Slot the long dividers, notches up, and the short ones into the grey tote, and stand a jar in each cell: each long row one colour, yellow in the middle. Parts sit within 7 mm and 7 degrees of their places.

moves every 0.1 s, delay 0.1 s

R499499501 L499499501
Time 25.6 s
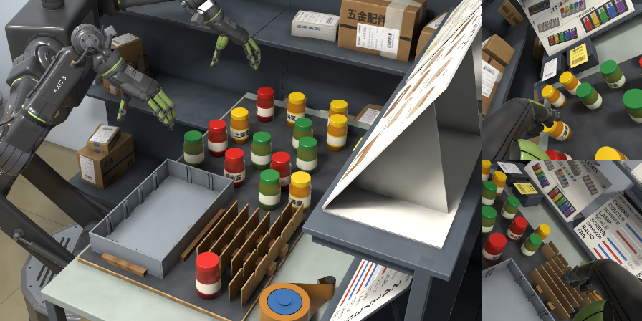C536 R446698567500600499599500490096t515488623i521606624m504606625r487607622l472604602e375701541 L497711660500600500401500510096t515512623i521394624m504394625r487393622l472396602e463685737

R499496501 L499496501
R499489501e500490500 L499489501e500491499
R499480502e499481500 L499480501e500482499
R499474502e498474500 L499474501e500476499
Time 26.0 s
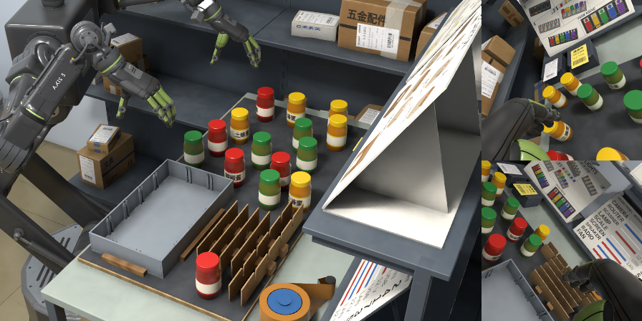C536 R446695567500600499599500490096t515488623i521606624m504606625r487607622l472604602e374699541 L497708660500600500401500510096t515512623i521394624m504394625r487393622l472396602e463683736

R499473502e498472500 L499474502e500476499
R499473501e499474500 L499475502e500476499
R499479501e504484500 L499479501e501479499
R499487502e507495501 L498487501e500485500
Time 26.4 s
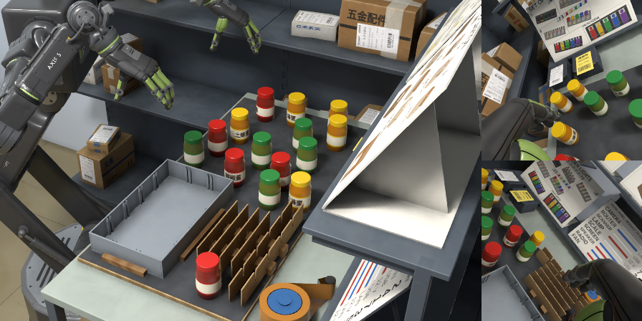C536 R446683567500600499599500490096t515488623i521606624m504606625r487607622l472604602e373686541 L497697660500600500401500510096t515512623i521394624m504394625r487393622l472396602e462673736

hold
hold
hold
hold
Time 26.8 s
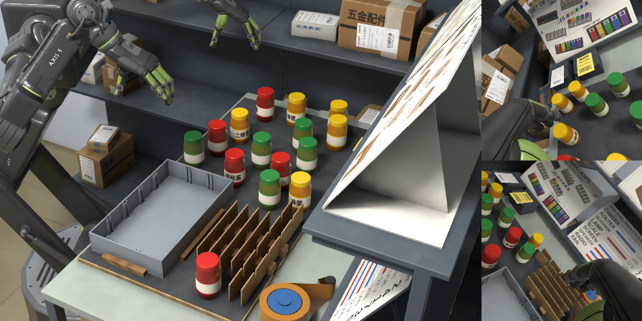C536 R446682567500600499599500490096t515488623i521606624m504606625r487607622l472604602e375685541 L497696660500600500401500511096t515512623i521394624m504394625r487393622l472396602e462669737

R499498501
B499498501
L500499501 B496491502
B492482505
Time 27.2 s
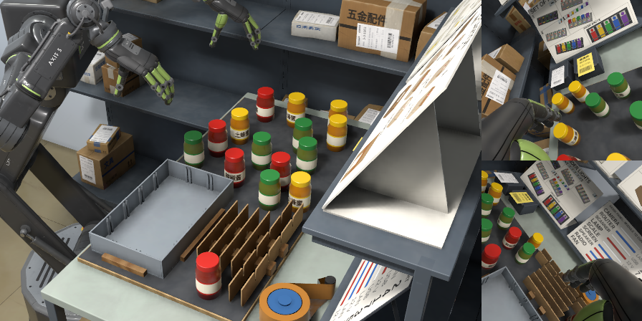C536 R446682567500600499599500490096t515488623i521606624m504606625r487607622l472604602e375685541 L497696660500600500401500510096t515512623i521394624m504394625r487393622l472396602e462669736

B489471508
B485462511
B482455513
B480450514
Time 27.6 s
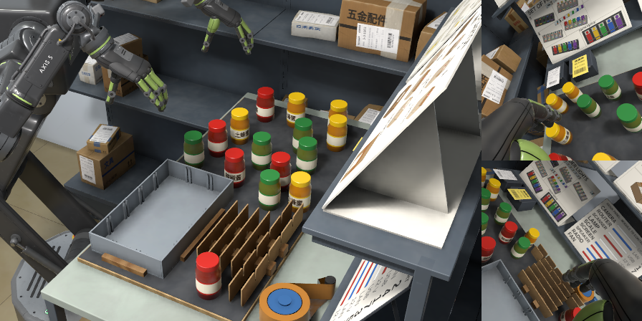C536 R442681557500600499600500492096t515488623i521606624m504606625r487607622l472604602e373685530 L490696651500600500400500508096t515512623i521394624m504394625r487393622l472396602e455669727

B479447515
B478446515
B479448515
B481452514
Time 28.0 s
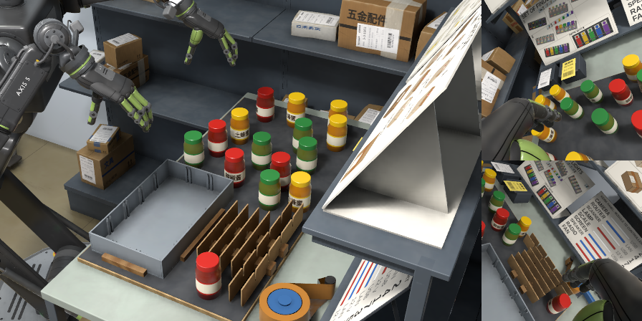C536 R436682537500600499600500497096t515488623i521606624m504606625r487607622l472604602e368685509 L480696633500600500400500503096t515512623i521394624m504394625r487393622l472396602e442669710

B483457512
B486465510
B489474508
B493484505
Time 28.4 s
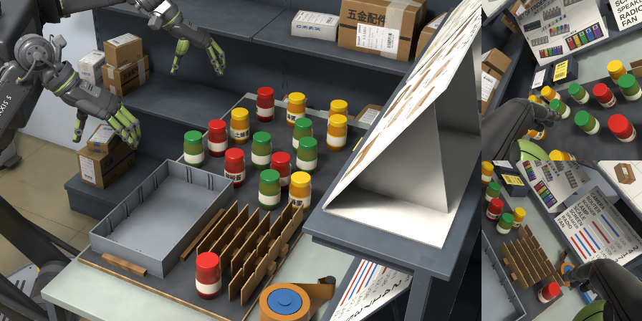C536 R432682523500600500600500500096t515488623i521606624m504606625r487607622l472604602e364684491 L472695620500600500400500500096t515512623i521394624m504394625r487393622l472396602e431669695

hold
hold
hold
hold
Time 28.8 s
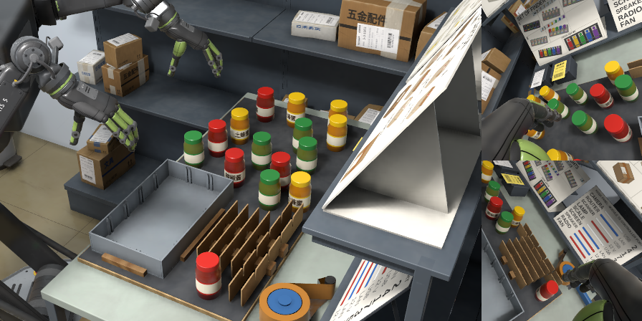C536 R431682522500600499600500501096t515488623i521606624m504606625r487607622l472604602e363684487 L472696620500600500400500499096t515512623i521394624m504394625r487393622l472396602e429669692

hold
hold
hold
hold
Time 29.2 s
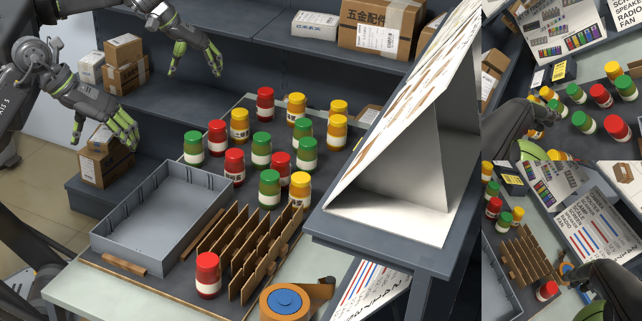C536 R432682521500600500600500501096t515488623i521606624m504606625r487607622l472604602e364685487 L471695619500600500400500499096t515512623i521394624m504394625r487393622l472396602e429669691

hold
hold
hold
Rr500498500
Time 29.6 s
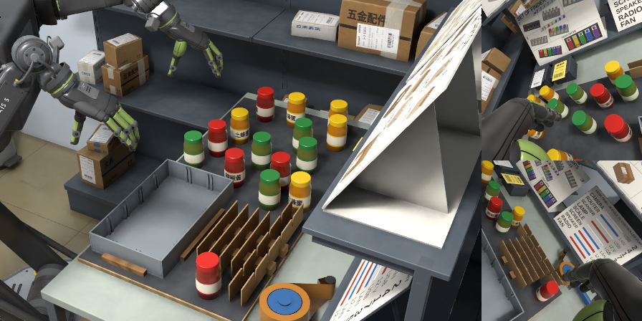C536 R432682522500600499600500501096t515488623i521606624m504606625r487607622l472604602e364685487 L472696619500600500400500499096t515512623i521394624m504394625r487393622l472396602e429669692

Ri501500500m501500500r500475500l501490505
Ri502500500m502500500r501445484l504460505
Ri502500500r502441459l507438483
Rr502463446l506449456
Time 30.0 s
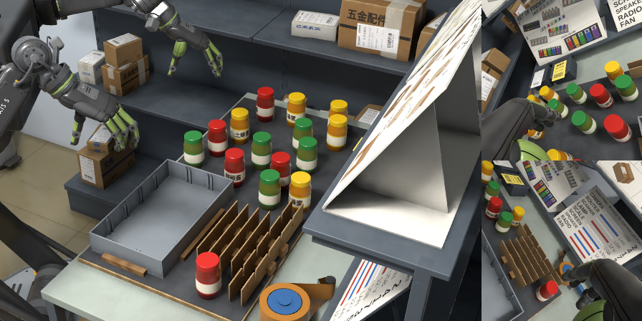C536 R432682521500600499600500501096t515488623i522605624m505606625r488563614l474576610e364685487 L471696619500600500400500499096t515512623i521394624m504394625r487393622l472396602e429669691

Rr501488463l503476456
Rr501499485l500498474
Rr501500496l500500494
R501500501t500506501i500491501m500493500l500501497 L496499502500499500500
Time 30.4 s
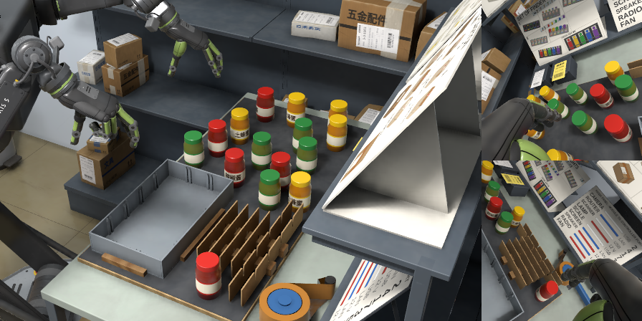C536 R432682521500600499600500501096t515488623i523606624m506606625r490540568l478539562e364685487 L471696619500600500400500499096t515512623i521394624m504394625r487393622l472396602e429669691

R509505502500502500500t500512501i500485501m500488500r500500499e493488498 L486499507500497500500
R518510503500504500500t500514501i501486500m500488500e495486498 L476498512500494500500e496492512
R525515503500505500500t500513500i501489500m500488500e513503502 L468498517500491499500e493480516
R531516503500505499500t500513500i500488500m500488500 L464498519500490500500e491475516
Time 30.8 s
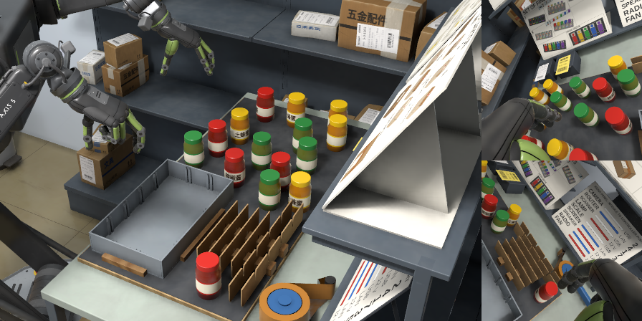C536 R437685522499600499600501497076t515501624i524590625m506594625r490540566l478539560e362681487 L465695622500600500400500493096t515512623i521394624m504394625r487393622l472396602e428668694

R536520504500506499500t500513500i500487500m500488500 L460499520500490501500e489472516
R540523504500507500500t500513500i500488500m500488500 L454499522500488501500e486467515
R543524504500507500500t500511500i500488500m501488500 L449498524500486500500e482460513
R544525505500507499500t500509500i500488500m501488500 L447498526500486500500e478457511
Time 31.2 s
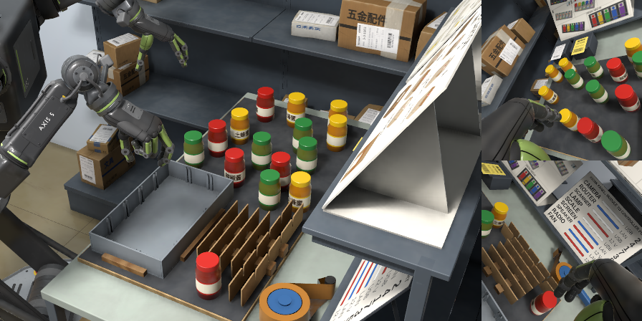C536 R454695523499600500599501488045t515516624i524575625m506579625r490540566l478539560e377690491 L447696631501600500403501476096t515512623i521394624m504394625r487393622l472396602e423655702

R544525504499508499500t500509500i500489500m500488500 L447498526500486501500e474455508
R544526504499508499500t500510500i500495500m500489500 L447499526500486502500e470454505
R544526504500508499500t500509500i500496500m500494500 L453499523500488501500e469457502
R544526503500508499500t500504500m500496500 L462499518500490501500e477470500
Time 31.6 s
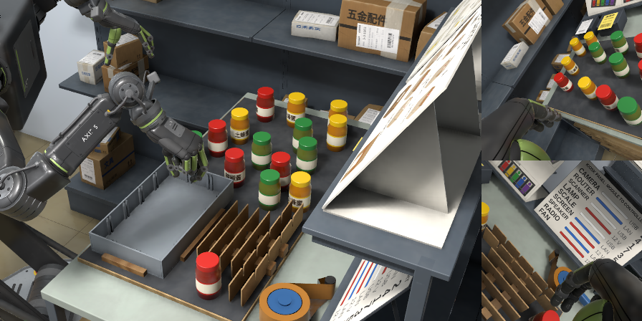C536 R474706525499600500597501477021t515528625i524563626m506564626r490540566l478539560e391698499 L425696642501600500410501456096t515512623i521394624m504394625r487393622l472396602e412636706

R544527503499509499500t500501499m500498499 L474499512501493501500e488485499
R544529503499511499500t500501500m500499500 L488499506e496495500
R543530503500512499500
R542531503500513498500
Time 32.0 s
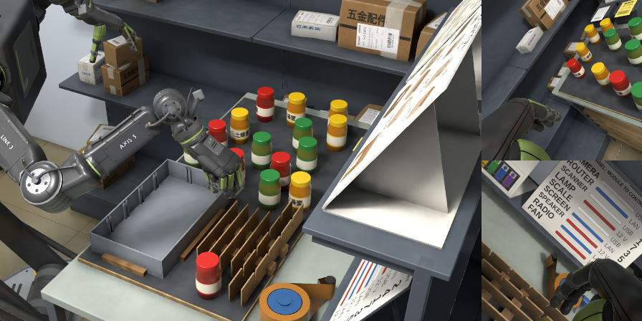C536 R493718526499600500593501464016t515531624i524561626m506562625r490540566l478539560e404702510 L416696646501600500414501449096t515512623i521394624m504394625r487393622l472396602e405628706

R539533503500511498500
R537535503
R534537502499502499500
R529541502
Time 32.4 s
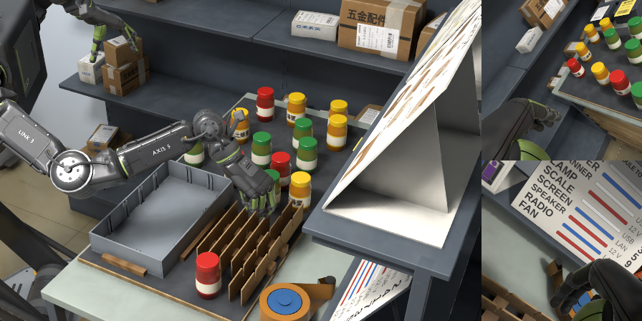C536 R511732527499600500588501453015t515532625i524561625m507562626r490540566l478539560e414704523 L416696646500600500414501449096t515512623i521394624m504394625r487393622l472396602e405628706

R521540501
R511534500
R504523500
R500511500
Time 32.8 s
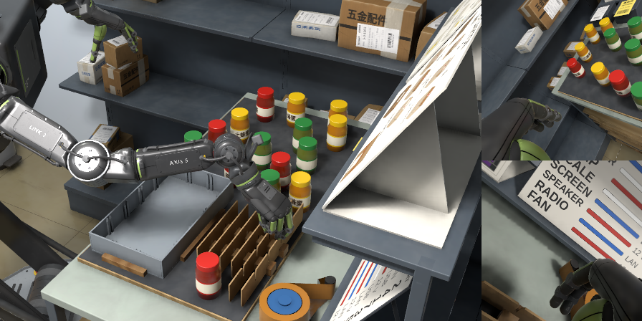C536 R519748528499600499588501453015t515532625i524561625m507562626r490540566l478539560e420705533 L416696646500600500414500449096t515512623i521394624m504394625r487393622l472396602e405628706

hold
hold
L499499501
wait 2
R497497501 L498498501
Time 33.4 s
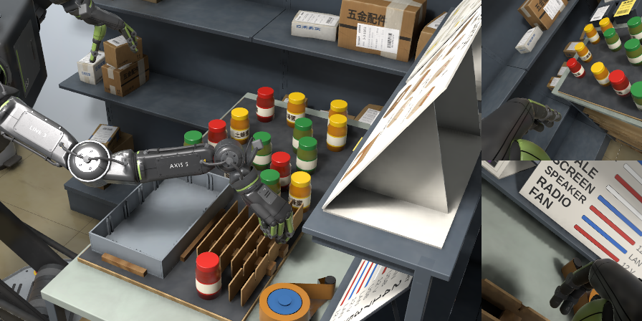C536 R519750528500600499588500453015t515532625i524561625m507562626r490540566l478539560e420706534 L416696646500600500414501449096t515512623i521394624m504394625r487393622l472396602e405628706

hold
hold
hold
R500504502501500500500
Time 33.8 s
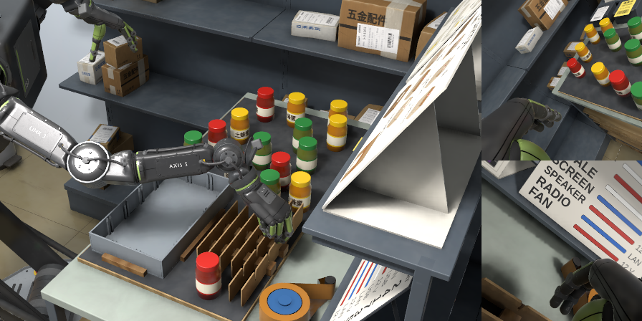C536 R519750528500600499588500453015t515532625i524561625m507562626r490540566l478539560e420706534 L416695646500600500414501449096t515512623i521394624m504394625r487393622l472396602e405628706

R501510504
R500514504500500501500
R500515503t500505500i500495500m500494500
R499514502
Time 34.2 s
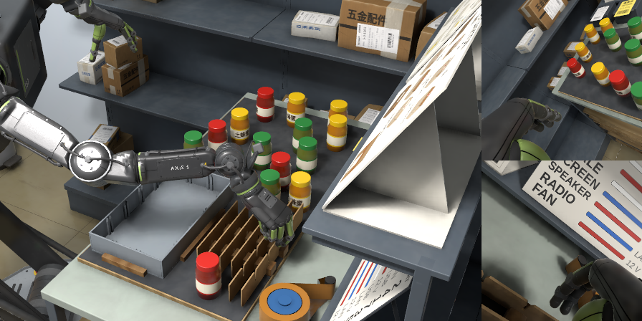C536 R519754529499600500588501453015t515532625i524561625m507562626r490540566l478539560e421706536 L416695646500600500414501449096t515512623i521394624m504394625r487393622l472396602e405628706

R498511501t500505500i500494500m500494500 L498499501
R498506500t500505500i500494500m500494500
Rt500505500i500494500m500494500
Rt500505500
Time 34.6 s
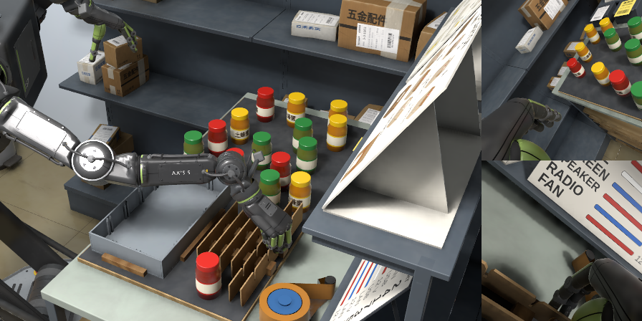C536 R520759529499600500588501453002t515537625i524555626m507555626r490540566l478539560e421707538 L416695646500600500414500449096t515512623i521394624m504394625r487393622l472396602e405628706

Rt500505498i499497499m499498498r500500499l501500499
R498497501t501510496i498496498m499496497r500500497l501500497
R498488501t501514494i498494497m499494496
R498475501t501513495r500500497l501500497
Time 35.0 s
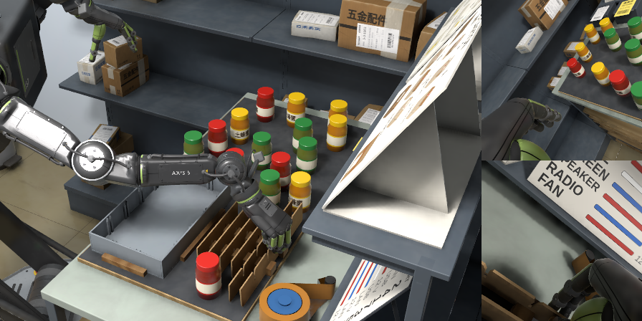C536 R520759529499600500588501453000t515539625i524553626m506553626r490540565l479539559e421707538 L416695646500600500414501449096t515512623i521394624m504394625r487393622l472396602e405628706

R496460503t501513495i498492497m500492496r500500497l501500497
R491451505r500500497
R482451510r500500497l500500498
R473457514r500500497l500500498
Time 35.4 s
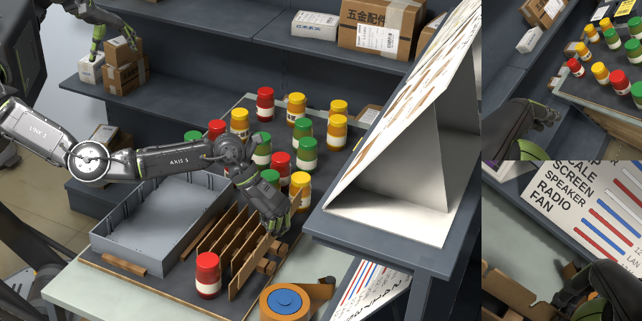C536 R518744530499600500588501453000t515539624i524553626m507553625r490540561l479539555e420705533 L416695646500600500414500449096t515512623i521394624m504394625r487393622l472396602e405628706

R464468519e484506478
R457478523500500500500m498493497r500501498l500501498e482509478
R453489526500500500500
R452495527500500500500
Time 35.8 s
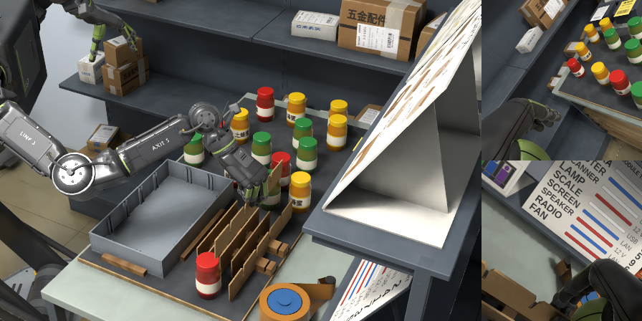C536 R504730537501600499588499452000t515539624i523552626m507553625r491540558l479540553e413708524 L416695646500600500414500449096t515512623i521394624m504394625r487393622l472396602e405628706

R452501526r499501499l500501499
R452504526500500500500
R452506526
R452509526499499500500r500501499l500501499
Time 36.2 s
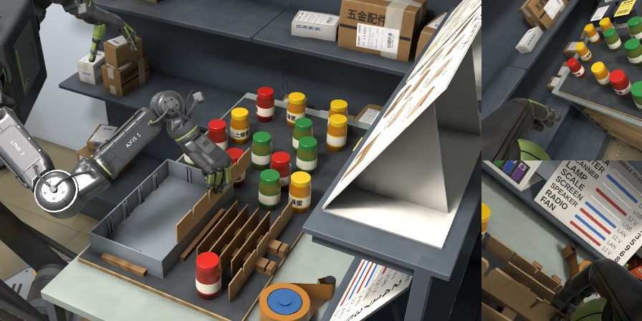C536 R484730548502600499588497452000t515539624i523552626m506552626r490541557l478541552e404715518 L416695646500600500414500449096t515512623i521394624m504394625r487393622l472396602e405628706

R454514525e484513495
R457518523e485513497
R469521517e487513499
R482521510
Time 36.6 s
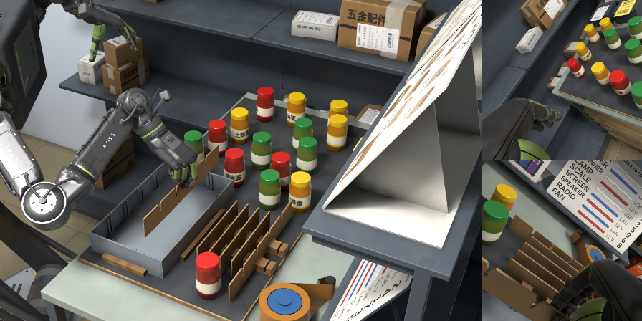C536 R465736558504600498588496453000t515539624i523552626m506552626r490542556l478542551e397720516 L416695646500600500414500449096t515512623i521394624m504394625r487393622l472396602e405628706

R493512505
R498504502
R499500501
hold
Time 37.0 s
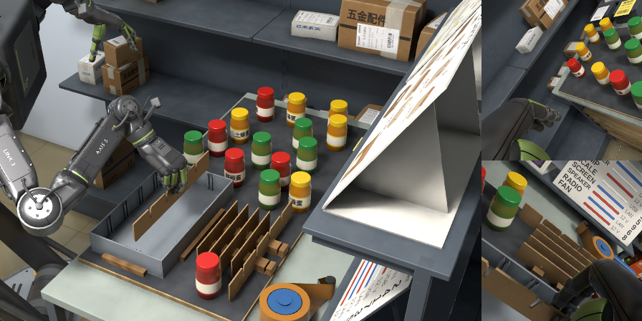C536 R461742560503600498588496453000t515539624i523552626m506552626r490542556l478542551e394723516 L416695646500600500414500449096t515512623i521394624m504394625r487393622l472396602e405628706

hold
R500498499501500498500
R501499497501499496500
R500502498502499496500
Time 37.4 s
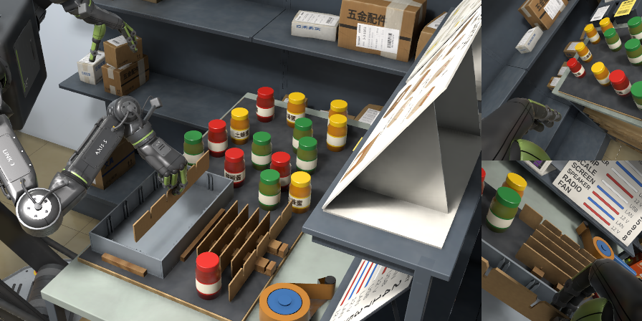C536 R461742560505600499588495453000t515539624i523552626m506552626r490542556l478542551e394723515 L416695646500600500414500449096t515512623i521394624m504394625r487393622l472396602e405628706

R499506499502500497500
R499511500502500498500
R498513500
R498509499
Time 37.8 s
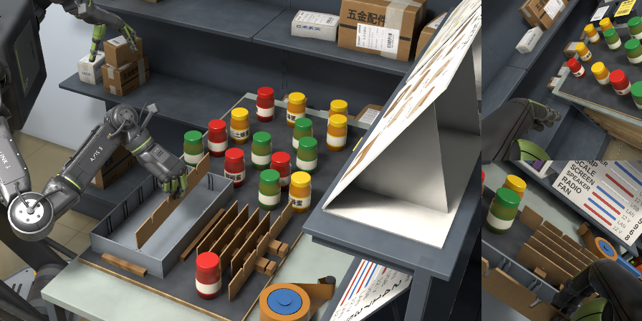C536 R461746559508600501588493453000t515539624i523552626m506552626r490542556l478542551e390724513 L416695646500600500414501449096t515512623i521394624m504394625r487393622l472396602e405628706

R498503498
R499503500498500501500
R499505502496500502500
R500505503
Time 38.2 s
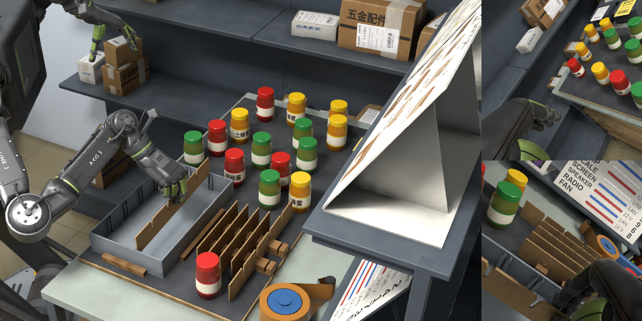C536 R461748559507600499588493454000t515539624i523552626m506552626r490542556l478542551e388725513 L416695646500600500414501449096t515512623i521394624m504394625r487393622l472396602e405628706

R500504502498500501500
hold
hold
hold
R499504501
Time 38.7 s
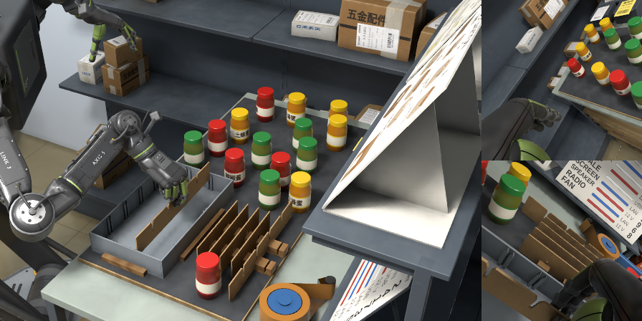C536 R461750559506600497588493454000t515539624i523552626m506552626r490542556l478542551e389726514 L416695646500600500414500449096t515512623i521394624m504394625r487393622l472396602e405628706

R500509502
R499513501
R499514500
R499512500500501499500
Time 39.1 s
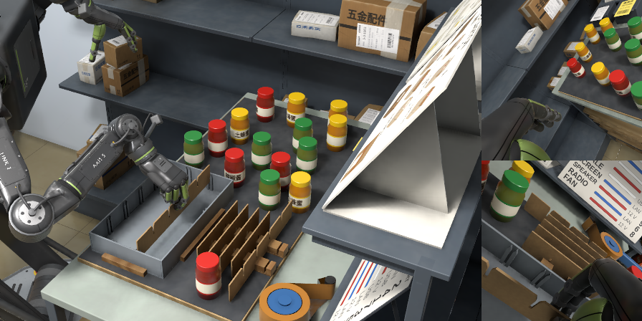C536 R461754559506600497588493454000t515539624i523552626m506552626r490542556l478542551e388727515 L416695646500600500414501449096t515512623i521394624m504394625r487393622l472396602e405628706

R499509501
R499507501500500500500
R499504501t500509497i499495498m500495497r500501500
Rt500503499i500498499m500498499
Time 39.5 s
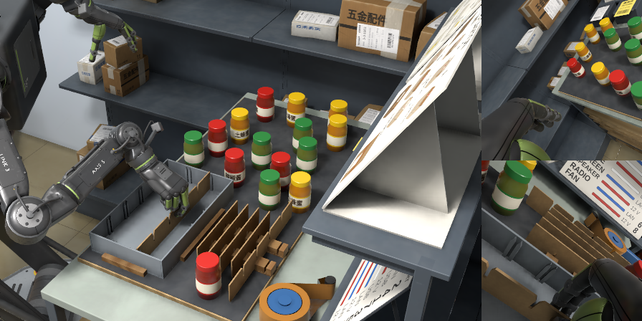C536 R462759559506600497588493453000t515539624i523552626m506552626r490542556l478542551e386729515 L416695646500600500414500449096t515512623i521394624m504394625r487393622l472396602e405628706

R499498500t500499500i500501500m500501500r500499500
Rt500497500i500503500m500503500r500499500
Rt500495500i500505500m500505500
Rt500493500i500509500m500508500r500499504l500498504
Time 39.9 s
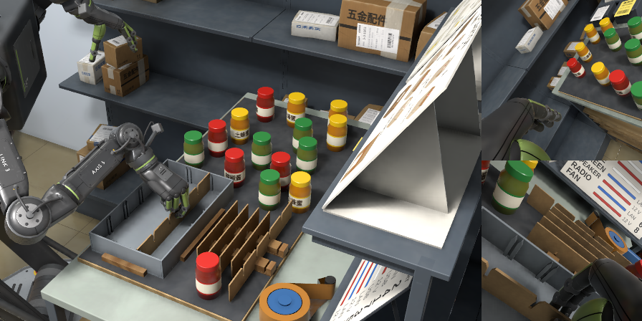C536 R461759559506600497588493453002t515537624i524554626m506554626r490542556l478542551e386729515 L416695646500600500414500449096t515512623i521394624m504394625r487393622l472396602e405628706

Rt500496500i500506500m500506500l500499503
Rr500499507l501498506
R499497501l500500503
R500488501r500500504l500500503e505494498
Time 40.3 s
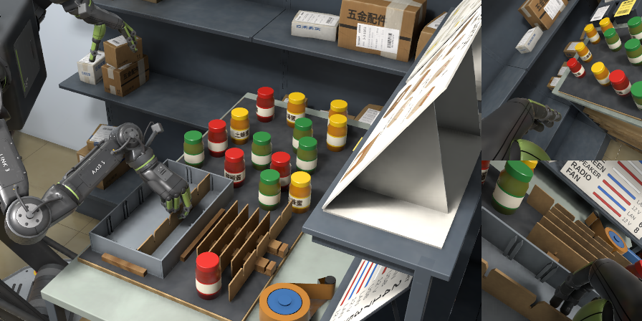C536 R461759559506600497588493453015t515532624i524561626m506561626r490540561l478540555e386729515 L416695646500600500414500449096t515512623i521394624m504394625r487393622l472396602e405628706

R503478499r500500502l500500502
R515472492r500500502
R528472485
R539480480500500501500l501500501
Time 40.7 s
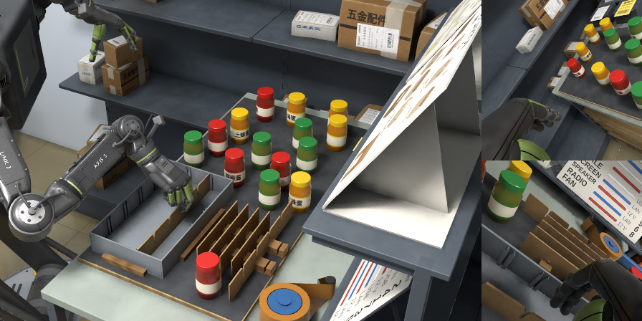C536 R464751558506600497588493453015t515532624i524561626m506561626r490540565l478540558e390725514 L416695646500600500414500449096t515512623i521394624m504394625r487393622l472396602e405628706

R544489478501501502500
R544497477l500499501
R545500476501500501500
R545502476500500501500
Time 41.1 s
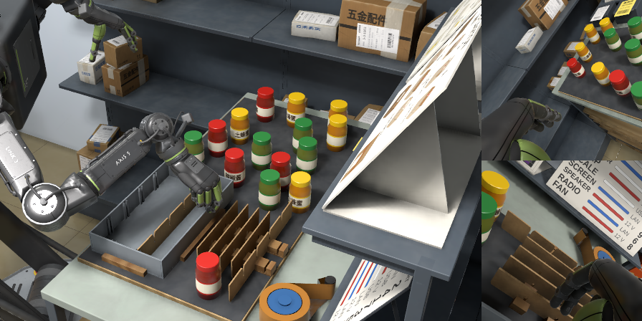C536 R482746549503600498588496453015t515532624i524561626m506561626r490540566l479540559e398721517 L416695646500600500414500449096t515512623i521394624m504394625r487393622l472396602e405628706

R545503476
R544504476500501500500
R542503477500501500500
R535502481
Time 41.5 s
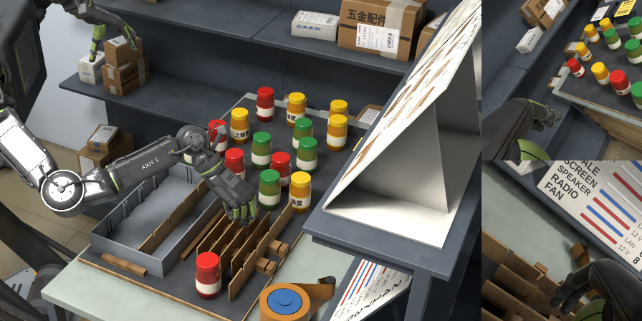C536 R502748538500600499588499453015t515532624i524561626m506561626r490540566l478539560e408716524 L416695646500600500414501449096t515512623i521394624m504394625r487393622l472396602e405627706

R525502487500500500500
R512501493
hold
hold
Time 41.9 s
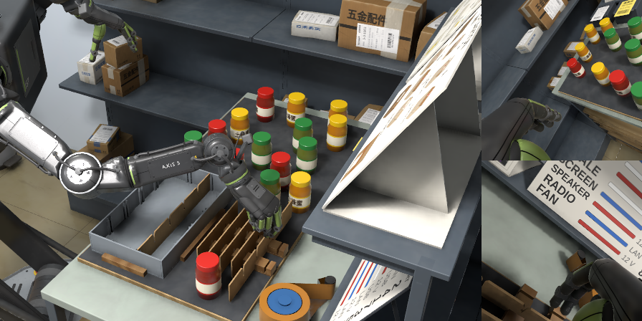C536 R513749532499600500588501453015t515532624i524561626m506561626r490540566l478539560e416710530 L416695646500600500414501449096t515512623i521394624m504394625r487393622l472396602e405627706

hold
R498505501
R498511502
R498515502
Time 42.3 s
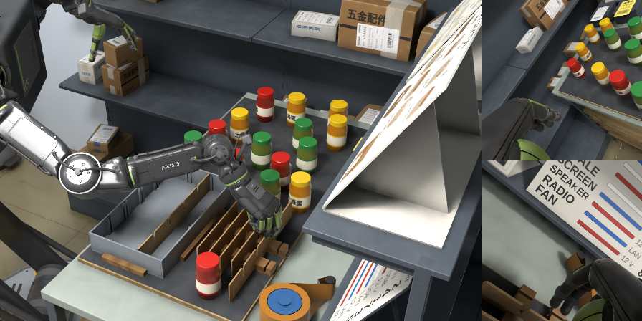C536 R513750532499600500588501453015t515532624i524561626m506561626r490540566l478539560e415711530 L416695646500600500414501449096t515512623i521394624m504394625r487393622l472396602e405627706

R499515501t500505500i500494500m501494500
R498515501e500502501
R498511501t500505500i500494500m500494500
R499505500t500504500i500494499m500494499
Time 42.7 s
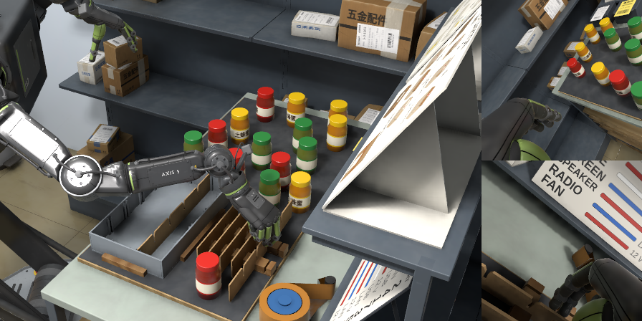C536 R513757532499600500588501453007t515535624i524557626m507557626r490540566l478539560e415713531 L416695646500600500414500449096t515512623i521394624m504394625r487393622l472396602e405628706

Rt500504500i500495499m500495499
Rt500504500i500497500m500499500
Rt501503499m499498499
R498497501t501508497i498496498m499496498r500500498l501501498
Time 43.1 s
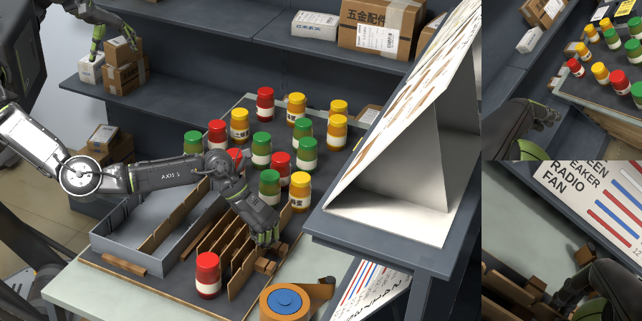C536 R513759532499600500588500452000t515538625i524553626m507553626r490540566l478539560e415713531 L416695646500600500414501449096t515512623i521394624m504394625r487393622l472396602e405628706

R498488501t502512495i498494497m499493496r500500497
R499475501i498493497l501501497
R498457502t501512496i498492497m500492496r500500497
R494449503m500493497r500500497l500500498
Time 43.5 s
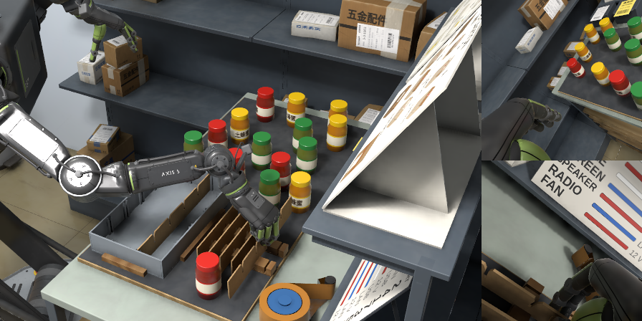C536 R513754532499600500588500453000t515539624i524553625m506553625r490540563l479540557e415712530 L416695646500600500414500449096t515512623i521394624m504394625r487393622l472396602e405628706

R490446506r500500497l500500498
R483450510r500500497l500500498
R472461516500500500500
R462474521499500499500r500501497l500501498
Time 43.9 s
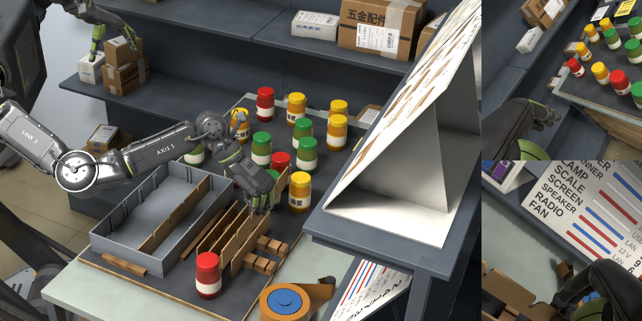C536 R509733534500600500588500452000t515539624i523552625m507553625r490540560l479540555e415706526 L416695646500600500414501449096t515512623i521394624m504394625r487393622l472396602e405628706

R455490524
R452501525500500500500e481513485
R451508526500500500500i499493498r499501499l500501498e480514486
R452510527
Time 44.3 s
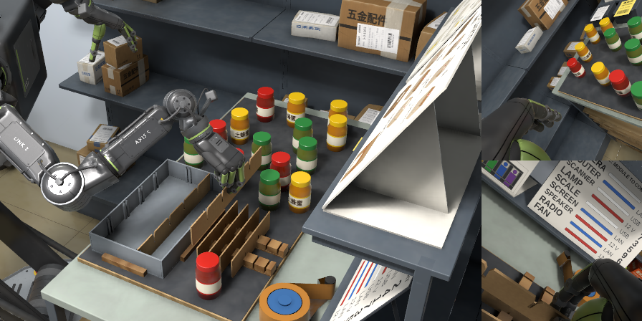C536 R491727544502600498588497452000t515539624i523552625m507553625r490541557l478541553e408711519 L416695646500600500414500449096t515512623i521394624m504394625r487393622l472396602e405628706

R452510527499499500500
R452509526r500501499
R451509527500500500500
R452510527500500499500
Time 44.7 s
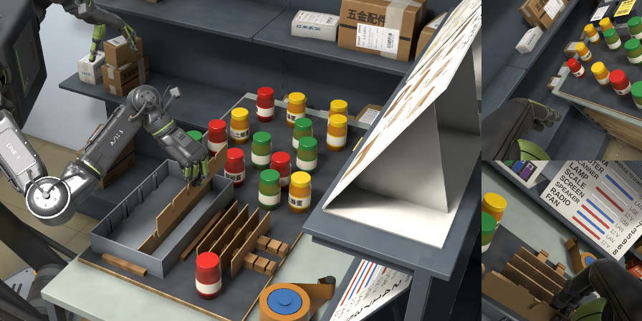C536 R471731554504600497588495453000t515539624i524552626m507553625r490542556l478542551e400717516 L416695646500600500414500449096t515512623i521394624m504394625r487393622l472396602e405628706

R453514526e490511501
R455517525500500500500e495497493
R466519518e497494493
R479519510e495501497
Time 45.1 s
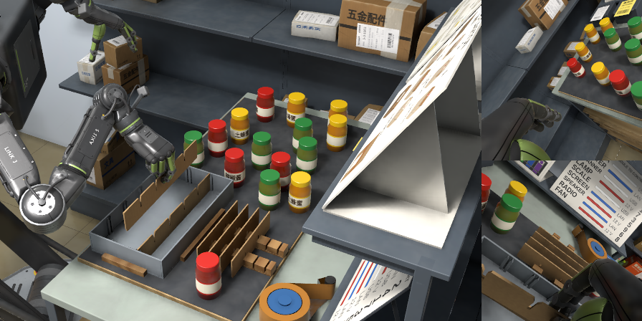C536 R452736565507600496588492453000t515539624i524552626m507553625r490542556l478542551e396720514 L416695646500600500414500449096t515512623i521394624m504394625r487393622l472396602e405628706

R490512505
R496504503500500501500
hold
hold
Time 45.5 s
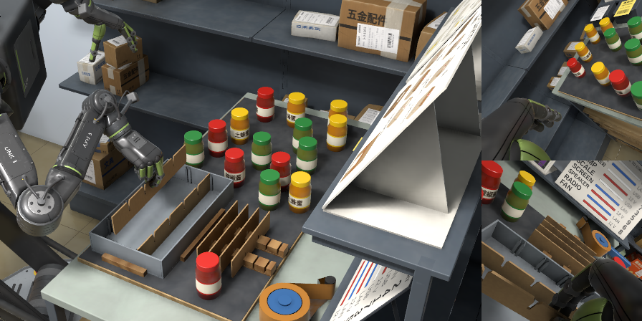C536 R447742568506600496588493452000t515539624i524552626m507553625r490542556l478542551e395721514 L416695646500600500414500449096t515512623i521394624m504394625r487393622l472396602e405628706

R499499499502502500500
R499499497503503499500
R499501497503502499500
R499504499503501499500
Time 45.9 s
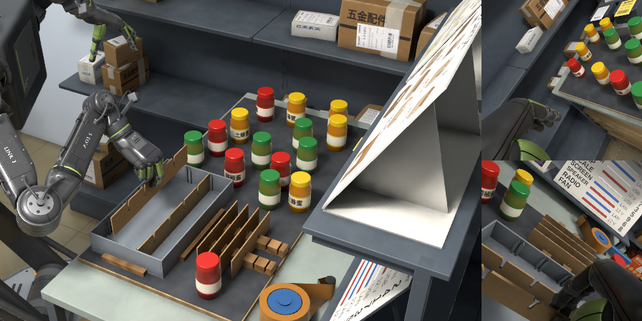C536 R447742567506600498586494450000t515539624i524552626m507553625r490542556l478542551e394721513 L416695647500600500414500449096t515512623i521394624m504394625r487393622l472396602e405628706

R499510500502500499500
R499512500501500499500
R498508499
R497503498
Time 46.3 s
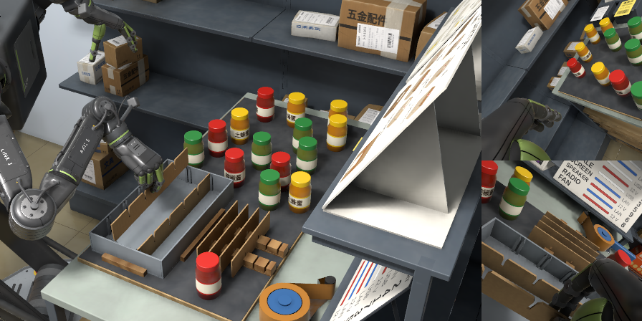C536 R447746567508600501586494449000t515539624i524552626m507553625r490542556l478542551e390722512 L416695646500600500414501449096t515512623i521394624m504394625r487393622l472396602e405628706

R498503500498500501500
R500506502496500502500
R500506503
R500504502
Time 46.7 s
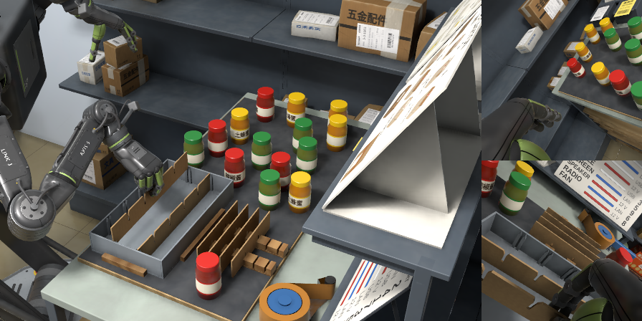C536 R447748567506600499586494450000t515539624i524552626m507553625r490542556l478542551e391723512 L416695646500600500414501449096t515512623i521394624m504394625r487393622l472396602e405628706

hold
hold
R499499501
hold
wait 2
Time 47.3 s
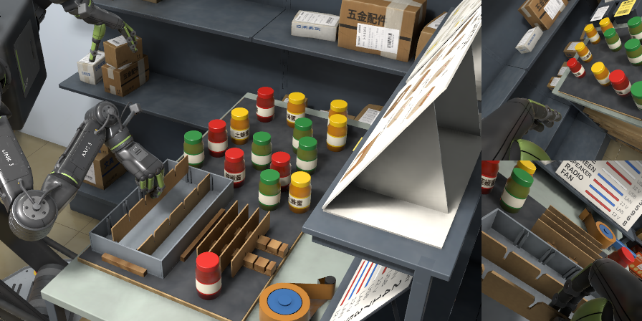C536 R447750567506600498586494450000t515539624i524552626m507553625r490542556l478542551e391723513 L416695646500600500414501449096t515512623i521394624m504394625r487393622l472396602e405628706

R499504500
R499509500
R499512500
R499513501
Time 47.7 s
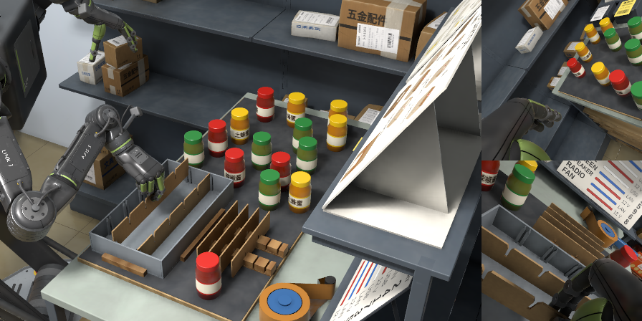C536 R447753567506600498586494450000t515539624i524552626m507553625r490542556l478542551e390724513 L416695646500600500414500449096t515512623i521394624m504394625r487393622l472396602e405628706

R499513500
R499511501
R499506500
R499503501t501509497i498495498m499495498
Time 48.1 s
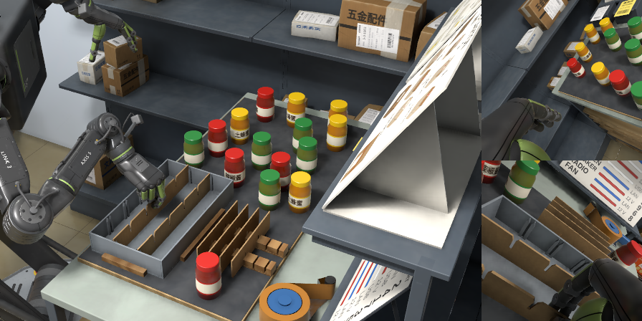C536 R447758567506600498586494450000t515539624i524552626m507553625r490542556l478542551e388726513 L416695646500600500414500449096t515512623i521394624m504394625r487393622l472396602e405628706

Rt500503499i499498499m500498499
Rt500499500i500501500m500501500
R499498500t500497500i500503500m500503500
Rt500495500i500506500m500505500
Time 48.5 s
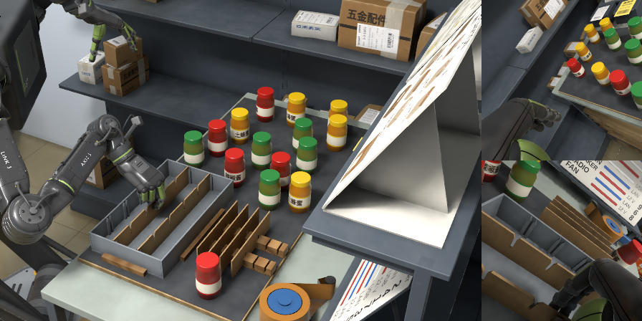C536 R447759567506600498586494450001t515538624i524553626m507554626r490542556l478542551e387726513 L416695646500600500414500449096t515512623i521394624m504394625r487393622l472396602e405628706

Rt500492500i500510500m500508500r500500503l500498504
Rt500496500i500507500m500506500r500499504l500499503
Ri500503500r500498507l501498506
Rr500500504l500500503
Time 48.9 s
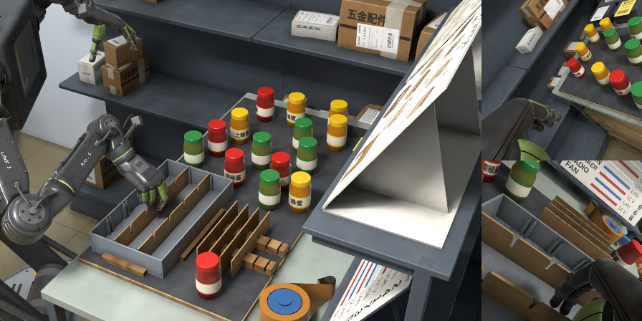C536 R447759567506600498586494450015t515531624i524562626m507561626r490542559l478540554e387726513 L416695646500600500414500449096t515512623i521394624m504394625r487393622l472396602e405628706

R499497501t500501500r500500504l500500503
R500489501r500500502l500500502e506495499
R503479499r500500502
R515473492r500500502
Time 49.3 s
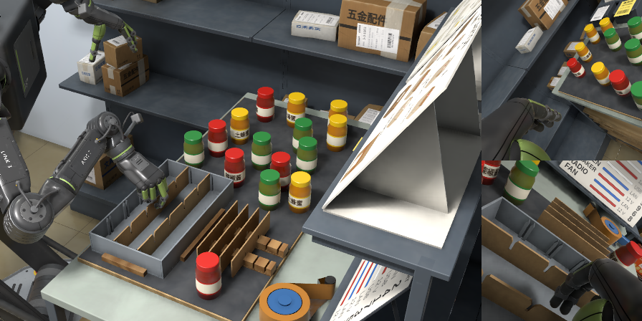C536 R447756567506600498586494450015t515532624i524562626m507562626r490541564l478540558e388725513 L416695646500600500414500449096t515512623i521394624m504394625r487393622l472396602e405628706

R527473486r500499501l501500501
R537480481499499501500r500499501
R542489478500499501500
R544495477500499501500l500499501
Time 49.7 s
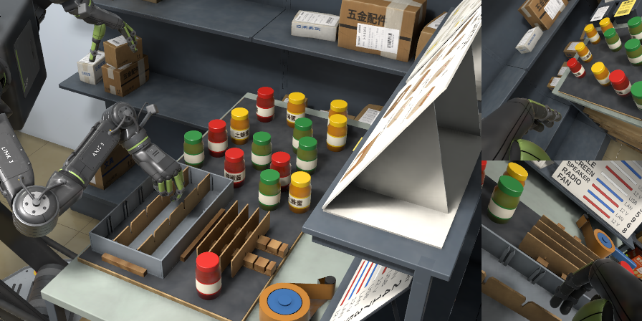C536 R460746560504600498587495450014t515532624i524562626m507562626r490540566l479540559e393720512 L416695646500600500414501449096t515512623i521394624m504394625r487393622l472396602e405628706

R543498477
R544500477500499500500t500499500e512491504
R544503477e514491506
R544503478500500500500
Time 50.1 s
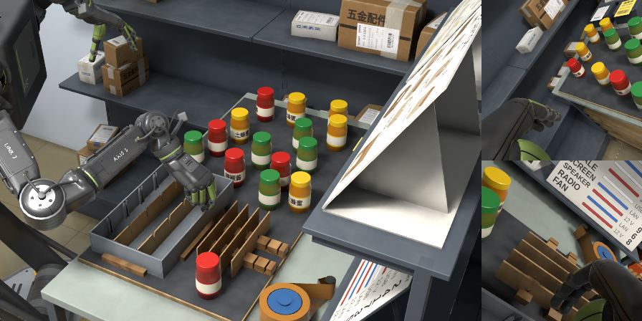C536 R479746550502600498587497451015t515532624i524562626m507562626r490540566l479539560e398716512 L416695646500600500414501449096t515512623i521394624m504394625r487393622l472396602e405628706

R543503478500500500500
R543503477500499500500
R542503478500499500500
R534502483
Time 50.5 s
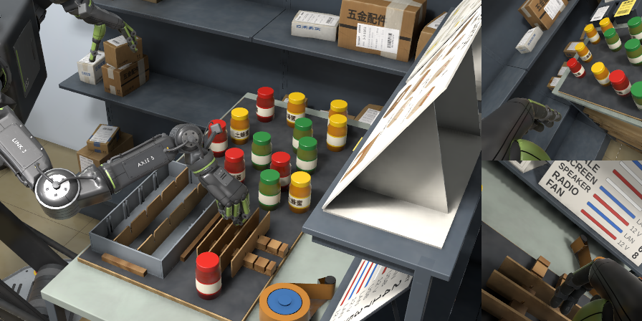C536 R498748540500600499588500452015t515531624i524562626m507562626r490540566l479539560e405713518 L416695646500600500414501449096t515512623i521394624m504394625r487393622l472396602e405628706

R523501489
R511501495
hold
R499499501
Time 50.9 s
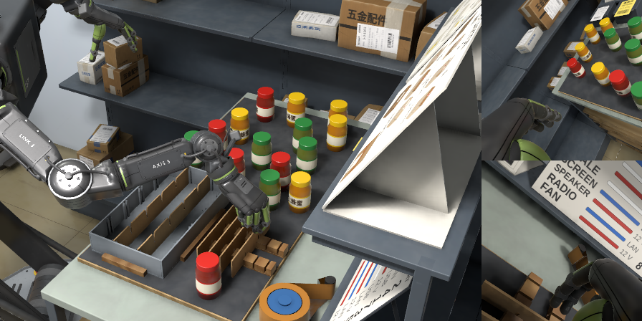C536 R507749535500600499588500452015t515531624i524562626m507562626r490540566l479539560e411710523 L416695646500600500414501449096t515512623i521394624m504394625r487393622l472396602e405628706

R499499500500500500500
hold
hold
hold
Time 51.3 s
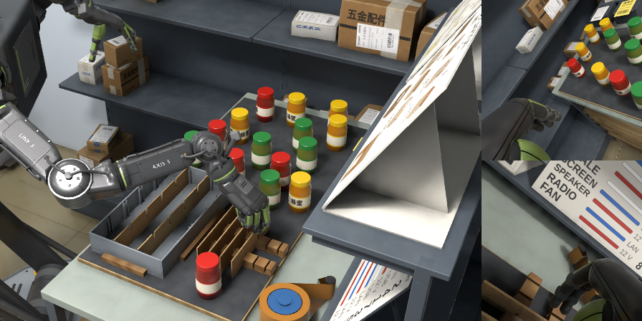C536 R507749535500600499588500452015t515531624i524562626m507562626r490540566l479539560e411710523 L416695646500600500414501449096t515512623i521394624m504394625r487393622l472396602e405628706

hold
R498504501
R498511501
R498515501
R498516501t500505500i500494500m500494500
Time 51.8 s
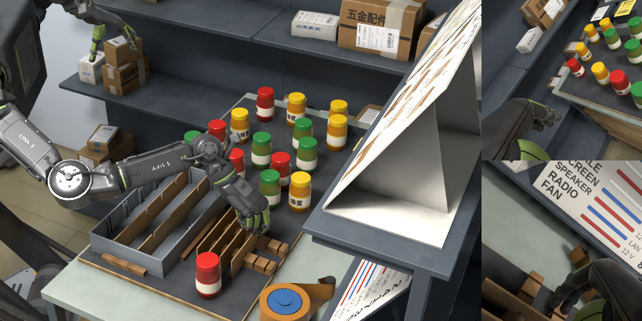C536 R507752535500600499588500453015t515531624i524562626m507562626r490540566l479539560e411711523 L416695646500600500414501449096t515512623i521394624m504394625r487393622l472396602e405628706

R498514501
R498511501t500505500i500493499m500494499
R499505501t500505500i500493499m500494499
Rt500504500m500494500
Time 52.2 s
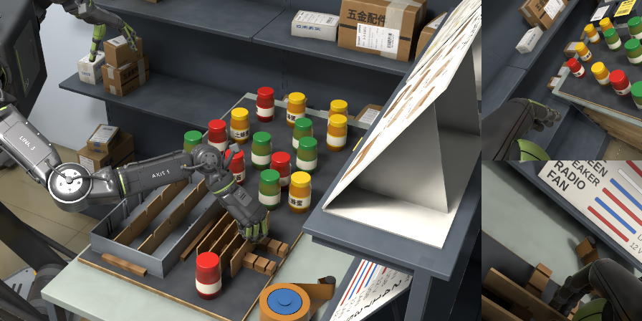C536 R506758535500600499588500453005t515536624i524556626m507556626r490540566l479539560e410714524 L416695646500600500414500449096t515512623i521394624m504394625r487393622l472396602e405628706

Rt500504500i499500500m500498500
Rt501503499i499498499
R498497501t501508497i499496498m499497497r500500498l500501498
R499488501t501512495i499493497m499494496r500500497l501500497
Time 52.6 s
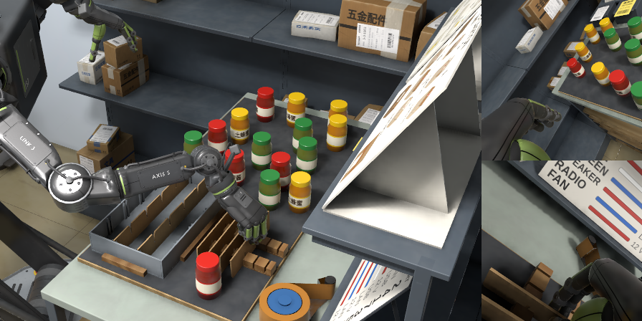C536 R506759535500600499588500452000t515538625i524554626m507554626r490540566l479539560e410714524 L416695646500600500414501449096t515512623i521394624m504394625r487393622l472396602e405628706

R498476502m499493496l501501497e504489496
R493463508t501511496i498493498r500500497l501501497
R487459515500499500500r500500497
R482467523500492500500l500500498
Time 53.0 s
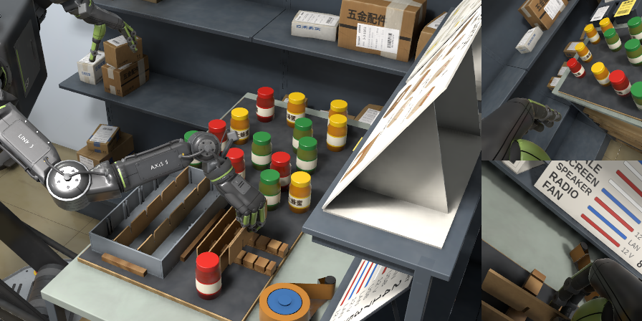C536 R505748537500600499588499453000t515539624i524553625m506553625r490540562l479540556e410711522 L416695646500600500414501449096t515512623i521394624m504394625r487393622l472396602e405627706

R479478526500485500500r500500497l500500498
R480488524500478500500
R482492521501474500500r500501497l500501498
R482495521501472500500
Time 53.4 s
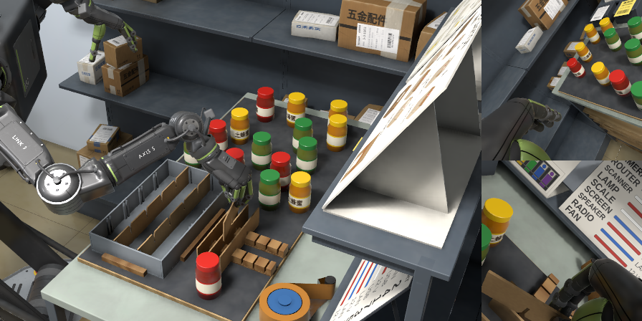C536 R497739547501600499597499476000t515539624i524553626m506553625r490540559l479540554e407709517 L416695646500600500414500449096t515512623i521394624m504394625r487393622l472396602e405628706

R481496523501472499500
R479496525501472499500r500501499l500501498
R476498527500472499500
R475498530500472499500
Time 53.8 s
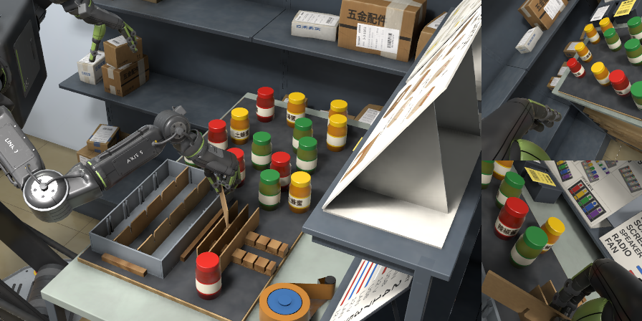C536 R489739557502600500598498518000t515539624i524553626m506553625r490541557l478542552e402710512 L416695646500600500414500449096t515512623i521394624m504394625r487393622l472396602e405628706

R474499531501472499500r499501499e495498494
R474500532501472499500
R474500531501473499500
R476500529501473500500
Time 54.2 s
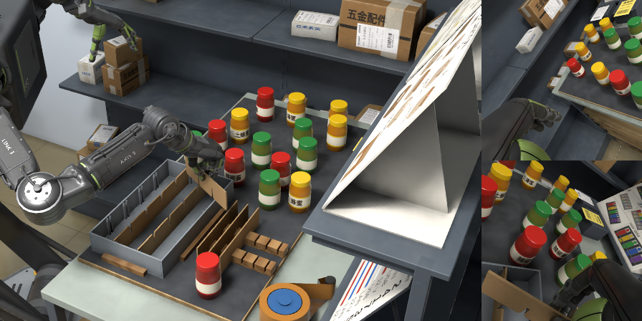C536 R478739570504600501582496557000t515539624i524553626m506553625r490542556l478542551e399709509 L416695646500600500414500449096t515512623i521394624m504394625r487393622l472396602e405628706

R479500526500472500500
R482500522500474499500
R484501518501478499500
R485505517501486500500
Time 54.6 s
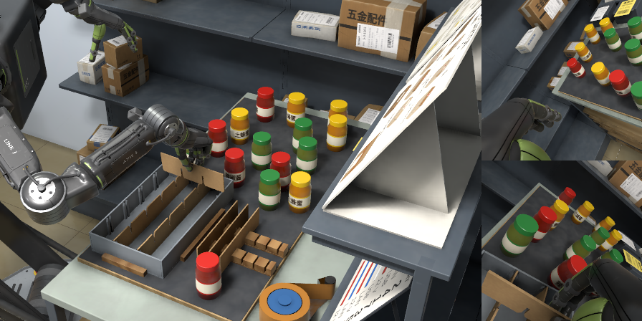C536 R470739581504600503554496584000t515539624i524553626m506553625r490542556l478542551e400710511 L416695646500600500414500449096t515512623i521394624m504394625r487393622l472396602e405628706

R486508516
R491506510
hold
hold
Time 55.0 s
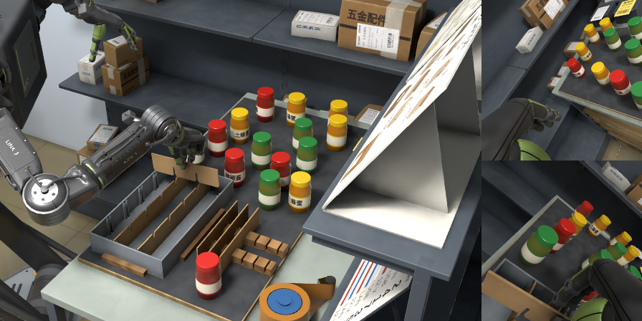C536 R465742586503600503547495588000t515539624i524553626m506553625r490542556l478542551e400712512 L416695646500600500414500449096t515512623i521394624m504394625r487393622l472396602e405628706

hold
R499499501
R499499501500500501500
R502501500502501506500
R505504498504502511500
R504509498503502509500
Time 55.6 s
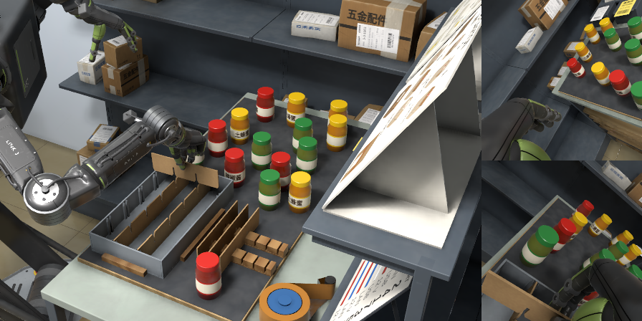C536 R466743586499600505547496588000t515539624i524553626m506553625r490542556l478542551e401712513 L416695646500600500414501449096t515512623i521394624m504394625r487393622l472396602e405628706

R501512499501501504500
R500508500
R501503500
R499502501498500496500
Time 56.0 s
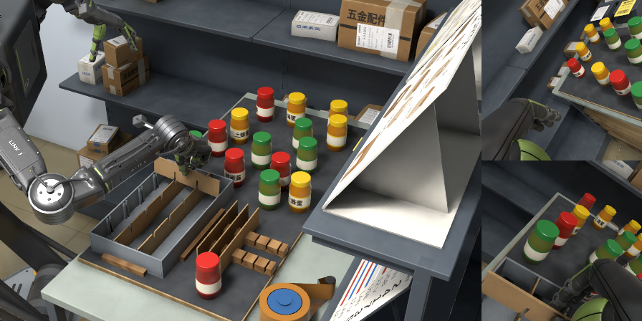C536 R467747585491599508549498587000t515539624i524553626m506553625r490542556l478542551e402714515 L416695646500600500414500449096t515512623i521394624m504394625r487393622l472396602e405628706

R496505502496500493500t500511496i498493497m500495498r500501499
R496506501497500494500
R497504501
R498502501
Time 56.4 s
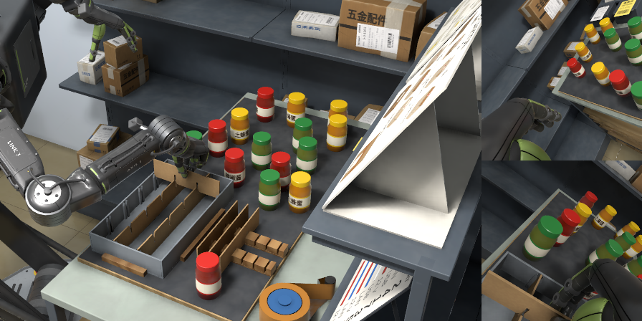C536 R466749586498600504549497587000t514539624i523552625m507553625r490543556l478542551e400715514 L416695646500600500414501449096t515512623i521394624m504394625r487393622l472396602e405628706

hold
hold
hold
R498497501500500499500
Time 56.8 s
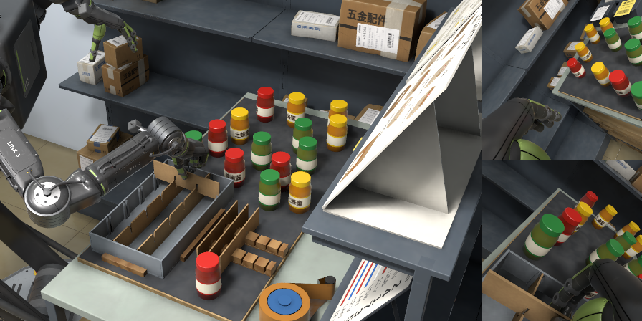C536 R466750586498600504549497587000t514539624i523552625m507553625r490543556l478542551e400715514 L416695646500600500414500449096t515512623i521394624m504394625r487393622l472396602e405628706

R498497501499500498500
R498503501
R498509501
R499511500
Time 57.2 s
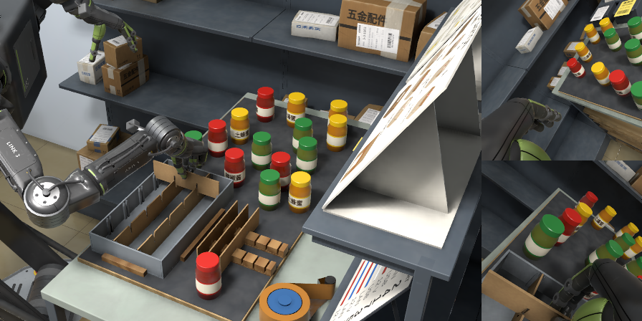C536 R466750586500600503549497587000t514539624i523552625m507553625r490543556l478542551e400715514 L416695646500600500414501449096t515512623i521394624m504394625r487393622l472396602e405628706

R499508500
R499504501
R499501501
hold
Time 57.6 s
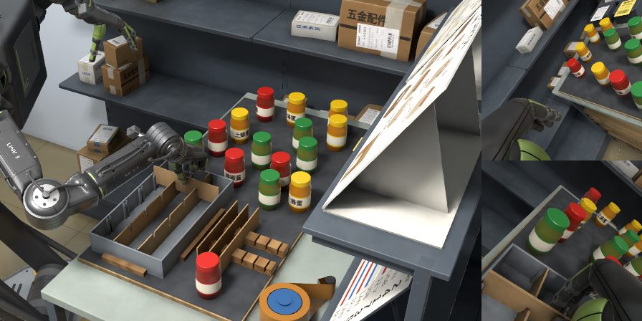C536 R466754586500600503549497587000t514539624i523552625m507553625r490543556l478542551e399717514 L416695646500600500414500449096t515512623i521394624m504394625r487393622l472396602e405628706

hold
R499502500
R499506500500501499500
R499508501
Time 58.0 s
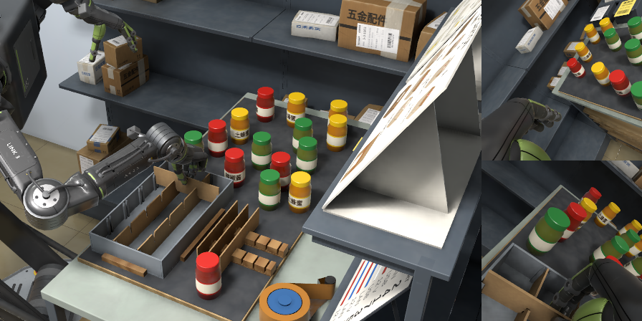C536 R466755586500600503549497587000t514539624i523552625m507553625r490543556l478542551e399717514 L416695646500600500414500449096t515512623i521394624m504394625r487393622l472396602e405628706

R499508501
R499507501
R499504500t500508498i499495498m499495498
Rt500503499i500498499m500498499
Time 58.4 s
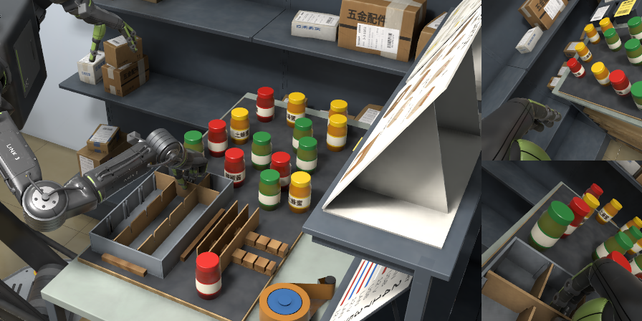C536 R466759586500600504549497587000t514539624i523552625m507553625r490543556l478542551e398718514 L416695646500600500414500449096t515512623i521394624m504394625r487393622l472396602e405628706

R499498501t500499500i500501500m500501500
Rt500497500i500503500m500504500
R499498501t500495500i500505500m500505500
Rt500493500i500508500m500507500r500498504l500498504
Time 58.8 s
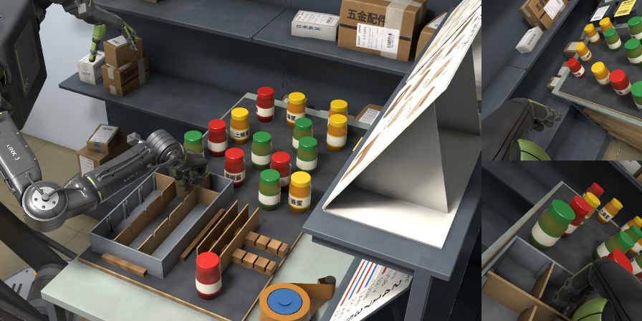C536 R466759586500600503549497587002t514537624i523554625m507555625r490543556l478542551e398718514 L416695646500600500414500449096t515512623i521394624m504394625r487393622l472396602e405628706

Rt501496500i500506500m500505500l500499503
Rt501499500r500498507l501498506
R499497500l501499503
R500488499r500500504l500500503
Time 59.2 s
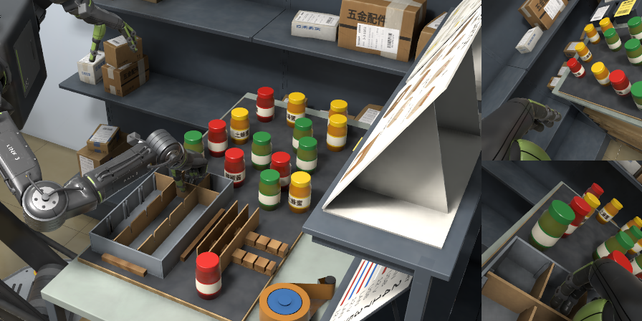C536 R466759586500600504549497587014t515532624i523561625m507561625r490541560l478540554e398718514 L416695646500600500414500449096t515512623i521394624m504394625r487393622l472396602e405628706

R503479495500501500500r500500502l500500502
R510478486500505500500r500500502
R516482478500511500500t500499500i500501500r500500502
R516488478500519501500l501500501
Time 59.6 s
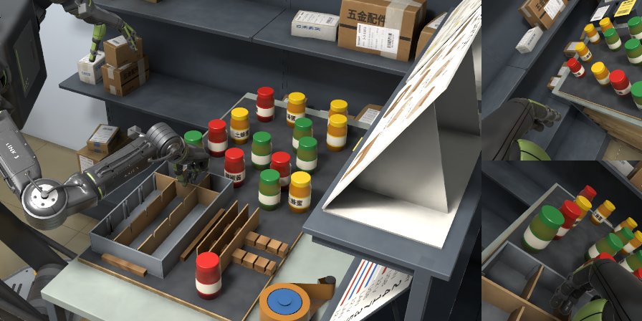C536 R468752583501600504552497585014t515533624i523561625m507562625r490540564l478539558e398716513 L416695646500600500414500449096t515512623i521394624m504394625r487393622l472396602e405628706

R513493481499525501500
R513495481499527500500l500500501
R515496479499527500500
R518497476499527500500
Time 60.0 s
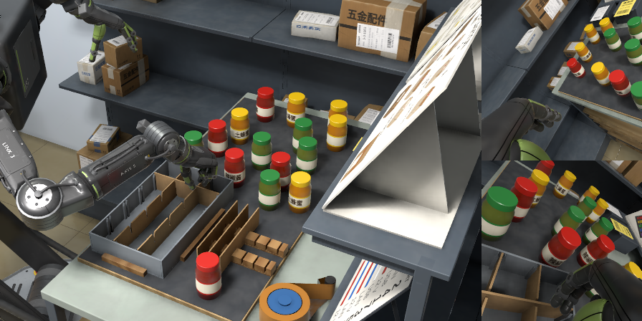C536 R475749573501600503578497563015t515532624i523562625m507562625r490541566l479539559e397714510 L416695646500600500414500449096t515512623i521394624m504394625r487393622l472396602e405628706

R519497474499527500500
R520497473499527500500e505497502
R521496472499528501500
R521496472499528501500
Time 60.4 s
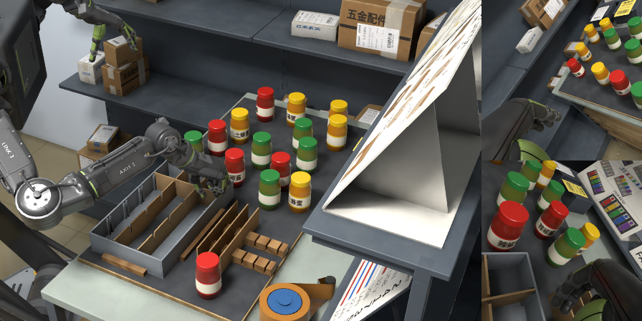C536 R483748562501600502596498527015t515532624i523562625m507562625r490541566l478539559e397713510 L416695646500600500414501449096t515512623i521394624m504394625r487393622l472396602e405628706

R520497473498527500500
R519497475498527500500
R517497478499527500500
R514498481499527500500
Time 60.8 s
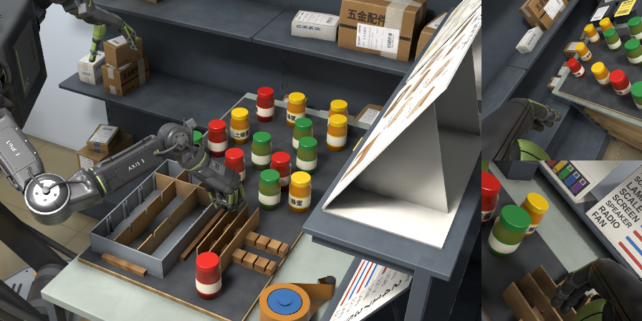C536 R492747550501600500599499485015t515532624i523562625m507562625r490541566l478539559e402713514 L416695646500600500414501449096t515512623i521394624m504394625r487393622l472396602e405628706

R512499483499525500500
R512503484499516500500
R511506484
R506504490
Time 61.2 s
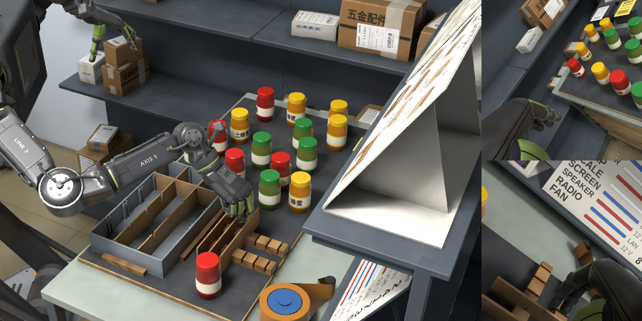C536 R498747541500600499588499453015t515532624i523562625m507562625r490541566l478539559e407713520 L416695646500600500414501449096t515512623i521394624m504394625r487393622l472396602e405628706

R501501497
hold
hold
hold
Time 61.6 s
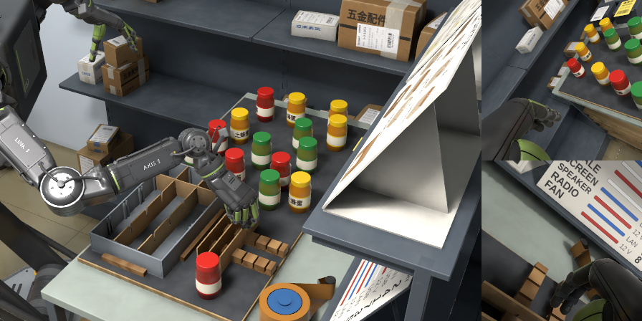C536 R500749539500600499588499453015t515532624i523562625m507562625r490541566l478539559e407713520 L416695646500600500414501449096t515512623i521394624m504394625r487393622l472396602e405628706

hold
R499504501
R498511501
R498515501
R499515501t500504500i500496500m500495500
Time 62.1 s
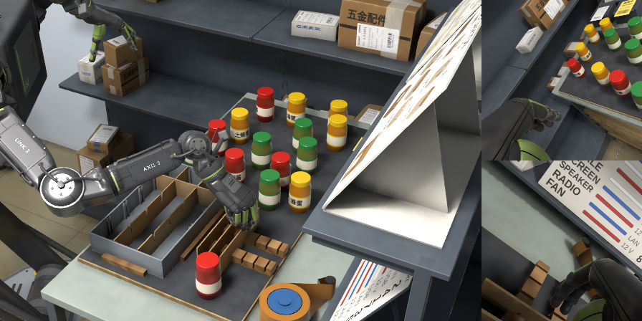C536 R500752539500600499588499453015t515532624i523562625m507562625r490541566l478539559e407714520 L416695646500600500414501449096t515512623i521394624m504394625r487393622l472396602e405628706

R499514501500501501500
R499511501t500504500i500495500m500495500
R499506500t500504500i500495500m500495500
Rt500504500i500495500m500495500
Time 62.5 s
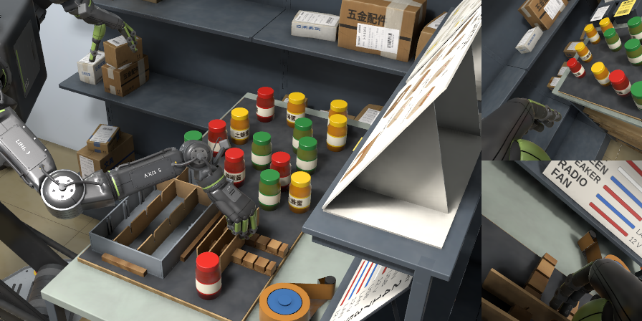C536 R500758539499600499588500452007t515535624i523558625m507557625r490541566l478539559e406716522 L416695646500600500414500449096t515512623i521394624m504394625r487393622l472396602e405628706

Rt500504500i500495500m500495500
Rt500501500m500499500
R499496501t500505498i500498499m499498498e501495498
R499487501t501510496i499497498m499496497r500500497l501500498e502493497
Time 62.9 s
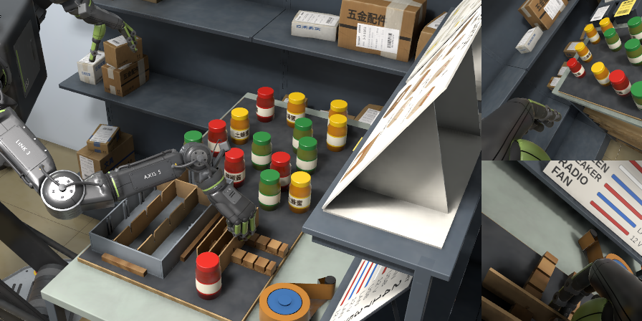C536 R500759539500600499588500452001t515537625i524553626m507553626r490541566l478539559e406717522 L416695646500600500414500449096t515512623i521394624m504394625r487393622l472396602e405628706

R498475502t501513495i499496497m499494496
R491464507t501511496m500494497r500500497l501501497
R484459513500498500500i499495498r500500497
R480467516500490499500l501500498
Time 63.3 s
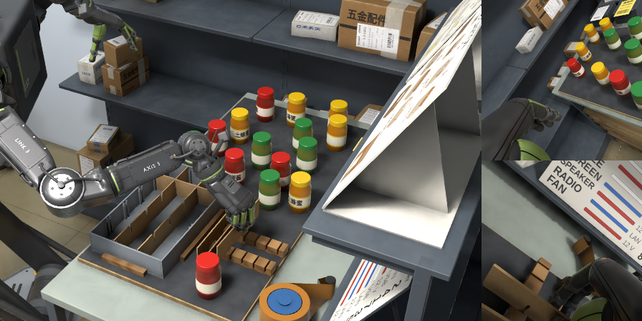C536 R499750540500600499588500452000t515540624i524554625m506553625r490541563l479540557e407713520 L416695646500600500414500449096t515512623i521394624m504394625r487393622l472396602e405628706

R478480517500481499500r500500497l500500498
R478491516500475500500
R480494515501472500500r500501497l500500498
R481497515501471500500
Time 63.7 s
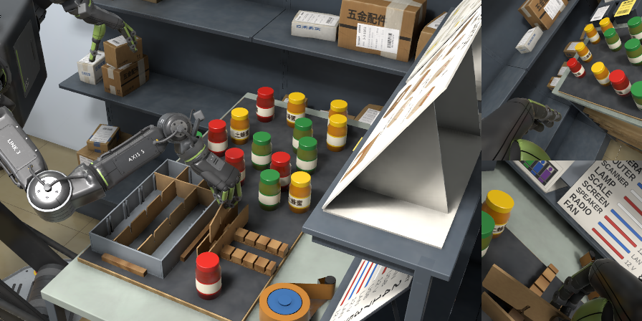C536 R490740546501600499597498475000t515540624i524553625m507553625r490541560l479540554e402711513 L416695646500600500414500449096t515512623i521394624m504394625r487393622l472396602e405628706

R479497515500471499500m499494497r500501497l500501498
R476499517500471499500
R474500519501471499500e485493486
R473501520501472500500r500501499l500501499
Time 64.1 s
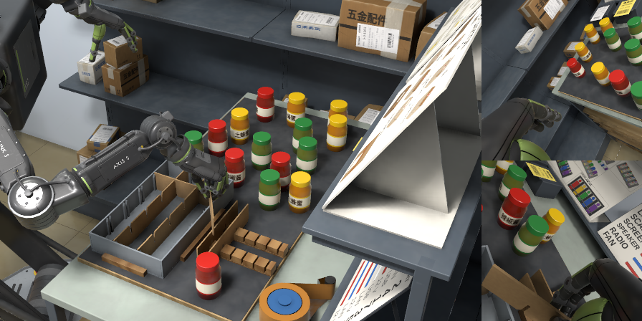C536 R482740553502600499598498518000t515540624i524553625m506553625r490542557l478541552e394710506 L416695646500600500414500449096t515512623i521394624m504394625r487393622l472396602e405628706

R473501521501472500500
R472502522501471499500
R472501521500471499500
R472501521500472500500
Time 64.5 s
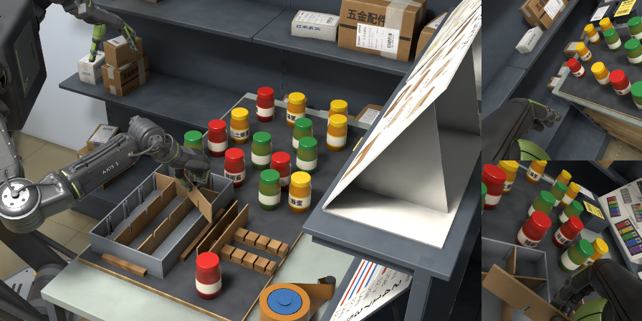C536 R470741561503600501582497558000t515540624i524553625m506553625r490542556l478542551e389708502 L416695646500600500414500449096t515512623i521394624m504394625r487393622l472396602e405628706

R473502520500473500500
R478502516501477500500
R484501512501483500500
R492500507500491500500
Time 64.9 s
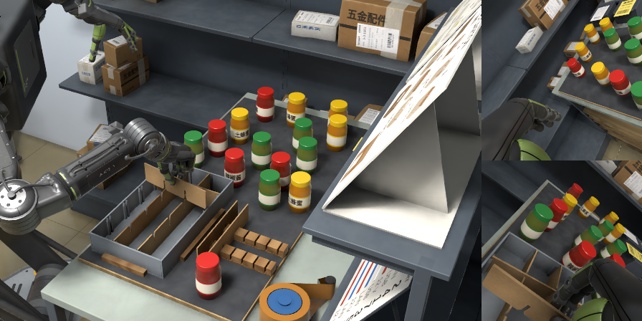C536 R460742569503600502553497585000t515540624i524553625m506553625r490542556l478542551e388708502 L416695646500600500414500449096t515512623i521394624m504394625r487393622l472396602e405628706

R497499503
hold
hold
R501501500502499503500
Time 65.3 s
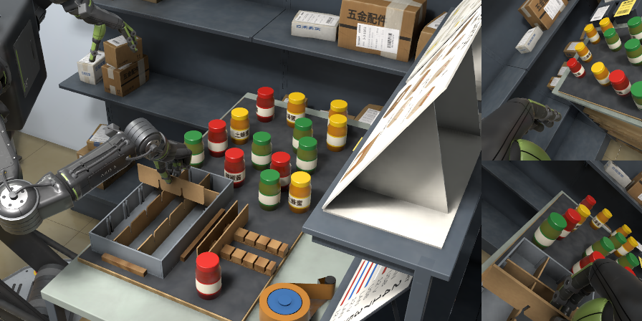C536 R458742571503600502546497589000t515540624i524553625m506553625r490542556l478542551e389709502 L416695646500600500414500449096t515512623i521394624m504394625r487393622l472396602e405628706

R502505499503498506500
R502510499503499505500
R501512500
R501508500
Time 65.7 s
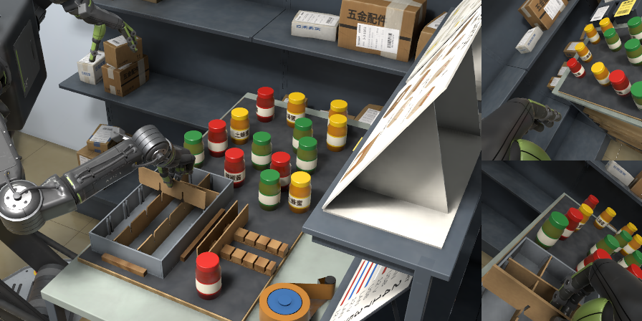C536 R459746571496600506545496589000t515540624i524553625m506553625r490542556l478542551e390710503 L416695646500600500414501449096t515512623i521394624m504394625r487393622l472396602e405628706

R501503499
R498503501498500496500
R496506502496500493500
R496506502497500495500
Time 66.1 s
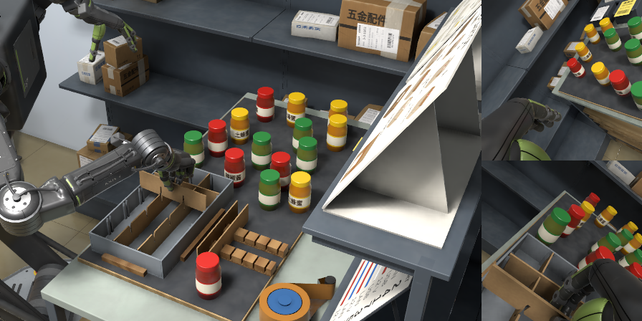C536 R459748571500600505544496589000t516540624i524553625m506553625r490542556l478542551e389711503 L416695646500600500414501449096t515512623i521394624m504394625r487393622l472396602e405628706

R497504501499500498500
R498502501
hold
hold
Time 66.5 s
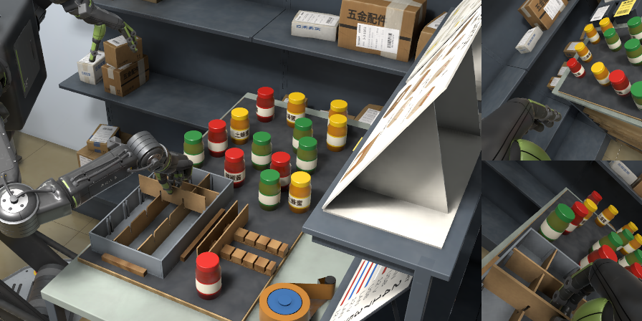C536 R458750571503600503544496590000t515540624i524553625m506553625r490542556l478542551e387711503 L416695646500600500414500449096t515512623i521394624m504394625r487393622l472396602e405628706

R499503502
R499509502
R499513501
R499513500
R498512500
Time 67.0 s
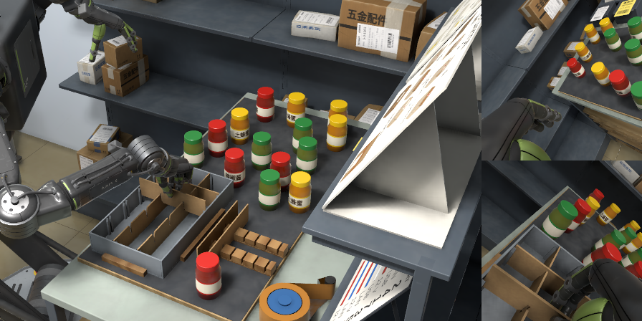C536 R458754571503600503544496590000t515540624i524553625m506553625r490542556l478542551e387713503 L416695646500600500414501449096t515512623i521394624m504394625r487393622l472396602e405628706

R499510501
R499507501
R499504501t500508497m500495498
R499500501t500503499i500498499m500498499
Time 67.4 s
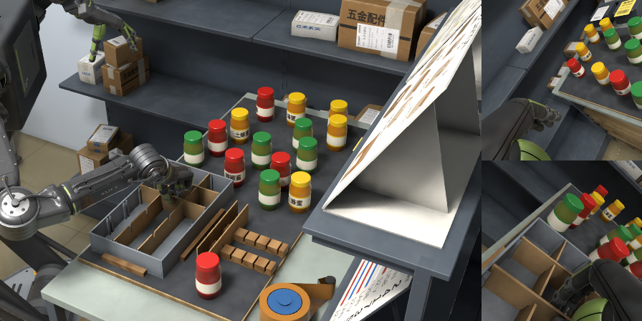C536 R458759571503600503544496590000t515540624i524553625m506553625r490542556l478542551e386714504 L416695646500600500414501449096t515512623i521394624m504394625r487393622l472396602e405628706

R499498501t500499500i500501500m500501500
R499497501t500497500i500504500m500503500
Rt500495500i500505500m500505500
Rt500496500
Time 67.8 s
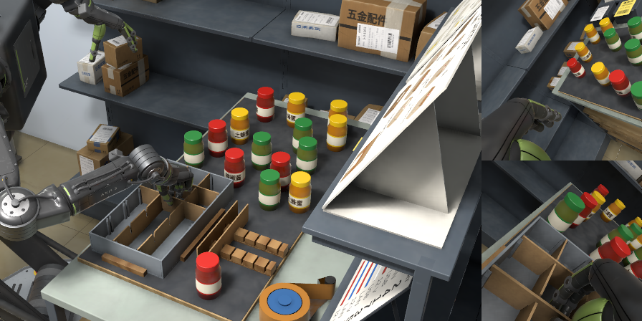C536 R458759571503600503544496590002t515538624i524555625m507555625r490542556l478542551e386715504 L416695646500600500414501449096t515512623i521394624m504394625r487393622l472396602e405628706

Ri500504500m500505500r500500503l501498502
R500497500r500499504l500499503
R501488499t500499500r500497504l500498505
R504478497499501500500t500499501i500501501r500499505
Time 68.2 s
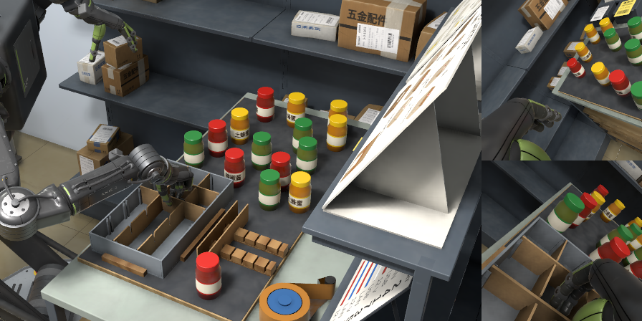C536 R458759571503600503544496590011t515534624i524560625m507560625r490542559l478541553e386714504 L416695646500600500414501449096t515512623i521394624m504394625r487393622l472396602e405628706

R512478491499507500500r500499505
R519483485500514500500t500499500i500501500m500501500l501500502
R519489485500521500500t500499500
R515493488500526501500r500500502l500500502
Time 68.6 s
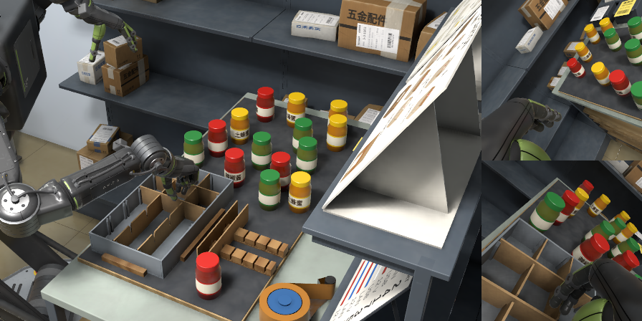C536 R463751567503600502553497584013t515533624i524561625m507561625r490540564l478539557e388711503 L416695646500600500414501449096t515512623i521394624m504394625r487393622l472396602e405628706

R513495490500528501500l500500502
R514495490500527500500
R517496488500527500500
R518497486499528501500
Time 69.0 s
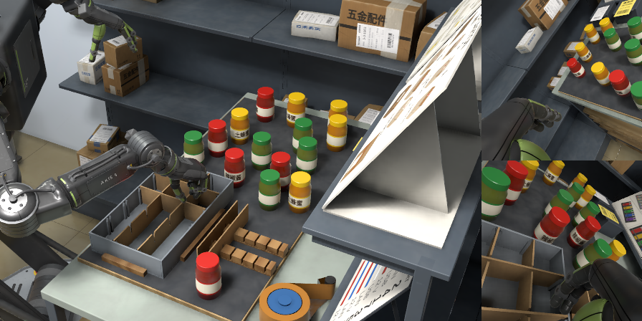C536 R470749561503600501582497557015t515532624i524562625m507562625r490540566l478539559e388711503 L416695646500600500414501449096t515512623i521394624m504394625r487393622l472396602e405628706

R520497485499528501500
R521496484500528500500
R521496484500528500500
R520496485499528501500e517502513
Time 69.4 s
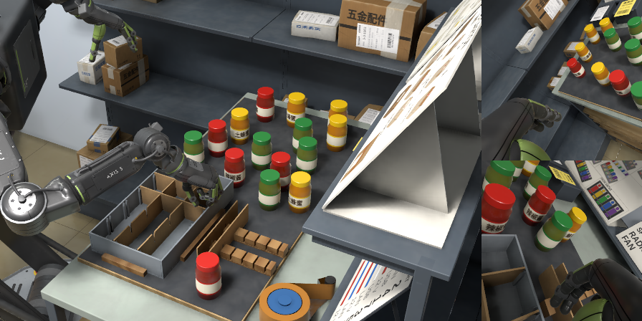C536 R479748554502600500598498518015t515532624i524562625m507562625r490540566l479539559e391713506 L416695646500600500414501449096t515512623i521394624m504394625r487393622l472396602e405628706

R517497487499528501500
R515498489499528500500
R512499491499528500500
R511499491499526501500
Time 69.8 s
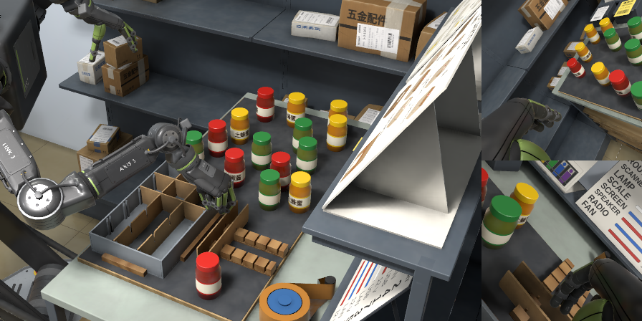C536 R487747548501600499597499476015t515532624i524562625m507562625r490540566l479539559e399715512 L416695646500600500414501449096t515512623i521394624m504394625r487393622l472396602e405628706

R513502489499516500500
R515506488
R510505492
R503501497500500500500
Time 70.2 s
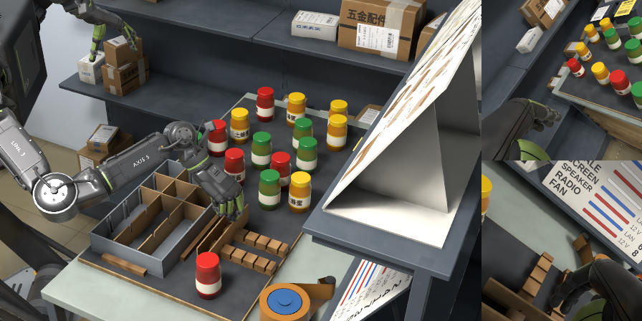C536 R493748543500600498588499452015t515532624i524562625m507562625r490540566l479539559e404716518 L416695647500600500414500449096t515512623i521394624m504394625r487393622l472396602e405628706

hold
hold
hold
hold
R498505501
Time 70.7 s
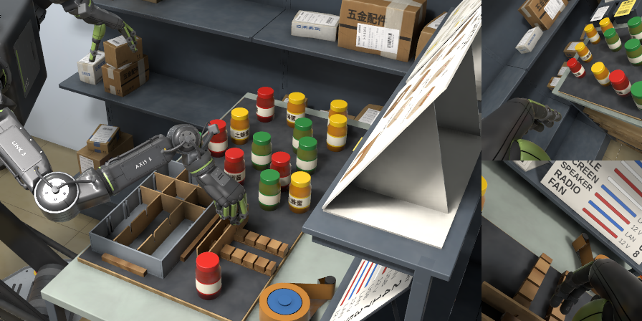C536 R494749542500600499588499452015t515532624i524562625m507562625r490540566l479539559e404715518 L416695646500600500414501449096t515512623i521394624m504394625r487393622l472396602e405628706

R498511501
R498515501
R498516501t500505500i500496500m499495500
R498515501501500500500
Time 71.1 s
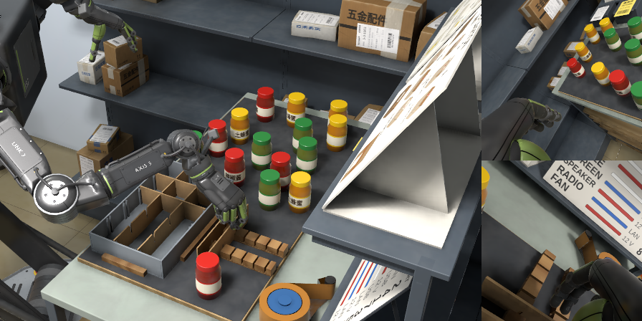C536 R494753542500600499588499452015t515532624i524562625m507562625r490540566l479539559e403717519 L416695646500600500414501449096t515512623i521394624m504394625r487393622l472396602e405628706

R499511501t500505500i500496500m500495500
R499506501500500500500t500505500i500496500m500495500
Rt500505500i500496500m500496500
Rt500505500i499496500m500495500
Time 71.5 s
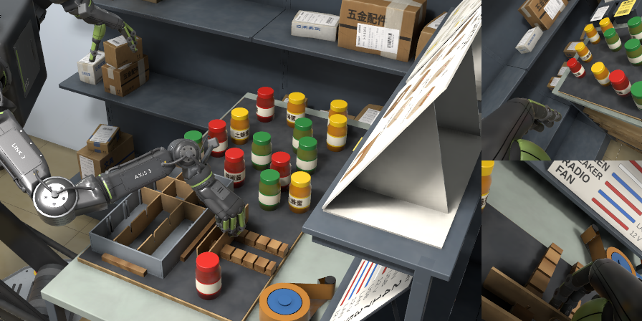C536 R494759542500600499588500452004t515538625i524557625m506556625r490540566l479539559e402719519 L416695646500600500414500449096t515512623i521394624m504394625r487393622l472396602e405628706

R499498500t500500499i499495500m500500499
Rt500504499i499500500m500499499
Rt501510497i499498499m500497498r500500498l500500499
R499493501t501515495i499497498m500494498r500500497l500500497
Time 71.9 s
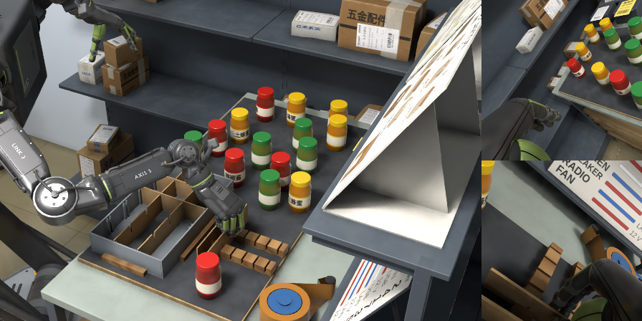C536 R494759542500600499588500452001t515538625i524554626m506554625r490540566l479539559e402719519 L416695646500600500414501449096t515512623i521394624m504394625r487393622l472396602e405628706

R499482501t501515495i499494498m499493497l501500497
R495469502t501513495i499494497r500500497e504488495
R487459505m499492496r500500497l501501498e502485491
R481461507500494500500l500500498
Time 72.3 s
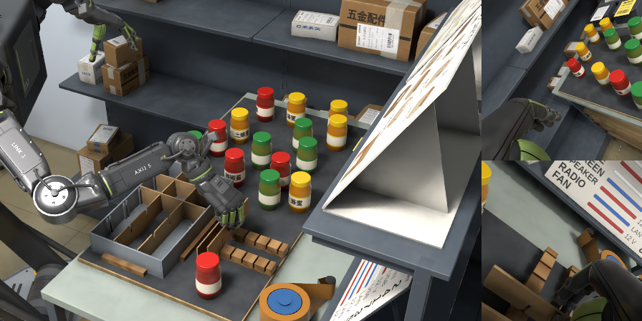C536 R493752542500600499588500452000t515541624i524554625m506554625r490540563l479539557e403717518 L416695646500600500414500449096t515512623i521394624m504394625r487393622l472396602e405628706

R477474508500484500500i499494498r500500497l500500498
R477486508500477500500r500500497l500500498
R479493507500473500500
R480496507501472499500r500501498l500501498
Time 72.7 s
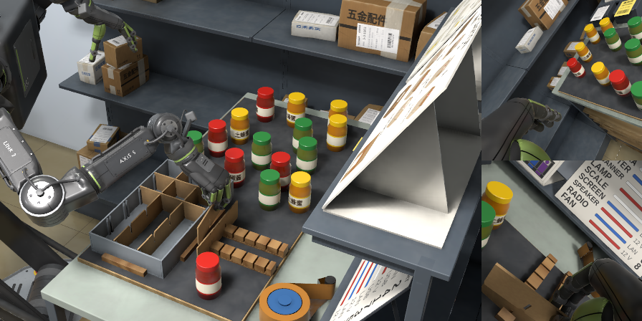C536 R484741545501600499596499471000t515541624i524555625m506554625r491540560l479540554e398713511 L416695646500600500414500449096t515512623i521394624m504394625r487393622l472396602e405628706

R479497507501471499500
R477498508501471499500
R475499509501472499500r499501499l500501499
R473500509501472499500
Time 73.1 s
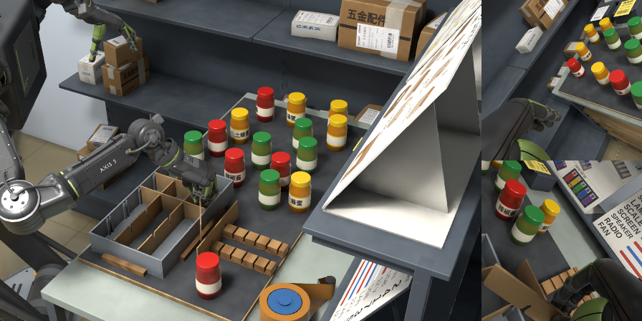C536 R476740548502600500599498513000t515541624i524554625m506554625r491541558l479541552e388709502 L416695646500600500414500449096t515512623i521394624m504394625r487393622l472396602e405628706

R472501509500472499500
R472502509500472500500r500501499
R472502509501471500500
R472501509501471499500
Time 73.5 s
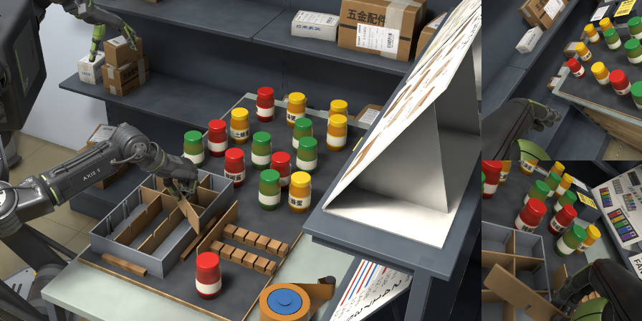C536 R464741552503600500585497553000t515541624i524554625m506554625r490542557l478542551e380705496 L416695646500600500414500449096t515512623i521394624m504394625r487393622l472396602e405628706

R472501509500472499500
R475501508500475500500
R481501507500480500500
R488500505500488500500
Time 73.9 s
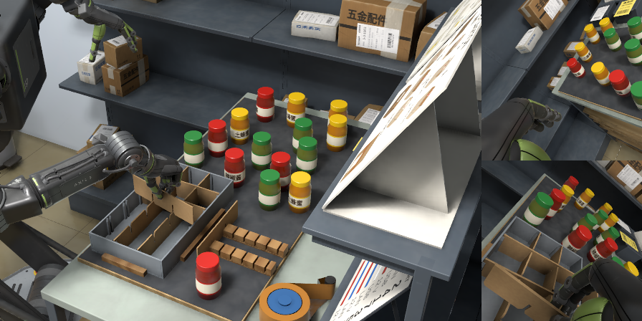C536 R453742555503600502556496583000t515541624i524554625m506554625r490542556l478542551e376702494 L416695646500600500414500449096t515512623i521394624m504394625r487393622l472396602e405628706

R494500502
R498499501500499501500
R499499501
hold
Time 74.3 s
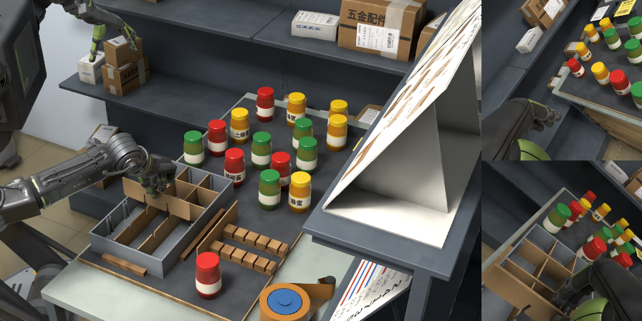C536 R450742556503600502547496588000t515541624i524554625m506554625r490542556l478542551e376702494 L416695646500600500414500449096t515512623i521394624m504394625r487393622l472396602e405628706

R499499501500500500500
R499499500
R500502499501499502500
R501505499502497505500
R501509500
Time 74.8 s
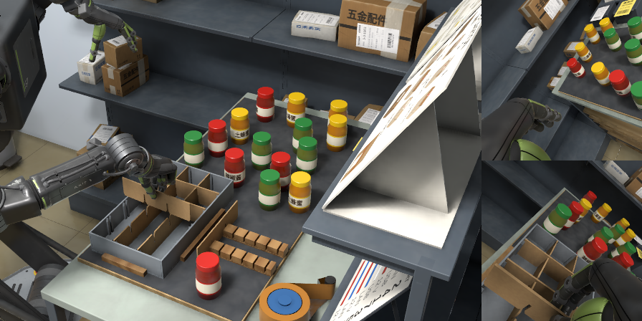C536 R450743556501600503546497589000t515541624i524554625m506554625r490542556l478542551e376703494 L416695646500600500414501449096t515512623i521394624m504394625r487393622l472396602e405628706

R500512500501499502500
R500508500
R501502500499500499500
R499502501498500496500
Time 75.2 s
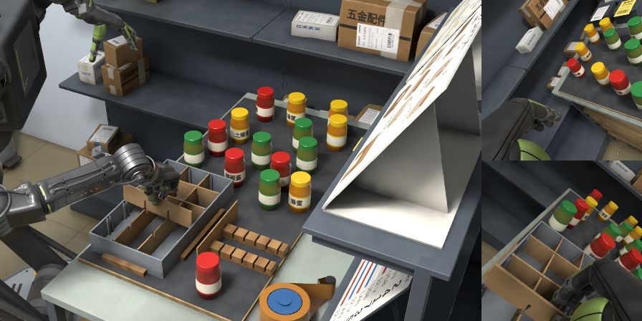C536 R450747556497600505544497590000t515541624i524554625m506554625r490542556l478542551e377705495 L416695646500600500414500449096t515512623i521394624m504394625r487393622l472396602e405628706

R496505503497500493500
R496506502497500495500
R497504501498500498500
R498502501
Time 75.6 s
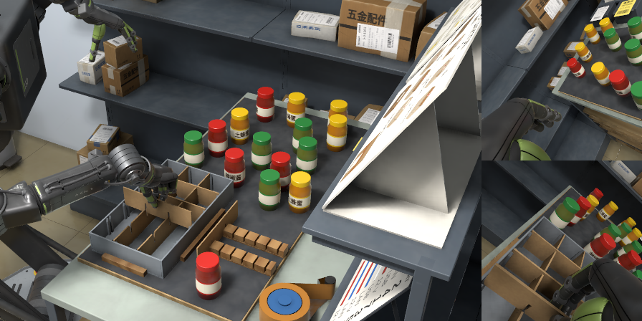C536 R450750556503600502544497590000t515541624i524554625m506554625r490542556l478542551e375705495 L416695646500600500414501449096t515512623i521394624m504394625r487393622l472396602e405628706

hold
hold
hold
R499503501
R499509501t500512496m499492496r500501499
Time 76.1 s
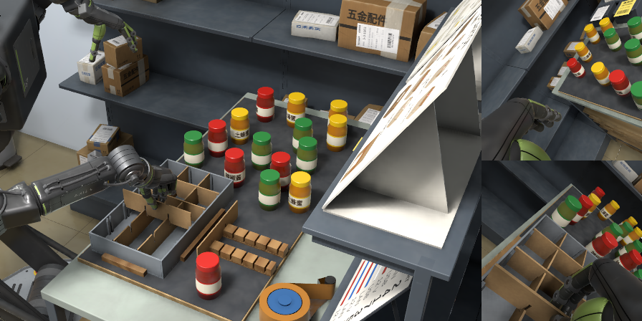C536 R450750556504600501544497590000t515541624i524554625m506554625r490542556l478542551e375705494 L416695646500600500414500449096t515512623i521394624m504394625r487393622l472396602e405628706

R499513501
R499514501
R499512501
R499510501
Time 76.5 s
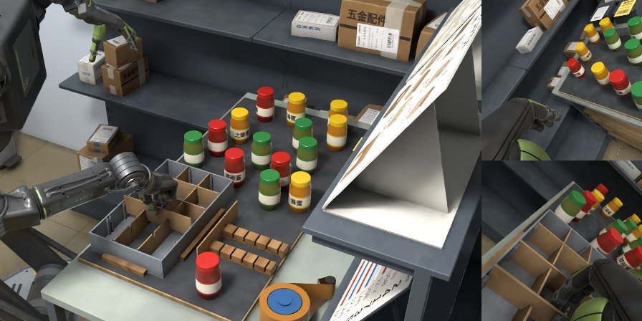C536 R450756556504600501544497590000t515540624i524554625m506554625r490543556l478542551e375707495 L416695646500600500414501449096t515512623i521394624m504394625r487393622l472396602e405628706

R499507501
R499504501t501509497i499496499m500494497
R499500501t500503499i500499499m500498499
R499497501t500499500i500501500m500501500
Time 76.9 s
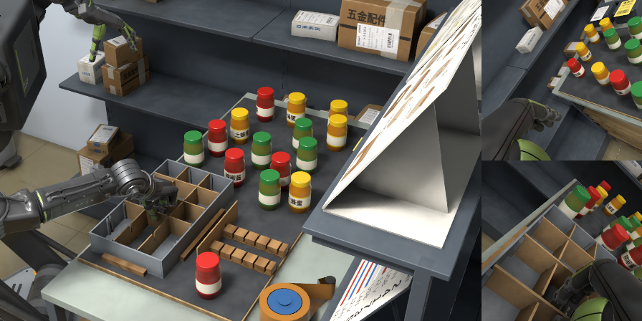C536 R450760556504600501544497590000t515540625i524554625m506554625r490543556l478542551e374708496 L416695646500600500414501449096t515512623i521394624m504394625r487393622l472396602e405628706

Rt500497500i500503500m500503500
Rt500495500i500505500m500505500
Rt500492500i500507500m500507500r500498504l501498502
Rt500495500i500504500m500505500r500499504l501497503
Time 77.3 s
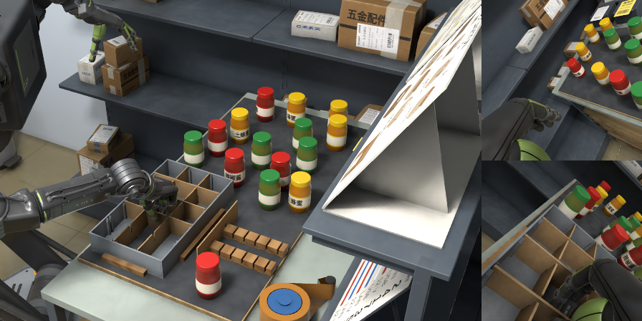C536 R450759556504600501544497590005t515537625i524557625m506557625r490543556l478542551e374708496 L416695646500600500414501449096t515512623i521394624m504394625r487393622l472396602e405628706

Rm500502500r500498507l500498506
R499497501
R501489501r500500504
R504480500500501500500r500500502l501500502
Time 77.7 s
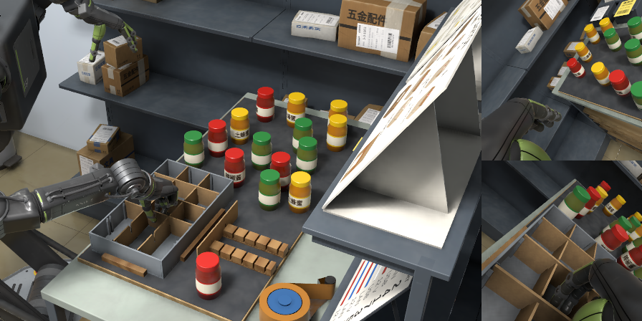C536 R450759556504600501544497590014t515532625i524561625m506561625r490540563l478539557e374708496 L416695646500600500414501449096t515512623i521394624m504394625r487393622l472396602e405628706

R513479497500506500500r500500502
R521483495500513500500m500501500l500500502
R520490496500520500500r500500501l500500501
R515495497500524500500
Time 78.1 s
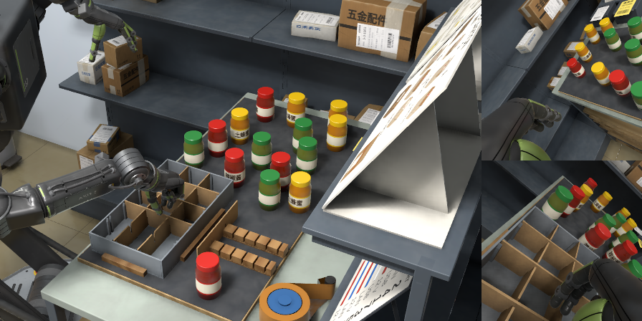C536 R455751555504600501552497585014t515532625i524561625m506561625r490540565l479539559e377707496 L416695646500600500414501449096t515512623i521394624m504394625r487393622l472396602e405628706

R512496497500526500500
R513497497500526500500
R515497497500526501500
R517498497500526501500
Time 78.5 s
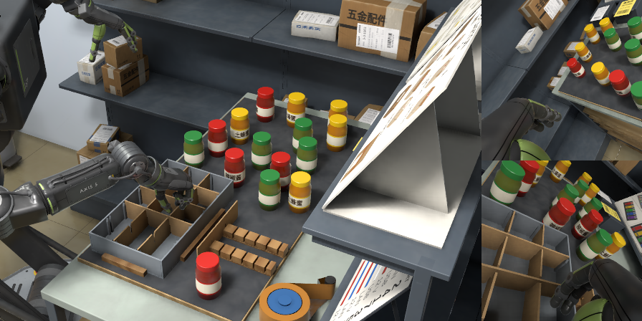C536 R462750552504600500580497560015t515532625i524561625m506562625r490540566l479539559e378707497 L416695646500600500414501449096t515512623i521394624m504394625r487393622l472396602e405628706

R519498496500526500500e513508509
R520498496500527500500
R520498496500527500500
R520498496500526500500
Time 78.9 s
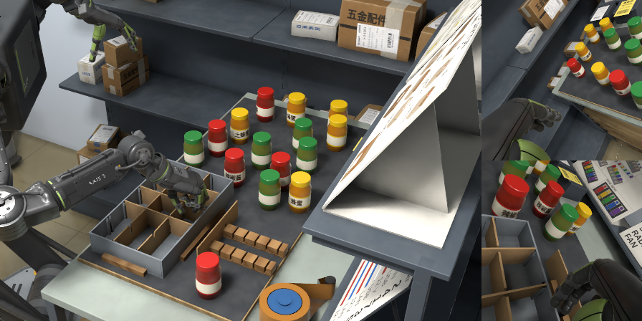C536 R471749550502600499597498524015t515532625i524561625m506562625r490540566l479539559e383711501 L416695646500600501414500449096t515512623i521394624m504394625r487393622l472396602e405628706

R521498495500526501500
R521499495500526501500
R521499495499527500500
R520499495499526500500
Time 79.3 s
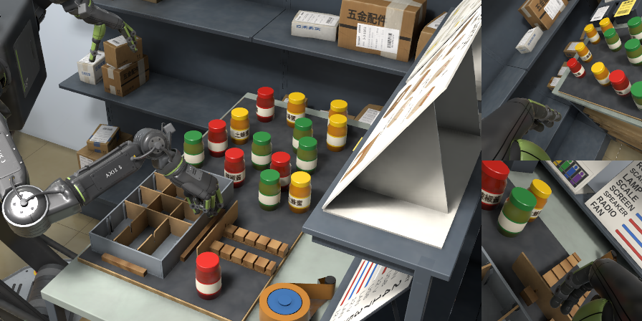C536 R480749548501600499599499484015t515532625i524561625m506562625r490540566l479539559e392717509 L416695646500600500414501449096t515512623i521394624m504394625r487393622l472396602e405628706

R516498497500521500500
R511498498500515500500
R505498499
R500499500499502500500
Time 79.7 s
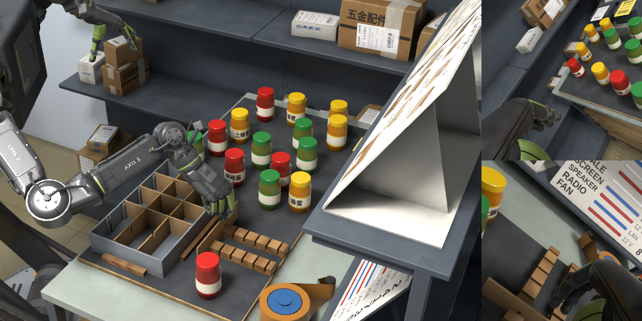C536 R487749546501600499589499454015t515532625i524561625m506562625r490540566l479539559e400719517 L416695646500600500414500449096t515512623i521394624m504394625r487393622l472396602e405628706

hold
hold
R499505501500500500500
R498512501
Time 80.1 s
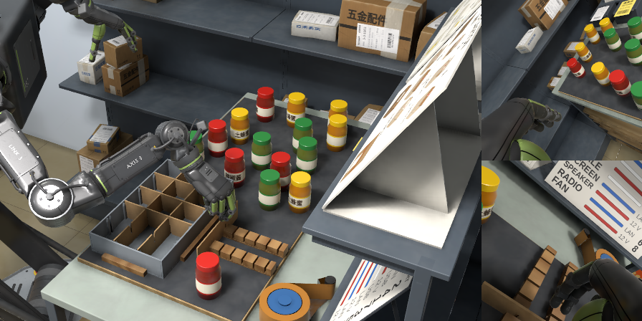C536 R487749546501600498588499452015t515532625i524561625m506562625r490540566l479539559e401719518 L416695646500600500414501449096t515512623i521394624m504394625r487393622l472396602e405628706

R498516501
R498516501t500506500i500496500m500495500
R498514501
R499512501501500500500t500506500i500496500m500495500e499501500
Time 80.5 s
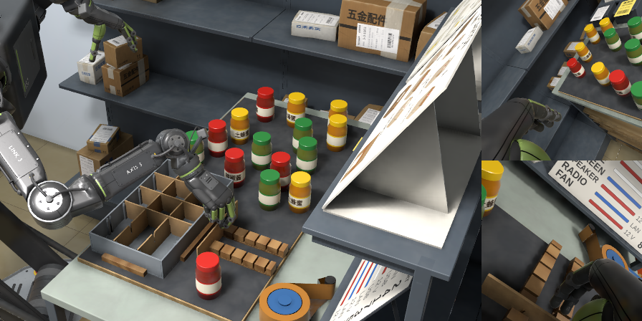C536 R487755546500600499588499452013t515533625i524561625m506561625r490540566l479539559e399721518 L416695646500600500414500449096t515512623i521394624m504394625r487393622l472396602e405628706

R499506501t500506500i500496500m500495500
R499500500500500500500t500505500i500496500m500495500
Ri500495500m500495500
R499499500t500503499i499500500m500499499
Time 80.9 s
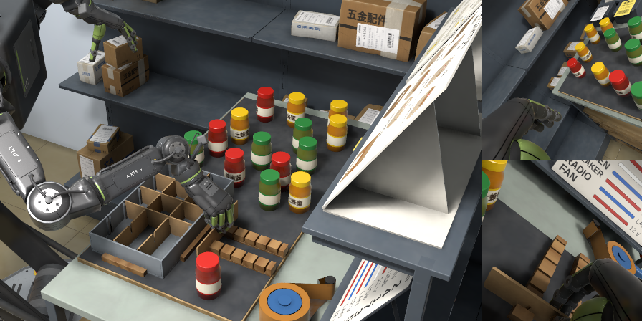C536 R487759546500600499588500452001t515540625i524555625m506555626r490540566l479539559e399722518 L416695646500600500414500449096t515512623i521394624m504394625r487393622l472396602e405628706

R499497500t501509497i499498499m500497498l500500499
R499487500t501514495i499496498m500496497r500500497l501500497
R498475501t502515494i499494497m500493496
R488464500r500500497l501501497
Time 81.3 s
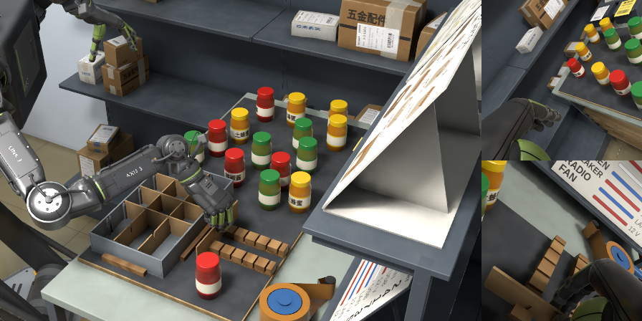C536 R487757546500600499588500452000t515541625i524555625m506555626r490540565l479539558e399721518 L416695646500600500414500449096t515512623i521394624m504394625r487393622l472396602e405628706

R477460499500498500500t501513495i498494498r500500497l501500497
R475470499500487500500l500500498
R477484499500475500500r500500497l500500498
R479492498500470499500
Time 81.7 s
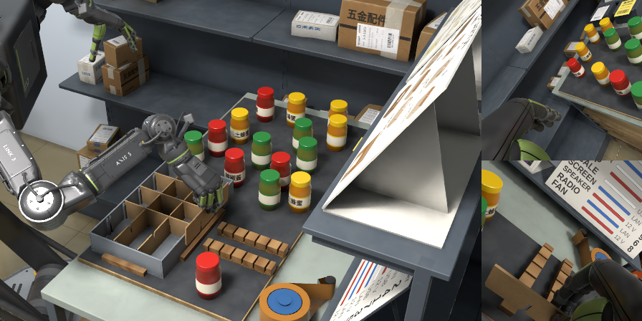C536 R480743545500600499591499459000t515542624i523555625m507555625r491540561l479539555e396717512 L416695647500600500414500449096t515512623i521394624m504394625r487393622l472396602e405628706

R479494498501469499500i499493497r499501497l500501498
R477495499501469499500
R474496499501470499500
R472496499501470499500i499494498r500501498l500501499
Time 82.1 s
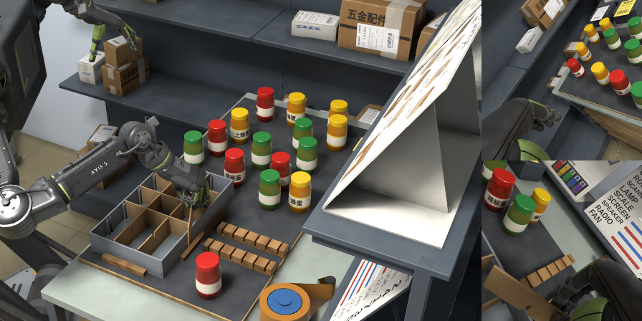C536 R471741544502600499600498504000t515542624i524555625m507555625r490541558l479540552e384710500 L416695646500600500414500449096t515512623i521394624m504394625r487393622l472396602e405628706

R471496498501470499500
R470497498501470499500
R471498497501471499500
R474499497500471500500r500501499l500501499
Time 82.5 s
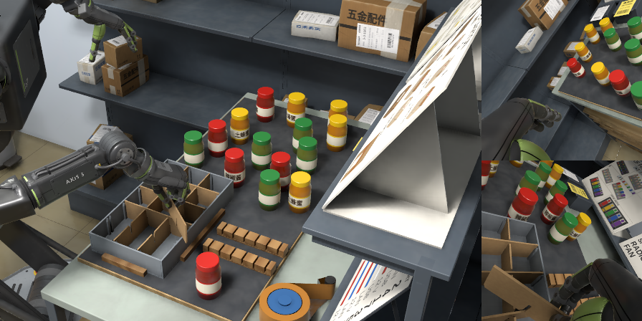C536 R459740543503600501588497547000t515542624i524555625m507555625r490542556l478541551e372701492 L416695646500600500414500449096t515512623i521394624m504394625r487393622l472396602e405628706

R478499498500471500500
R482499499501470499500
R483500499501472499500
R480504499500482500500
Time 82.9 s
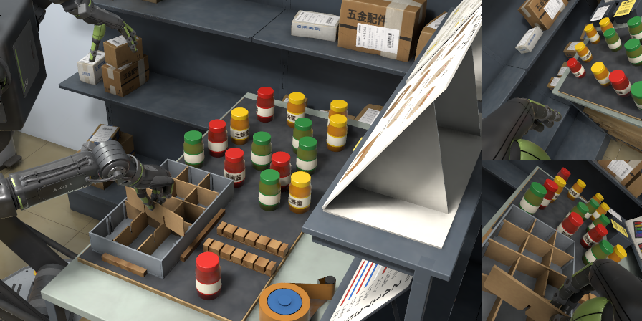C536 R449740542503600502560496580000t515542624i524555625m507555625r490543556l478542551e367695490 L416695646500600500414500449096t515512623i521394624m504394625r487393622l472396602e405628706

R478508499
R484505499
hold
R499499501
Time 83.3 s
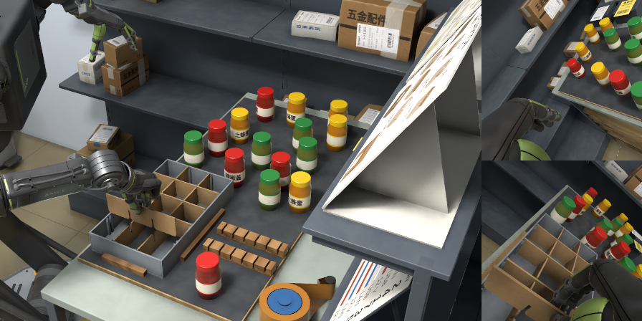C536 R442743541503600503546496589000t515542624i524555625m507555625r490543555l478542551e363691488 L416695646500600500414500449096t515512623i521394624m504394625r487393622l472396602e405628706

hold
hold
hold
R500501499503499504500
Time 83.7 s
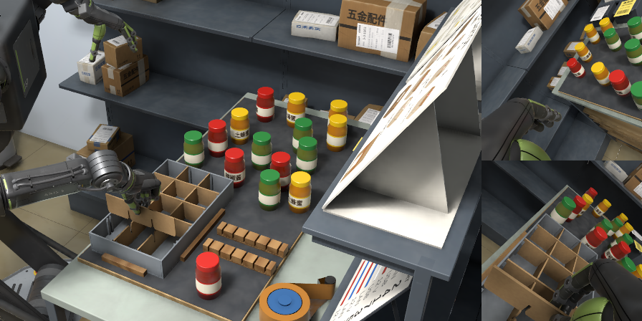C536 R442743542502600503546496589000t515542624i524555625m507555625r490543555l478542551e363691488 L416695646500600500414500449096t515512623i521394624m504394625r487393622l472396602e405628706

R501505498505498508500
R502510499504498507500
R501512500
R501508500500500501500
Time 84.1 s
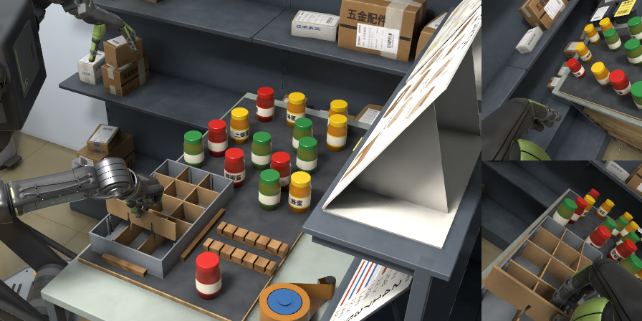C536 R442745541494599508545495589000t515542624i524555625m507555625r490543555l478542551e366697490 L416695646500600500414501449096t515512623i521394624m504394625r487393622l472396602e405628706

R501503500499500500500
R498502501498500496500
R496504502496500493500
R496505502497500494500
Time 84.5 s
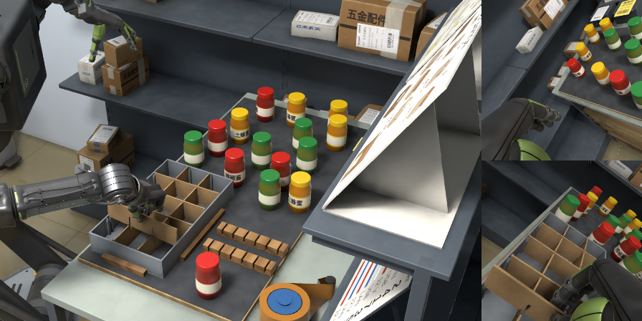C536 R442748541495600507544496590000t515542624i524555625m507555625r490543555l478542551e366698490 L416695646500600500414501449096t515512623i521394624m504394625r487393622l472396602e405628706

R497504502
R498502501
hold
R499499501
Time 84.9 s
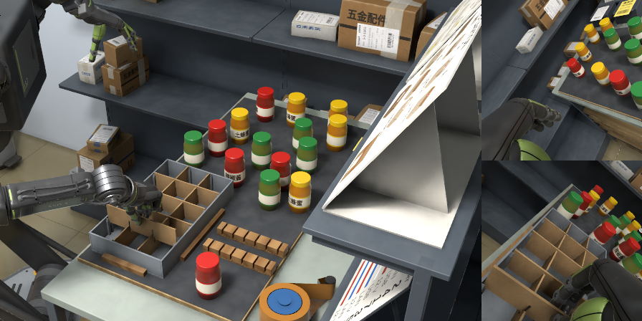C536 R442750541500600505544496590000t515542624i524555625m507555625r490543555l478542551e364696489 L416695646500600500414501449096t515512623i521394624m504394625r487393622l472396602e405628706

hold
R499499501
R499503501
R499509501
R499513501
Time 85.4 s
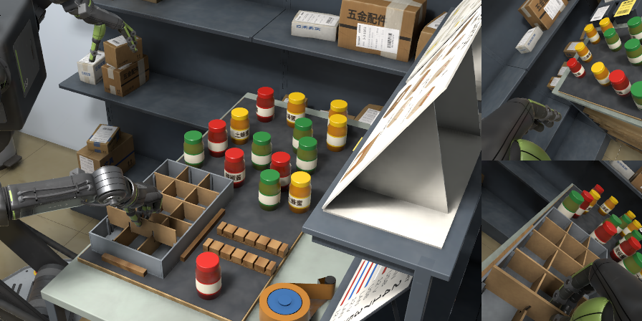C536 R442752541500600505544496590000t515542624i524555625m507555625r490543555l478542551e364696489 L416695646500600500414501449096t515512623i521394624m504394625r487393622l472396602e405628706

R499513501
R499512502
R498510501
R498507500
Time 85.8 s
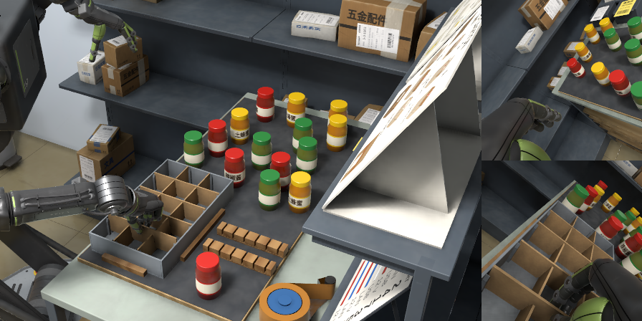C536 R442758541500600505544495590000t515542624i524555625m507555625r490543555l478542551e364699490 L416695646500600500414501449096t515512623i521394624m504394625r487393622l472396602e405628706

R499503501t501510497i499495498m499495498
Rt500503499i500498499m500498499
R500498501t500499500i500501500m500501500
Rt500497500i500503500m500503500
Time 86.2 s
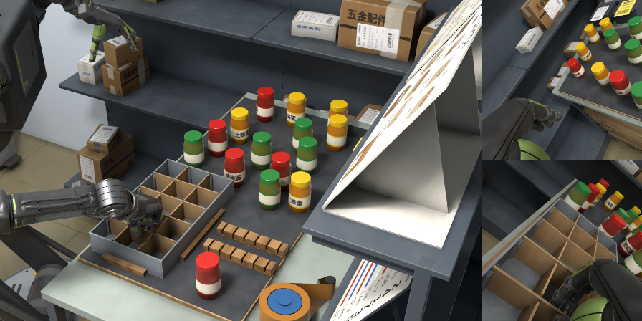C536 R442760541500600505544496590000t515540625i524555625m507555625r490543555l478542551e364700490 L416695646500600500414501449096t515512623i521394624m504394625r487393622l472396602e405628706

R499498501t500496500i500505500m500505500
Rt500492500i500507500m500507500r500500503l500498503
R499498501t500494500i500504500m500504500r500499504l500499503
Rm499501500r500498507l500499504
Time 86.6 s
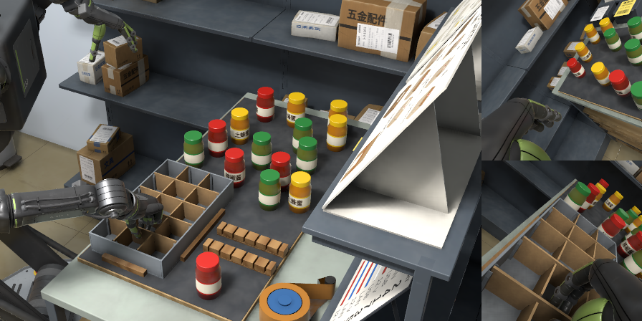C536 R442759541500600505544496590012t515534625i524561625m507561625r490542557l478541552e364700490 L416695646500600500414501449096t515512623i521394624m504394625r487393622l472396602e405628706

Rr500499504
R500493503i499499500r500500504l501498504
R502482508r500500502
R508475519r500500502l501499503
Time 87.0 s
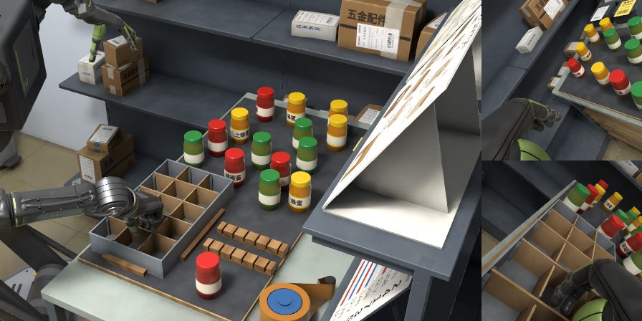C536 R442757542500600505544496590014t515532625i524562625m506561625r490541563l478540556e364700490 L416695646500600500414501449096t515512623i521394624m504394625r487393622l472396602e405628706

R515474533r500500502
R520478545500503500500r500500502l500500502e532521515
R523483549499509500500
R524489551499512500500t500488500i500512500m500512500r500499501
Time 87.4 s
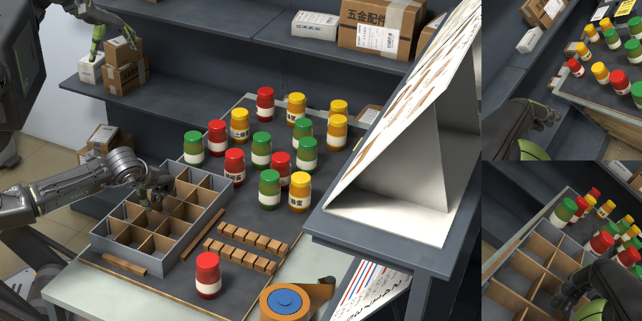C536 R450748556500600504547496588014t515532625i523561625m506561625r490541566l479539559e373705494 L416695646500600501414501449096t515512623i521394624m504394625r487393622l472396602e405628706

R523492551499512500500t500476500i500520501m500520501
R523494551499511500500i500521500m500520500
R524495551500509500500i500514500m500514500
R524496551500508500500
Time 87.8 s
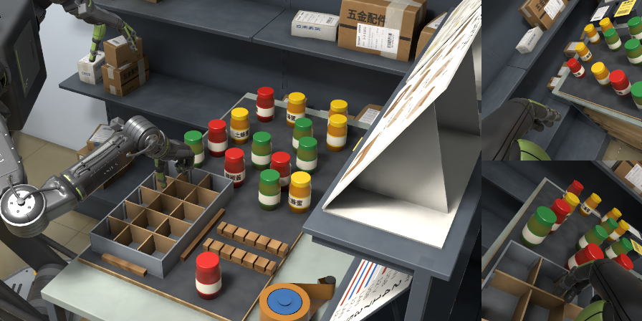C536 R461745578500600502562498578055t515511625i523582626m506581626r490540566l478539560e390714506 L416695646500600500414501449096t515512623i521394624m504394625r487393622l472396602e405628706

R524496551499508499500i500502500
R524496551499508499500
R524496551499508500500
R524496551499509500500
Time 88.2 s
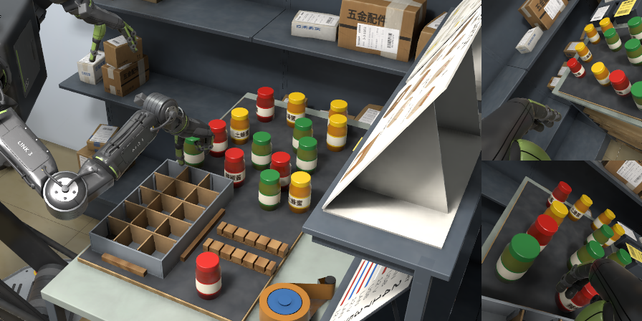C536 R472743600500600501571499570062t515508625i523585626m506585626r490540566l478539560e406719524 L416695646500600500414501449096t515512623i521394624m504394625r487393622l472396602e405628706

R524496551499509499500
R524496550500508499500
R524496550500508499500
R524496549499508499500
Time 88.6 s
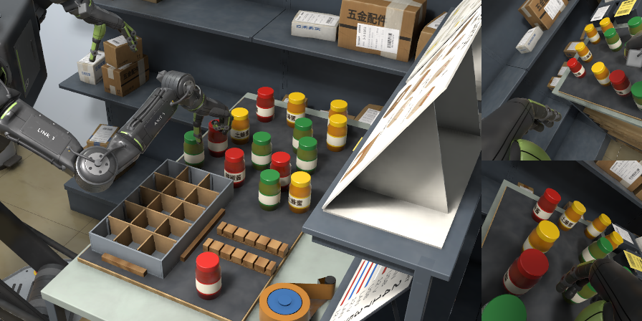C536 R483742622500600500579500561062t515508625i523585626m506586626r490540566l478539560e418718546 L416695647500600500414501449096t515512623i521394624m504394625r487393622l472396602e405628706

R525496550499508499500
R525497550500508500500e512476556
R525497550500508500500e510465556
R522497543500508499500e507460551
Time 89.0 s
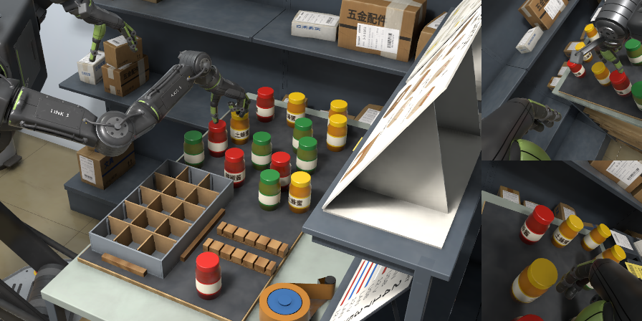C536 R494740644500600498586501551062t515508625i523585626m506586626r490540566l478539560e425710570 L416695647500600500414501449096t515512623i521394624m504394625r487393622l472396602e405628706

R517496533500506499500e501464546
R511497520500504499500e497475534
R505498507501502499500e498489515
R501499499501501499500
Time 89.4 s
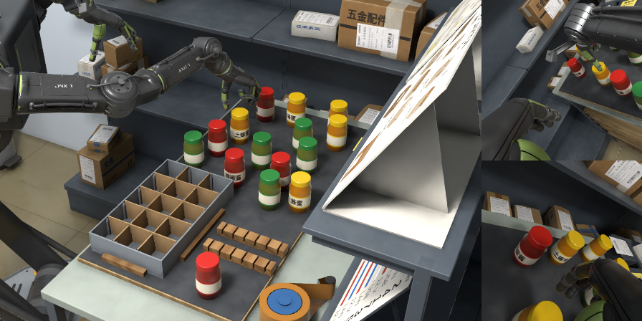C536 R500739657500600497590501544062t515508625i523585626m506586626r490540566l478539560e426695590 L416695647500600500414500449096t515512623i521394624m504394625r487393622l472396602e405627706

hold
hold
hold
hold
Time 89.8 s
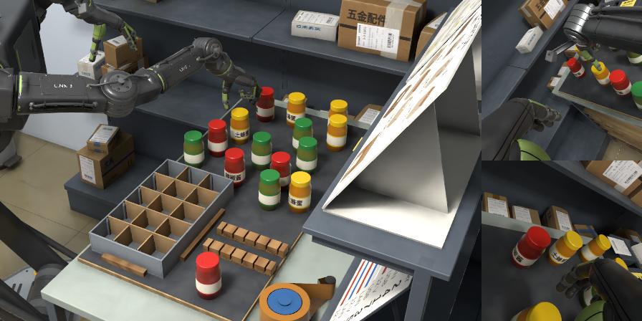C536 R501739657501600498590500544062t515508625i523585626m506586626r490540566l478539560e426695590 L416695647500600500414500449096t515512623i521394624m504394625r487393622l472396602e405628706

R498499498
hold
R499499497
hold
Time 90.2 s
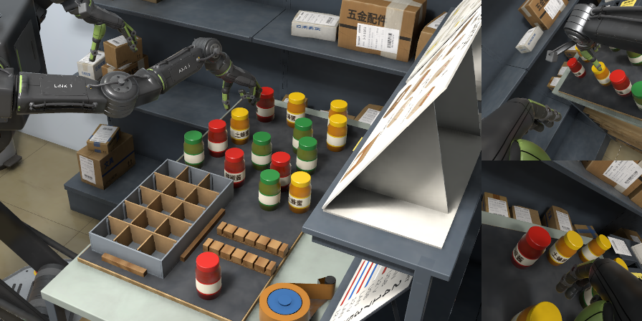C536 R500739657501600498590500544062t515508625i523585626m506586626r490540566l478539560e427695589 L416695647500600500414500449096t515512623i521394624m504394625r487393622l472396602e405628706

hold
R498508500
R497517500t500503500i500497500m500497500e499502502
R497519499t500508500m500496500r500500499l501500499e500500500
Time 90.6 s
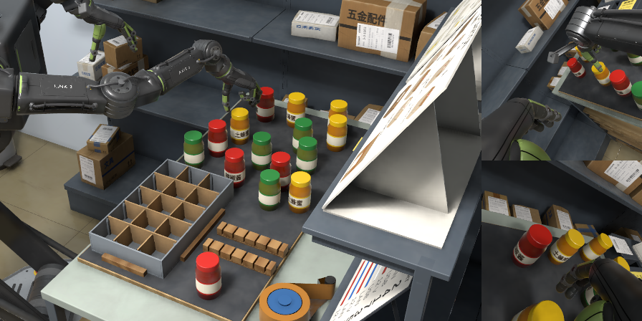C536 R500742657500600498590501544062t515508625i523585626m506585626r490540566l478539560e426695590 L416695647500600500414500449096t515512623i521394624m504394625r487393622l472396602e405628706

R499515498t500504500i500496500m500495500r499500500l501500500e499500502
R499509498t500504500i500495500m500495500e499500503
R498504499t500503500m500495500e500499502
Ri500495500m500494500
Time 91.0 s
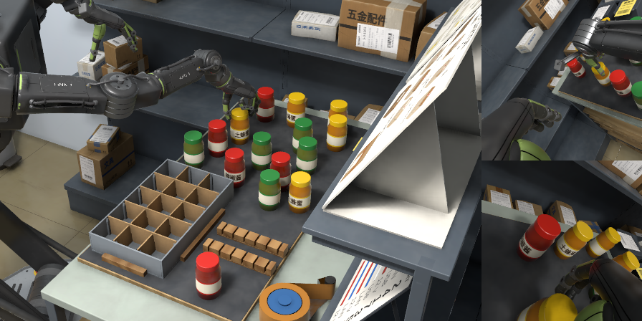C536 R500748657501600498590500544050t515514625i523580626m506579626r490540566l479539559e426696590 L416695647500600500414500449096t515512623i521394624m504394625r487393622l472396602e405627706

Rt500504500i500495500m500494500r501500500
Rt500504500i500494500m500500499
Rt500507499i500497499m500496499
Rt501520496i499492498m500490497r500500497l500500498
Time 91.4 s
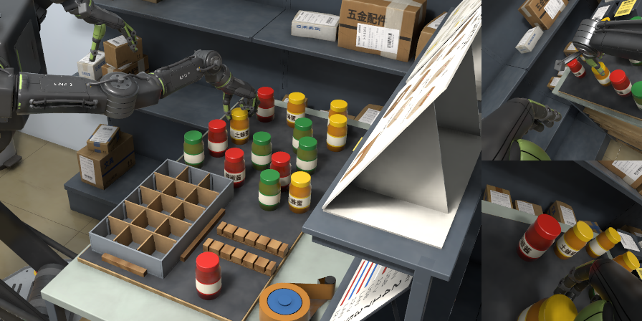C536 R500749657501600498590500544045t515516625i524576626m506577625r490540566l479539560e426695590 L416695647500600500414500449096t515512623i521394624m504394625r487393622l472396602e405628706

Rt503531491i499485496m500484495l500500497
Rt503533490i498483496m499483494r500500497l501500497
Rt503534490i498481496m499481494r500500497l501501497
R498497499r500500497
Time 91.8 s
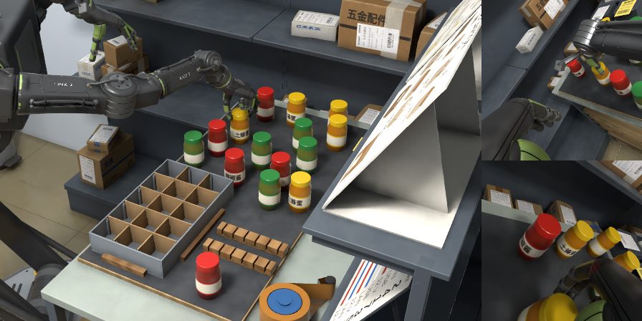C536 R500749657501600498590500544042t515519624i524576625m506576625r490540563l479539557e426696590 L416695647500600500414500449096t515512623i521394624m504394625r487393622l472396602e405628706

Rr500500497l500500498
R499497498t503534489i498482496r500500497l500500498
hold
Rr500501497l500501498
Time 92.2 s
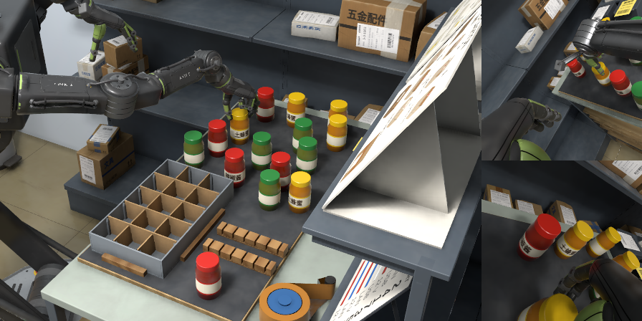C536 R500749657501600498590500544042t516518625i524575625m505575625r491540559l479540554e426695589 L416695647500600500414500449096t515512623i521394624m504394625r487393622l472396602e405628706

R498497499
R498491499
R498480499r499501499l500501499e503487497
R498466497e506478492
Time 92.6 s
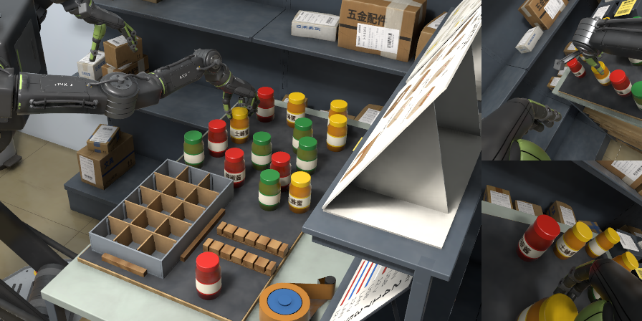C536 R500747657501600498590500544042t516518624i524575625m505575625r491541557l479541552e427695589 L416695647500600500414500449096t515512623i521394624m504394625r487393622l472396602e405628706

R497453494e508470488
R494447489t502534489r500502499e508470481
R490446483500500501500e507473475
R486452475e506482467
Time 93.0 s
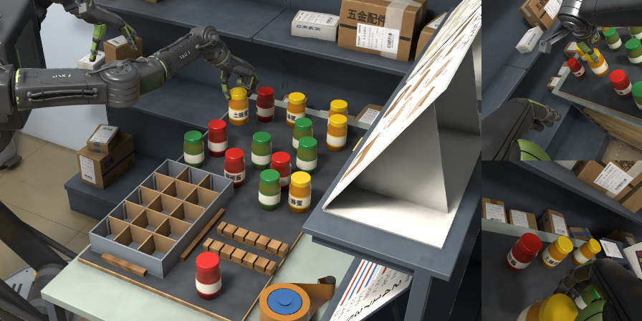C536 R499728654501600498590500544042t516518624i524575625m505575625r490542556l478541551e430684583 L416695647500600500414500449096t515512623i521394624m504394625r487393622l472396602e405627706

R482460466e505488458
R479471458500501501500e502491451
R476482453500502501500e499495447
R475493451500503501500e495501446
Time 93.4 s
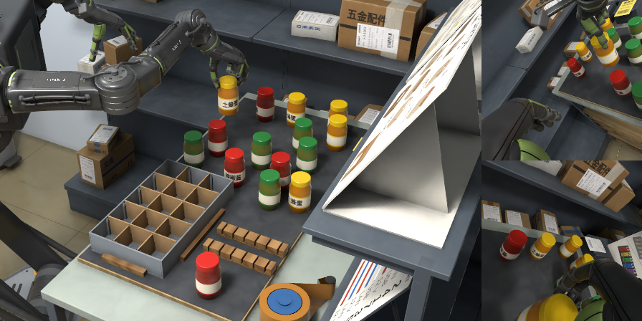C536 R491713639501600498591500542042t516518624i524575625m505575625r490543556l478541551e432678565 L416695647500600500414500449096t515512623i521394624m504394625r487393622l472396602e405627706

R474500451500503501500e490506447
R474505451500502501500e487506448
R474507451500502501500
R474508450
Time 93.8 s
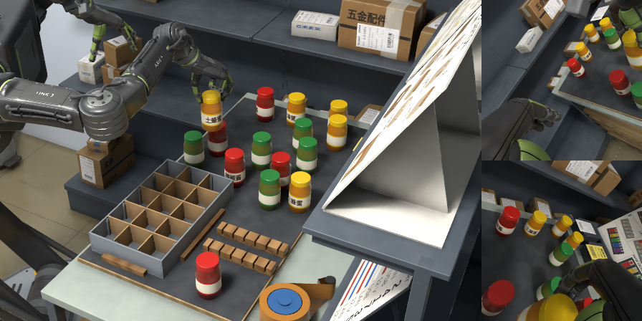C536 R481714618501600499592500539042t516518624i524575625m505575625r490543556l478541551e428679541 L416695647500600500414500449096t515512623i521394624m504394625r487393622l472396602e405628706

R475507451500502501500
R475507451
R475508452500502501500
R475508452499502500500e465503457
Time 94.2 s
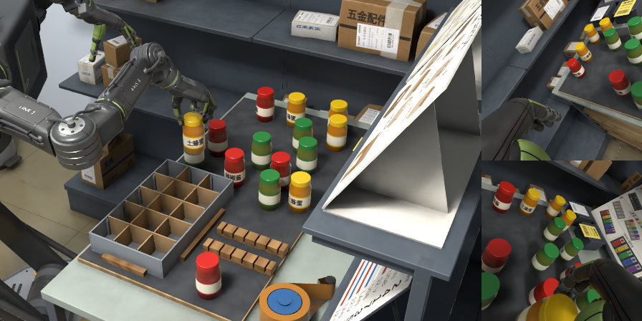C536 R470718597501600499593500537042t516518624i524575625m505575625r490543556l478541551e418682520 L416695647500600500414500449096t515512623i521394624m504394625r487393622l472396602e405628706

R474507452499502500500e461501459
R475506452500502500500e458500463
R475507453500502501500e454498464
R475506453
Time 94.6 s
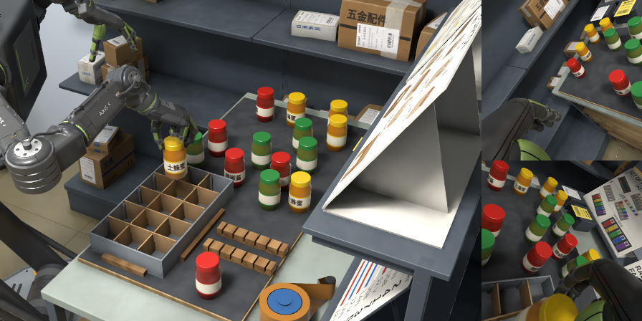C536 R459722576501600499594499534042t516518624i524575625m505575625r490543556l478541551e401683503 L416695646500600500414500449096t515512623i521394624m504394625r487393622l472396602e405627706

R475506453500502500500
R475506453500502500500
R475507453500502500500
R476506454500502500500
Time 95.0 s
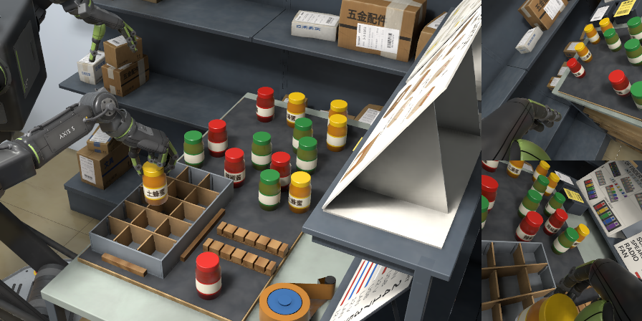C536 R449726555501600499595500531042t515518624i524575625m505575625r490543556l478541551e378682490 L416695646500600500414501449096t515512623i521394624m504394625r487393622l472396602e405628706

R476506455499502500500
R479505461
R484503470500501501500
R490501481
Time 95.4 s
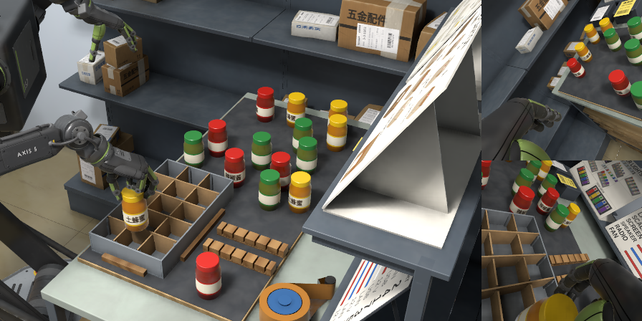C536 R439729536500600499596500529042t515518624i524575625m505575625r490543556l478541551e355677486 L416695646500600500414501449096t515512623i521394624m504394625r487393622l472396602e405628706

R495500492500501500500
hold
hold
hold
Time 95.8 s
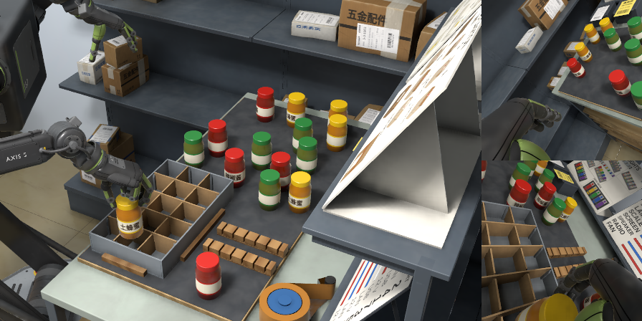C536 R438730533500600499596500528042t515518624i524575625m505575625r490543556l478541551e349676486 L416695646500600500414500449096t515512623i521394624m504394625r487393622l472396602e405628706

hold
hold
R499498503t501534489m501483495
hold
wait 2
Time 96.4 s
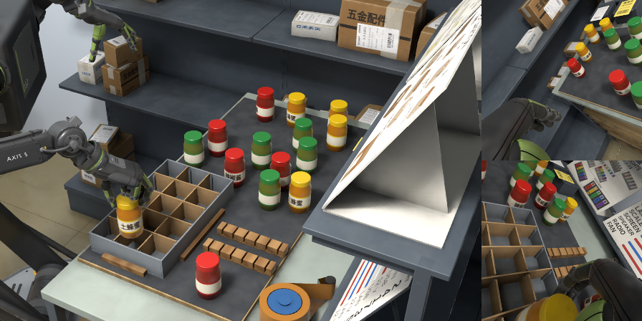C536 R438730533500600499596500528042t514518624i524575625m507575625r490543556l478541551e349676486 L416695646500600500414501449096t515512623i521394624m504394625r487393622l472396602e405628706

R500504503499499500500
R500511504498499499500
R499519502
R499524501
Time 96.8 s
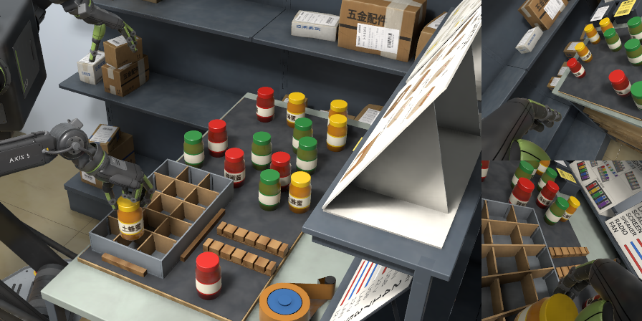C536 R438733534500600498596500529042t514518624i524575625m507576626r490543556l478541551e351676486 L416695646500600500414501449096t515512623i521394624m504394625r487393622l472396602e405628706

R498526501t504534489m499482494
R498524501
R499517500500500500500
R499511500t503526493i498486497m500486496
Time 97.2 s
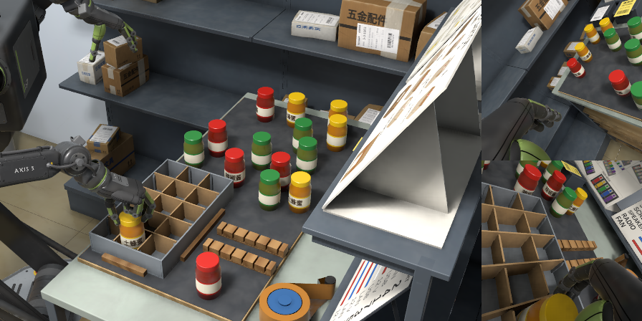C536 R438744534501600497596500529042t514519624i524575625m506575625r490543556l478541551e353677486 L416695646500600500414500449096t515512623i521394624m504394625r487393622l472396602e405628706

R499506501t501509499i499495499m500495499
Rt500499500i500501500m500501500
R499499501t499497500i500503500m500503500
Rt499496500i500505500m500505500
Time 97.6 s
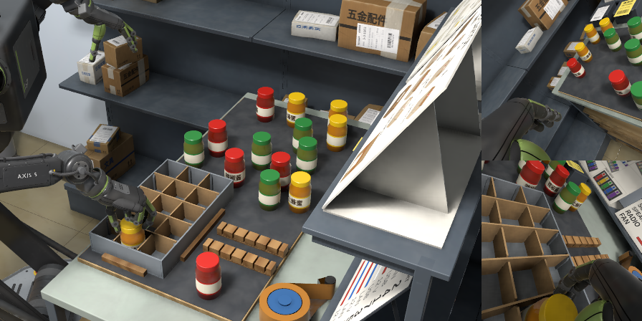C536 R438748534501600498596500529044t515517625i524576625m506576626r490543556l478541551e354678486 L416695646500600500414501449096t515512623i521394624m504394625r487393622l472396602e405628706

Rt500492500i500509500m500508500r500498504l500499502
Rt501495500i500505500m500504500r500499503l500498505
Rt501498500i500501500r500498507l500499504
R499497501
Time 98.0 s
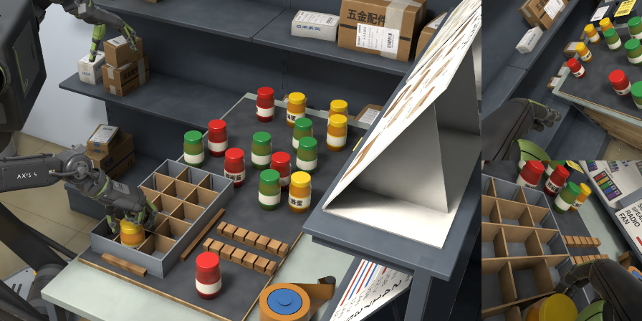C536 R438748534501600498596500529059t514510625i524584625m507583626r490541559l478540553e354678486 L416695646500600500414501449096t515512623i521394624m504394625r487393622l472396602e405628706

R500489501t500501500r500500504l500500502
R502480499t500501500r500500502
R513475492500499500500r500500502
R526474484500497500500t500498500i499503500m500503500l501500502
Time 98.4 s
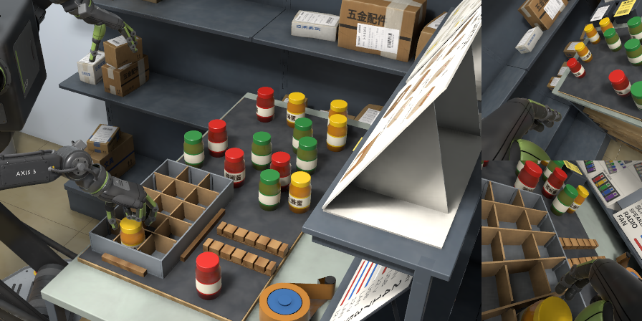C536 R439744533501600498596500529057t515511624i524582625m506583626r490541564l478540557e353677486 L416695646500600500414500449096t515512623i521394624m504394625r487393622l472396602e405628706

R536479478500492500500
R540486476500487500500r500500501
R541491475500485499500i500501500l500499501
R540494475500486499500e534507505
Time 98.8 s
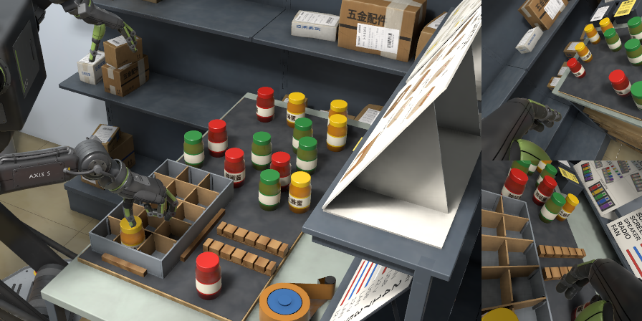C536 R452736524500600498592501540061t515509624i523585625m507585626r490541566l479540559e361679487 L416695646500600500414501449096t515512623i521394624m504394625r487393622l472396602e405628706

R539496475500487500500e537505508
R540497474499487500500
R540501474499488499500
R537505475499489499500
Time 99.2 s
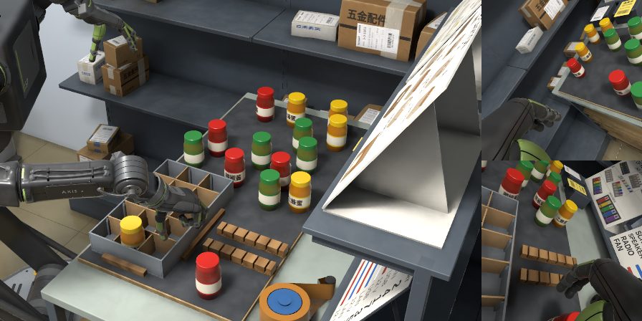C536 R470734513499600499581501558061t515509624i523585625m507586626r490540566l478539559e377683490 L416695646500600500414501449096t515512623i521394624m504394625r487393622l472396602e405628706

R526510482
R515512490499498500500
R505508495
hold
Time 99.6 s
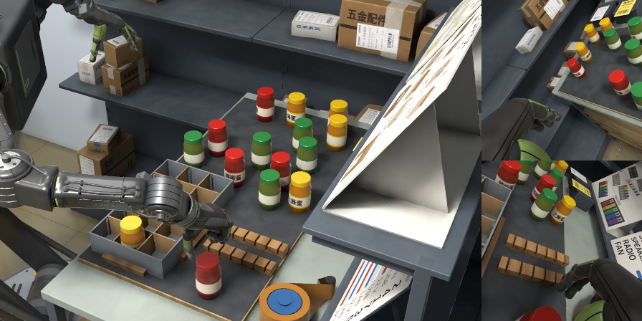C536 R482738506499600500574501567062t515509624i523585625m507586626r490540566l478539559e392686497 L416695646500600500414500449096t515512623i521394624m504394625r487393622l472396602e405628706

hold
hold
R499508500
R499516500
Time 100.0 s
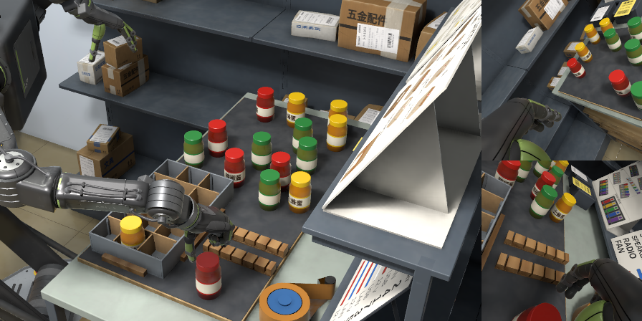C536 R483739505500600499575501567062t515509624i523585625m507586626r490540566l478539559e392687497 L416695646500600500414501449096t515512623i521394624m504394625r487393622l472396602e405628706

R498519500t501508500i500496500m500496499r500500499
R498517500t500505500i500495500m500495500r500499500
R498510501t500505500i500495500m500495500
R499503501t500504500i500495500m500495500
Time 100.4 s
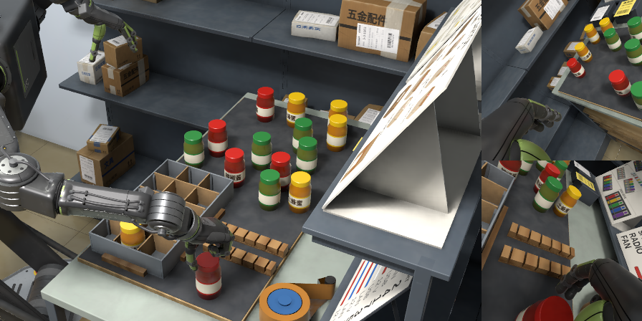C536 R483747505500600499575501567054t515514625i523582625m506582625r490540566l478539559e393690498 L416695646500600500414500449096t515512623i521394624m504394625r487393622l472396602e405628706

R499500501i500495500m500495500
Rt500504500i500495500m500495500r500501500
Rt500499500i500495500m500498500
Rt500506499i500497500m500497499
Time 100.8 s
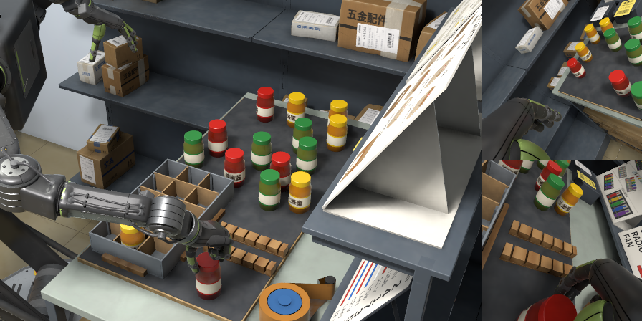C536 R483748505500600499575501567046t515515625i524576626m506577626r490540566l479539559e393691498 L416695646500600500414501449096t515512623i521394624m504394625r487393622l472396602e405628706

Rt501520496i499492498m500491497r500500497l500501498
Rt503532492i499486497m499486496l501500497
R499496501t503534490i499484496m499484495r500500497l501501497
R498486502t503534490i498482496m499482495r500500497l501501498
R497473504r500500497l501501498
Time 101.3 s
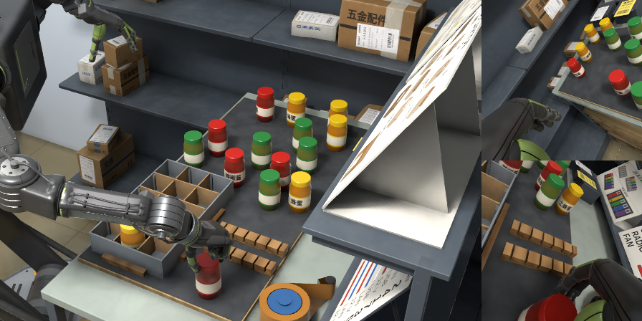C536 R482748505499600499575501567042t515519624i524575625m506576625r490540563l479539556e393690498 L416695646500600500414501449096t515512623i521394624m504394625r487393622l472396602e405628706

R491459511r500500497l500500498
R483452519501499499500t503534489r500500497l500500498
R476457524501495499500e480483488
R472467528500489500500m501483495r500501497l500501498
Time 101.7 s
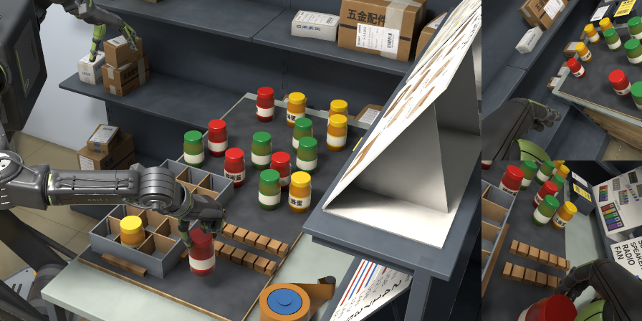C536 R478732510501600499574500568042t515519624i523575625m505575625r491540559l479540554e387685495 L416695646500600500414500449096t515512623i521394624m504394625r487393622l472396602e405628706

R473476528500481501500
R474482527501475501500
R472486530501472500500r499501499l500501499
R468487534500472500500
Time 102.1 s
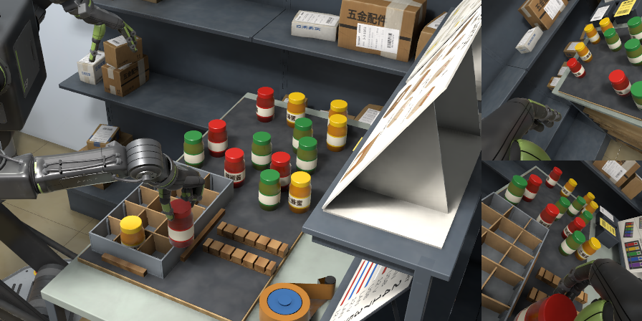C536 R466723521501600499551501586042t515519624i524575625m506576625r491541557l479541552e382682492 L416695646500600500414500449096t515512623i521394624m504394625r487393622l472396602e405628706

R463488537500472501500
R461489539500472501500r500502499
R464493536501472500500
R468496533501472500500
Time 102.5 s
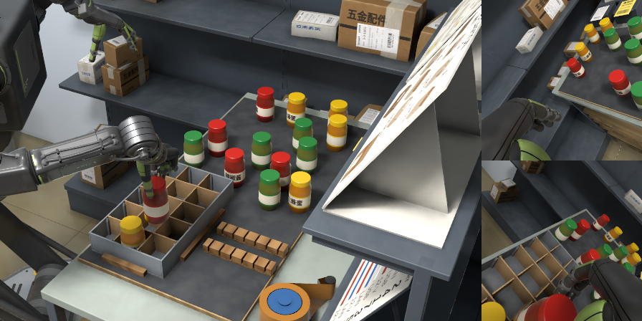C536 R451719537501600498512502599042t515519624i524575625m506576625r490543556l478542551e380681491 L416695646500600500414501449096t515512623i521394624m504394625r487393622l472396602e405628706

R472498529500471501500e510500504
R474501527500472501500e512501505
R472508530501482501500e505501502
R468517532501493501500
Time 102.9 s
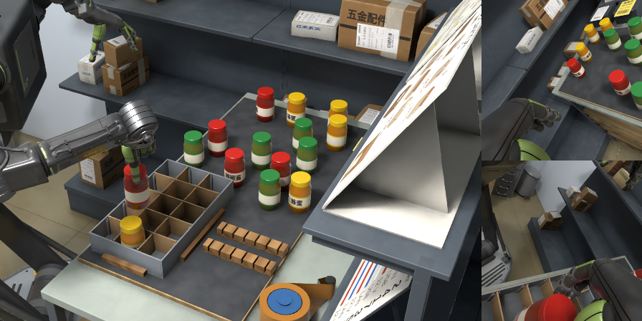C536 R439720548501600499472502596042t515519624i524575625m506576625r490543556l478542551e384681493 L416695646500600500414500449096t515512623i521394624m504394625r487393622l472396602e405628706

R475521523 L498499501499500500500
R486521512 L498499501
R495514505
hold
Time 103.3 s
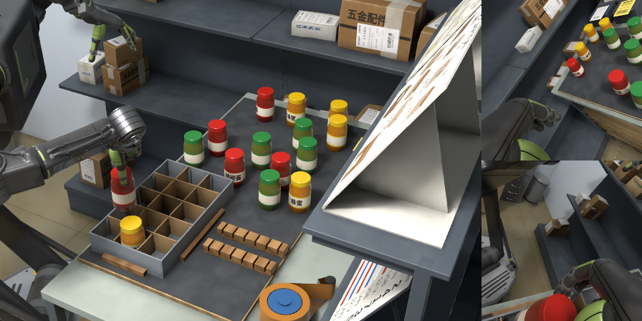C536 R431729557501600499469501595042t515519624i524575625m506576625r490543556l478542551e381683492 L416695646500600500414500449096t515512623i521394624m504394625r487393622l472396602e405628706

hold
hold
R498503501499500499500
R498509501499500498500
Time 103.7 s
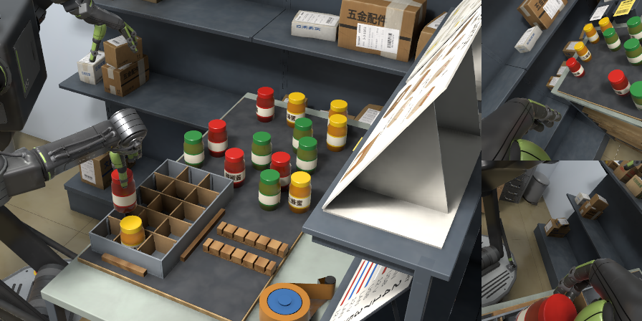C536 R431730557501600499469501595042t515519624i524575625m506576625r490543556l478542551e381684492 L416695646500600500414500449096t515512623i521394624m504394625r487393622l472396602e405628707

R499518501
R500524500
R499526500
R499524500
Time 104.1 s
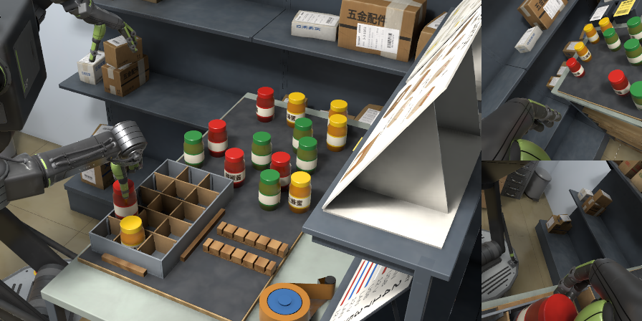C536 R431740556502600499469502595042t515519624i524575625m506576625r490543556l478542551e381686492 L416695646500600500414500449096t515512623i521394624m504394625r487393622l472396602e405628707

R499517501
R499511501t502526493i498486497m500487496
R498506501t500509499i499495500m500495499
R499502501t500499500i500501500m500501500
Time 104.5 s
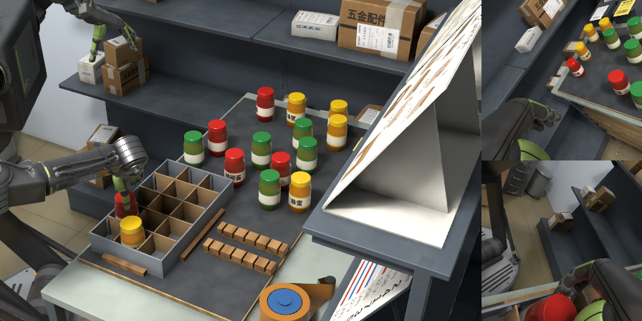C536 R431747556502600499469502595042t515518624i524575625m506576625r490543556l478542551e381688492 L416695646500600500414500449096t515512623i521394624m504394625r487393622l472396602e405628707

R499499501t500497500i500503500m500503500
Rt500496500i500505500m500505500
Rt500492500i500509500m500508500r500498503l501498502
Rt500494500i500505500m500504500r500496505l500499503
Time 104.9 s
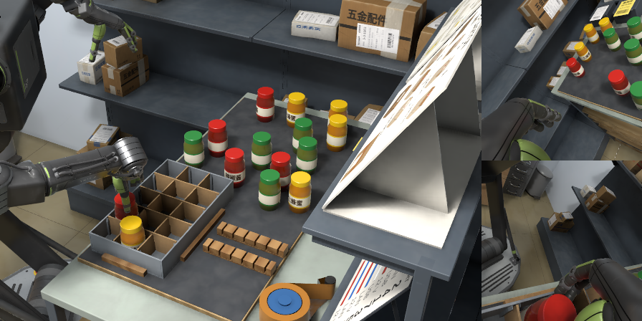C536 R431748556502600499469502595051t515514625i524579626m506580626r490543556l478542551e381688492 L416695646500600500414500449096t515512623i521394624m504394625r487393622l472396602e405628707

Rt500498500i500501500r500499505l500498506
R499497501m500499500r500499503
R500486502r500500502l500500503
R502475506t500501500r500500502l501500502
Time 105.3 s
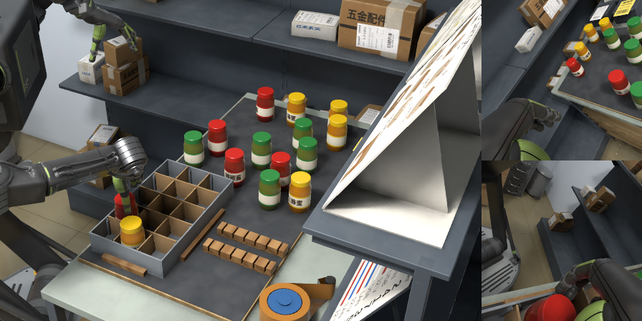C536 R431747556502600499469502595057t515510625i524582626m506583626r490541562l478539557e381688492 L416695646500600500414500449096t515512623i521394624m504394625r487393622l472396602e405628707

R509469520r500500502
R517470536r500500502e533496515
R522479546r500500502l500500501e541501522
R525490550500501501500t500497500i500503500m500503500r500500502e544505528
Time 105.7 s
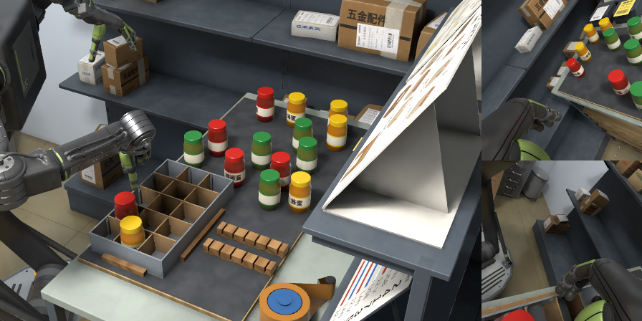C536 R437735567503600498469502595057t515511625i524582626m506583626r490540564l479539559e388687495 L416695646500600500414500449096t515512623i521394624m504394625r487393622l472396602e405628707

R526498551r500500502e543506532
R525501551t500498500e541504535
R524503550
R525505550
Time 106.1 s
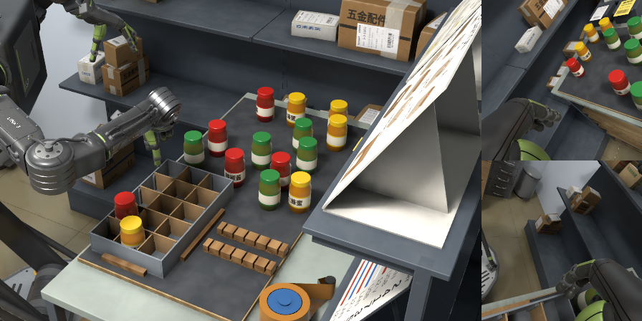C536 R448734588501600498470502595062t515509625i524585626m506585626r490540566l479539559e407689509 L416696646500600500414500449096t515512623i521394624m504394625r487393622l472396602e405628706

R526506551
R526507550
R525507550500501500500e525502549
R524506548e521501550
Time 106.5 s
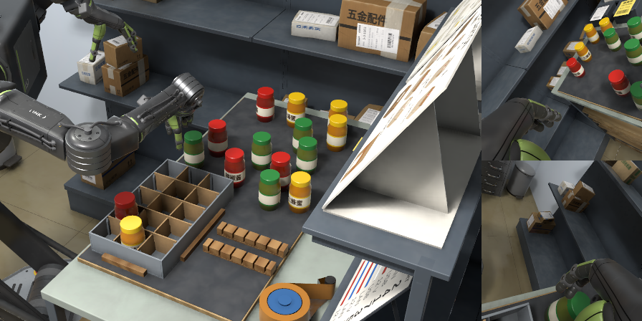C536 R460737610501600498470502595062t515509625i524585626m506585626r490540566l479539559e421691528 L416695647500600500414500449096t515512623i521394624m504394625r487393622l472396602e405628706

R521504541e515500544
R515504529
R507501514
R501500504
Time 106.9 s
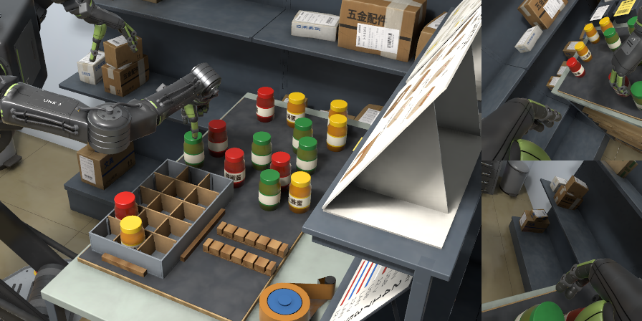C536 R468740626500600498471502596062t515509625i524585626m506586626r490540566l479539559e429691547 L416695647500600500414500449096t515512623i521394624m504394625r487393622l472396602e405628706

hold
hold
hold
hold
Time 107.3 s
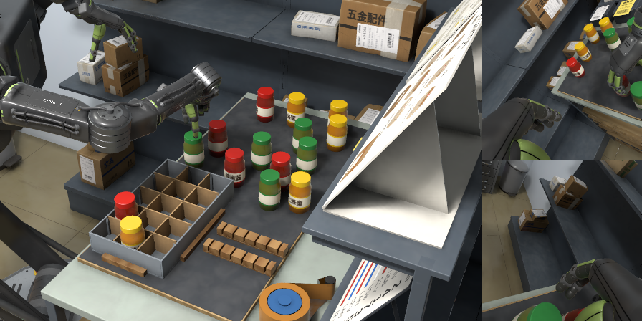C536 R468740626501600498471502596062t515509625i524585626m506586626r490540566l479539559e429692548 L416695647500600500414500449096t515512623i521394624m504394625r487393622l472396602e405628706

R500499499
R500499498
hold
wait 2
R498508500
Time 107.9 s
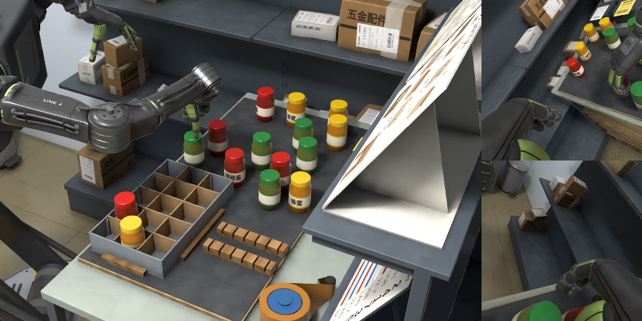C536 R469740626501600498471502596062t515509625i524585626m506586626r490540566l479539559e429692548 L416695647500600500414500449096t515512623i521394624m504394625r487393622l472396602e405628706

R498517500
R499520500t500509500i500496500m500496499r500500499
R499517499t500505500m500495500r499500500
R499510499t500505500i500496500m500495500r499500500
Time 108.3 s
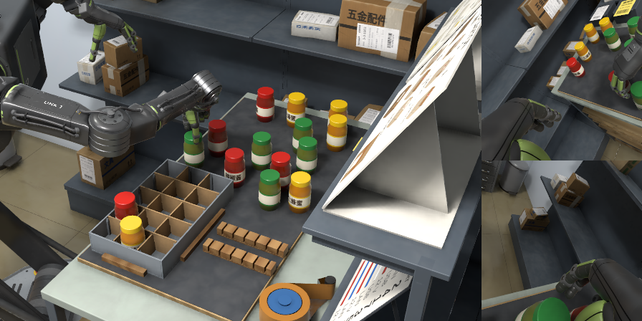C536 R468746626501600498471502596059t515510625i524584626m506585625r490540566l479539559e428695549 L416695647500600500414500449096t515512623i521394624m504394625r487393622l472396602e405628706

R499504500t500504500i500495500m500495500
Ri500495500m500495500
Rt500504500i500495500m500495500r501500500
Rt500499500i500494500m500499500
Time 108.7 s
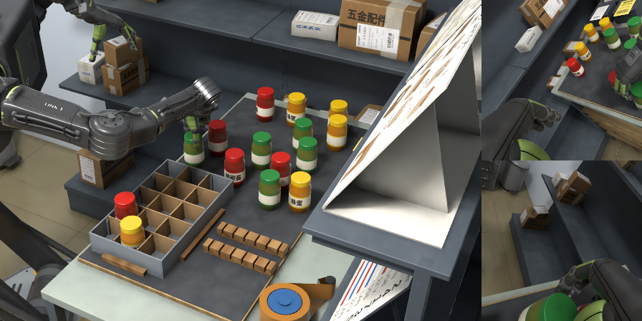C536 R468749626501600498471502596046t515516625i524578626m506578625r489540566l478539559e428697549 L416695647500600500414500449096t515512623i521394624m504394625r487393622l472396602e405628706

Rt501511498i499494499m500495499r500500499l501500499
Rt502525494i499489498m500489497r500500497l500500497
Rt503535489i498485496m499484495l501500497
R499497499t503533490i498484496r500500497
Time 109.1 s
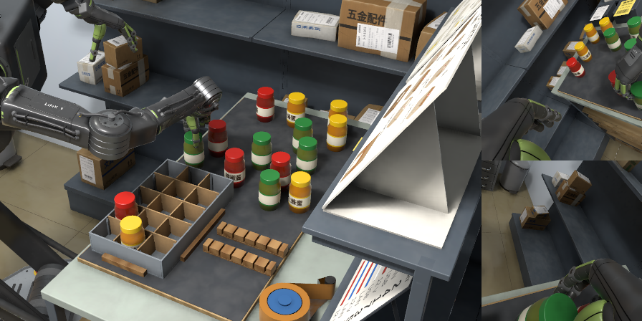C536 R469749626501600498471502596043t515519624i524576626m506576625r490540564l479540557e428697549 L416695647500600500414500449096t515512623i521394624m504394625r487393622l472396602e405628706

R498486499t503534490i498481496m499482495r500500497l501501498
R498473496l500500498
R498462485r500500497l500500498e500482485
R497458472t502534489i498482496r500500497l500500498e496479474
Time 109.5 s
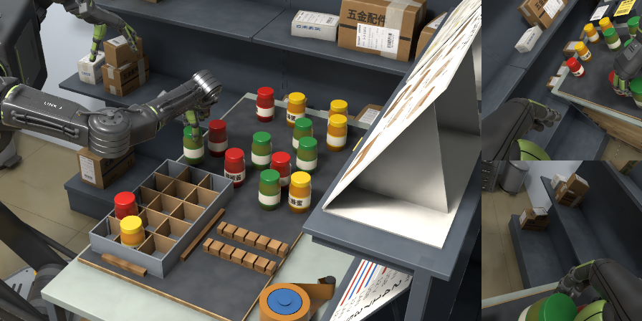C536 R468742625501600498471502596042t516519624i524575625m505575625r490540561l479540555e428694548 L416695647500600500414500449096t515512623i521394624m504394625r487393622l472396602e405628706

R495464460e492483467
R494474451r500501498l500501498e487490463
R494484446e484493462
R495490446e482497465
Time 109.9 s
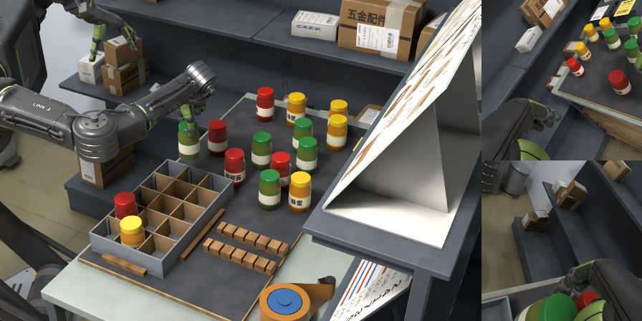C536 R466729606501600498471502596042t515519624i524575625m505575625r490541558l479541552e425688534 L416695647500600500414500449096t515512623i521394624m504394625r487393622l472396602e405628706

R494495445r499501499l500501499e480499466
R494497445500499500500e479498468
R494500445e478500471
R494500446m501483494r500501499e479500475
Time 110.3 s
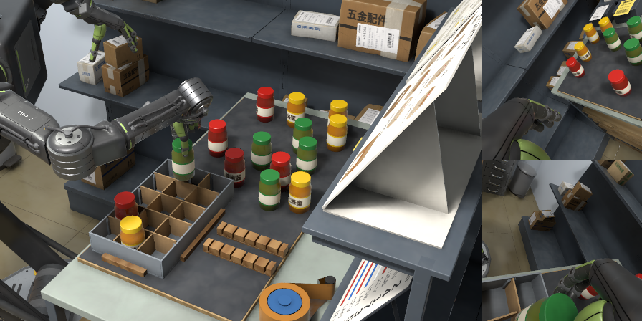C536 R464728582501600499470501595041t515519624i524575625m505575625r490542557l478542551e416686518 L416695646500600500414500449096t515512623i521394624m504394625r487393622l472396602e405628706

R494501446e479498477
R494501446
R494501445
R494500448
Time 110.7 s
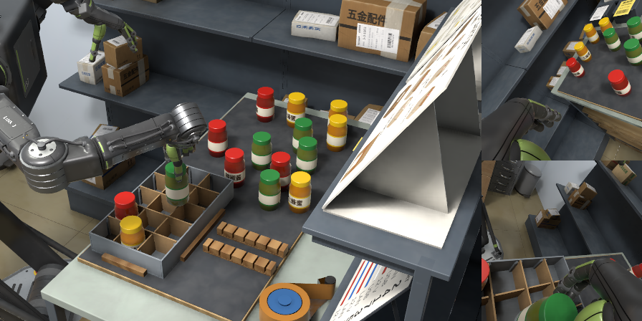C536 R462729558501600499470501595042t515519624i524575625m507576625r490542556l478542551e406686507 L416695646500600500414500449096t515512623i521394624m504394625r487393622l472396602e405628706

R495499458
R496499469
R498499484
hold
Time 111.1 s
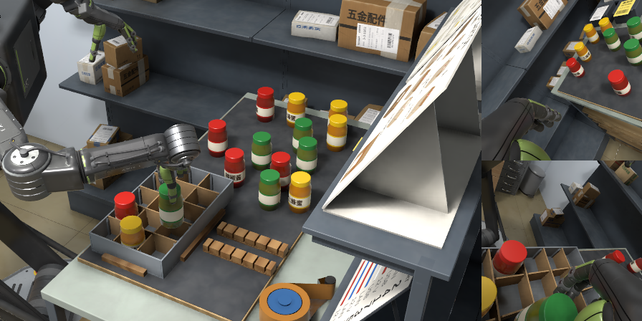C536 R460730541501600500470501595042t515519624i524575625m507575625r490542556l478542551e399686502 L416695646500600500414500449096t515512623i521394624m504394625r487393622l472396602e405628706

R499497502500499500500
hold
hold
R499498501
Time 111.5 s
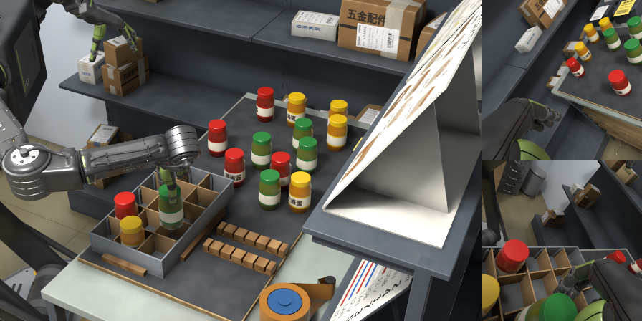C536 R460730541500600500469500595042t515519624i524575625m507576625r490542556l478542551e399686502 L416695646500600500414500449096t515512623i521394624m504394625r487393622l472396602e405628707

hold
R499501501499500500500
R499507502
R499516502499500499500
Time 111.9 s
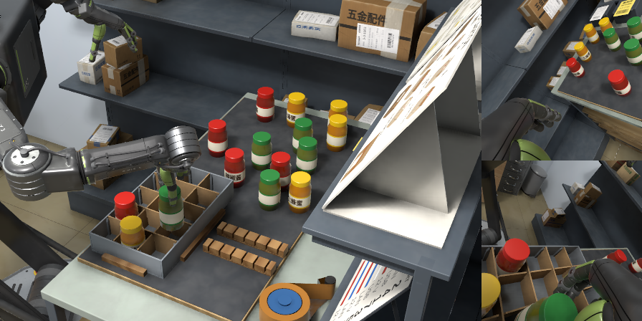C536 R460731541500600499469501595042t515519624i524575625m507576625r490542556l478542551e399686502 L416695646500600500414500449096t515512623i521394624m504394625r487393622l472396602e405628706

R498523501e499505500
R498525500499500500500
R499525500
R499521501
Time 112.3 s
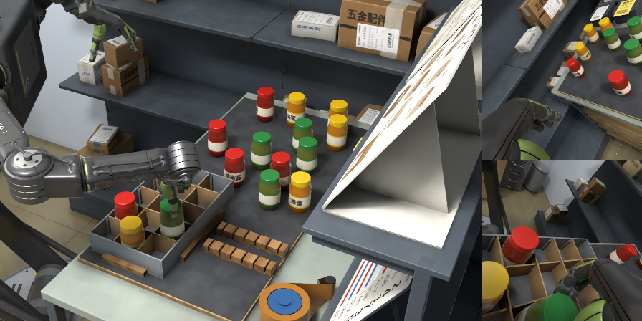C536 R460741541500600498469502595042t515519624i524575625m507576625r490542556l478542551e399689502 L416695646500600500414500449096t515512623i521394624m504394625r487393622l472396602e405628706

R499514500
R499508501t501518496i499491498m500491497
R498504501t501500500i500499500m500499500
Rt500498500i500502500m500502500
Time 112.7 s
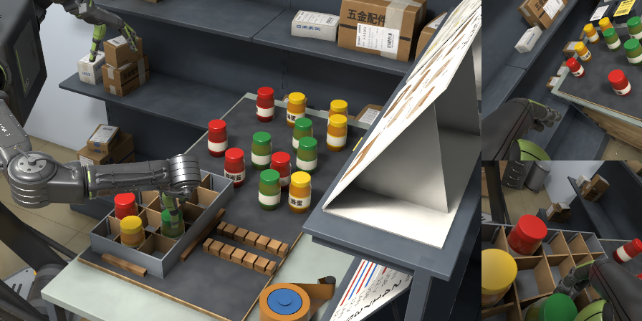C536 R461748541500600498469502595042t515518624i524575625m507576625r490542556l478542551e399692503 L416695646500600500414500449096t515512623i521394624m504394625r487393622l472396602e405628706

R499499501t500497500i500505500m500504500
Rt500492500i500509500m500509500r500499502l500499501
Ri499507500r500497503l500500503
Rt500496500i499502500m500502500r500499506l500499504
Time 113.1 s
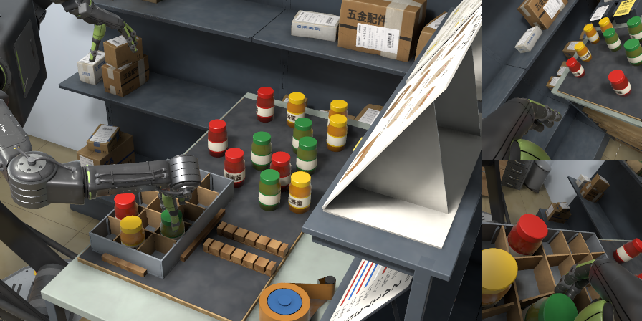C536 R461748541501600498469502595056t515512625i525583626m507582625r490541557l478541552e399692503 L416695646500600500414500449096t515512623i521394624m504394625r487393622l472396602e405628706

Rt500501500r500499504
Rr500500503l501497504
R498498502i500499500r500500502l501498503
Rr500500502l501499503
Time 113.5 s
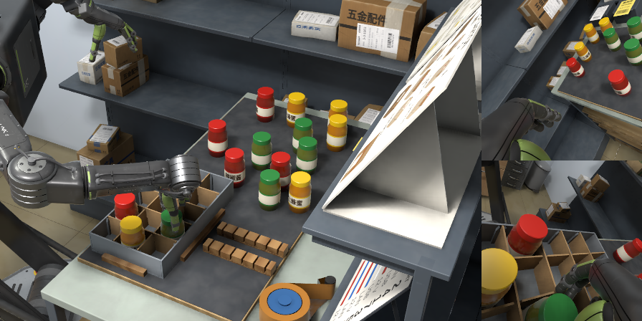C536 R461748541501600498469502595057t515511624i524583625m507583625r490540562l478539557e399692503 L416695646500600500414500449096t515512623i521394624m504394625r487393622l472396602e405628706

Rr500500502
Rr500500502
Rr500500502l500500501
R499497501
R500488502
R502477506
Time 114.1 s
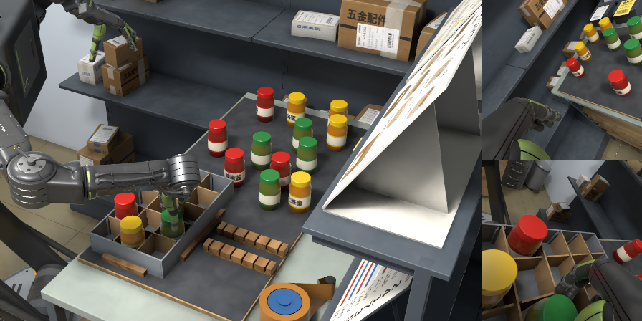C536 R460748541501600498469502595057t515511624i524582625m507583625r490540566l479539559e399692503 L416695646500600500414500449096t515512623i521394624m504394625r487393622l472396602e405628706

R509472519
R517474533500502500500
R523482543500509500500e521494518
R524490546500516500500t500497500i500503500m500503500e519495517
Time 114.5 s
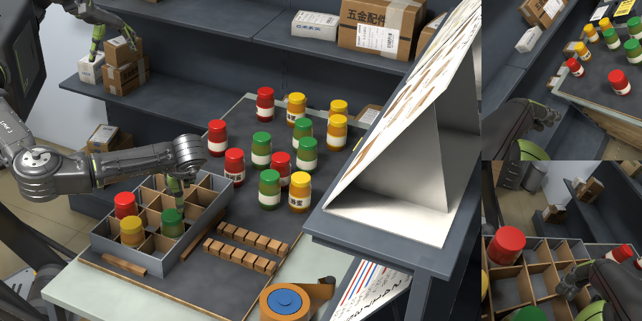C536 R465738548501600498470502595057t515511625i524582625m507583625r490540566l479539560e404690506 L416695646500600500414500449096t515512623i521394624m504394625r487393622l472396602e405628706

R524496546501518500500
R525500546501517499500
R525502547500516499500t500499500
R525503548500515499500
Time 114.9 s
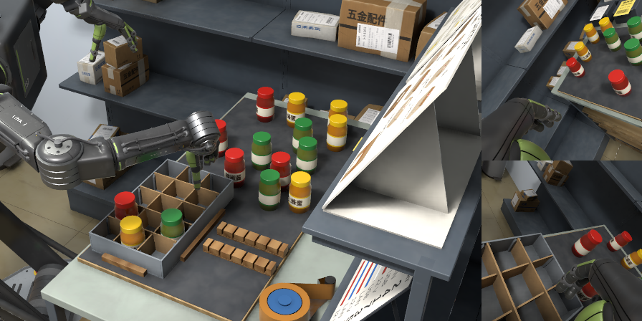C536 R476736568500600498494502600062t515509625i524585626m507585625r490540566l479539560e412689514 L416695646500600500414500449096t515512623i521394624m504394625r487393622l472396602e405628706

R525504547500514499500
R526504547501513499500e520499533
R526504547501513499500
R524504545500513499500
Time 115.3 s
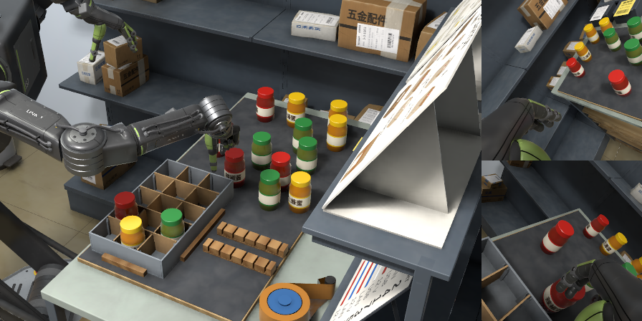C536 R487738588500600499515501599062t515508625i524585625m507585625r490540566l479539560e421690527 L416695646500600500414500449096t515512623i521394624m504394625r487393622l472396602e405628706

R519503537500511499500
R514502526500508499500
R507501513
hold
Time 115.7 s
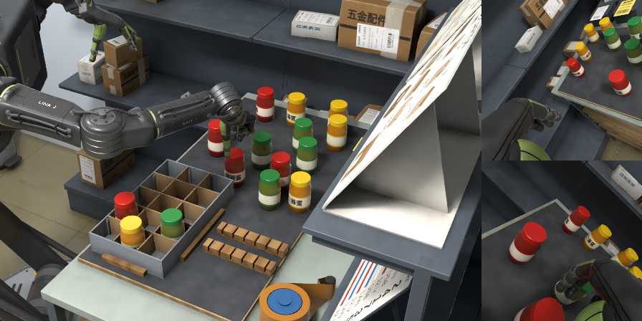C536 R496739604500600499530501595062t515508625i524585625m507585625r490540566l479539560e427689541 L416695647500600500414500449096t515512623i521394624m504394625r487393622l472396602e405628706

hold
hold
hold
hold
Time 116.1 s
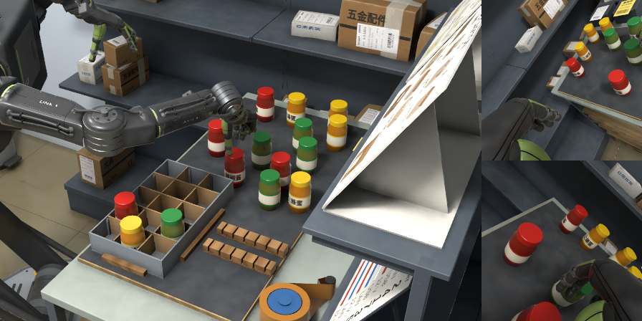C536 R497739605500600499531501595062t515508625i524585625m507585625r490540566l479539560e428690542 L416695646500600500414500449096t515512623i521394624m504394625r487393622l472396602e405628706

hold
R499499499
hold
R499499499500501500500
R498499500
hold
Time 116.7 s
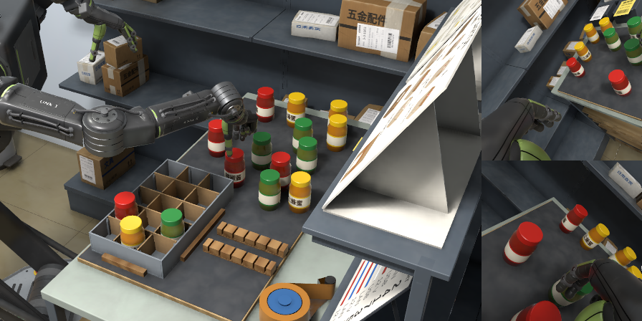C536 R497739605500600499532501595062t515508625i524585625m507585625r490540566l479539560e427690542 L416695647500600500414500449096t515512623i521394624m504394625r487393622l472396602e405628706

R498504500
R498512500
R499518500t500504500i500498500m500498500
R499518500t501515499i500493500m499493499r500501498l500501498
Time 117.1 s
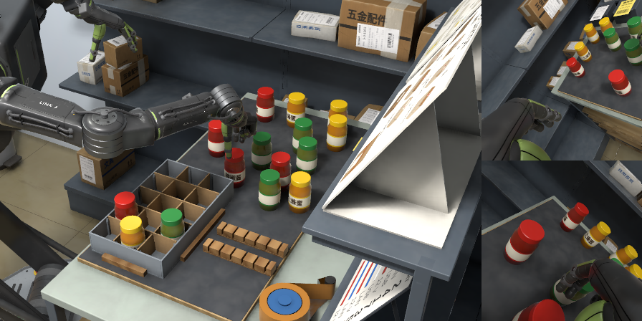C536 R497742604500600499532501595062t515508625i524585625m507585625r490540566l479539560e427691542 L416695647500600500414500449096t515512623i521394624m504394625r487393622l472396602e405628706

R499513500t500505500i500495500m500495500r500501500l501500500
R498507500t500504500i500495500m500495500r500500501l500500501
Rt499498500i500495500m500496500
R499499500t500498500i500495500m500495500
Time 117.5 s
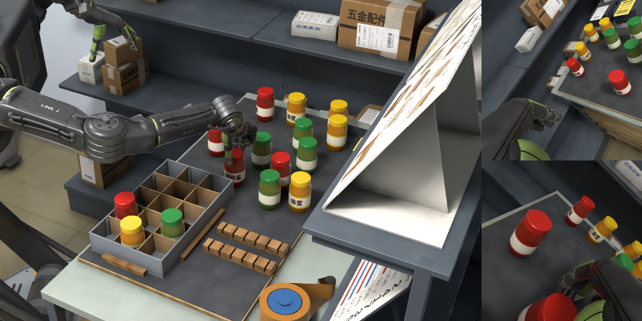C536 R497748605500600499532501595049t515516624i524580626m506580625r490541566l479539559e427694543 L416695647500600500414500449096t515512623i521394624m504394625r487393622l472396602e405628706

R499499500i500495500m500501500
Rt500508499m500497499r500500499l501500499
Rt501522496i499491498m500491498r500500497l501500497
Rt502533491i498485496m499485495
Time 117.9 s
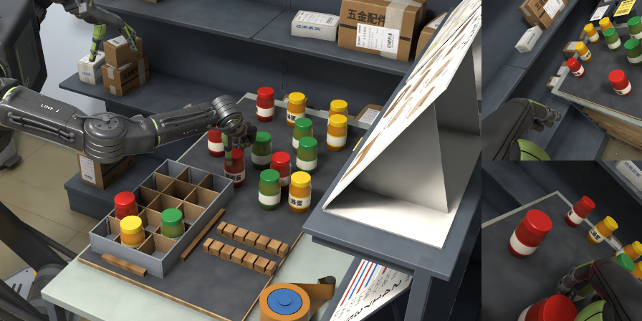C536 R497748605500600499532501595046t515515624i524575626m506577625r490540566l478539560e427695543 L416695647500600500414500449096t515512623i521394624m504394625r487393622l472396602e405628706

Rt503533491i498483496m499485496r500500497l501500497
Rt503533490i498481495m500483495r500500497l501500497
Rr500500497
R499498500r500500497l500500498
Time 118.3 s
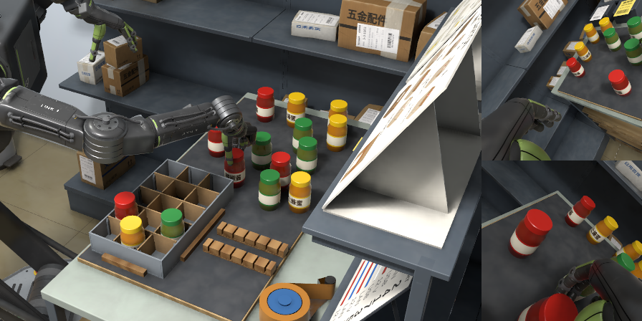C536 R497749605500600499532501595042t515519624i524575625m506576625r490540562l479539556e427695543 L416695647500600500414500449096t515512623i521394624m504394625r487393622l472396602e405628706

Rt503533490i498482496r500500497l500500498
hold
Rt502526494i498485497m500487497r500501497l500501498
R499498500t502523494i498487497m500489497
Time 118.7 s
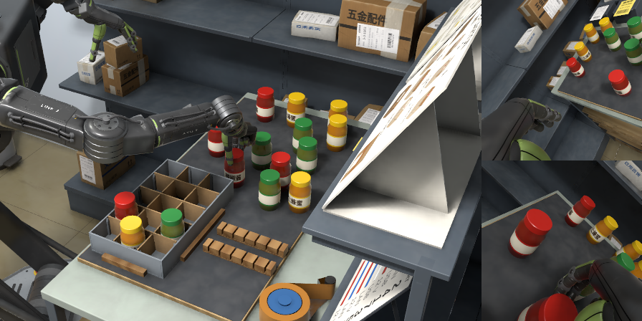C536 R497749605500600499532501595042t515519624i524575625m506576625r490540559l479539553e427695543 L416695647500600500414500449096t515512623i521394624m504394625r487393622l472396602e405628706

R499496500
R498486500t502524495r499501499l500501499
R497473499t502525494i498486497m499487497e502485495
R492459496t503529493i498484497m499486496r500502499l500501499e501477488
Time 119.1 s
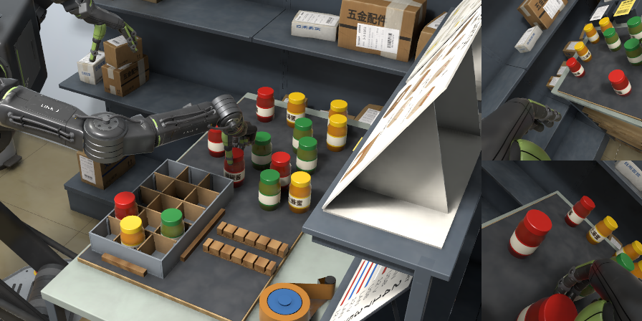C536 R497747604500600498532501595042t515518624i524575625m506576625r490541557l479540552e427694542 L416695647500600500414500449096t515512623i521394624m504394625r487393622l472396602e405628706

R485453493500498500500t503532490i498483496m500485495
R474458487500493500500t503534490i498482496m500484495
R464471480500487500500
R457486475500484501500r499501500
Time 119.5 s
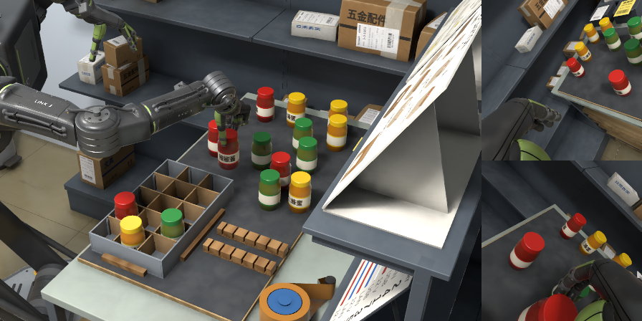C536 R491730601501600498528501596042t515518624i524575625m506575625r490543556l478541551e425685534 L416695647500600500414500449096t515512623i521394624m504394625r487393622l472396602e405628706

R453495473500484501500e478503464
R451502473500485501500e476504465
R452503474500485501500e474504467
R452502474500485501500e474503470
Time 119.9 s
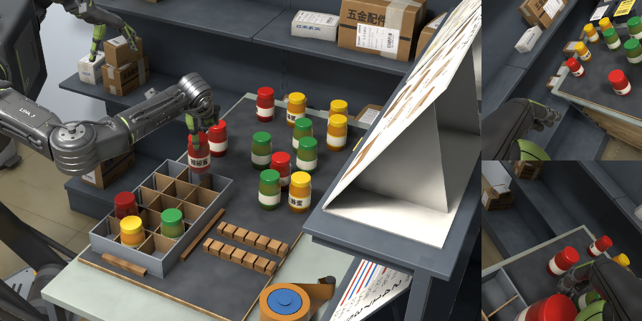C536 R472727590501600498505502600042t515518624i524574625m506575625r490543556l478541551e416685518 L416695646500600500414500449096t515512623i521394624m504394625r487393622l472396602e405628706

R451502473500485501500e472502471
R451502473500485501500e471501473
R453503474500485501500e471501476
R461503480500487501500e476501482
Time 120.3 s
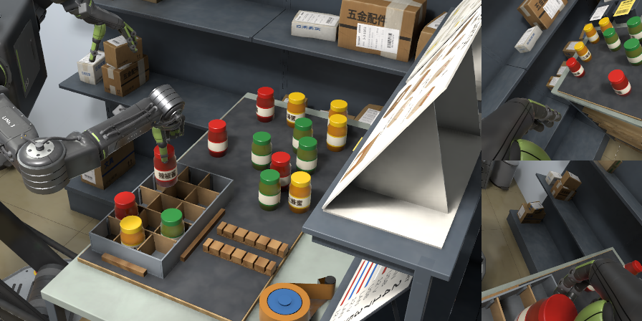C536 R451729578502600498483502599042t515518624i524574625m506575625r490543556l478541551e403686505 L416695646500600500414500449096t515512623i521394624m504394625r487393622l472396602e405628706

R472501486500491501500e483499488
R485500493500495500500
hold
hold
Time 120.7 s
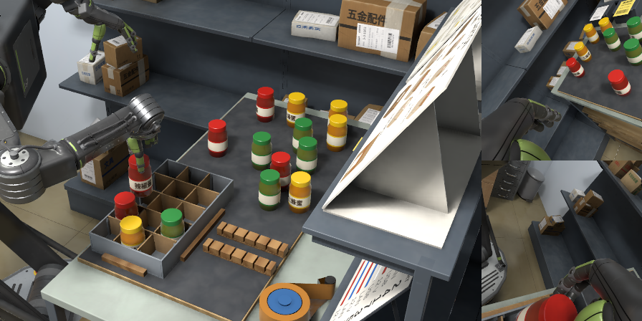C536 R439730571502600499470502595042t515518624i524574625m506575625r490543556l478541551e394686499 L416695646500600500414500449096t515512623i521394624m504394625r487393622l472396602e405628706

R499498501500500501500
hold
R499499501
R499503501499500500500
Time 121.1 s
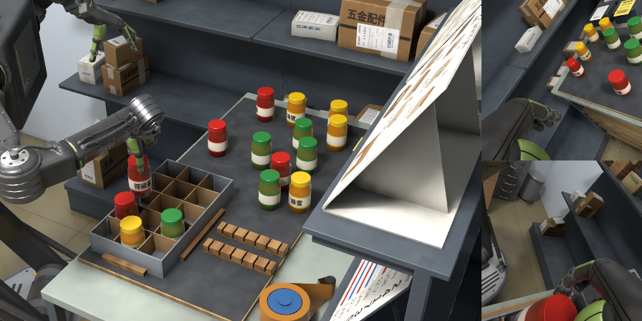C536 R439730571501600499469501595042t515518624i524574625m506575625r490543556l478541551e395686499 L416695646500600500414500449096t515512623i521394624m504394625r487393622l472396602e405628706

R498510502498500499500
R499518502
R499524501
R499526500
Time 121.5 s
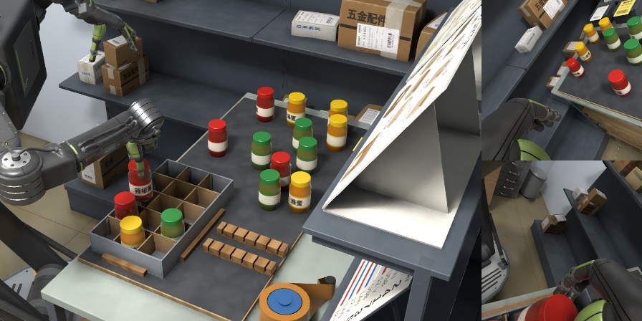C536 R439735571502600497470503595042t515518624i524574625m506575625r490543556l478541551e395687499 L416695646500600500414500449096t515512623i521394624m504394625r487393622l472396602e405628706

R499525500
R499518500
R498511501t502526493i498487497m500488496
R499506501t501509499i499495499m500496499
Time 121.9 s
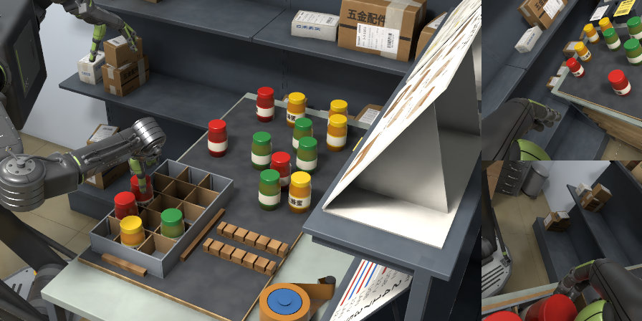C536 R439746571501600497469503595042t515518624i524574625m506575625r490543556l478541551e394692500 L416695646500600500414500449096t515512623i521394624m504394625r487393622l472396602e405628706

R499502501t500499500i500501500m500501500
Rt500497500i500503500m500503500
Rt500496500i500505500m500505500
Rt500493500i500508500m500508500r500498503l500500503
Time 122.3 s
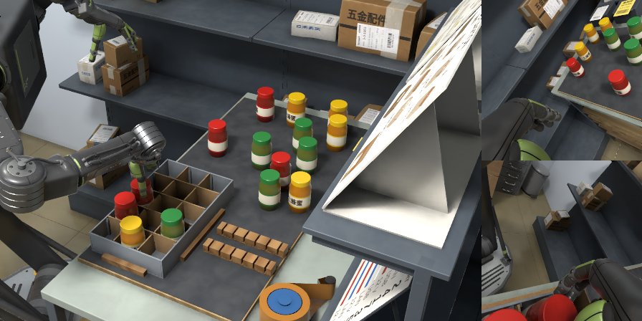C536 R439748571502600498469503595046t515515624i524576625m506577625r490543556l478541551e394692500 L416695646500600500414500449096t515512623i521394624m504394625r487393622l472396602e405628706

Rt500495500i500505500m500504500r500499503l500499503
Rt500498500i500502500r500498506l501498506
Rt500501500r500499503l500499504
Rr500500502l500500503
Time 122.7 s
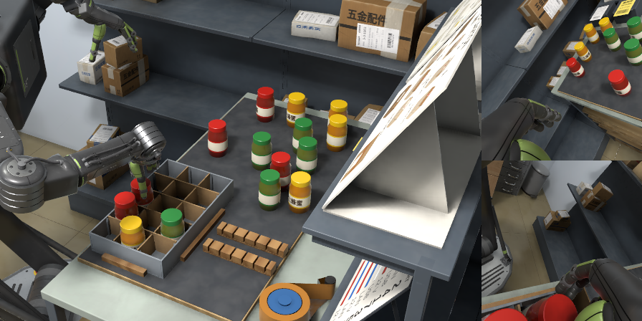C536 R439748571502600498469503595058t515510624i524583625m506583625r490542560l478540554e394692500 L416695646500600500414500449096t515512623i521394624m504394625r487393622l472396602e405628706

Rr500500502l500500502
R499499502
Rr500500502
Rr500500502l501500501
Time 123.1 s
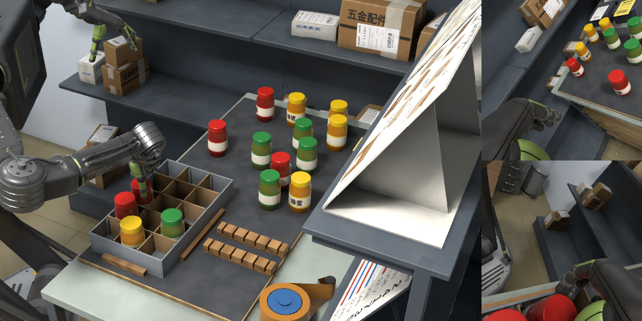C536 R439748571502600498469503595057t515511624i524583625m506583625r490541563l478540558e394692500 L416695646500600500414500449096t515512623i521394624m504394625r487393622l472396602e405628706

hold
R499494501
R500484502r500499501
R506477511e510492505
R515476526e525491516
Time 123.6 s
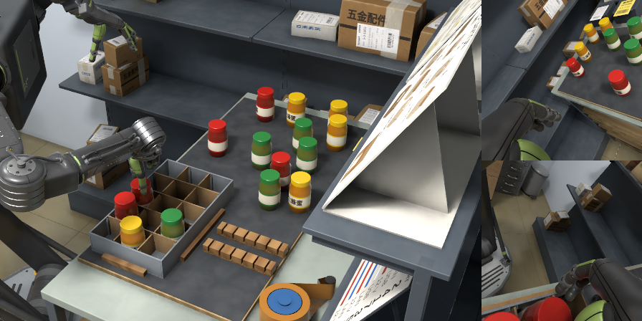C536 R440744572502600497470503595057t515511624i524583625m506583625r490541565l479540559e395692500 L416695646500600500414500449096t515512623i521394624m504394625r487393622l472396602e405628706

R523481537500503500500t500497500i500503500m500503500e532497524
R526488543500509500500e531502527
R527494544500512500500e529501528
R527499544500512500500
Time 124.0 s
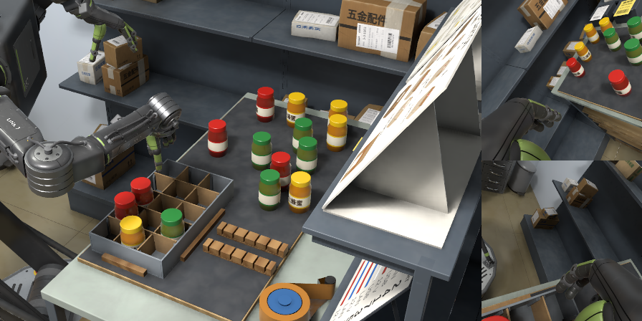C536 R450737588501600497478503597061t515509624i524585625m506585625r490540566l479540559e406690508 L416695647500600500414500449096t515512623i521394624m504394625r487393622l472396602e405628706

R527501543501510499500
R526501543501509499500
R527501544500508499500
R528502544500508499500e523500542
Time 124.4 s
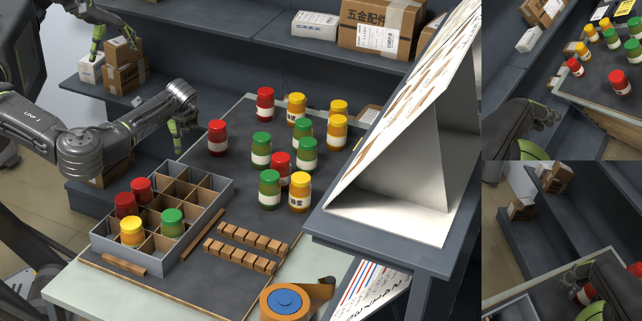C536 R462738606501600498492502600062t515508624i524585625m506585625r490540566l479540559e418691523 L416695646500600500414500449096t515512623i521394624m504394625r487393622l472396602e405628706

R528502544501508499500e520497542
R527501543501509499500
R527501543500509499500
R528502543500508499500
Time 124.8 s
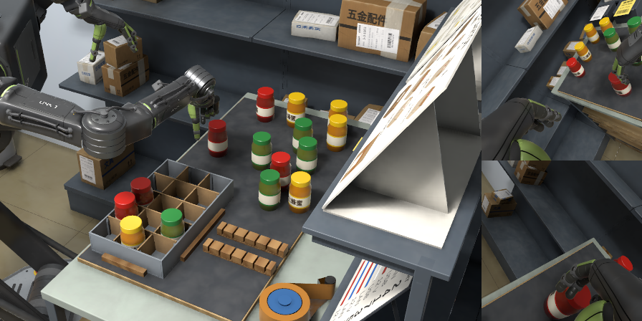C536 R474739625500600498505502600062t515508624i524585625m506585625r490540566l479540559e427690541 L416695647500600500414500449096t515512623i521394624m504394625r487393622l472396602e405628706

R524501538501507499500
R518501528501506499500
R511500517500504498500
hold
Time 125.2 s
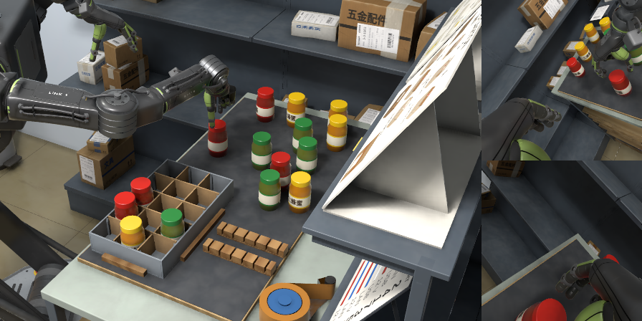C536 R484740640500600498514502599062t515508624i524585625m506585625r490540566l479540559e431690560 L416695647500600500414500449096t515512623i521394624m504394625r487393622l472396602e405628706

R500499500
hold
hold
hold
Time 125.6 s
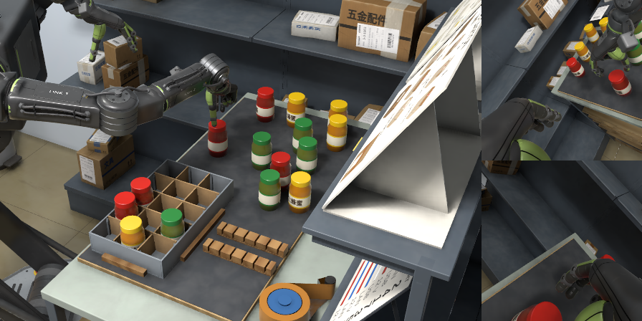C536 R484740641501600498515502599062t515508624i524585625m506585625r490540566l479540559e431690563 L416695647500600500414500449096t515512623i521394624m504394625r487393622l472396602e405628706

hold
R499499498
hold
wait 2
R499508500
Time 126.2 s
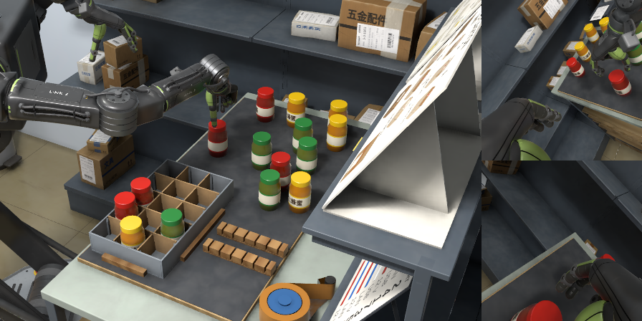C536 R484740640501600498515502599062t515508624i524585625m506585625r490540566l479540559e431690562 L416695647500600500414500449096t515512623i521394624m504394625r487393622l472396602e405628706

R499516500t500501500
R498519499t500509500i499496500m500496500
R498516499t500505500i500495500
R499510499t500505500i500495500m500495500
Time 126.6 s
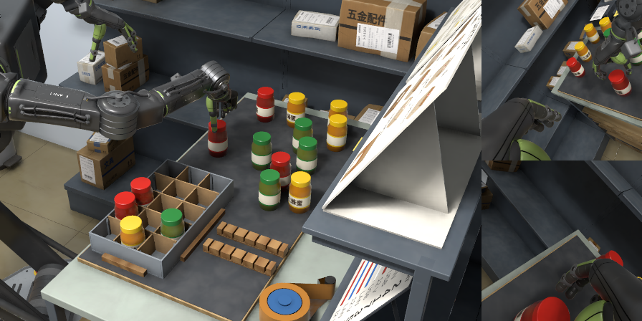C536 R484746641501600498515502599059t515510624i524585625m506585625r490540566l479540559e430693563 L416695647500600500414500449096t515512623i521394624m504394625r487393622l472396602e405628706

R499504500t500504500i500495500m500495500
R499500500i500495500m500495500
Rt500504500i500495500m500495500
Rt500499500i500495500m500495500
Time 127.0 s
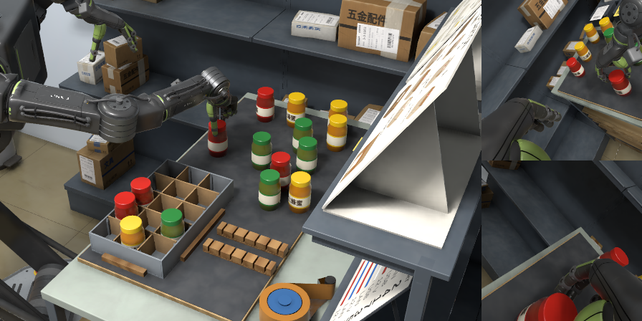C536 R485749641501600498515502599046t515516625i524577625m506578625r490540566l479540559e430695564 L416695647500600500414500449096t515512623i521394624m504394625r487393622l472396602e405628706

Rt501511498i499495499m500495499r500500499
Rt502525494i499490498m500490497r500500497l500500498
Rt503536490i498485497m500486496
Rt503533490m500486495r500500497l501500497
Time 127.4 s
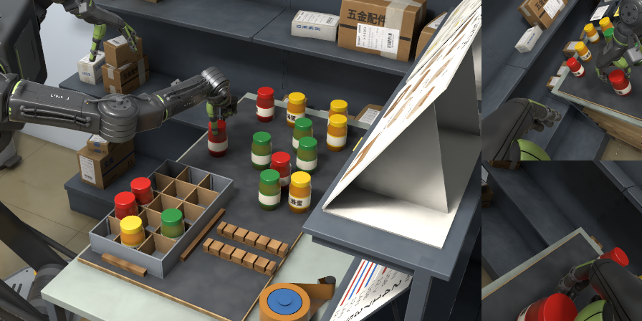C536 R485749641501600498515502599043t516518624i524576625m506576625r490540564l479540558e430695564 L416695647500600500414500449096t515512623i521394624m504394625r487393622l472396602e405628706

Rt502534490i498482496m500483495r500500497
R498498499l501501498
Rr500500497l500500498
hold
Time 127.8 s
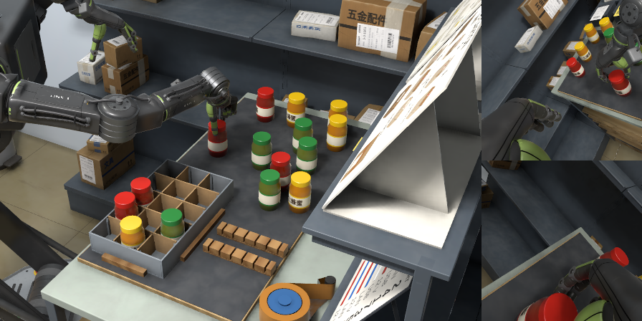C536 R484749641501600498514502599042t515519624i524576625m506576625r490540561l479540555e430695563 L416695647500600500414500449096t515512623i521394624m504394625r487393622l472396602e405628706

Rt503534489r500501497l500500498
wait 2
R497485498r500501498l500501498e502490497
R494473493e503484488
R486466481e501482470
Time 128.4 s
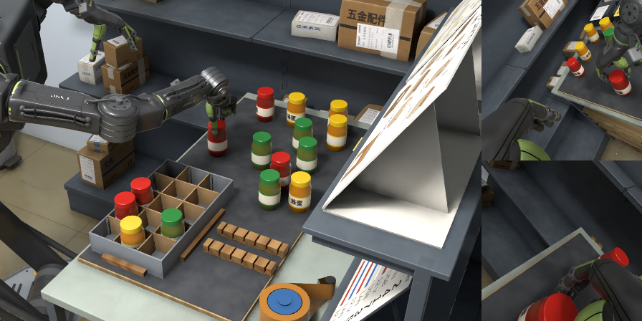C536 R484747640501600498515502599042t515519624i524576625m506576625r490541557l478540552e430694562 L416695647500600500414500449096t515512623i521394624m504394625r487393622l472396602e405628706

R476467467500498501500r500502499l500501499
R470471458501491501500
R468479454501485501500
R467486453500484501500
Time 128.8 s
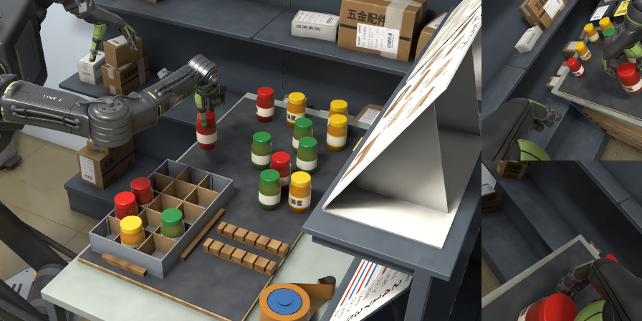C536 R476734628501600498509502600042t515519624i524576625m506576625r490543556l478542551e429688545 L416695647500600499414500449096t515512623i521394624m504394625r487393622l472396602e405628706

R467489454500486501500e482497457
R466491453500487500500
R466491453500487500500
R466492453500486501500
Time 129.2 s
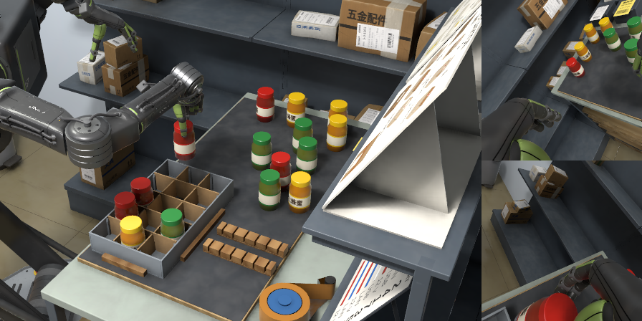C536 R462730608502600499488501599042t515519624i524576625m506576625r490543556l478542551e421687526 L416695647500600500414500449096t515512623i521394624m504394625r487393622l472396602e405628706

R468494456499486501500
R474499465499490501500
R481504475
R490503487
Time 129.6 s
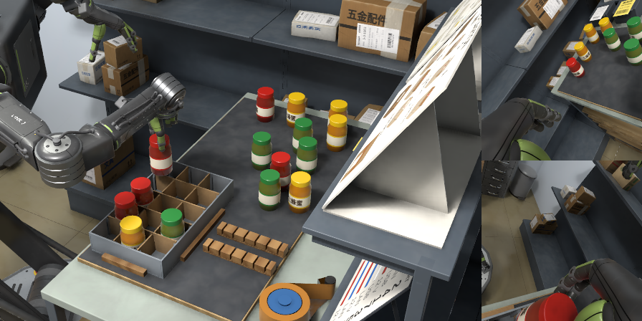C536 R449729589502600498471502596042t515519624i524576625m506576625r490543556l478542551e410688512 L416695646500600500414500449096t515512623i521394624m504394625r487393622l472396602e405628706

Rt504533489
hold
hold
hold
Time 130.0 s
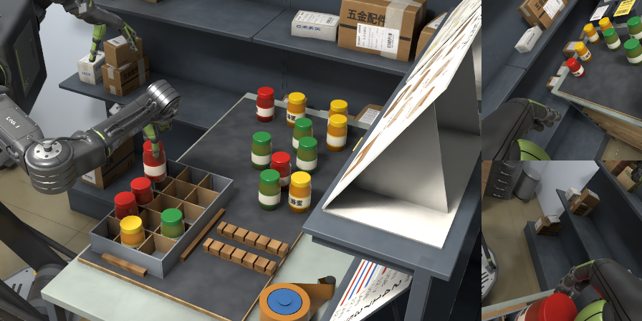C536 R447730586501600498470502595042t515519624i524576625m506576625r490543556l478542551e407688509 L416695646500600500414500449096t515512623i521394624m504394625r487393622l472396602e405628706

hold
R499499501
hold
hold
hold
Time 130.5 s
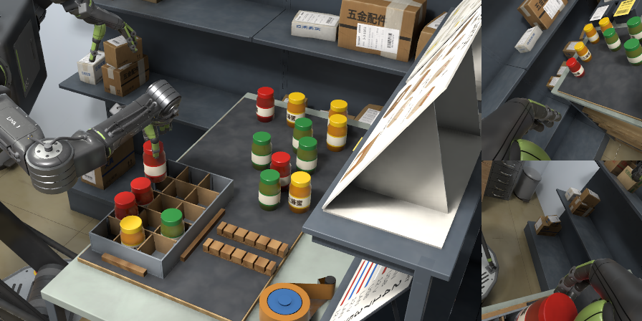C536 R447730586501600498470502595042t515519624i524576625m506576625r490543556l478542551e407688509 L416695646500600500414500449096t515512623i521394624m504394625r487393622l472396602e405628706

R499503501
R500510500e500501500
R500519500
R500524500
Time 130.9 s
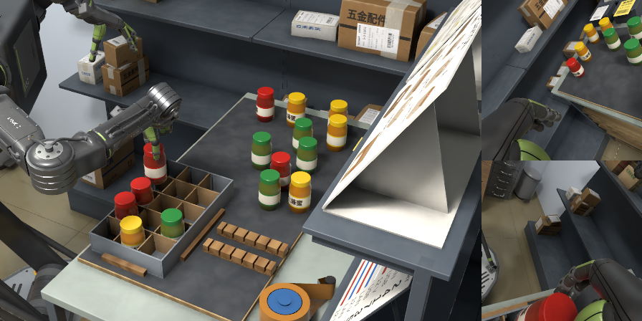C536 R447733586501600498470502595042t515519624i524576625m506576625r490543556l478542551e407689509 L416695646500600500414500449096t515512623i521394624m504394625r487393622l472396602e405628706

R499526500
R499524500
R498518500
R499512501t502526493i498486497m500487496
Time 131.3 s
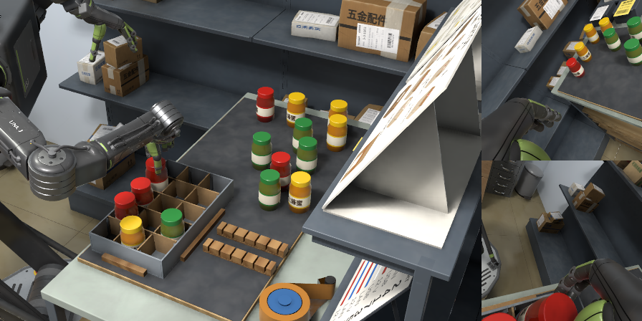C536 R447744586501600498470502595042t515519624i524576625m506576625r490543556l478542551e407693510 L416695646500600500414500449096t515512623i521394624m504394625r487393622l472396602e405628706

R499506501t501509499i499495500m500495499
R499502501t500499500i500501500m500501500
Rt500497500i500503500m500503500
Rt500496500i500505500m500505500
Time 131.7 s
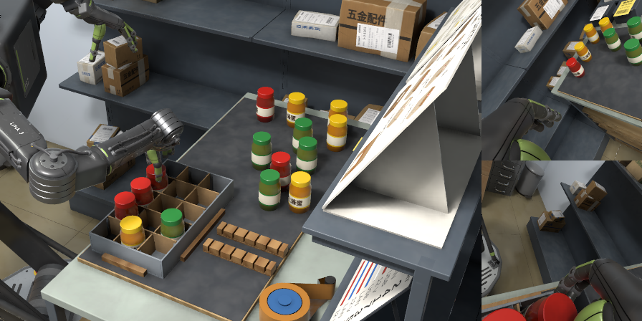C536 R447748586501600498470502595044t516517624i524577626m506577625r490543556l478542551e406695510 L416695646500600500414500449096t515512623i521394624m504394625r487393622l472396602e405628706

Rt500492500i500508500m500508500r500498504l501498504
Rt499494500i500504500m500504500l500499503
R499497501t499497500i500501500m500501500r500498507l501498506
R499489500t500501500r500500504l500499503
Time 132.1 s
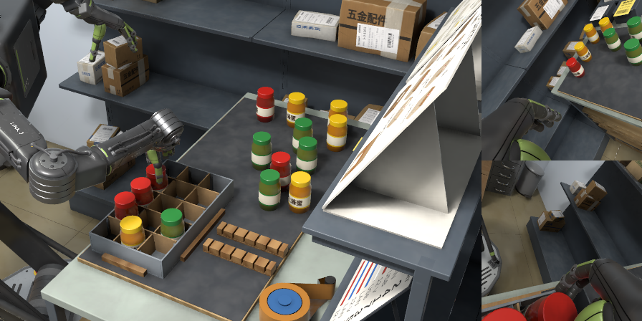C536 R447748586501600498470502595058t515510624i524584626m506584625r490541559l478540553e406695510 L416695646500600500414500449096t515512623i521394624m504394625r487393622l472396602e405628706

R499478497i500499500r500500502
R501470486t500501500r500500502l500500502
R504467474500502500500e490483487
R505474468500510500500e483484482
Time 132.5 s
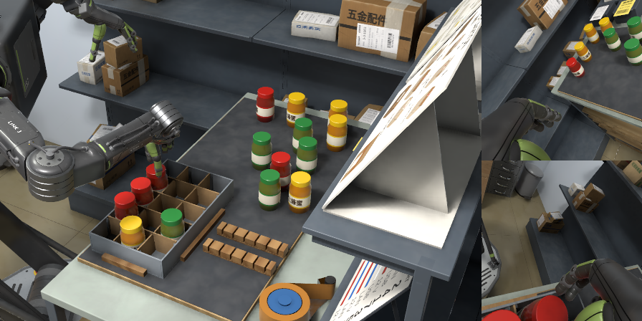C536 R448740583501600498470502595057t515511624i524583625m506583625r490541563l478539557e406692508 L416695647500600500414500449096t515512623i521394624m504394625r487393622l472396602e405628706

R504484466500520500500r500500502l501500502e475487478
R505490462500525500500
R507492457500525500500
R507494454500524500500r500499501
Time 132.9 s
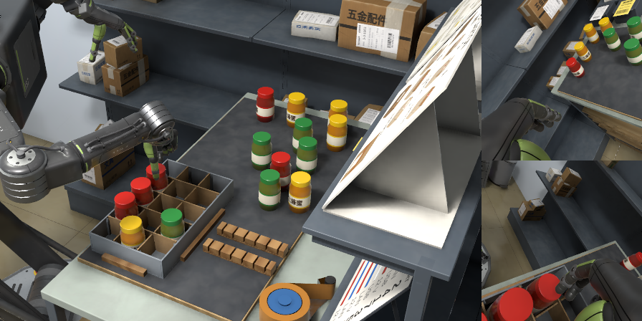C536 R450732568501600499494502600057t515511624i524583625m506583625r490541565l479539559e395686499 L416695646500600500414500449096t515512623i521394624m504394625r487393622l472396602e405628706

R507495452500524500500
R508495451500523500500
R507495453500521500500
R505495462500517499500
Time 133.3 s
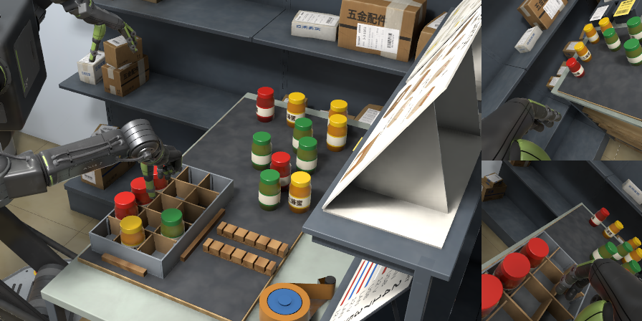C536 R453730547500600499530501595057t515511624i524583625m506583625r490540566l479539560e381684492 L416695646500600500414500449096t515512623i521394624m504394625r487393622l472396602e405628706

R504497474499512499500
R502498487499507500500
hold
R499499501
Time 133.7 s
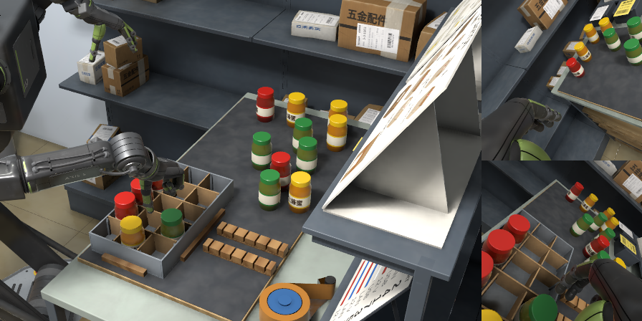C536 R455729534501600499548500588057t515511624i524583625m506583625r490540566l479539560e375682490 L416695646500600500414500449096t515512623i521394624m504394625r487393622l472396602e405628707

hold
hold
B500502494
B501505483
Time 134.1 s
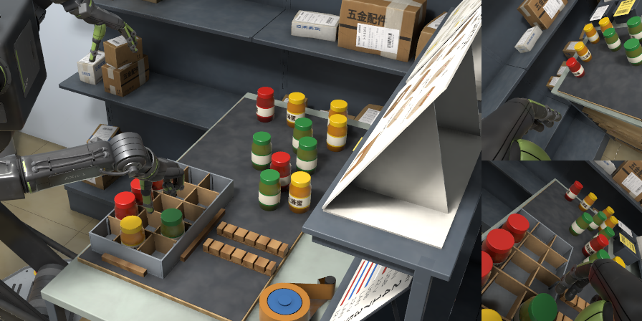C536 R455729534501600499548501588057t515511624i524583625m506583625r490540566l479539560e375682489 L416695646500600500414500449096t515512623i521394624m504394625r487393622l472396602e405628707

B502509471
B503513460
B503517450
B504519441
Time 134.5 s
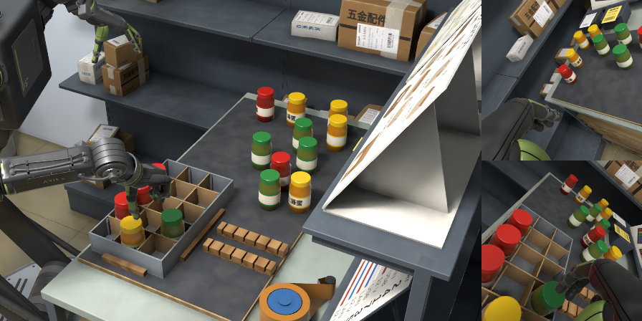C536 R447730528500600499556501583057t515511624i524583625m506583625r490540566l479539560e365682491 L419695643500600500409500458096t515512623i521394624m504394625r487393622l472396602e412628705

B504521434
B505523429
B505524424
B506525421
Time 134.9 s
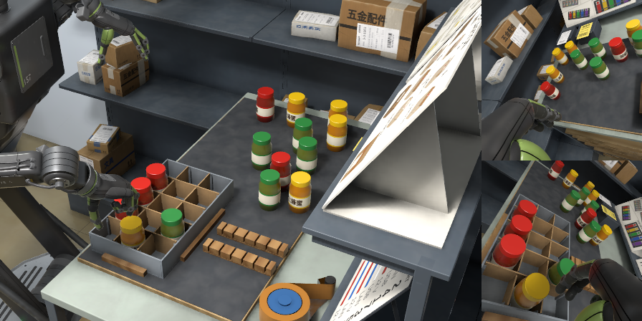C536 R429729518500600499572501570057t515511624i524583625m506583625r490540566l479539560e342682498 L424695637500600500403500477096t515512623i521394624m504394625r487393622l472396602e429628699

B506525422
B506525424
B505524427
B505522433
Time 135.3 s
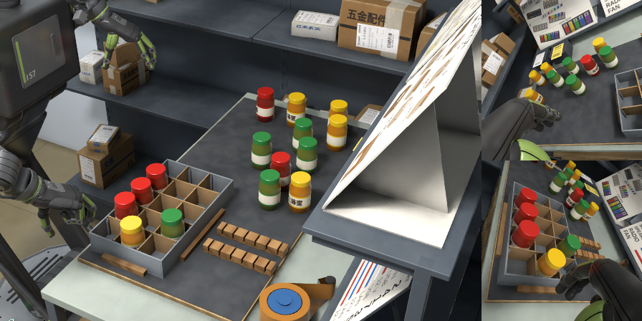C536 R406729511500600499586501551057t515511624i524583625m506583625r490540566l479539560e316682512 L429695628500600500400500500096t515512623i521394624m504394625r487393622l472396602e448628687

B504519439
B503516448
B503513458
B502510469
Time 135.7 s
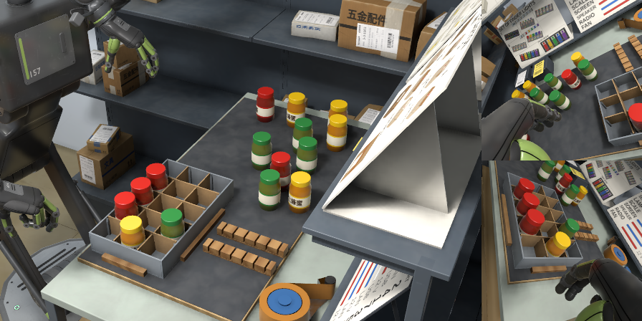C536 R388729510500600499594501535057t515511624i524583625m506583625r490540566l479539560e298682527 L431695621500600500402500518096t515512623i521394624m504394625r487393622l472396602e460628674

B501507480
hold
hold
hold
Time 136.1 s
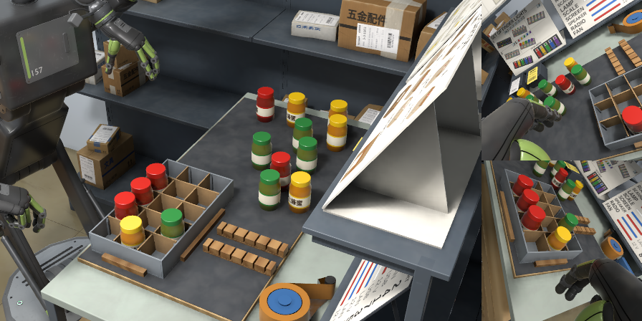C536 R383729510500600499595501531057t515511624i524583625m506583625r490540566l479539560e293682534 L431695619500600500403500523096t515512623i521394624m504394625r487393622l472396602e464628670

hold
hold
hold
hold
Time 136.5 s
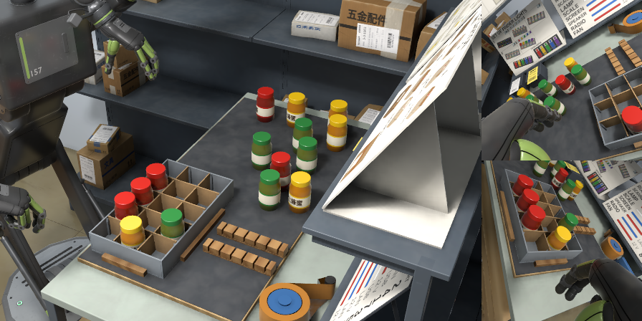C536 R382730510500600499595501531057t515511624i524583625m506583625r490540566l479539560e293682533 L431695619500600500403500522096t515512623i521394624m504394625r487393622l472396602e464628670

Lr500502500
Li501500500m501500500r500520501l501508504
Li502500500m502500500r501552487l503537506
Li502500500r502562457l507561486
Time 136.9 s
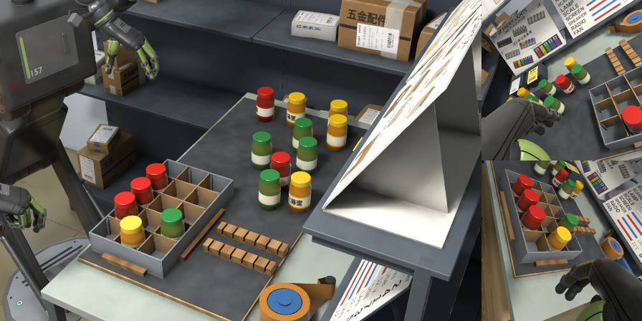C536 R383729510500600499595501531057t515511624i524583625m506583625r490540566l479539560e293682533 L431695619500600500403500522096t515512623i522395624m505394625r488407623l472401605e464628670

Lr502541447l506553460
Ll505526456
Lr501501488l501504474
Lr500500498l500500492
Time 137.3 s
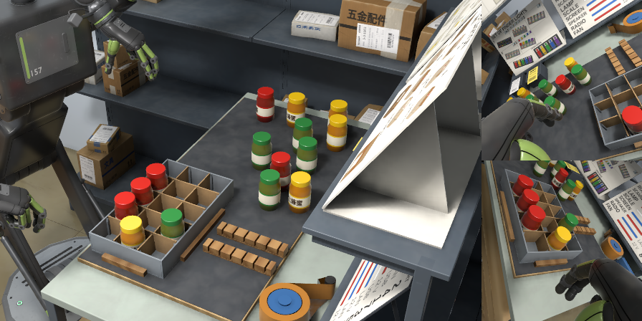C536 R383729510500600499595501531057t515511624i524583625m506583625r490540566l479539560e293682533 L431695619500600500403500522096t515512623i523394624m506394625r490460570l479462567e464628670

L502500502t500495501i501508501m500506500r500500497l500499495
L511503504t500488501i501515501m500512500
L521506506t500487501i500514501m500512500
L530509508500499500500t500487500i500511500m500512500
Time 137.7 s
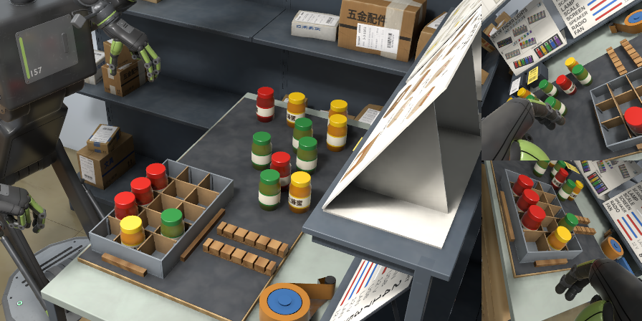C536 R382730510500600499595501531057t515511624i524583625m506583625r490540566l479539560e293682533 L434696619500600500403500522084t515504624i524406626m506403625r490460567l479461560e466629671

L537511510t500495500i500504500m500510500
L543513511t500494500i500504500m500505500
L548515512500499499500t500497500i500500499m501500500e515528541
L551516512t500489500i500504500m500503500r500500498l500500499e510528541
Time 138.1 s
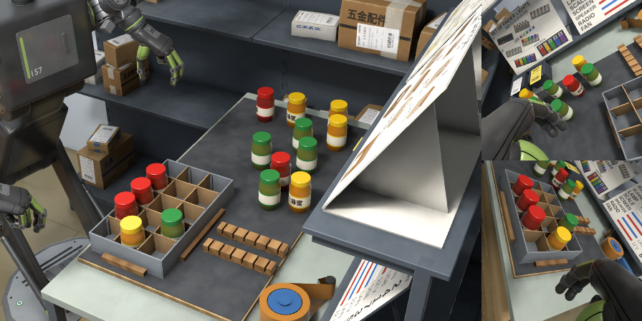C536 R383729510500600499595501531057t515511624i524583625m506583625r490540566l479539560e293682533 L451702623499600500402499522066t515494624i524414626m506413625r490460566l479461560e474640684

L551516512500499499500t500499500i500501500m500501500r500500499
L551516512t500490499i500506500m500506499r500500499l500500499
L552516512499498499500t500503500i500499500m500501500r500500501l501500500
L552516512
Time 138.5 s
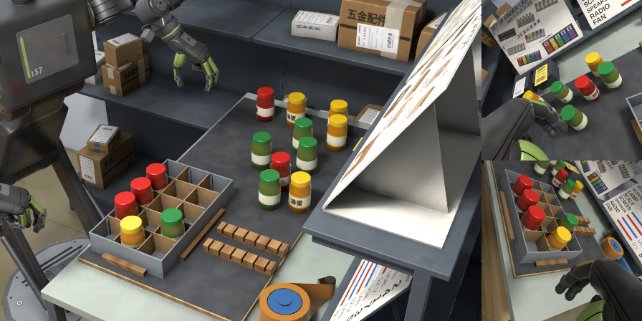C536 R383729510500600499595501531057t515511624i524583625m506583625r490540566l479539560e293682533 L473709627499600500402499520055t515487624i524418625m506416625r490460565l478461559e477652702

L552516512
L552515512500499500500m500499500
L552515511e497511513
L551516511500499499500
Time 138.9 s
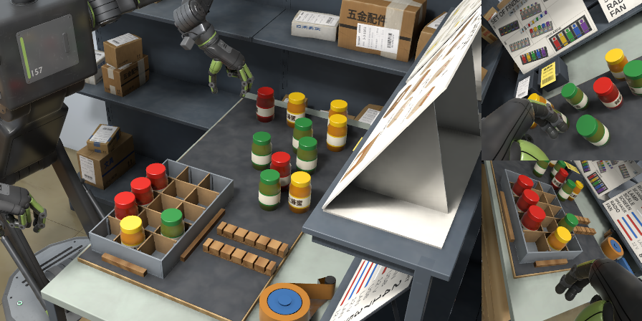C536 R383729510500600499595501531057t515511624i524583625m506583625r490540566l479539560e293682533 L496717632499600500402499518061t515491624i524415625m506415625r490460566l479461559e476662713

L551515511
L551515511499499499500
L552515511499498499500
L552515510
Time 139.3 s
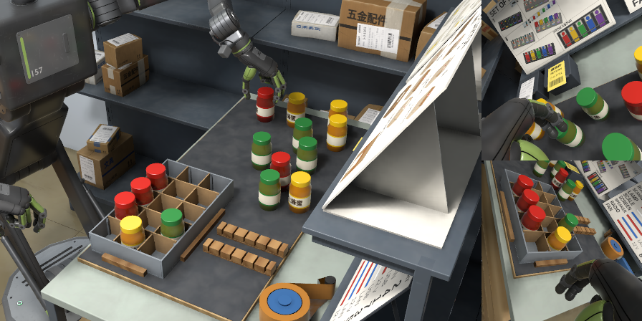C536 R383729510500600499595501531057t515511624i524583625m506583625r490540566l479539560e293682533 L518724636499600500401499517062t515491624i524415625m506415625r490460566l479461559e476666716

L552515510
L551515510500499499500e506501485
L551515510
L551514509499499499500
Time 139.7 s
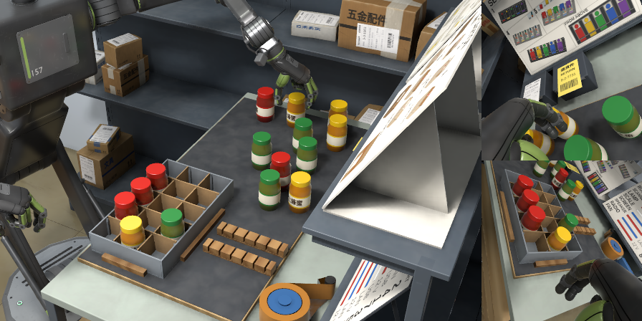C536 R383729510500600499595501531057t515511624i524583625m506583625r490540566l479539560e293682533 L541731641499600501401499516062t515491624i524415625m506415625r490460566l479461559e478668712

L550514509
L545512508499499499500
L539511506
L532508504499499499500
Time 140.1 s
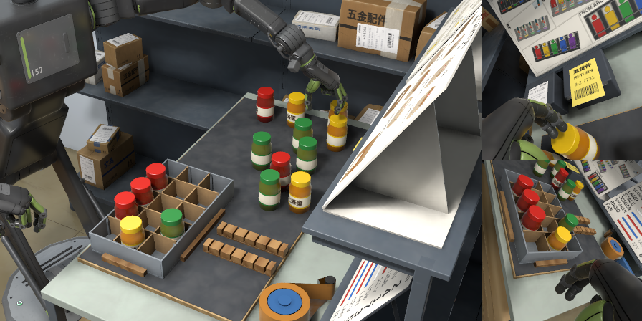C536 R383729510500600499595501531057t515511624i524583625m506583625r490540566l479539560e293682533 L561738645499600501401499514062t515491624i524415625m506415625r490460566l479461559e481671701

L526506503
L514502501
hold
hold
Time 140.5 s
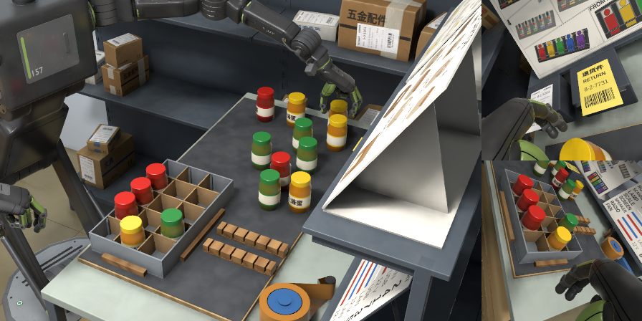C536 R383729510500600499595501531057t515511624i524583625m506583625r490540566l479539560e293682533 L571741647499600500401499514062t515491624i524415625m506415625r490460566l479461559e483676691

L499498500
hold
L499500500
L499506499
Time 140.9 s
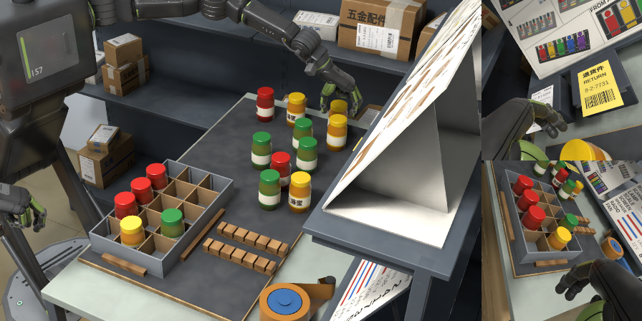C536 R383729510500600499595501531057t515511624i524583625m506583625r490540566l479539560e293682533 L571741647500600500401500514062t515491624i524415625m506415625r490460566l479461559e483676691

L499512500t500499500
L499514500t500492500i500504500m500504500r500500499
L499513500t500495500i500505500m500505500r500499500
L499508500t500495500i500505500m500505500r500500501
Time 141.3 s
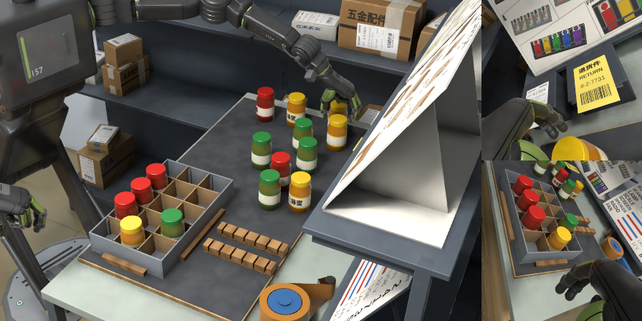C536 R383729510500600499595501531057t515511624i524583625m506583625r490540566l479539560e293682533 L571746646500600500401500514056t515487624i524417625m506417625r490460566l479461559e483679690

L499504501t500496500i500505500m500505500r500500501
L499500501i500505500m500505500
Lt500496500i500505500m500505500
L498498501500499500500t500496500i500505500m500499500
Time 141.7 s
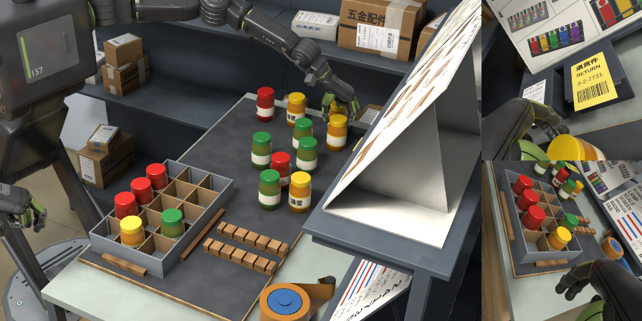C536 R383729510500600499595501531057t515511624i524583625m506583625r490540566l479539560e293682533 L571748646500600500401500514046t515483625i524423625m506422625r490460566l479461559e483680689

Lt500495499i500502499m500503499r500500499
L499499501t501482497i499508499m500509498r500500497l500500498
Lt502471492i498515497m500516495
Lt503467490i498517497m500518495r500500497l500500497
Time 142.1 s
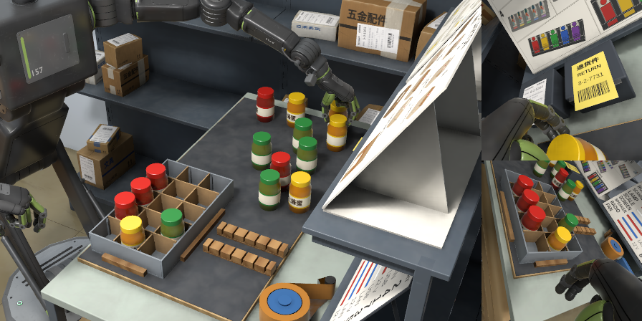C536 R383729510500600499595501531057t515511624i524583625m506583625r490540566l479539560e293682533 L571748646500600500401500513043t515481624i524424625m506423625r490460565l479460558e483680689

Lt503467490i498518496m500519495r500500497
Lr500500497l501499498
L498498500i498518496r500500497l501499498
Lt503467489r500500497l500499498
L498498500
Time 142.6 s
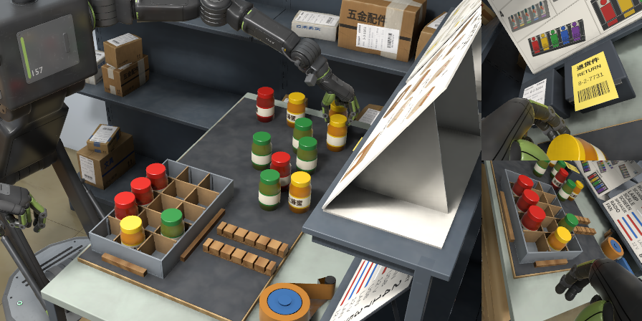C536 R383729510500600499595501531057t515511624i524583625m506583625r490540566l479539560e293682533 L571748646500600500401500513042t515481624i524425625m506423625r490460561l479460555e483680689

Lr500499497l500500498
hold
Ll500499498
L498491500
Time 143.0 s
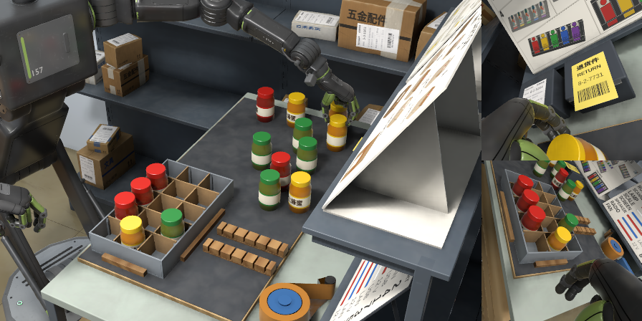C536 R383729510500600499595501531057t515511624i524583625m506583625r490540566l479539560e293682533 L571748646500600500401500513042t515481624i524425625m506423625r490459557l479459552e483680689

L498480500r499499499l500499499
L496465499
L492451496
L485446491m499518494r500498499
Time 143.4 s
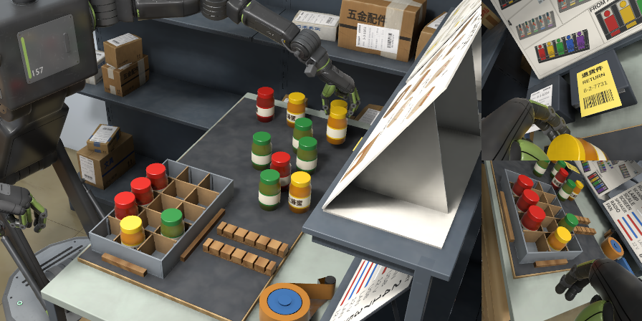C536 R383729510500600499595501531057t515511624i524583625m506583625r490540566l479539560e293682533 L570738646500600500401500513042t515481624i525425625m506423626r490458556l478458551e483676691

L478450485
L470460479500503500500e495477510
L464469474500509500500e495481511
L459480472500514500500e496490512
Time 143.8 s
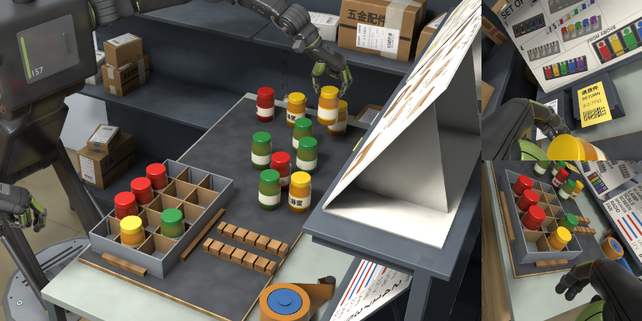C536 R383729510500600499595501531057t515511624i524583625m506583625r490540566l479539560e293682533 L560719638500600500401501516042t515481624i524425625m506423625r490457556l478458551e482666697

L456489470500518501500e497494509
L454496469500519501500
L454499468500516500500
L454502468500514500500
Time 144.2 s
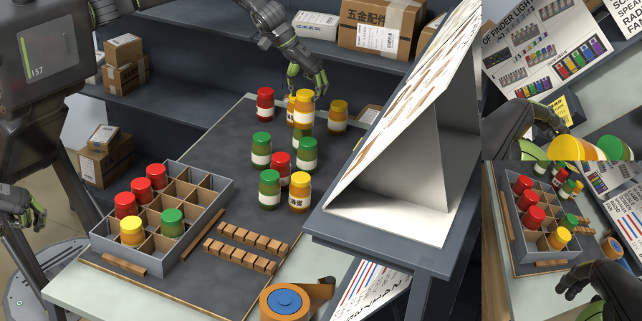C536 R383729510500600499595501531057t515511624i524583625m506583625r490540566l479539560e293682533 L541716625500600500409500540042t515481624i524425625m505423625r490457556l478458551e480662702

L454502468499513501500
L454503468499513501500
L455503469500513501500e502495486
L455503469500513500500e502494483
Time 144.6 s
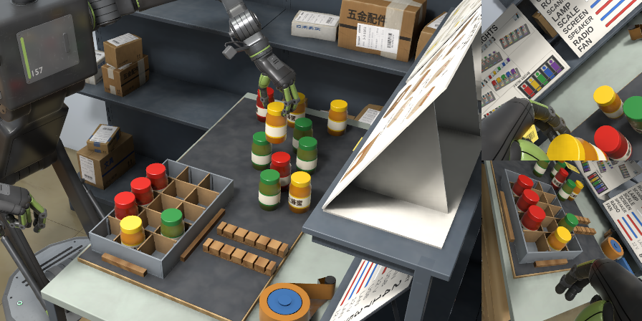C536 R383729510500600499595501531057t515511624i524583625m506583625r490540566l479539560e293682533 L521718611500600500418500558042t515481624i524425625m505423625r490457556l478458551e480662700

L455503469500512500500e502495481
L454504469499512501500e502496479
L455503469499513501500
L455503469500513500500
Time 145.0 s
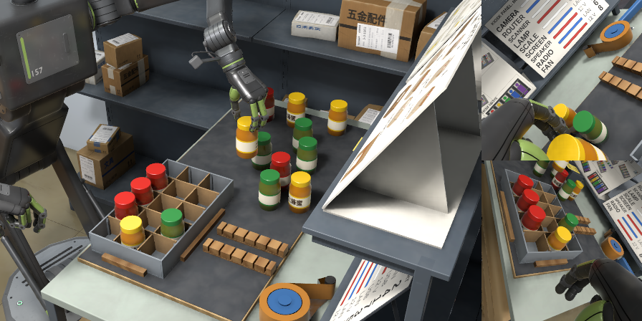C536 R383729510500600499595501531057t515511624i524583625m506583625r490540566l479539560e293682533 L502720597500600499430500572042t516481624i524425625m505423625r490457556l478458551e481660693

L455503469500512500500
L455502469499512500500
L455503470499513500500
L455503470500513500500e496497465
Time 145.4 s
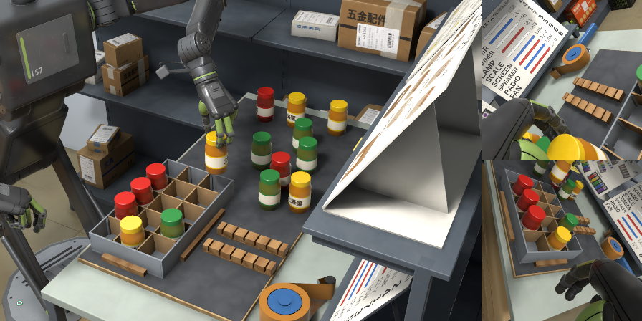C536 R383729510500600499595501531057t515511624i524583625m506583625r490540566l479539560e293682533 L483722584500600500445500583042t515481624i524425625m505423625r490457556l478458551e481659681

L455502469500513500500e494497463
L456503470499513500500e493500464
L457504472499515501500e493503467
L464506477500512501500
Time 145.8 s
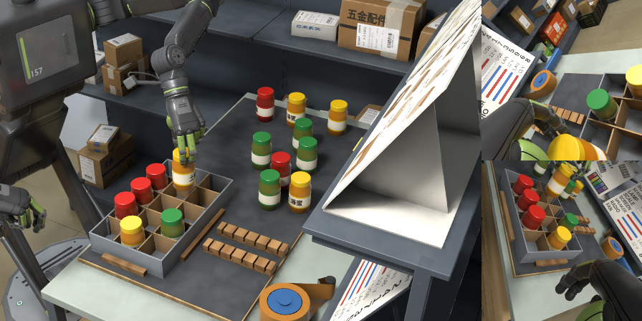C536 R383730510500600499595501531057t515511624i524583625m506583625r490540566l479539560e293682533 L463725570500600500463500593042t516481624i524425625m505423625r490457556l478458551e479658666

L474509483499506500500
R500499502 L484509490
hold
L499498501
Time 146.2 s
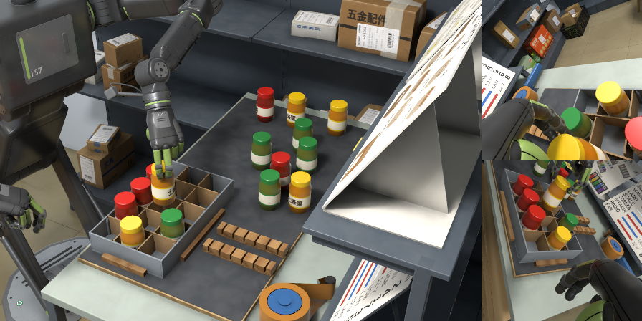C536 R383730510500600499595501531057t515511624i524583625m506583625r490540566l479539560e293682533 L453729563500600500471500596042t516481624i524425625m505423625r490457556l478458551e476661655

hold
hold
hold
hold
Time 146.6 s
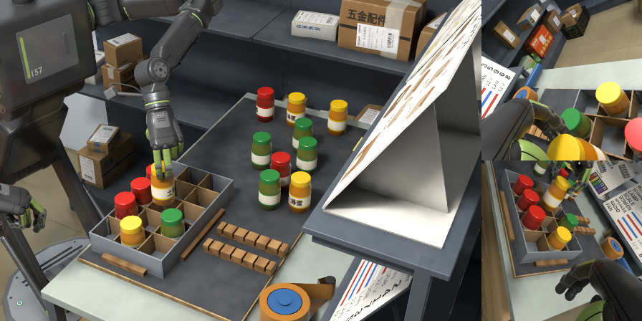C536 R383729510500600499595501531057t515511624i524583625m506583625r490540566l479539560e293682533 L453729563500600499471501596042t516481624i524425625m505423625r490457556l478458551e476661655

L501499502
hold
hold
hold
L499498504501500500500
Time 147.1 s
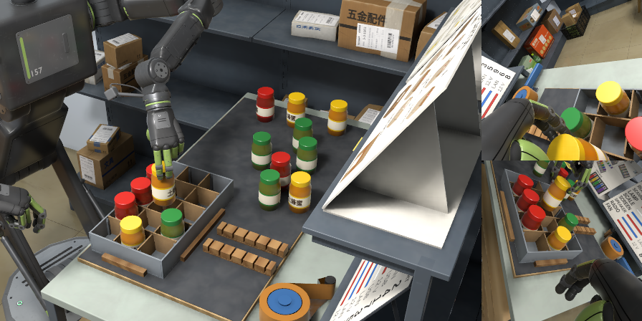C536 R383730510500600499595501531057t515511624i524583625m506583625r490540566l479539560e293682533 L453729563500600499471501596042t516481624i524425625m505423625r490457556l478458551e476661655

L498499505502501499500
L498504504
L499512503
L499520502
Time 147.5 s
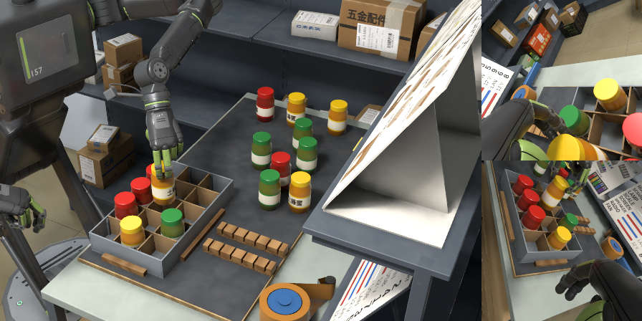C536 R383729510500600499595501531057t515511624i524583625m506583625r490540566l479539560e293682533 L453730564501600501471499596042t516481624i524425625m505423625r490457556l478458551e476661655

L500525501
L499527502
L499524502
L499517502
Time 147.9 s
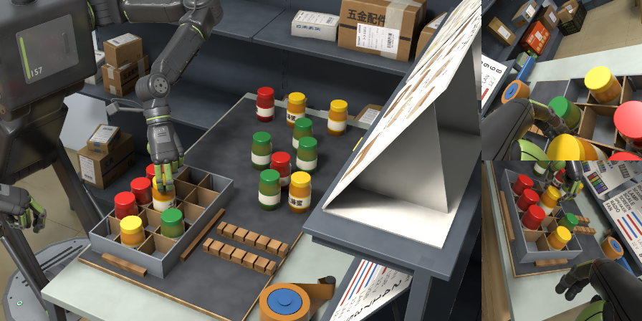C536 R383730510500600499595501531057t515511624i524583625m506583625r490540566l479539560e293682533 L453741564501600501471499596042t516481624i524425625m505423625r490457556l478458551e477667653

L500512502t501475493i498514497m501514496
L500506502t500491499i499505500m500505499
L500502501t500501500i500499500m500499500
Lt500503500i500497500m499497500
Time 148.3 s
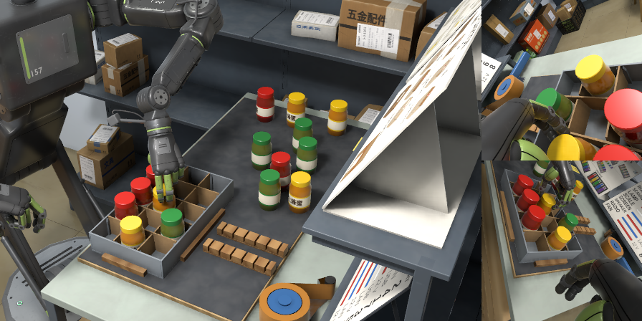C536 R383730510500600499595501531057t515511624i524583625m506583625r490540566l479539560e293682533 L453747564501600501471499596043t515482624i524425625m506423625r490457556l478458551e477671653

Lt500504500i500494500m500495500
Lt500508500i500492500m500492500r500502504l501502503
Lt500506500i500496500m501497500l500501503
Lt500502500r500502507l500502505
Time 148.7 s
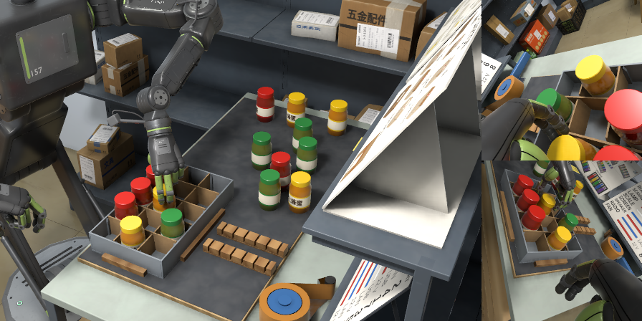C536 R382729510500600499595501531057t515511624i524583625m506583625r490540566l479539560e293682533 L453747564501600501471499596054t515487624i524419626m506418626r490457557l478459552e477672652

L500497502r500500504l500501503
L503488503r500500504
L509478504500499500500r500500502l501500502
L526478508500495500500r500500502e504485515
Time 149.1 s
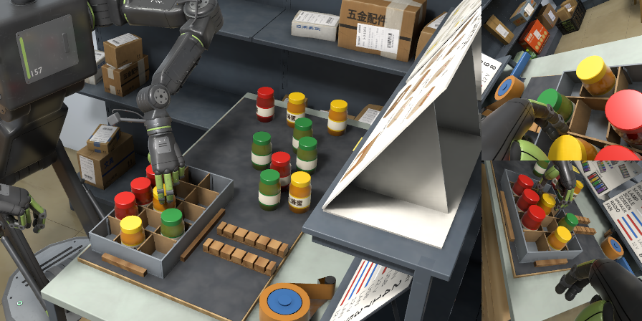C536 R383730510500600499595501531057t515511624i524583625m506583625r490540566l479539560e293682533 L453746564501600501471499596057t515489624i524418625m506417626r490459563l478461556e477670653

L543484512500492500500t500503500i499497500m500497500r500500502e506489521
L554492515500490500500l500500502e507496523
L555497516499488500500t500502500r500501501e506500520
L554500515499488500500i500499500
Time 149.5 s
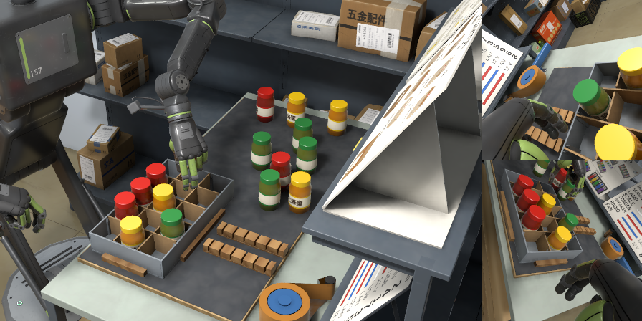C536 R382729510500600499595501531057t515511624i524583625m506583625r490540566l479539560e293682533 L470739568501600501462499592061t515491624i523415626m506415626r490459565l479461558e479666661

L554500515500489500500
L553500515500490500500
L553500515500490500500
L554500516500489500500
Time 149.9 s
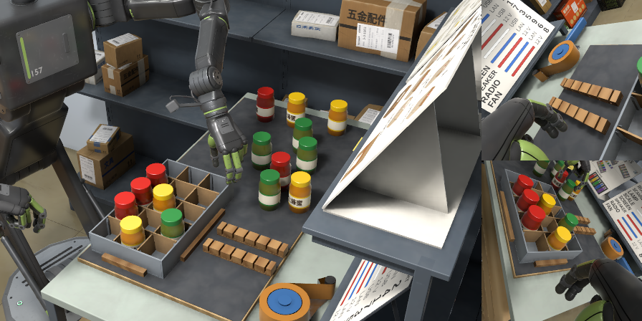C536 R383729510500600499595501531057t515511624i524583625m506583625r490540566l479539560e293682533 L493739574500600501447499585062t515492624i523415626m506414626r490460566l478461560e481667668

L552500515499489500500
L544500513499491499500
L531499510500494499500
L516498505
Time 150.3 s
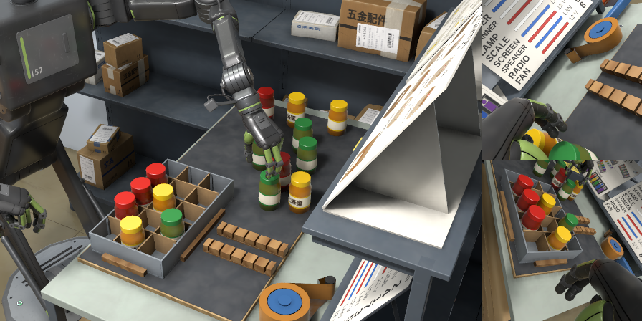C536 R383729510500600499595501531057t515511624i524583625m506583625r490540566l479539560e293682533 L515740580500600500435500576062t515492624i523415626m506414626r490460566l478461560e482670670

hold
hold
hold
L499508501
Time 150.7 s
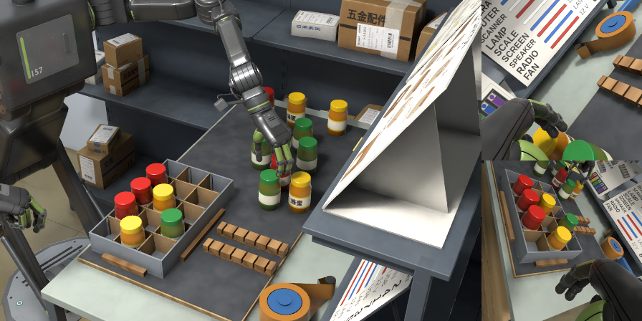C536 R383729510500600499595501531057t515511624i524583625m506583625r490540566l479539560e293682533 L519739580500600500433500574062t515492624i523415626m506414626r490460566l478461560e482671670

L499517501
L500520502t500491500i500504500m500504499r500500499l500500499
L500516502t500495500m500505500r500500501l501500500
L499510502t500495500i500505500m500505500r500500501
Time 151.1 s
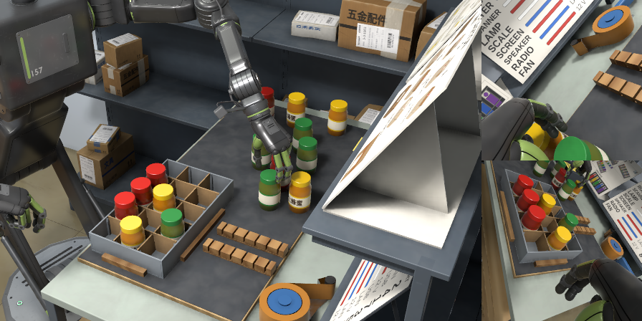C536 R383730510500600499595501531057t515511624i524583625m506583625r490540566l479539560e293682533 L519745580500600500433500574060t515490625i523415626m506415625r490460566l478461559e482674669

L499504501t500496500i500505500m500505500
Li500505500m500505500
Lt500496500i500505500m500505500
L500499502t500496500i500501500m500499500
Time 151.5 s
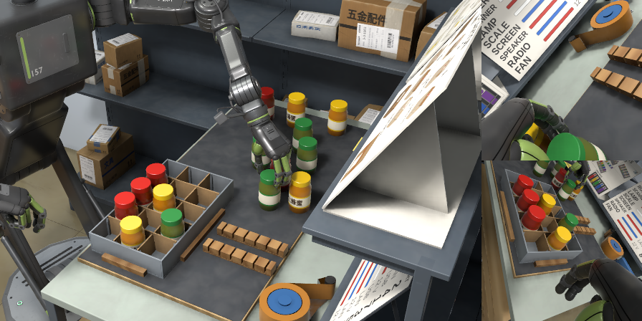C536 R383729510500600499595501531057t515511624i524583625m506583625r490540566l479539560e293682533 L519748580500600500433500574047t515483625i523422626m506421625r490460567l479461560e482675669

Lt500492499i500504499m500503499r500500499
Lt501480495i499510498m500510497r500500497l500500498
Lt502469491i499517497m499517495
L499497501t503468490i498517497m499517495r500500497l500500497
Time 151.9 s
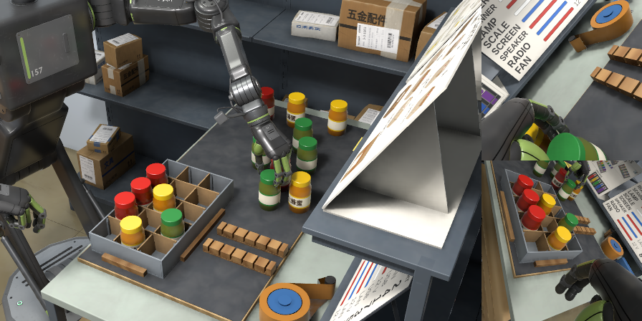C536 R383729510500600499595501531057t515511624i524583625m506583625r490540566l479539560e293682533 L519748580500600500433500574044t515481624i524423625m506422625r490460566l479461559e482675669

L499488501t503467490i498519496m499518495r500500497
L496478499m500518495r500500497l501500498
L485468493r500500497l501499498e498480498
L472464488r500500497l500499498
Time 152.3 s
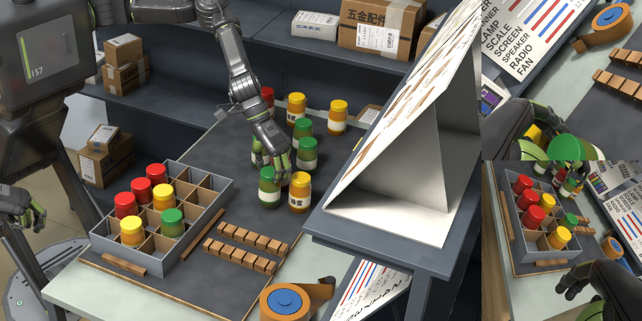C536 R383730510500600499595501531057t515511624i524583625m506583625r490540566l479539560e293682533 L518745580500600500433500574042t515481624i523424625m506424625r490460562l479460556e482673669

L462469483500507500500
L456478480500514500500t503466489r500499497l500500498
L455485479500516500500
L455487479500515501500l500499498
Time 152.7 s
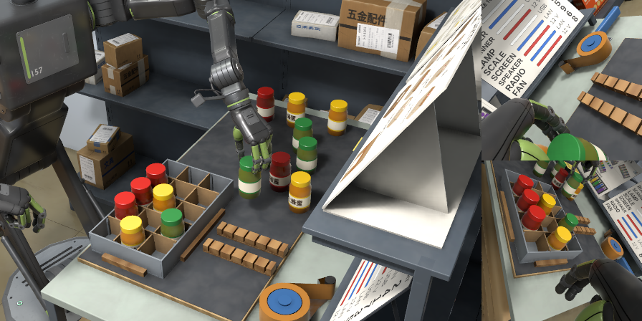C536 R382729510500600499595501531057t515511624i524583625m506583625r490540566l479539560e293682533 L503733573500600500441500580042t515481624i524424625m506424625r490460559l479460554e481666667

L454489479500513501500
L454491480499512500500r499499499l500499499
L454492480499513500500
L456494481500514500500
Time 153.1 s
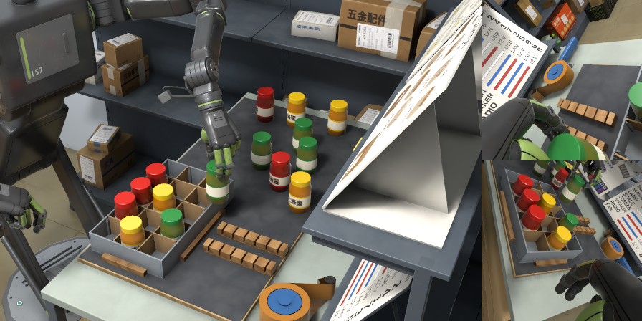C536 R383730510500600499595501531057t515511624i524583625m506583625r490540566l479539560e293682533 L484729564500600500458500591042t515481624i524424625m506424625r490459557l478459552e479663661

L466499485500509501500r500498499l500500499
L477504491e494499485
L489503496
L496499500
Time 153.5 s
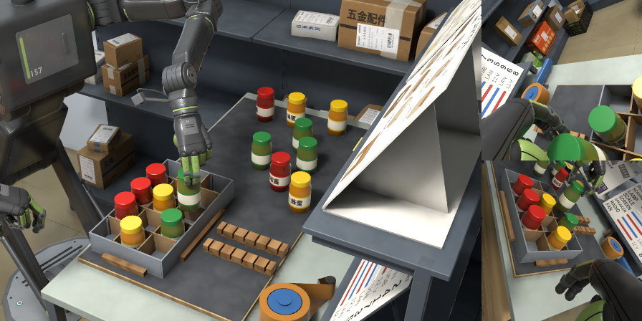C536 R382730510500600499595501531057t515511624i524583625m506583625r490540566l479539560e293682533 L469729557500600501470499596042t515481624i524424625m506424625r490457556l478458551e476663654

hold
hold
L500503501501501500500
L500510501
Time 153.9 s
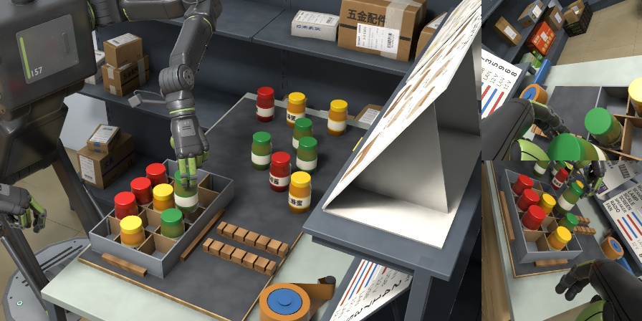C536 R383729510500600499595501531057t515511624i524583625m506583625r490540566l479539560e293682533 L468730556500600500470500595042t515481624i524424625m506424625r490457556l478458551e476663653

L500519501501500500500
L500525501
L500527502
L500524502
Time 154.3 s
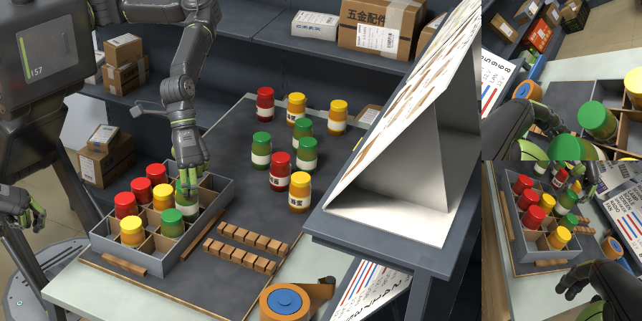C536 R383730510500600499595501531057t515511624i524583625m506583625r490540566l479539560e293682533 L468738556500600502471498596042t515481624i524424625m506424625r490457556l478458551e476667651

L499517502
L499512502t502474493i499513497m500513496
L500506502t500491498i500504499m500505499
L500502502t500501500i500499500m500499500
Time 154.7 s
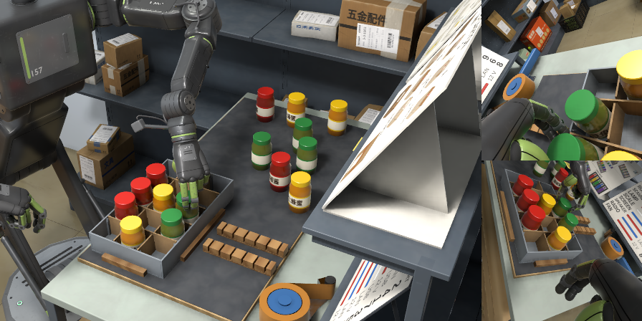C536 R383730510500600499595501531057t515511624i524583625m506583625r490540566l479539560e293682533 L468747556500600502471498596042t515481624i524424625m506423625r490457556l478458551e476672650

Lt500503500i500497500m500497500
Lt500504500i500495500m500495500
Lt500508500i500492500m500492500r500502504l501501504
Lt500506500i500496500m500497500l500501503
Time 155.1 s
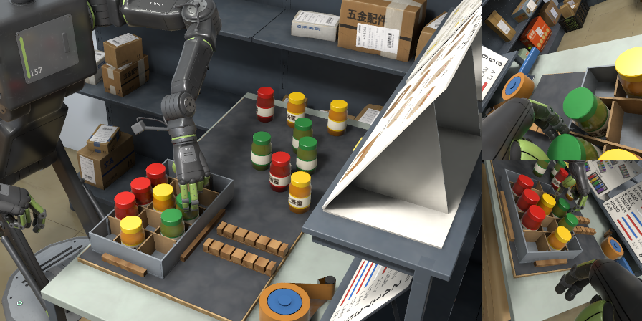C536 R382729510500600499595501531057t515511624i524583625m506583625r490540566l479539560e293682533 L468747556500600502471498596049t515485624i524421625m506420625r490457556l478458551e476673650

L500498501t500503500i500499500r500502507l501502506
L501489502t500499500r500500504l500501503
L506480504500499500500r500500504l500500503
L522479509500496500500r500500502l500500502
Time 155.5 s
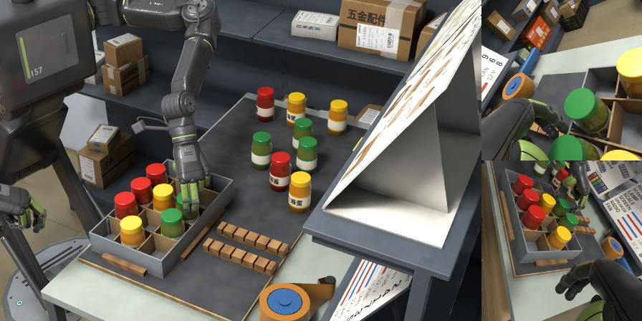C536 R383730510500600499595501531057t515511624i524583625m506583625r490540566l479539560e293682533 L468746556500600502471498596058t515490624i524417625m506417625r490459562l478461556e476672650

L538483514500492500500t500502500i500497500m500497500r500500502
L547490516500487500500t500503500r500500502
L549495517499483499500m500498500l501500501
L550499517499483499500r500501501
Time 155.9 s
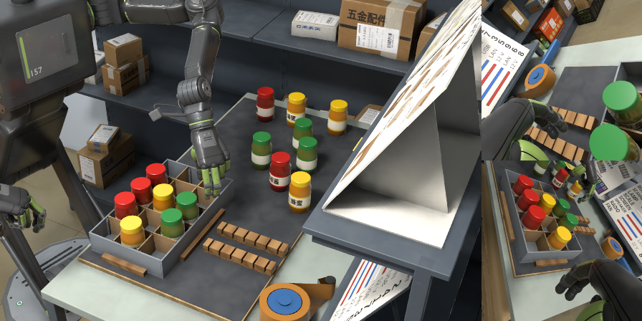C536 R383729510500600499595501531057t515511624i524583625m506583625r490540566l479539560e293682533 L482739560499600502460498592060t515490624i524415625m506415625r490459565l478461558e478669656

L549499517500485500500
L549500518500485500500e501501505
L550500518500485499500
L550499517500486499500
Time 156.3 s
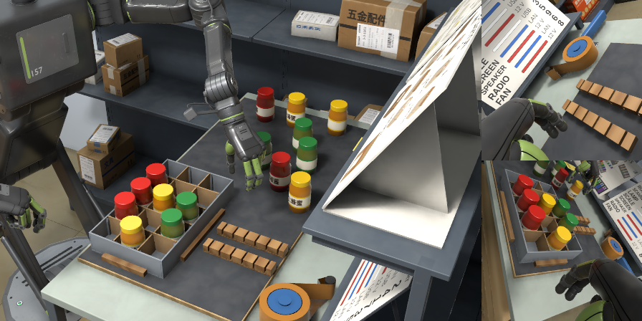C536 R383730510500600499595501531057t515511624i524583625m506583625r490540566l479539560e293682533 L504739567499600501439499579062t515492624i524415625m506415625r490460566l479461559e479670660

L549499517499486499500
L549500517499485499500
L547500517500486500500
L538500514500489500500
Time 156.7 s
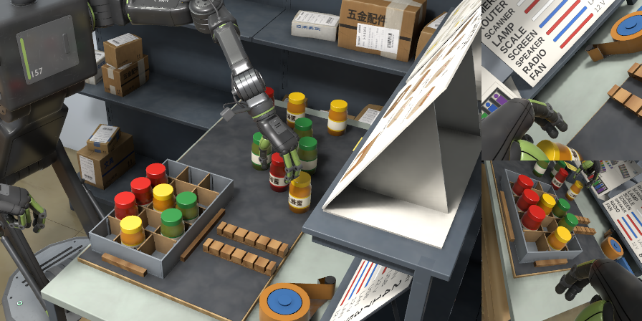C536 R383729510500600499595501531057t515511624i524583625m506583625r490540566l479539560e293683533 L526739574500600500423500564062t515492624i524415625m506415625r490460566l479461559e479673659

L526500510500492499500
L514499506
hold
hold
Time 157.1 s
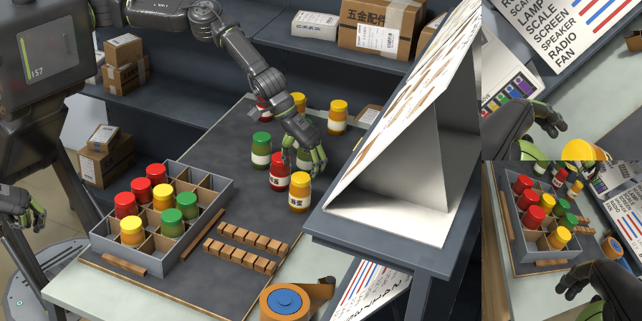C536 R383730510500600499595501531057t515511624i524583625m506583625r490540566l479539560e293683533 L538739578500600500416500554062t515492624i524415625m506415625r490460566l479461559e478676656

hold
L499507501
L499516500i500501500
L499519501t500491500i499505500m500504500r500500499
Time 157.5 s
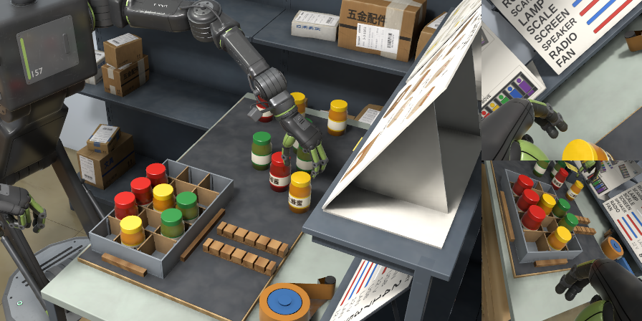C536 R382729510500600499595501531057t515511624i524583625m506583625r490540566l479539560e293683533 L538740578500600500416500554062t515492624i524415625m506415625r490460566l479461559e478677655

L500516502t500495500i500505500m500505500r500499500
L500510502t500496500i500505500m500505500r500500501
L499504502t500496500i500505500m500505500r500500501
L499500502i500505500m500505500
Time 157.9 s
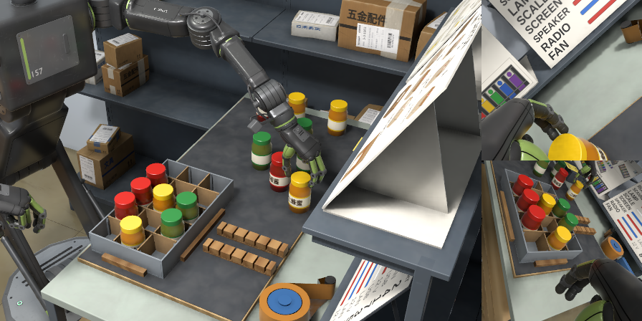C536 R383730510500600499595501531057t515511624i524583625m506583625r490540566l479539560e293683533 L539748577500600500416500554052t515486625i524420625m506419625r490460566l479460559e478681654

Li500505500m500505500
L499499502500499500500t500496500i500499500m500499500
Lt500492499i499503500m500503499r500500499
Lt501479496i499509499m500510498r500500497l500500498
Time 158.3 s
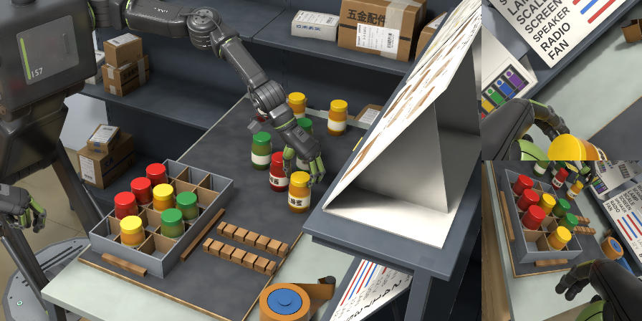C536 R383729510500600499595501531057t515511624i524583625m506583625r490540566l479539560e293683533 L539748577500600500416500554046t515484625i524423625m506422625r490460566l479460559e478681654

Lt503469491i498517497m499517495
L500497502t503468490i499517496m499517495r500500497l500500497
L499487501t503467490i498519496m499519495r500500497
L495473500r500500497l501499498
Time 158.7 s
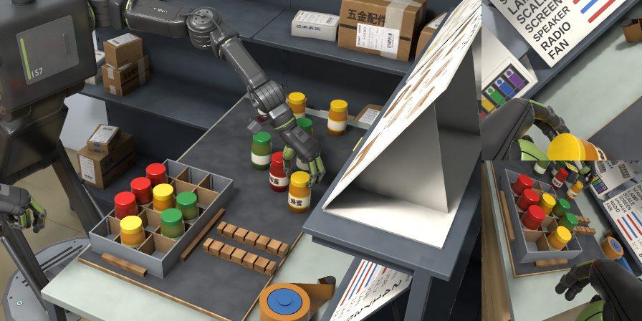C536 R383730510500600499595501531057t515511624i524583625m506583625r490540566l479539560e293683533 L538748578500600500416500554042t515481624i524424625m506423625r490460563l479460557e478681654

L483461496r500500497l501499498
L470457493499501500500t503466489r500500497l500499498
L459462489500507500500
L453470487500513500500r500499497l500500498
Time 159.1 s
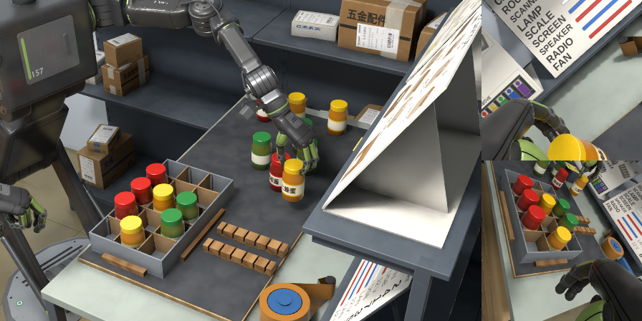C536 R383729510500600499595501531057t515511624i524583625m506583625r490540566l479539560e293683534 L532735575500600500416500554042t515481625i523425625m505424626r490460560l479459554e479671658

L449479485500515500500
L448483485500515500500l500499498e498484500
L447486484500514501500e496485496
L447486484500512501500t502466489r499499499
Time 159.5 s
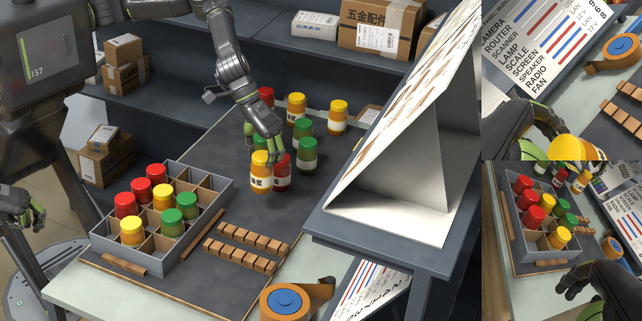C536 R383729510500600499595501531057t515511624i524583625m506583625r490540566l479539560e293682533 L510725569501600500429501570042t515481625i523425625m505424626r490459557l479459552e479663661

L446487485500511501500
L446485485500512500500
L447487486500512500500m501518494r500498499
L447487485500512501500
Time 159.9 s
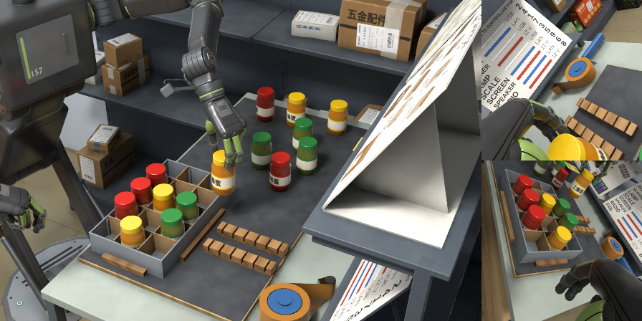C536 R382730510500600499595501531057t515511624i524583625m506583625r490540566l479539560e293682533 L487720562501600500442500582042t515481624i523425625m505424626r490458556l478458551e476658658

L447487485500512501500
L447487485500512501500
L447487485500512500500
L450492486499512500500e487494479
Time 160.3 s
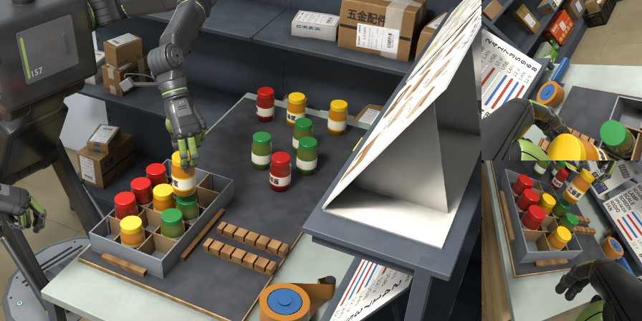C536 R383730510500600499595501531057t515511624i524583625m506583625r490540566l479539560e293682533 L464716555500600501458500591042t515481624i524425625m506424626r490457556l478458551e473654651

L460512489499509501500e490503480
L472532493500505501500
L486538498
L495529501
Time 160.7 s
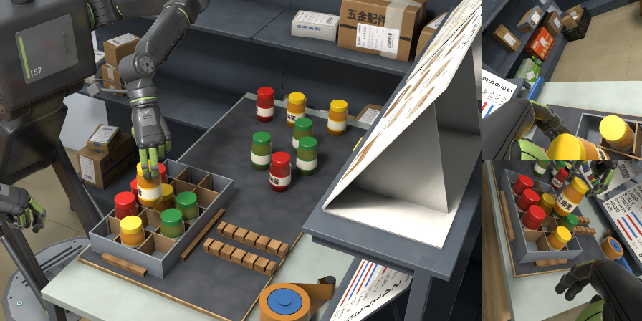C536 R382729510500600499595501531057t515511624i524583625m506583625r490540566l479539560e293682533 L446721549500600501470499595042t515481624i524425625m506424626r490457556l478458551e468655643

L499515502
hold
hold
hold
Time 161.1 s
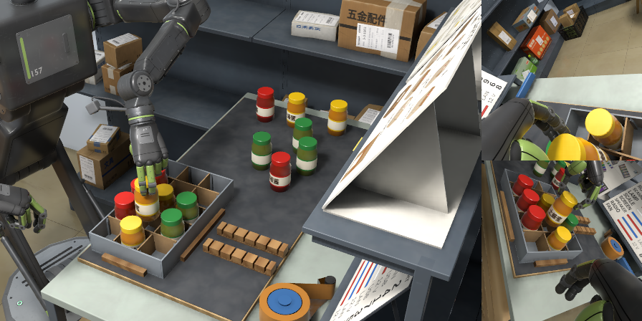C536 R383730510500600499595501531057t515511624i524583625m506583625r490540566l479539560e293682533 L445730549500600501470499595042t515481624i524425625m506424626r490457556l478458551e468660641

L500504501500501499500
L500511501
L500519502
L500524502
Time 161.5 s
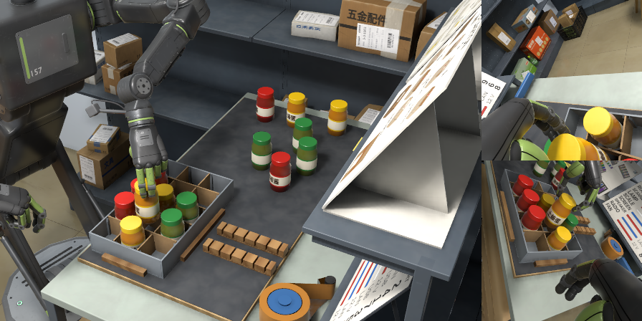C536 R382729510500600499595501531057t515511624i524583625m506583625r490540566l479539560e293682533 L445732549501600501471499596042t515481624i524425625m506424626r490457556l478458551e468661640

L500526503
L500523502
L500518502
L499513501t503474493i498514497m500514496
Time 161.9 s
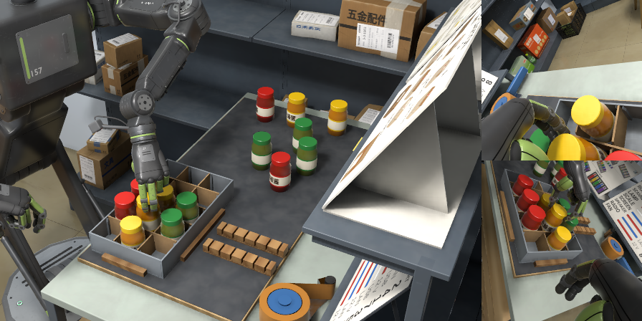C536 R383730510500600499595501531057t515511624i524583625m506583625r490540566l479539560e293682533 L445743549501600501471499596042t515481624i524425625m506424626r490457556l478458551e468668638

L499506501t501491499i499505500m500505499
L500502502t500501500i500499500m500499500
Lt499503500i500497500m500497500
Lt499504500i500495500m500495500
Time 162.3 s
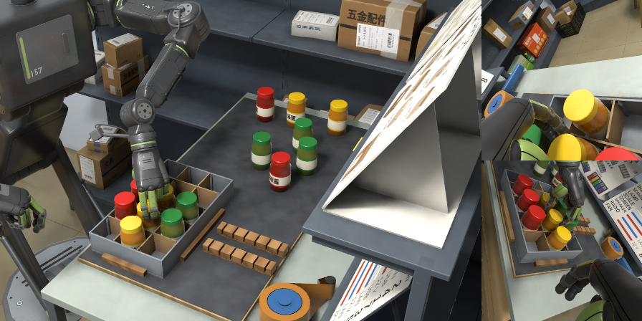C536 R382729510500600499595501531057t515511624i524583625m506583625r490540566l479539560e293682533 L445747549501600501471500596044t515483625i524424626m506423626r490457556l478458551e468670638

Lt500508500i500491500m500492500r500502504l501502502
Lt500506500i500494500m500495500l500501503
Lt500502500i500499500m500499500r500502507l500502506
L499497502r500500504
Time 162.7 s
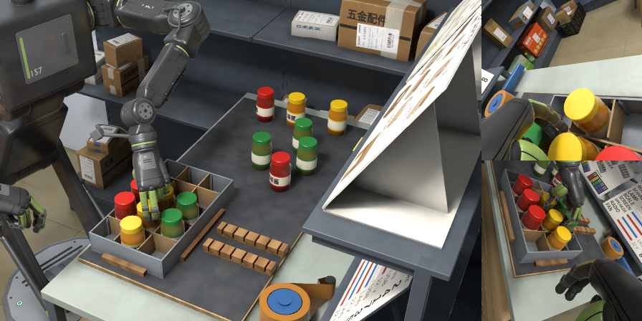C536 R383730510500600499595501531057t515511624i524583625m506583625r490540566l479539560e293682533 L445748549501600501471500596059t515490625i524416626m506416626r490459559l479460553e468670638

L501487503r500500502l500500503
L505476506r500500502l501500502
L516474519500499500500
L528478533500497500500t500503500i500497500m500498500r500500502
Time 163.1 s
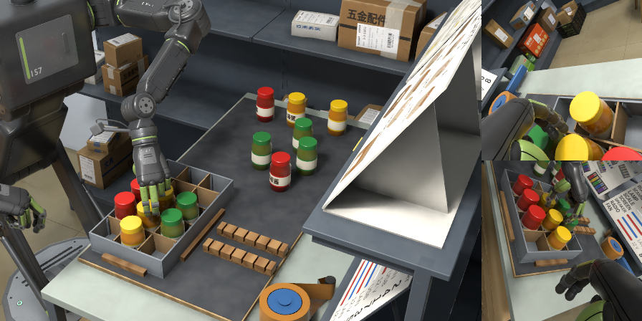C536 R383730510500600499595501531057t515511624i524583625m506583625r490540566l479539560e293682533 L446743550501600501471500596057t515489625i524417626m506417626r490459563l478460558e469667640

L536486541500493500500r500500502l500500501e518486540
L538494542500489500500
L538498542500488500500r500501501
L537500542500490500500
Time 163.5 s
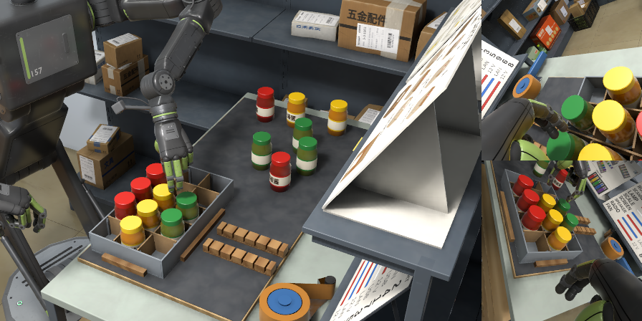C536 R383729510500600499595501531057t515511624i524583625m506583625r490540566l479539560e293682533 L460737565501600500462500592062t515492625i524415626m506415626r490459565l479461559e477662656

L537501542500491500500
L538502542501492500500
L538501542501492500500e505500542
L538501543500492500500e502500540
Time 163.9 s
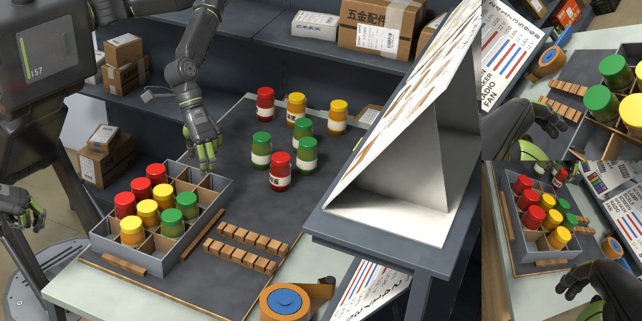C536 R383729510500600499595501531057t515511624i524583625m506583625r490540566l479539560e293682533 L477737583501600500449500586062t515492625i524415626m506415626r490460566l479461559e482663675

L538501543500492500500
L537502542500492500500
L537501541500491500500
L537502542500491500500
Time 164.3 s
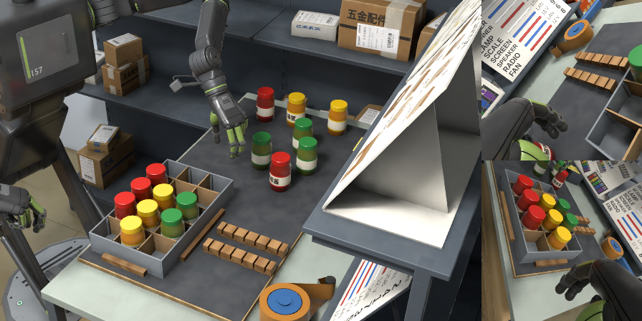C536 R383729510500600499595501531057t515511624i524583625m506583625r490540566l479539560e293682533 L493738601500600500439500579062t515492625i524415626m506415626r490460566l479461559e482664693

L537501542500492500500e494514534
L537501541500492500500e493512530
L530501534500493500500
L521500524500495500500
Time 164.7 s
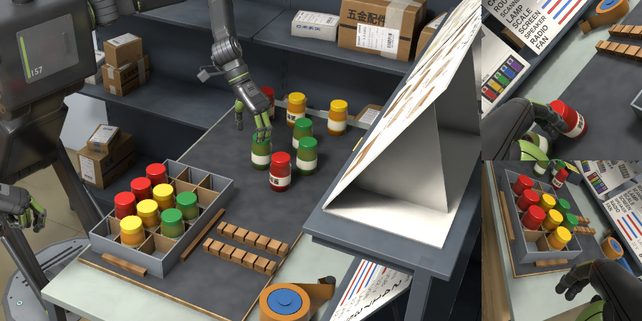C536 R383729510500600499595501531057t515511624i524583625m506583625r490540566l479539560e293682533 L509739618500600500429500571062t515492625i524415626m506415626r490460566l479461559e479668708

L511499513
hold
hold
hold
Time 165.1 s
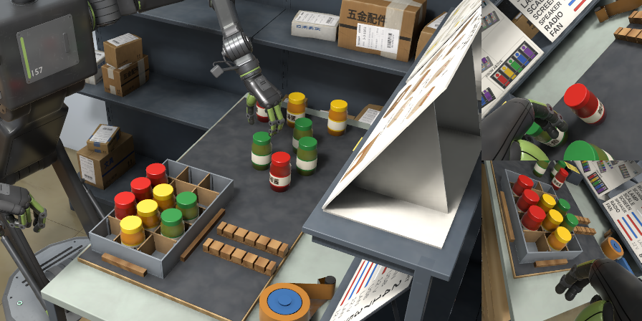C536 R383729510500600499595501531057t515511624i524583625m506583625r490540566l479539560e293682533 L516739625500600499426500568062t515492625i524415626m506415626r490460566l479461559e478670713

hold
hold
hold
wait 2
L498508501
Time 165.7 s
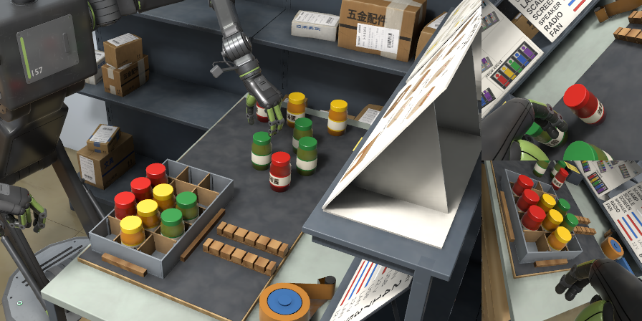C536 R383729510500600499595501531057t515511624i524583625m506583625r490540566l479539560e293682533 L516739624500600500426500568062t515492625i524415626m506415626r490460566l479461559e478669713

L497517501t500497500i500503500m500502500
L498520501t501493500m500505499
L499517501t500497500
L500511501t500497500i500504500m500505500
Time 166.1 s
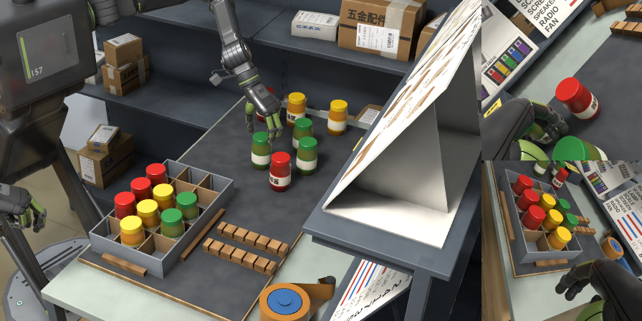C536 R383729510500600499595501531057t515511624i524583625m506583625r490540566l479539560e293682533 L515746624500600500426500568055t515488625i524417626m506418625r490460566l479461559e478671711

L500504501t500497499i500504499m500505500
Li500505499m500505500
Lt500496500i500505500m500499500
Lt500496500i500505500m500499500
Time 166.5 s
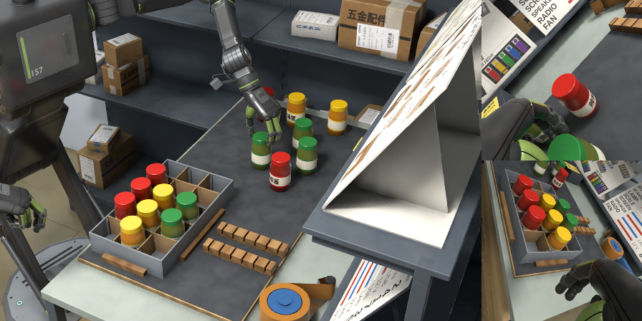C536 R383729510500600499595501531057t515511624i524583625m506583625r490540566l479539560e293682533 L515748624500600500426500568047t515485624i524422625m506423625r490460566l479461559e479672711

Li500499500
Lt500494499i499503499m500504499
Lt501482497i499510499m500510498r500499498l500500498
L499498501t503470492i498518497m499516496r500500497
L499489500t503468490i498518496m499517495r500500497l501500497
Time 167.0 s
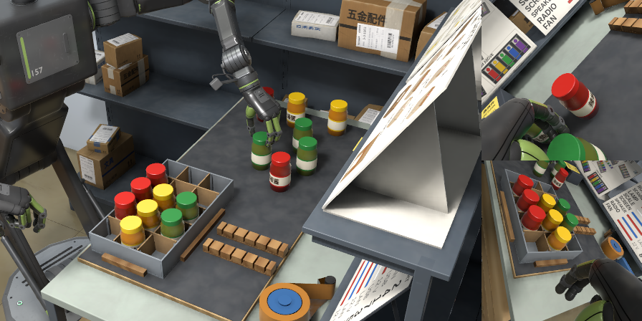C536 R383729510500600499595501531057t515511624i524583625m506583625r490540566l479539560e293682533 L515748624500600500426500568044t515481624i524423625m506423625r490460565l478461558e479672711

L497479497t503467490i498519496m499518495r500500497
L489469486i498519496m500517495r500500497l501499498
L481466475500501499500t503467490r500500497l501499498
L475470465500507500500r500500497l500500498e506485475
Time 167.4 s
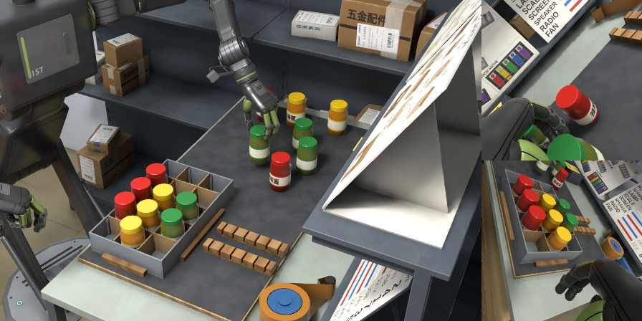C536 R383729510500600499595501531057t515511624i524583625m506583625r490540566l479539560e293682533 L512740621500600500426500568042t515481624i524424625m505424625r490460561l479460555e479670711

L472479462500513500500l500500498e506486472
L471485461500516500500r500499497l500500498e505487471
L470488461500515500500
L470489460500514500500l500499498
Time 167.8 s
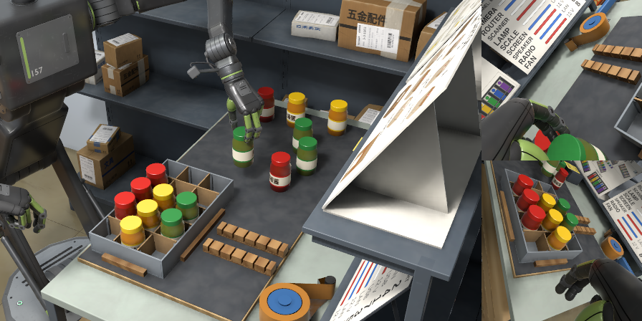C536 R383730510500600499595501531057t515511624i524583625m506583625r490540566l479539560e293682533 L500732604500600500440500580042t515481624i524424625m506424625r490459558l479460553e481664700

L470491461500513500500
L470492461499512500500r499499499
L470492461499511500500
L470494461500513500500
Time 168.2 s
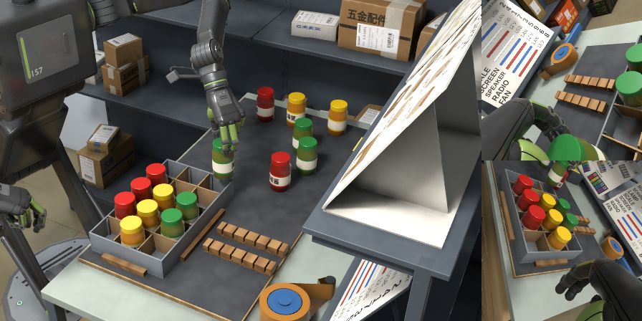C536 R383729510500600499595501531057t515511624i524583625m506583625r490540566l479539560e293682533 L487729586500600500457500590042t515481624i524424625m506424625r490458556l478459551e482662685

L472495464500514500500t502466489r500498499l500499500e496497463
L478500472499509500500e496499471
L486504482e497502479
L493503493e498502488
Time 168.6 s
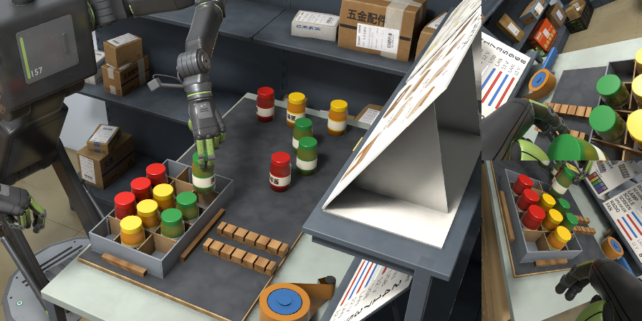C536 R382730510500600499595501531057t515511624i524583625m506583625r490540566l479539560e293682533 L477729572501600501471499596042t515481624i524424625m506424625r490457556l478458551e480661670

hold
hold
hold
L500498501
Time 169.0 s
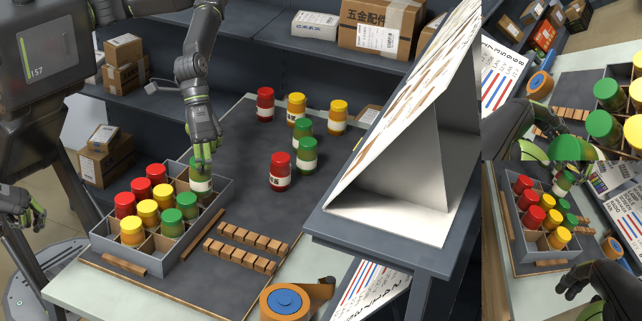C536 R383729510500600499595501531057t515511624i524583625m506583625r490540566l479539560e293682533 L476729571501600500471500596042t515481624i524424625m506424625r490457556l478458551e480661668

hold
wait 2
L500498502
hold
hold
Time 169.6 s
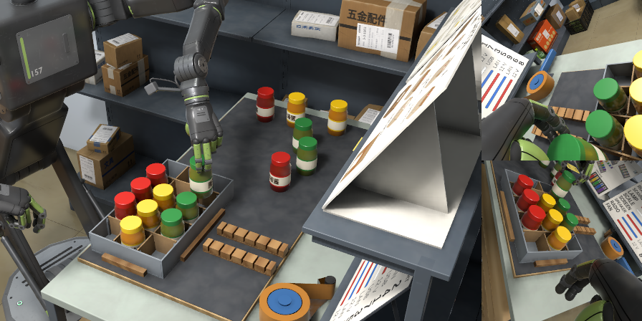C536 R383730510500600499595501531057t515511624i524583625m506583625r490540566l479539560e293682533 L476729571501600500471500596042t515481624i524424625m506424625r490457556l478458551e480661667

L500503501501500501500
L500510501
L500519501
L500525501
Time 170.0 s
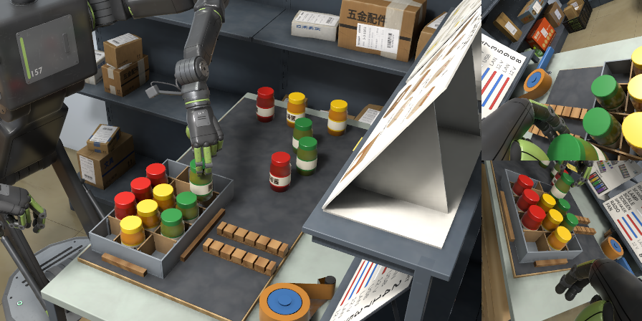C536 R383730510500600499595501531057t515511624i524583625m506583625r490540566l479539560e293682533 L476733571500600501471499596042t515481624i524424625m506424625r490457556l478458551e480662667

L499526502
L499524502
L499518502
L499512502500500500500t501474493i498514497m500512496
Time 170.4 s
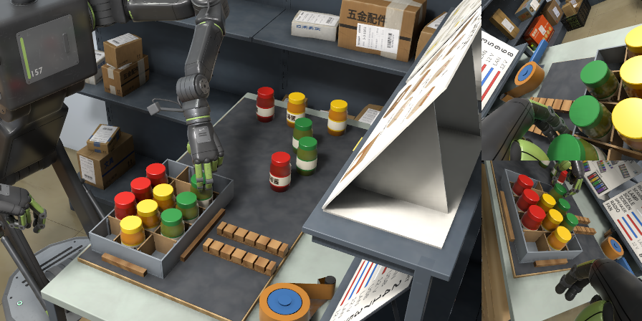C536 R383730510500600499595501531057t515511624i524583625m506583625r490540566l479539560e293682533 L476744570500600501471499596042t515481624i524424625m506424625r490457556l478458551e481669665

L500506501t500491498i499505499m500504499
L500502501t500501500i500499500m500499500
Lt500503500i500497500m500497500
Lt500504500i500495500m500495500
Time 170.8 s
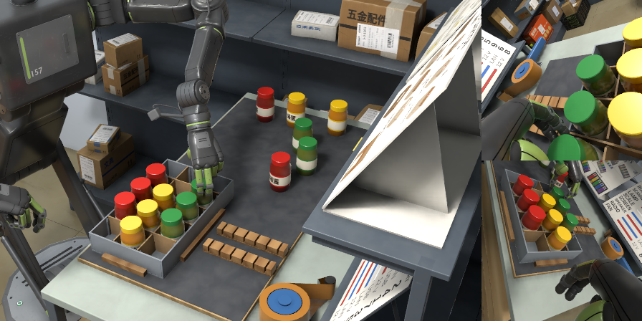C536 R382729510500600499595501531057t515511624i524583625m506583625r490540566l479539560e293682533 L476747570500600501471499596046t514484624i524423625m505423625r490457556l478458551e481671664

Lt501507500i500492500m500492500r500502504l501502503
Li500496500m501496500r500501503l500501503
Lt500502500i500499500m501499500r500502507l500501504
Lr500501504l500501502
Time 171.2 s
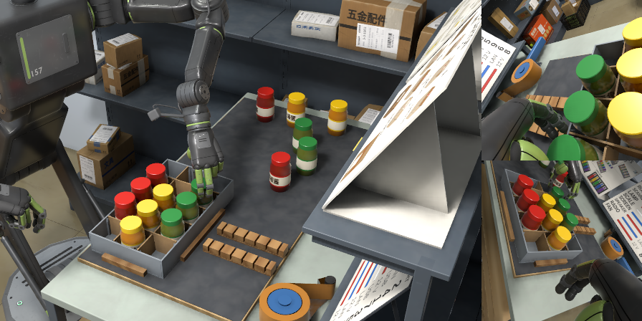C536 R383730510500600499595501531057t515511624i524583625m506583625r490540566l479539560e293682533 L476747570500600501471498596059t515490624i524417625m506416625r490458559l478459554e481671664

Lr500500504l501502504
L499499503t500499500r500500502
Lr500500502l501501503
Lr500500502
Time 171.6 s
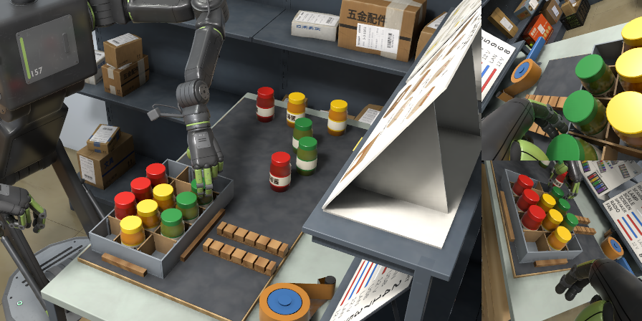C536 R383730510500600499595501531057t515511624i524583625m506583625r490540566l479539560e293682533 L475747571500600502471498596057t515489624i524417625m506417625r490459564l479461558e481671664

Lr500500502
Lr500501501
L501494501
L502484502
L511479508500498500500
L526480517500495500500
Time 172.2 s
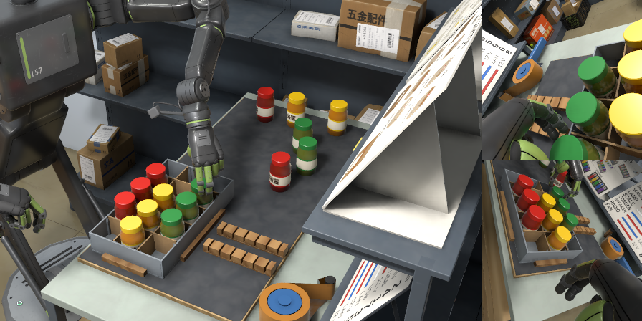C536 R383730510500600499595501531057t515511624i524583625m506583625r490540566l479539560e293682533 L476745571500600502471498596057t515489624i524417625m506417625r490460566l479461559e481669665

L538487524500490500500t500503500i500497500m500497500e503492522
L543492526499486500500
L543497526499485500500m500498500
L543500526500486500500
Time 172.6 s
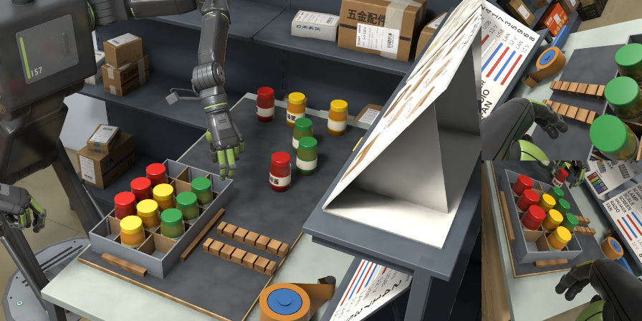C536 R383729510500600499595501531057t515511624i524583625m506583625r490540566l479539560e293682533 L490739579499600501458499591061t515491624i524415625m507415625r490460566l479461559e482666674

L543501526500486499500
L543500526500487499500
L543500527500487499500
L542500526500487500500
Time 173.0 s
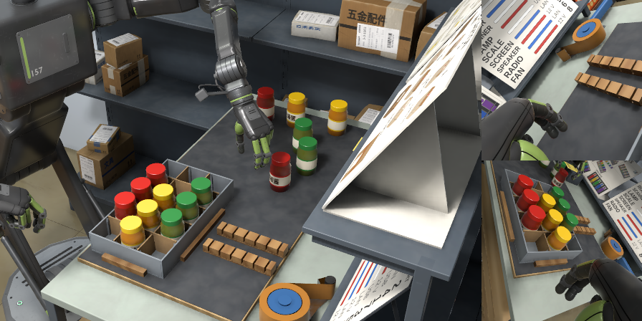C536 R383730510500600499595501531057t515511624i524583625m506583625r490540566l479539560e293682533 L509739590500600500440500580062t515492624i524415625m507415625r490460566l479461559e483668682

L537500523500489500500e500501505
L528500518500492499500
L517499511500494499500
L507499505
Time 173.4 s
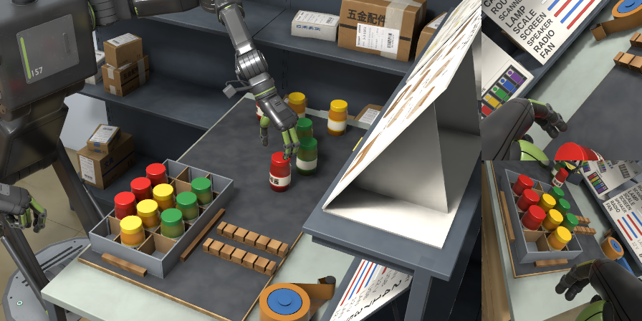C536 R383729510500600499595501531057t515511624i524583625m506583625r490540566l479539560e293682533 L525739599500600500428500570062t515492624i524415625m507415625r490460566l479461559e483669685

hold
L499499501
hold
L499504501
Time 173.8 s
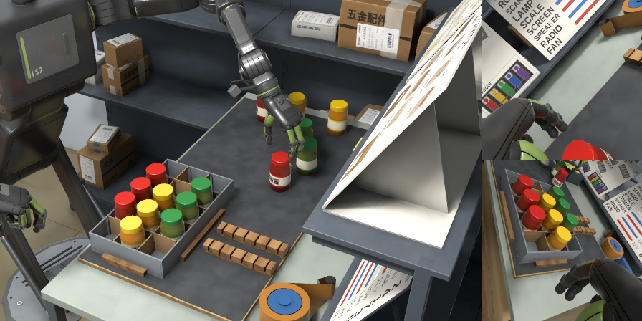C536 R383729510500600499595501531057t515511624i524583625m506583625r490540566l479539560e293682533 L527739600500600500426500568062t515492624i524415625m507415625r490460566l479461559e483669685

L498512501
L498517501t500496500i500502500m500502500
L499517501t501487499i500506500m500506499r500500498l500499499
L500513501t500494500i500505500m500505500r500500501l500500501
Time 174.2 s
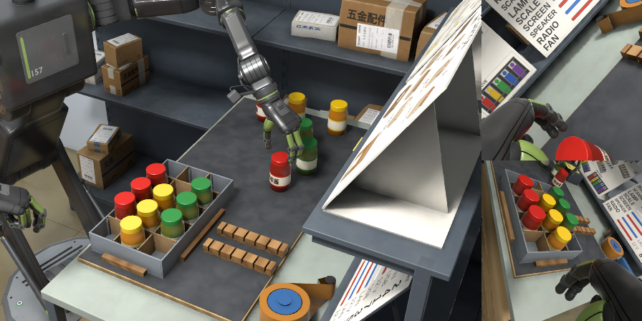C536 R383729510500600499595501531057t515511624i524583625m506583625r490540566l479539560e293682533 L527744600500600500426500568061t515491624i524415625m507415625r490460566l479461559e483671685

L500507501t500496500i500505500m500505500r500500501l500500501
L499502501t500497501i500505500m500504501
Lt500497500i500505500m500505500
Lt500497500i500499500m500499500
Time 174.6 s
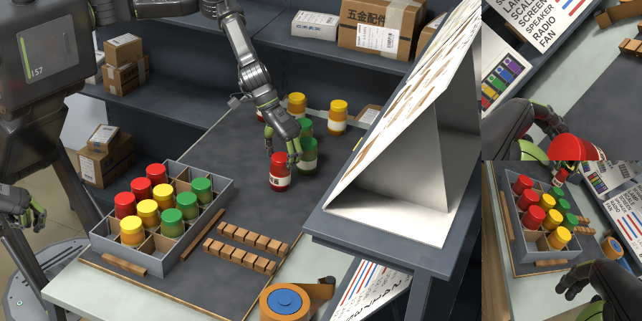C536 R383729510500600499595501531057t515511624i524583625m506583625r490540566l479539560e293682533 L527748600500600500426500568047t515483624i524421625m506421625r490460566l479461560e483673684

Lt501489498i499505499m500505498r500500499l500500499
Lt502477495i499512498m500511497r500500497l501500497
Lt503468490i498519496m499518495
Lr500500497l501499497
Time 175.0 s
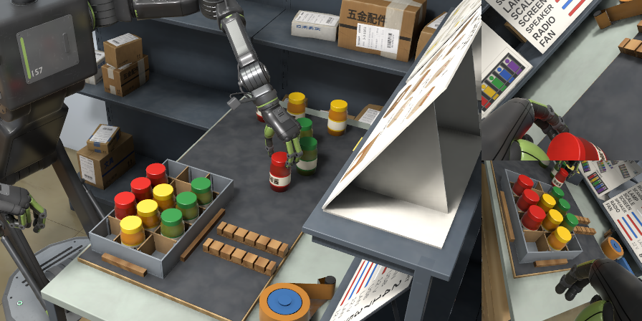C536 R383729510500600499595501531057t515511624i524583625m506583625r490540566l479539560e293682533 L527748600500600500426500568044t515480624i524422625m506422625r490460565l479461559e483673684

L499492501t503468490i498519496m499518495r500500497l501500497
L498480500r500500497
L493464496r500500497l500500498
L484453492
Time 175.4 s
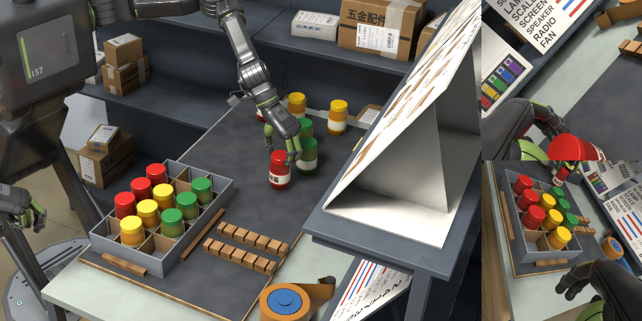C536 R383730510500600499595501531057t515511624i524583625m506583625r490540566l479539560e293682533 L527745600500600500426500568042t515480624i524423625m505424625r490460561l480461555e483671685

L472452486500501500500t502467489r500499497l500499498e497477497
L463460480500503500500e496477493
L457470476500506500500e497483487
L454478474500509500500r499499498l500499499e497487485
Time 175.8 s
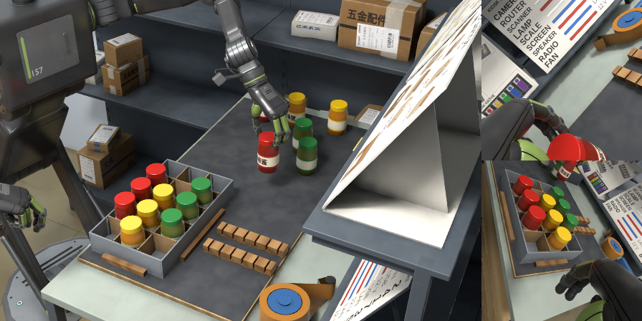C536 R383729510500600499595501531057t515511624i524583625m506583625r490540566l479539560e293682533 L516727594500600500428500569042t515480624i524424625m505424625r491459558l479460553e482662685

L452483474500511500500e497489482
L451486474500510500500e496489479
L450488474499508501500r500499499l500499499e495490476
L450490474500508501500e494491473
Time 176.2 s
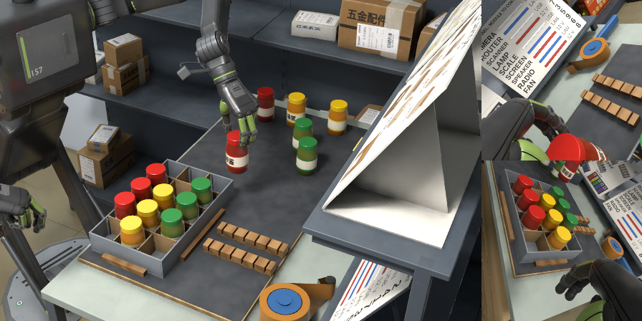C536 R383729510500600499595501531057t515511624i524583625m506583625r490540566l479539560e293682533 L495720582501600500438500579042t515480624i524424625m505424625r490459557l479459552e480657678

L450490474500508500500e493492472
L450490474500507500500e491491469
L451490474500507500500e489492467
L451489474499507500500e487492467
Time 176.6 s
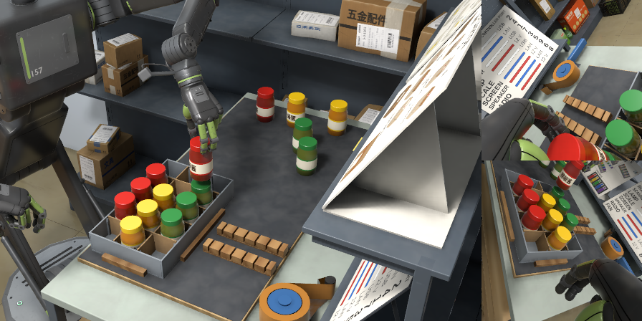C536 R383729510500600499595501531057t515511624i524583625m506583625r490540566l479539560e293682533 L474717571500600501447500585042t515480624i524424625m505424625r490458556l478458551e477653666

L451490474499507501500e484492466
L450490474499508501500e482494465
L451490474500507500500
L451490474500507500500
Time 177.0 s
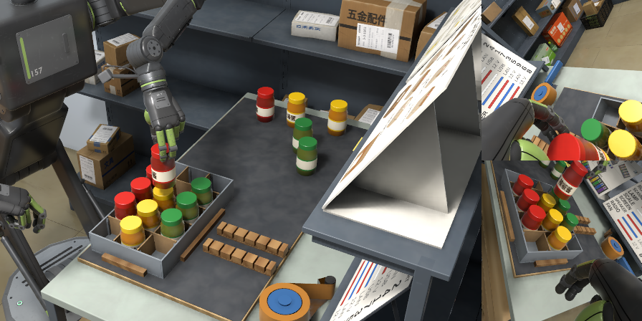C536 R383730510500600499595501531057t515511624i524583625m506583625r490540566l479539560e293682533 L452713559500600500457500590042t515480624i524424625m505424625r490458556l478458551e471649651

L451491474499508500500
L451496476499509500500
L459511480499507500500
L472533486
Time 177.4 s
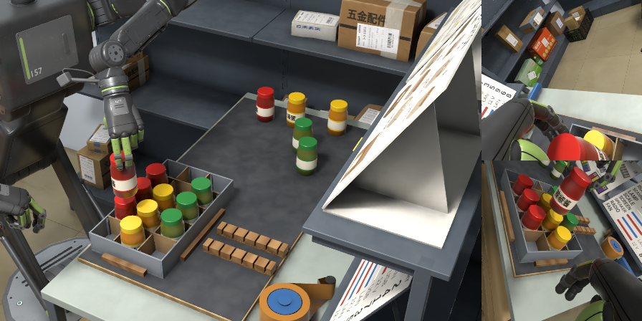C536 R382730510500600499595501531057t515511624i524583625m506583625r490540566l479539560e293682533 L431711547500600500468500595042t515480624i524424625m505424625r490458556l478458551e461649637

L486543493500501500500
L494537499
L499523502
L499509502
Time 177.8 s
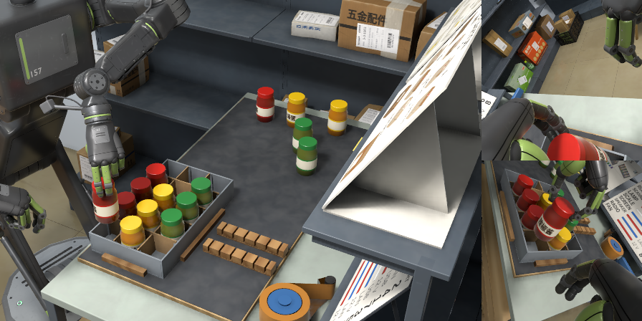C536 R383730510500600499595501531057t515511624i524583625m506583625r490540566l479539560e293682533 L423726542500600501471500596042t515480624i524424625m505424625r490458556l478458551e457657628

hold
hold
L500498502t501467489m501516495r500499500
L501501502
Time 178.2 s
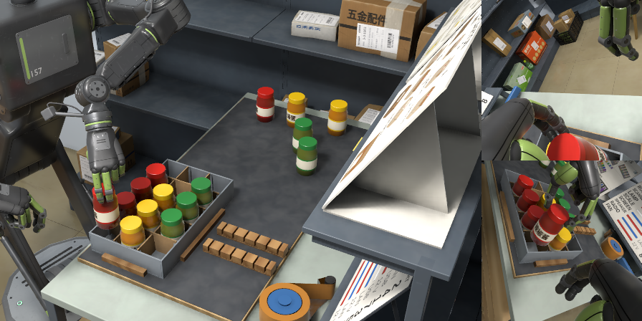C536 R382729510500600499595501531057t515511624i524583625m506583625r490540566l479539560e293682533 L422729542500600500471500596042t515480624i524424625m505424625r490458556l478458551e457658628

L501507502501500500500
L500514502
L499522502e502524495
L499526502
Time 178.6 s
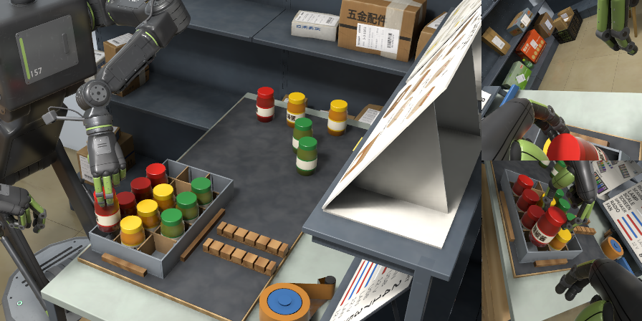C536 R383730510500600499595501531057t515511624i524583625m506583625r490540566l479539560e293682533 L423733542500600501471499596042t514480624i524424625m506423625r490457556l478458551e456660627

L500526502e501525496
L500521502e501522498
L500514502e502520500
L500508502t502483496i499509499m500509498e501514500
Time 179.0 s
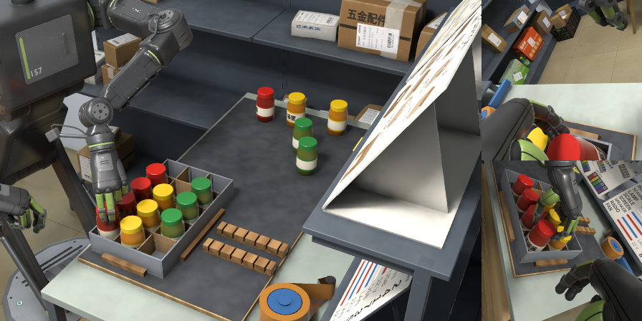C536 R383730510500600499595501531057t515511624i524583625m506583625r490540566l479539560e293682533 L422745542500600502471499596042t513480624i524424625m506423625r490457556l478458551e458671626

L500504502t501500500i500501500m500501500
Lt500502500i500498500m500498500
Lt500503500i500496500m500496500
Lt500508500i500492500m500492500r500501502l500501501
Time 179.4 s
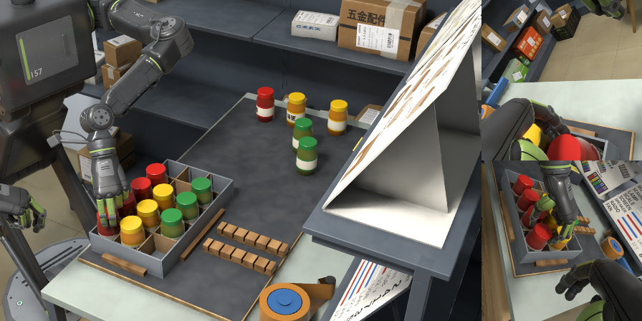C536 R382729510500600499595501531057t515511624i524583625m506583625r490540566l479539560e293683533 L422747543500600501471499596046t514483624i524423625m506422625r490457556l478458551e458675626

L500499501t501508500r500502504l501503503
Lt501504500i500498500m500499500r500501503l501502505
L500493502t501500500r500501506
L501481504l500500502
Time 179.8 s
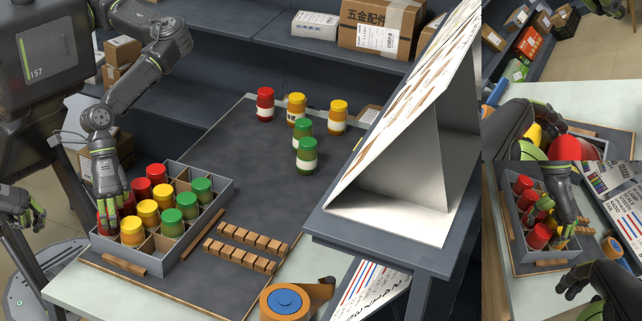C536 R383729510500600499595501531057t515511624i524583625m506583625r490540566l479539560e293683533 L423747542500600501471499596060t514490624i524416625m507415625r490459559l479461554e458675626

L508472513r500501505l500500502
L518470528r500500502
L526475540500496500500r500500502l500500502
L529484545500489500500l500500502
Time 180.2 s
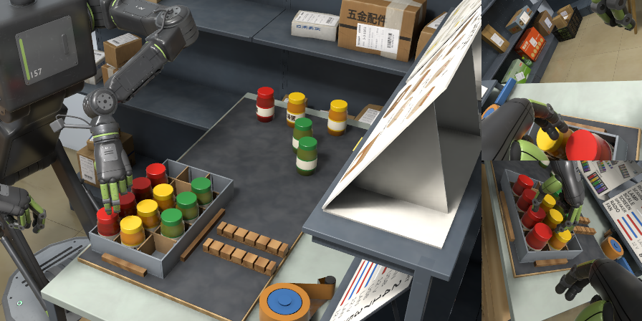C536 R382730510500600499595501531057t515511624i524583625m506583625r490540566l479539560e293683533 L426738548501600501471499596057t515489624i524417625m506418625r490460565l479461557e463668632

L530492546500483500500t500502500i499498500m500497500
L531496547500481500500l500500502
L531498548501482500500t500502500i500498500
L532500549501484500500
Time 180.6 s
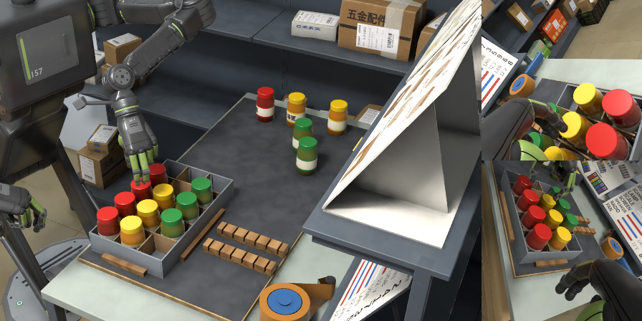C536 R383729510500600499595501531057t515511624i524583625m506583625r490540566l479539560e293683533 L439733567500600500451500587060t515490624i523416625m507416625r490460566l478461559e473664648

L532501549501486500500
L532502549500486500500
L531501549500486500500e509499543
L531501549501487500500
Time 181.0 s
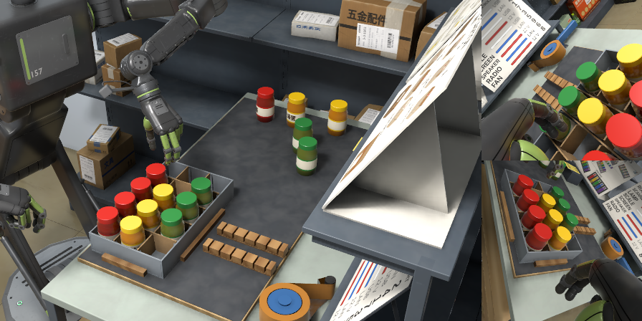C536 R383729510500600499595501531057t515511624i524583625m506583625r490540566l479539560e293683533 L453734587500600500433500574061t515491624i524415625m507415625r490460566l478461560e480664666

L532500548501487499500
L531502548501487500500
L531501548500487500500
L532500548500487500500
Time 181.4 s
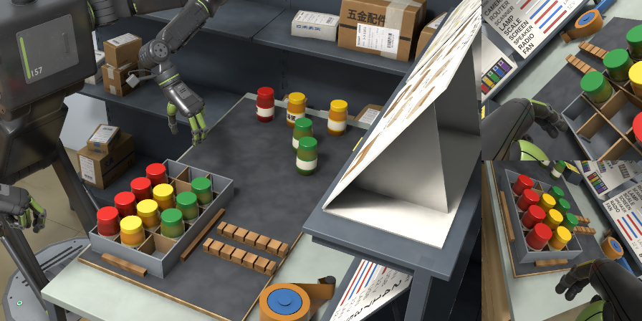C536 R383730510500600499595501531057t515511624i524583625m506583625r490540566l479539560e293682533 L467734608500600500420499560061t515491624i524415625m507415625r490460566l478461560e482665688

L532500549501487500500e489507552
L531501548501487499500e486508549
L531501548500487499500e482511550
L531501548500487500500
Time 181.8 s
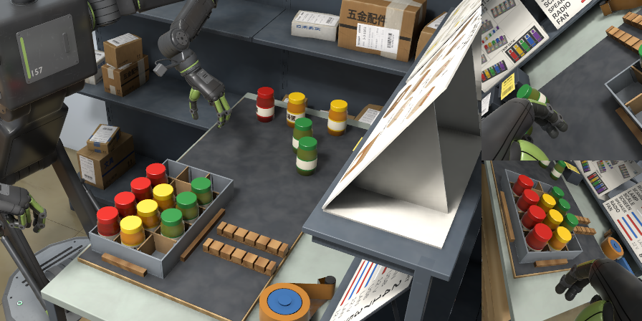C536 R383729510500600499595501531057t515511624i524583625m506583625r490540566l479539560e293682533 L480735628500600500410500543061t515491624i524415625m507415625r490460566l478461560e478668712

L531500548500487500500
L531501548501487500500
L531500548501487499500
L531500548500486499500
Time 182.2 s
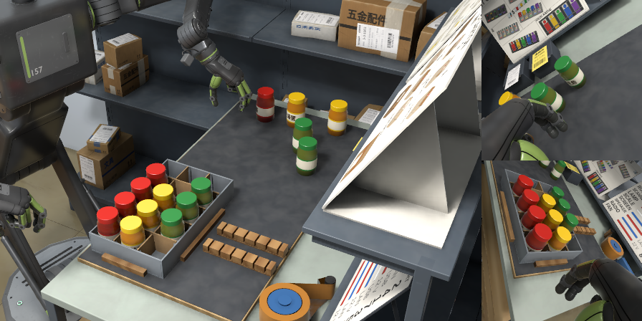C536 R383729510500600499595501531057t515511624i524583625m506583625r490540566l479539560e293682533 L494735649499600500403499525061t515491624i524415625m507415625r490460566l478461560e468675732

L530501548500486500500
L531501548500487500500
L530501547500486499500e480512516
L529501546500484499500e486511510
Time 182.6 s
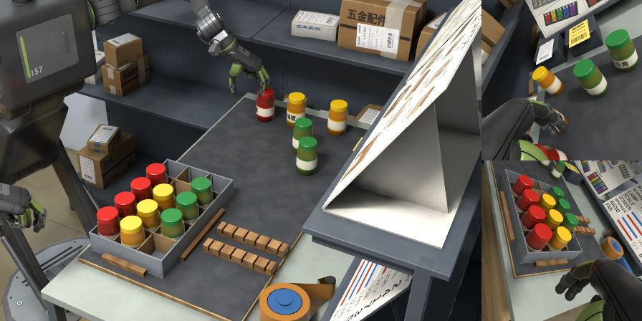C536 R383729510500600499595501531057t515511624i524583625m506583625r490540566l479539560e293682533 L508736669499600499400499505061t515491624i524415625m507415625r490460566l478461560e457680743

L525504539501487500500e491506507
L518508530501493500500e493503505
L511508518e494502505
L504504508e497502502
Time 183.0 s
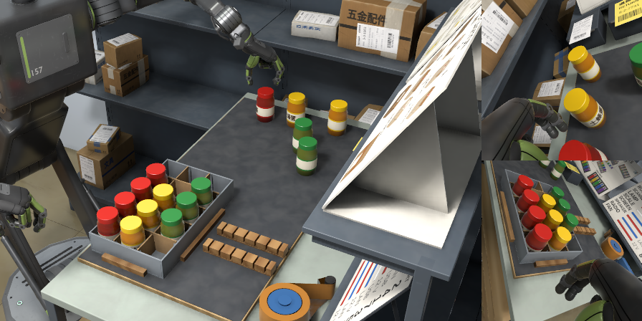C536 R383729510500600499595501531057t515511624i524583625m506583625r490540566l479539560e293682533 L519739686499600500401499487061t515491624i524415625m507415625r490460566l478461560e452684747

hold
L499498500
hold
hold
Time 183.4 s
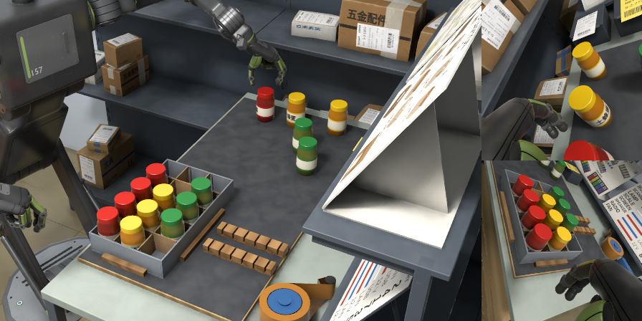C536 R383729510500600499595501531057t515511624i524583625m506583625r490540566l479539560e293682533 L520740688500600500401500487061t515491624i524415625m507415625r490460566l478461560e451684748

hold
L499499498
hold
hold
hold
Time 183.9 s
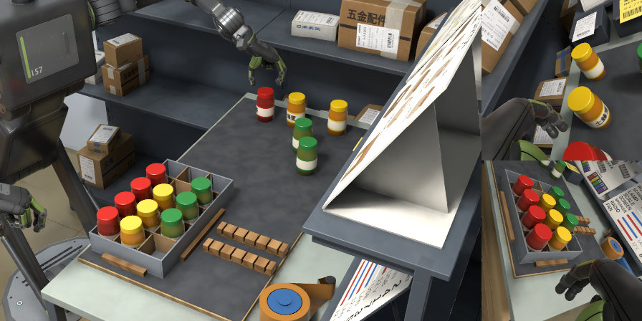C536 R383729510500600499595501531057t515511624i524583625m506583625r490540566l479539560e293682533 L520740687500600500401500487061t515491624i524415625m507415625r490460566l478461560e452684747

L499508500
L498517500t500499500i500501500
L498520500t500492500i500504500m500503500r500500499l501500499
L499517500t500495500i500505500m500505500r499500500l501500500
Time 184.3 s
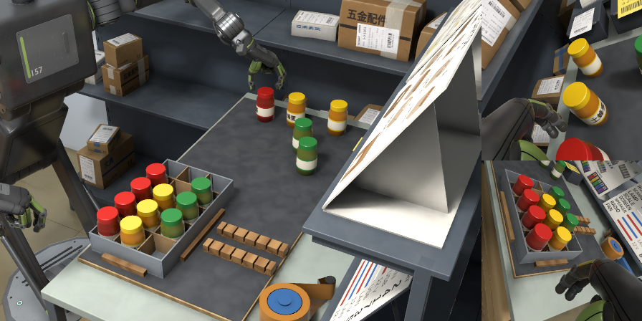C536 R383729510500600499595501531057t515511624i524583625m506583625r490540566l479539560e293682533 L520745687500600500401500487061t515491624i524415625m507415625r490460566l478461560e452684747

L499510500t500495500i500505500m500505500
L499504501t500496500i500505500m500505500r500500501
Li500505500m500505500
Lt500497500i500505500m500505500
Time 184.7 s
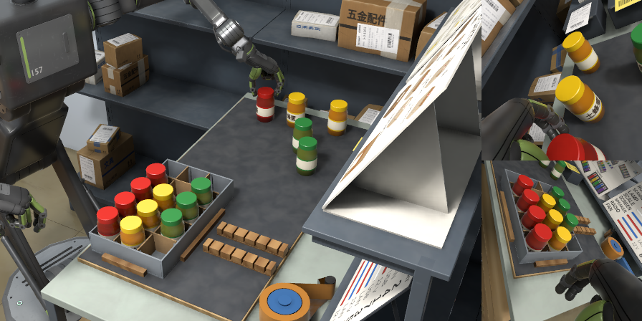C536 R383729510500600499595501531057t515511624i524583625m506583625r490540566l479539560e293682533 L520749687500600500401500487048t515484624i524422625m506421625r490460566l479461560e453683746

Lt500501500i499500500m500501500
L499499500t501487498i499505499m500505499r500500498l500500499
Lt502474494i499511498m499511497r500500497l500500497
Lt503466490i499517497m499516495
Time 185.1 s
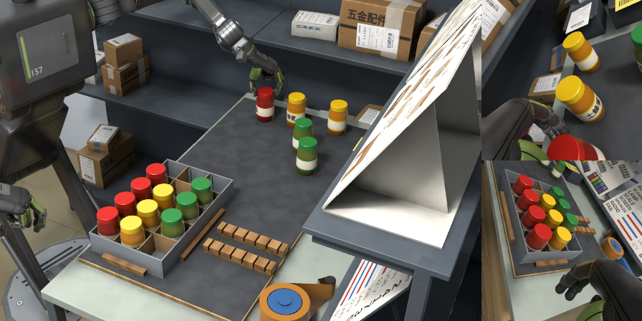C536 R383729510500600499595501531057t515511624i524583625m506583625r490540566l479539560e293682533 L520749687500600500401500487044t515482624i523423625m506422625r490460565l479461559e453683746

Lr500500497l501500497
Lt502467490i498519496m500518495r500500497l501499497
L498493500r500500497
L497483498r500500497l500500498
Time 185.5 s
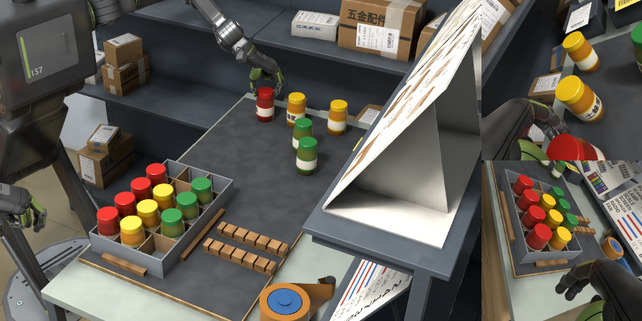C536 R383729510500600499595501531057t515511624i524583625m506583625r490540566l479539560e293682533 L520749687500600500401500487042t515481624i524424625m506423625r490460561l479460555e453683746

L491474488i498517496r500500497l500500498
L481471475
L472475464t504466489r500499498l500499498
L469482460500498500500
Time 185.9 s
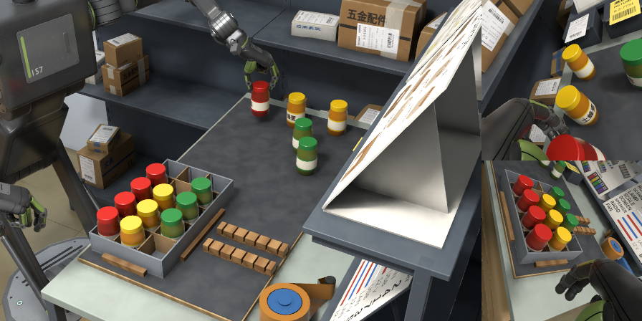C536 R383729510500600499595501531057t515511624i524583625m506583625r490540566l479539560e293682533 L515739680500600500401500487042t514481624i524425625m506423625r490460558l479460553e454682746

L468489458500496500500
L468492458500496500500r499499499l500499499
L467494458
L467494458499498500500e529481458
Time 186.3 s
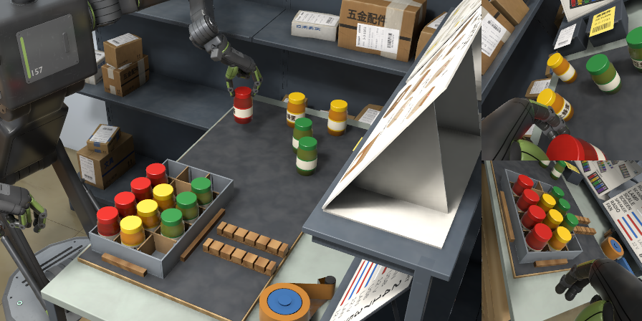C536 R383729510500600499595501531057t515511624i524583625m506583625r490540566l479539560e293682533 L501735662500600500402500482042t515481624i524425625m506423625r490459557l478459552e465677735

L467494458499498500500r500499499
L468493459500498500500
L467494459500498501500
L467494458500497501500
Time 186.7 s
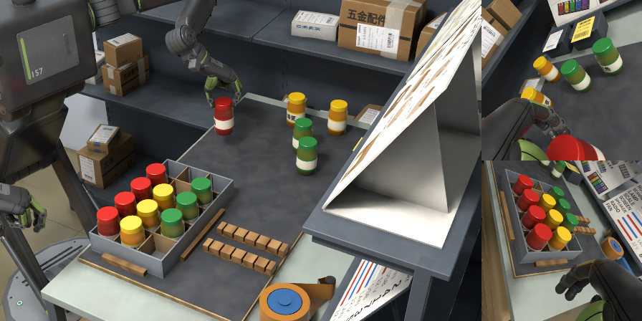C536 R383729510500600499595501531057t515511624i524583625m506583625r490540566l479539560e293683533 L487733644501600500402501479042t515481624i524425625m506423625r490458556l478458551e477669715

L467494458
L467494458500498500500e507489436
L467494459500498500500e499483434
L468494459500498501500e491476435
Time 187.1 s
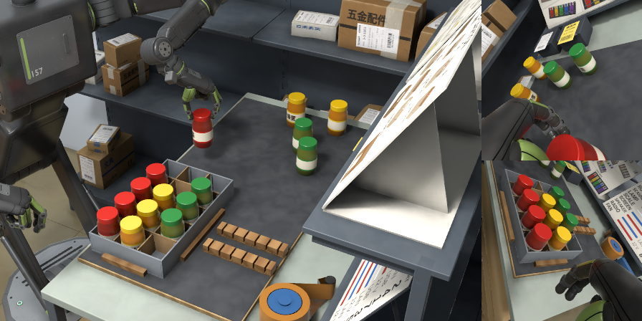C536 R383729510500600499595501531057t515511624i524583625m506583625r490540566l479539560e293683533 L473732625500600500403501476042t515481624i524425625m506423625r490458556l478458551e482664687

L468494460500498501500e486478440
L468493460499498500500e481481443
L471494464499498500500e479483451
L479495473e482490464
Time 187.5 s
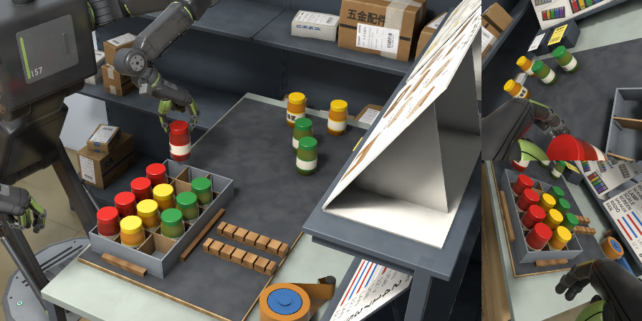C536 R382730510500600499595501531057t515511624i524583625m506583625r490540566l479539560e293682533 L459730607500600500404500472042t515481624i524425625m506423625r490458556l478458551e476655660

L487497485500499501500
L495498495
L500498501
hold
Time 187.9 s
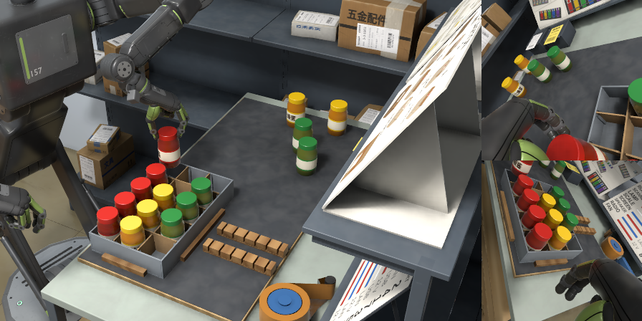C536 R383730510500600499595501531057t515511624i524583625m506583625r490540566l479539560e293682533 L454729601500600500404500471042t515481624i524425625m506423625r490458556l478458551e471653650

hold
L499498501
hold
L500498502
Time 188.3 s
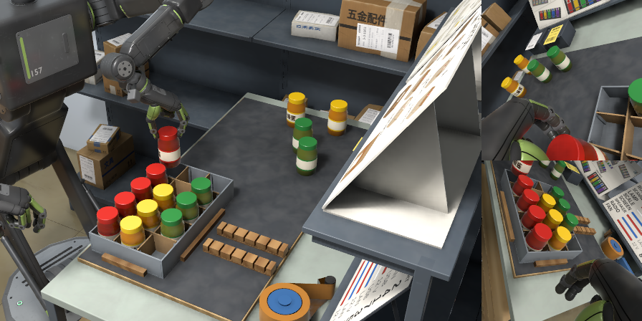C536 R383729510500600499595501531057t515511624i524583625m506583625r490540566l479539560e293682533 L454729601500600500404500471042t515481624i524425625m506423625r490458556l478458551e471653650

hold
hold
L500499502
hold
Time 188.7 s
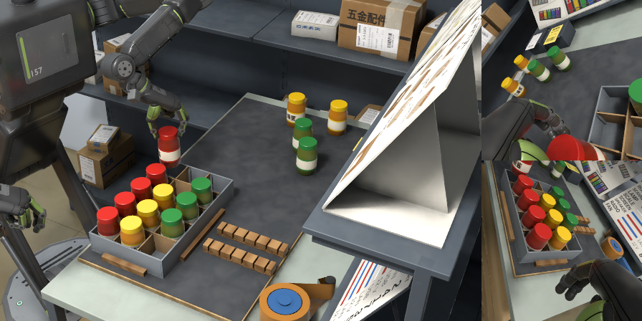C536 R383729510500600499595501531057t515511624i524583625m506583625r490540566l479539560e293682533 L454729601500600500404500471042t515481624i524425625m506423625r490458556l478458551e472653650

hold
L500504501500500499500
L500512500
L500520500
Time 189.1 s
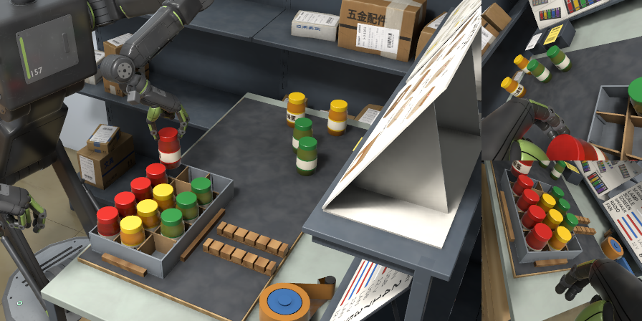C536 R382729510500600499595501531057t515511624i524583625m506583625r490540566l479539560e293682533 L454731601500600500404501471042t515481624i524425625m506423625r490458556l478458551e471654650

L500524501
L500526502
L500524502
L500518501
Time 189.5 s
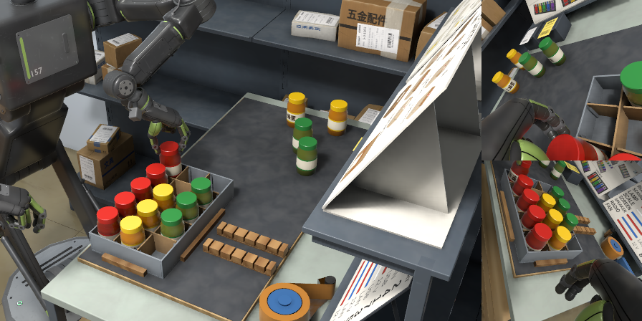C536 R383730510500600499595501531057t515511624i524583625m506583625r490540566l479539560e293682533 L454742601500600501404501471042t515481624i524425625m506423625r490458556l478458551e472660646

L499512501t503474493i498513497m499513496
L499506501t501491499i499505500m500505499
L500502502t500501500i500499500m500499500
Lt500503500i500497500m501497500
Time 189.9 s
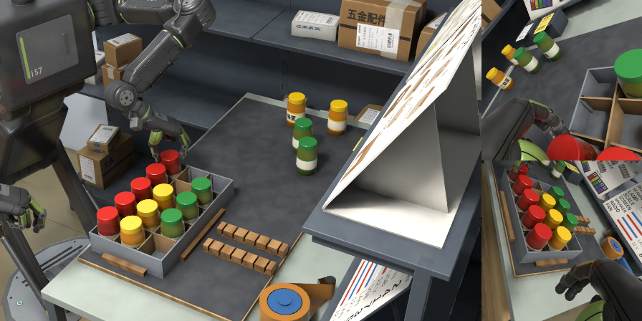C536 R383730510500600499595501531057t515511624i524583625m506583625r490540566l479539560e293682533 L454748601501600500404501471044t515482624i524424626m506423625r490458556l478458551e472664644

L500499502t500504500i500495500m500495500
Lt500508500i500492500m500492500r500500503l500501501
Lt500506500i500496500m500496500r500501504l501502505
Lt500503500i500499500m500500499r500500505l500501504
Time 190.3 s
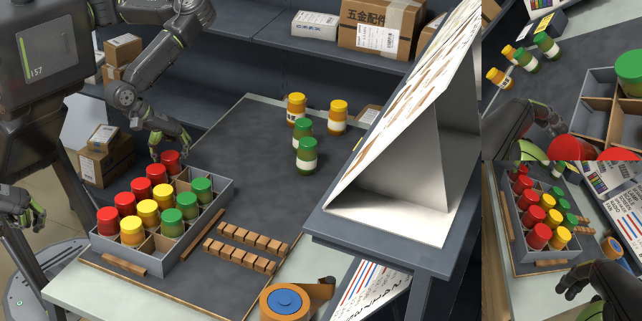C536 R382729510500600499595501531057t515511624i524583625m506583625r490540566l479539560e293682533 L454747601501600500404501471057t515488625i524417626m506416626r490458558l478459552e472664645

Lm500502500r500500504l500501503
Lt500499500r500500503l500500502
L500500502
Lr500500502l501500502
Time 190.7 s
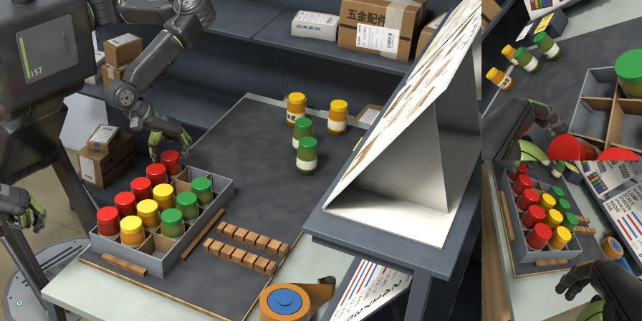C536 R383730510500600499595501531057t515511624i524583625m506583625r490540566l479539560e293682533 L454748601501600500404501471057t515489624i524417626m506417625r490458563l478460556e472664645

hold
Lr500500502l500500502
Lr500501501
L501493502r500501501
L501482502
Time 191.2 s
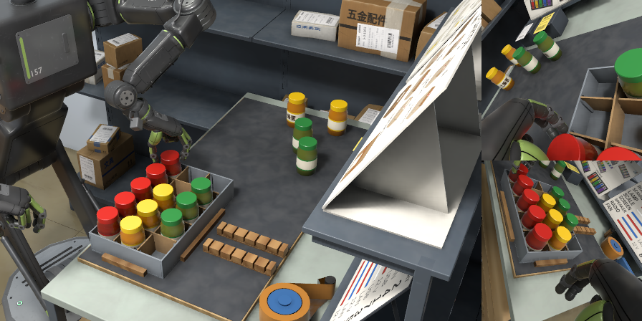C536 R383730510500600499595501531057t515511624i524583625m506583625r490540566l479539560e293682533 L454748601500600500404501471057t515489624i524417626m506417625r490459565l478460559e472664645

L508473508r500501501l501501501
L519469519
L530472528
L536481533500501500500
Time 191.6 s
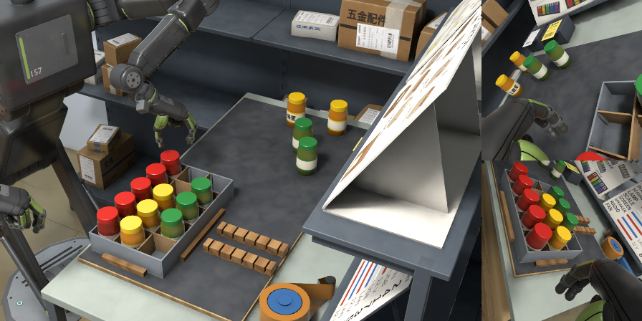C536 R382730510500600499595501531057t515511624i524583625m506583625r490540566l479539560e293682533 L460736606501600500404501471057t515489624i524417626m506417625r490460566l479461560e474658652

L539490536500502500500t500503500i500497500m500497500e511492552
L540495537500503500500e509497555
L540498536500503500500e506502554
L540501536500503500500t500501500e503506554
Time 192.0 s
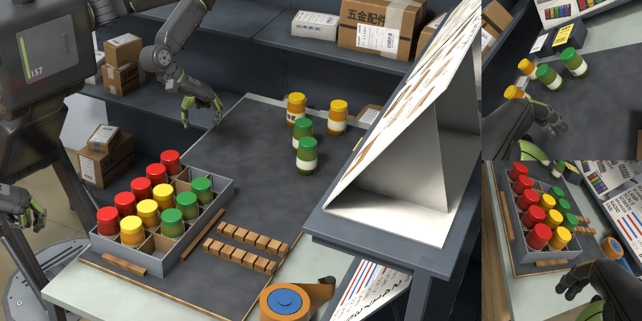C536 R383729510500600499595501531057t515511624i524583625m506583625r490540566l479539560e293682533 L477733621500600500403500474061t515491624i524415626m506415625r490460566l479461560e479654675

L539503536500503499500e501515555
L539503537500502499500e498522554
L540504537500502500500e494526552
L541503537e490522549
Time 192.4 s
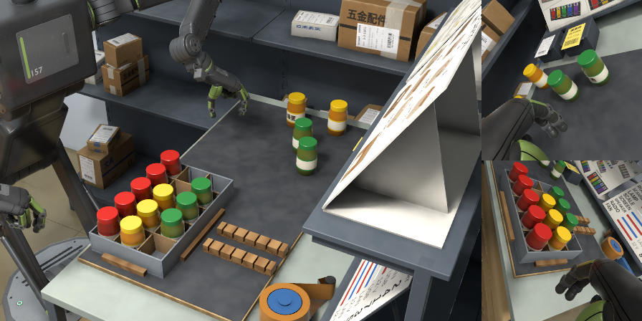C536 R383729510500600499595501531057t515511624i524583625m506583625r490540566l479539560e293682533 L494734636500600500402500478062t515492624i524415626m506415625r490460566l479461560e480660700

L539503536500502499500e488521542
L539503536500502499500e486519539
L539504537500502499500
L539504537500502499500
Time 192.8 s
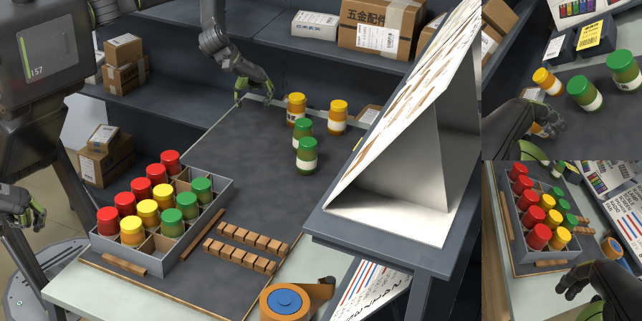C536 R383729510500600499595501531057t515511624i524583625m506583625r490540566l479539560e293682533 L512736651499600500402499481062t515492624i524415626m506415625r490460566l479461560e475669719

L539503536500502499500
L539504536500502500500
L539503535500502500500
L538503535500502499500
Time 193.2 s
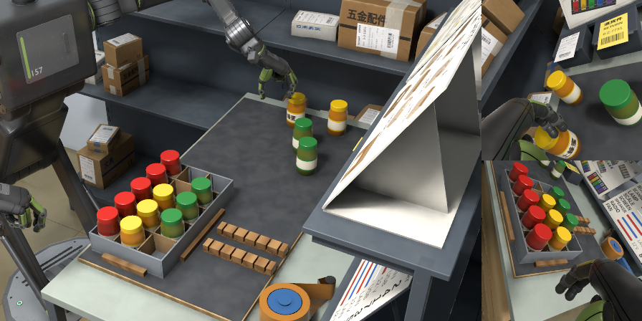C536 R383729510500600499595501531057t515511624i524583625m506583625r490540566l479539560e293683533 L529738666499600500401499485062t515492624i524415626m506415625r490460566l479461560e469674729

L533502531500502499500
L526502525
L516500515
L506499506
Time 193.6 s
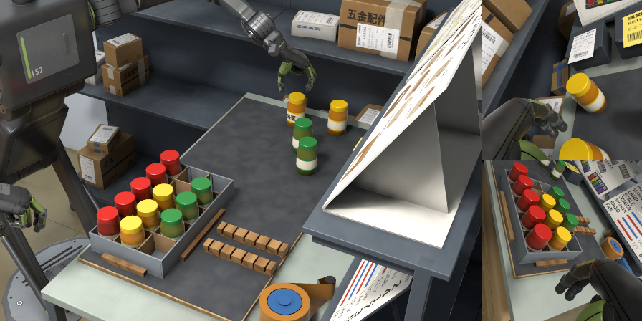C536 R383729510500600499595501531057t515511624i524583625m506583625r490540566l479539560e293683533 L543740678500600500401500487062t515492624i524415626m506415625r490460566l479461560e467676732

hold
L499499500
hold
L499504500
L498512500
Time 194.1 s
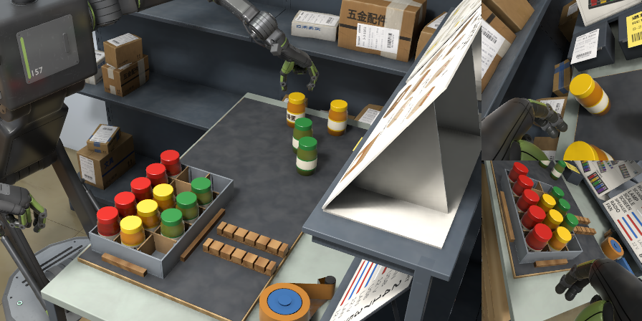C536 R383729510500600499595501531057t515511624i524583625m506583625r490540566l479539560e293683533 L544740679500600500401500487062t515492624i524415626m506415625r490460566l479461560e468676732

L498518500t500496500i500502500m500502500
L499518500t501485499i499507500m500507499r500500498l500499498
L499513500t500495500i500505500m500505500r500499500l500499500
L499506500500501500500t500496500i500505500m500505500r500500501
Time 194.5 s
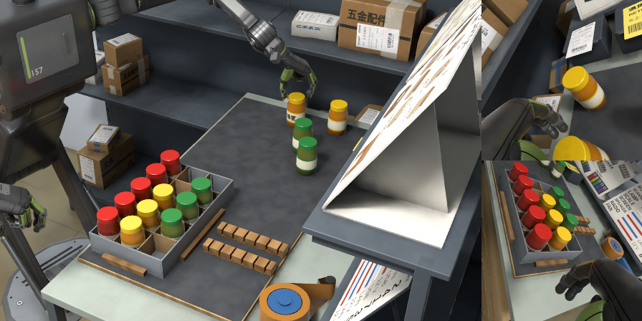C536 R383729510500600499595501531057t515511624i524583625m506583625r490540566l479539560e293683533 L544746679500600500401500487055t515487624i524417626m506417625r490460566l479461559e469677730

L499502500t500503500i501505500m500505500r500500501l500500501
Li500505500m500505500
Li500506500m500505500
Lt501488499i499505499m500504499r500500499l500500499
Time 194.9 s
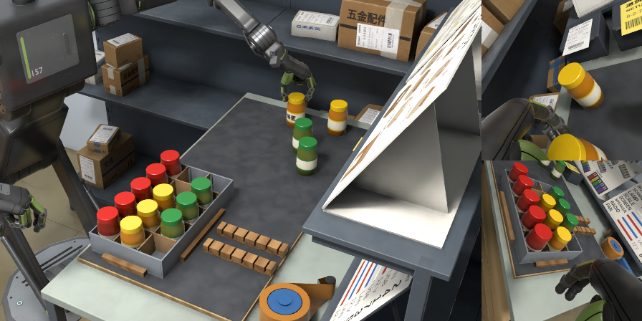C536 R383729510500600499595501531057t515511624i524583625m506583625r490540566l479539560e293683533 L544749679500600500401500488047t515485624i524423626m506423625r490460566l479461560e469677730

Lt502474495i499510498m500509497r500500497l500500497
Lt503464490i498515496m499514495l501500497
Lt502468491i498517496m499515495r500500497
Lt503467490i498520495m499518494r500500497l501499498
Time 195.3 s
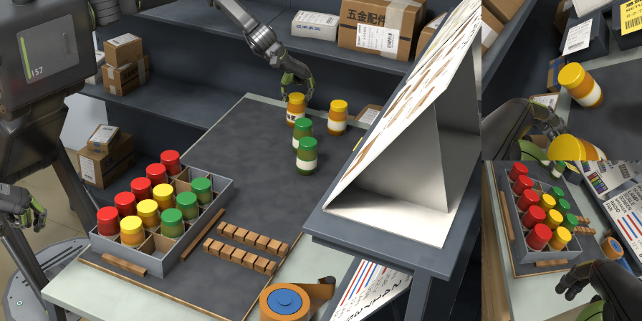C536 R383729510500600499595501531057t515511624i524583625m506583625r490540566l479539560e293683533 L544749679500600500401500488043t515482624i524424625m506424625r490460564l479460557e469677730

Ll500500498
L498497500r500500497l500500498
L498497499r500500497l500500498
hold
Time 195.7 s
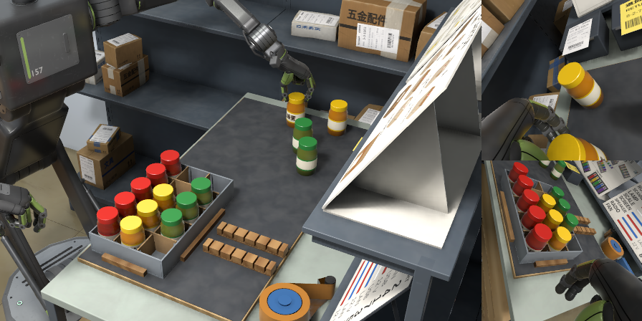C536 R383729510500600499595501531057t515511624i524583625m506583625r490540566l479539560e293683533 L543749679500600500401500488042t515482624i524425625m505425625r490460561l479460555e469677730

Lt502467490i498519496r500499497l500499498
hold
L499496500
L497486498m501517495r499499499l500499499
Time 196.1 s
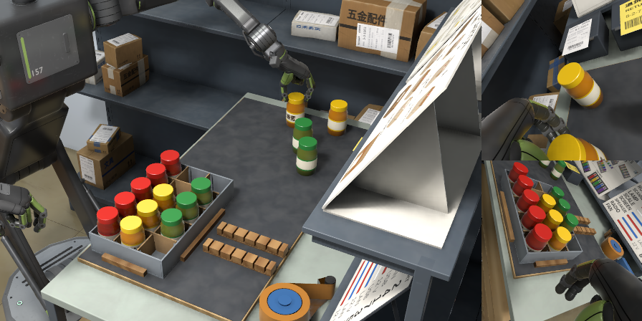C536 R383729510500600499595501531057t515511624i524583625m506583625r490540566l479539560e293683533 L543749678500600500401500488042t515482624i524425625m505425625r490459557l479459552e469677730

L493475493
L483472481
L472474470500503500500r500499499l500500499
L469480466500514500500
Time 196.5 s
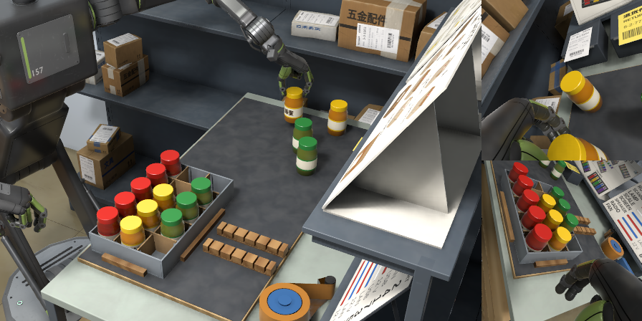C536 R383729510500600499595501531057t515511624i524583625m506583625r490540566l479539560e293683533 L540741675500600500401500488042t515482624i524425626m507425625r490458557l478458552e468676731

L470488467500524500500
L468492465500526500500
L465493460500525500500e502496496
L463494458500523501500e506492491
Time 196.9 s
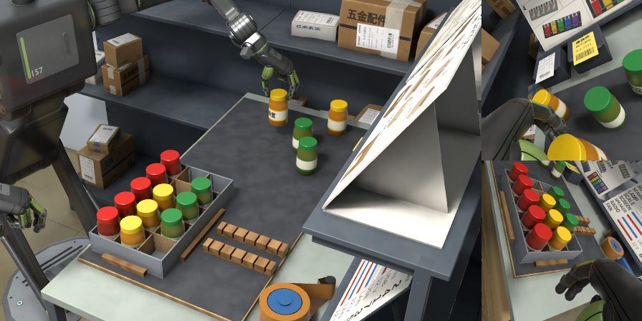C536 R383729510500600499595501531057t515511624i524583625m506583625r490540566l479539560e293683533 L527736660501600500401501516042t515482624i524425626m507425625r490458556l478458551e467676732

L462494457499521501500
L462494457499520500500
L462494458500520500500
L462493458500520500500
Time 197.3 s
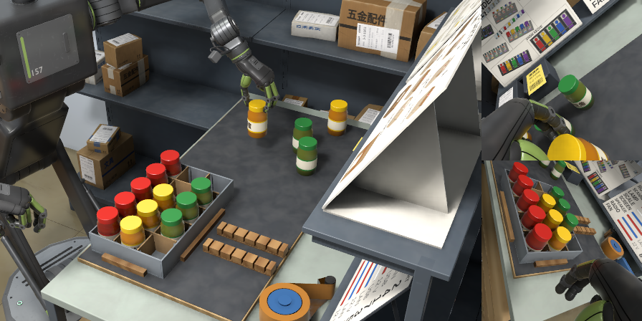C536 R383729510500600499595501531057t515511624i524583625m506583625r490540566l479539560e293682533 L511734641500600500412500547042t515482624i524425626m507425625r490458556l478458551e471673727

L462494458499520501500e513488473
L462494458499520501500
L462493458500520500500
L462494459500520500500
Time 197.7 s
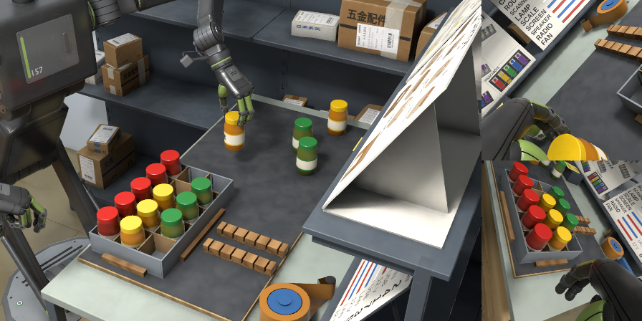C536 R383729510500600499595501531057t515511624i524583625m506583625r490540566l479539560e293682533 L495732623500600500430500571042t515482624i524425626m507425625r490458556l478458551e476669716

L462494458499520500500
L463494458499520500500e509490461
L464494460500520501500e507489460
L470495467500516500500e504491465
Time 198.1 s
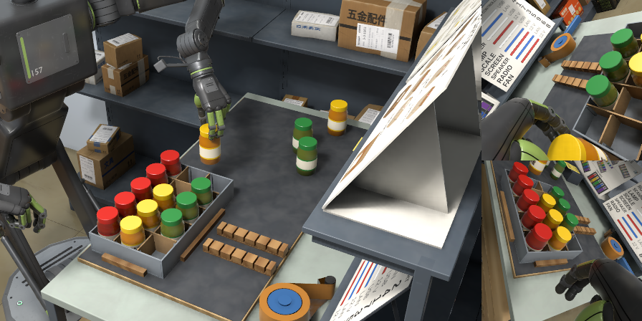C536 R383729510500600499595501531057t515511624i524583625m506583625r490540566l479539560e293682533 L478730604500600500454500589042t515482624i524425626m507425625r490458556l478458551e481665700

L478496477499511500500e502496475
L488496489499506500500e501499488
Le500498496
hold
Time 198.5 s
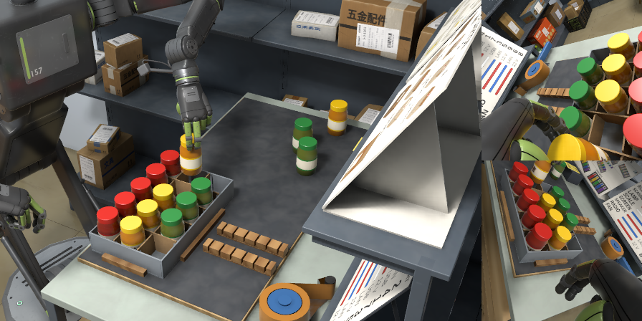C536 R382730510500600499595501531057t515511624i524583625m506583625r490540566l479539560e293682533 L468729593500600500471500596042t515482624i524425626m507425625r490458556l478458551e482663689

hold
hold
hold
L500499501
hold
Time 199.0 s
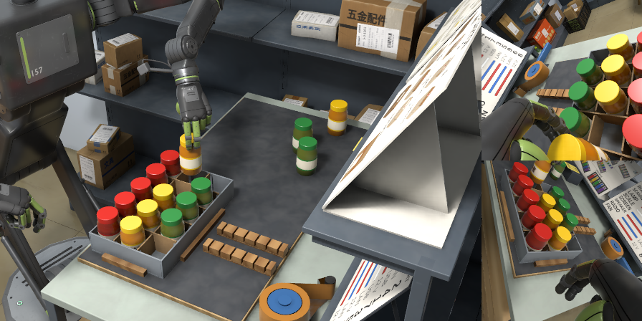C536 R383729510500600499595501531057t515511624i524583625m506583625r490540566l479539560e293682533 L468729593500600500471500596042t515482624i524425626m507425625r490458556l478458551e482662689

L500499502
L500498502
hold
hold
L501504501
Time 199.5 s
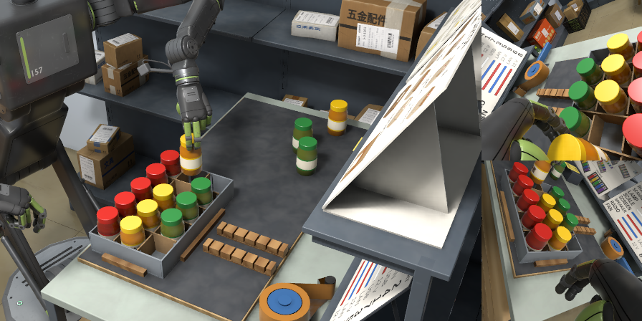C536 R383729510500600499595501531057t515511624i524583625m506583625r490540566l479539560e293682533 L469729593500600500471500596042t515482624i524425626m507425625r490458556l478458551e482662689

L501511501501500501500
L500520501
L500525501
L500527502
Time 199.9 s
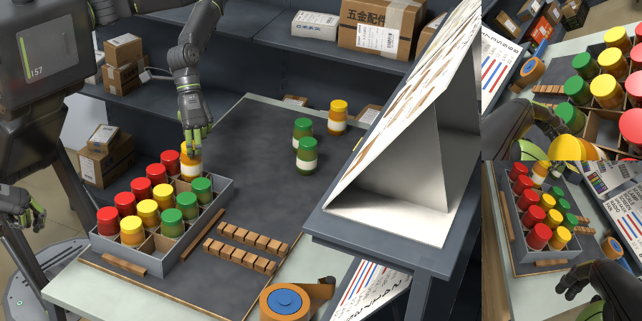C536 R383729510500600499595501531057t515511624i524583625m506583625r490540566l479539560e293682533 L469736593499600501471499596042t515482624i524425626m507425625r490458556l478458551e482665688

L500524502
L499518502
L499512501t502474494i498514497m499513496
L500506501t501491499i499505499m500505499
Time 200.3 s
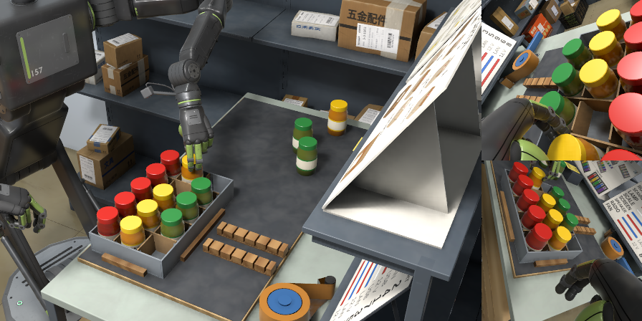C536 R383729510500600499595501531057t515511624i524583625m506583625r490540566l479539560e293682533 L469746593499600501471499596042t515482624i524425626m507425625r490458556l478458551e483671686

L500502501t500501500i500499500m500499500
Lt500503500i500497500m501497500
Lt500504500i500495500m500495500
Lt500507500i500492500m500491500r500500503l501501504
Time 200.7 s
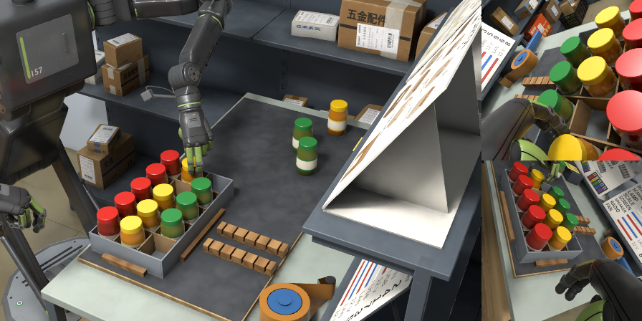C536 R382729510500600499595501531057t515511624i524583625m506583625r490540566l479539560e293682533 L469747593499600501471499596048t515485625i524423626m507423625r490458556l478458551e483672685

Lt500505500i500495500m500495500r500501504l500501503
Lt500502500m500498500r500502507l501502506
L500498502t500499500i499501500r500500504l500500503
L501489503r500500504l500500503
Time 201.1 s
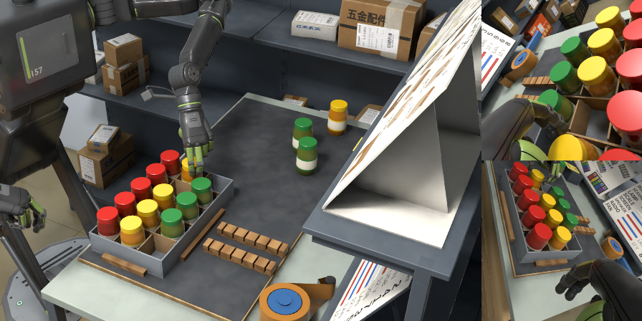C536 R383730510500600499595501531057t515511624i524583625m506583625r490540566l479539560e293682533 L469747593499600501471499596058t515490625i524417626m507417625r490459562l478460556e483672685

L505480505r500500502l500500502
L517479512500497500500r500500502e498487516
L528484520500493500500t500502500i500497500m500498500r500500502e497491523
L532490522500485500500l501500501e497496521
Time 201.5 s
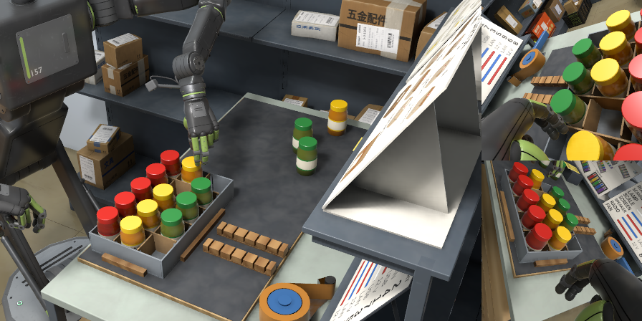C536 R382729510500600499595501531057t515511624i524583625m506583625r490540566l479539560e293682533 L474740596500600501468499595057t515489625i523418626m507417625r490459565l478460558e483669689

L532495522500477500500t500502500m500498500r500501501e498501517
L535498524500474499500e498503516
L540499527500475499500l500501501e497503517
L543500529500476500500e496503517
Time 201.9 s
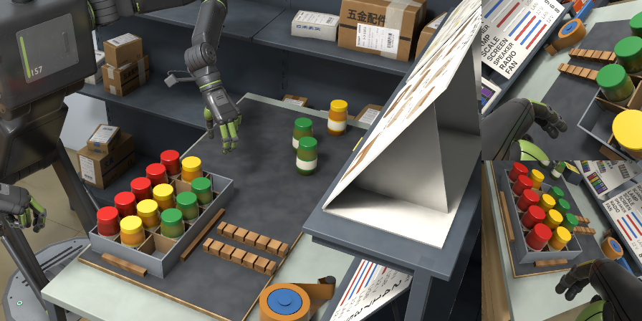C536 R383729510500600499595501531057t515511624i524583625m506583625r490540566l479539560e293682533 L489739606499600501439499579061t515491625i523415626m507415625r490460566l479460559e482668698

L543499529500477500500e497503513
L543500530500477499500e497503512
L544499529500477499500e498501508
L543501530501476500500
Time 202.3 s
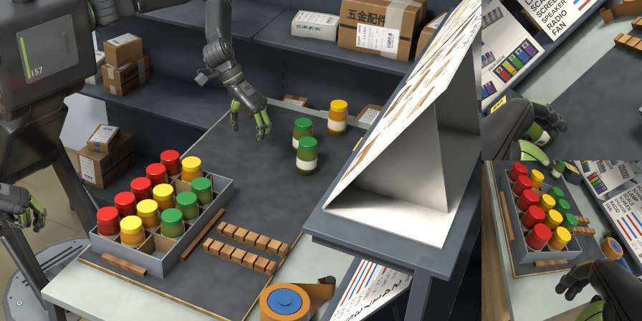C536 R383730510500600499595501531057t515511624i524583625m506583625r490540566l479539560e293682533 L508739618499600500415500553061t515491625i523415626m507415625r490460566l479461560e480669705

L543499529500477499500
L543500529500477499500
L543499529500477499500
L542499528500477499500
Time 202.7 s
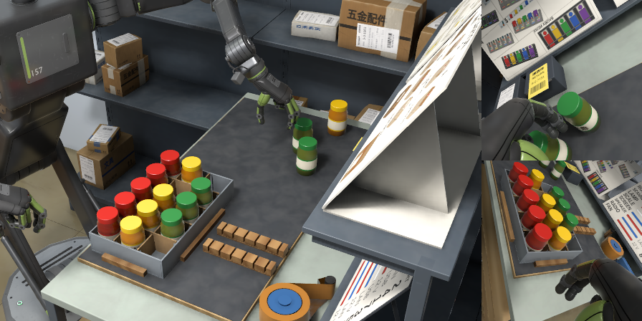C536 R383729510500600499595501531057t515511624i524583625m506583625r490540566l479539560e293682533 L527739630499600500402499521061t515491625i523415626m507415625r490460566l479461560e480671707

L541500528500478499500
L534499523500482500500
L523499516500487500500e503498489
L511499508501493499500
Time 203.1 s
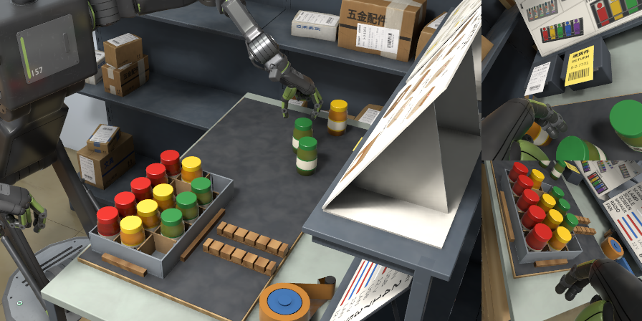C536 R383729510500600499595501531057t515511624i524583625m506583625r490540566l479539560e293682533 L544739641499600499400499491061t515491625i523415626m507415625r490460566l479461560e481672704

L503498503
hold
hold
hold
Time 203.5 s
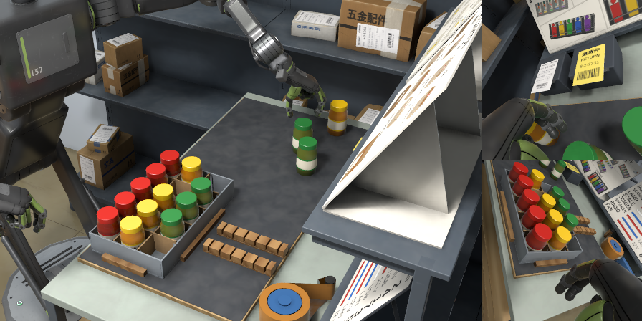C536 R383729510500600499595501531057t515511624i524583625m506583625r490540566l479539560e293682533 L546739642500600500401500488061t515491625i523415626m507415625r490460566l479461560e481671703

L499508501
L499517501
L499520501t500492500i500504500m500504500r500500499l500500499
L500516500t500496500m500505500r500500501l501500500
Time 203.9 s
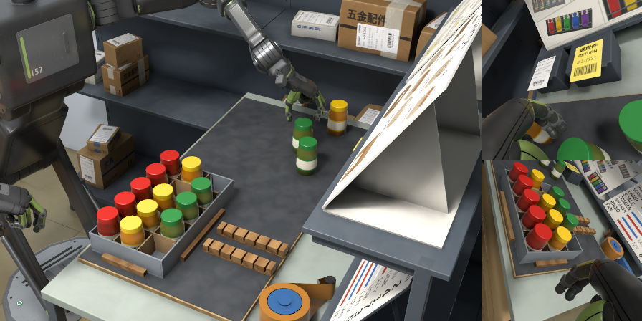C536 R383729510500600499595501531057t515511624i524583625m506583625r490540566l479539560e293682533 L545744642500600500401500488061t515491625i523415626m507415625r490460566l479461560e481672702

L500510501t500496500i500504500m500505500r500500501
L499504501t500496500i500505500m500505500
Li500505500m500505500
Li500505500m500505500
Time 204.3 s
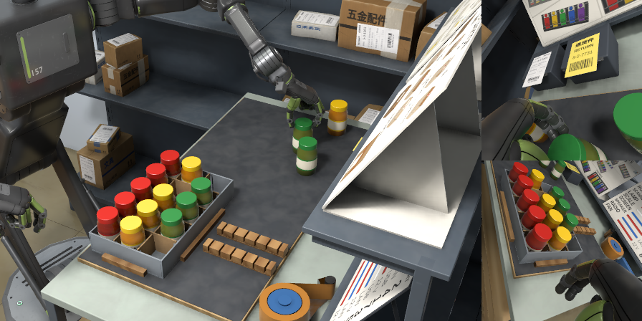C536 R383729510500600499595501531057t515511624i524583625m506583625r490540566l479539560e293682533 L546748642500600500401500488049t515485625i523421626m507422625r490460567l479461560e482674701

Lt500496500i500505500m500501500
L499499500t500494499i500503499m500503499r500500499
Lt501480496i499509498m499509497r500500497l500500498
Lt502469491i499515497m499516495l500500497
Lt503467490i499517497m499517495r500500497
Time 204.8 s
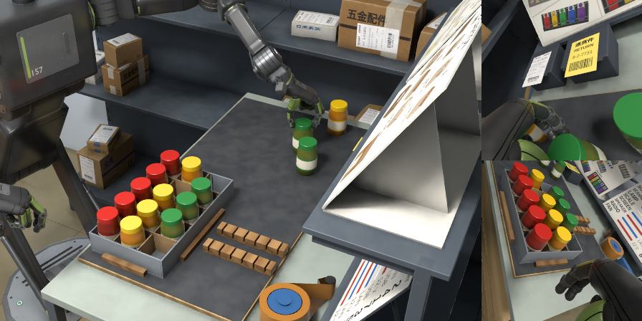C536 R383729510500600499595501531057t515511624i524583625m506583625r490540566l479539560e293682533 L546748642500600500401500488043t515482624i524424625m506423625r490460565l479461559e482674701

Lt503467490i498519496m500519495r500500497l501500497
Lt503467490r500500497
L499498500r500500497l501499498
Li498518496r500500497l500500498
hold
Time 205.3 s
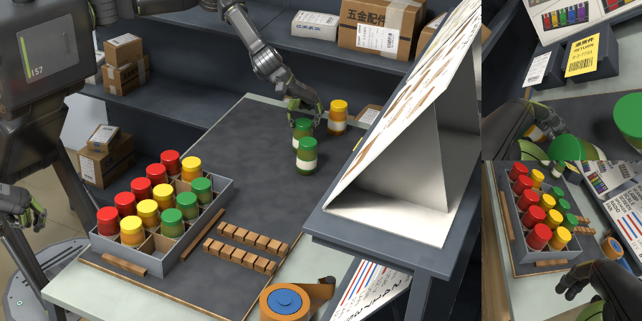C536 R383729510500600499595501531057t515511624i524583625m506583625r490540566l479539560e293682533 L546748642500600500401500488042t515481624i524425625m506424625r490460561l479461555e482674701

Lt503466489r500499497l500500498
hold
L497493499
L495483497m500518494r499499499l500499499
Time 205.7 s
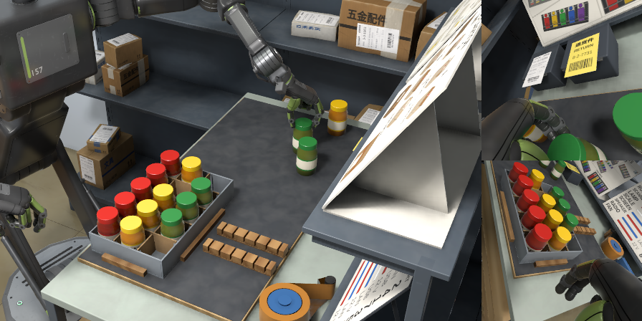C536 R383729510500600499595501531057t515511624i524583625m506583625r490540566l479539560e293682533 L545748642500600500401500488042t515481624i524425625m506424625r490459558l479461552e482674701

L488476490499499500500
L476474479499498500500
L466477470500498500500r500499499l500499499
L463483466500497500500
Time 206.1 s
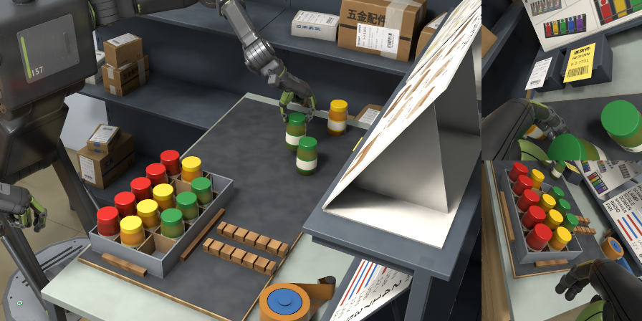C536 R383729510500600499595501531057t515511624i524583625m506583625r490540566l479539560e293682533 L538740635500600499401500486042t515481624i524425625m506424625r490459557l478460552e481671701

L462487464500496500500e503489473
L461489465500497500500
L461489466500497500500
L461489466500497501500
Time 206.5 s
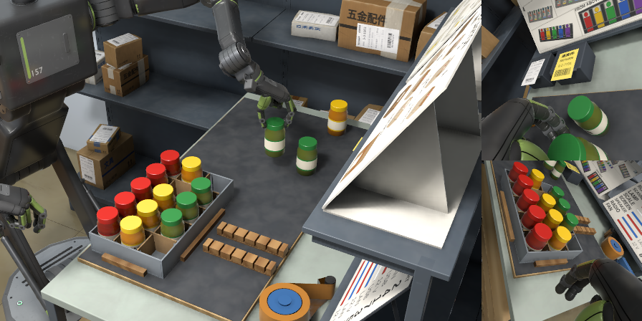C536 R383730510500600499595501531057t515511624i524583625m506583625r490540566l479539560e293682533 L522735620500600499402500481042t515481624i524425625m506424625r490458556l478459551e483667691

L462489465500497500500
L462490465500497500500
L461490466500497500500
L461490466500497501500
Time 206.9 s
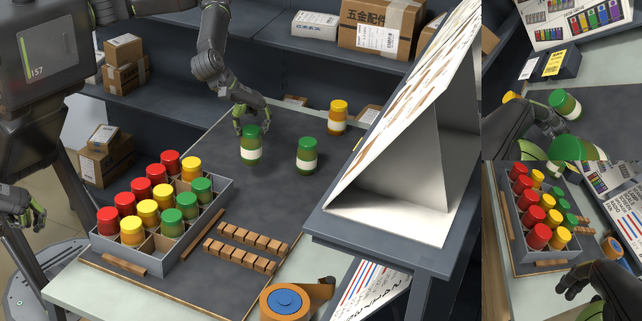C536 R383729510500600499595501531057t515511624i524583625m506583625r490540566l479539560e293682533 L505731605501600500403500476042t515481624i524425625m506424625r490458556l478459551e482665677

L462490466500497501500
L462491466500497500500e487494457
L467495471500497500500
L476500479
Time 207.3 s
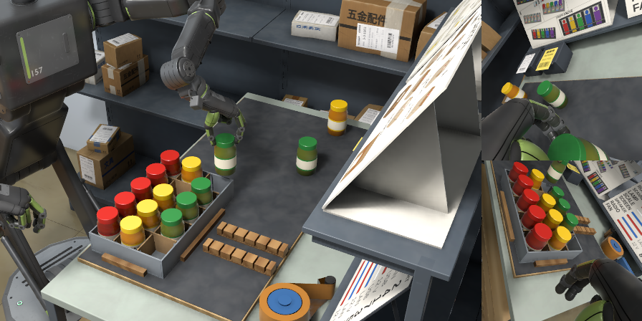C536 R383729510500600499595501531057t515511624i524583625m506583625r490540566l479539560e293682533 L489728590501600500404500472042t515481624i524425625m506424625r490458556l478459551e478663659

L486503489
L495501497
hold
hold
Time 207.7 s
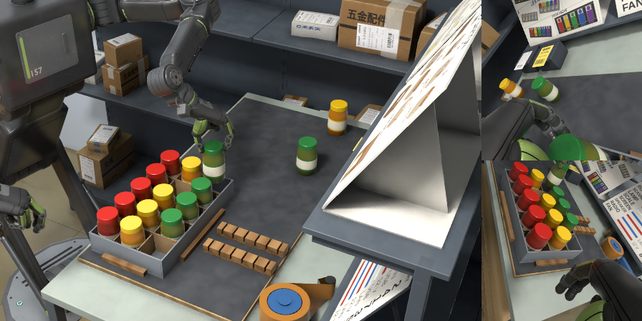C536 R383730510500600499595501531057t515511624i524583625m506583625r490540566l479539560e293682533 L484729585500600500404500471042t515481624i524425625m506424625r490458556l478459551e475664651

hold
hold
hold
L500498502
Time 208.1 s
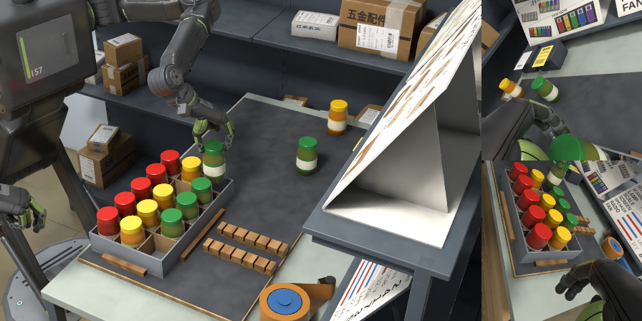C536 R383729510500600499595501531057t515511624i524583625m506583625r490540566l479539560e293682533 L484729585500600500404500471042t515481624i524425625m506424625r490458556l478459551e475664651

hold
hold
hold
L500504501
L500511501501500500500
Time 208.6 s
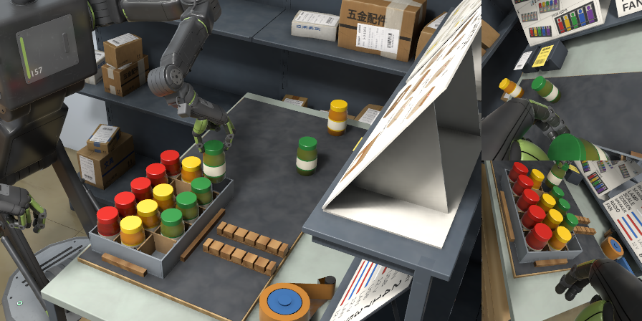C536 R383729510500600499595501531057t515511624i524583625m506583625r490540566l479539560e293682533 L484729585500600500404500471042t515481624i524425625m506424625r490458556l478459551e475664651

L499519502
L500525502
L500527502
L500524502
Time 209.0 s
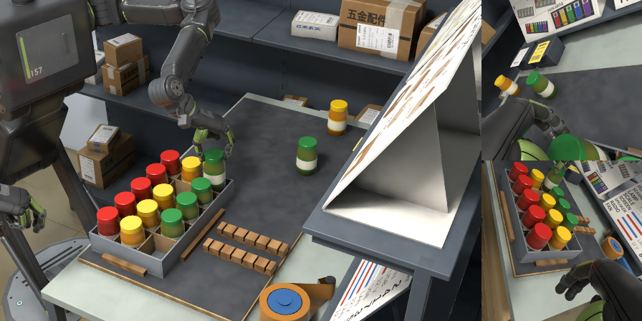C536 R383730510500600499595501531057t515511624i524583625m506583625r490540566l479539560e293682533 L484737585500600501404500471042t515481624i524425625m506424625r490458556l478459551e475668650

L499517501
L499512501t502474493i498514497m500514496r500499500
L499506502t501491499i499505500m500505499
L500502502t500501500i500499500m500499500r500501500
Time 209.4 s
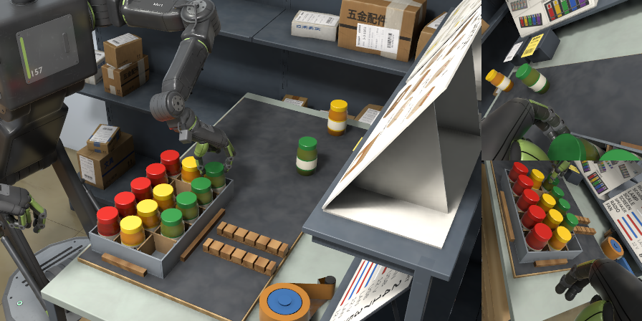C536 R383730510500600499595501531057t515511624i524583625m506583625r490540566l479539560e293682533 L484746585500600501404500471042t515481624i524425625m506424625r490458556l478459551e475673648

Lt500503500i500497500m500497500r500501500
Lt500504500i500495500m500495500
Lt500508500i500491500m500492500r500500503l500500503
Lt500506500i500496500m500496500r500501504l500501503
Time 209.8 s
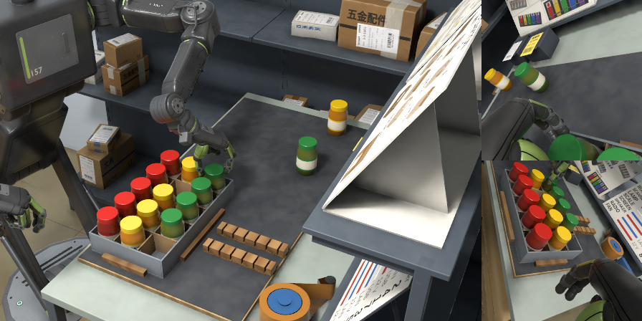C536 R382729510500600499595501531057t515511624i524583625m506583625r490540566l479539560e293682533 L484747585500600501404500471049t515485625i524422626m506421626r490458556l478459551e475673648

Lt500502500r500501508l501502506
Ll500501503
Lm500501500l500500503
L500500502r500500502l500500502
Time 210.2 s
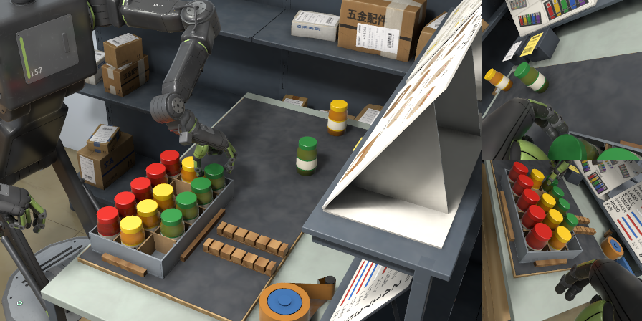C536 R383730510500600499595501531057t515511624i524583625m506583625r490540566l479539560e293682533 L484747585500600501404500471058t515490625i524417626m506417626r490460564l478461556e475673648

hold
Ll501500502
hold
hold
L500487502
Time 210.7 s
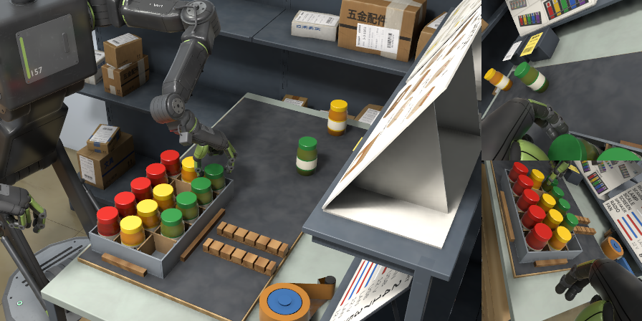C536 R383730510500600499595501531057t515511624i524583625m506583625r490540566l479539560e293682533 L484747585500600501404500471057t515489625i524417626m506417626r490460566l479461559e475674648

L503474504
L513466513
L523466524
L533475532500501500500
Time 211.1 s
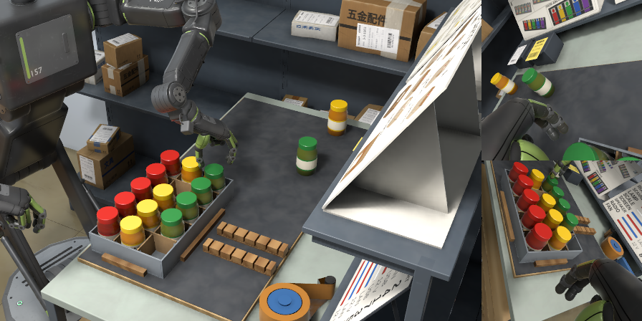C536 R382730510500600499595501531057t515511624i524583625m506583625r490540566l479539560e293682533 L486739587500600501404501471057t515489625i524417626m506417626r490460566l479460559e476669652

L538486537500503500500t500502500i500497500m500497500
L540495538500503500500
L541499538500503500500
L540502538500503500500
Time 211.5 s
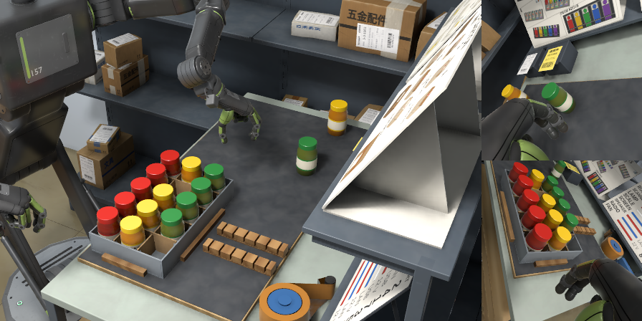C536 R383729510500600499595501531057t515511624i524583625m506583625r490540566l479539560e293682533 L502732602500600501403500474060t515491625i524415626m506415626r490460566l479460559e481665670

L540504538500502500500
L541504539500502500500
L540504539500502500500
L540503539500502499500
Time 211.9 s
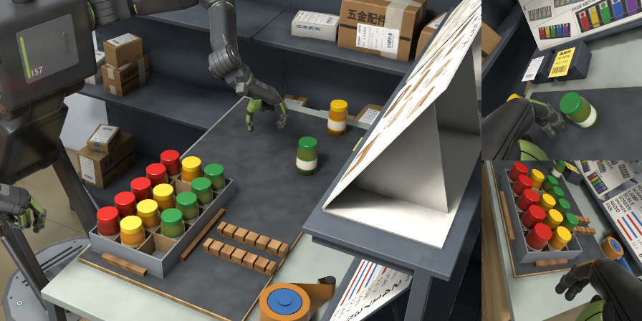C536 R383729510500600499595501531057t515511624i524583625m506583625r490540566l479539560e293682533 L519733618499600501403500478062t515491625i524415626m506415626r490460566l479460559e483667686

L540504538499502499500
L540504538499502499500e497503522
L539504539500502500500
L540503538500502500500
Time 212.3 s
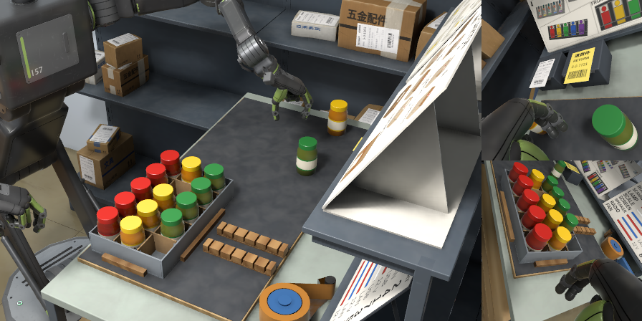C536 R383729510500600499595501531057t515511624i524583625m506583625r490540566l479539560e293682533 L537735634500600500402500481062t515491625i524415626m506415626r490460566l479460559e482669698

L540503538
L539503538500502499500
L539503538500502499500
L539504537499502499500
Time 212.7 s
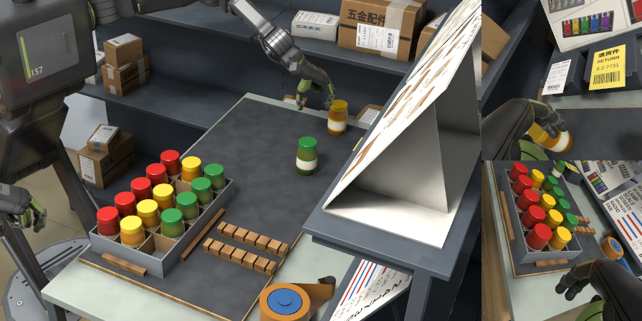C536 R383729510500600499595501531057t515511624i524583625m506583625r490540566l479539560e293682533 L555737650500600500401500484062t515491625i524415626m506415626r490460566l479460559e481671703

L538503536499502499500
L531502530500502500500
L522501521
L511500510
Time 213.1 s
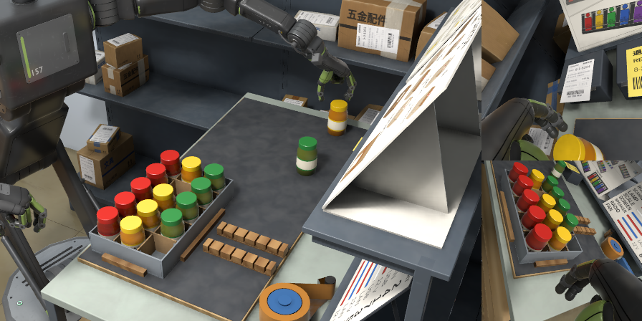C536 R383729510500600499595501531057t515511624i524583625m506583625r490540566l479539560e293682533 L571739665499600500401499487062t515491625i524415626m506415626r490460566l479460559e482676701

hold
L499498500500500499500
hold
L499500501
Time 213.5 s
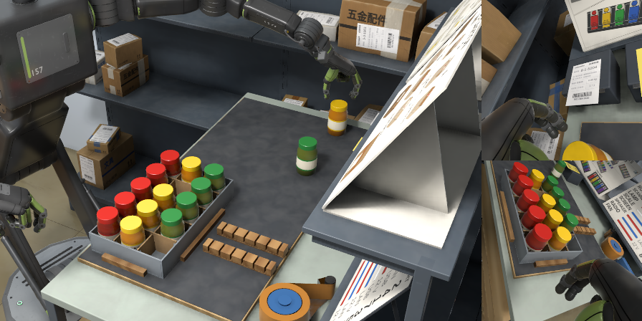C536 R383729510500600499595501531057t515511624i524583625m506583625r490540566l479539560e293682533 L574739667500600500401500487062t515491625i524415626m506415626r490460566l479460559e482677699

L499508500
L498516500
L498519500t500492500i499504500m500504499
L499516500t500496500i500504500m500505500
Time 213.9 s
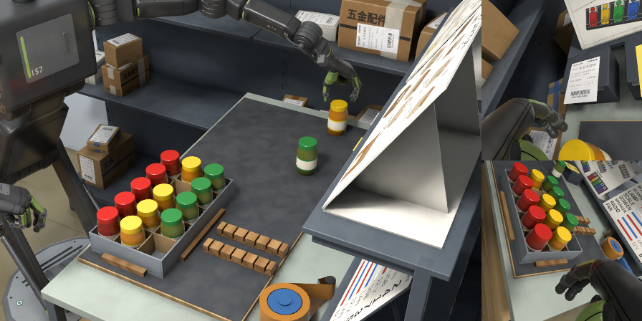C536 R383729510500600499595501531057t515511624i524583625m506583625r490540566l479539560e293682533 L574743667500600500401500487062t515491625i524415626m506415626r490460566l479460559e482678698

L499510500t500496500i500505500m500505500
Lt500496500i500505500m500505500
L498500501i500505500m500505500
Li500505500m500505500
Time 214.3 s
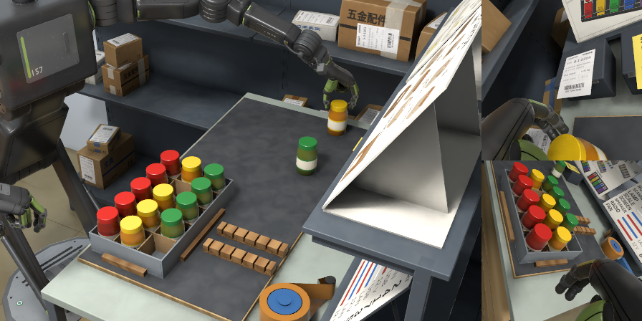C536 R383729510500600499595501531057t515511624i524583625m506583625r490540566l479539560e293682533 L575748667500600500401500487050t516486625i524420626m506420625r490460566l479460559e482681697

Lt499501500i500505500m500501500
Lt500494499i500503499m500503499
L499499500t501480496i499508498m500509497r500500498l500500498
Lt502468491i499514497m500515495r500500497
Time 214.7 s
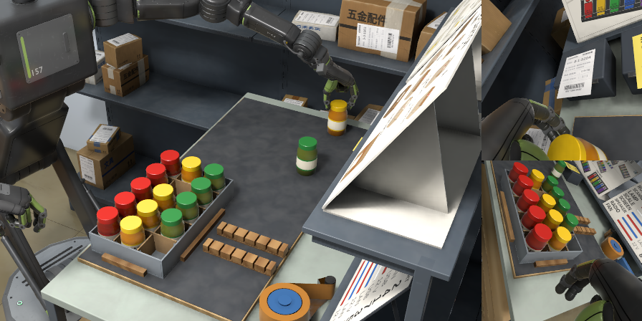C536 R383729510500600499595501531057t515511624i524583625m506583625r490540566l479539560e293682533 L574748667500600500401500487046t515484625i524424626m506423625r490460566l479460559e482681697

Lt503466490i498516497m499516495l501500497
Lt503466490i498518497m499518495r500500497
Lr500500497l501500498
L499498500l500500498
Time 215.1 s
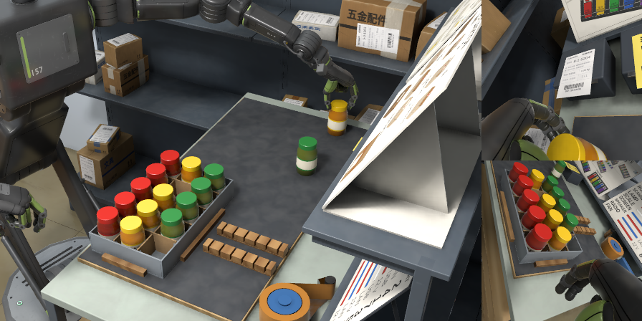C536 R383729510500600499595501531057t515511624i524583625m506583625r490540566l479539560e293682533 L574748667500600500401500487042t516481624i524425625m506424625r490460562l479460556e482681697

L498497500t503466489m500517495r500500497l500500498
hold
Lr500499497l500499498
hold
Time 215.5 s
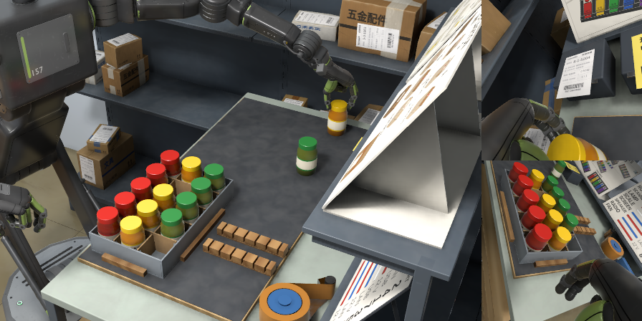C536 R383729510500600499595501531057t515511624i524583625m506583625r490540566l479539560e293682533 L574748667500600500401500487042t516482624i524425626m506424625r490460559l479460554e482681697

hold
L496487498r499499499l500499498
L490476493
L478471483
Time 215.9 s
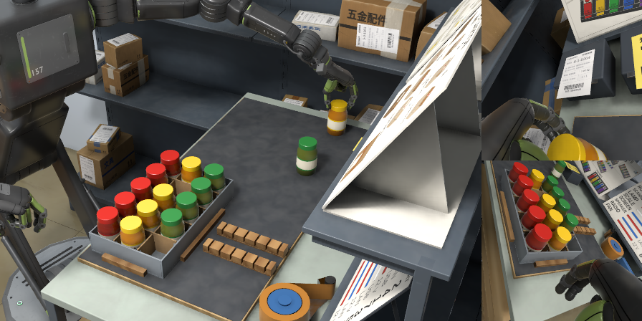C536 R383729510500600499595501531057t515511624i524583625m506583625r490540566l479539560e293682533 L574747667500600500401500487042t516481624i524425626m506424625r490459557l479459552e482680698

L466471474500499500500r500499499e495480517
L459475469500498500500e495481513
L456480467500498500500e497485507
L456484466500498500500
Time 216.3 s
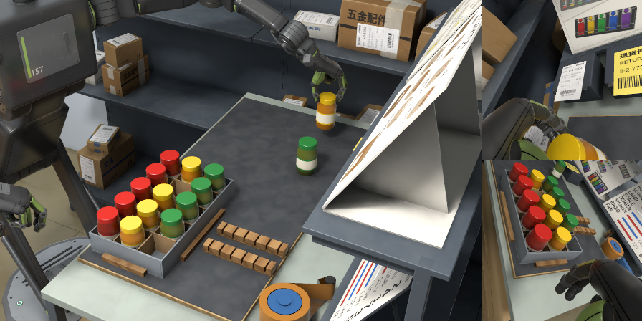C536 R383729510500600499595501531057t515511624i524583625m506583625r490540566l479539560e293682533 L562736657501600500401501486042t516481624i524425626m506424625r490458556l478458551e480672705

L457484465500498500500
L457485466500498501500
L456485466500498501500
L456484466
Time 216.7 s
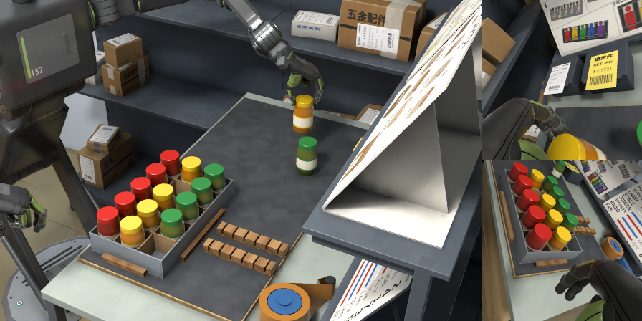C536 R383729510500600499595501531057t515511624i524583625m506583625r490540566l479539560e293682533 L543730643501600500402501483042t516481624i524425626m506424625r490458556l478458551e480668705

L456484466500498501500e503488479
L457485466e503487475
L456485465500498501500e503489471
L456485466e502489469
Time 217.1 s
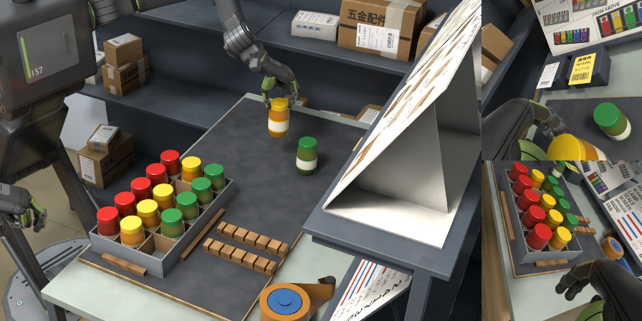C536 R383729510500600499595501531057t515511624i524583625m506583625r490540566l479539560e293682533 L525725628501600500402500480042t516481624i524425626m506424625r490458556l478458551e481663698

L457485467500499500500e500488467
L457485467500498500500e499489465
L456485467e497489462
L457485467500498501500e495489460
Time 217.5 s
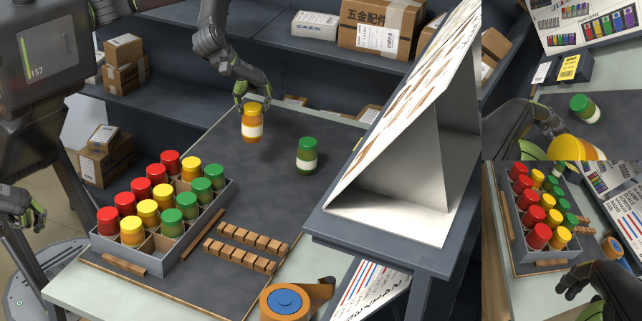C536 R383730510500600499595501531057t515511624i524583625m506583625r490540566l479539560e293682533 L506719614501600500403501477042t516481624i524425626m506424625r490458556l478458551e481659684

L458485468e492488459
L458485467500498500500
L457485468e485485457
L457485468500499501500e480480459
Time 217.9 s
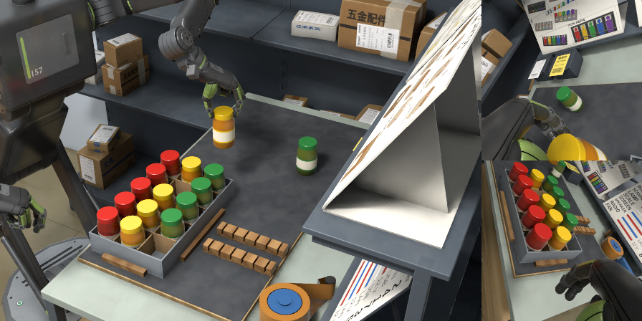C536 R383729510500600499595501531057t515511624i524583625m506583625r490540566l479539560e293682533 L487713599501600500403501475042t516481624i524425626m506424625r490458556l478458551e478654667

L458487469499498501500e474476458
L459496470499498500500e474486458
L463508472500498500500e478500460
L474529481e487515467
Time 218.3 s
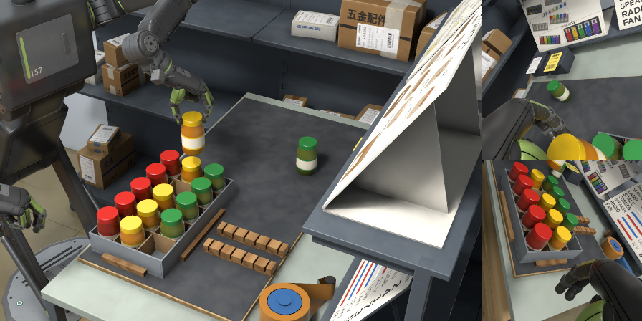C536 R382729510500600499595501531057t515511624i524583625m506583625r490540566l479539560e293682533 L469709585501600500404501472042t516481624i524425626m506424625r490458556l478458551e468645649

L486542490
L494541497
L498530500
L498515502
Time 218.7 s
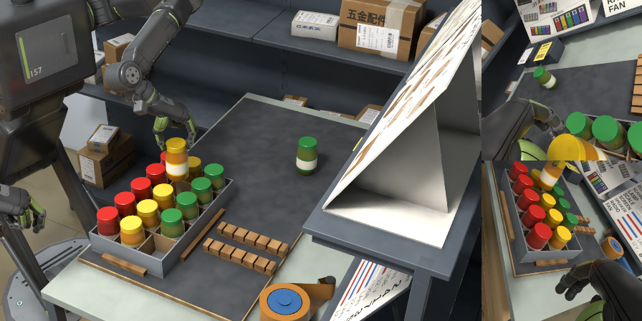C536 R383730510500600499595501531057t515511624i524583625m506583625r490540566l479539560e293682533 L461725578500600501404500471042t516481624i524425626m506424625r490458556l478458551e464653638

L499504502
hold
hold
hold
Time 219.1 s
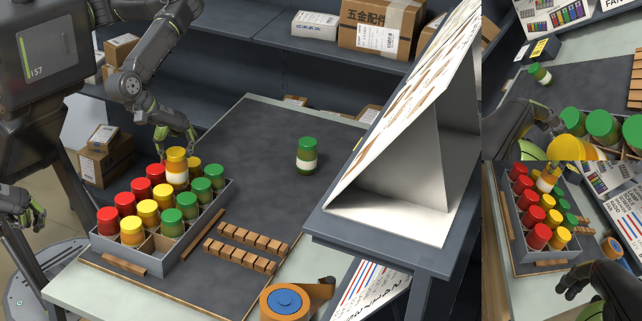C536 R382729510500600499595501531057t515511624i524583625m506583625r490540566l479539560e293682533 L461729578500600500404500471042t516481624i524425626m506424625r490458556l478458551e464656637

hold
L501498502
L501498503
hold
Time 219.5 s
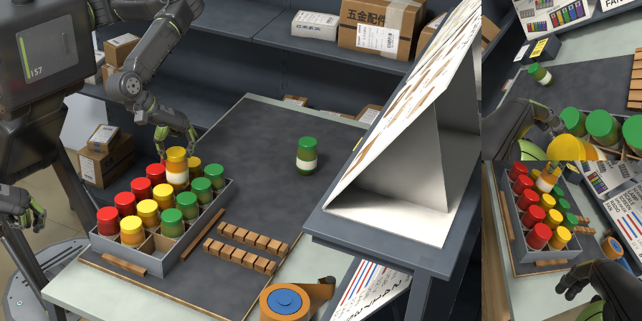C536 R383730510500600499595501531057t515511624i524583625m506583625r490540566l479539560e293682533 L461729578500600500404500471042t516481624i524425626m506424625r490458556l478458551e465656637

hold
hold
L499504502499500499500
L499512502498500498500
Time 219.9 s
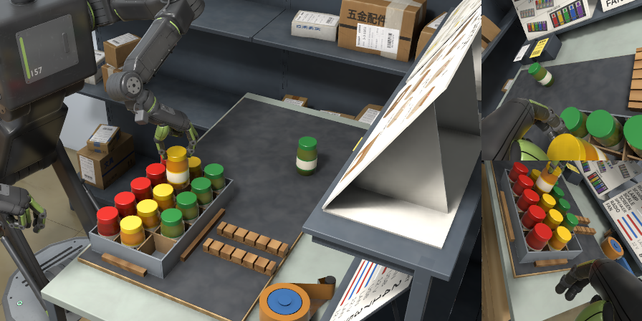C536 R383730510500600499595501531057t515511624i524583625m506583625r490540566l479539560e293682533 L461729579500600500404500471042t516481624i524425626m506424625r490458556l478458551e465656638

L499520502
L500525501
L500526501
L500524501
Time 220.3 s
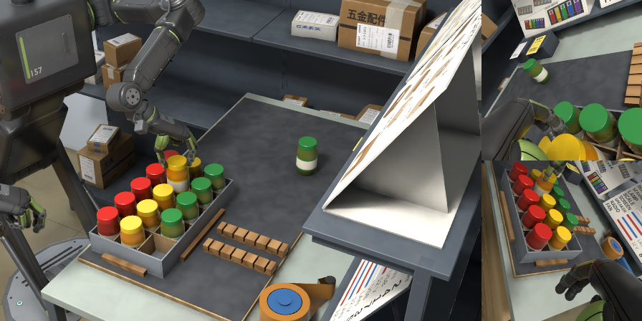C536 R382730510500600499595501531057t515511624i524583625m506583625r490540566l479539560e293682533 L461738579502600499404502471042t516481624i524425626m506424625r490458556l478458551e465660636

L500518502
L499512502t501474494i499514497m500514496
L499506502t500491499i500505499m500505499
L500502501t500501500i500499500m500499500
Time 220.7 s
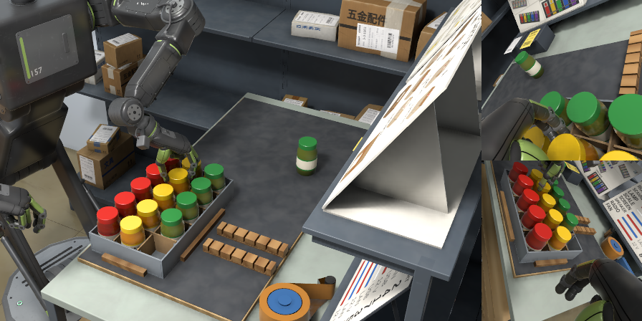C536 R383730510500600499595501531057t515511624i524583625m506583625r490540566l479539560e293682533 L461747579502600499404501471042t516481624i524425626m506424625r490458556l478458551e465666634

Lt500502500i500496500m500497500
L500499502t500504500i499495500m500495500
Lt500508500i499492500m500492500r500500503l500501504
Lt500506500i500496500m500495500r500501504l500501503
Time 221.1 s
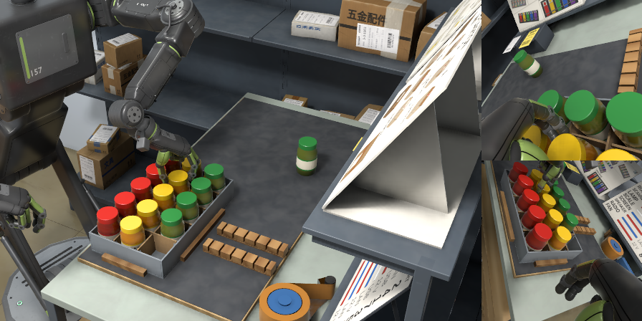C536 R382729510500600499595501531057t515511624i524583625m506583625r490540566l479539560e293682533 L461748578502600498404501471049t516485625i524421626m506421626r490458556l478458551e465666634

Lt500502500m500499500r500500505l501502505
L500497502r500500504l500500503
L501488502r500500504l500500503
L504478503i500501500r500500502l500500503
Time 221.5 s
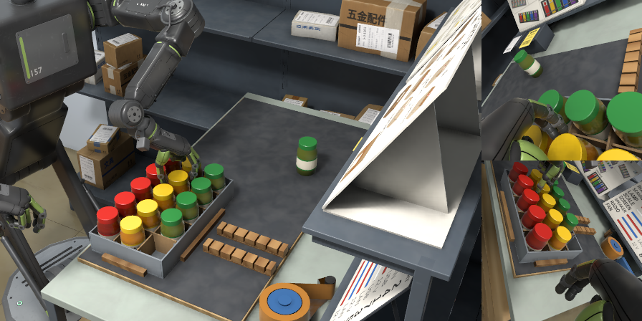C536 R383730510500600499595501531057t515511624i524583625m506583625r490540566l479539560e293682533 L461747579502600499404501471058t515490625i524417626m506417626r490458561l479460556e465666634

L515471508r500500502l500500502
L528470515500502500500
L540479520500509500500r500501501l501500501
L546490523500516500500t500503500i500497500m500497500r500501501
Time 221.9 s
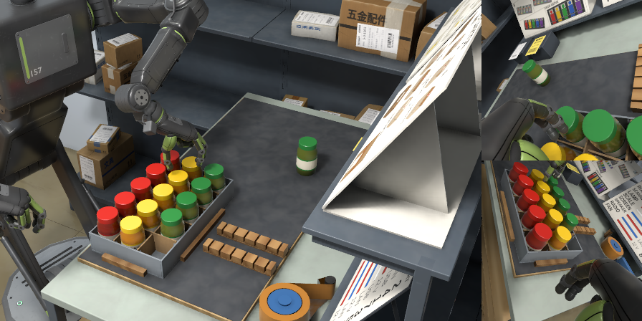C536 R382730510500600499595501531057t515511624i524583625m506583625r490540566l479539560e293682533 L468736581502600498404502472057t515489625i524418626m506417626r490458564l478460558e468659641

L548497524501517500500
L547501524501515500500r500501501l500501501
L547503523500513500500
L547503523500513500500
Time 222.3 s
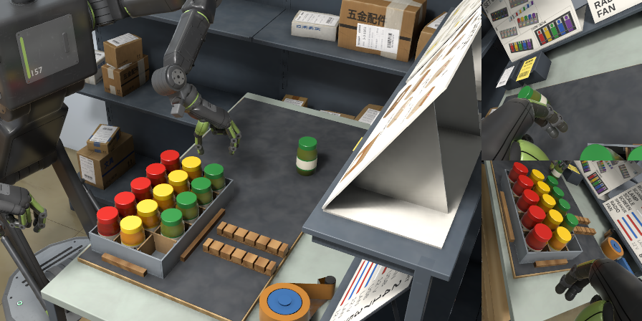C536 R383729510500600499595501531057t515511624i524583625m506583625r490540566l479539560e293682533 L488735591501600499400501495062t515492625i524415626m506415626r490459565l479460559e477657660

L548503523500513500500e508503536
L547502523500512500500e507509536
L547502524500512500500e507517535
L548503525500512500500
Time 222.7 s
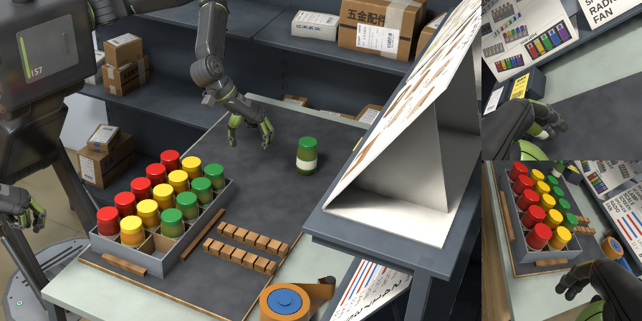C536 R383730510500600499595501531057t515511624i524583625m506583625r490540566l479539560e293682533 L509736600501600499401501514062t515492625i524415626m506414626r490460566l479461560e481660676

L548503524500512500500
L547503523500513500500
L546503523500513500500
L544503522500512499500
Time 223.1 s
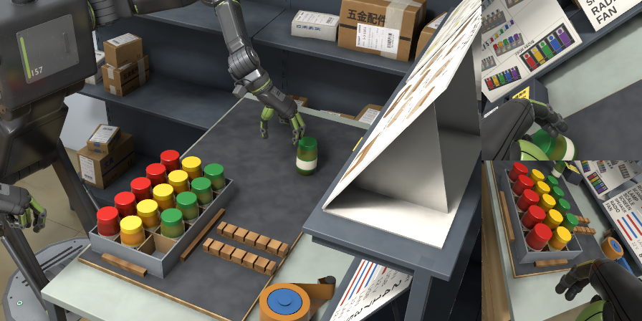C536 R383729510500600499595501531057t515511624i524583625m506583625r490540566l479539560e293682533 L529738610500600500405500532062t515492625i524415626m506414626r490460566l479461560e482665688

L536502519500510499500
L526501514500507499500
L514500507
L504499502499501500500
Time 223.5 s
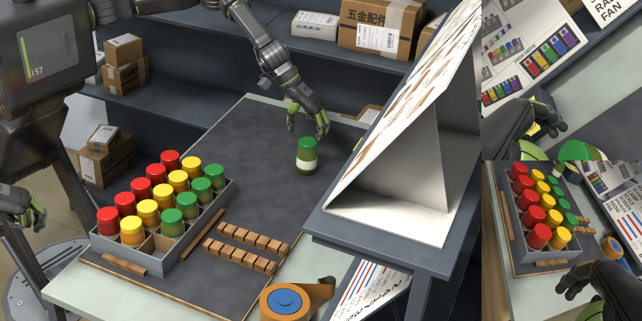C536 R383729510500600499595501531057t515511624i524583625m506583625r490540566l479539560e293682533 L546739617500600500411500546062t515492625i524415626m506414626r490460566l479461560e483669690

hold
hold
hold
hold
L498499501
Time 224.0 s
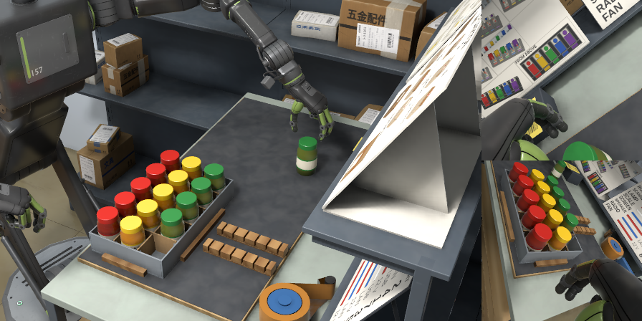C536 R383729510500600499595501531057t515511624i524583625m506583625r490540566l479539560e293682533 L547739618500600499411500546062t515492625i524415626m506414626r490460566l479461560e483670690

L497499500
hold
hold
hold
L500508501
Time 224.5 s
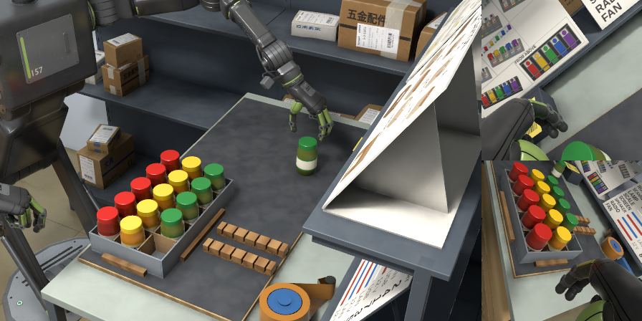C536 R383729510500600499595501531057t515511624i524583625m506583625r490540566l479539560e293682533 L546739617500600499411500546062t515492625i524415626m506414626r490460566l479461560e483670691

L500517501i500499500
L499520501501500500500t500491499i500504499m500505499r500500499l500500499
L499516501t500496500i500504500m500505500r500500501
L499509501t500496500i500505500m500505500r500500501
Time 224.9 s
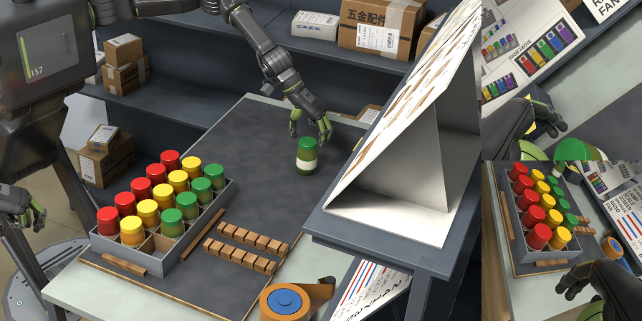C536 R383729510500600499595501531057t515511624i524583625m506583625r490540566l479539560e293682533 L546745617500600500412500547060t515490625i524415626m506415625r490460566l478461560e483672689

L499504502t500496500i500505500m500505500r500500501l501500500
L499501501i500505500m500505500
Li500505500m500505500
Lt499496500i500501500m500499500
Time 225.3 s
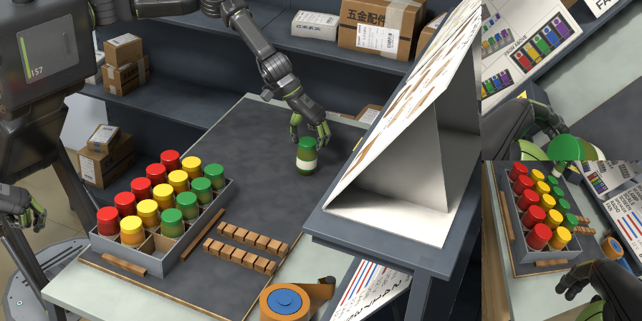C536 R383729510500600499595501531057t515511624i524583625m506583625r490540566l479539560e293682533 L546748617500600500411500546047t516484624i524422625m506422625r490460567l479461559e483674688

Lt500493499i499503499m500504499r500500499
L499499501t501480496i499510498m500510497r500500497l500500498
Lt503469491i498516497m499517495
L499497501t503468491i499517497r500500497l501500497
L498487499t503467490i498518497m500518495r500500497
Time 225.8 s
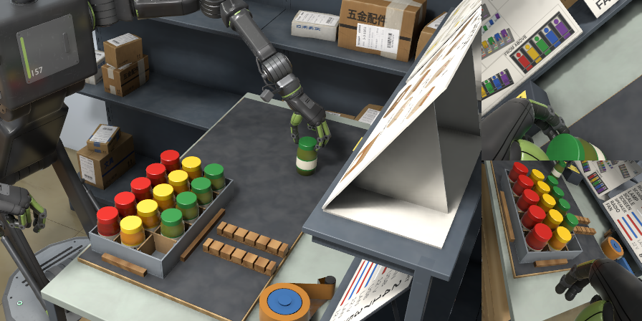C536 R383729510500600499595501531057t515511624i524583625m506583625r490540566l479539560e293682533 L546748617500600500411500546043t515481624i524424625m506423625r490460564l479461558e483674688

L494475495r500500497l501499497e499487500
L483468484r500500497e498481497
L471467474500501500500r500500497l500500498
L464472467500507500500r500500497l500500498
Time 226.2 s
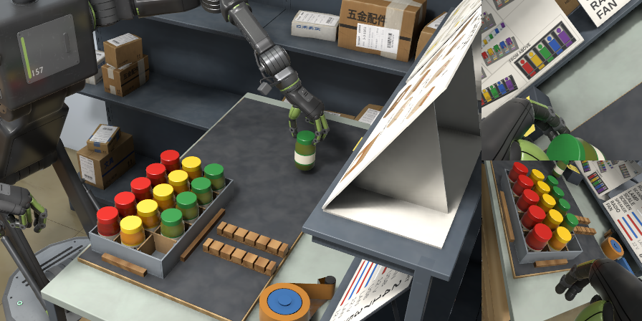C536 R383729510500600499595501531057t515511624i524583625m506583625r490540566l479539560e293682533 L543741614500600500411500546042t515481624i524425626m506424625r490460561l479460554e483669689

L462478464500513500500
L462484463500514500500
L462484463500512500500r499499498l500499499
L461485464500511500500e498491477
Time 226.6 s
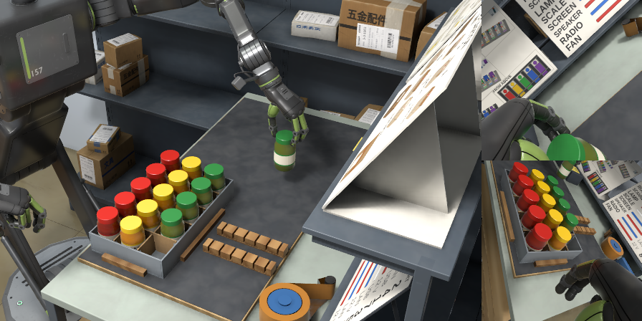C536 R383729510500600499595501531057t515511624i524583625m506583625r490540566l479539560e293682533 L527732599500600500419500559042t515481624i524425626m506424625r491460558l479460553e482664684

L461486463499510500500e497491475
L460486463499509500500r500498499l500499499e496491474
L460486464500509501500e495493472
L461486464500509501500e493493471
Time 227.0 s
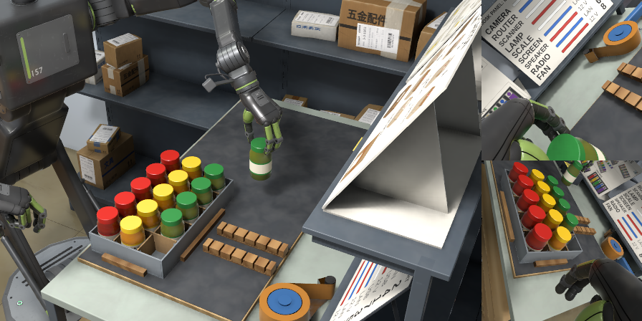C536 R383729510500600499595501531057t515511624i524583625m506583625r490540566l479539560e293682533 L511726583501600500429501571042t515481624i524425626m506424625r490459557l478459551e481660675

L462486464499510500500e492494470
L462486464499510500500
L461486464500509500500
L461486464500509500500
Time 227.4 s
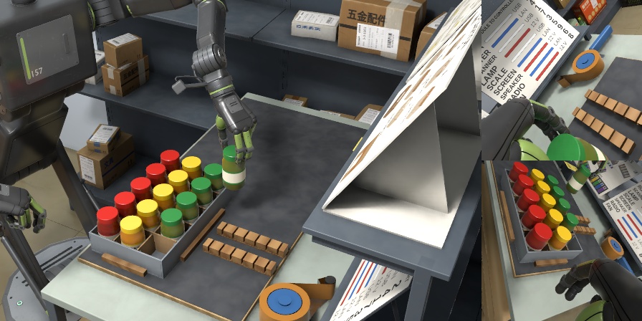C536 R383730510500600499595501531057t515511624i524583625m506583625r490540566l479539560e293682533 L494721567500600500440500580042t515481624i524425626m506424625r490458556l478458551e478657662

L462486465499509500500
L461486465499509500500
L461486465499510500500
L462486465500510500500
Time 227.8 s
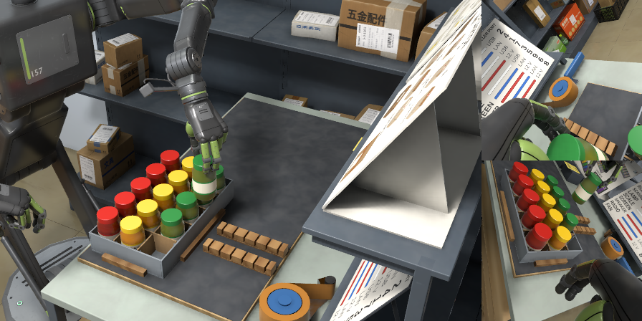C536 R383730510500600499595501531057t515511624i524583625m506583625r490540566l479539560e293682533 L477716550500600500451500587042t515481624i524425626m506424625r490458556l478458551e472656648

L462487465500509500500
L462492465499510500500
L464501467499511500500
L474521476499507500500
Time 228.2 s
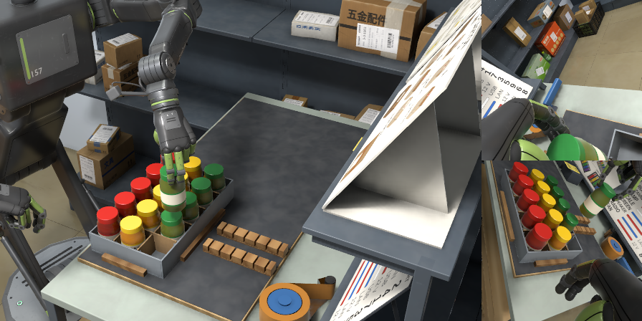C536 R382730510500600499595501531057t515511624i524583625m506583625r490540566l479539560e293682533 L460712534500600500465500594042t515481624i524425626m506424625r490458556l478458551e462657634

L483537486
L493539495e495527488
L498529500e500526495
L500514502
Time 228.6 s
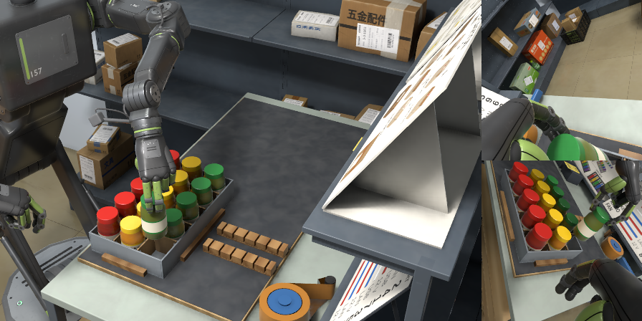C536 R382730510500600499595501531057t515511624i524583625m506583625r490540566l479539560e293682533 L452725526500600500471500596042t516481624i524425626m506424625r490458556l478458551e457667626

L499503502500500500500
hold
L499498502
hold
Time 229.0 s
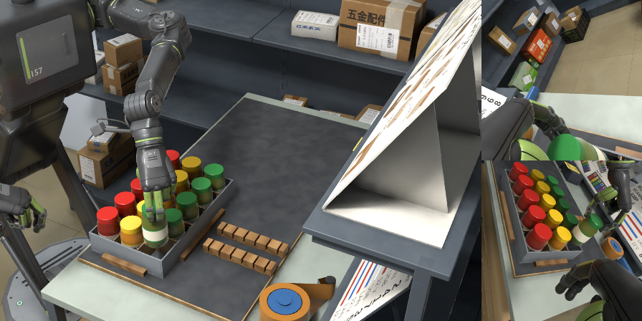C536 R383729510500600499595501531057t515511624i524583625m506583625r490540566l479539560e293682533 L452729526500600500471500596042t516481624i524425626m506424625r490458556l478458551e457670625

hold
L501497503
L501497503
L501497503
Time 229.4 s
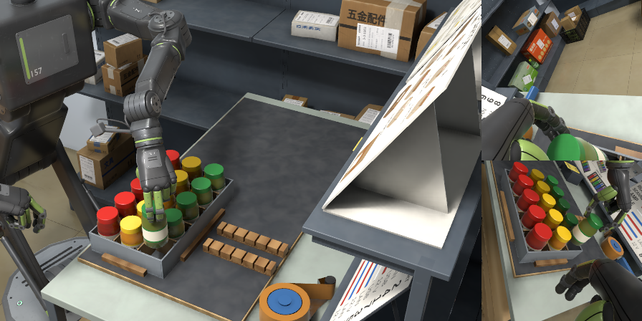C536 R383730510500600499595501531057t515511624i524583625m506583625r490540566l479539560e293682533 L452729526500600500471500596042t516481624i524425626m506424625r490458556l478458551e457670625

hold
hold
hold
L499503502
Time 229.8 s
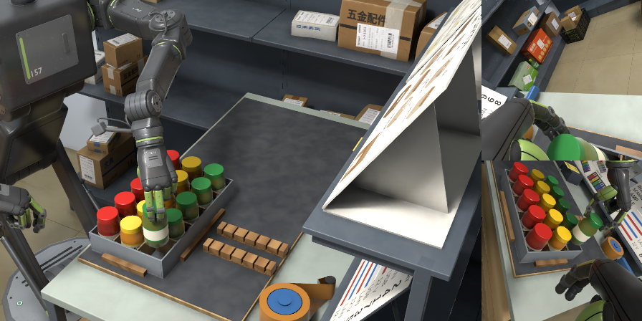C536 R383730510500600499595501531057t515511624i524583625m506583625r490540566l479539560e293682533 L452729526500600500471500596042t516481624i524425626m506424625r490458556l478458551e458670626

L499510502499500501500
L499519502
Re502500499 L500525502e498520497
Re502499499 L499526502e498526497
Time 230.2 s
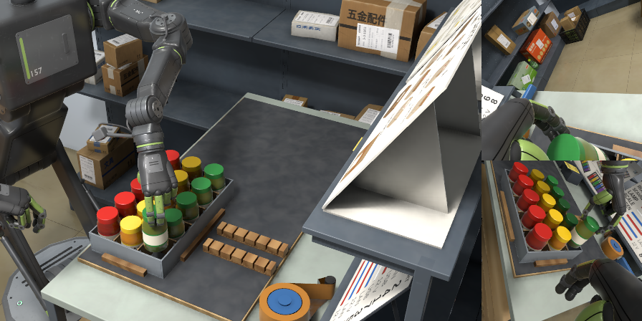C536 R382730510500600499595501531057t515511624i524583625m506583625r490540566l479539560e293682533 L452734526499600499471500596042t516481624i524425626m506424625r490458556l478458551e458673626

L499524502e498526499
L500517502e497520498
L500512502t502474493i498513497m499513496e497515499
L499505501t501491499i499505499m500505499e497510499
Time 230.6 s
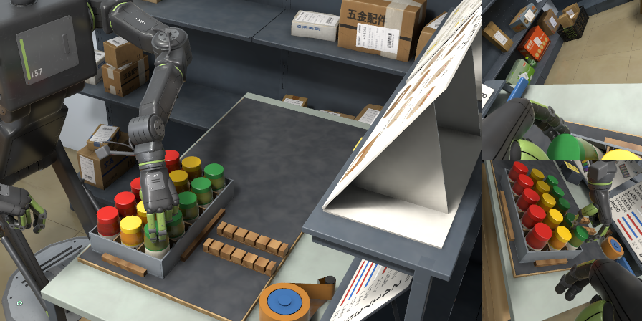C536 R383730510500600499595501531057t515511624i524583625m506583625r490540566l479539560e293682533 L452745526499600500471500596042t516481624i524425626m506424625r490458556l478458551e458683625

L499503502t500501500i500499500m500499500e497509498
Lt500503500i500497500m501497500
L500499502t500504500i500495500m500495500
Lt500508500i500492500m500492500r500500503l500500503
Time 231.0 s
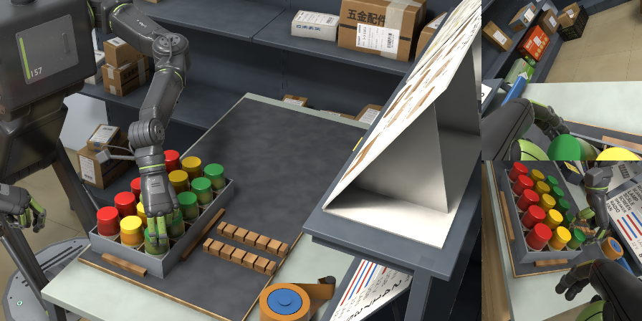C536 R382729510500600499595501531057t515511624i524583625m506583625r490540566l479539560e293682533 L452747526499600499471501596047t516484624i524422626m506422626r490458556l478458551e457686626

Lt500506500i500496500m500496500r500501504l500501503
Lt500502500i500499500m500499500r500502507l501502506
L500497502l500501503
L500489502r500501505l500500503
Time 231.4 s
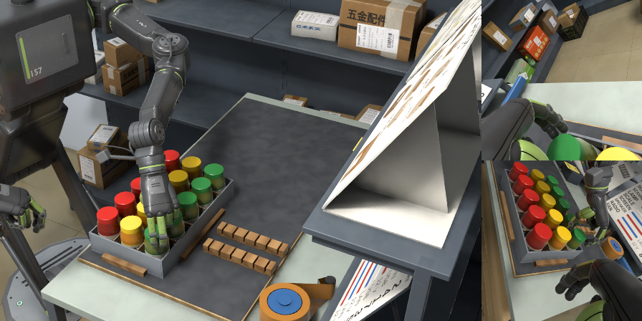C536 R382730510500600499595501531057t515511624i524583625m506583625r490540566l479539560e293682533 L452747526499600499471501596059t515490624i524417626m506416626r490459561l478460555e457686626

L499479502m500501500r500500502l500500502
L495467504r500500502
L490458507
L482458512l500500501
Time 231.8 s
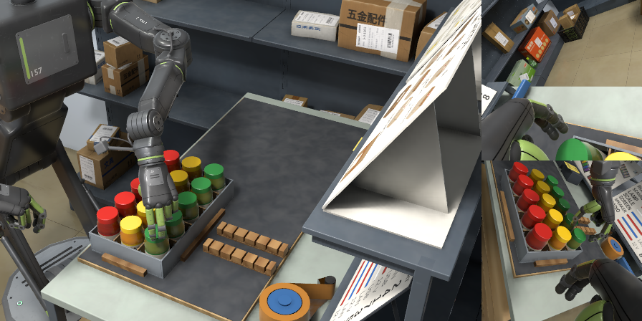C536 R383730510500600499595501531057t515511624i524583625m506583625r490540566l479539560e293682533 L451739527499600499471501596057t516489625i524417626m506417626r490460565l478460558e458682626

L474463516t499506500i500494500m500494500
L468469519t499516500i500485500m500484500
L463473520501500499500i500486500l501501501
L462476521
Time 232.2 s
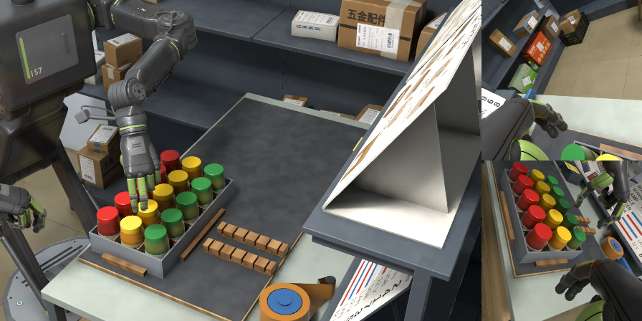C536 R383729510500600499595501531057t515511624i524583625m506583625r490540566l479539560e293682533 L441724532499600499471501596070t515496625i524411626m506411626r490460566l478460559e461671629

L463478521
L471483517
L480488512
L489493507
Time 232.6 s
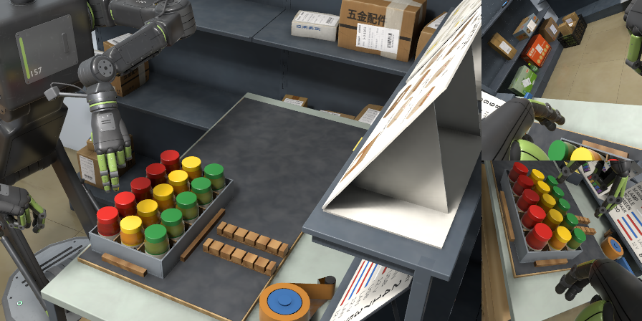C536 R382729510500600499595501531057t515511624i524583625m506583625r490540566l479539560e293682533 L426715540501600499471501596088t514505624i524402626m506402626r490460566l479461560e461664630

hold
hold
hold
hold
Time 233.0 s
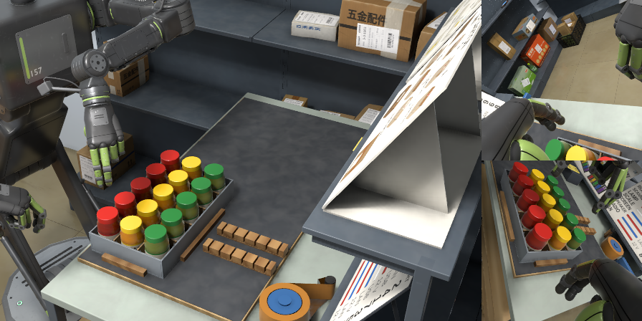C536 R383730510500600499595501531057t515511624i524583625m506583625r490540566l479539560e293682533 L423713542500600500471500596088t514505624i524402626m506402626r490460566l479461560e460662630

hold
L499498501
hold
hold
L500499502
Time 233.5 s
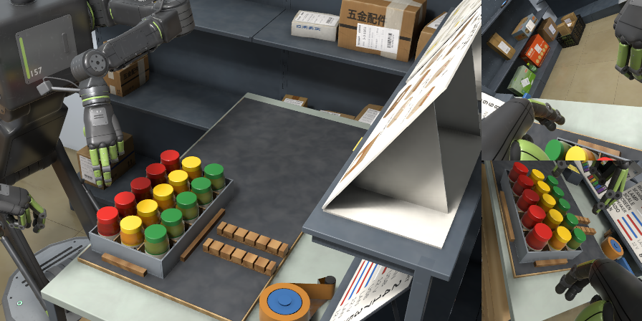C536 R383729510500600499595501531057t515511624i524583625m506583625r490540566l479539560e293682533 L423713542500600500471500596088t514505624i524402626m506402626r490460566l479461560e460662630

hold
hold
hold
hold
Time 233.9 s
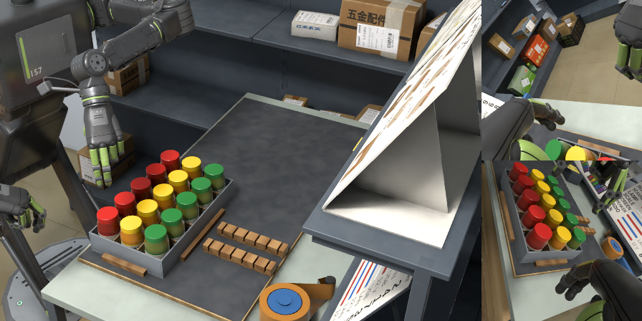C536 R383729510500600499595501531057t515511624i524583625m506583625r490540566l479539560e293682533 L423713542500600500471500596088t514505624i524402626m506402626r490460566l479461560e460662630

hold
hold
hold
hold
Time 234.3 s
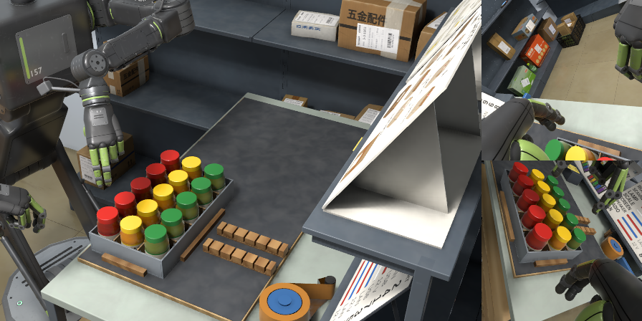C536 R383729510500600499595501531057t515511624i524583625m506583625r490540566l479539560e293682533 L423713542500600500471500596088t514505624i524402626m506402626r490460566l479461560e460662630

done
